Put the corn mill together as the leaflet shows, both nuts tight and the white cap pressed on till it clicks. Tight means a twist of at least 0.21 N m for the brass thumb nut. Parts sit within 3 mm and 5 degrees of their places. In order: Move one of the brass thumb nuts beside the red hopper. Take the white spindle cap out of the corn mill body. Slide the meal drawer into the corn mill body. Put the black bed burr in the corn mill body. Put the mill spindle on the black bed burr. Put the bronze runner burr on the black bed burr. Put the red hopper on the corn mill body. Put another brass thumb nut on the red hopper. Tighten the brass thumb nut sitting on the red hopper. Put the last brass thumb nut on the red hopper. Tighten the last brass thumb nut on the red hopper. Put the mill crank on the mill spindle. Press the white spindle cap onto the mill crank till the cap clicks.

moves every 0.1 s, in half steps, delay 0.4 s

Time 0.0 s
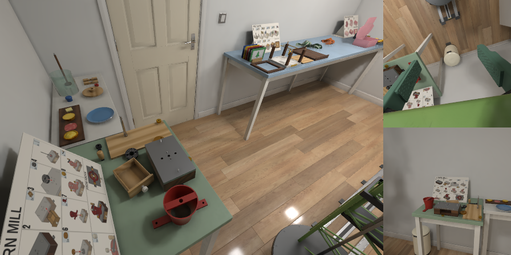C541 R606549261500600500540500409104e673397289

hold
B501500497
B504500491
B507500482
B511500472
B515500463
B518501455
B521502447
B523503440
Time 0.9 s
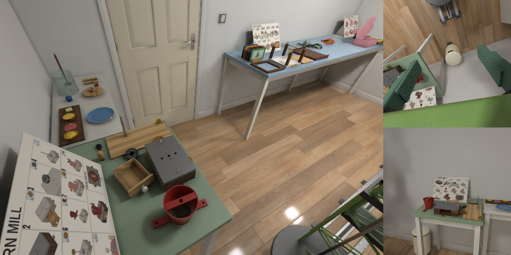C541 R602549263500600500537500407104e671397289

B525504434
B526505429
B527507425
B527509422
B527510420
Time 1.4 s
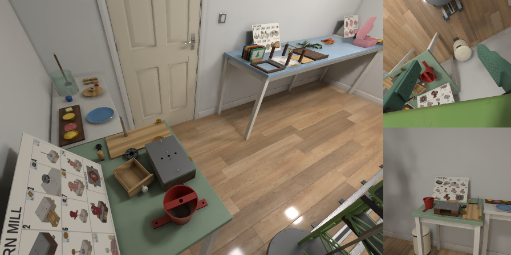C541 R587549276500600500518500402104e661397289

B526511419
B524513418
B521514419
B519514422
B517513426
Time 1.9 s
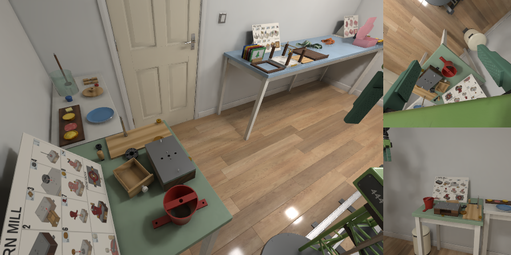C541 R573549297500600500489500401104e647397289

B515513430
B512512435
B509511441
B507509448
B506507456
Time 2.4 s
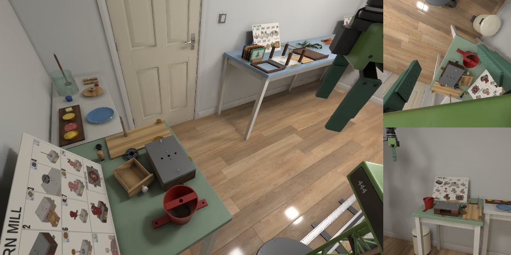C541 R568549319500600500461500408104e636397290

B505506464
B503505473
B501504482
B501501491
hold
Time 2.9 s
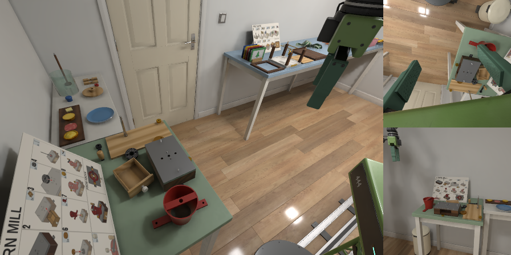C541 R572549333500600500443500418104e632397291

hold
hold
hold
hold
hold
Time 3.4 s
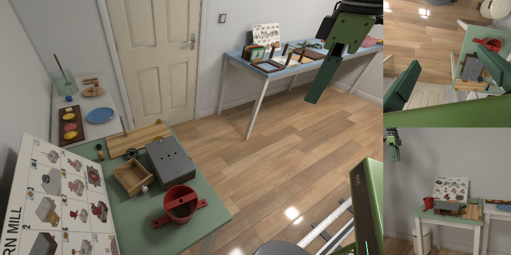C541 R573549337500600500439500420104e631397292

hold
R500502500
R500508500e500508500
R500516500e500518500
R500524500e502526498
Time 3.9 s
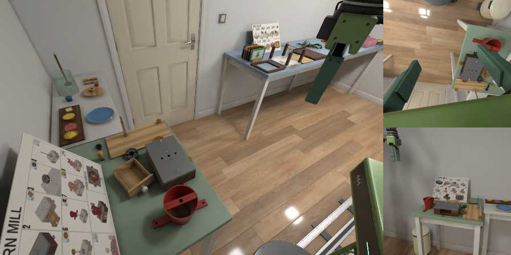C541 R573549336500600500440500420104e631397291

R500532500e502532498
R500538500e500540500
R500544500e498542502
R500550500e492542507
R500550500e490542508
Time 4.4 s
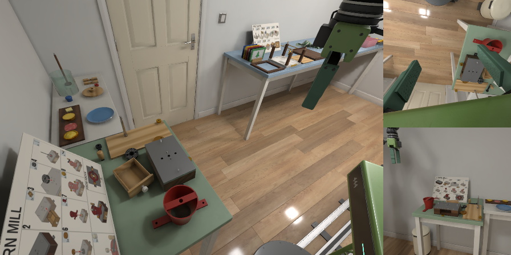C541 R573554336500600500439500420104e631400292

R500544502e495540503
R500540500e500540500
R500540500e500540498
R500542500e500542500
R500538500e502542498
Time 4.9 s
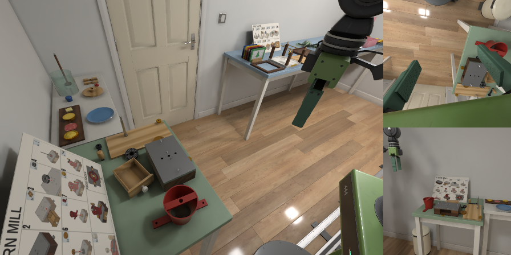C541 R573566336500600500440500420104e630411293

R500540500e502540498
R500540500e502542498
R500542500e500542500
R500540500e500540500
R500540500e500540500
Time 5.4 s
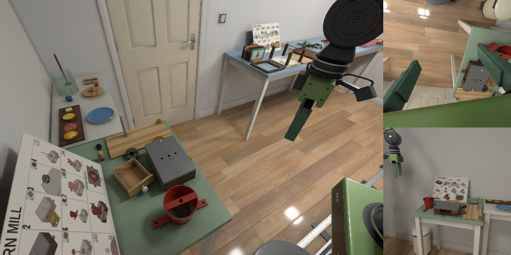C541 R573577336500600500440500420104e630422293

R500538500e502540498
R500542500e500540500
R500542500e500542500
R500544500e500542500
R500540498e500542498
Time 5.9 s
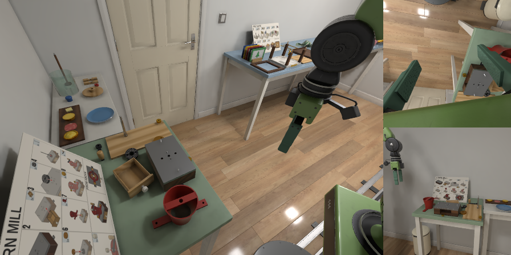C541 R573589336500600500440500420104e630433293

R500538500e502540498
R500540500e500540500
R500540500e500540500
R498542500e500540500
R500540500e500542500
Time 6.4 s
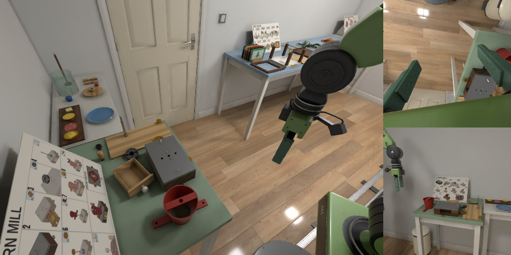C541 R573600336500600500439500420104e630445293

R500540500e500542500
R500540500e502540498
R500540500e500542500
R500540500e500540500
R500538500e500540500
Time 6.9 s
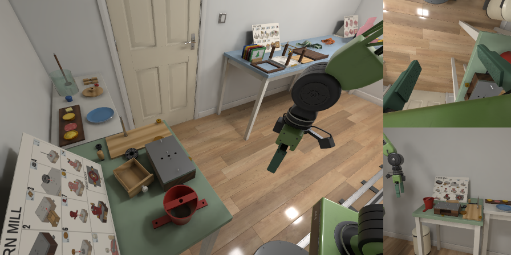C541 R573611336500600500440500420104e630456293

R500538500e500540498
R500540500e500540500
R500540500e500540500
R500534500e505540495
R500526500e512538490
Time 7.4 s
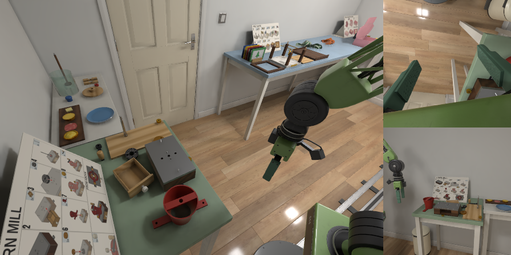C541 R573622336500600500440500420104e630467293

R500518500e508526493
R500510500e502512498
hold
hold
hold
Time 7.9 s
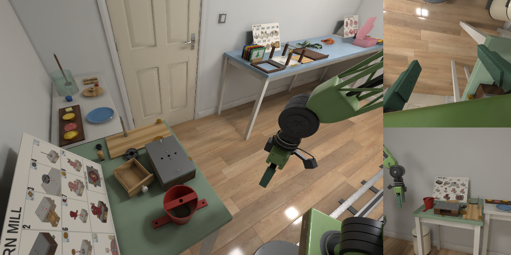C541 R573631336500600500440500420104e631477292

R490506508502494502460
R475510521505486507460
R453518539508476512460
R438524550509466516460
R436524552509466516462
R443520545507470516500
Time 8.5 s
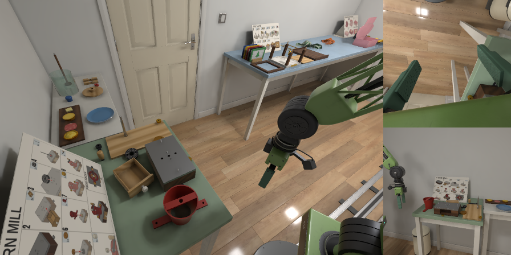C541 R573632337499600500441500419101e631479292

R448518540507472516500
R449518538505474515500
R454516533503476515500
R458514532503478515500
R459514530503478513500
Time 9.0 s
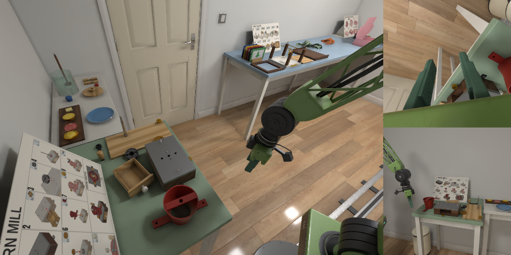C541 R558637348486599505465500406039e619481302

R459512530503478513500
R459514530501478513500
R459514530501476515500
R454514531499476514500
R454514531499476514500
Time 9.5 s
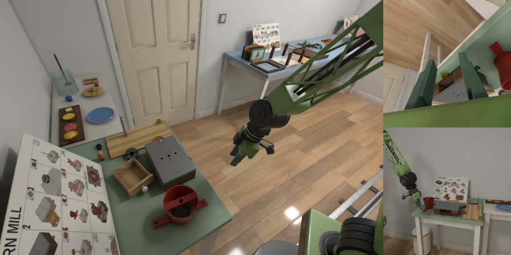C541 R546641358472596503487500401039e609484313

R454514531499474516500
R440520540498466520500
R421528550495458523500
R419532552493458523500
R431528542491462521500
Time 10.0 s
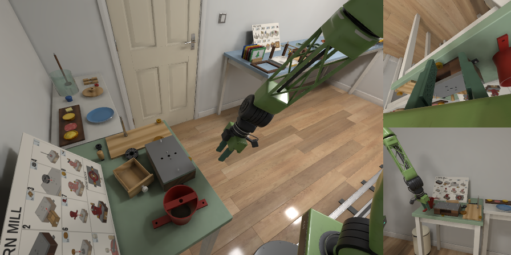C541 R534645366461592496509499400039e600488326

R450524524495474515500
R470522508
R486510497499498504500
R496504499
R502502500500500500500
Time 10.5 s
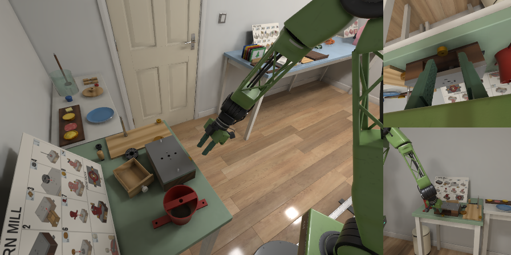C541 R515652378449583475542499409039e585500349

hold
R500500500
R498502500501500496500
R495504497504500491500
R491510494511500480500
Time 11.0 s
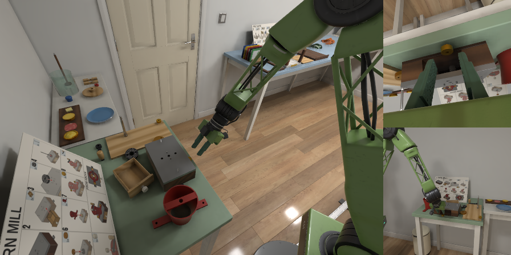C541 R511655379448580472547500412039e581504353

R489514494517500471500
R487514493517500467500
R487512495517500471500
R489512495516500473500
R489512495516500473500
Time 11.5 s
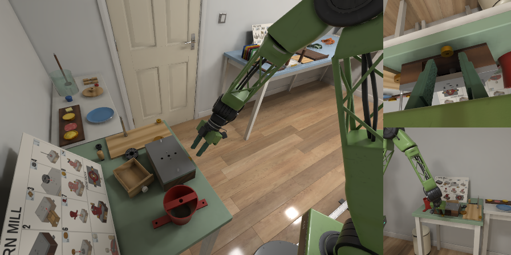C541 R510656378454585475547499412039e579503350

R489516495513500476500
R491520496511500480500
R493530496507500487500
R495534495
R498530500
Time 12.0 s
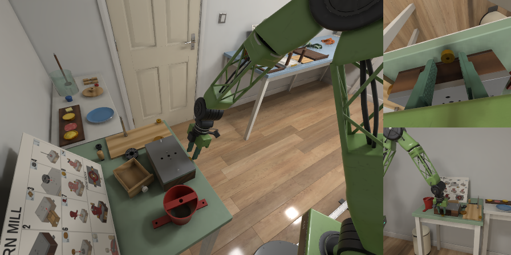C541 R507660377479597489547500412039e571503342

R500520500
hold
R500502500500500500461
R500500500
hold
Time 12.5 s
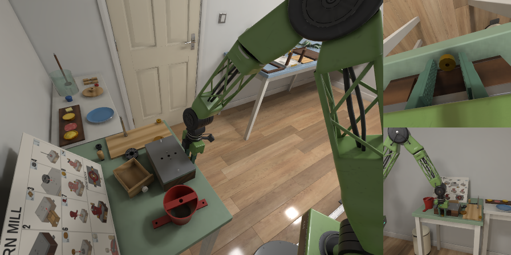C541 R505667376489599494547500412039e563507342

hold
hold
hold
R500488500
R500472500
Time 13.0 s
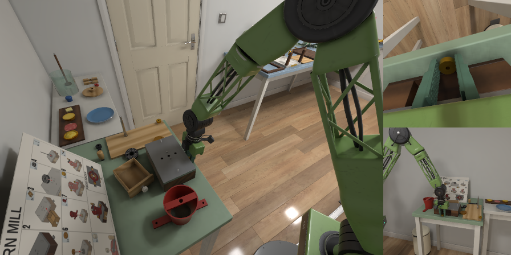C541 R505668376489599494547500412026e562508343

R500444500
R500422500
R503406495500496500500
R505404489500488500500
R510426472500474500500
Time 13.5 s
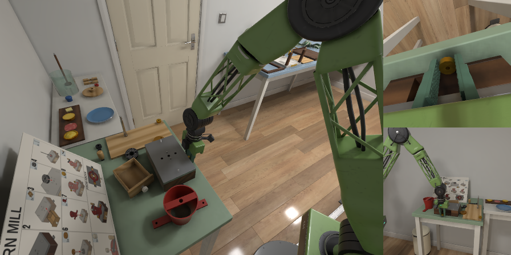C541 R505665376489599494547500412026e564507341

R518454457500460500500
R523482443498446500500
R527498434498438500500
R529510431500436500500
R531514431500436500500
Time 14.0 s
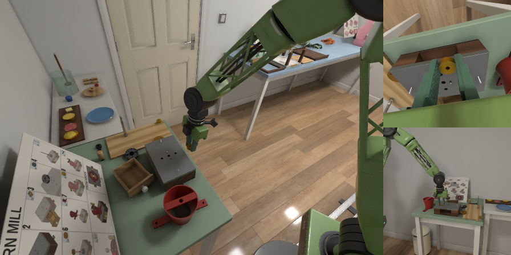C541 R507643373489599493556500417026e578497330

R531520433500436498500
R528532438500440498500
R521558451498454500500
R514578466498468500500
R508584483500482500500
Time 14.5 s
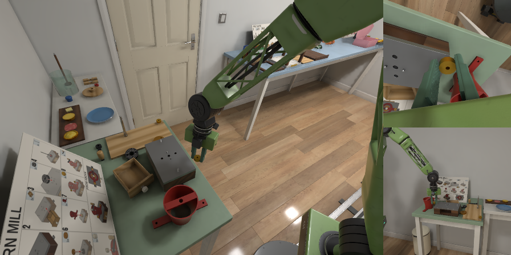C541 R514642356494599489591500459026e581493322

R503574495
R500554500
R500534500
R500518500
R500512500
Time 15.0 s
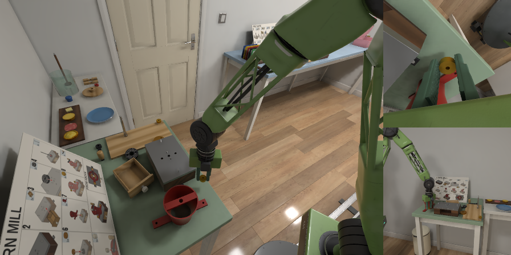C541 R519659344500599487600500497026e571497323

hold
R500502500
hold
hold
R500502500500500500510
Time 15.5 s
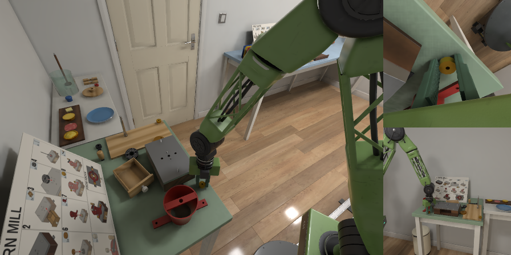C541 R519668344500599488600500497026e564502327

R500502500500500500509
hold
hold
R500498500
R502488500
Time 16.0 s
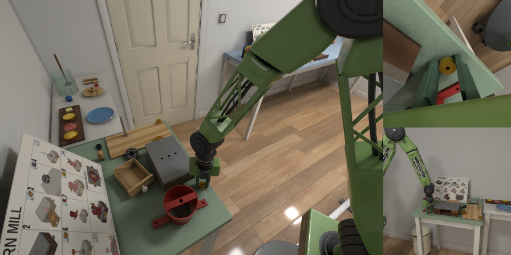C541 R519668344500599488600500497032e564502327

R502474502
R499454504
R499434506
R502422502
R500426502
R498444502
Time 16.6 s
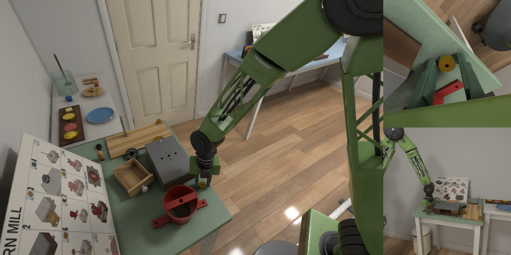C541 R519666344500599488600500497035e566501326

R500466500
R500484500
hold
hold
hold
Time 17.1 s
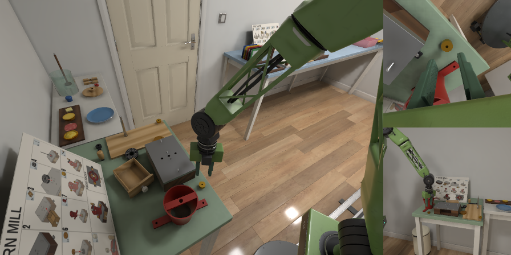C541 R519648345500599488600500497035e580493319

B500500499
B500500489
B500500472
B500500455
B500500445
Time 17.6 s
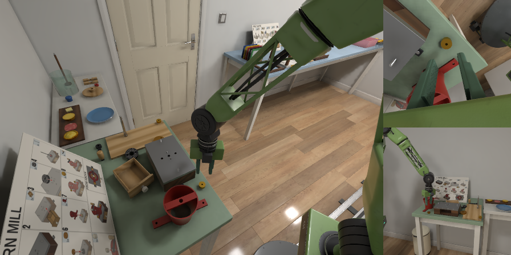C541 R519646345500599488600500497035e581492318

B500500442
B500500448
B500500461
B500500480
hold
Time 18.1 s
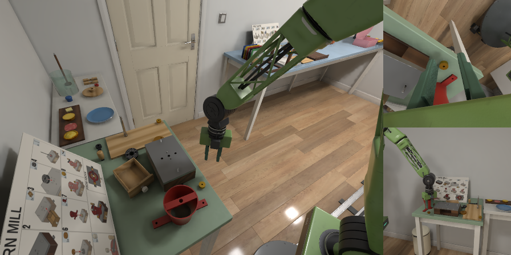C541 R530646363498599488599500483035e586492326

hold
hold
hold
R488498504500504500487
R472496509500508500500
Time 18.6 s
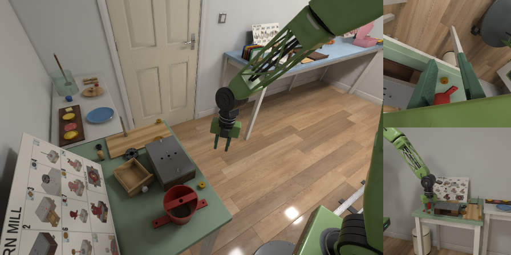C541 R539646374497599488596500473035e593492334

R448492515502516500500
R427488524502524500500
R405484530502530498500
R393484534504534498500
R387484535504536498500
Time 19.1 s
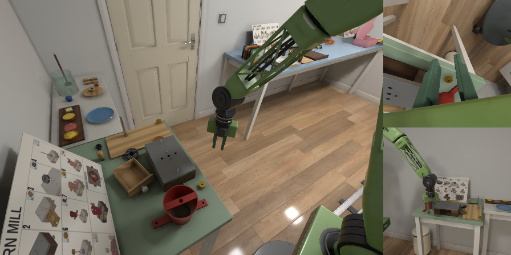C541 R535645376496599488595500469022e591493334

R389482535504538500500
R387482537504536500500
R389482535504536500500
R387484537502536498500
R389482535502536498500
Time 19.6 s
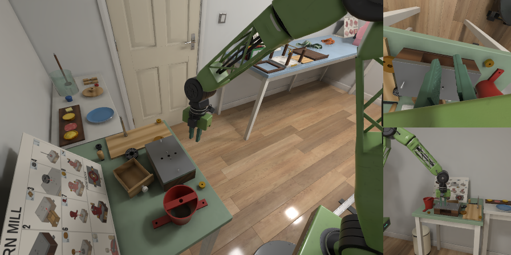C541 R507641384496600492581499442022e579498337

R389484535502536498500
R389484535504536498500
R389484537504536498500
R389482535502536498500
R389482537502536498500
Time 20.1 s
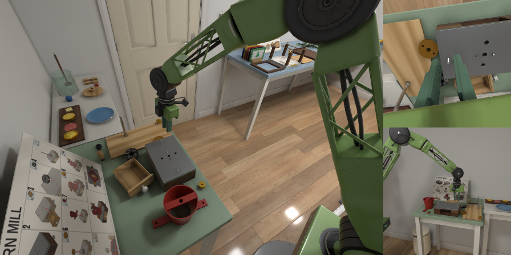C541 R477635394496600496557499418022e562508342

R389484535502536498500
R393484532502536498500
R397488534502534500500
R413496528500528500500
R434504520500520500500
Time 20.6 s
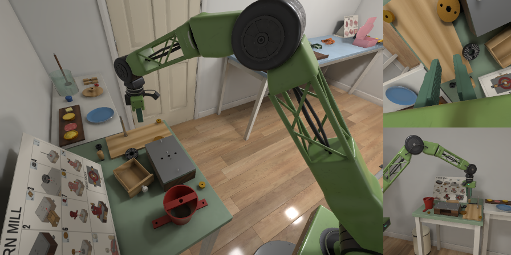C541 R447630404499600499526500403022e542524348

R464510511500512500500
R486514504
R496510502
hold
hold
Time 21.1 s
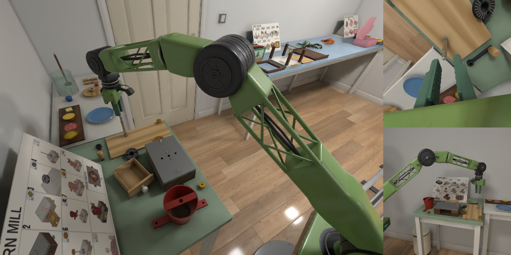C541 R424629411500600500500500400022e524544354

hold
R502510502
R506522506
R506536506
R504544504
R502544502502502500500
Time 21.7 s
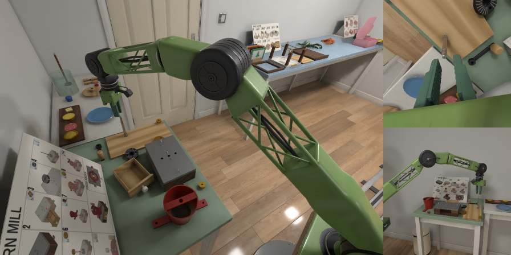C541 R423630411500600500500500400022e522547355

R502538502
R500528500500500500500
R500520500
R500510500
hold
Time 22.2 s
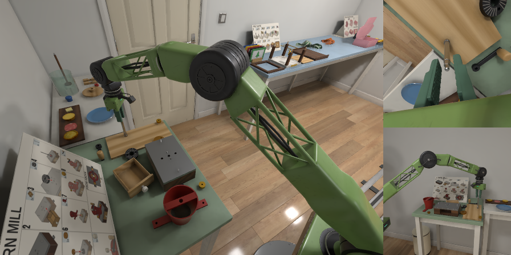C541 R424640412500600500499500400022e521548356

R500500500500500500478
hold
hold
hold
hold
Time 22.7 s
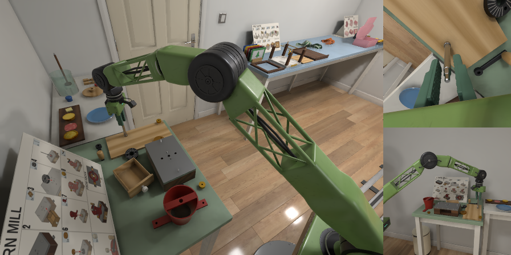C541 R424644412500600500499500400022e521549357

hold
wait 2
R500486500
R500468500
R502442502498502500500
R510422504494506498500
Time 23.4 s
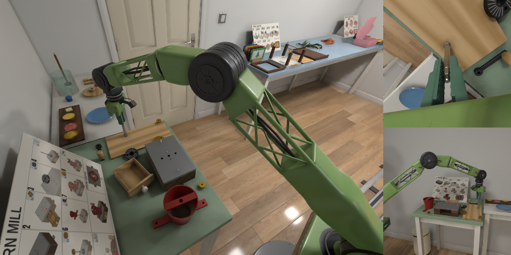C541 R424644412500600500499500400010e521549357

R540414503482518496500
R576420500470532493500
R606444496458542491500
R618472487452548489500
R624490481448552487500
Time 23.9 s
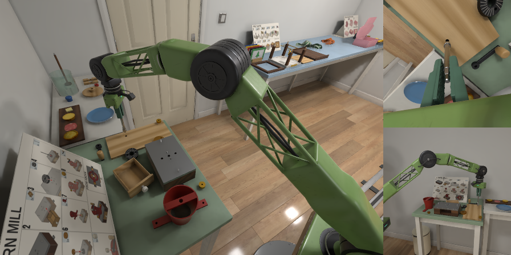C541 R425633413500600498497498400010e523547357

R623498475446554485500
R621502471444556483500
R619504469442556483500
R617504467440558481500
R615504465438560481500
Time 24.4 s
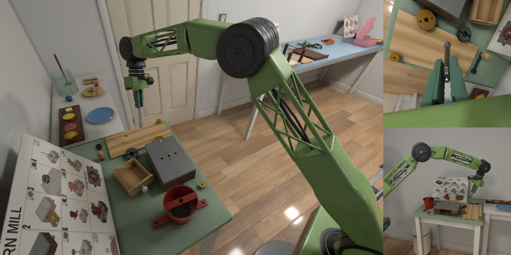C541 R452621410500592461459465416010e541535366

R611506465438562479500
R609510465435564477500
R605518468431564478500
R601526474430566480500
R594544478434564480500
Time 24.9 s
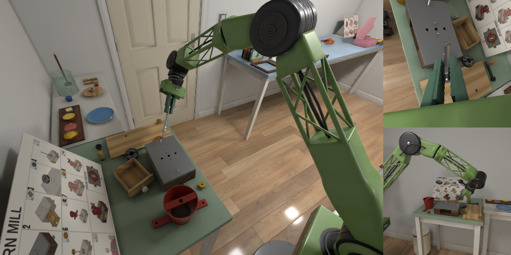C541 R483622401480561424421444476010e563525375

R586564480440558481500
R568586482450546483500
R552598485462536487500
R532598483478522491500
R520588486488512494500
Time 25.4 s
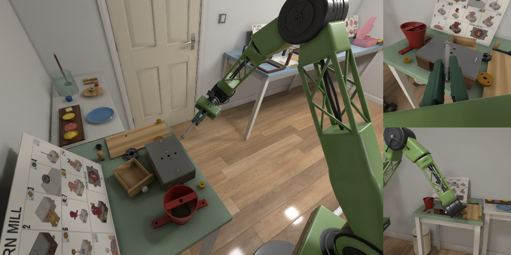C541 R510628393438519424423470556010e583521385

R508564488
R504540492498500498500
R502516494
R500506498
hold
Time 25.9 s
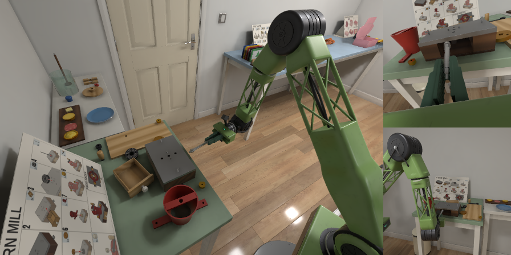C541 R523652389418505442442499582010e585536403

hold
R492498494502500500500
R480500486502500498500
R465500477504500496500
R455502471504500494500
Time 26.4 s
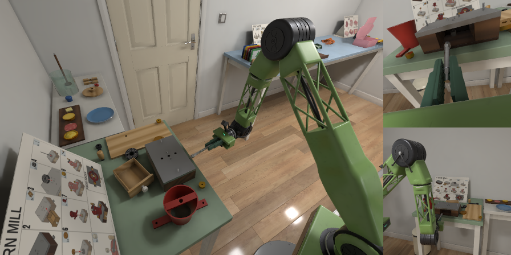C541 R523658387419505442442500582010e583541407

R449500465504500494500
R449502465504502494500
R449500463504502494500
R449500463504500494500
R451500465504500496500
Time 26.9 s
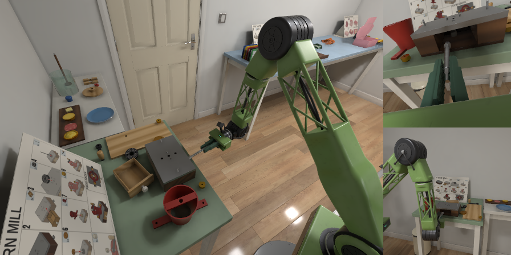C541 R516658383419509442442500581010e577538402

R453500467504500496500
R457500471
R463500475
R474500481
R480500484
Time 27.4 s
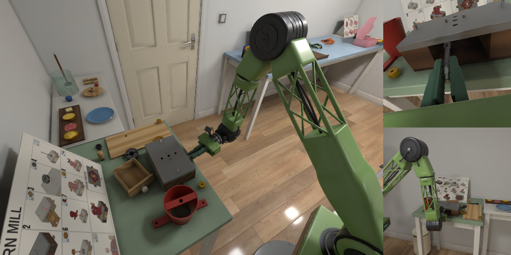C541 R502658373419516443442500582010e567535391

R486500490
R490500494
R494500496
R498500498
hold
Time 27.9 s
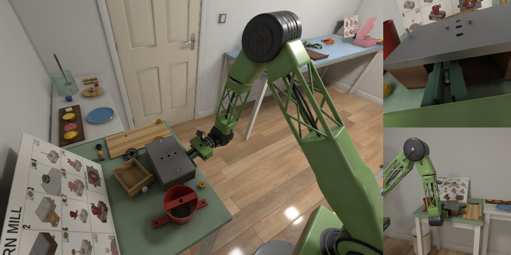C541 R493658367420517443442500582010e559534385

hold
R498498504500502500500
R496498508500504500500
R496498510500508500500
R496500512500510500500
R498500512500510500500
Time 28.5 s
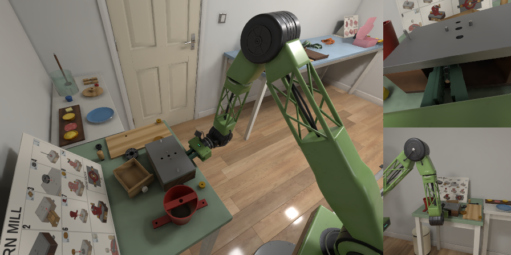C541 R492658366419517443442500582010e559534384

R498500510500512502500
R500500510500514502500
R502500510498514502500
R502500512498514502500
R500500512500514502500
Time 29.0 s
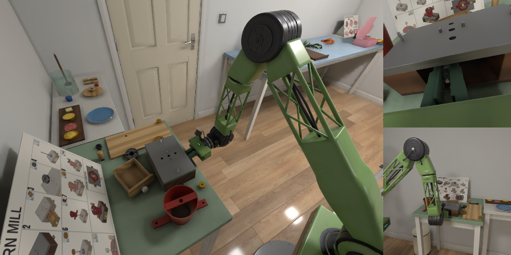C541 R491658369416517449448500585010e559534384

hold
R498498498498502502500
R496494496496498508500
R496490496494496514500
R496488500492496516500
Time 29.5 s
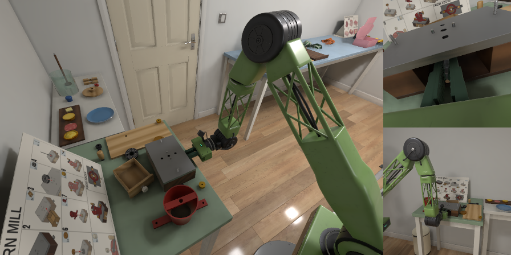C541 R491658372410516460460500591010e559534384

R494490504492496516500
R492494512494496510500
R488498516498496504500
R488498518500496502500
R490502516500498498500
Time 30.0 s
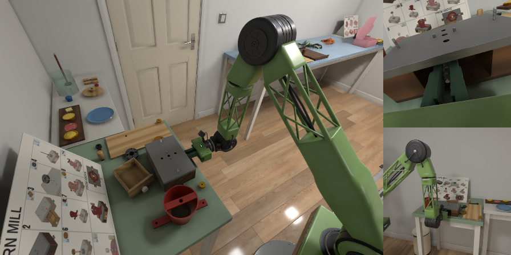C541 R491656372409507459459500591010e557537387

R496504510502500494500
R500506502506500492500
R502506502504500494500
R504502502
R508500504
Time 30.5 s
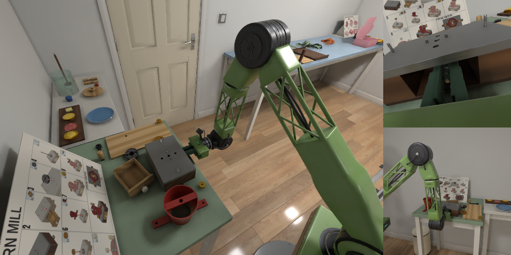C541 R488656376410502455455500590010e557540389

R514500508
R520500512500500498500
R522500511
R526500511
R530500515
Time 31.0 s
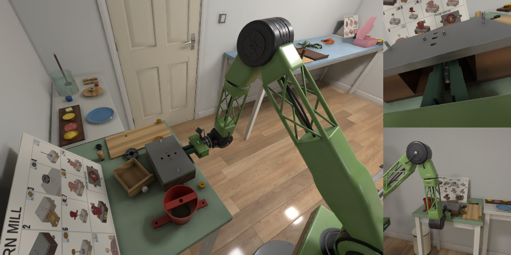C541 R489657376411507456455500590010e558539389

R532500517
R530500515
R530500515
R530500515
R524500513
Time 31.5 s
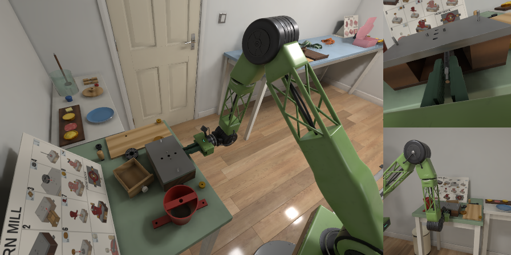C541 R495657380411507456456500590010e563538392

R518500512
R514500506
R510500504
hold
hold
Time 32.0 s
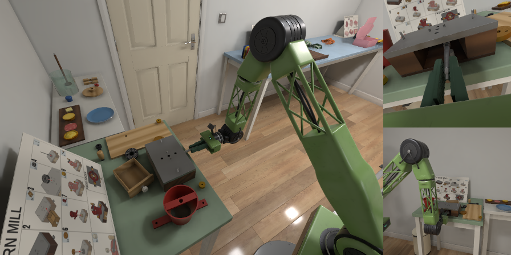C541 R503657384411508456456500590010e570538396

hold
R500492500500500502500
R502486500
R512488506500500502500
R526494515
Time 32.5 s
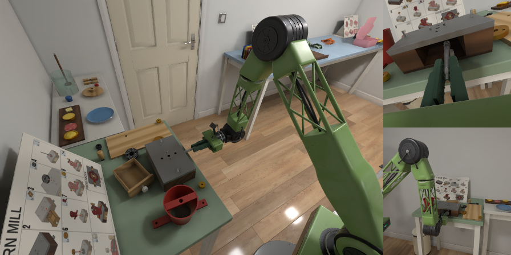C541 R505657385411508456455500590010e572538397

R551498529
R567490536
R559466541500498502500
R537436533502496502500
R504410520510488504500
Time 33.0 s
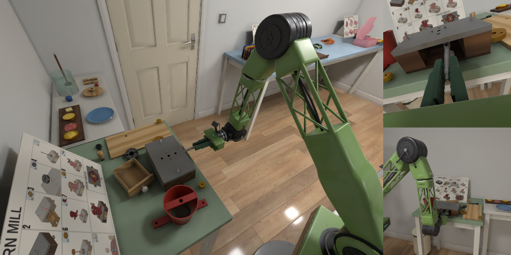C541 R508655386411507456456500590010e575536398

R474398509518480506500
R450402501530468507500
R436414499542456511500
R422436500554444513500
R412456502562438515500
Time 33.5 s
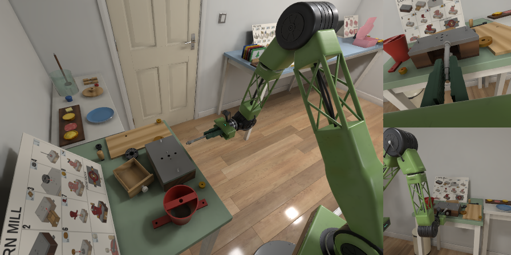C541 R520642395413507452452496587010e589527396

R406474506568434516500
R402488514570432518500
R398500522568432518500
R397506526564434517500
R395510528562436517500
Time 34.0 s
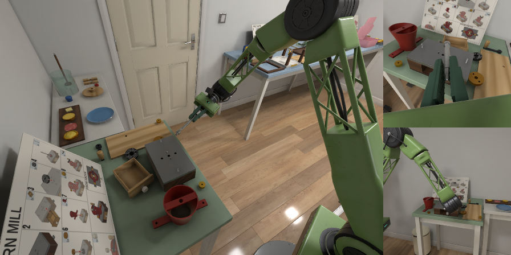C541 R502622395440528425422460548010e582517379

R393510530560438517500
R391510533558440515500
R389510533556442513500
R387512529552444511500
R387514525552446511500
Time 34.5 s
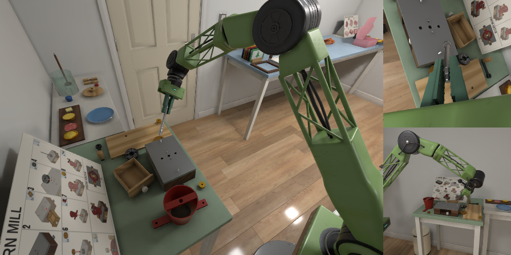C541 R475621402481570431427443462010e559525372

R384524523550450509500
R390532517546452507500
R414556510536462505500
R444570501524474505500
R474562501514486504500
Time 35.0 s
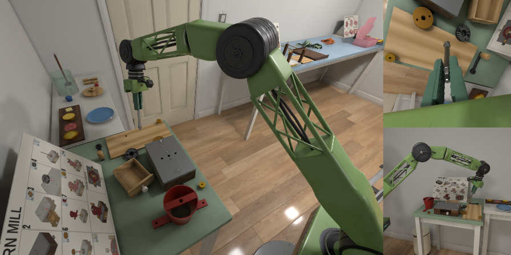C541 R444624410500596471469472409010e536537363

R492544500
R502522498
hold
hold
hold
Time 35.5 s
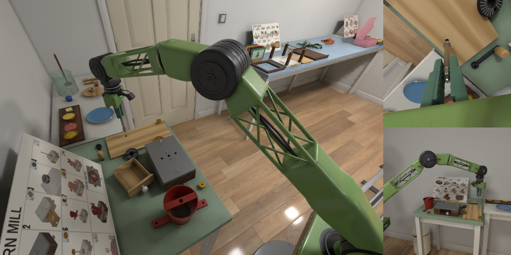C541 R424636413500600500499500400010e522548356

R500506500500500502500
R500512500
R500516500498500502500
R500520500
R502518500
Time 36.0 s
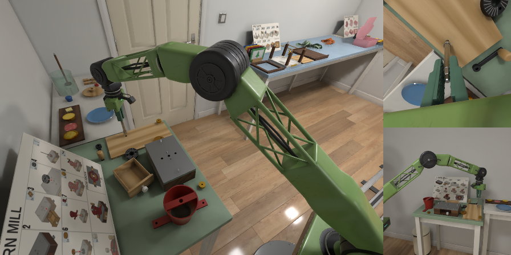C541 R424639412500600500499500400010e522548356

R502514500
R500508500
hold
hold
R500504500500500500510
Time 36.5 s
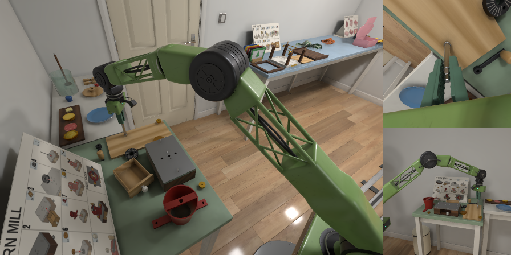C541 R424644412498600499499499400010e521549357

R500504500500500500509
hold
hold
R500492500
R500480500
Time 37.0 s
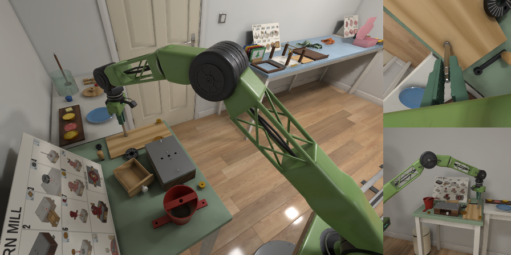C541 R424644412498600500499500400015e521549357

R500464500
R500448500
R504446500500502498500
R510458498500508498500
R524476493500518492500
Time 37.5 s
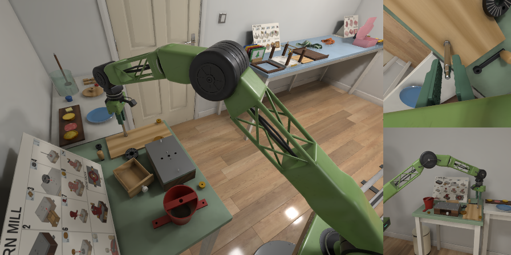C541 R424642412498600500499500400019e522548357

R544490489498534486500
R558504483496546482513
R570510478493556478500
R575512474491560476500
R577512474487562476500
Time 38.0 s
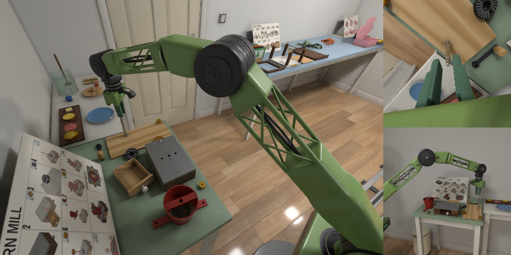C541 R428631411502600499489500401019e524544355

R575510474483562478500
R571512472481562478500
R569512468480562480500
R569512468478562485500
R567510470478562489500
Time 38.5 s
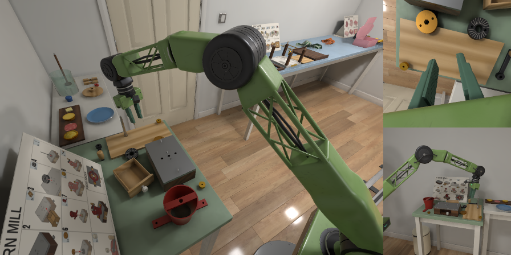C541 R447634405518597485439499421032e529539356

R563508471476564491500
R561508471474564493500
R561508473472562497500
R559508475472562501500
R555508477474562503500
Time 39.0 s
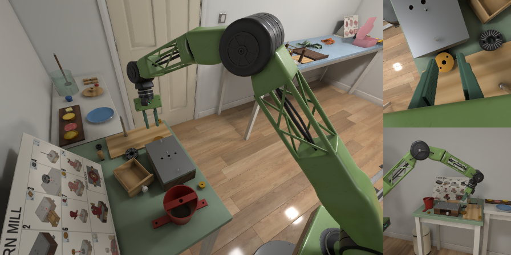C541 R466637397515589457406500467032e539533361

R555508477476562507500
R556508479476564509500
R556506483476564513500
R554508487478562515500
R552514489480560516500
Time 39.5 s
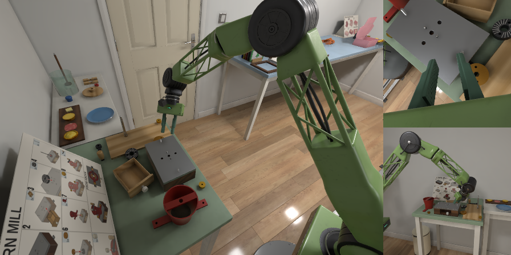C541 R482640389484575436403500525032e556523366

R548524489484556516500
R536542489488548514500
R518560490492534510500
R504564492496518506500
R498548494498506502500
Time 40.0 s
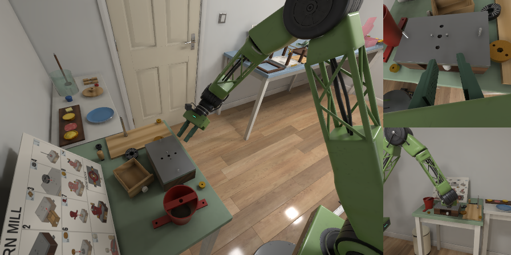C541 R496643385439557445433499574032e575513367

R496526496
R498512500500500500500
R500502500
hold
hold
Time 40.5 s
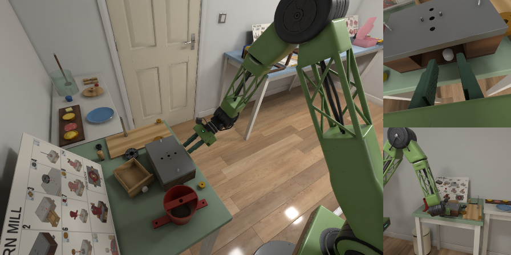C541 R499656382425550457451500587032e574518374

R488508494
R476514487
R468522481
R466522481
R472520485
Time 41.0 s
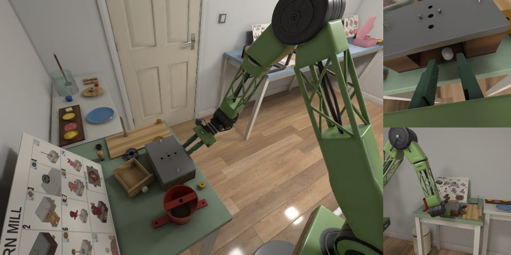C541 R499657382424550457451500587032e574519375

R482512488
R492504494
hold
hold
R500500500500500500467
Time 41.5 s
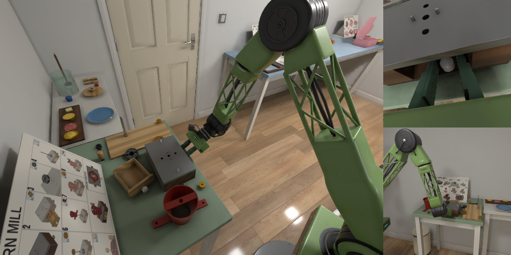C541 R491662378425550457451500587032e566523374

hold
hold
hold
hold
hold
hold
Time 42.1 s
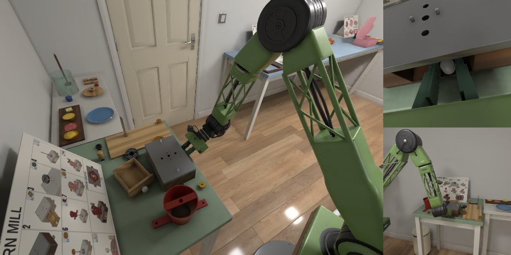C541 R490663377425550457451500587021e565523374

hold
R510496506
R522494513
R532490519
R534486519
R528478515
R518470510
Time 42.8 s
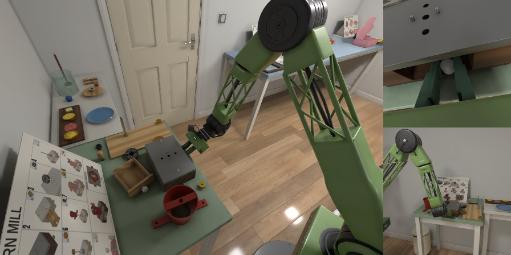C541 R492662378425550457451500587021e565523374

R512452510
R512432516500504500500
R501430530500512500500
R479442544500520500500
R449464565500532500500
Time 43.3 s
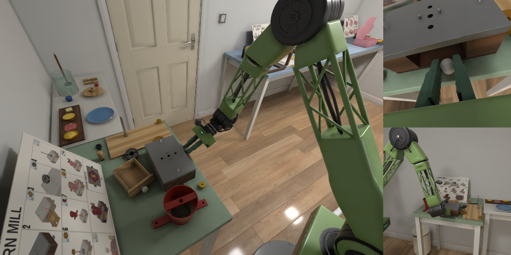C541 R499656382425550457451500587021e573519375

R428482582500542500500
R414500592500548500500
R412508594502552500500
R414514592502552500500
R418520590502552500500
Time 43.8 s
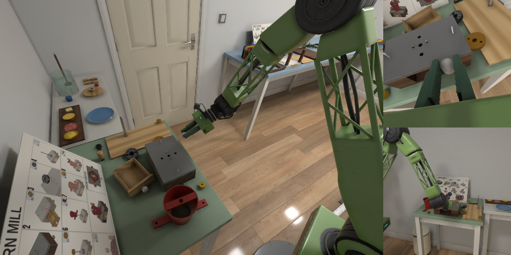C541 R493642394418550472468500595021e581510367

R428538580502546502500
R441552563502538502500
R465566543500524500500
R482566518500512500500
R494552506
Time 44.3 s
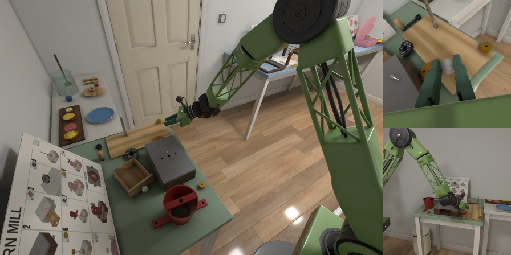C541 R470645419414550510512500599021e569516366

R498534502
R502520500
R500516500
hold
hold
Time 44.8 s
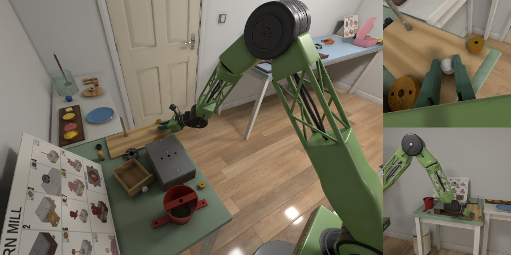C541 R463660427416550523527500596021e557527372

R500504500500500498510
R500504500500500498509
hold
hold
R502502500
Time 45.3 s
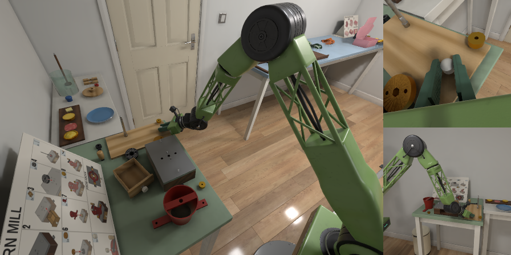C541 R463662427416550523527500596021e555529373

R510496498
R520490496
R524482493
R524476493
R520456496
R516436496
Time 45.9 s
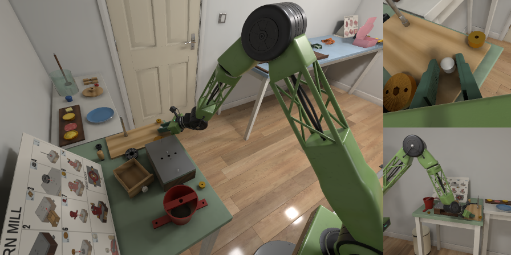C541 R464662426417550523527500596030e556528373

R510424496
R504422498
R500438500
R500462500
R500484500
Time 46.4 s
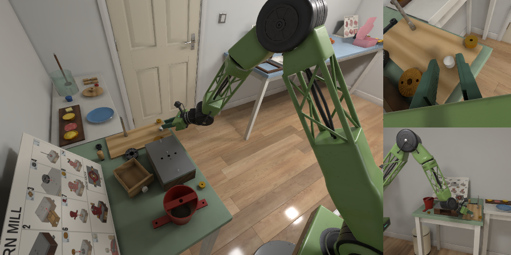C541 R470652425417550523527500596030e563520368

hold
hold
hold
B500500501
B501503511
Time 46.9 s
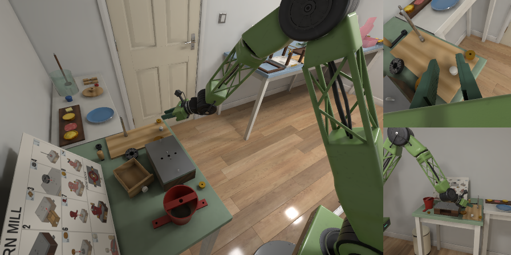C541 R471638425417550523527500596030e570513362

B502507528
B503512545
B504514555
B505514557
B505512550
B504508535
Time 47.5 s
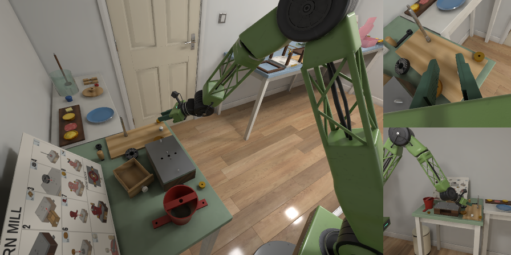C541 R464638417416550520523500597030e566513358

B502503516
hold
hold
hold
hold
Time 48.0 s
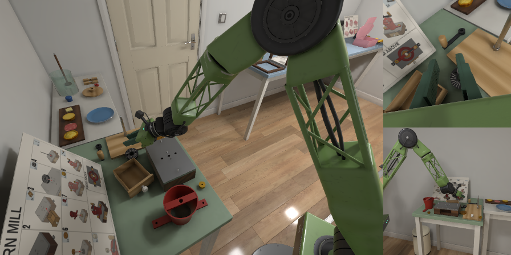C541 R435638376414550504505500600030e546512337

R504502493499496494493
R509504486500490488500
R515504479501486484500
R520506473500484480500
R523506470501482476500
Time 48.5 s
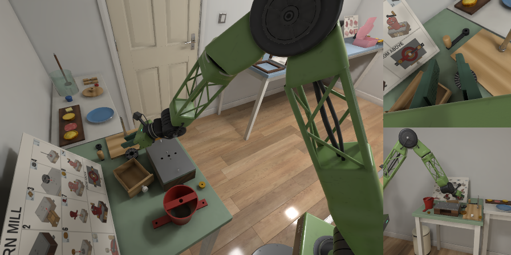C541 R435638376414550504504500600030e546513337

R522508472503480474500
R522508474503480474500
R522506474503482476500
R524506474505482476500
R524508472505480476500
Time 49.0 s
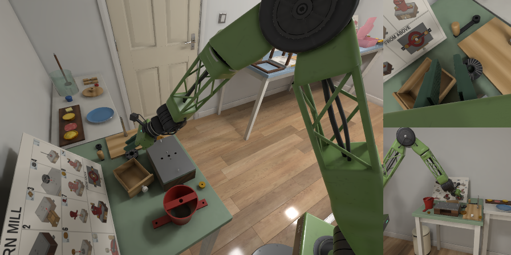C541 R439639370423564494491500600023e549510334

R524508472507480475500
R526508473509480475500
R528506473510478473500
R530506472510476471500
R531506470512474470500
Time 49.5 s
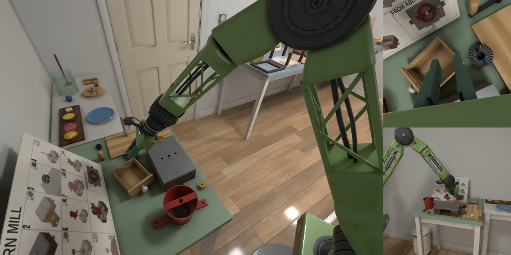C541 R445641362441579484474500596023e550508331

R534506466517472469500
R537508467521470466500
R542508464524468464500
R537510469523470468500
R530510474519476475500
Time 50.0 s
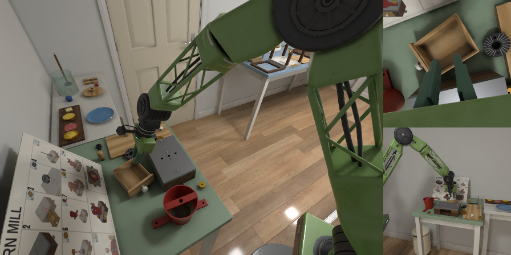C541 R453643354466592483454500589023e549507325

R518516483513484484500
R510518492508492491500
R504514499
hold
hold
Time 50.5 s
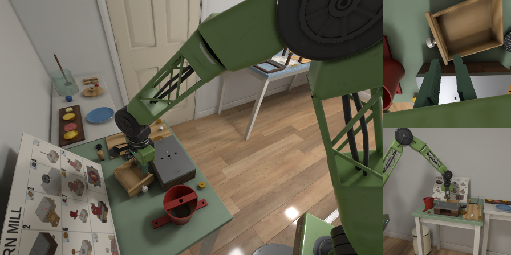C541 R462645346496600497432500574023e545506316

hold
R500512500500498500500
R500524500
R498538502498498500500
R500546502
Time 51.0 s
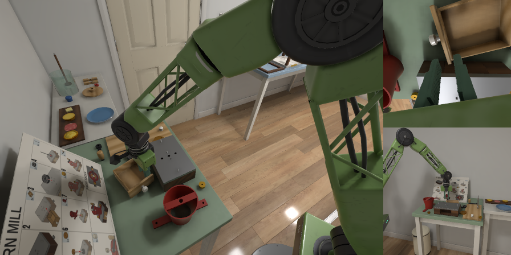C541 R463648345500600500430500571023e543507315

R500546502
R500540498
R500528500
R500518500
R500508500
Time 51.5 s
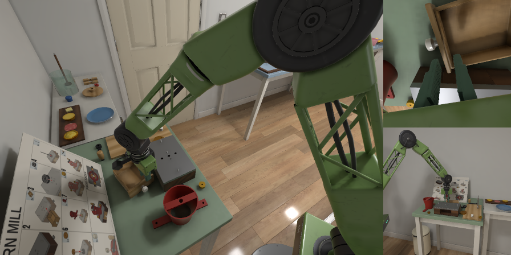C541 R463657346500600500429500570023e539510317

hold
hold
R500500500500500500477
hold
hold
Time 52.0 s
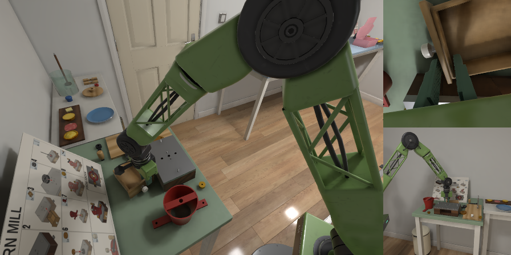C541 R463662345500600500429500570023e535513318

hold
hold
hold
hold
hold
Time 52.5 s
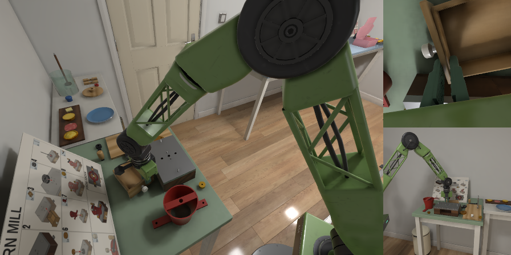C541 R463662345500600500429500570011e535513318

R500486500
R500470500
R500442500
R502420500
R507404504500496500500
R512404513500492500500
R532424531500480500500
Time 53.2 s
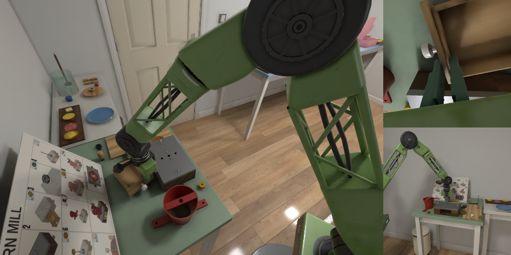C541 R463658345500600500429501570011e537512317

R555450550500468500500
R574478566500458500500
R585494575500450500500
R590504580500446500500
R590508580500446500500
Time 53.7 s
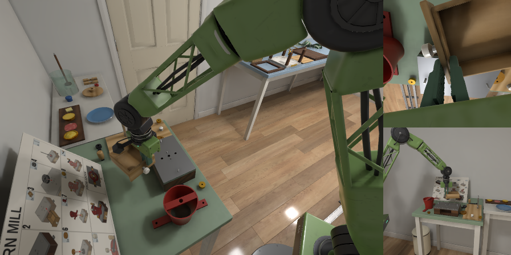C541 R468636350500600500421500562011e551503314

R588510579500448500500
R590508580502448500500
R589506582502446500500
R590508580500446498500
R588516579500448498500
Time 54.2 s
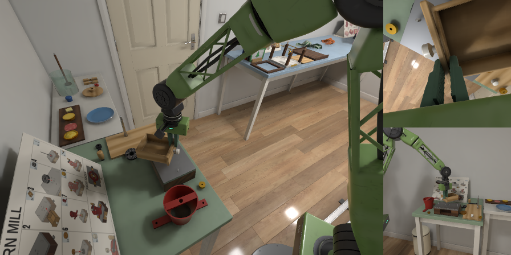C541 R492635371500600499402500518011e565498322

R585524575500450500500
R569544563500458500500
R551562547500470500500
R527578526502484498500
R511580508502494500500
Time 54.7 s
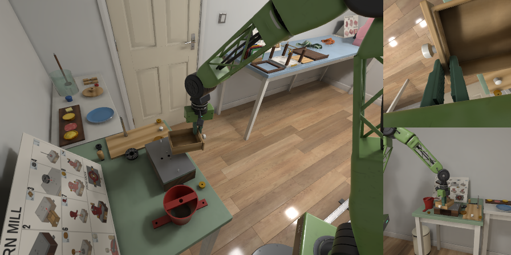C541 R516639392500600499405500469011e576496333

R500564500500498500500
R500538500
R500516500
hold
hold
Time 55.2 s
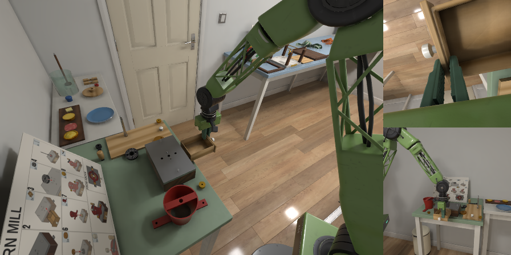C541 R525657401500600500413500451011e574502346

hold
R493498494
R486496489
R482496488
R482500490
R487500493
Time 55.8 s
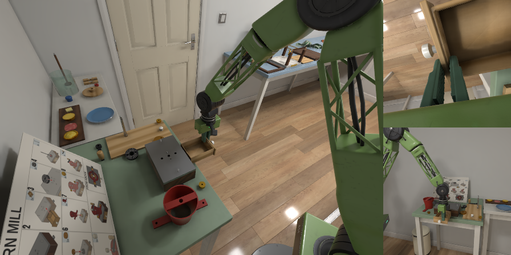C541 R526660401500600500413500451011e571505349

hold
R491500496500500502500
hold
hold
R496500501
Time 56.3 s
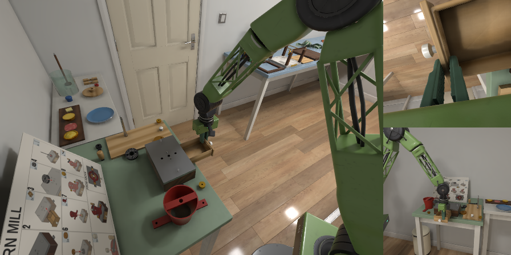C541 R523660399501600500413501452011e570505348

R499498504
R502498502
R502498500
R495498497
R487498493
R487500493
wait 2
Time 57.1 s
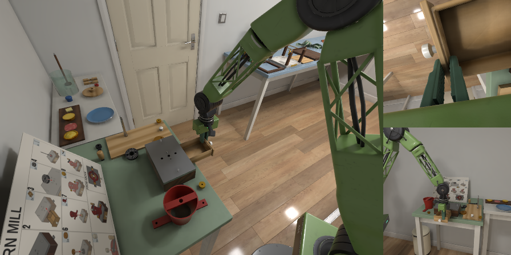C541 R523660399500600500413500451011e570505348

R496500501
R502502502
R504504503
hold
R495502497
R487500493
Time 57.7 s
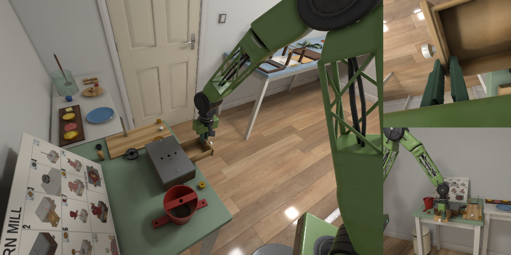C541 R523660399500600500413500452011e570505348

R487500493
hold
hold
R496500501
R501498506
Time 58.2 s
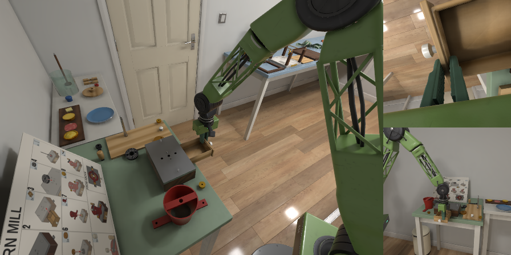C541 R523660399500600500412500452011e570505348

R501498506
hold
R494498499
R487498493
R487498493
hold
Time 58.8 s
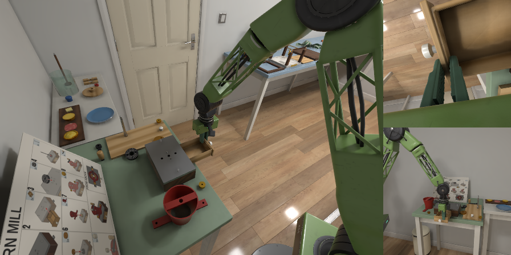C541 R523660399500600500413500451011e570505348

hold
R496500497
R502500498
R506498499
hold
R497500495
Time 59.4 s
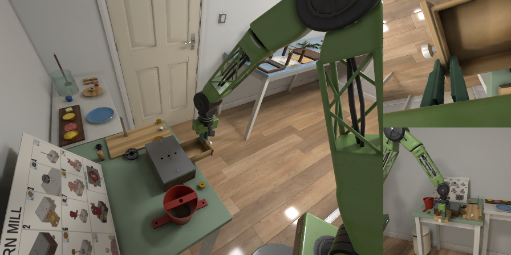C541 R523660399501600500412500452011e570505348

R488500491
R489500494
hold
R500500500
hold
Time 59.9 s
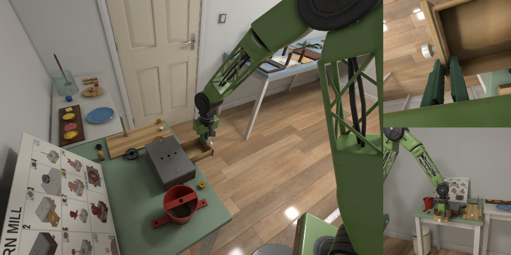C541 R523660399500600500413500451011e570505348

R498498498
R489498494
R476500487
R456500477
R440500465
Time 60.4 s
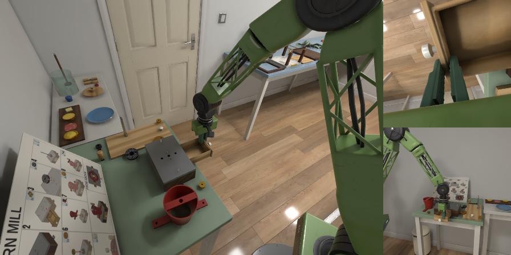C541 R522660398500600500413500451011e569505347

R432500461
R438500465
R452500474
R469502483
R486502491
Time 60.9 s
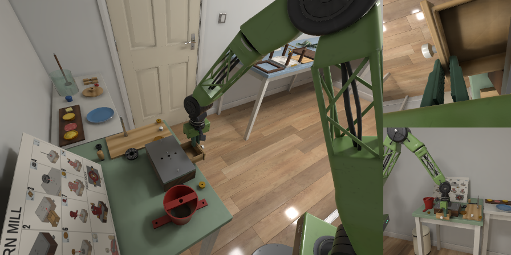C541 R511660392500600500413500451011e564506344

hold
R500500500
hold
R500500500500500500510
R500500500500500500508
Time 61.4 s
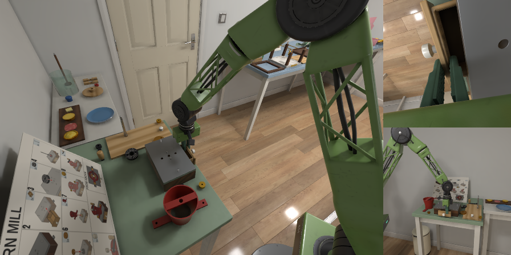C541 R502660387500600500413500451011e558507341

hold
hold
hold
R500488500
R502474500
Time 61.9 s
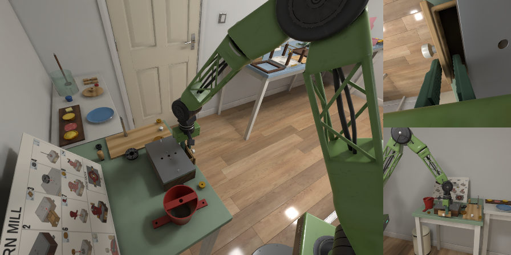C541 R502660387500600500413500451019e558507341

R506468501
R511472506
R525484515
R538498522
R529520516
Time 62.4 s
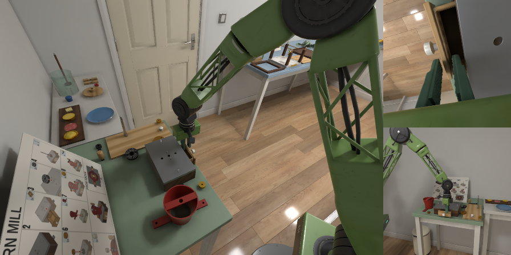C541 R502657387500600500413500451019e559506340

R511534506
R489528496
R476512487
R473502484
R476502487
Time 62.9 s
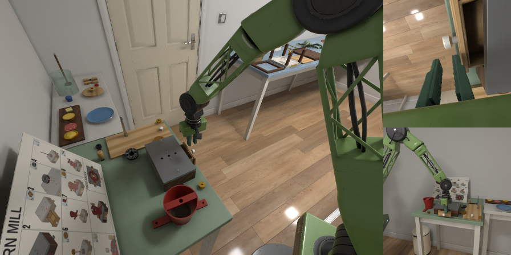C541 R509657390500600500413499451019e564504341

R482500488
R486500491
hold
hold
R502488502
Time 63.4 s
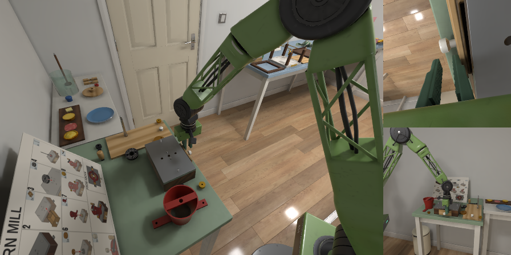C541 R503660387500600500413500451019e559507341

R503474505
R491460504502500500500
R467454501505500503540
R432456494509500506540
R402458488511502506540
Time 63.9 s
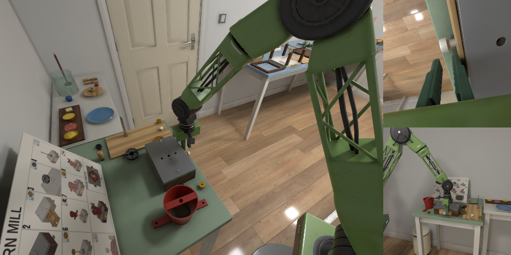C541 R502658387500600500413500451019e559507340

R382464486511502506535
R379466485513500507500
R379466483513500507500
R379466483512502509500
R380474485512502509500
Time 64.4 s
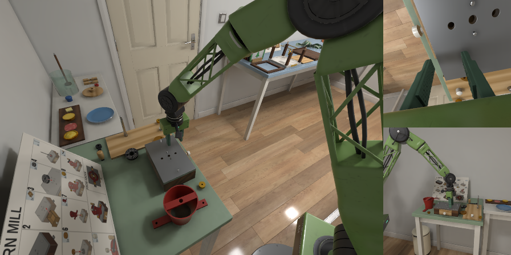C541 R485646386497600507412500452055e558504334

R384486486513500507500
R404510488511500506500
R432538492509500506500
R462566498
R483580503502500502500
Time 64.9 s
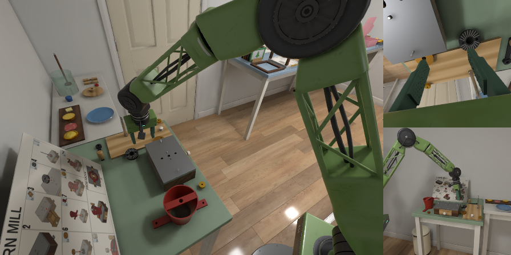C541 R453638382491598518412500453069e545510327

R497568505
R500542502
R502518500
R500506500
hold
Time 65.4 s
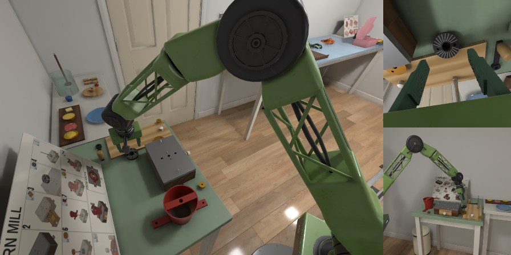C541 R440652381488597523412500453069e531519327

hold
R500512502498500500500
R499524504496500499500
R497532505
R496534507
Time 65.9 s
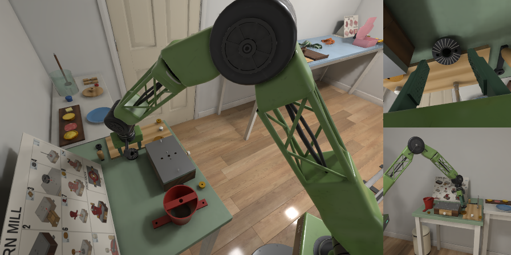C541 R440656381488596523412500453069e528522329

R495530505
R497520504
R500506500
hold
hold
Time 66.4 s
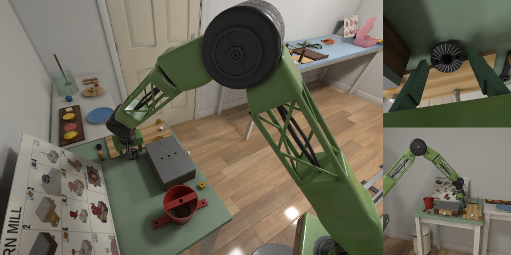C541 R439663382488597522412500453069e526525331

R500500500500500498460
R500500500500500498460
R500500500500500500460
R500500500500500500460
R500500500500500500490
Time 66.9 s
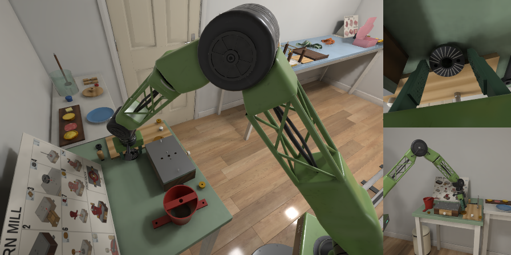C541 R439664382488597522412500453069e524526332

R500500500500500500490
R500500500500500500490
hold
hold
hold
hold
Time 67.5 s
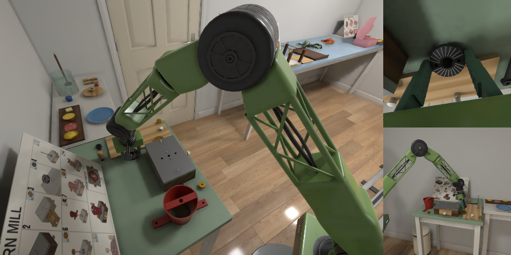C541 R439665382489597522412500453057e524527332

R500486500
R500470500
R504444499500494500500
R511426498498488500500
R526426491496474499500
R538442485495458497500
R548462483493448494500
R555478483493442493500
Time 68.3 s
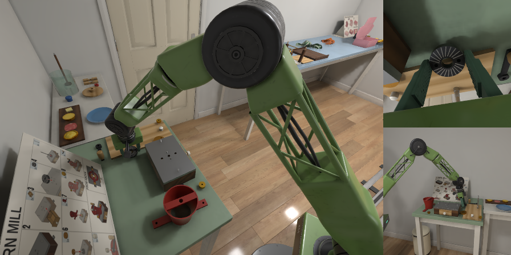C541 R439659382489597521412500452057e527524330

R559486484494440491500
R559488482494440491500
R561488482496438491500
R565488481496436491500
R565488481498436489500
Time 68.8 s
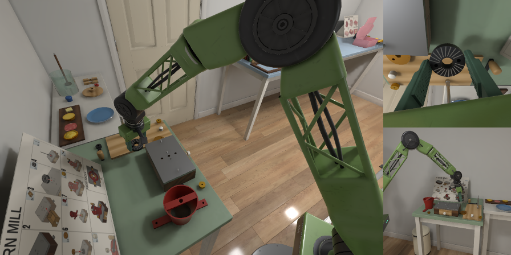C541 R450645379485598512438500422057e540513329

R565488483500434488500
R564490485500436488500
R566492485500438490500
R558500487502444492500
R545512491504456493500
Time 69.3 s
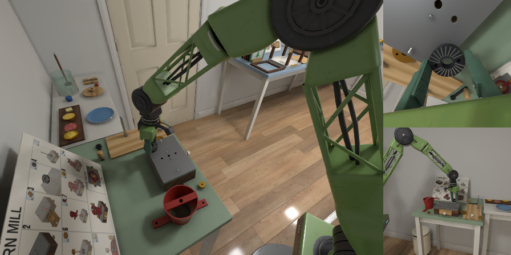C541 R467642373490600501492500400057e550507328

R526522495503472495500
R511526498501488496500
R502518498
R500508500500500500500
hold
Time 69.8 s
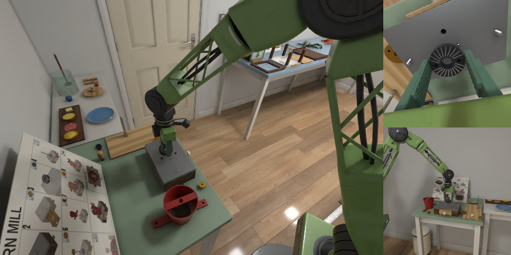C541 R482642370499600500544500410057e557502326

hold
R502506500
R502514500
R500520500
R500518500
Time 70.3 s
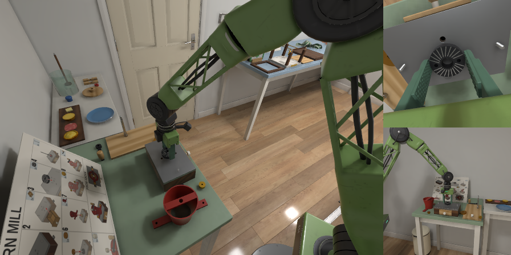C541 R484646369500600500549500413057e556503326

R500510500
hold
hold
R500504500500500500510
R500504500500500500508
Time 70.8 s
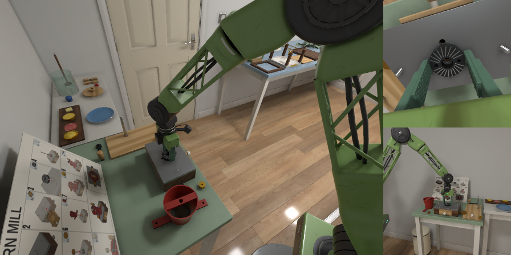C541 R484650369500600500549500413057e554505328

hold
hold
R500492500
R500482500
R495472505500502500500
R483470513500508500500
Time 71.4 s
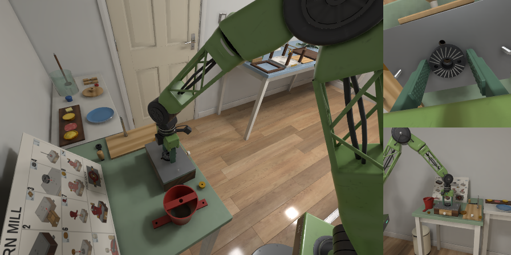C541 R484650369500600500549500413065e553505328

R462472525500520500500
R438472542500532500500
R420476559500542500460
R409476567500546500460
R404476568500548500461
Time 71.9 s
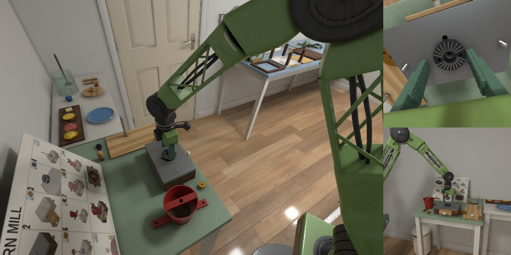C541 R482645371500600500547500412065e555504327

R402478570500550500500
R404478570500552500500
R402476570500552502500
R404476570502550502500
R406480570502548500500
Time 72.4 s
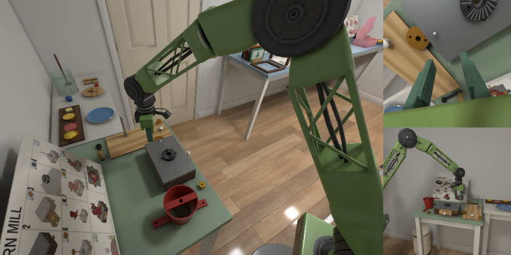C541 R461638386501600500510500401035e544513335

R416486562500544500500
R431494549500536502500
R454502533502524502500
R476512517502512502500
R493514507
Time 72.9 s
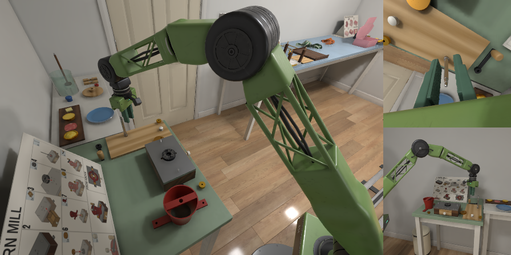C541 R435631404501600499464500407022e527531347

hold
R500500500500500500500
hold
hold
R500512498
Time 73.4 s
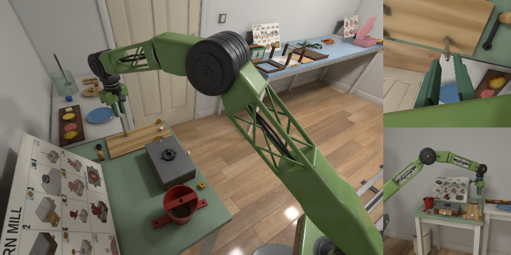C541 R424632412500600499446499416022e519542353

R498526500
R498542500502500500500
R500550500
R500550498
R500546500
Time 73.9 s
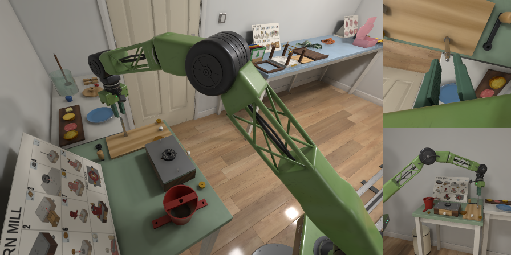C541 R425633412500600499446499416022e519542353

R500532500
R500518500
R500508500
hold
R500500500500500500477
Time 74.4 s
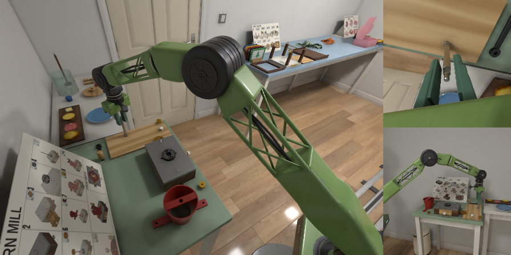C541 R424645412500600500446500416022e517545354

hold
hold
hold
hold
hold
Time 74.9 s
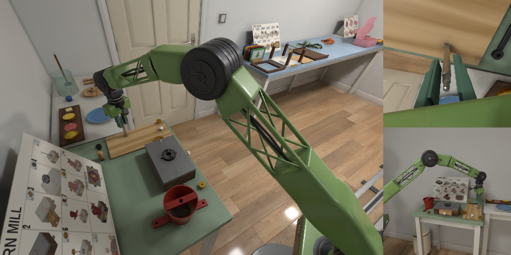C541 R424648412500600500446500416019e516546354

R500488500
R502472498
R509450494
R519436486
R545436469
R572444450
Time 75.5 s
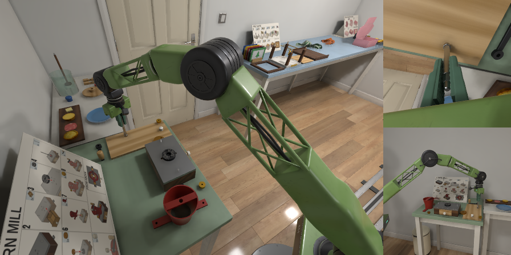C541 R424647412500600500446500416010e516546354

R589456437
R594470432
R596476430
R598474430
R598474430
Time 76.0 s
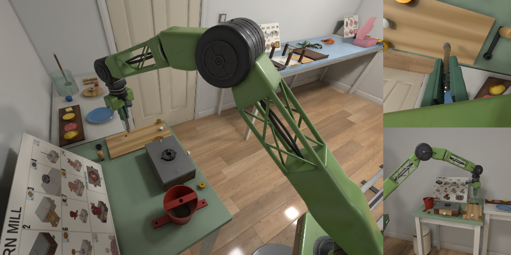C541 R434632405499600500446500416010e527532347

R598474430
R598476430
R593482434
R577496442
R558510457
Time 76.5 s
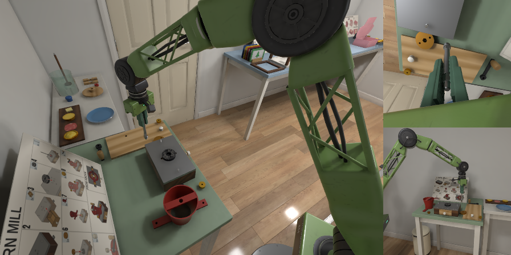C541 R460625387499600500446500416010e548510333

R534520476
R512522490
R502516498
hold
R500498500
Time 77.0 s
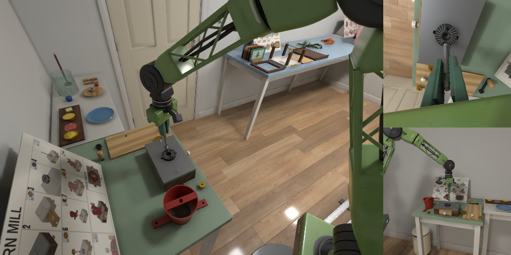C541 R482623371499600500446500416010e565497321

hold
hold
R498506500
R498516500
R498520500
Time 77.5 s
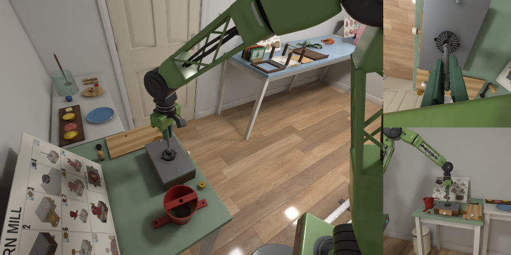C541 R484626369500600500446500416010e565497321

R500520500
R500518500
R500518500
R500516500
R500516500
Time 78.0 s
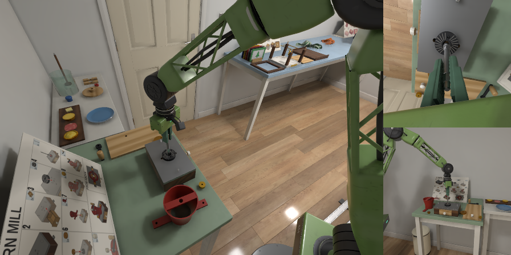C541 R483629369500600500446500416010e564498322

hold
R500502500
hold
hold
R500502500500500500510
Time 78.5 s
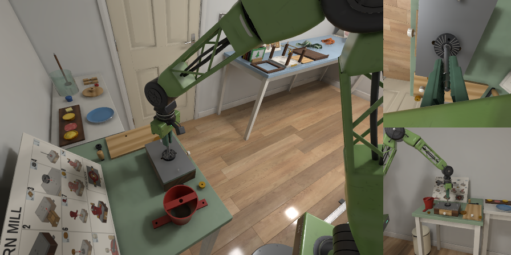C541 R483634369500600500446500416010e562499323

R500502500500500500509
hold
hold
R500494500
R500482500
R500464500
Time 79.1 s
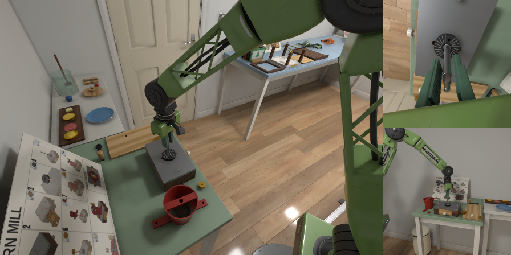C541 R483634369500600500446500416019e561499323

R500446500
R500438500
R500438500
R496456509497502495540
R491482525492508488540
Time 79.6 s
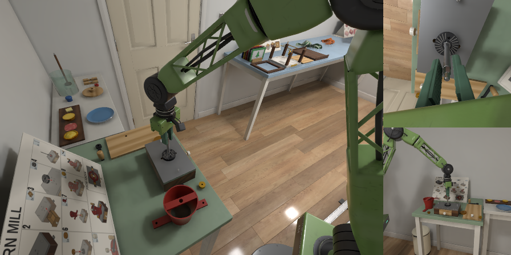C541 R483629369500600500446500416019e563498322

R486512540486514479540
R479536551481518472536
R475550560477522471500
R475558562475522470500
R476558558475522472500
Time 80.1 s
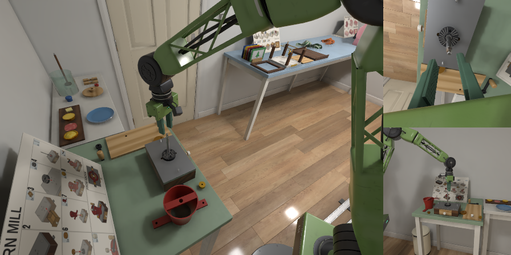C541 R482618373505600496443500418039e566497321

R474558556475520472500
R476554556473520474500
R474554556472520476500
R473554554472520478500
R473554552473520480500
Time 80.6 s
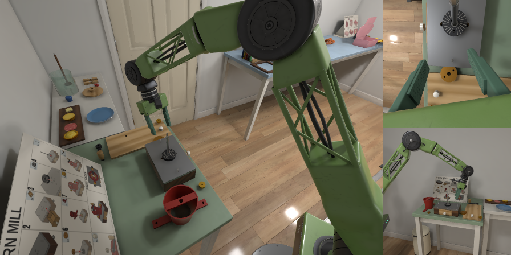C541 R476631388528592472428500431069e543517344

R476558548473518482500
R480562539473518482500
R487558524480514488500
R497544505489506494500
R503522495
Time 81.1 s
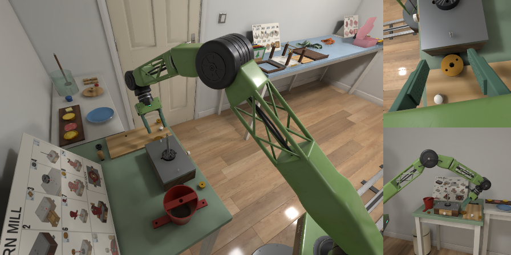C541 R468645403537574445417501445069e526546368

R501512496
hold
hold
hold
R504510491500502502500
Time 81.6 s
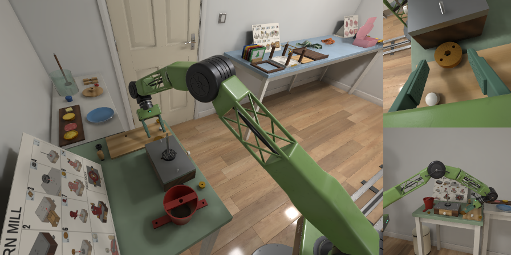C541 R466656406538564433413501451069e520565380

R508518479
R514524472500502500500
R514528470500502500500
R513522478
R509514486
R504508493
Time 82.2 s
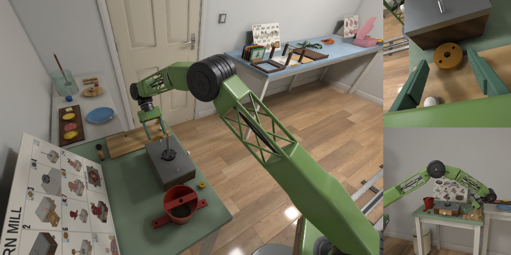C541 R467658404537564433412500452069e520564379

hold
R500500500
R500500500500500500460
R500500500500500500460
R500500500500500500460
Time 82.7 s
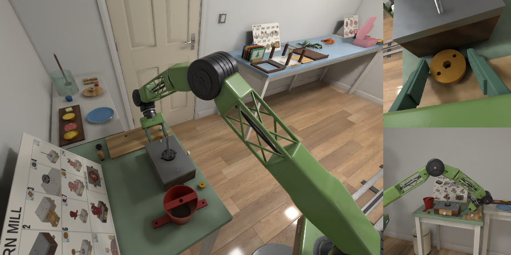C541 R470663399537564432412500453069e521561378

R500500500500500500460
R500500500500500500490
R500500500500500500490
R500500500500500500490
hold
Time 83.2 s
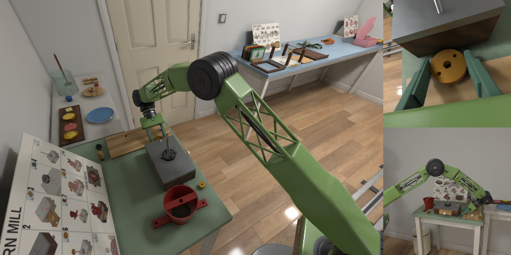C541 R470663399537564432412500453057e521561377

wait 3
R500486500
R500474502502500500500
R493466503511502506500
R485470505520504512500
R476478507535508517500
R469494512548510522500
R463498513556510526500
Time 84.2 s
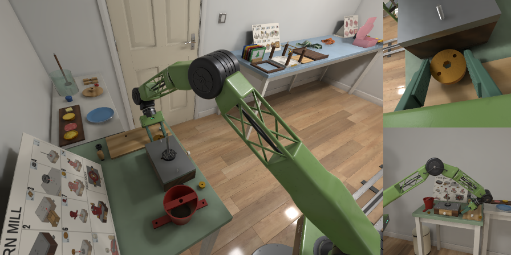C541 R470660399536565433412500453057e521560377

R460502516559510529500
R459502520562510527500
R461498521564512526500
R463496519563512523500
R465494519561510521500
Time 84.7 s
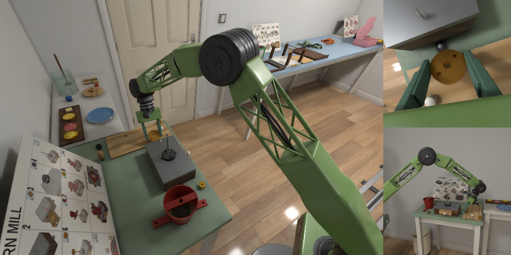C541 R462657402517591462408500460057e528543365

R470494516552508517500
R476494509540506514500
R480494510534506511500
R482496509535506509500
R482502507533506509500
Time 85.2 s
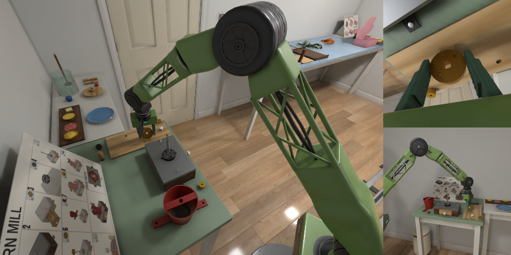C541 R452657408496599516405501470057e533527348

R487506505525504507500
R493516503
R498520500504500501500
R500516500
R500510500
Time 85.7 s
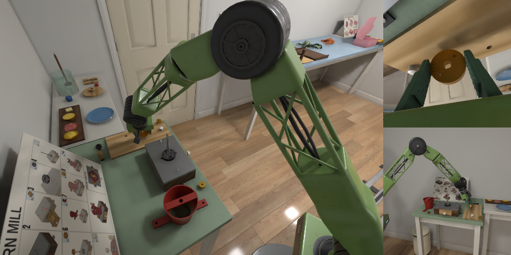C541 R447656410488588546403500475057e531524339

hold
hold
R500506500498500500510
R500506500500500500507
R500506500500500500500
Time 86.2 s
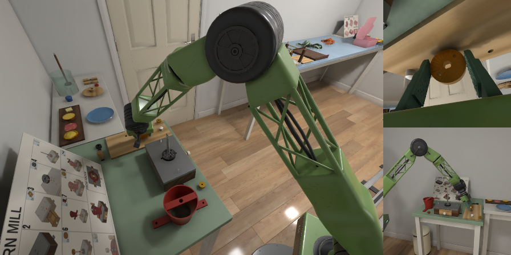C541 R447660410488586549403500475057e528526339

hold
R502498500496500499500
R500498500490500498500
R500498502483500494500
R500500500477500493500
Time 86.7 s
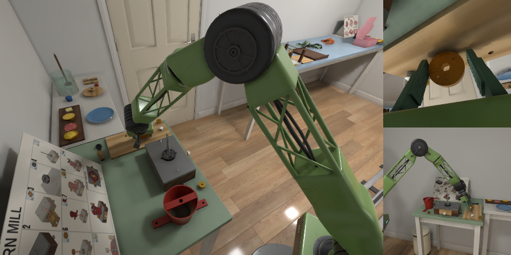C541 R447661410487586549403500475064e528527339

R500502500471500492500
R500502500469500494500
R500504500463500490500
R500502498455500489500
R498502500451500488500
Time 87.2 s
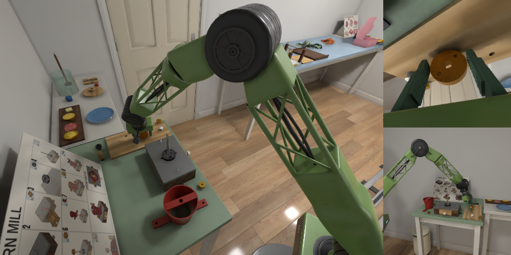C541 R447660410491593536403500476064e528527341

R500500500446500487500
R500496498438500485500
R500494500436500485500
R500492500438500483500
R502490500440500484500
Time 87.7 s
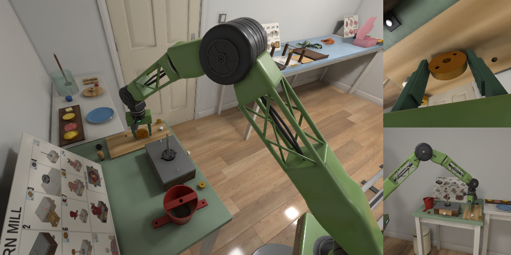C541 R447661410501600498403500475064e527535353

R502490500442500484500
R502492502455500489500
R500496502471500492500
R502496500485500495500
hold
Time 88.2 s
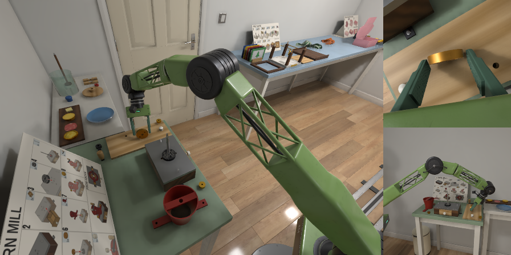C541 R447658410514583446403500475064e520558373

hold
hold
hold
hold
R501504496500500500505
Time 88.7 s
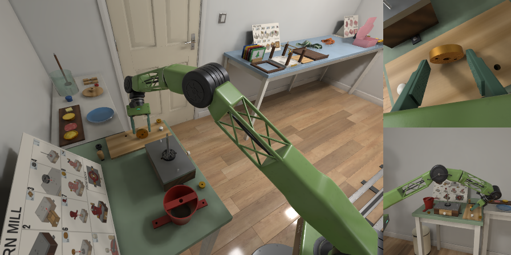C541 R447657410517571431403499475064e517572382

R500510492
R500510492
R502508492
R503504496
R500502498
hold
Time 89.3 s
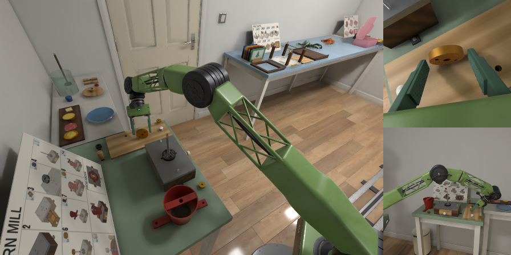C541 R447658409518570431403500475069e517572382

R500500500500500500460
R500500500500500500460
R500500500500500500460
R500500500500500498460
R500500500500500500490
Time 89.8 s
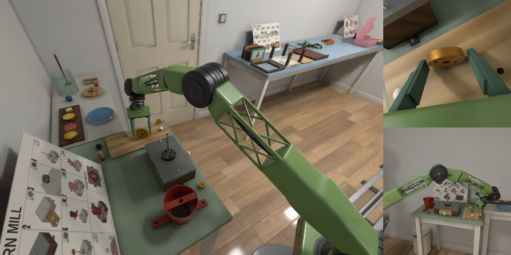C541 R447659408518571431403500475069e516571381

R500500500500500500490
R500500500500500500490
hold
hold
hold
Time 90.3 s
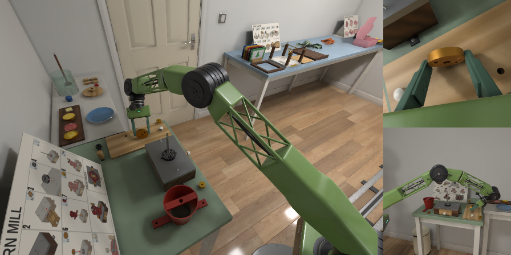C541 R447659408518570431403500475057e516571381

hold
R500488500
R500472498502502500500
R508452489512506502500
R516440481524508505500
R524440474531510506500
R526454471535512507500
R529460469537514508500
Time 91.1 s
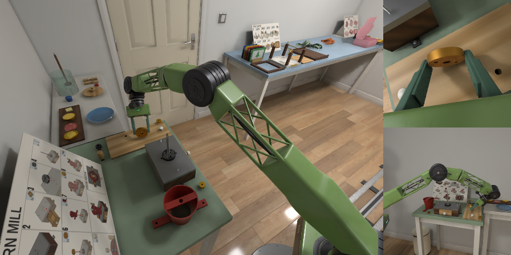C541 R447656408517572432403500476057e517570381

R531456468542514507500
R531454470544514505500
R533454468544514503500
R538450465549516502500
R541448461551518500500
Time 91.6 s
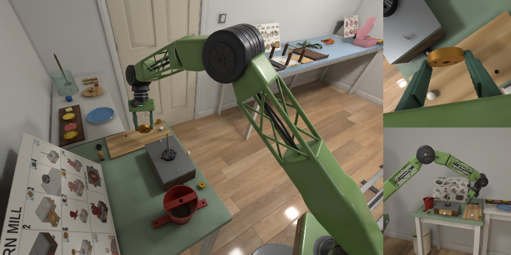C541 R454643400505590456401500487057e530540364

R543442460551518498500
R543444462552518496500
R545442460552518494500
R545440460551516492500
R545442462551516492500
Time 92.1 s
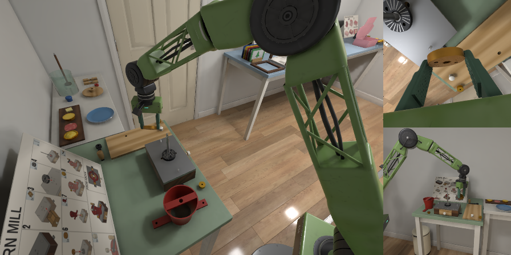C541 R464630391500600499400500503057e547513339

R547444461551518490500
R550448457551520488500
R540468465545516489500
R528496475535512491500
R515518487520508494500
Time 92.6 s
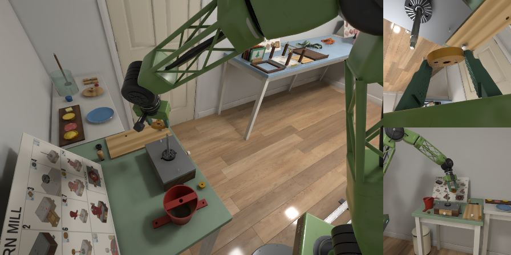C541 R476615380508589544402500518057e560498315

R507526493
R502520500502502498500
hold
hold
hold
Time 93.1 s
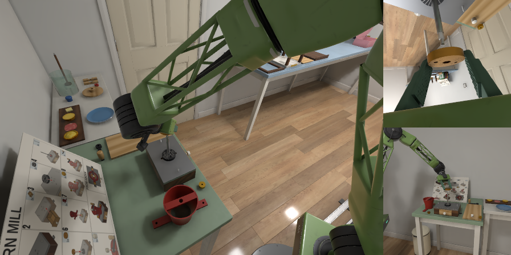C541 R485612373520571567404499529057e560496303

R500486500
R498474500498500500500
R493462505493498503500
R485464515485494505500
R474490527470490506500
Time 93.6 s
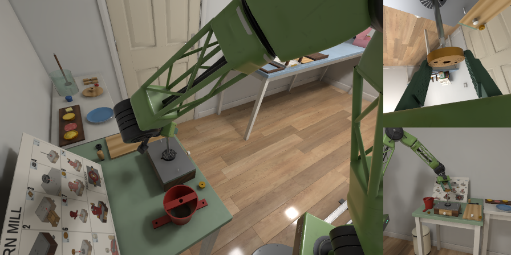C541 R485614373520571567404500529057e558497304

R460522535459486510500
R451550541453482511500
R453560541449482510500
R450568543447482509500
R453568541447482507500
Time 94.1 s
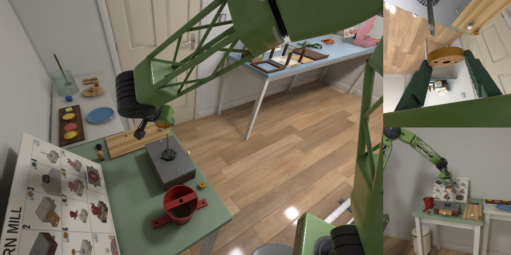C541 R480608377514582556403501524057e563495306

R455566540448480506500
R455566540446480503500
R455564540446482503500
R460560537449484500500
R464556533451484498500
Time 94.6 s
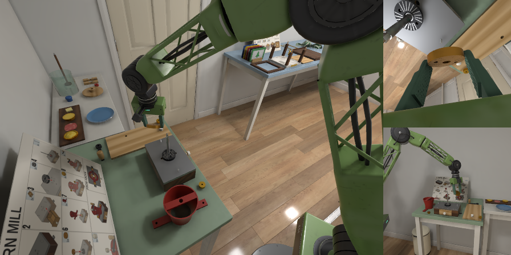C541 R467625388502599513400501507057e554504326

R466552534454484497500
R469548532456486495500
R471546531458486493500
R474544529460486494500
R475546530463488492500
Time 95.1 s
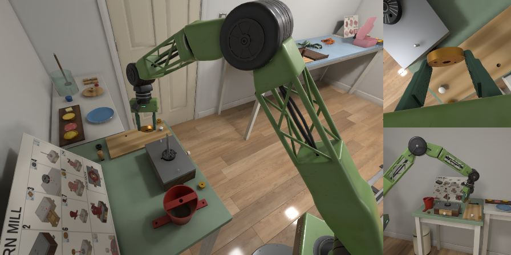C541 R456641398503595468400500490057e537526353

R476546528465488493500
R484540519475492495500
R494530507
R500518500496500499500
R500516500
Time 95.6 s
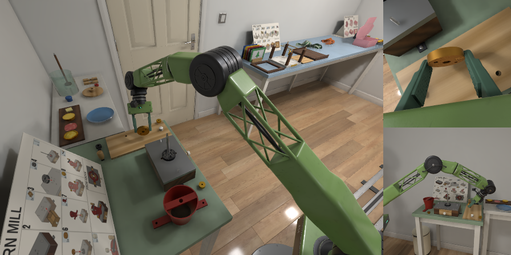C541 R449652406514577437402500478057e522556375

R500512502
hold
hold
R500504498500500498510
R500504498502500500507
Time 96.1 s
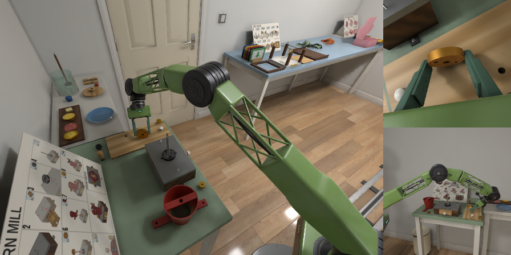C541 R447659408517570431403500476057e517571381

R500502500
R502498500500500500500
R500500502502500500500
R500498500508500502500
R500498498520500504500
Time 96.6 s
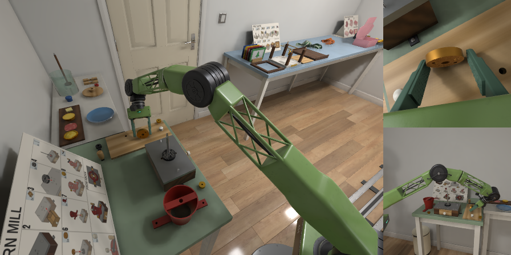C541 R447660408517571432403500475064e517571381

R500502498537500510500
R500504500551500513500
R500502500558500514500
R498504502562500517500
R499500504566500518500
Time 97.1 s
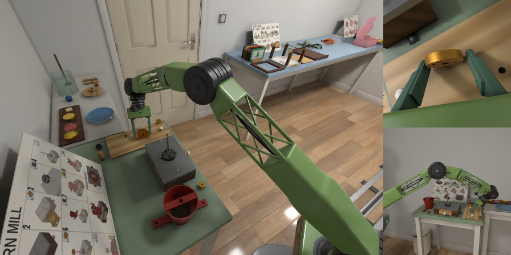C541 R447660408516578439403500476064e518567379

R499498504566500516500
R497496504560500515500
R498494502554500513500
R498496502547500512500
R498494500539500510500
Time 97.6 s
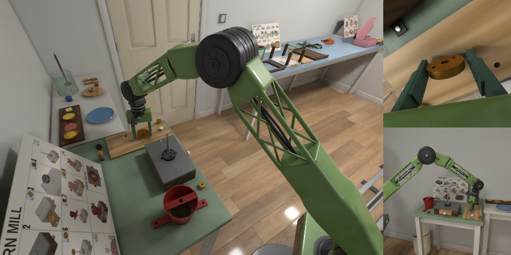C541 R448661409503599489403500476064e525541360

R500494502533500509500
R500496500529500506500
R498496500529500506500
R500494502529500508500
R502492500527500508500
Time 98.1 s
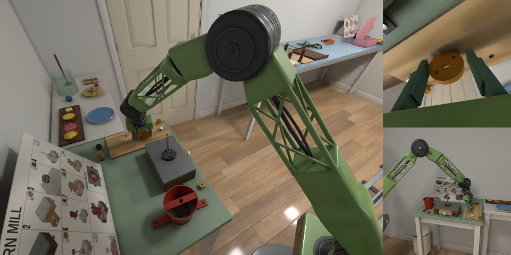C541 R447660409492595532403500476064e529528344

R500494500525500505500
R498494500527500506500
R498494500525500507500
R498494498521500506500
R500496500516500503500
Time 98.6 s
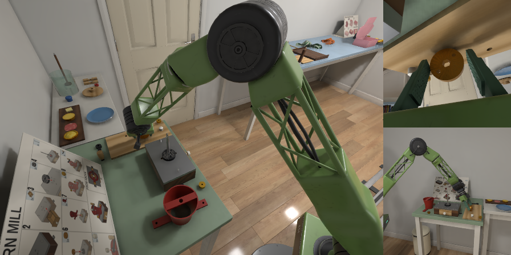C541 R447658409486583554403500476064e529525337

R500498500
hold
hold
R500498500
R500492502494500499500
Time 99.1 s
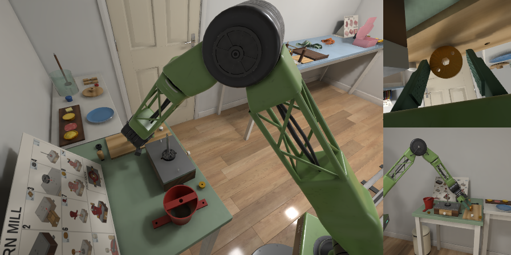C541 R447657409483571569403500476064e526525332

R500484502490500498500
R501484504482500496500
R501490506477500493500
R500492510475500493500
R499494506475500493505
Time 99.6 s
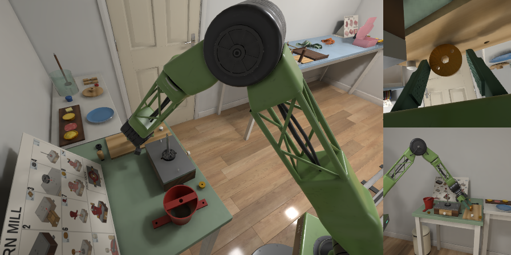C541 R447656409483572567403500476064e527525332

R499494504473502494500
R499498506473502494500
R499498506473500494500
R499498506473500492500
R499496506469500492500
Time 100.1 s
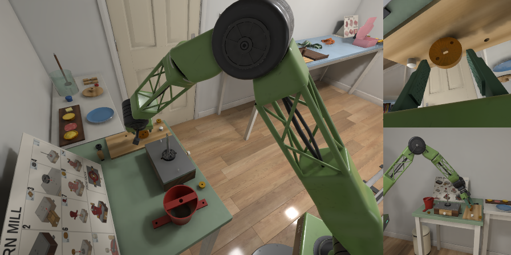C541 R447653411488586550403500476068e531523336

R499494506461500490500
R500492508453500490500
R498490508447500489500
R498488510444500486500
R498484510442500486500
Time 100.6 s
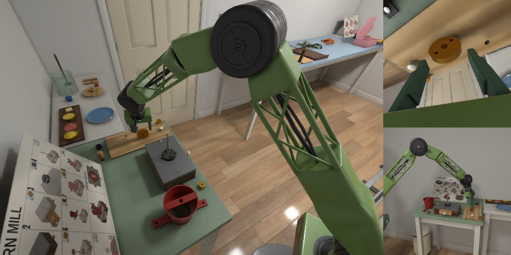C541 R447652412495597525403501476069e531526344

R500482510440502485500
R500482510440502485500
R500488510442500484500
R500496508444500484500
R502514502453502488500
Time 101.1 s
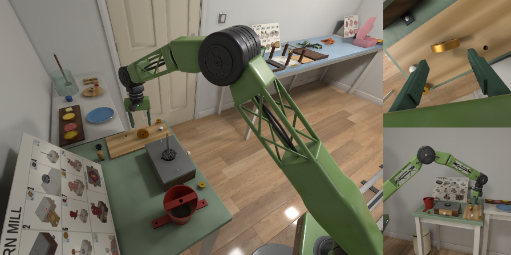C541 R446648414505597476403500476069e527540361

R505530497469502492500
R506532491483500494500
R502528492
R503518496
hold
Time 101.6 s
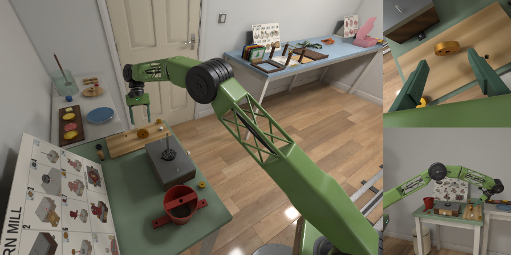C541 R446647416515574435403499477069e520568382

hold
hold
R500510492
R501520484
R503526476
R506526473
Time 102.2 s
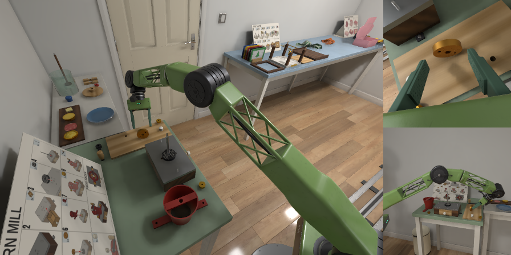C541 R447652415516571431403500477069e518573384

R505522476
R503516486
R501508494
hold
hold
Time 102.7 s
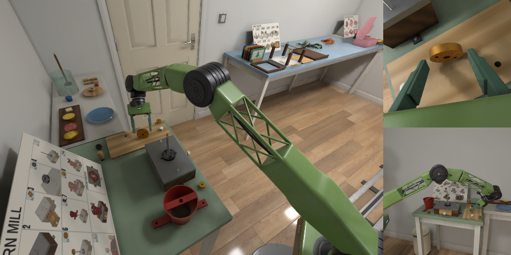C541 R447657410516571431403500477069e518571382

R500500500500500500460
R500500500500500500460
R500500500500500500460
R500500500500500500460
R500500500500500500490
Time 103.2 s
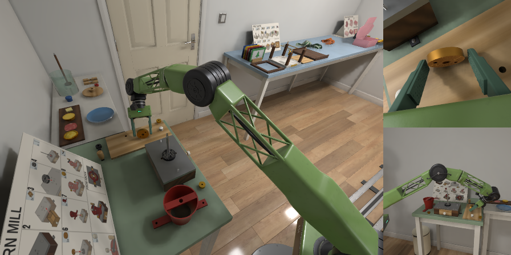C541 R447659408516571431403500477069e517570381

R500500500500500500490
R500500500500500500490
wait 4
R500488500
R502476500502500500500
R507466493510504502500
R513464484518508504500
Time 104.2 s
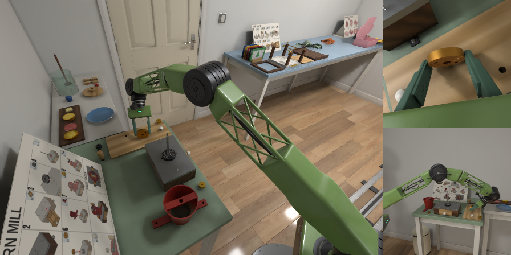C541 R447659408516571431403500477057e517570381

R519460475527510506500
R524460472534512505500
R526458471538514506500
R529456469542514505500
R531454468542516503500
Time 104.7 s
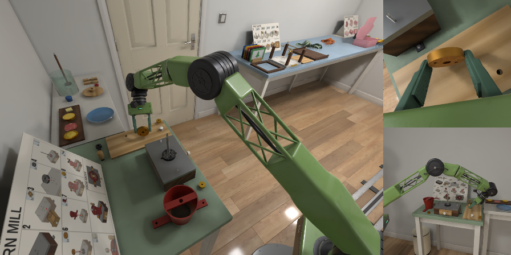C541 R449652406512577437402500481057e521561377

R534450466544516503500
R536448467549518502500
R539442461551520500500
R541438459552520496500
R543440462552518494500
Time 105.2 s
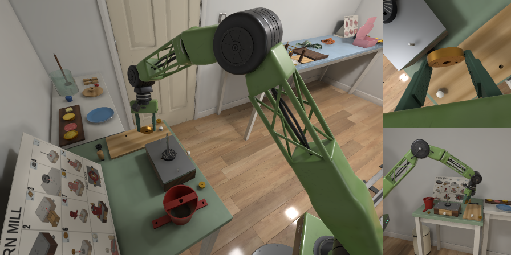C541 R457641397502595469400500495057e535530357

R543440462553518493500
R545438460551520490500
R545436460549520490500
R549436459552520486500
R552438458554522485500
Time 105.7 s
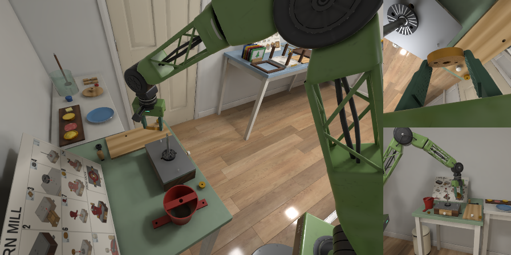C541 R468627387502599516401500513057e551507330

R543460462548518485500
R530488472535514487500
R517514485522510490500
R507526493
R502520498
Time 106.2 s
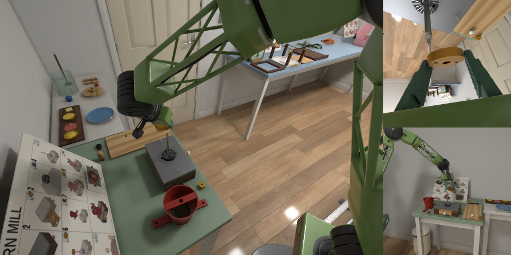C541 R481611376518580557405499531057e560497309

hold
hold
R500500500
hold
hold
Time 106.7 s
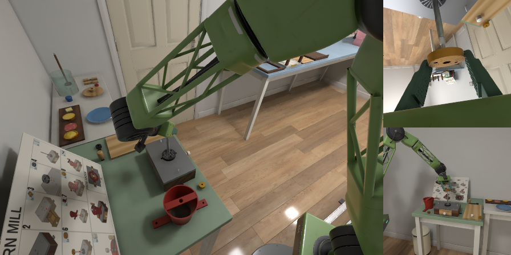C541 R485614373525571566407500536057e556498304

R500488500
R497478504498500502500
R490478510489496504500
R477488522478490508500
R465514532463486511500
R453538539452482513500
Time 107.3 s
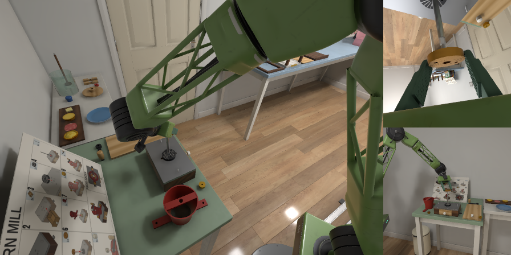C541 R485613373525571566407500536057e556498304

R448554544448480514500
R450556543448480514500
R453556541449480512500
R453554539449480510500
R455554538449480508500
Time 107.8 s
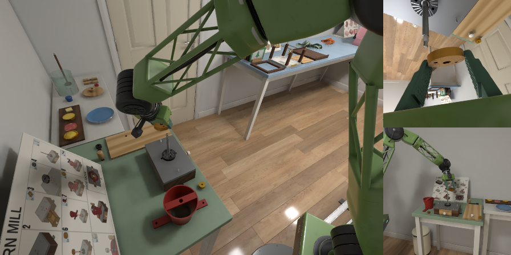C541 R477615379514587547404501527057e558498312

R455554540448480506500
R455554540446480503500
R459550539447480499500
R464546535449482498500
R466544534453484499500
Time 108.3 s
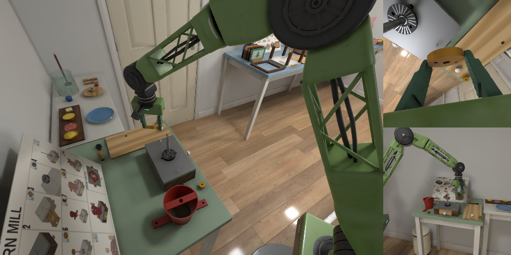C541 R465629390501600503400501508057e549509334

R471542533458484497500
R473540531460484494500
R474544529460486494500
R476552528463488492500
R481554523471490494500
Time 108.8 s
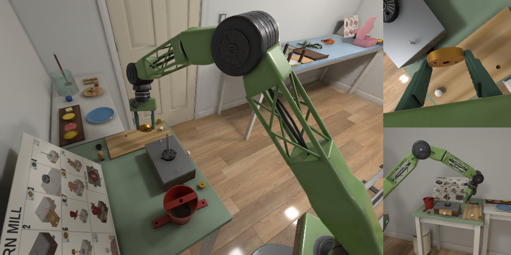C541 R454642400504591458400500490057e533535361

R490544510
R500528502
R502516498500500500500
R500514500
hold
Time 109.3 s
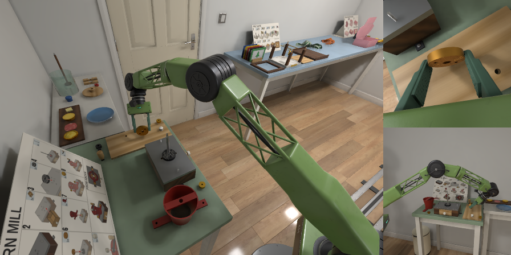C541 R448654408516572433403500478057e519566380

hold
R500502500500500500510
R500502500500500500507
hold
hold
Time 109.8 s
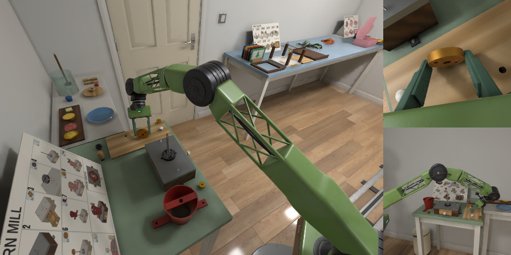C541 R448659408516571431403500477057e517570381

R500500500502500500500
R500500500510500502500
R500500500522500504500
R500500498537500510500
R500504500551500513500
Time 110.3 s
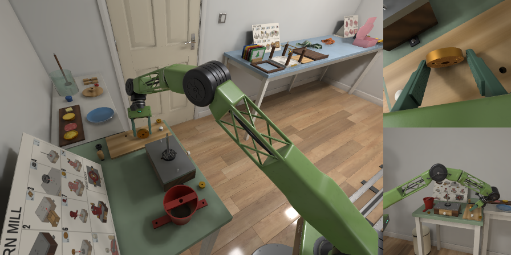C541 R448659408516571431403500477064e517570381

R500502500560500515500
R500504502564500515500
R500502502566498516500
R499498504565498513500
R500494502559500512500
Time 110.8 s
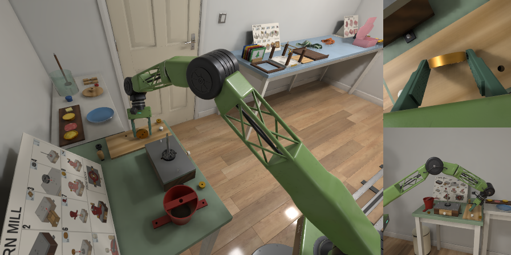C541 R448660408511587451403500477064e521556372

R499494504554500513500
R498494502547500512500
R498496500537500510500
R500496502531500506500
R500494500529500506500
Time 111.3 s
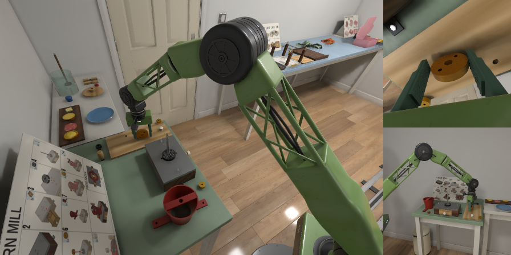C541 R448660409499600506403501477064e528533351

R498494500529500506500
R500494500529500508500
R500494500527500508500
R500494498527500506500
R500494500527500506500
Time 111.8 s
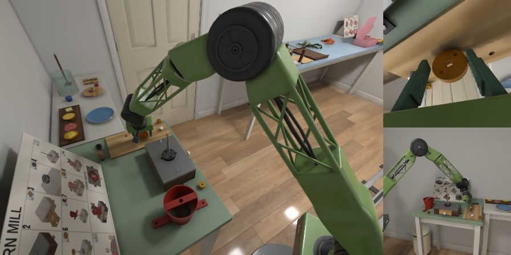C541 R447659409491592539403500477064e529526340

R500494500525500505500
R500494500522500504500
R498496500514500503500
R500498500506500501500
hold
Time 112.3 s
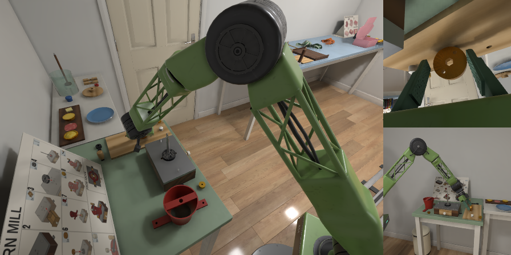C541 R447658409485578561403500477064e527525334

hold
R495506503500496500505
R491512506500492500500
R492514509
R496510509
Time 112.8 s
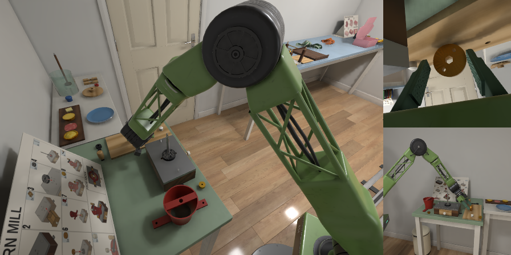C541 R447657409484571569403500477064e526525332

hold
hold
R500500500500500500460
R500502502500500500460
R500500500500500500460
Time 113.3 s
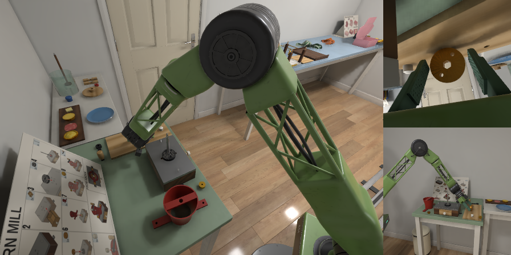C541 R446659410481571568404500473069e525527334

R500500500500500500460
R500500500500500500490
R500500500500500500490
R500500500500500500490
hold
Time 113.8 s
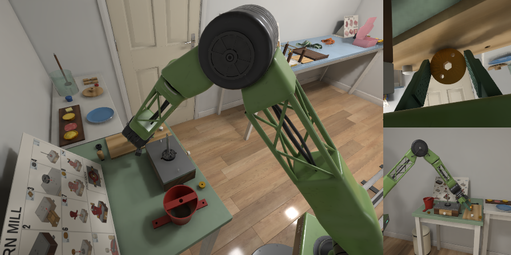C541 R446659411481571568404500473057e525527334

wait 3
R500488500
R502476498498498500500
R508466491490496498500
R514462482485492495500
R517464477481490494500
R517470477477488493500
R517474477477488491500
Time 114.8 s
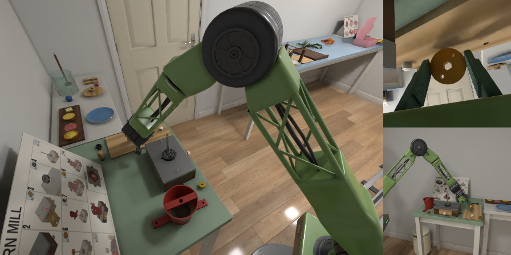C541 R446656410481572567404500472057e526526334

R517474477479488492500
R517472475479490492500
R519472477478490489500
R520470473476488489500
R520472472476486489500
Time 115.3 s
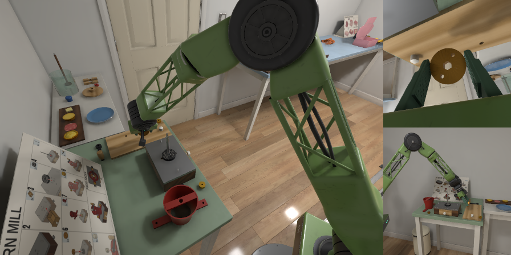C541 R451648404480584550407500463057e536517332

R520472473476486489500
R529464467471486484500
R537452459464482476500
R543440450459476473500
R548436447455474468500
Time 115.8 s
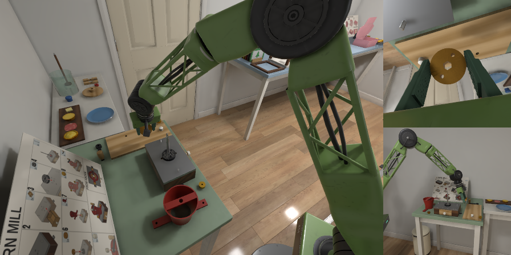C541 R456641397484594530412500453057e544512332

R554430446454474464500
R554428446457474460500
R556426448459472459500
R558426449460472455500
R557432451463474453500
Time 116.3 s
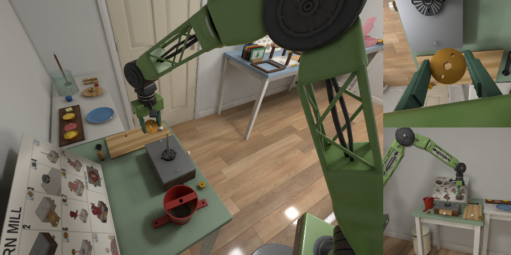C541 R467626385505600494423500436057e550509333

R549454459468476457500
R541480470477480465500
R528514481485488474500
R517536487491494484500
R507540495496496491500
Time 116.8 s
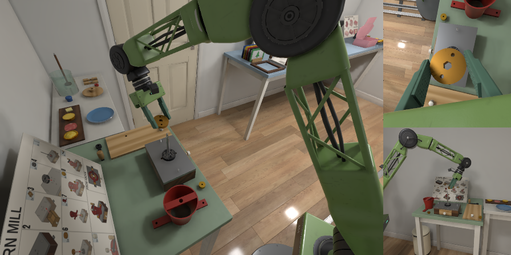C541 R482608371545583467441500419057e545512335

R502530498
R500514500
hold
hold
R500500500498494500500
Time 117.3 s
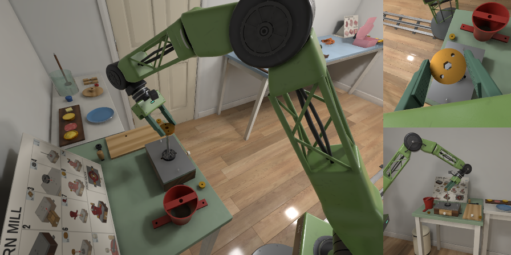C541 R487613368561571464449500414057e538518337

R500504500496488499500
R500506500496486499500
R502506502496484499500
R502512500
R500522500498496500500
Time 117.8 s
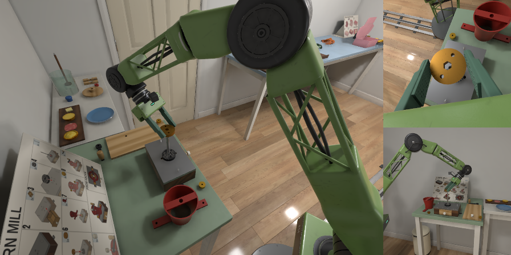C541 R487615367562570465451499413057e537519337

R500526500
R500526500
R500522500
R500518502
hold
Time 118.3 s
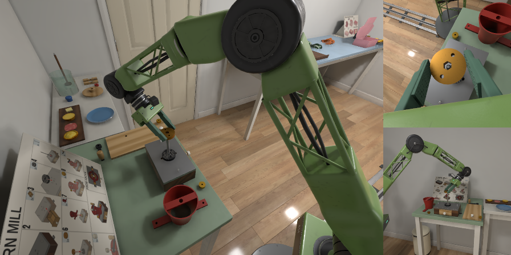C541 R487619368565569469460497409057e535520337

R500512500
hold
hold
R498506502500496502500
R498504502500494502500
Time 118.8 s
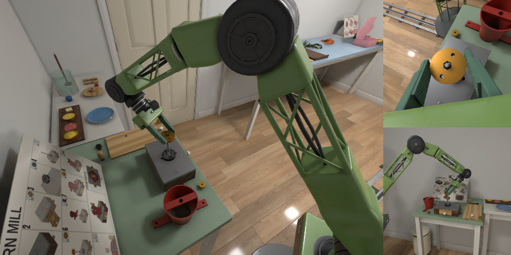C541 R487622368565569469460497409057e533522338

R498504498500502500500
R499502494500510500500
R501496496500502500500
R504496501500490500500
hold
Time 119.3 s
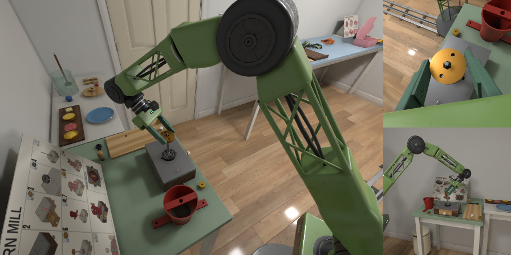C541 R487623368566569470461497408057e533522337

hold
hold
hold
R500504500500502500500
R500512502500506500500
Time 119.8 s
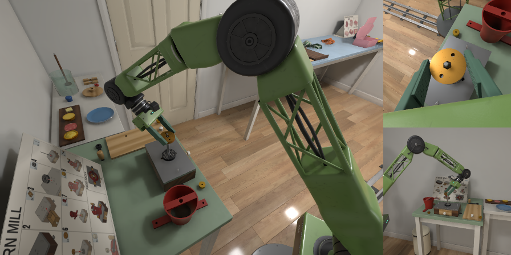C541 R487623367566569471462497407057e533522337

R500532502
R500550500
R498562500
R500566502
R500554500
R500536500
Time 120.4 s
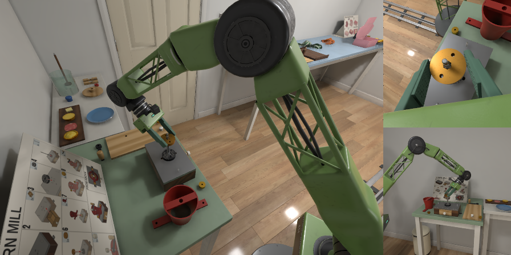C541 R487628368565569469460497408057e532523338

R500524500
R500520502
R500508500
hold
hold
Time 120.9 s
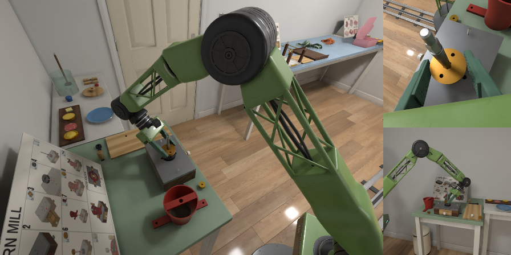C541 R487642368565569469460497408057e526529341

R500500500
hold
hold
R500500500
hold
hold
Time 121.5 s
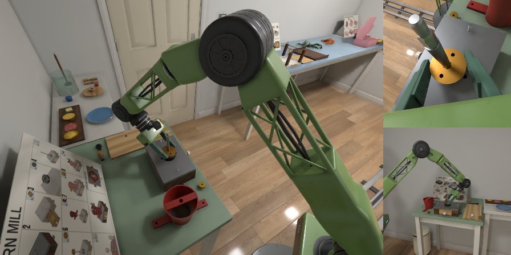C541 R487644368565569469460497408057e526530342

hold
R500504500
R502510500
R500512500
R500512500
hold
R500512500
hold
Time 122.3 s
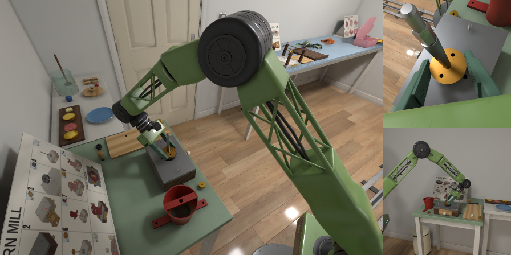C541 R487645368565569469460497408057e525530342

hold
R500508502504496501500
R498506502504492501500
R498506498502504498500
R499506494502516498500
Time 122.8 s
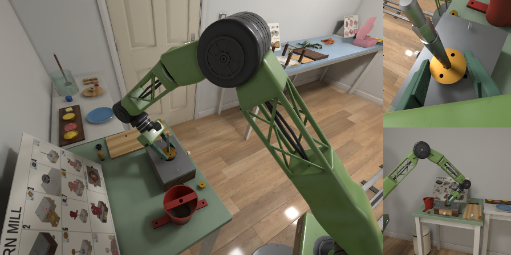C541 R487646368565569468460495409057e525531343

R502506498502504500500
R504506501502486500500
R504506501502486500500
R502506498502494500500
hold
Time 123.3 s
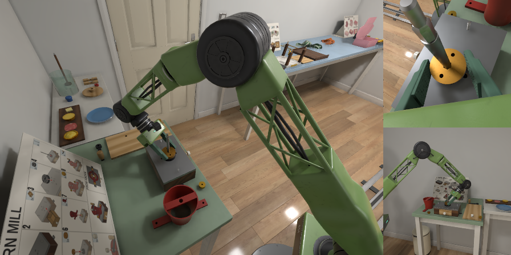C541 R487645368564569466457496410057e525531343

hold
R504506499502510498500
R504506499502518498500
R502506502500504500500
R501506506502486500500
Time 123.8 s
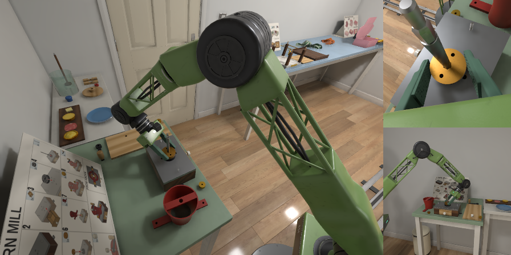C541 R487645368566569471464496407057e525530341

R499506506504486499500
hold
R502506502502498500500
hold
hold
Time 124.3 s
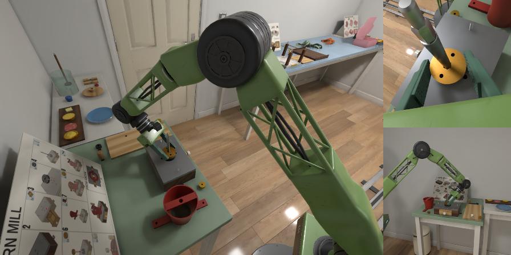C541 R487645368566569471463496407057e525531342

R500506500502512498500
R498506500502518498500
R496506501502504500500
R498506502504486501500
R498506500504486501500
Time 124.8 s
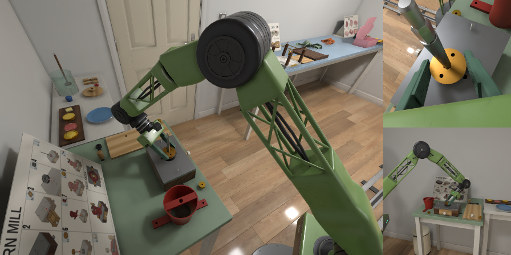C541 R487645368566569471463496407057e524531342

hold
hold
R499506494502516500500
R500506492502526500500
R503506496502502500500
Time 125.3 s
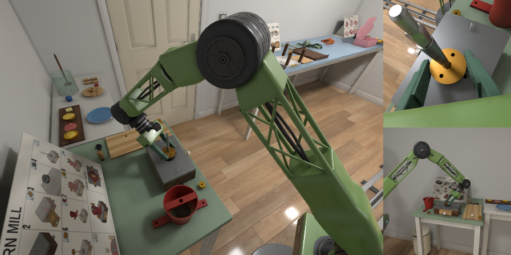C541 R487645368567569472464496407057e524531341

R504506501502474500500
R504506501502476500500
R502506498500490500500
hold
hold
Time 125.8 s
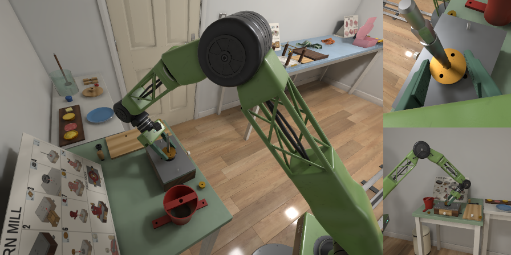C541 R487645367565569469460497408057e525531343

R500504498500520502500
R500504500500532502500
R501504504500508500500
R500504510502478500500
R500504508502478500500
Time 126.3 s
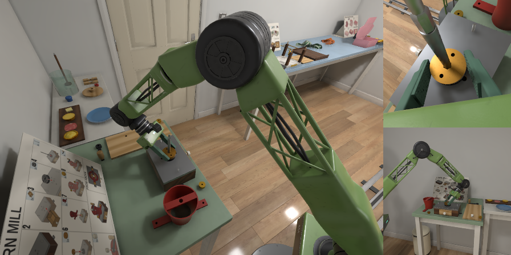C541 R488646368567569474466497406057e524530340

R499502506
R499502506500496500500
hold
hold
R500504502502500500500
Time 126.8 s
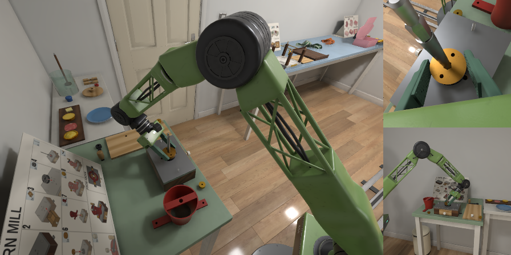C541 R488646368567569473466496406057e524531341

R500506500500500500500
hold
hold
R500504500500508500500
R498504500500512500500
R498504500
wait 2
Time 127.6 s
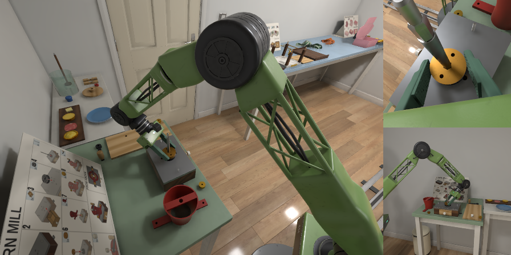C541 R488646368568569473467496406057e524531341

R498504500500502502510
R498504500500502502509
hold
hold
R496496501
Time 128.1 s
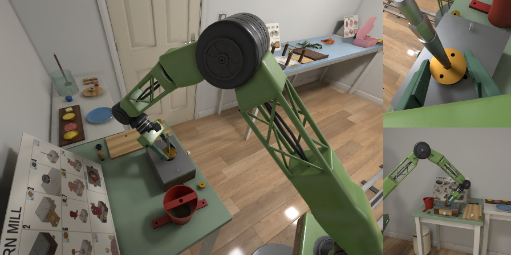C541 R488646368567568470462496408057e524531342

R489488506
R480480510
R473472513
R476466509
R487460505
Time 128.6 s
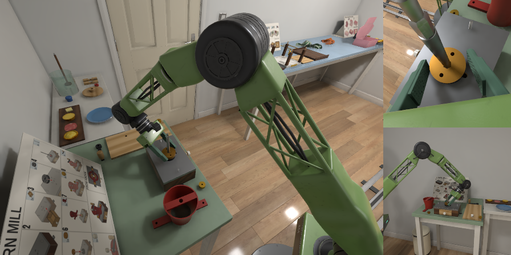C541 R487646368566569469461496408066e524531342

R495444503500500500467
R495420503
R496402501
R496398497502498500500
R503418486503492505500
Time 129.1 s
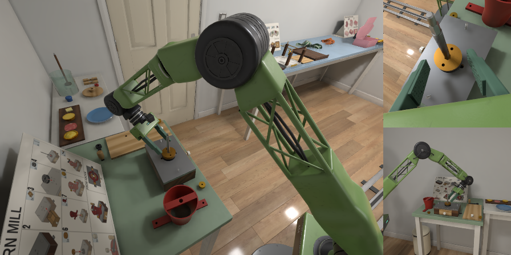C541 R481636370566569469461496408066e524531342

R511448468505484513500
R521486447507476524500
R529518428510468533500
R532538415508462538500
R533548409506460540500
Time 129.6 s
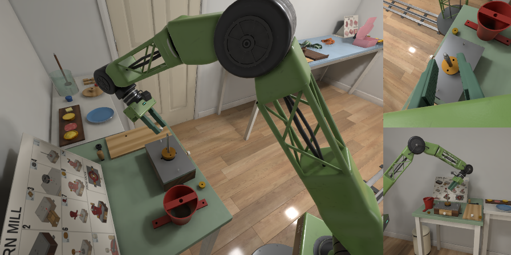C541 R481613369565572473465496406033e532522336

R534550407504460542500
R532550405501460543500
R530548404497460544500
R528548404493460543500
R527546412492466537500
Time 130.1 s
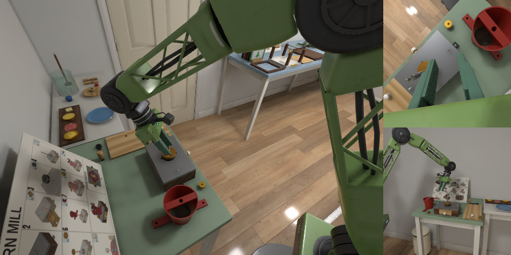C541 R489621347543590497498497400033e550503315

R524542425492472529500
R514536450492480521500
R505528475
R500520492497498504500
hold
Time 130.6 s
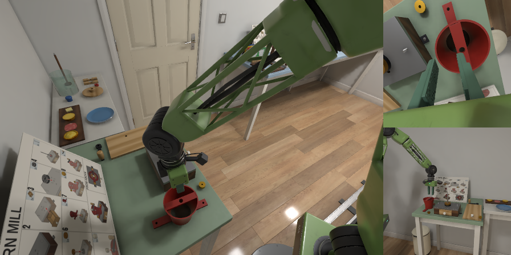C541 R497634322508600503534500406033e570491299

hold
hold
hold
hold
R500512500
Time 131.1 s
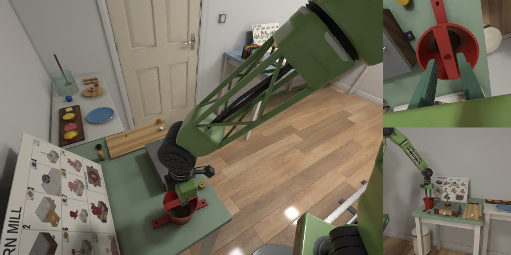C541 R499640317500600500541500409033e572490297

R500526498
R498536498
R500538498
R500532500
R500522500
hold
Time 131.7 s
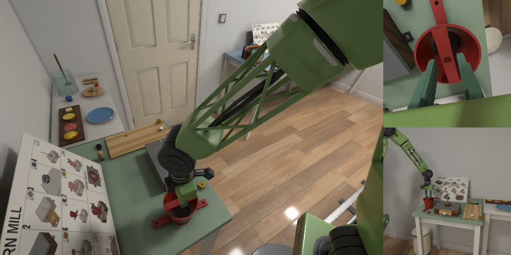C541 R499644317500600500540500409033e570491298

R500502500
R500500500500500502467
hold
hold
hold
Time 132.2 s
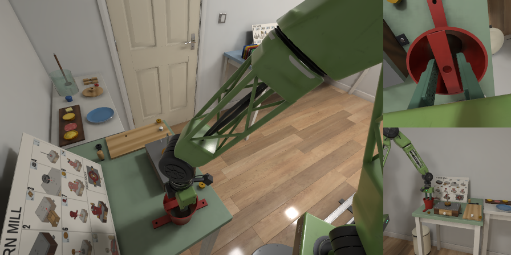C541 R499650317500600500540500409033e565493299

hold
hold
hold
hold
R500488500
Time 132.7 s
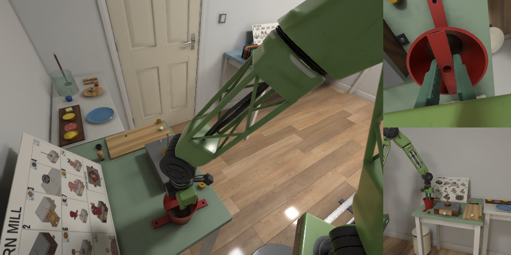C541 R499650317500600500540500409022e565493299

R500472502500502500500
R496446509500508500500
R494422521500516500500
R490408541500532500500
R484406560500548500500
R477412573500558500500
R476414577502564500500
R476416579502564500500
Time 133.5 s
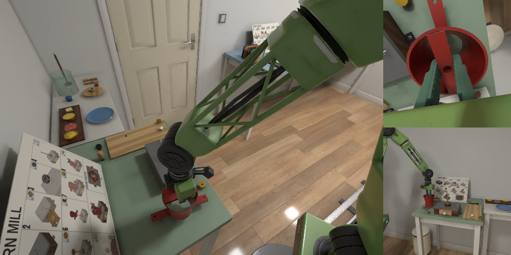C541 R498639319500600500535500406022e573490298

R475416581502564500500
R477416581500566500500
R477416581500566502500
R477418581502564500500
R476424579502562500500
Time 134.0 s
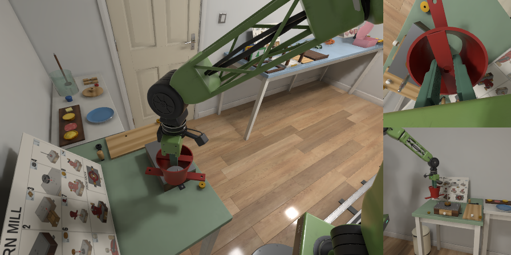C541 R493615338500600500482500402022e581488302

R478448569502554500500
R484476556500546500500
R490510537500532500500
R493536523502518500500
R496542509502508500500
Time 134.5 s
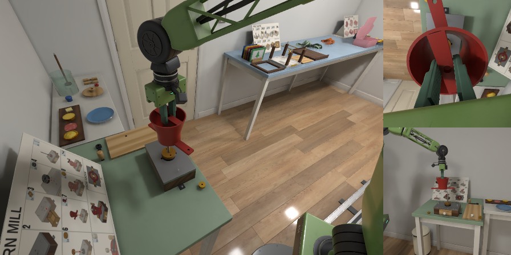C541 R486592360500600500428500430022e581488308

R500530502
R502512500
hold
hold
R500498498
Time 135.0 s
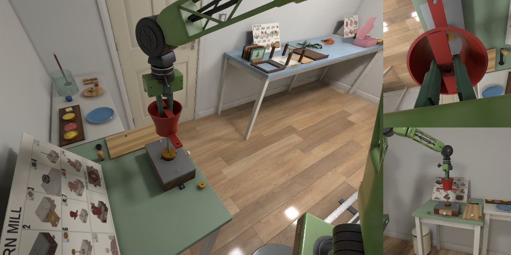C541 R483596369500600501412500452022e576491314

hold
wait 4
R502510500
R502528498
R502554498
R500574500
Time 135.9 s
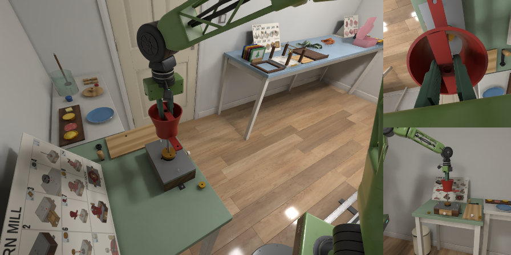C541 R484598369500600501412500452022e576491314

R500580500
R502570500
R502552498
R500538500
R498526500
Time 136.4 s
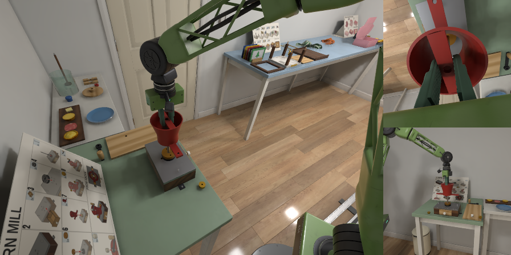C541 R484609369500600501412500452022e572493316

R498520500
R498512500
R500502500
hold
hold
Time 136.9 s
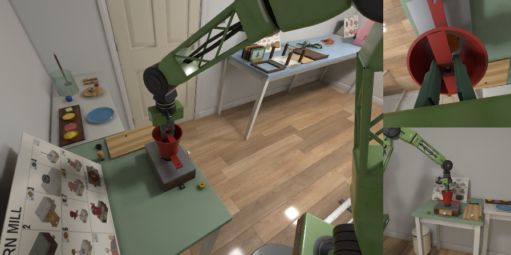C541 R484623369500600501412500452022e567496320

R500504500
R500510500
R498514500
R500514498
R500514498
R500516500
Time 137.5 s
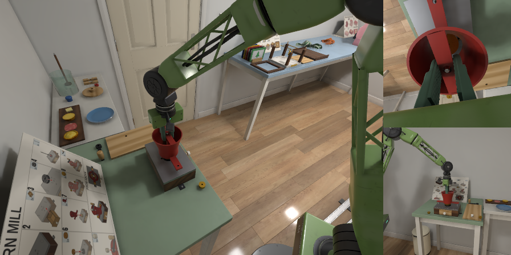C541 R484626369500600501412500452022e566497320

R500518500
hold
hold
R500502500
R500490500
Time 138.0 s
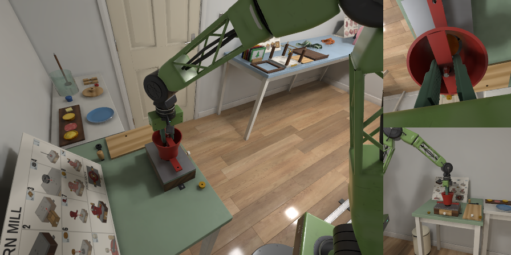C541 R484628369500600501412500452022e564497321

R500488498
hold
hold
R502498500
hold
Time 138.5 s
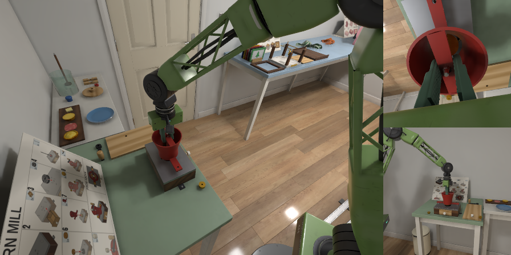C541 R483627369500600501412500452022e565497321

R502498502
hold
R498498502
hold
R500498498
hold
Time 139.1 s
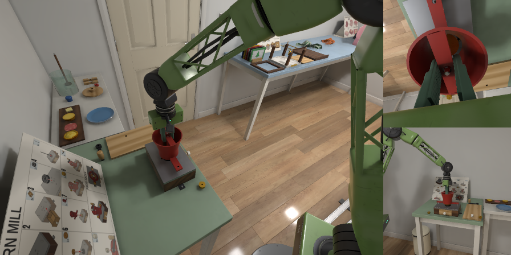C541 R484627369500600501412500452022e565497320

hold
hold
R500504500
R500512500
R500516500
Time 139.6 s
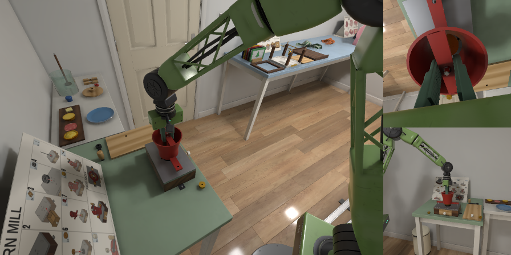C541 R484627369500600501412500452022e565497320

R500514500
hold
R500500500
hold
hold
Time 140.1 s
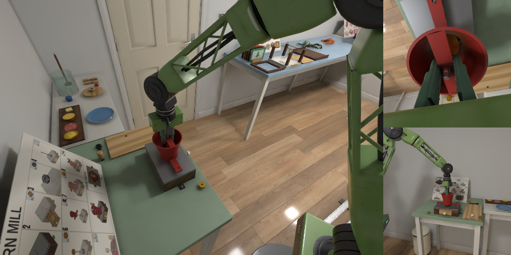C541 R484630369500600501412500452022e564498321

R500504498
R502508498
R500510498
R500508500
R500506500
hold
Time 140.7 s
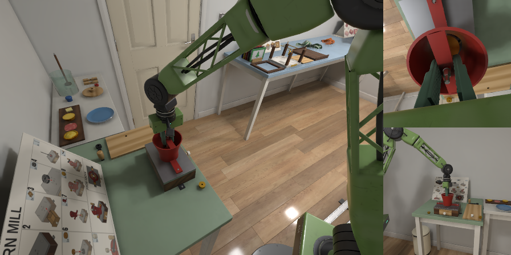C541 R484631369500600501412500452022e563498321

hold
hold
R500504500500500500510
R500504500500500500508
hold
hold
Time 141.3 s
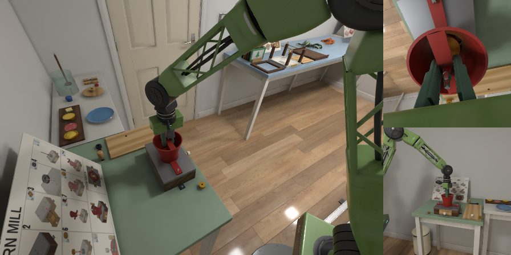C541 R484632369499600501412500452022e563499322

R500492500
R500480500
R500464500
R500446500
R500434500
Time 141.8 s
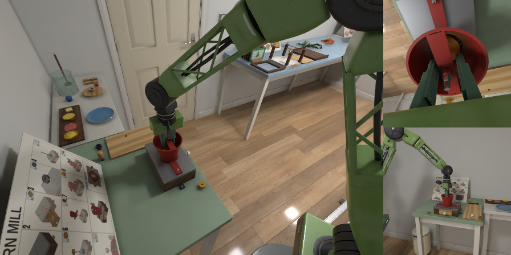C541 R484633369499600501412500452030e562499322

R500432500500498500500
R496442511500492500509
R493458525500480500500
R489486545498464498500
R481514563498448498500
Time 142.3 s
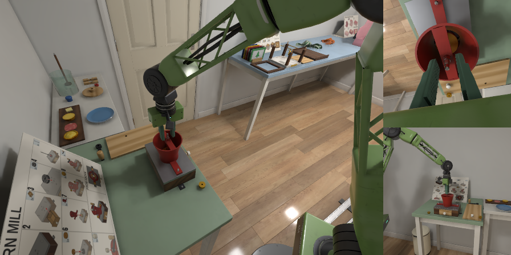C541 R484622369499600501412500452030e568496319

R478534577500440500500
R477544579500436502500
R477546581500434500500
R475548581500434500500
R475548581502434500500
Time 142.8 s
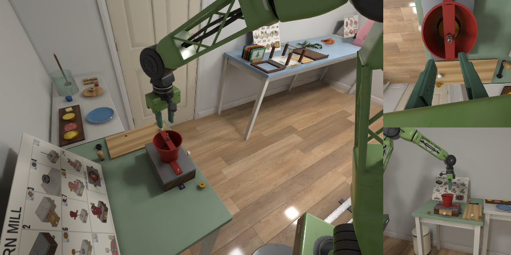C541 R481614378500600500428500430039e567497323

R477548581502432500500
R477550581500432500500
R477550581500434500500
R477548581502434500500
R477548581502434500500
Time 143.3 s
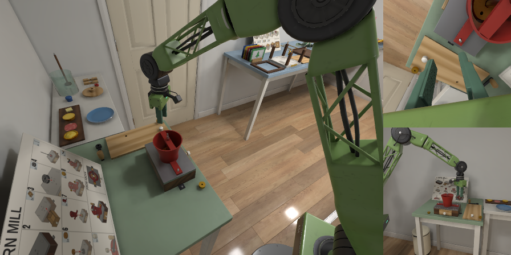C541 R475626400500600499482499402039e556508339

R477550581500434500500
R475550581500434500500
R478550577502438502500
R480548565502446502500
R488542549502460500500
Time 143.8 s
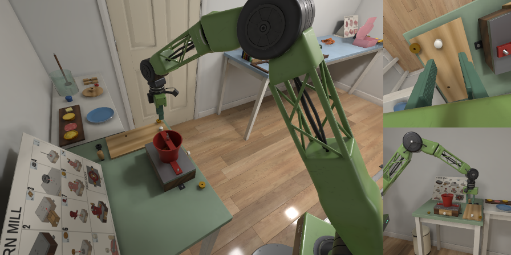C541 R469639422501600500543499410039e545522356

R493532525502480500500
R496518507500494500500
R500508500500498500500
hold
hold
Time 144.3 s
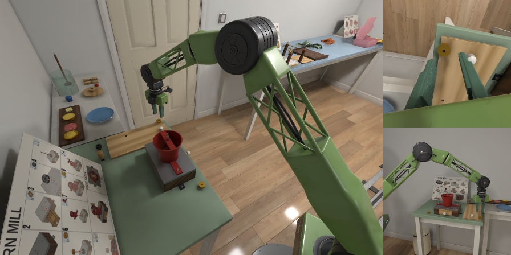C541 R463652441501600500583499444039e538537370

hold
R498512498
R499526496
R498538498
R500540500
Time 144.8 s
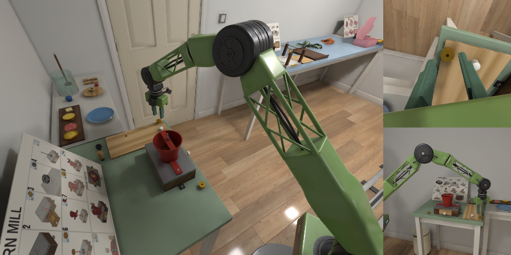C541 R463655442500600500585500447039e537539371

R500532500
R500520500
R500508500
R500504500
R500502500500500500461
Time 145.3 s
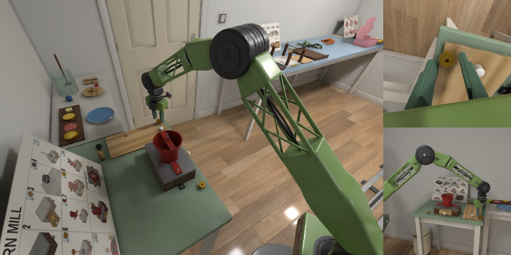C541 R463662441501600500584499446039e535541372

R500500498
hold
hold
hold
hold
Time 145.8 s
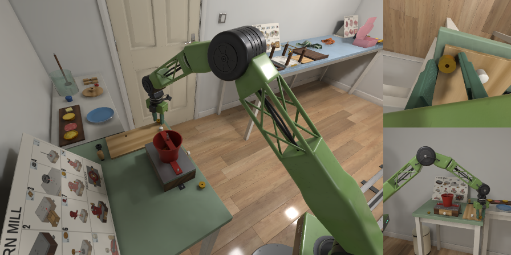C541 R463665441500600500584500446035e534543373

R500488500
R500478498
R502472488500494500500
R505474475500482500500
R511470449500466500500
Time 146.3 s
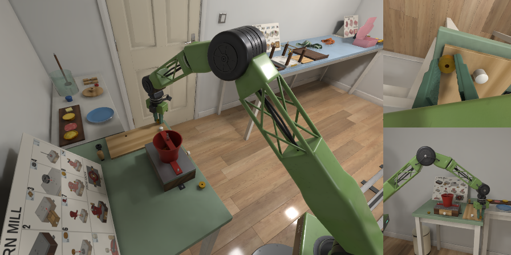C541 R463665441501600500584500446025e534542373

R515464426500452500500
R519460406500442500500
R519462400500436500500
R520462396498436500500
R520462396498436500500
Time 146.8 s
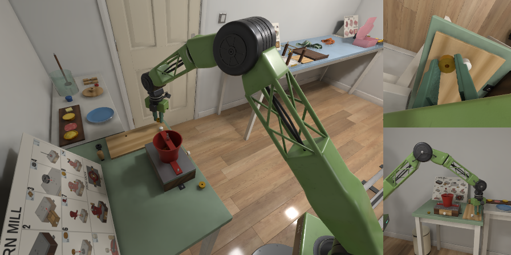C541 R464657433500600500593500463025e537536368

R519464398498436500500
R518466404500438500500
R516476422500450498500
R512486441498462498500
R505502468498478500500
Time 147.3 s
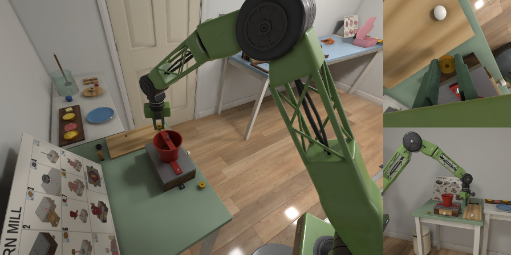C541 R470647405500600501598500522025e544519349

R501508486
R501508496500498500500
hold
hold
hold
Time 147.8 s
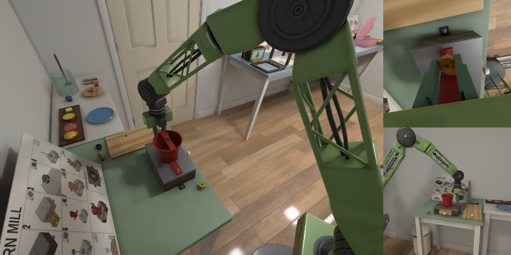C541 R473643389500600501584500555025e549511337

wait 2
R500506502
R500510502
R500514502
R500514500
R500514500
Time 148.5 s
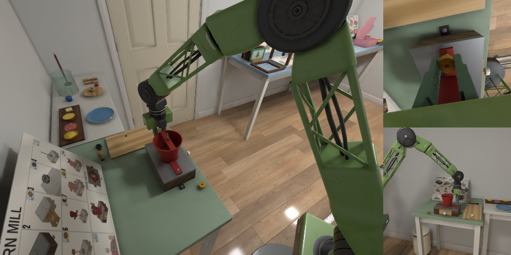C541 R473644389500600501583500555025e549511337

R500510500
R500504500
hold
hold
R500502500500534500500
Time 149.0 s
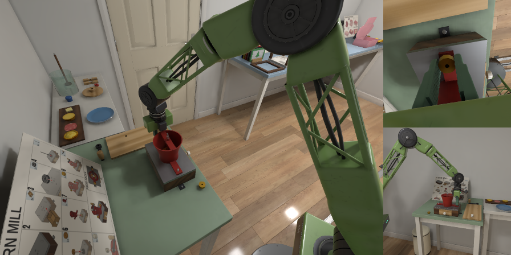C541 R473648389500600501583500555025e547512338

R500502500500570500500
R500502500500582500500
R500502500500582500500
R500502500500584500500
R500502500500584500500
R500502500500582500500
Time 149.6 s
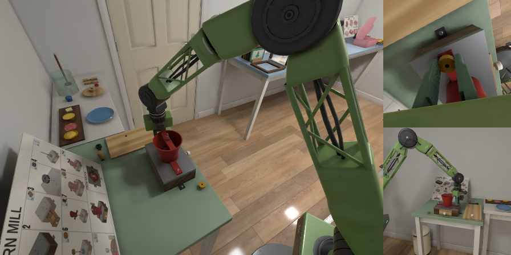C541 R473648389500600500597500525025e547512338

R500502500500582500500
R500502500500584500500
R500502500500584500500
R500502500500584500500
R500502500500584500500
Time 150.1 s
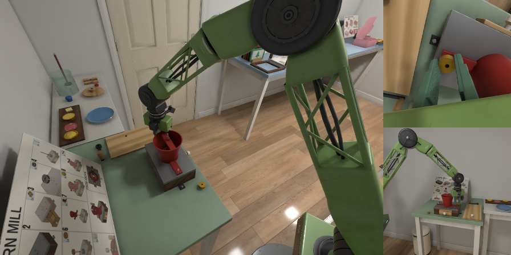C541 R473648389500600500587500451025e547513338

R500502500500582500500
R500502500500582500500
R500502500500584500500
R500502500500584500500
R500502500500572500500
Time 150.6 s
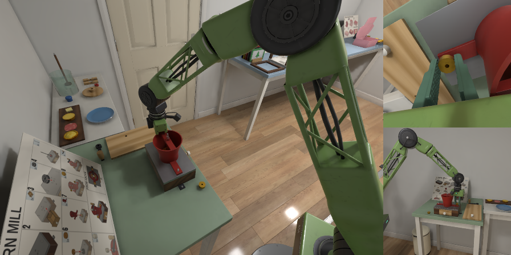C541 R473648389500600500527500404025e547513339

R500502500500540500500
hold
R500502500500502498500
hold
hold
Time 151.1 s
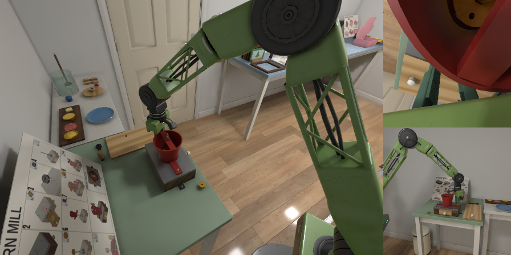C541 R473648389500600499458499409025e547513339

R500502500500500500510
R500502500500500500508
hold
hold
R500498500500490500500
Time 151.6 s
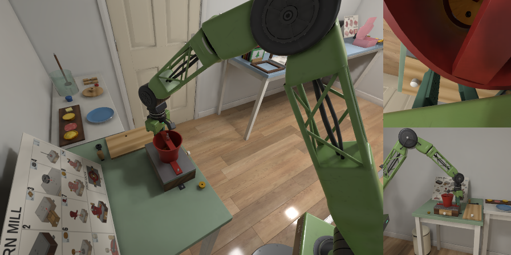C541 R473648389500600499456500410025e547513339

R500494500494462499500
R500492500491436496500
R502496500494426499500
R500498498498422502500
R500498500497422504500
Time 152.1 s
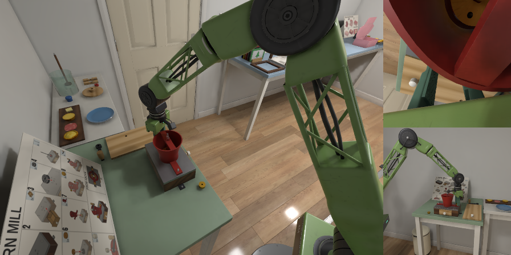C541 R473648389500600499462499408033e547513339

R498502500497422504500
R500500500497422504500
R500498498497422504500
R500500500497422504500
R500502500499422504500
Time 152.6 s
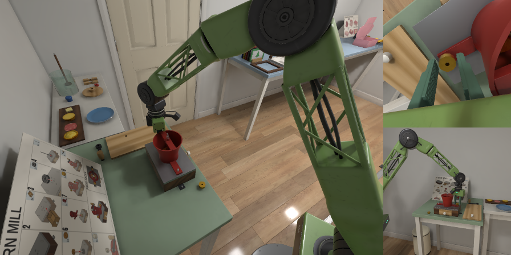C541 R473647389503600496531495405033e546513340

R500500500499424504500
R500500500497424504500
R500500500499422504500
R500500502501422504500
R500498500503422505500
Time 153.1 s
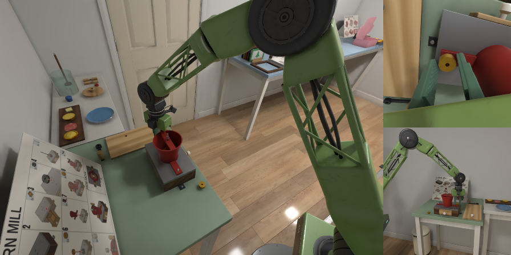C541 R473647389502600496587496451033e546513340

R500502500503430505467
R500500500504458503500
hold
R500500500500498500500
R500500500500508500500
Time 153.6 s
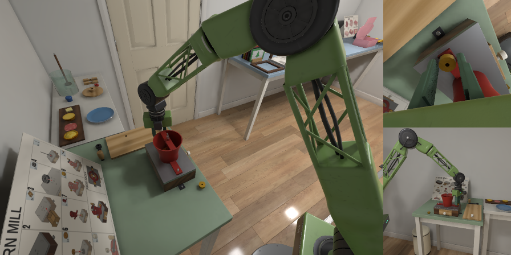C541 R473647389501600498598499521033e547513339

R500500500502536500500
R500500500502564500500
R500500500502576500500
R500500500502578500500
R500500500502578500500
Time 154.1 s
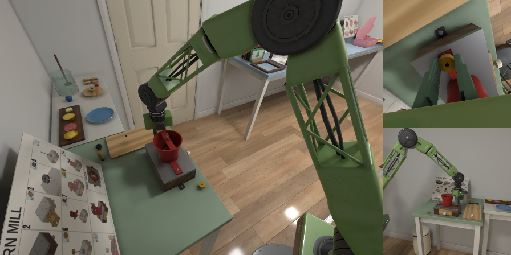C541 R473647389501600499596500527025e547512339

R500500500500578500500
R500500500500578500500
R500500500500578500500
R500500500500578500500
R500500500500578500500
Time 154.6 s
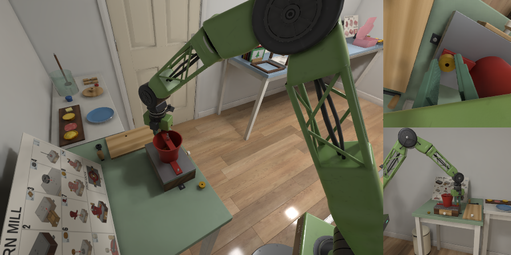C541 R473647389500600500591500458025e547512338

R500500500500578500500
R500500500500578500500
R500500500500578500500
R500500500500578500500
R500500500500578500500
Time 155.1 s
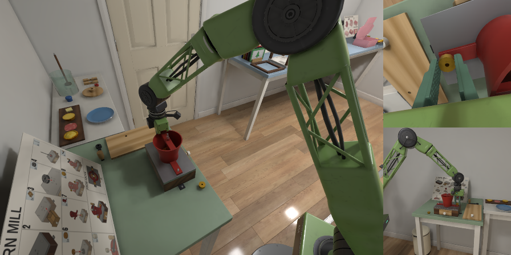C541 R473647389500600500539500408025e547512338

R500500500500570500500
R500500500500542500500
hold
R500500502500502500500
hold
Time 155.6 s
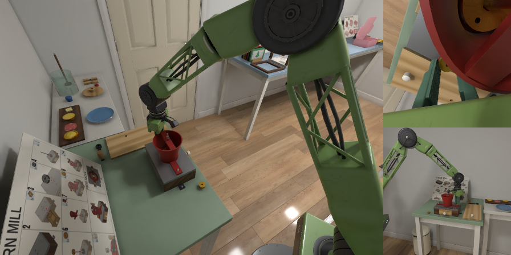C541 R473647389500600500467500406025e547512338

R500500500500500500510
R500500500500500500508
hold
hold
R500500500500492498500
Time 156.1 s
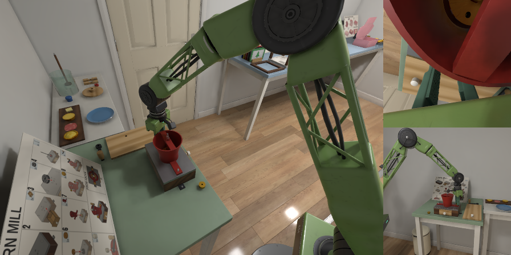C541 R473647389500600500456500410025e547512338

R500500500496468497500
R500500500491442496500
R500500500492428498500
R500500498496424501500
R500500498497422504500
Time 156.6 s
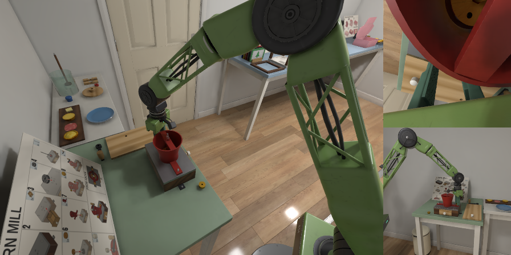C541 R473647389501600500461500408033e547512338

R500502500497422504500
R500500500497422504500
R500500500497422504500
R500500500499422504500
R500500500499422504500
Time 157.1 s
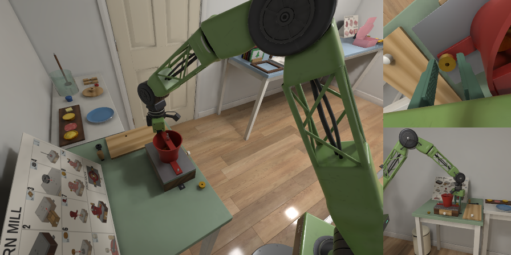C541 R473647389502600496528495404033e546513340

R500498500497422504500
R500500502497424504500
R500502500499424504500
R500500500501422504500
R498500500503422505500
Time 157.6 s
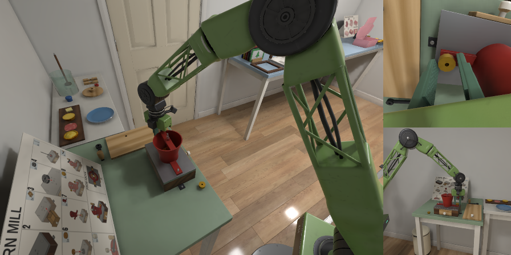C541 R473647389502600496585496448033e546513340

R500500500503426505467
R500500500504452503500
R500500502502482502500
R500500500
R500500500500504500500
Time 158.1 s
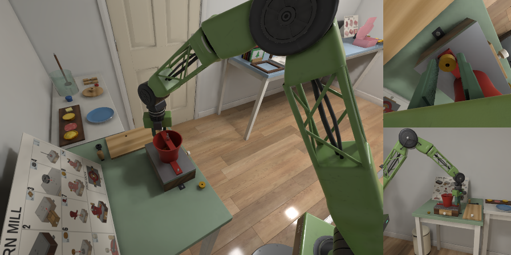C541 R473647389501600498598499518033e547513339

R500500500502530500500
R500500500502560500500
R500500500502574500500
R500500500502578500500
R500500500502578500500
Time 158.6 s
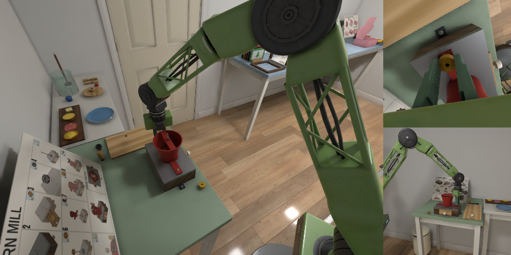C541 R473647389500600499596500529025e547513339

R500500500500578500500
R500500500500578500500
R500500500500578500500
R500500500500578500500
R500500500500578500500
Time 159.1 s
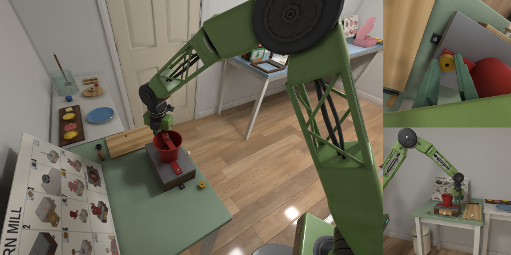C541 R473647389500600500592500460025e547512338

R500500500500578500500
R500500500500578500500
R500500500500578500500
R500500500500578500500
R500500500500578500500
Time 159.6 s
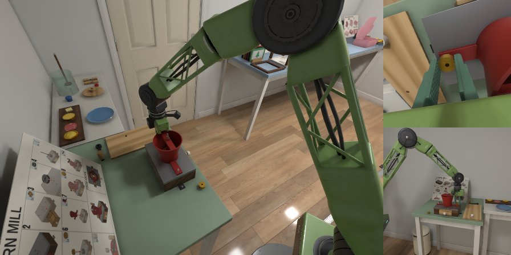C541 R473647389500600500541500409025e547512338

R500500500500574500500
R500500502500548500500
R500500502500518500500
hold
hold
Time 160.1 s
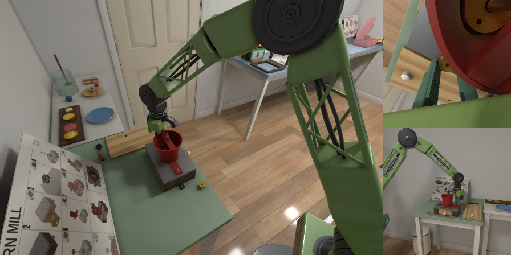C541 R473647389500600500470500405025e547512338

R500500502500500500510
R500500502500500500508
R500500500
hold
R500500500498486498500
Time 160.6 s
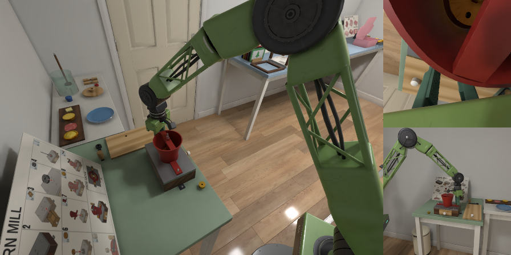C541 R473647389500600500456500410025e547512338

R500500500495458497500
R500500498490436498500
R500500498492426498500
R500500500496424501500
R498500500499422504500
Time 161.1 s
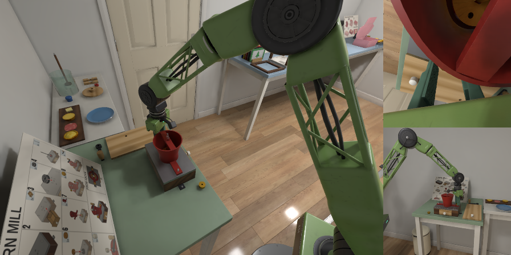C541 R473647389501600499463499407033e547512339

R500500500499422504500
R500500500497422504500
R500502500497422504500
R500500500497422504500
R500500500497422504500
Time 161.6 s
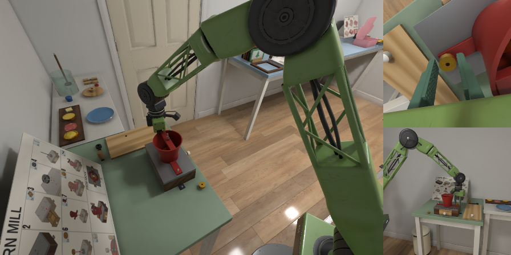C541 R473647389502600496532495406033e546513340

R500500500499424504500
R500500500499424504500
R500500500499422504500
R500500502501422504500
R500500500503422505500
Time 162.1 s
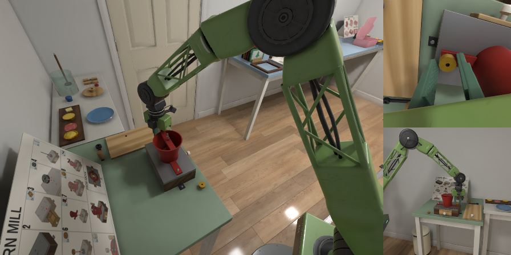C541 R473647389503600495588495452033e546514340

R500500500503432505467
R500500500502460502500
hold
hold
R500500500502510500500
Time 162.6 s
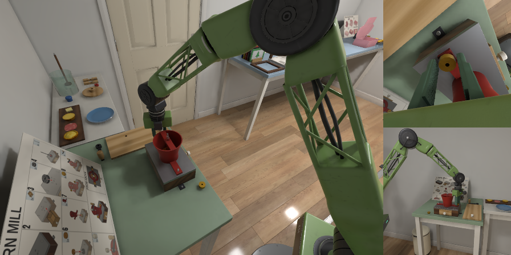C541 R473647389501600498598499522033e547513339

R500500500502540500500
R500500500502568500500
R500500500502578500500
R500500500502578500500
R500500500502578500500
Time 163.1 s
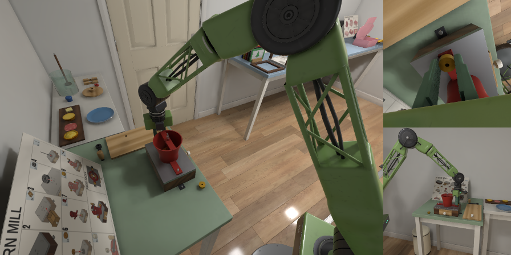C541 R473647389500600499596500527025e547513339

R500500500500578500500
R500500500500578500500
R500500500500578500500
R498500500500578500500
R498500500500578500500
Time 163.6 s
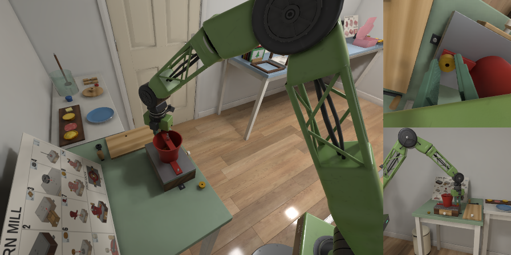C541 R473647389500600500590500456025e547512338

R498500500500578500500
R500500500500578500500
R500500500500578500500
R498500500500578500500
R498500500500578500500
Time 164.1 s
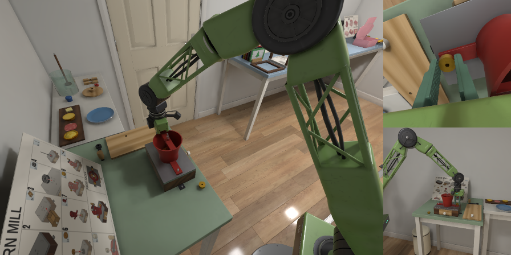C541 R473647389500600500537500407025e547512338

R498500502500568500500
R500500502500538500500
R500500502502512500500
hold
hold
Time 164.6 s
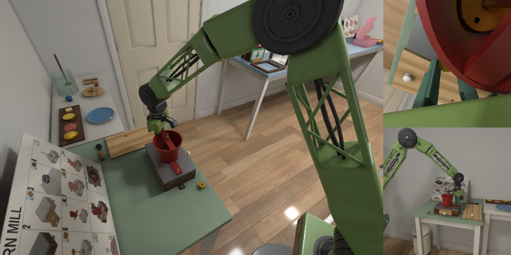C541 R473647389500600500466500406025e547512338

R498500502500500500510
R498500502500500500508
hold
hold
R502500498500490500500
R502500498495464497500
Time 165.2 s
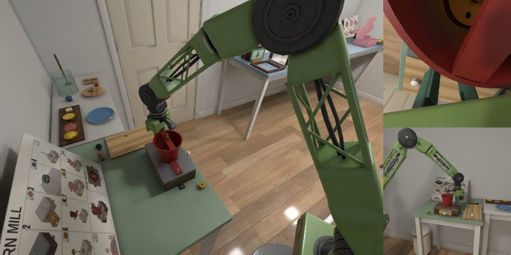C541 R473647389500600500456500410026e547512338

R500500500491440496500
R500502500492428498500
R500500498496422501500
R500498500497422504500
R500502500497422504500
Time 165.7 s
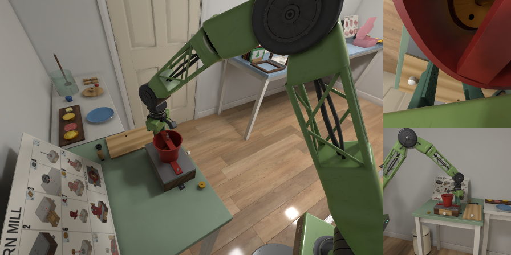C541 R473647389501600499467499406033e547513339

R500500500499422504500
R498500500499422504500
R500500500497422504500
R500500500497422504500
R500500500497424504500
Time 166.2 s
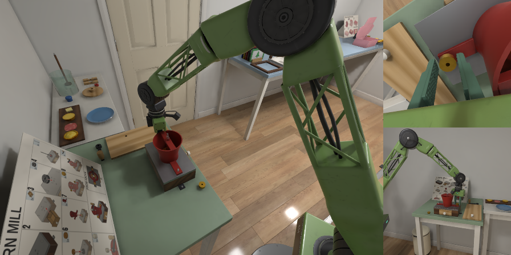C541 R473647389502600495537495407033e546514340

R500500500499424504500
R500500500499422504500
R500500500501422504500
R500500500503422505500
R500500500503428505467
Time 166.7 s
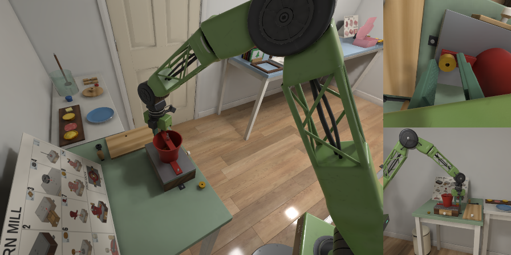C541 R473647389502600495589496456033e546514340

R500500500504454503500
hold
hold
R500500500500506500500
R500500500500534500500
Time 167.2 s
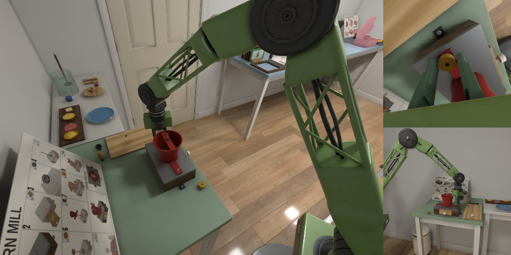C541 R473647389501600498597500526031e547513339

R500500500502562500500
R500500500502576500500
R500500500502578500500
R500500500502578500500
R500500500500578500500
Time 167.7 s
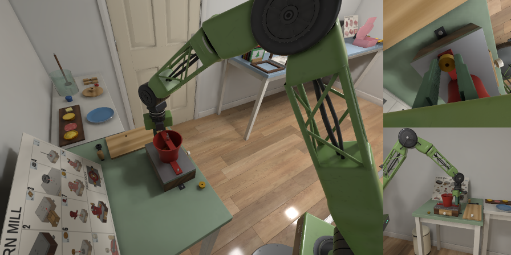C541 R473647389501600499597500523025e547513339

R500500500500578500500
R500500500500578500500
R500500500500578500500
R500500500500578500500
R500500500500578500500
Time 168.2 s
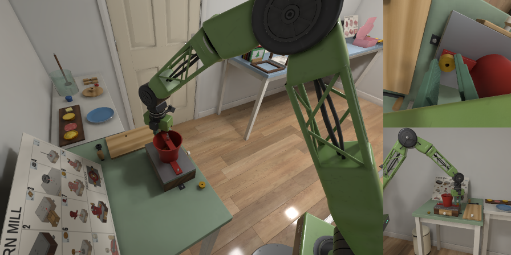C541 R473648389500600500588500452025e547512338

R500500500500578500500
R500500500500578500500
R500500500500578500500
R500500500502578500500
R500500500500572500500
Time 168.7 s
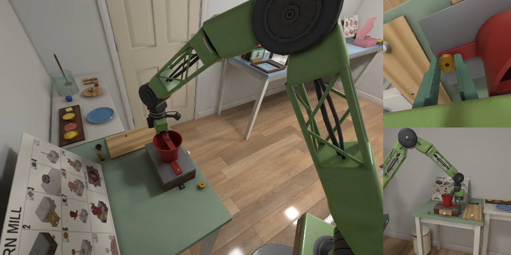C541 R473648389500600500533500406025e547512338

R500500500500546500500
hold
hold
hold
R500500502500500500510
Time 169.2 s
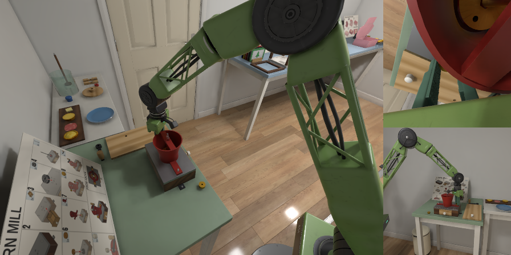C541 R473648389500600500463500407025e547512338

R500500502500500500508
hold
hold
R500500498498484498500
R500500498493456496500
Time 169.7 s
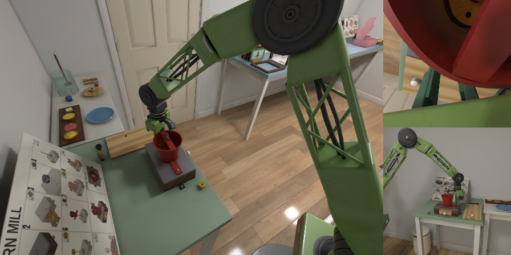C541 R473648389500600500456500410029e547512338

R500500498490434498500
R500500500494426501500
R500500498498424502500
R500502500498422502500
R500500500497422504500
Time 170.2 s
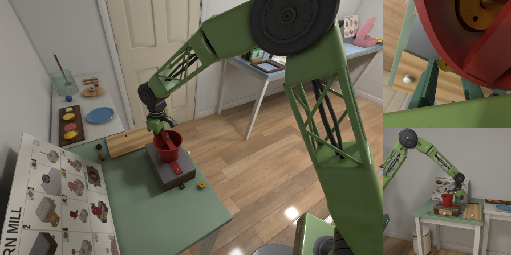C541 R473647389502600497476497403033e547513339

R500500500497422504500
R500500500499422504500
R498502502499422504500
R500500500497422504500
R500500500497422504500
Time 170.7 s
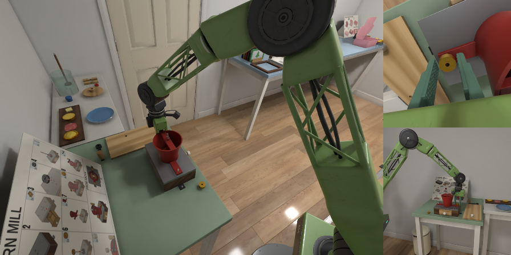C541 R473647389502600495547495412033e546514340

R500500500499422504500
R500498500499422504500
R500500500501422504500
R500500500503424505500
R500500500503436505467
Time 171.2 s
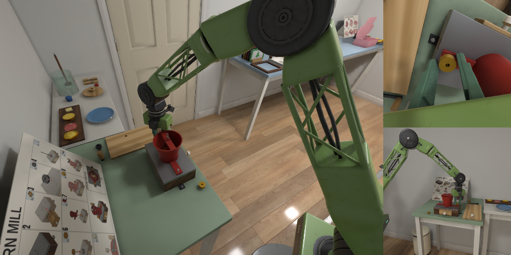C541 R473648389502600496594496467033e546514340

R500500500502464502500
hold
hold
R500498500502512500500
R500498500502542500500
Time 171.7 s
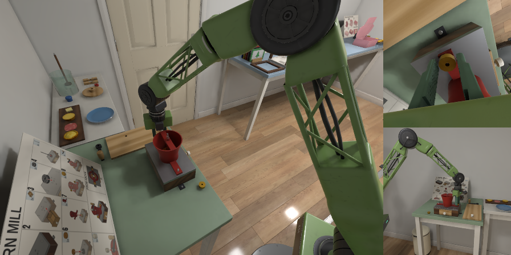C541 R473648389501600498595500531028e547513339

R500498500502568500500
R500498500502578500500
R500498500502580500500
R500498500502578500500
R500498500500578500500
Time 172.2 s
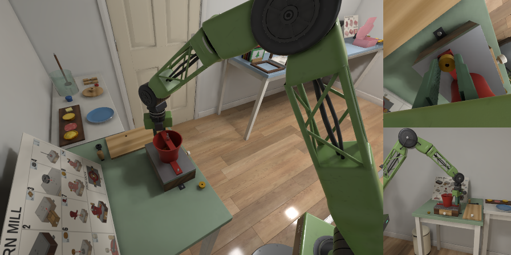C541 R473648389500600499599500513025e547513339

R500500500500578500500
R500500500500578500500
R500498500500578500500
R500498500500578500500
R500498500500578500500
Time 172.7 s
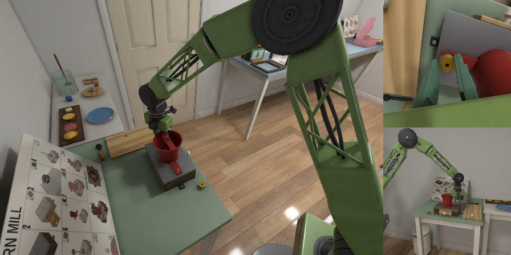C541 R473648389500600500582500442025e547512338

R498498500500578500500
R498498500500578500500
R500498500500578500500
R500498502500578500500
R500498502500566500500
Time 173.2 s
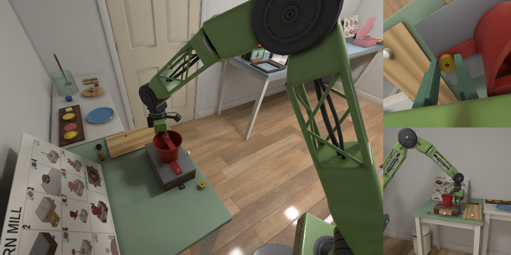C541 R473648389500600500522500402025e547512338

R500498502500536500500
hold
hold
R500498502500500500510
R500498502500500500508
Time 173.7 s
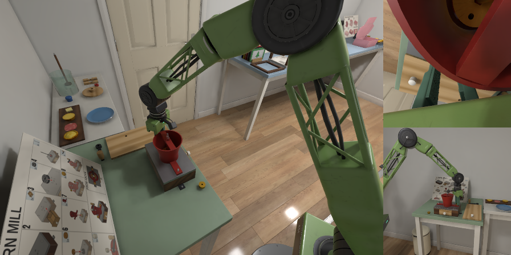C541 R473648389500600500457500410025e547512338

R500500500
hold
R500500500500496498500
R500500500496474497500
R500500498493448496500
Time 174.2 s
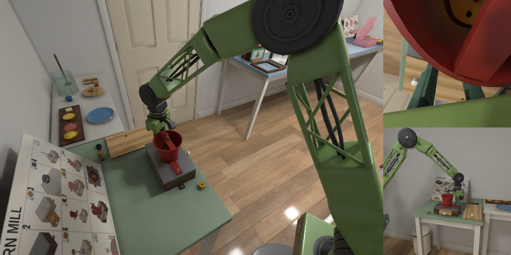C541 R473647389500600500456500410033e547512339

R500502498492432498500
R500500500494424501500
R500500500495422503500
R500500500497422504500
R500500500499422504500
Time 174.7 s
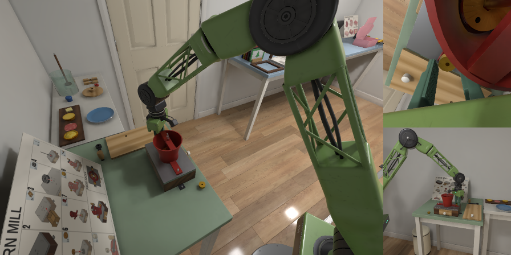C541 R473647389502600497480497402033e547513339

R500500500499422504500
R500500500497422504500
R500500500497422504500
R500502500499422504500
R500500500499424504500
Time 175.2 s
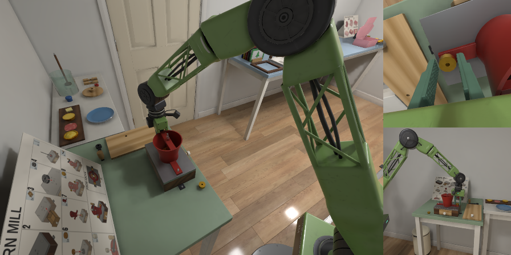C541 R473648389502600496551495414033e546514340

R500500500499424504500
R500500500499422504500
R500500500501422504500
R500500500503422505467
R500500500504442503500
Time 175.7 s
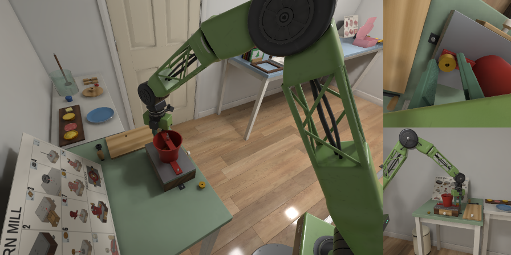C541 R473648389502600496595497470033e546514340

R500498500504474503500
hold
R500500500
R500500500500522500500
R500500500502552500500
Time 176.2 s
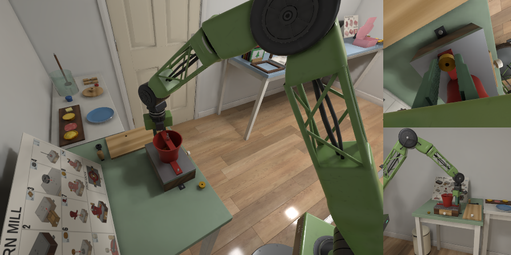C541 R473648389501600499595500532025e547513339

R500500500502572500500
R500500500502578500500
R500500500500580500500
R500500500500578500500
R500500500500578500500
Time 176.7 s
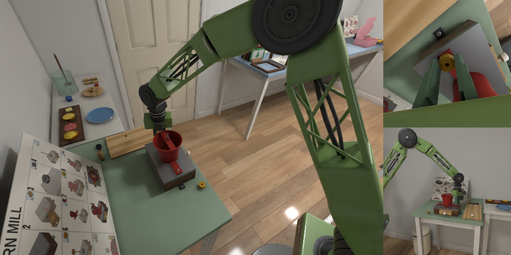C541 R473648389500600500600500508025e547512339

R500500500500578500500
R500500500500578500500
R500500500500578500500
R500500500500578500500
R500500500500578500500
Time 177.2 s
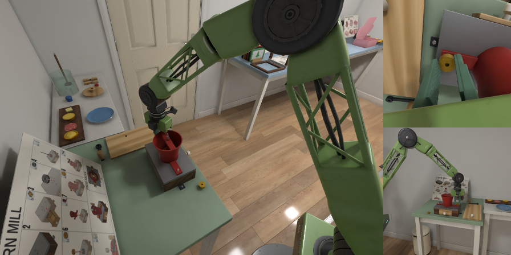C541 R473648389500600500579500439025e547512338

R500500500500578500500
R500500500500578500500
R500500500500578500500
R500500500500578500500
R500500500500558500500
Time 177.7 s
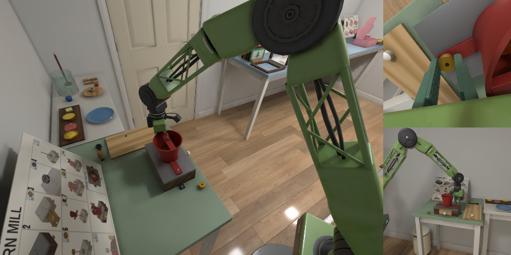C541 R473648389500600500517500402025e547512338

R500500500500526500500
hold
hold
R500500500500500500510
R500500500500500500508
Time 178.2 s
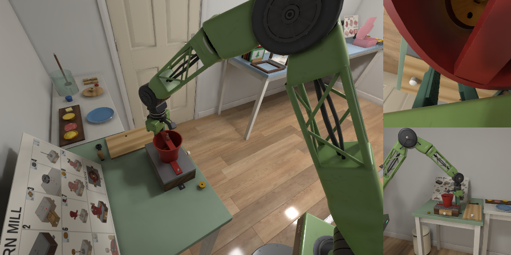C541 R473648389500600500457500410025e547512338

hold
hold
R500500500498492500500
R500500500495466497500
R500500500491442496500
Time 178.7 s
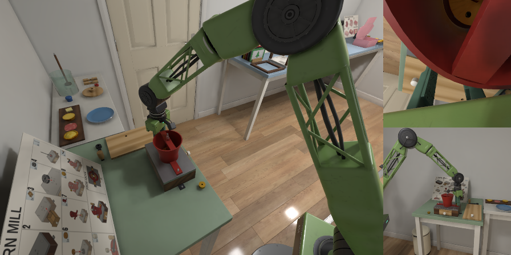C541 R473648389500600500456500410033e547512338

R500500498492428498500
R502500500496424501500
R500500500497422504500
R500502500497422504500
R500500500499422504500
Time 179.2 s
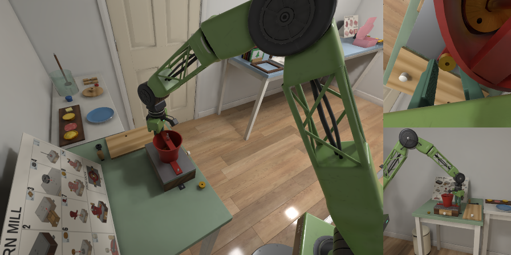C541 R473648389502600496485496401033e546513340

R500500500499422504500
R500500500497422504500
R500500500497422504500
R500500500497424504500
R500500498499424504500
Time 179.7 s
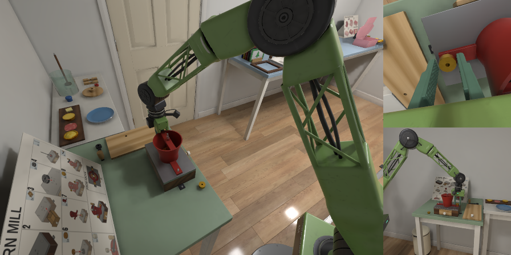C541 R473648389502600496555495417033e546514340

R498500500499422504500
R500500500501422504500
R500502502503422505500
R500500500503426505467
R500500500504452503500
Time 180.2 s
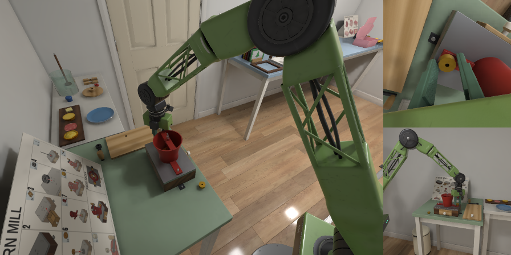C541 R473648389502600496597497475033e546514340

R500500500502482502500
hold
R500498500500504500500
R500498500500530500500
R500498500502560500500
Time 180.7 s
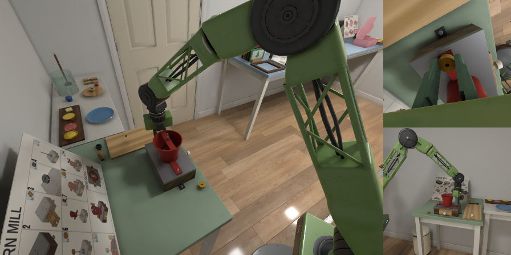C541 R473648389500600499595500532025e547513339

R500498500502576500500
R500498500502578500500
R500498500502578500500
R500498500500578500500
R500498500500578500500
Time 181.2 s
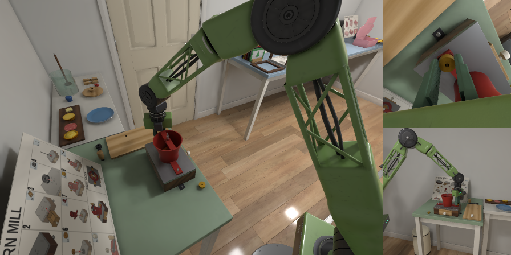C541 R473648389500600500600500504025e547513339

R500498500500578500500
R500498500500578500500
R500498500500578500500
R500498500500578500500
R500498500500578500500
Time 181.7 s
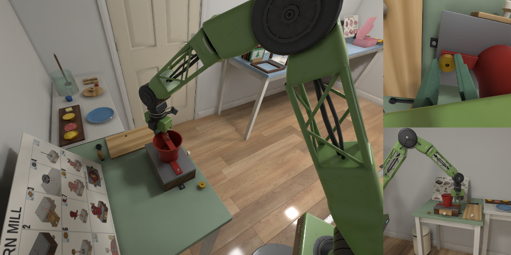C541 R473648389500600500576500435025e547512338

R500498500500578500500
R500498500500578500500
R500498500500578500500
R500498500500574500500
R500498500500548500500
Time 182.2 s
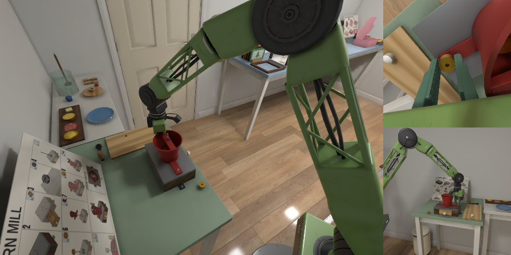C541 R473648389500600500513500401025e547512338

R500498502500518500500
hold
hold
R500498500500500500510
R500498502500500500508
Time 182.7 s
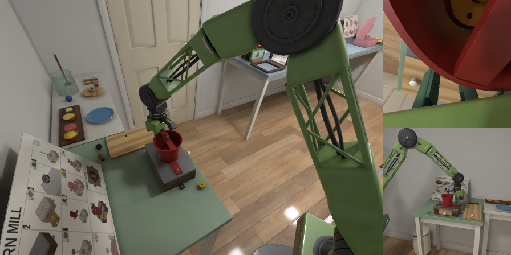C541 R473648389500600500457500410025e547512338

hold
R500500500
R500502498498486498500
R500500498495458497500
R500500500491436496500
R500500500492426498500
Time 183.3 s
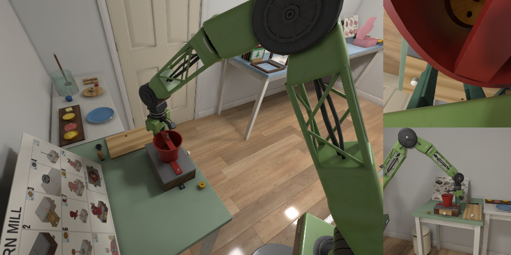C541 R473648389500600500456500410035e547512339

R500502498496424501500
R500500498497422504500
R500500500497422504500
R500502502499422504500
R500500500499422506500
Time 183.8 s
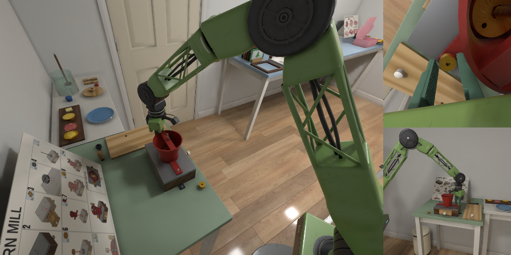C541 R473648389503600496496496400033e546514340

R500500500497422504500
R500500500497422504500
R498500500497422504500
R500498500499424504500
R500502500499424504500
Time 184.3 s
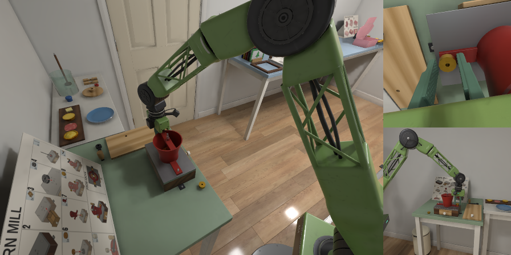C541 R473648389502600496565496424033e546514340

R500500500501422504500
R500500500503422505500
R500500500503432505467
R500500500504460503500
hold
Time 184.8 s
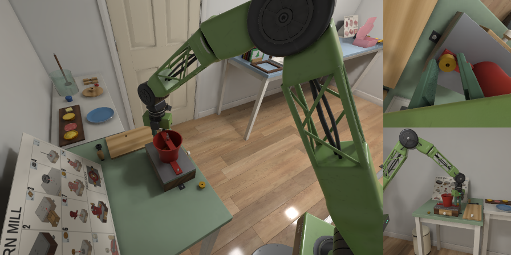C541 R473648389502600496599497486033e546514340

hold
R500500500500512500500
R500500500500540500500
R500500500502566500500
R500500500502576500500
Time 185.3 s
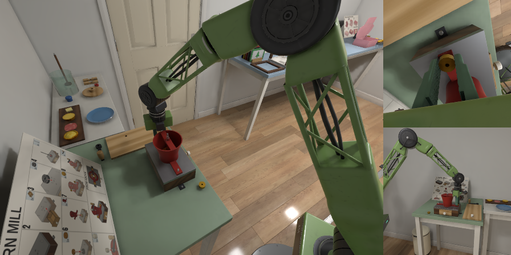C541 R473648389500600499594500533025e547513339

R500500500502578500500
R500500500500580500500
R500500500500578500500
R500500500500578500500
R500500500500578500500
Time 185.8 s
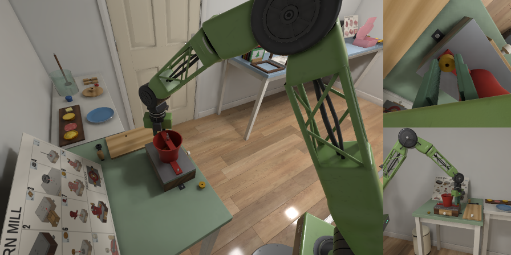C541 R473648389500600500600500492025e547513339

R498500500500578500500
R498500500500578500500
R498500500500578500500
R500500500500578500500
R500500500500578500500
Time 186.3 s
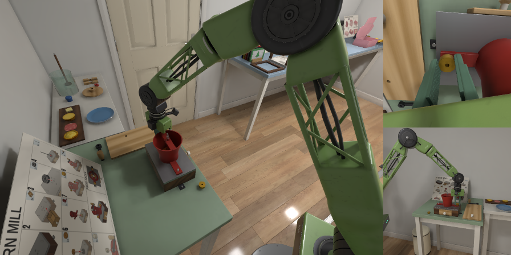C541 R473648389500600500568500427025e547512339

R500500500500578500500
R498500500500578500500
R498500502500568500500
R500500502500538500500
R500500502500512500500
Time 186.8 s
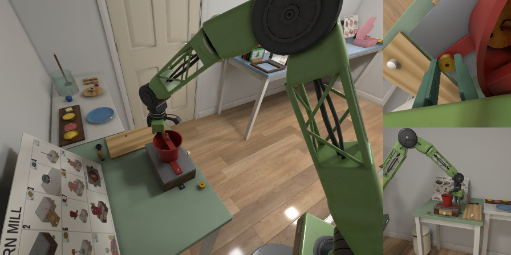C541 R473648389500600500502500400025e547512339

hold
hold
R498500502500500500510
R500500502500500500508
R500500500
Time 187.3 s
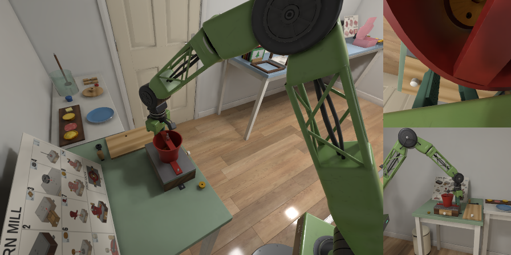C541 R473648389500600500456500410025e547512339

hold
R500500500500490498500
R500500500495464497500
R500500498491440496500
R502500500492428498500
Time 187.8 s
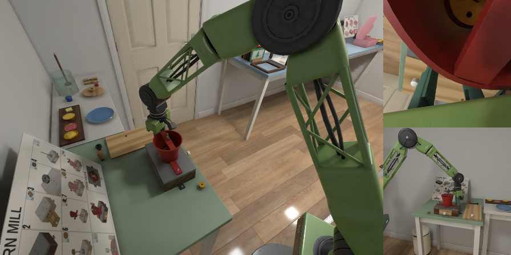C541 R473648389500600500456500410033e547512339

R500500500496422501500
R500500500497422504500
R498502500497422504500
R500500500499422504500
R500500500499422504500
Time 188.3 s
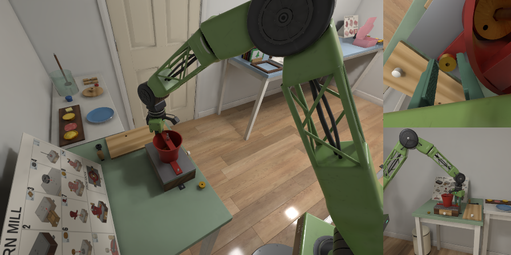C541 R473648389503600496500496400033e546514340

R500498498497422504500
R500500500497422504500
R500502500497422504500
R500500500497422504500
R500500500499424504500
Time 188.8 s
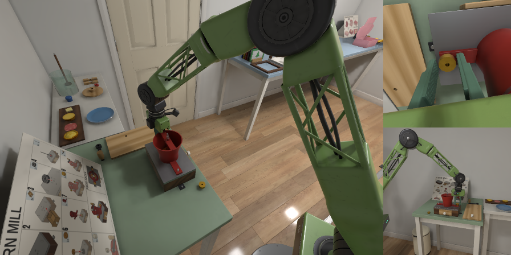C541 R473648389502600496568495427033e546514340

R500500500501424504500
R500500500503422505500
R500500500503426505467
R500498500503454505500
hold
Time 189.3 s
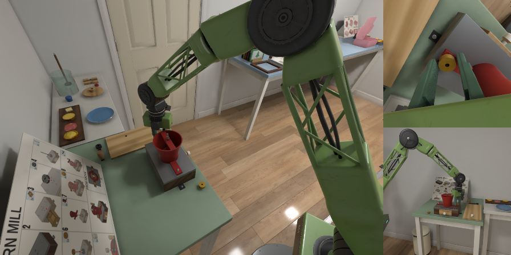C541 R473648389502600496600498491033e546514340

hold
R500500500500506500500
R500500500502532500500
R500500500502562500500
R500500500502576500500
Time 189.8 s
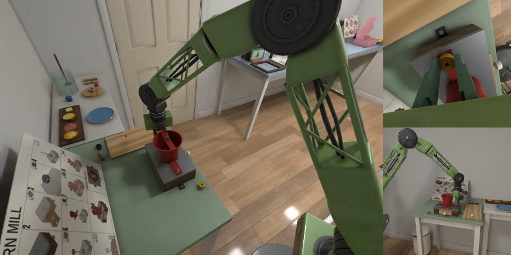C541 R473648389500600499594500533025e547513339

R500500500502580500500
R500500500500578500500
R500500500500578500500
R500500500500578500500
R500500500500578500500
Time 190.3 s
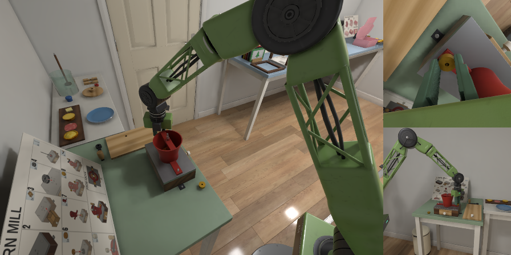C541 R473648389500600500599500487025e547512338

R500500500500578500500
R500500500500578500500
R500500500500578500500
R500500500500578500500
R500500500500578500500
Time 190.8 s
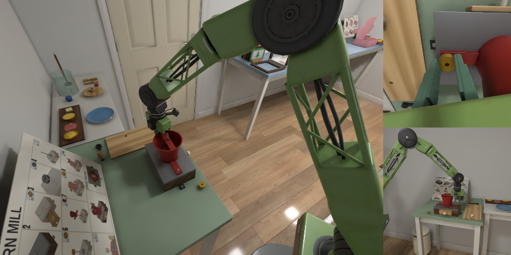C541 R473648389500600500565500424025e547512338

R500500500500578500500
R500500500500578500500
R500500500500572500500
R500500500500546500500
hold
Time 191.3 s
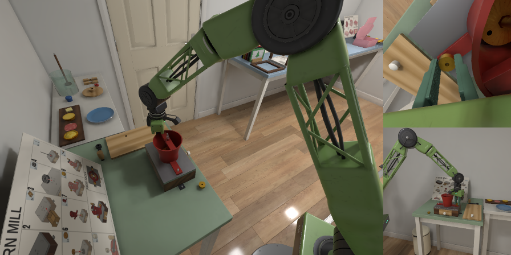C541 R473648389500600500497500400025e547512338

hold
hold
R500500500500500500510
R500500500500500500508
hold
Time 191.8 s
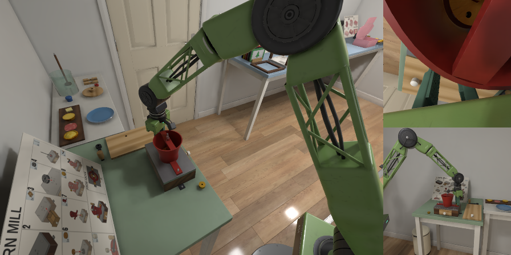C541 R473648389500600500456500410025e547512338

hold
R500500500498484500500
R500500500493456496500
R500502500491434496500
R500502500494426499500
R502500498496422501500
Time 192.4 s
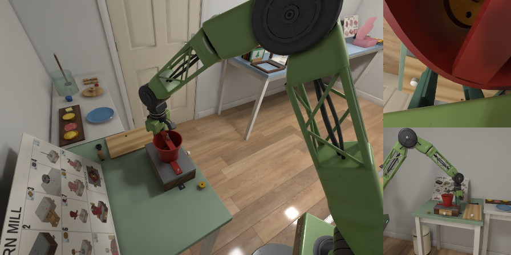C541 R473648389500600500456500410033e547512338

R500500498497422504500
R500502500497422504500
R500500500499422504500
R500500500499422504500
R500500500497422504500
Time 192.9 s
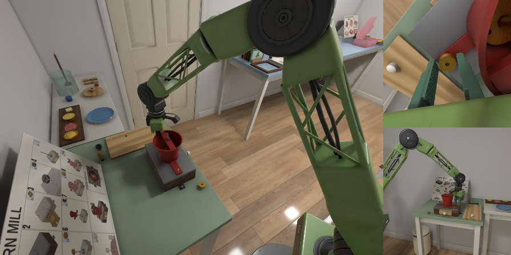C541 R473648389503600496513495401033e546514340

R500500500497422504500
R500500500497424504500
R500498500499424504500
R500500502499422504500
R500500500501422504500
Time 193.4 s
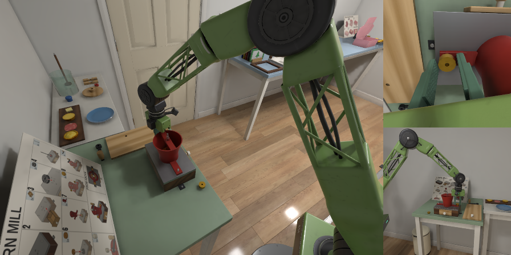C541 R473648389502600496576495435033e546514340

R500500500503422505500
R500500500503434505467
R500500500504464503500
R500500500
R500500500500500500500
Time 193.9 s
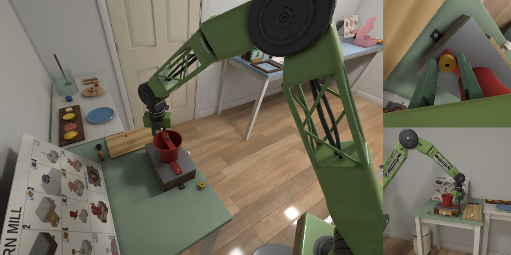C541 R473648389502600497600498503033e546513340

R500500500500514500500
R500500500502544500500
R500500500502568500500
R500500500502578500500
R500500500500580500500
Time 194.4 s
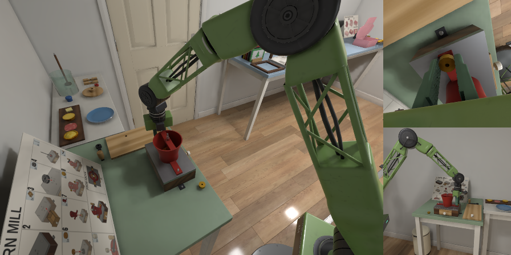C541 R473648389500600499594500533025e547513339

R500500500500580500500
R500500500500580500500
R500500500500580500500
R500500500500580500500
R498500500500580500500
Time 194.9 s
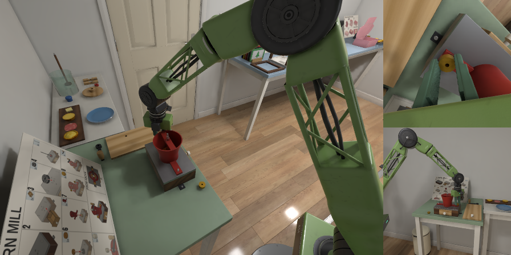C541 R473648389500600500597500475025e547513339

R498500500500580500500
R498500500500580500500
R500500500500580500500
R500500500500580500500
R500500500500568500500
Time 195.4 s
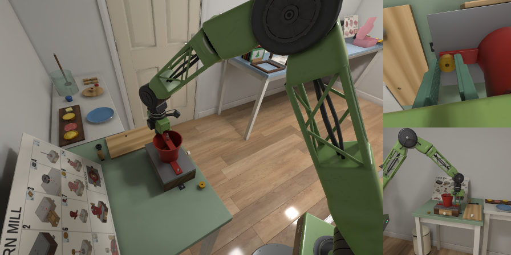C541 R473648389500600500553500415025e547512339

R500500500500538500500
hold
R500500500500504500500
hold
hold
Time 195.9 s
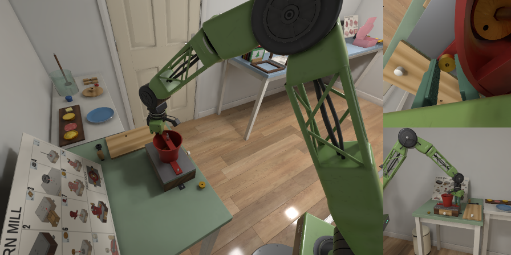C541 R473648389500600500486500401027e547512339

R500500500500500500510
R500500502500500500505
hold
R500500500
R500494500
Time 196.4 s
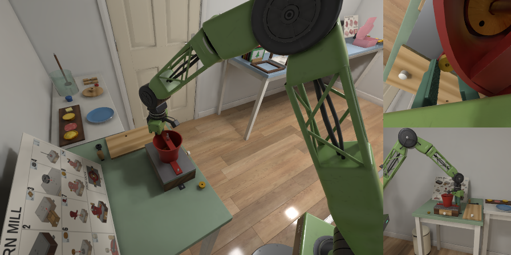C541 R473648389500600500481500402026e547512339

R498482502
R498460502500500500507
R500432500
R502408498
R505396497500502500500
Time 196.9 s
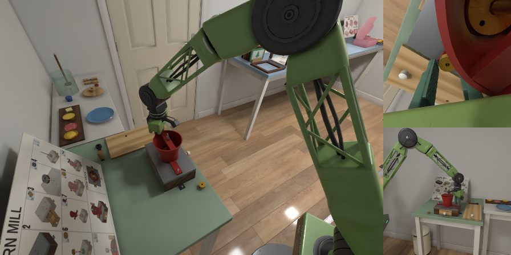C541 R473648389500600500481500402032e547512338

R515400485500504500500
R538420463500510498500
R561446441500514498500
R577472426500518500500
R587488416500520500500
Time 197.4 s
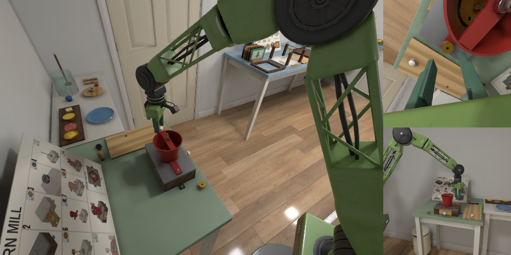C541 R473628389500600500480500402039e555506333

R590494412498520500500
R590496412498520500500
R590498412500520500500
R585506413500520498500
R580520421498518498500
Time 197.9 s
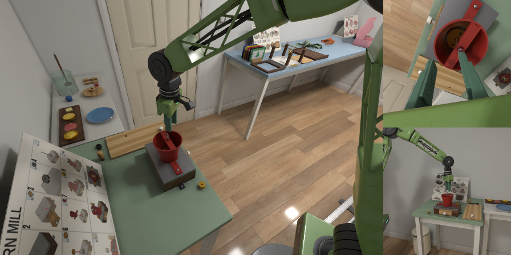C541 R490615373500600501467501406039e573493319

R564546438498514500500
R541574459498510500500
R518598481
R506614493
R502616498
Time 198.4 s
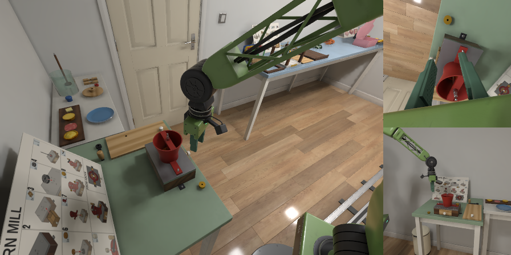C541 R513617350500600501450501413039e593485303

R500610500
R500590500
R500560500
R500534500
R500514500
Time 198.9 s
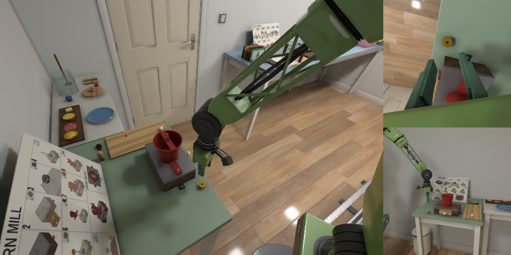C541 R519643344500600500447500415039e581489309

hold
hold
R500512500
R500526500
R500538500
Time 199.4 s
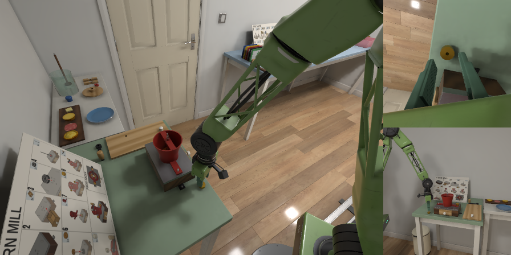C541 R519658344500600500447500415039e569495316

R500540498
R500532500
R500520500
R500510498
hold
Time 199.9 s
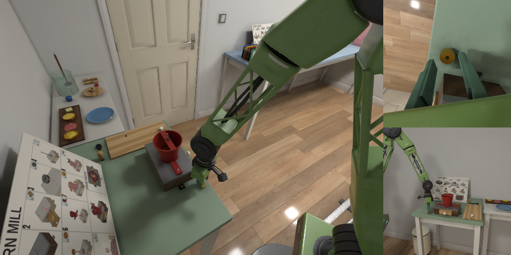C541 R519663344500600500447500415039e565497318

R500500500
R502498500500500500461
R500500500
hold
hold
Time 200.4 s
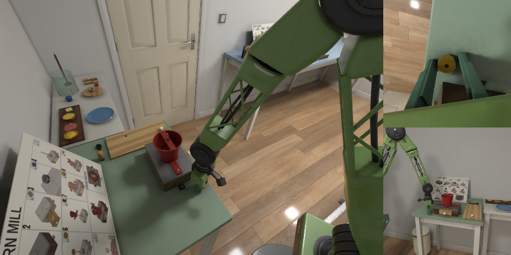C541 R519668344500600500447500415039e560500321

hold
hold
hold
hold
R500488500
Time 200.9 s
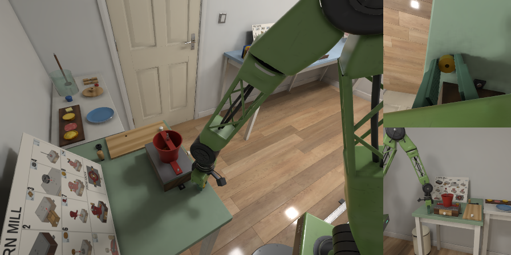C541 R519668344500600500447500415025e560499321

R500474502
R498450502500502500500
R487430503500504500500
R466418507500512500500
R442424515500520500500
R423440519500528500500
R416456519500530500500
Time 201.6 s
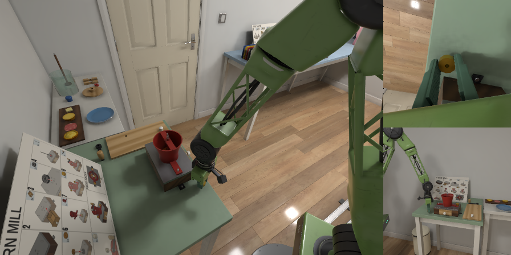C541 R518662344500600500446500416025e565497318

R425476517500526500500
R444488513500520500500
R468500508500512500500
R487510503
R498510502
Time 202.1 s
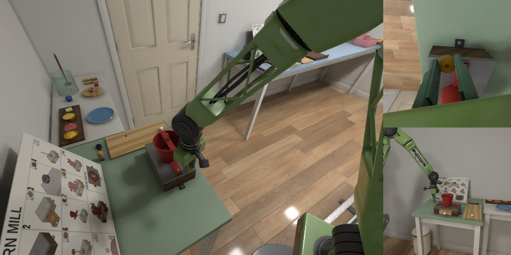C541 R503644348500600500431500428025e569494313

hold
hold
hold
R500504500
R500510498
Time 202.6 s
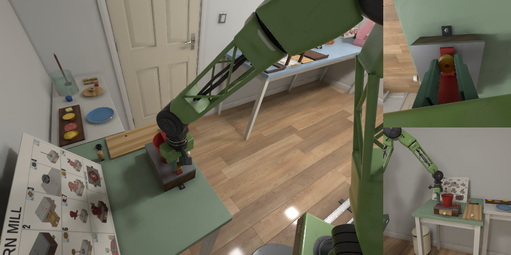C541 R494644350501600500424500435025e564496315

R500514500
R500514500
R500514500
R500510500
R500504500
R500502500
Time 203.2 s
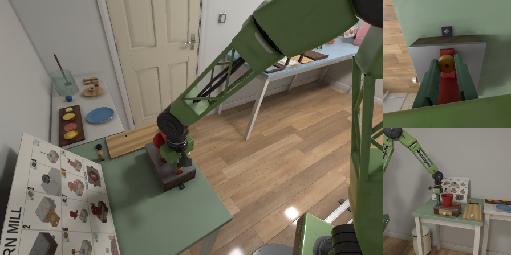C541 R495646350501600500424500435025e563497315

hold
hold
R500502500502534500500
R500502500502568500500
R500502500500580500500
R500502500500582500500
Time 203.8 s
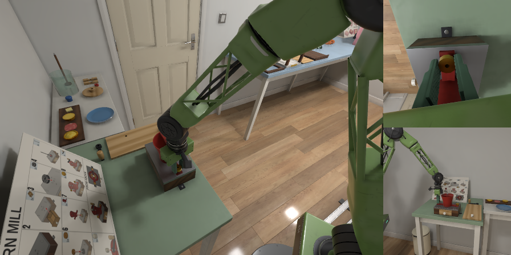C541 R494648350501600500424500435025e562498316

R500502500500582500500
R500502500500580500500
R500502500500580500500
R500502500500582500500
R500502500500582500500
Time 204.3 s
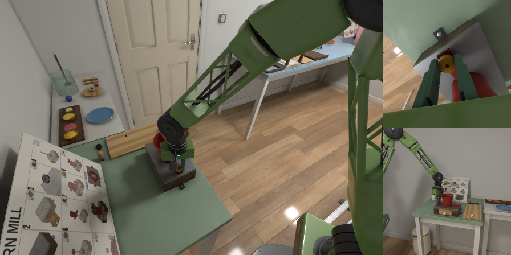C541 R494648350500600500400500492025e562497316

R500502500500582500500
R502502500500582500500
R502502500500576500500
R502502500500548500500
hold
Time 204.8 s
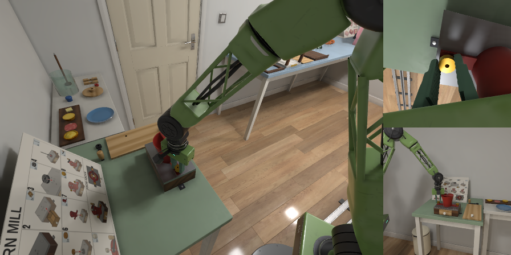C541 R494648350500600500422500562025e562497316

hold
hold
R502502500500500500510
R502502500500500500508
hold
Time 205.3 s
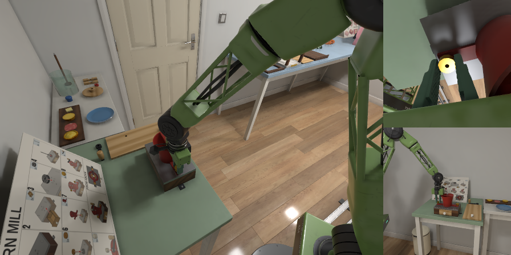C541 R494648350500600499455500589025e562497316

hold
R498498500504482501500
R498494502510446502500
R500492500510422502500
R500494500506416499500
R500500500503418496500
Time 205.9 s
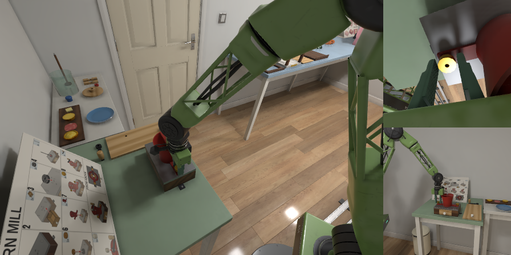C541 R495648350500600499455500589033e562497316

R500502500503418496500
R500500500503418496500
R500500500501418496500
R500500500501418496500
R500500500501418496500
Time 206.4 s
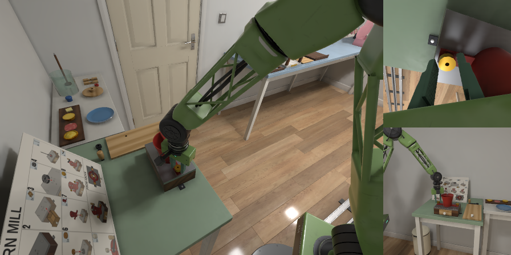C541 R494647350498600505410496544033e564496314

R500500498503418496500
R500500500503418496500
R500500500503418496500
R500500500501418496500
R500500500501418496500
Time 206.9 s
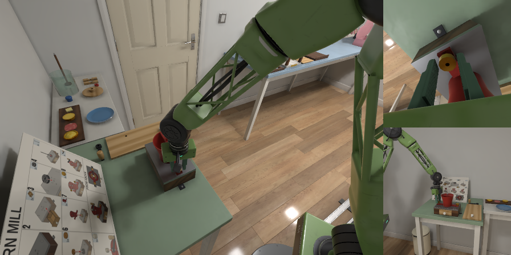C541 R494647350497600505405499468033e564496314

R500500500503418496500
R500500500503418496500
R500500500503418496500
R500500500503416496500
R500500500503416496500
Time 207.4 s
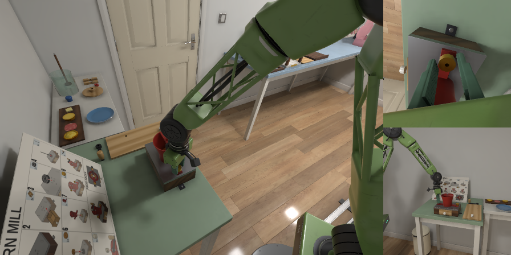C541 R494647350497600504455503411033e564496314

R500500500501418494500
R500500500501420494500
R500500500501422496500
R500500500498426498500
R500500500497428495500
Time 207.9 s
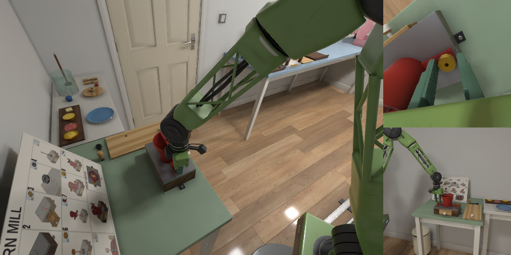C541 R494647350497600505531505405033e564496314

R500502500497430495467
R500500500496454497500
R500500500
hold
R500500500500504500500
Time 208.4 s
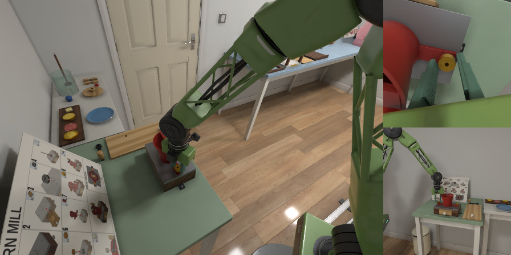C541 R494647350498600502586503449033e563497315

R500500500500532500500
R500500500498564500500
R500500500498580500500
R500500500498582500500
R500500500500582500500
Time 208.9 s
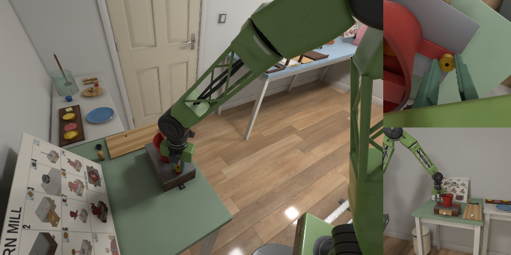C541 R494647350499600501594501467025e563497315

R500500500500582500500
R500500500500584500500
R500500500500584500500
R500500500500582500500
R500500500500582500500
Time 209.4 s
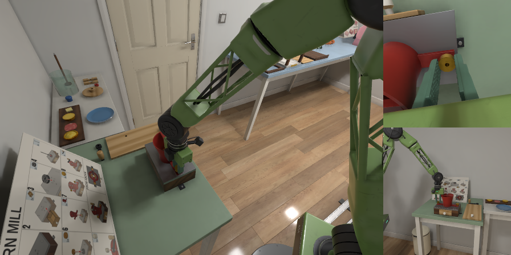C541 R494647350500600500552500414025e563497316

R500500500500582500500
R500500500500582500500
R500500500500582500500
R500500500500584500500
R500500500500584500500
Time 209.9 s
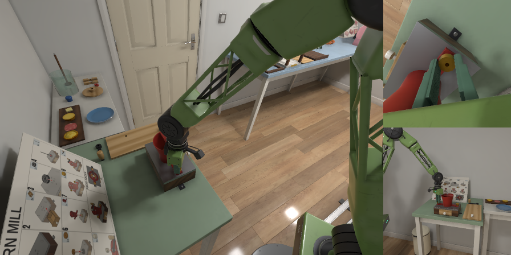C541 R494647350500600500476500403025e562497316

R500500500500582500500
R500500500500582500500
R500500500500582500500
R500500500500582500500
R500500500500582500500
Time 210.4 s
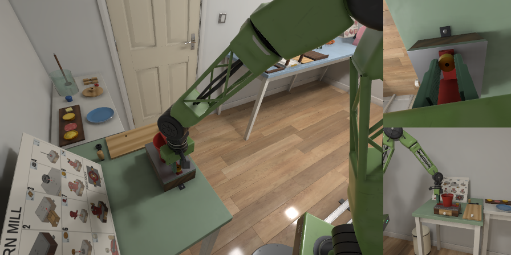C541 R494647350500600500415500448025e562497316

R500500500500584500500
R500500500500584500500
R500500500500582500500
R500500500500582500500
R500500500500582500500
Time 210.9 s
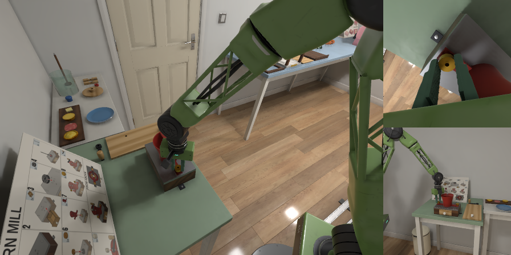C541 R494647350500600500402500522025e562497316

R500500500500558500500
R500500500500524500500
hold
hold
R500500500500500500510
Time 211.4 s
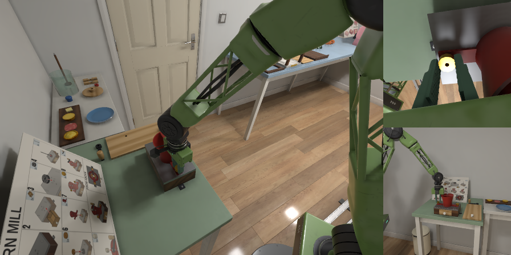C541 R494647350500600500446500584025e562497316

R500500500500500500508
hold
hold
R500500500502490500500
R500500500508456502500
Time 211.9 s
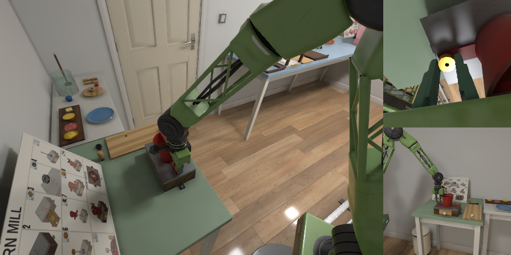C541 R494647350500600500456500590030e562497316

R500498500510426502500
R500498500506418501500
R500502502502418498500
R500502500503418496500
R500500500503418496500
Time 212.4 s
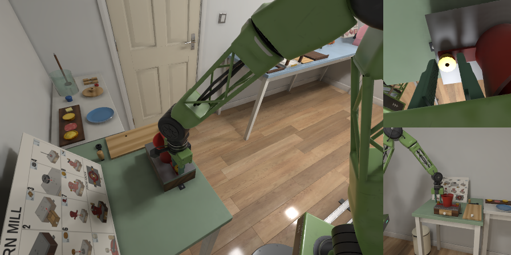C541 R494647350499600503437497578033e563497315

R500500500503418496500
R500500500501418496500
R500500498501416496500
R500500500503416496500
R500500500503418496500
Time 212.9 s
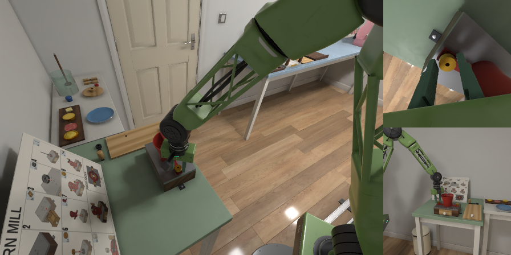C541 R494647350497600505401497511033e563496314

R500500500501418496500
R500500500501418496500
R500500500503418496500
R500500500503418496500
R500500500503418496500
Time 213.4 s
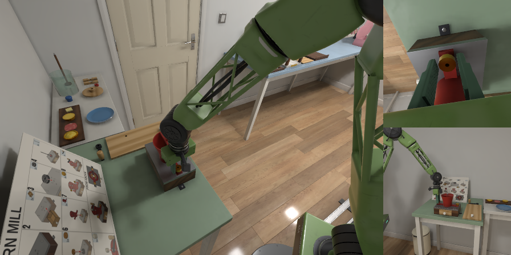C541 R494647350497600505422501438033e564496314

R500500500503418496500
R500500500503418496500
R500500500501418496500
R500500500501418496500
R500500500503418496500
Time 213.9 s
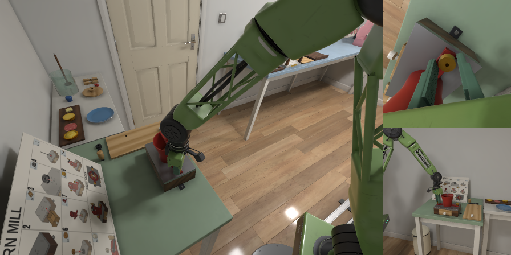C541 R494647350497600505488504401033e564496314

R500500500501422496500
R500500500499424496500
R500500500499426496500
R500500498497428495467
R500500500496446497500
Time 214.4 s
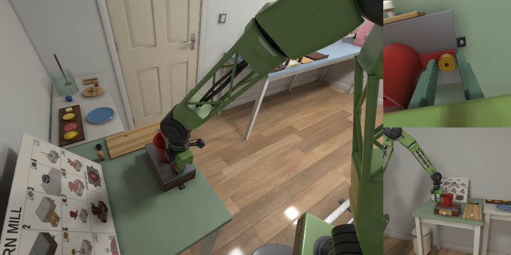C541 R494647350497600504560505420033e564496314

R500500502498476498500
hold
hold
R500500500500522500500
R500500500498556500500
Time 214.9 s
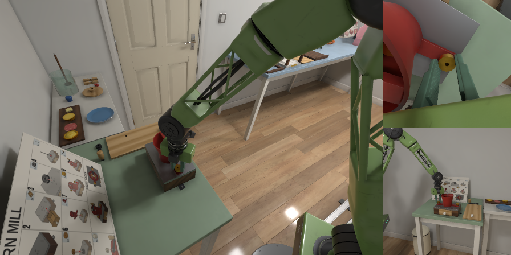C541 R494647350499600501595501468025e563497315

R500500500498576500500
R500500500498582500500
R500500500500582500500
R500500500500582500500
R500500500500584500500
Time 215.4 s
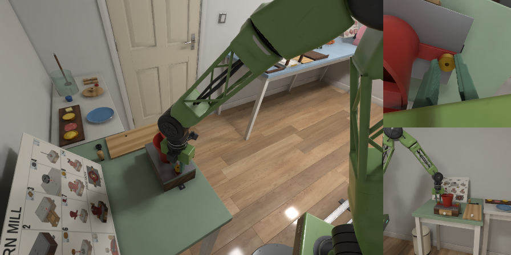C541 R494647350500600500583500444025e562497316

R502500500500584500500
R502500500500582500500
R500500500500582500500
R500500500500582500500
R500500500500582500500
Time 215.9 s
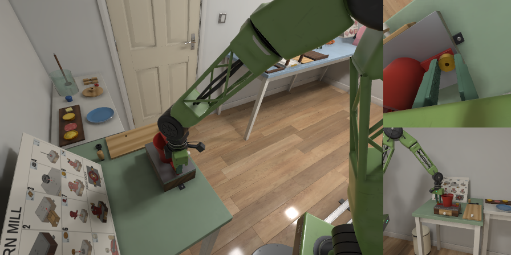C541 R494647350500600500519500402025e562497316

R502500500500582500500
R502500500500582500500
R500500500500584500500
R500500500500584500500
R500500500500582500500
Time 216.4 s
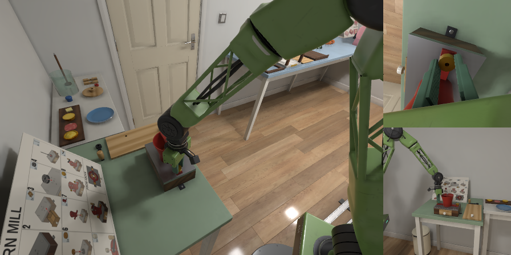C541 R494647350500600500445500416025e562497316

R500500500500582500500
R500500500500582500500
R500500500500582500500
R500500500500582500500
R500500500500584500500
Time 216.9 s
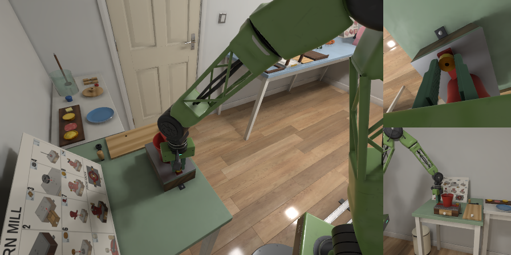C541 R494647350500600500402500479025e562497316

R500500500500584500500
R500500500500582500500
R500500500500582500500
R500500500500566500500
R500500500500534500500
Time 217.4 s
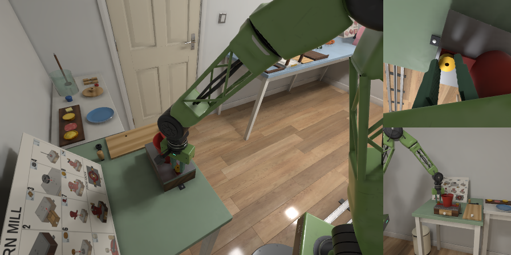C541 R494647350500600500416500554025e562497316

hold
hold
R500500500500500500510
R500500500500500500508
hold
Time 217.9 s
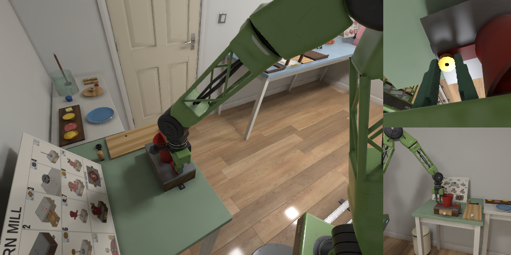C541 R494647350500600500456500590025e562497316

hold
R500500500500496500500
R500500500506468501500
R500500502510434502500
R500500500508418502500
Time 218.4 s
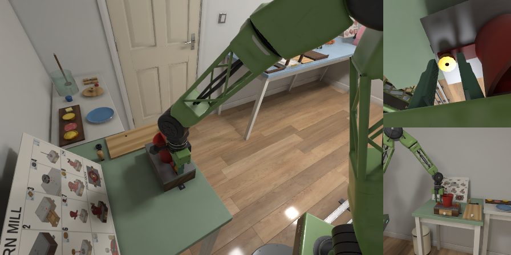C541 R495647350500600500456500590033e562497316

R500500500504416499500
R500500500503418496500
R500500500503418496500
R500500500501418496500
R500500498501418496500
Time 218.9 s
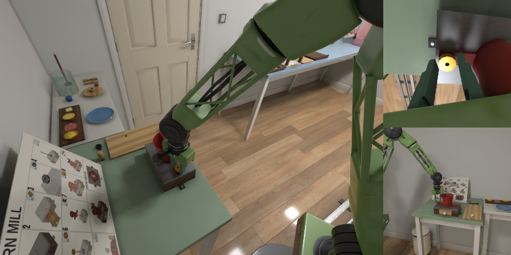C541 R494647350498600505419496558033e563497314

R500502500503418496500
R500500500503418496500
R500500500501418496500
R500500500501418496500
R500500500503418496500
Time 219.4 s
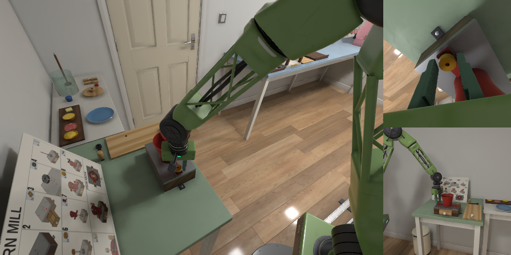C541 R494648350498600505401498485033e563496314

R500500500503418496500
R500500500503418496500
R500500500501416496500
R500500500501416496500
R500500500503418496500
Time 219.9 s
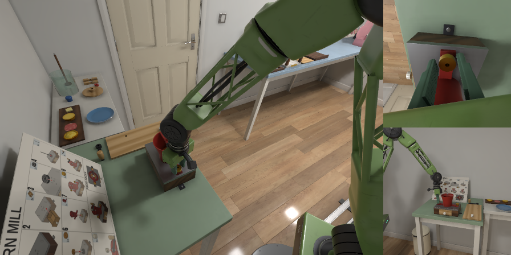C541 R494647350497600505440502420033e563496314

R500500500503418496500
R500500500503418496500
R500500500503418496500
R500500498501420496500
R500500500499424496500
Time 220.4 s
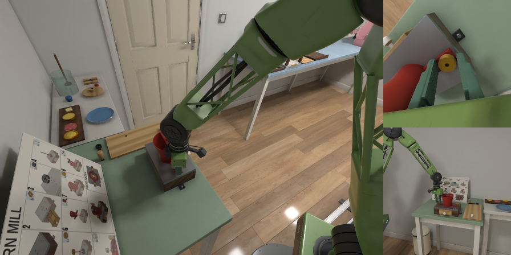C541 R494647350497600505514505401033e564496314

R500500502499426496500
R500500500497428495500
R500500500497440495467
R500500500498466498500
hold
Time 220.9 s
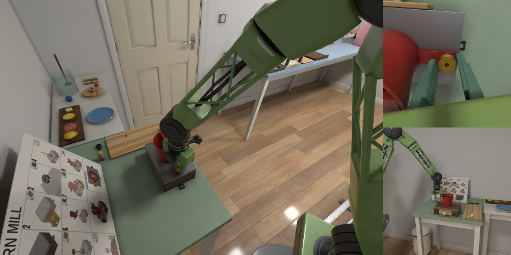C541 R494648350498600503578504437033e563497315

hold
hold
hold
R500500500500514500500
R500500500498546500500
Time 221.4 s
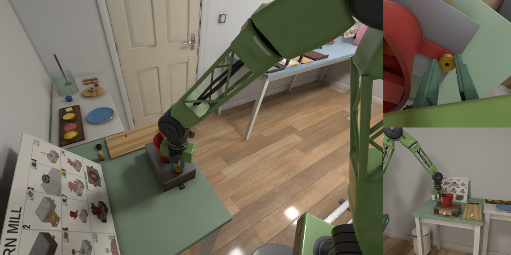C541 R494647350499600501595501468025e563497315

R500500500496572499500
R500500500498582500500
R500500500500582500500
R500500500500582500500
R500500500500582500500
R500500500500582500500
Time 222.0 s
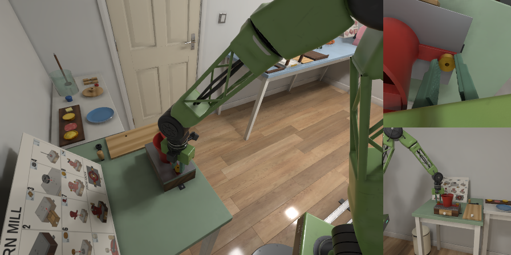C541 R494647350500600500581500441025e562497316

R500500500500582500500
R500500500500584500500
R500500500500584500500
R500500500500582500500
R500500500500582500500
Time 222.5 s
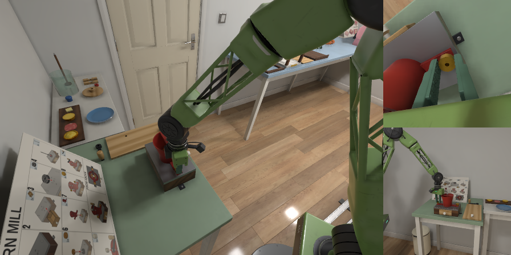C541 R494647350500600500517500401025e562497316

R500500500500582500500
R500500500500582500500
R500500500500582500500
R500500500500584500500
R500500500500584500500
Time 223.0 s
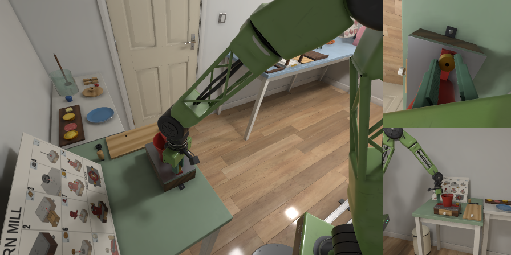C541 R494648350500600500442500418025e562497316

R500500500500582500500
R500500500500582500500
R500500500500582500500
R500500500500582500500
R500500500500582500500
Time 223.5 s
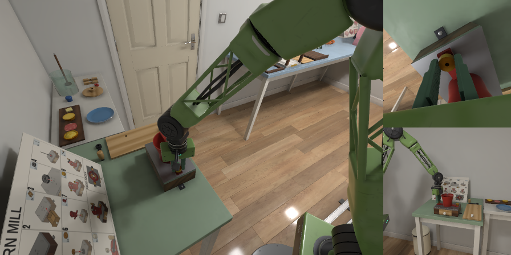C541 R494648350500600500402500483025e562497316

R500500500500584500500
R500500500500584500500
R500500500500574500500
R500500500500544500500
hold
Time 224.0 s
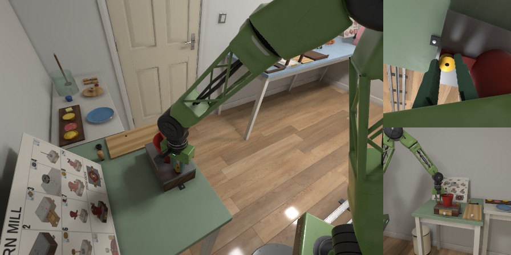C541 R494648350500600500417500556025e562497316

R500500500500502500500
hold
R500500500500500500510
R500500500500500500508
hold
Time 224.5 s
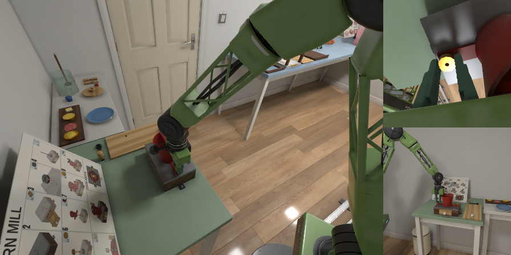C541 R494648350500600500456500590025e562497316

hold
R500500500502492500500
R500500500506460501500
R500500500509428504500
R500500502508416502500
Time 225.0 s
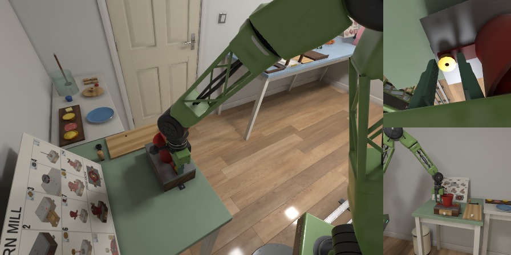C541 R494648350500600500456500590033e562497316

R500500500504418499500
R500502500503418496500
R500500500501418496500
R500500500501418496500
R500500500503418496500
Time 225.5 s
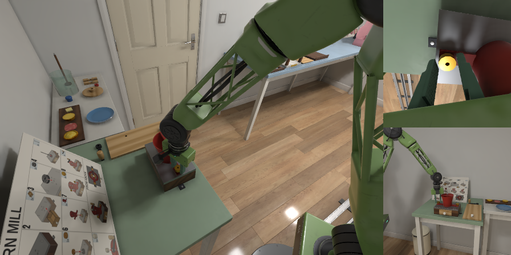C541 R494648350498600505417495556033e563496314

R500500498503418496500
R500500500503418496500
R500500500503418496500
R500500500501418494500
R500500500501418494500
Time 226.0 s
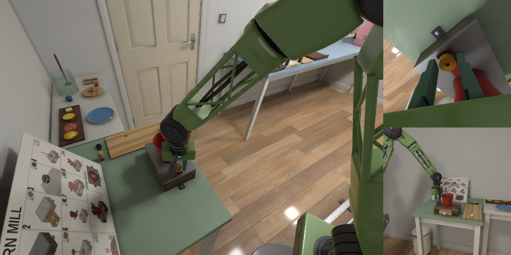C541 R494648350497600505402498482033e563496314

R500500500503418496500
R500500500502418498500
R500500500501416496500
R500500500501416496500
R500500500503418496500
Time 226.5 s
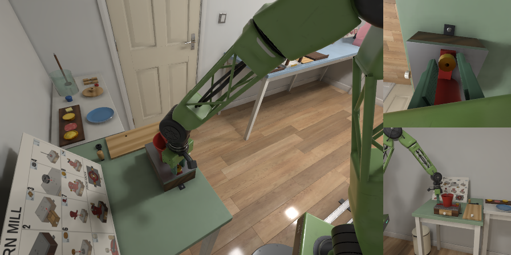C541 R494648350498600505443502418033e563497314

R500500500503418496500
R500500500503418496500
R500500500503420496500
R500500500501422496500
R500500500499424496500
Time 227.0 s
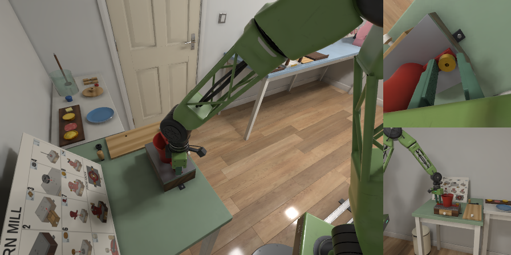C541 R494648350497600504517505402033e563496314

R500500500497426495500
R500500500497426495500
R500500500496444497467
R500500500498474498500
R500500500
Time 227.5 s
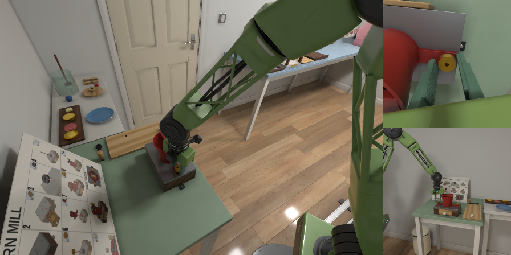C541 R494648350498600503579504439033e563497315

hold
hold
hold
R500500500500518500500
R500500500498552500500
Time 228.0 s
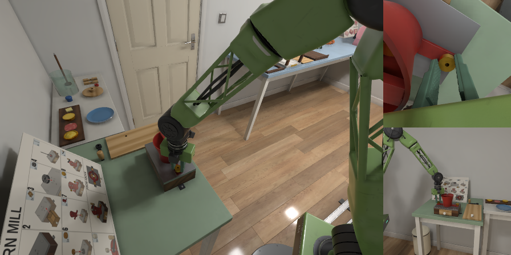C541 R494648350500600501595501468025e562497316

R500500500498576500500
R500500500498582500500
R500500500500582500500
R500500500500582500500
R500500500500582500500
R500500500500582500500
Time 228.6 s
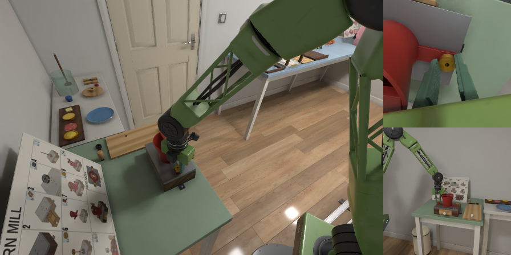C541 R494648350500600500579500439025e562497316

R500500500500582500500
R500500500500584500500
R500500500500584500500
R500500500500582500500
R500500500500582500500
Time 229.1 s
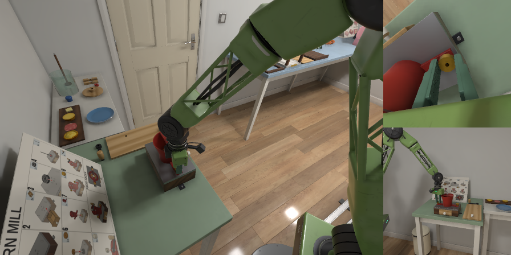C541 R494648350500600500513500401025e562497316

R500500500500582500500
R500500500500582500500
R500500500500582500500
R500500500500584500500
R500500500500584500500
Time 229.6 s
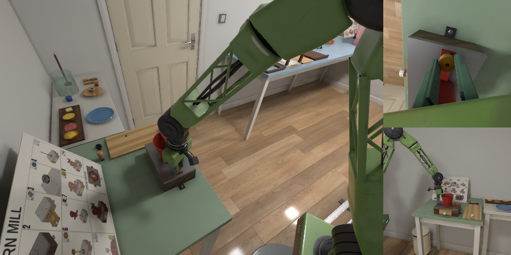C541 R494648350500600500440500420025e562497316

R500500500500582500500
R500500500500582500500
R500500500500582500500
R500500500500582500500
R500500500500582500500
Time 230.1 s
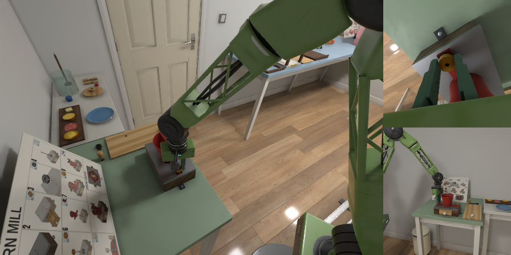C541 R494648350500600500401500486025e562497316

R502500500500584500500
R502500500500584500500
R502500500500570498500
R500500500500536498500
R500500500500510500500
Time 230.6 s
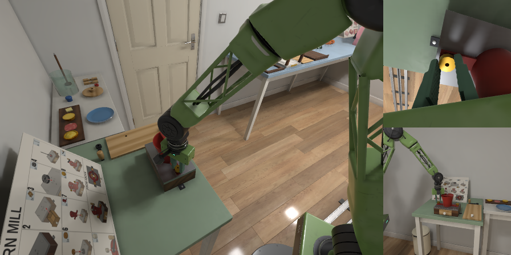C541 R494648350500600500419500559025e562497316

hold
hold
R502500500500500500510
R502500500500500500508
hold
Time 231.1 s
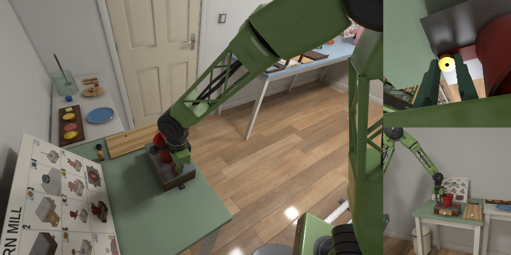C541 R494648350500600500456500590025e562497316

hold
R498500500502486500500
R498500500507452504500
R500500502509426504500
R502498500506418499500
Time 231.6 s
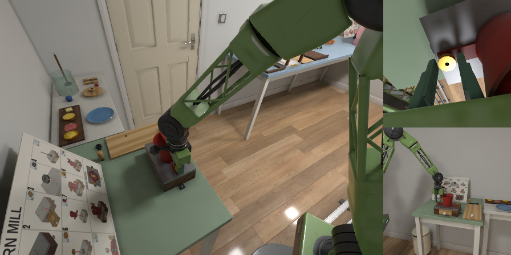C541 R495648350500600500456500590033e562497316

R500500500503416496500
R498500500503418496500
R500500500503418496500
R500502500503418496500
R500500500501418496500
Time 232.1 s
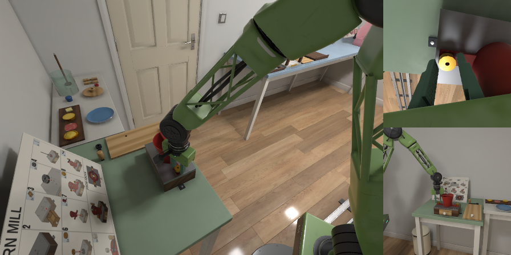C541 R495648350498600505416496553033e563497314

R500500500501418496500
R500500500503418496500
R500500500503418496500
R500500500501418496500
R500500500501418496500
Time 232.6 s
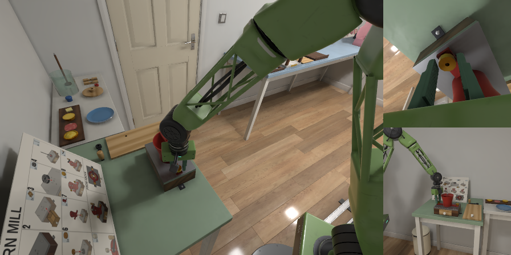C541 R494648350498600505402499479033e563497314

R500500500503418496500
R500500500503418496500
R500500500503416496500
R500500500503416496500
R500500500503418496500
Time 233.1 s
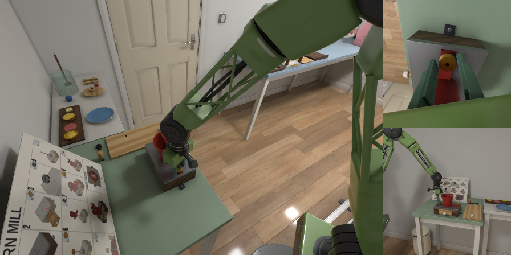C541 R494648350497600504445502416033e563497314

R500500500501418496500
R500500500501418494500
R500500500503420496500
R500500498501422496500
R502500500499424496500
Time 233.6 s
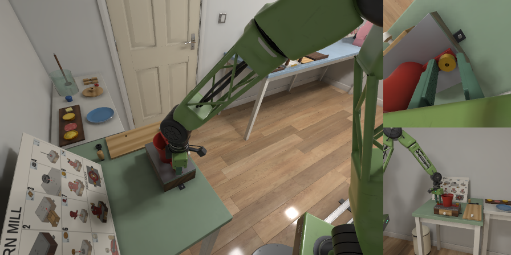C541 R494648350497600505520505402033e563496314

R500502500497426495500
R500500500497428495467
R500500500496450497500
R500500500498480500500
R500500500500496500500
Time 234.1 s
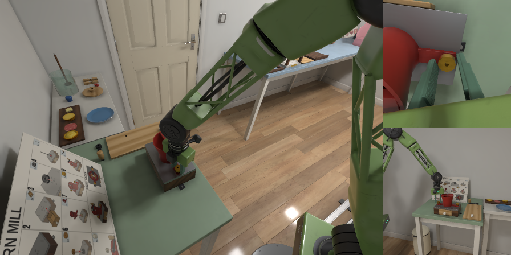C541 R494648350498600503581503442033e563497315

hold
R500500500500526500500
R500500500498560500500
R500500500498578500500
R500500500498582500500
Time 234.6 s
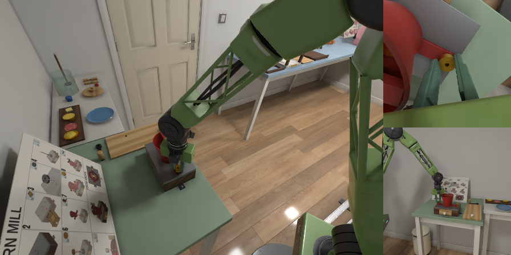C541 R494648350499600501595501468025e562497316

R500500500500582500500
R500500500500582500500
R500500500500582500500
R500500500500584500500
R500500500500584500500
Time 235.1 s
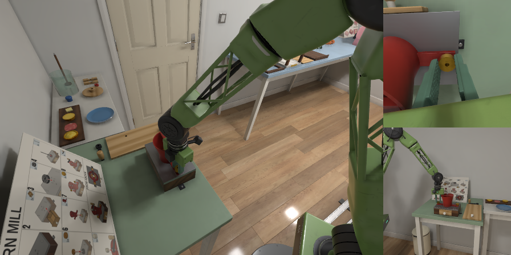C541 R494648350500600500560501420025e562497316

R500500500500582500500
R500500500500582500500
R500500500500582500500
R500500500500582500500
R500500500500582500500
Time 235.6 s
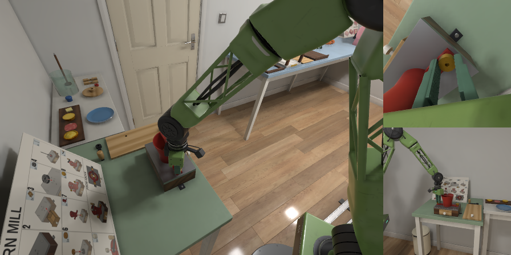C541 R494648350500600500487500401025e562497316

R500500500500582500500
R500500500500584500500
R500500500500584500500
R500500500500582500500
R500500500500582500500
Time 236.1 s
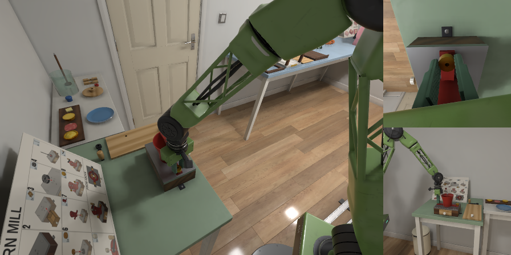C541 R494648350500600500421500439025e562497316

R500500500500582500500
R500500500500582500500
R500500500500582500500
R500500500500584500500
R500500500500584500500
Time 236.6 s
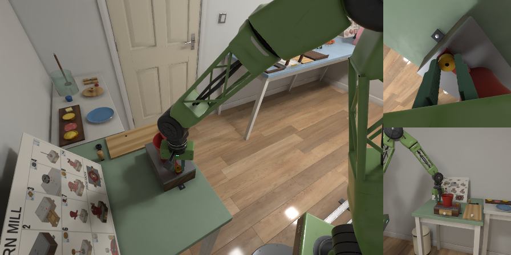C541 R494648350500600500401500512025e562497316

R500500500500582500500
R500500500500564500500
R500500500500530500500
R500500500500508500500
hold
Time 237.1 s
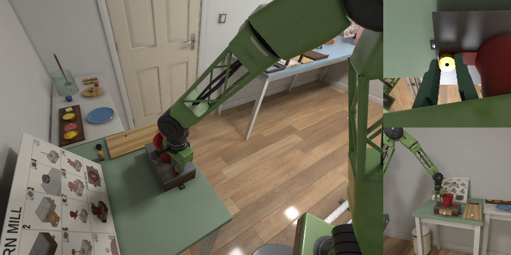C541 R494648350500600500438500578025e562497316

hold
R500500500500500500510
R500500500500500500508
hold
hold
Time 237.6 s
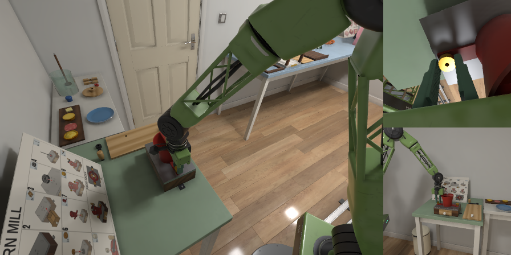C541 R494648350500600500456500590025e562497316

R500500500504480501500
R500500500510444502500
R500500500510422502500
R500500500504418501500
R500500502502418498500
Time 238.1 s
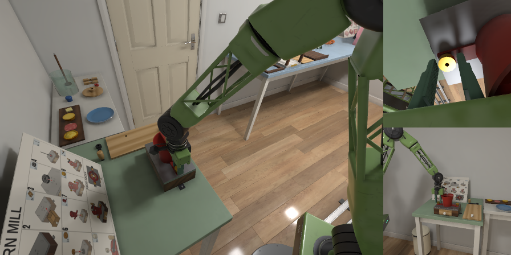C541 R494648350500600500455500589033e562497316

R500500500503418496500
R500500498503416495500
R500500500501416496500
R500500500501418496500
R500500500503418496500
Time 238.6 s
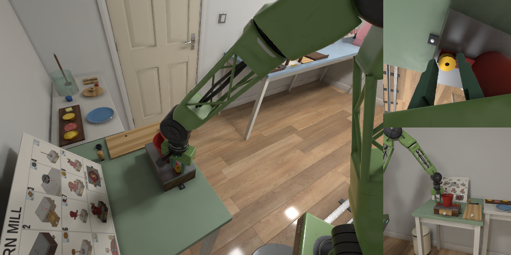C541 R494648350497600505407496537033e563497314

R500500500503418496500
R500500500501418496500
R500502500501418496500
R500500500503418496500
R500500500503418496500
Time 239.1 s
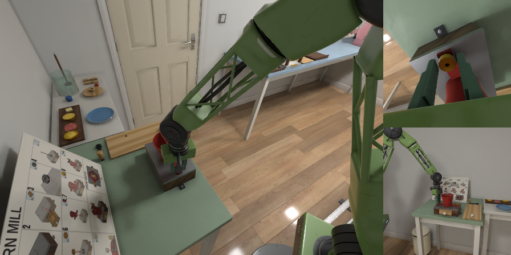C541 R494648350497600505408499461033e563497314

R500500500503418496500
R500500500503418496500
R500500500503418496500
R500500500501418496500
R500500500501418494500
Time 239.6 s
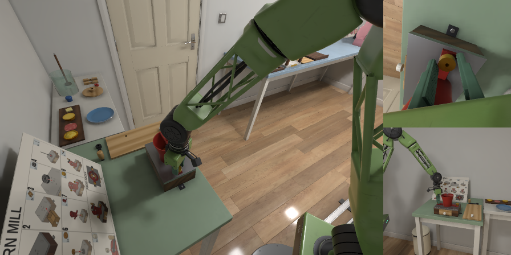C541 R494648350497600505462503408033e563497314

R500500500503418496500
R500500500503420496500
R500500500501422496500
R500500500499424496500
R500500500497426495500
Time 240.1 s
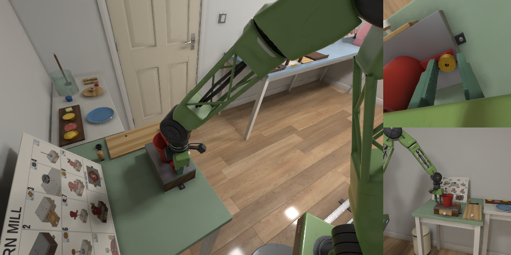C541 R494648350497600505538505407033e563497314

R500500500497430495467
R500500500496456497500
R500500500498484500500
hold
R500498500500504500500
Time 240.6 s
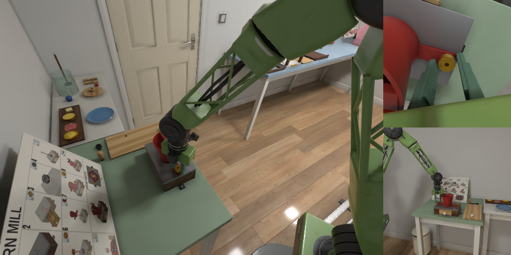C541 R494648350498600502589502455033e563497315

R500498500500532500500
R500498500498564500500
R500498500498580500500
R500498500498582500500
R500498500498582500500
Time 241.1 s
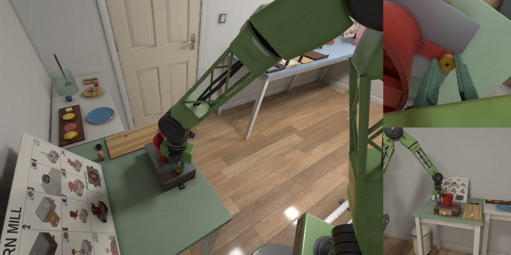C541 R494648350499600501593501464025e562497316

R502498500500584500500
R502498500500584500500
R502498500500582500500
R500498500500582500500
R500498500500582500500
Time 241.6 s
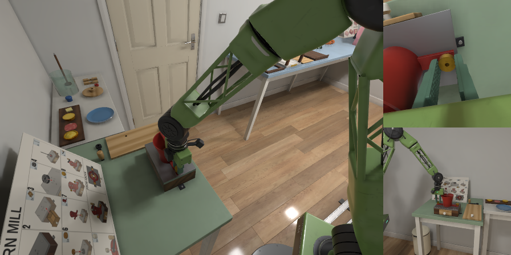C541 R494648350500600500544500410025e562497316

R502498500500582500500
R502498500500582500500
R502498500500584500500
R500498500500584500500
R500500500500582500500
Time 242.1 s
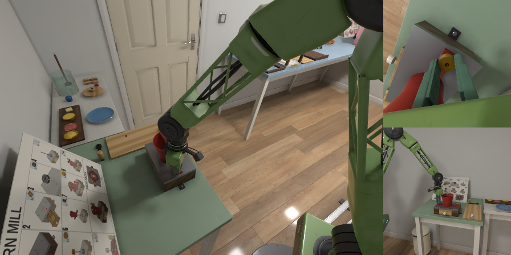C541 R494648350500600501469500405025e562497316

R500500500500582500500
R500500500500582500500
R500500500500582500500
R500500500500582500500
R500500500500582500500
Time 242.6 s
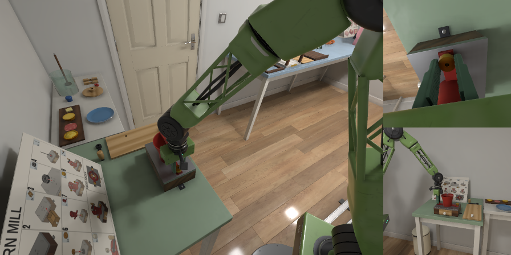C541 R494648350500600500411500455025e562497316

R500500500500584500500
R500500500500584500500
R500498500500582500500
R500498500500582500500
R500498500500582500500
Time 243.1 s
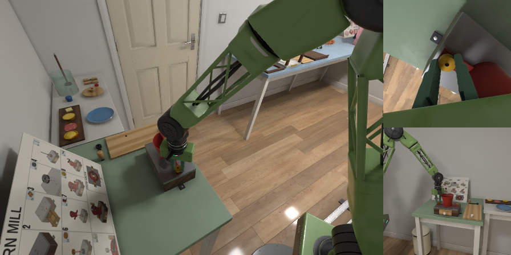C541 R494648350500600500405500530025e562498316

R500498500500558500500
R500498500500526500500
hold
hold
hold
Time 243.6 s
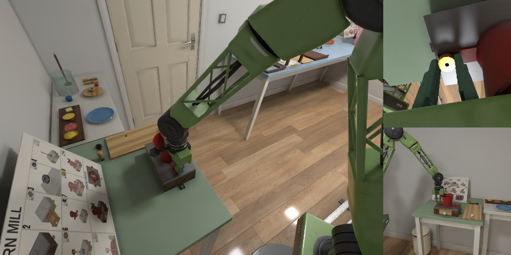C541 R494648350500600500451500587025e562498316

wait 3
R500496500500500500510
R500496500500500500508
hold
hold
R500502500502490500500
R500502500508458502500
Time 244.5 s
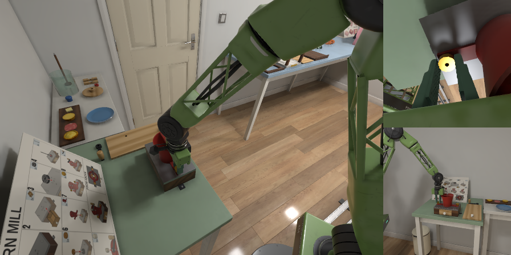C541 R494648350500600500456500590029e562497316

R500500502509430504500
R500498500506418501500
R500500500503416496500
R500502500503418496500
R500500500501418496500
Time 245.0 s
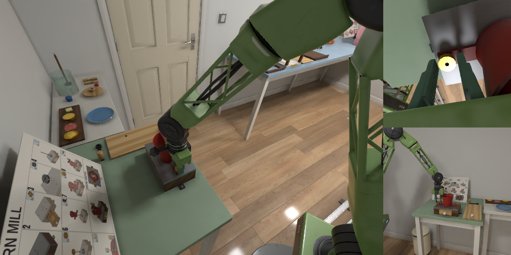C541 R494648350500600502444498583033e562497315

R500500500501420496500
R500500500499424496500
R500500498497426495500
R500500500497428495467
R500500500496450497500
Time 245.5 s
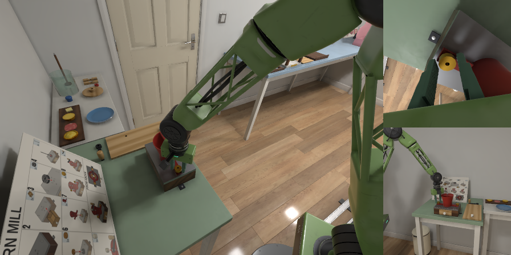C541 R494648350498600505402497520033e563497314

R500500500498480500500
R500500500500496500500
hold
R500500500498522500500
R500500500498550498500
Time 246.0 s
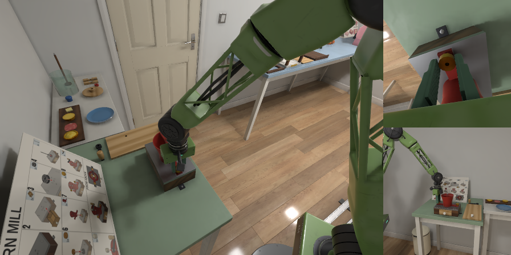C541 R494648350499600501409500458026e562497315

R500500500498568498500
R500500500500574500500
R500500500500554500500
R500500500500524500500
hold
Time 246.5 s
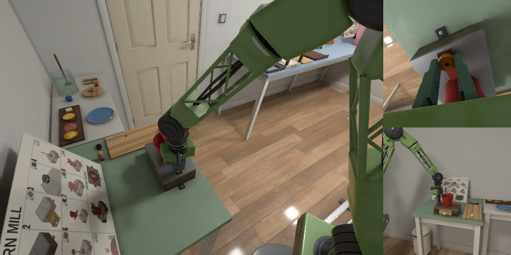C541 R494648350500600501404500472025e562497316

hold
hold
hold
hold
R500502500
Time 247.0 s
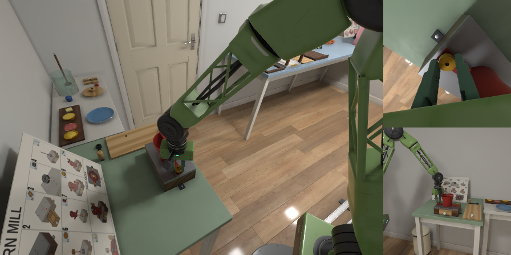C541 R494648350501600500400500508027e562497316

hold
hold
R500502502500500500510
R500502502500500500505
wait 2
R500496498
R502484498
R502464498500500500503
R500434498
R498412498
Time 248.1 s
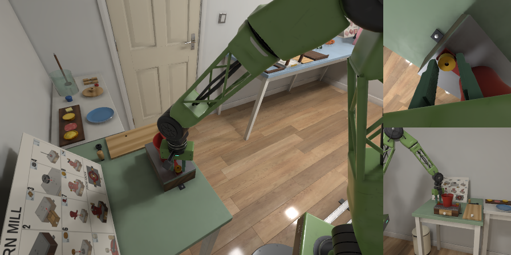C541 R494648350501600500400500508032e562498316

R496398501
R484404507498500500500
R459428518496498501500
R434460531494498501500
R409492544494498501500
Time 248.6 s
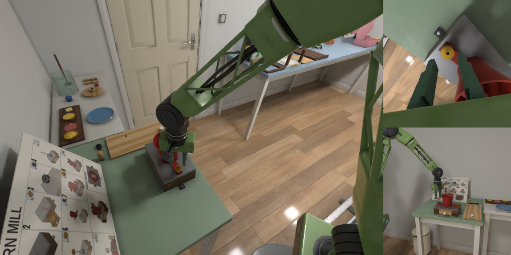C541 R494635349500600500400500508035e570493312

R393512551492498500500
R389524555492496500500
R389526555492496500500
R389524553492496500500
R389526553492498500500
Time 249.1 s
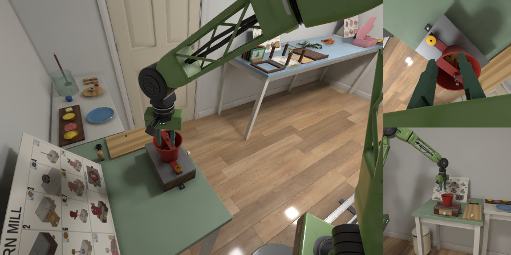C541 R481618356500600497400500507035e569494313

R389526553491498502500
R389526555493496503500
R389526555493496503500
R391526553491498502500
R395526552492498500500
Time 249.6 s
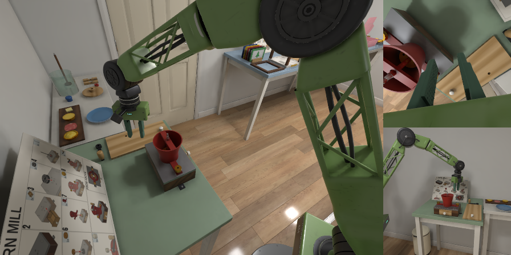C541 R452624370501599488400501504035e543511328

R400526549494498501500
R408526542494498501500
R416526540494498501500
R421538537494498501500
R428558532495498503500
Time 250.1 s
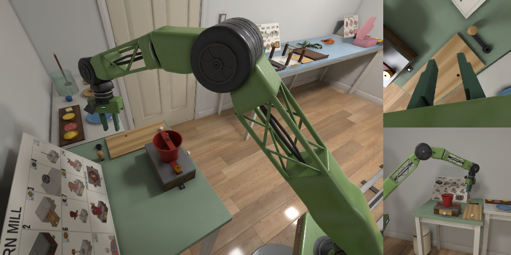C541 R422630385501598481400501501035e519536343

R444580523496498501500
R469592510
R487588501
R498560498
R500536498
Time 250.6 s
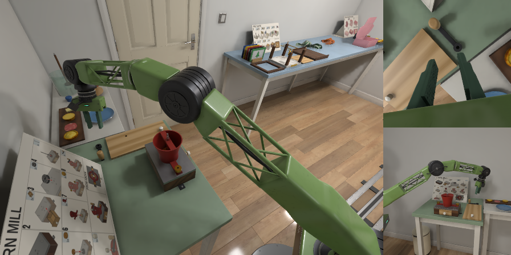C541 R400639395501597476400501499035e500568354

hold
R500502500
hold
hold
R499512496
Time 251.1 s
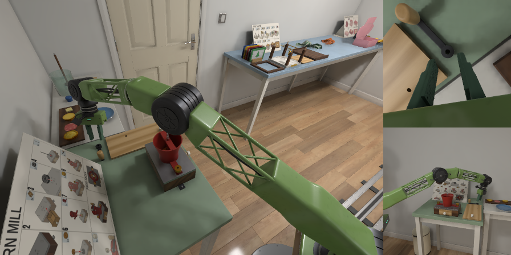C541 R396658396501597474400501498035e495579357

R498526489
R499536487
R500538488500498502500
R500532492
R499520496500500500500
R500510498
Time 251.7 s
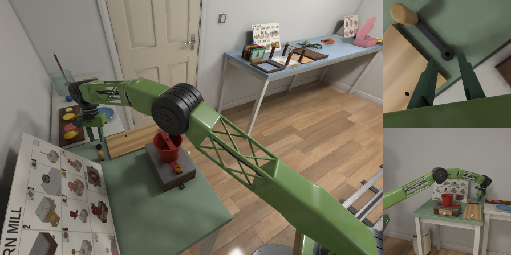C541 R396661395501597474400501498035e495579356

hold
hold
R500500500500500500465
hold
hold
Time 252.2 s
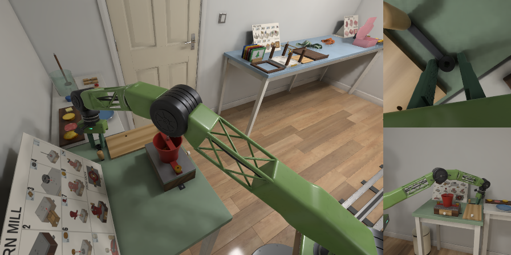C541 R396668393501597474400500498035e494580356

hold
hold
hold
R500488500
R502476500500498500500
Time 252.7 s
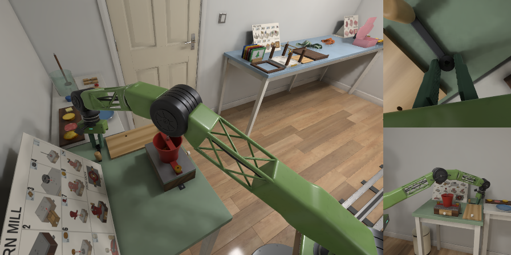C541 R396668393501597474400500498024e494580356

R513468497500488500500
R528468494500474500500
R546462487500458500500
R562458484500444500500
R571456482500434498500
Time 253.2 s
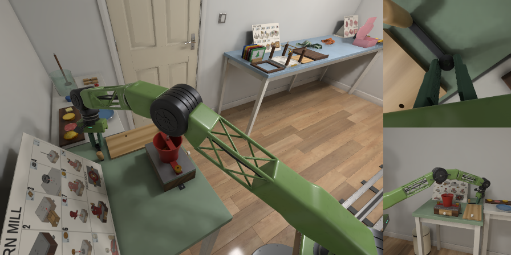C541 R396665393501597474400500497023e494579356

R573456480498432498500
R572458480498432498500
R573456482500430498500
R573456484500430498500
R571458484500432498500
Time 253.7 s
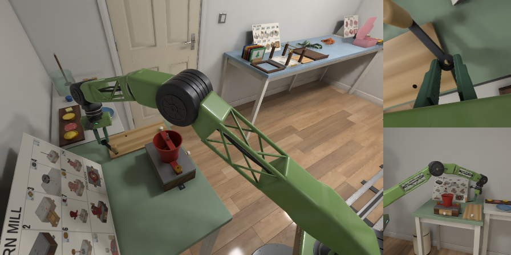C541 R409655390511597478410500456023e501564351

R571458484500432498500
R571456482500430498500
R569456484500430498500
R568456486500430498500
R566458485500432498500
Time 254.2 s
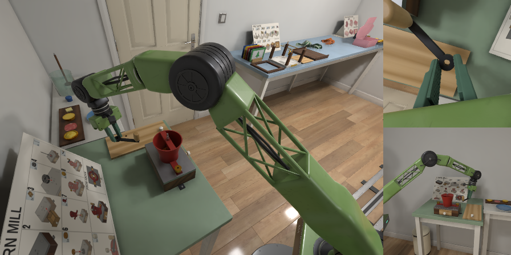C541 R429644385522597489455500411023e511544343

R567456483500432498500
R565456483500432500500
R564456485500432500500
R564458485500432498500
R565458483500432498500
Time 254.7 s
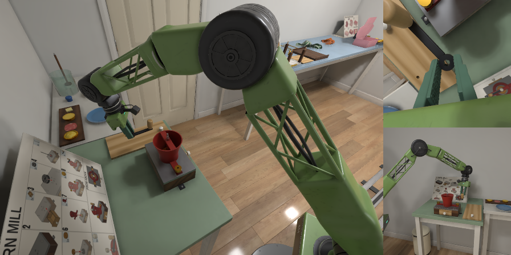C541 R447633381525597505519500402023e526525332

R563456482500432500500
R563458482500432500500
R561462482500432500500
R559466482500436500500
R550480484500448500500
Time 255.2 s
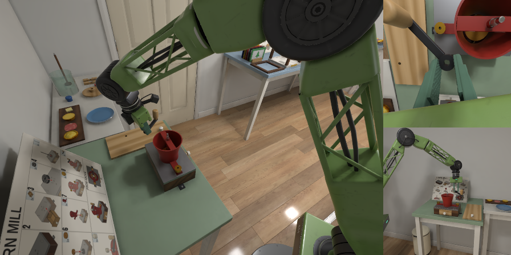C541 R465622377517597519574500433023e547507321

R535496489500460498500
R520514494500476498500
R509522498
R502516500
hold
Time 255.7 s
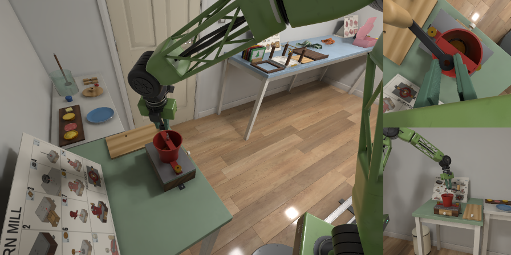C541 R481613372503597525599501487023e569494312

hold
hold
R500500500508498502500
R500498502514498501500
R500496500520498500500
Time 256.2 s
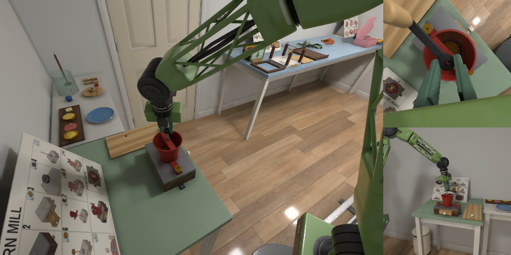C541 R484617371501597525600500497023e570493312

R500498502525500499500
R502498500527500497500
R500498502527498497500
R500498502525498499500
R500500502522500501500
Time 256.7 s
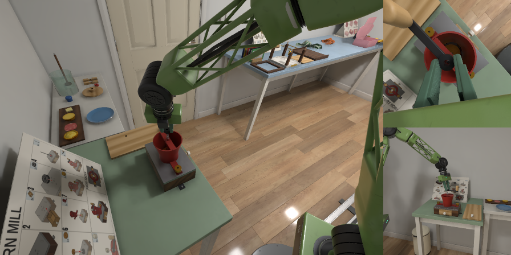C541 R484616371500594534600500498023e570493309

R500510502514500501500
R500522500506500499500
R500524500
R500528500
R500534502
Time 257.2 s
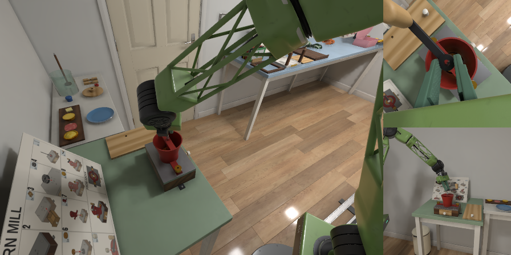C541 R484616372501584554600499499023e568493305

R500520500
R500512502
hold
hold
R500500502500500500510
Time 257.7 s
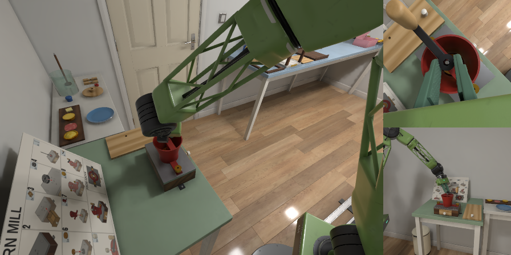C541 R484622372502582557600499499023e565494306

R500500502500500500509
hold
hold
R499492496
R498484489
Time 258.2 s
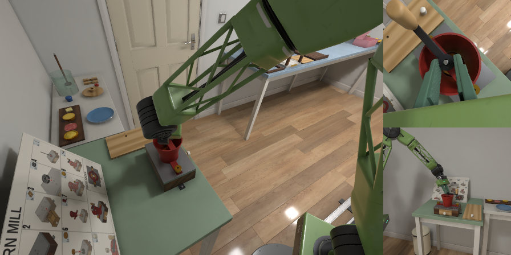C541 R484623372502583556600499499025e564495306

R499474485
R500468488
R501458496498502500500
R498442508496508501500
R491444533489522502500
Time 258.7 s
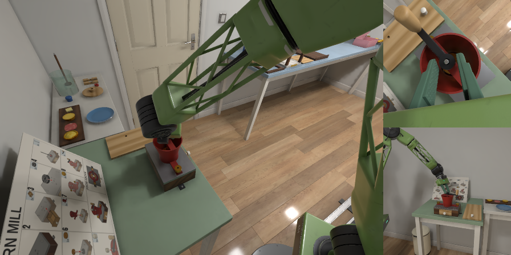C541 R484622371502583556600499499032e565494305

R485460562481536502500
R478486587474546505500
R477502599472554508500
R474512605471558512500
R469516608472558517500
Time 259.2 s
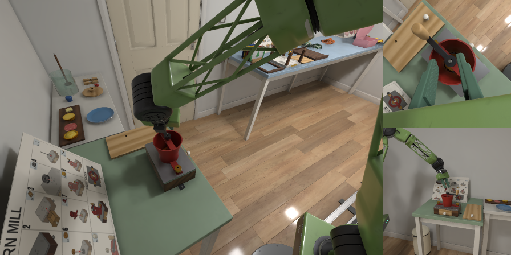C541 R483609372505585553600500491032e570492305

R470514606474556519500
R467516608477556522500
R466526603481554523500
R471542592483548521500
R478566569488536518500
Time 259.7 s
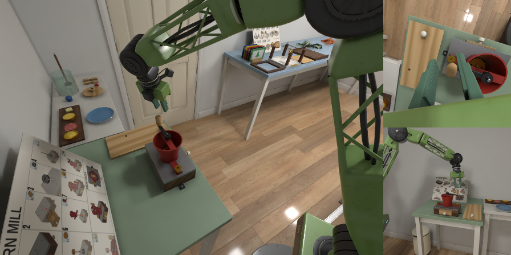C541 R476609398515596523583500445032e557503328

R486590540496522511500
R493606515
R497618504502502502500
R500616500
R502602498
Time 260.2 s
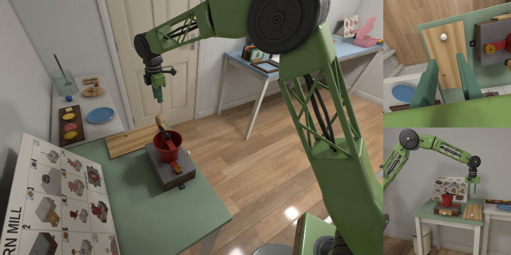C541 R468618424502600501550499413032e550517352

R500580498
R500552500
R500528500
hold
hold
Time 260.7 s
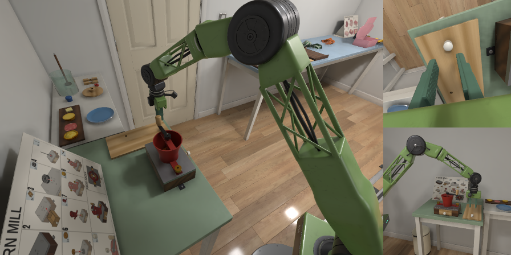C541 R468648426500600500546500411032e542526360

hold
hold
R500512498
R500526498
R500538498
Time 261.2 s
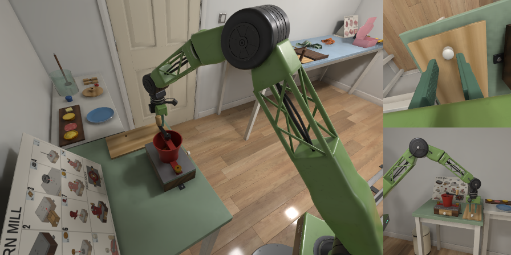C541 R468655426500600501546501411032e540529361

R502540498
R500532500
R500522500498500500500
R500510500
hold
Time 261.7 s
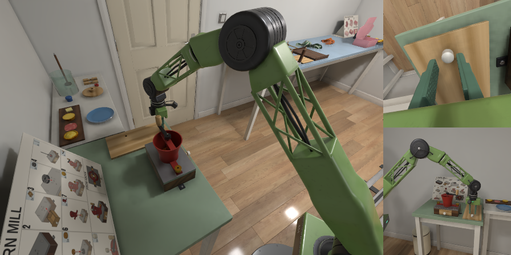C541 R468660425500600501546501411032e539531363

hold
R500500500500500500468
hold
hold
hold
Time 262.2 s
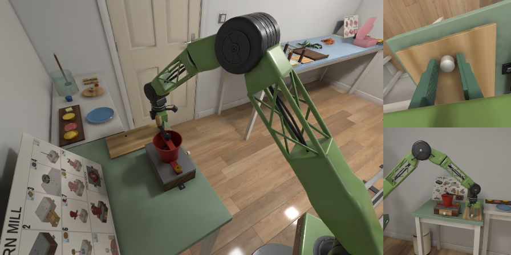C541 R468665425500600500546500411032e537533364

hold
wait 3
R500486500
R500470500
R500444500
R500422500
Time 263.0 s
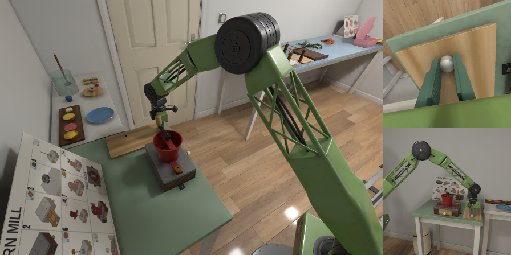C541 R468666425500600500546500411021e537533364

R500400498
R500386500
R500382500
R500382500
R502390492500504500500
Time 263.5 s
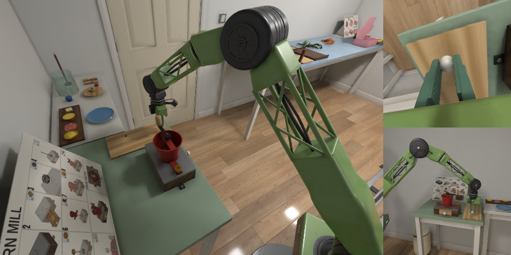C541 R468654425500600500546500411021e541529361

R506402481500510500500
R514424454500522500500
R521448427500536500500
R527472401500546500500
R531488390500552500500
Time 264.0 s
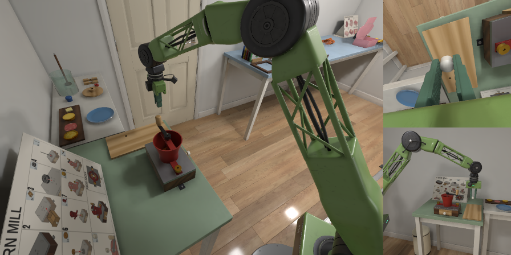C541 R468623425500600500545500411021e549519354

R534496386498556498500
R534498385498556500500
R532502386498556500500
R531504390498554500500
R525516407498544500500
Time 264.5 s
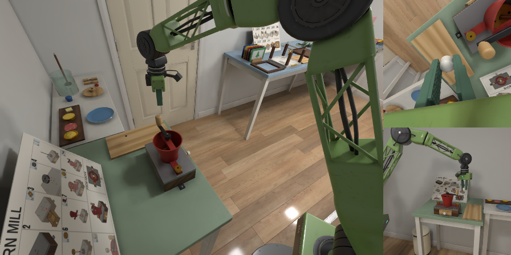C541 R474611404499600501512501401021e559505337

R521524429500534500500
R512528462500520500500
R505526485498508500500
R500518498
hold
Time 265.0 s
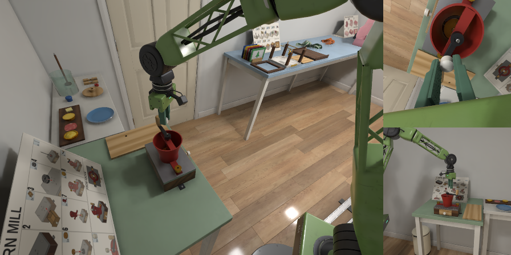C541 R482612375500600501463500407021e569495320

hold
hold
R500506500
R500512502
R498516502
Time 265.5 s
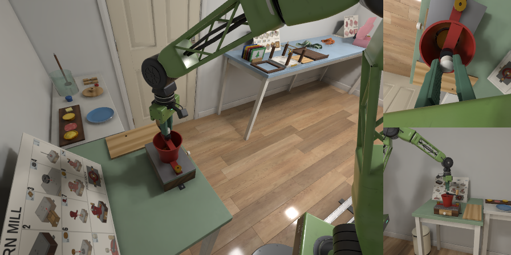C541 R484617369500600500455500411021e569495319

R498516500
hold
hold
hold
R500508500
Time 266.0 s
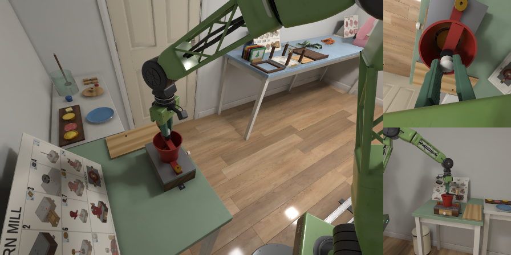C541 R484619370500600500455500411021e568496319

R500514500
R500518502
R500520502
R500520502
hold
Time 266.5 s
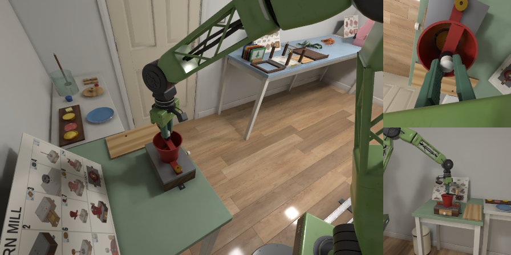C541 R484621369500600500455500411021e567496320

R500516500
hold
R500514500
R500510502
R500504502
R500498500
R500494500
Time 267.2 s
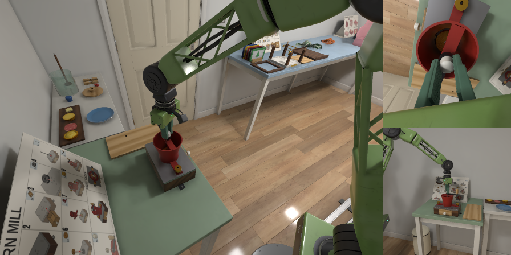C541 R484622369500600500455500411021e567496320

hold
hold
hold
R500498500
R500502500
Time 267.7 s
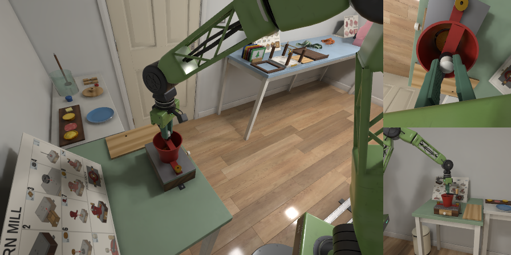C541 R484622369500600500455500411021e567496320

hold
R500500500500500500511
hold
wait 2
R500500500
R500490500
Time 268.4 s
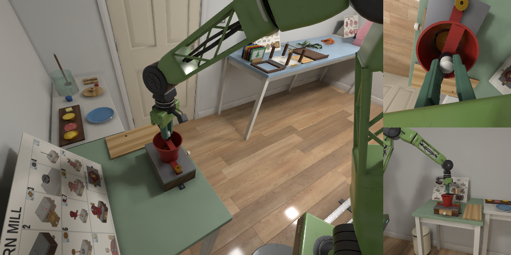C541 R484622369500600500455500411024e567496320

R500476500
R500452500
R500432500
R500422500
R500426500
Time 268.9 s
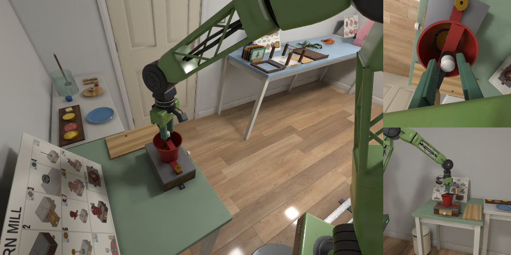C541 R484621369500600500455500411032e567496320

R500446500
R500466500
R500486502
R500496500
hold
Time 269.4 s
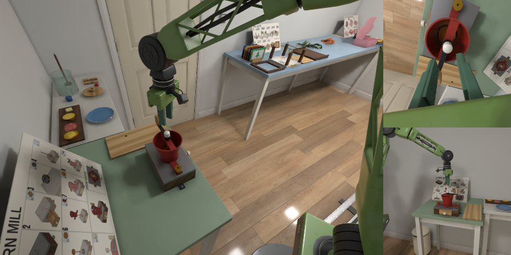C541 R484603369500600500455500411032e574493316

hold
hold
hold
hold
hold
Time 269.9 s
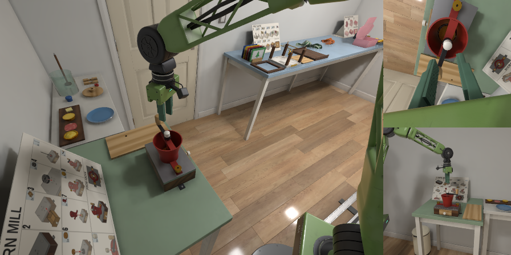C541 R484600369500600500455500411032e575492315

hold
hold
hold
hold
hold
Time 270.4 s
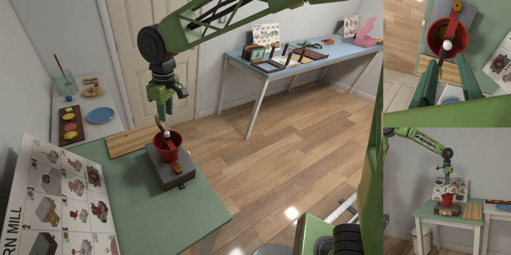C541 R484600369500600500455500411032e575492315

done
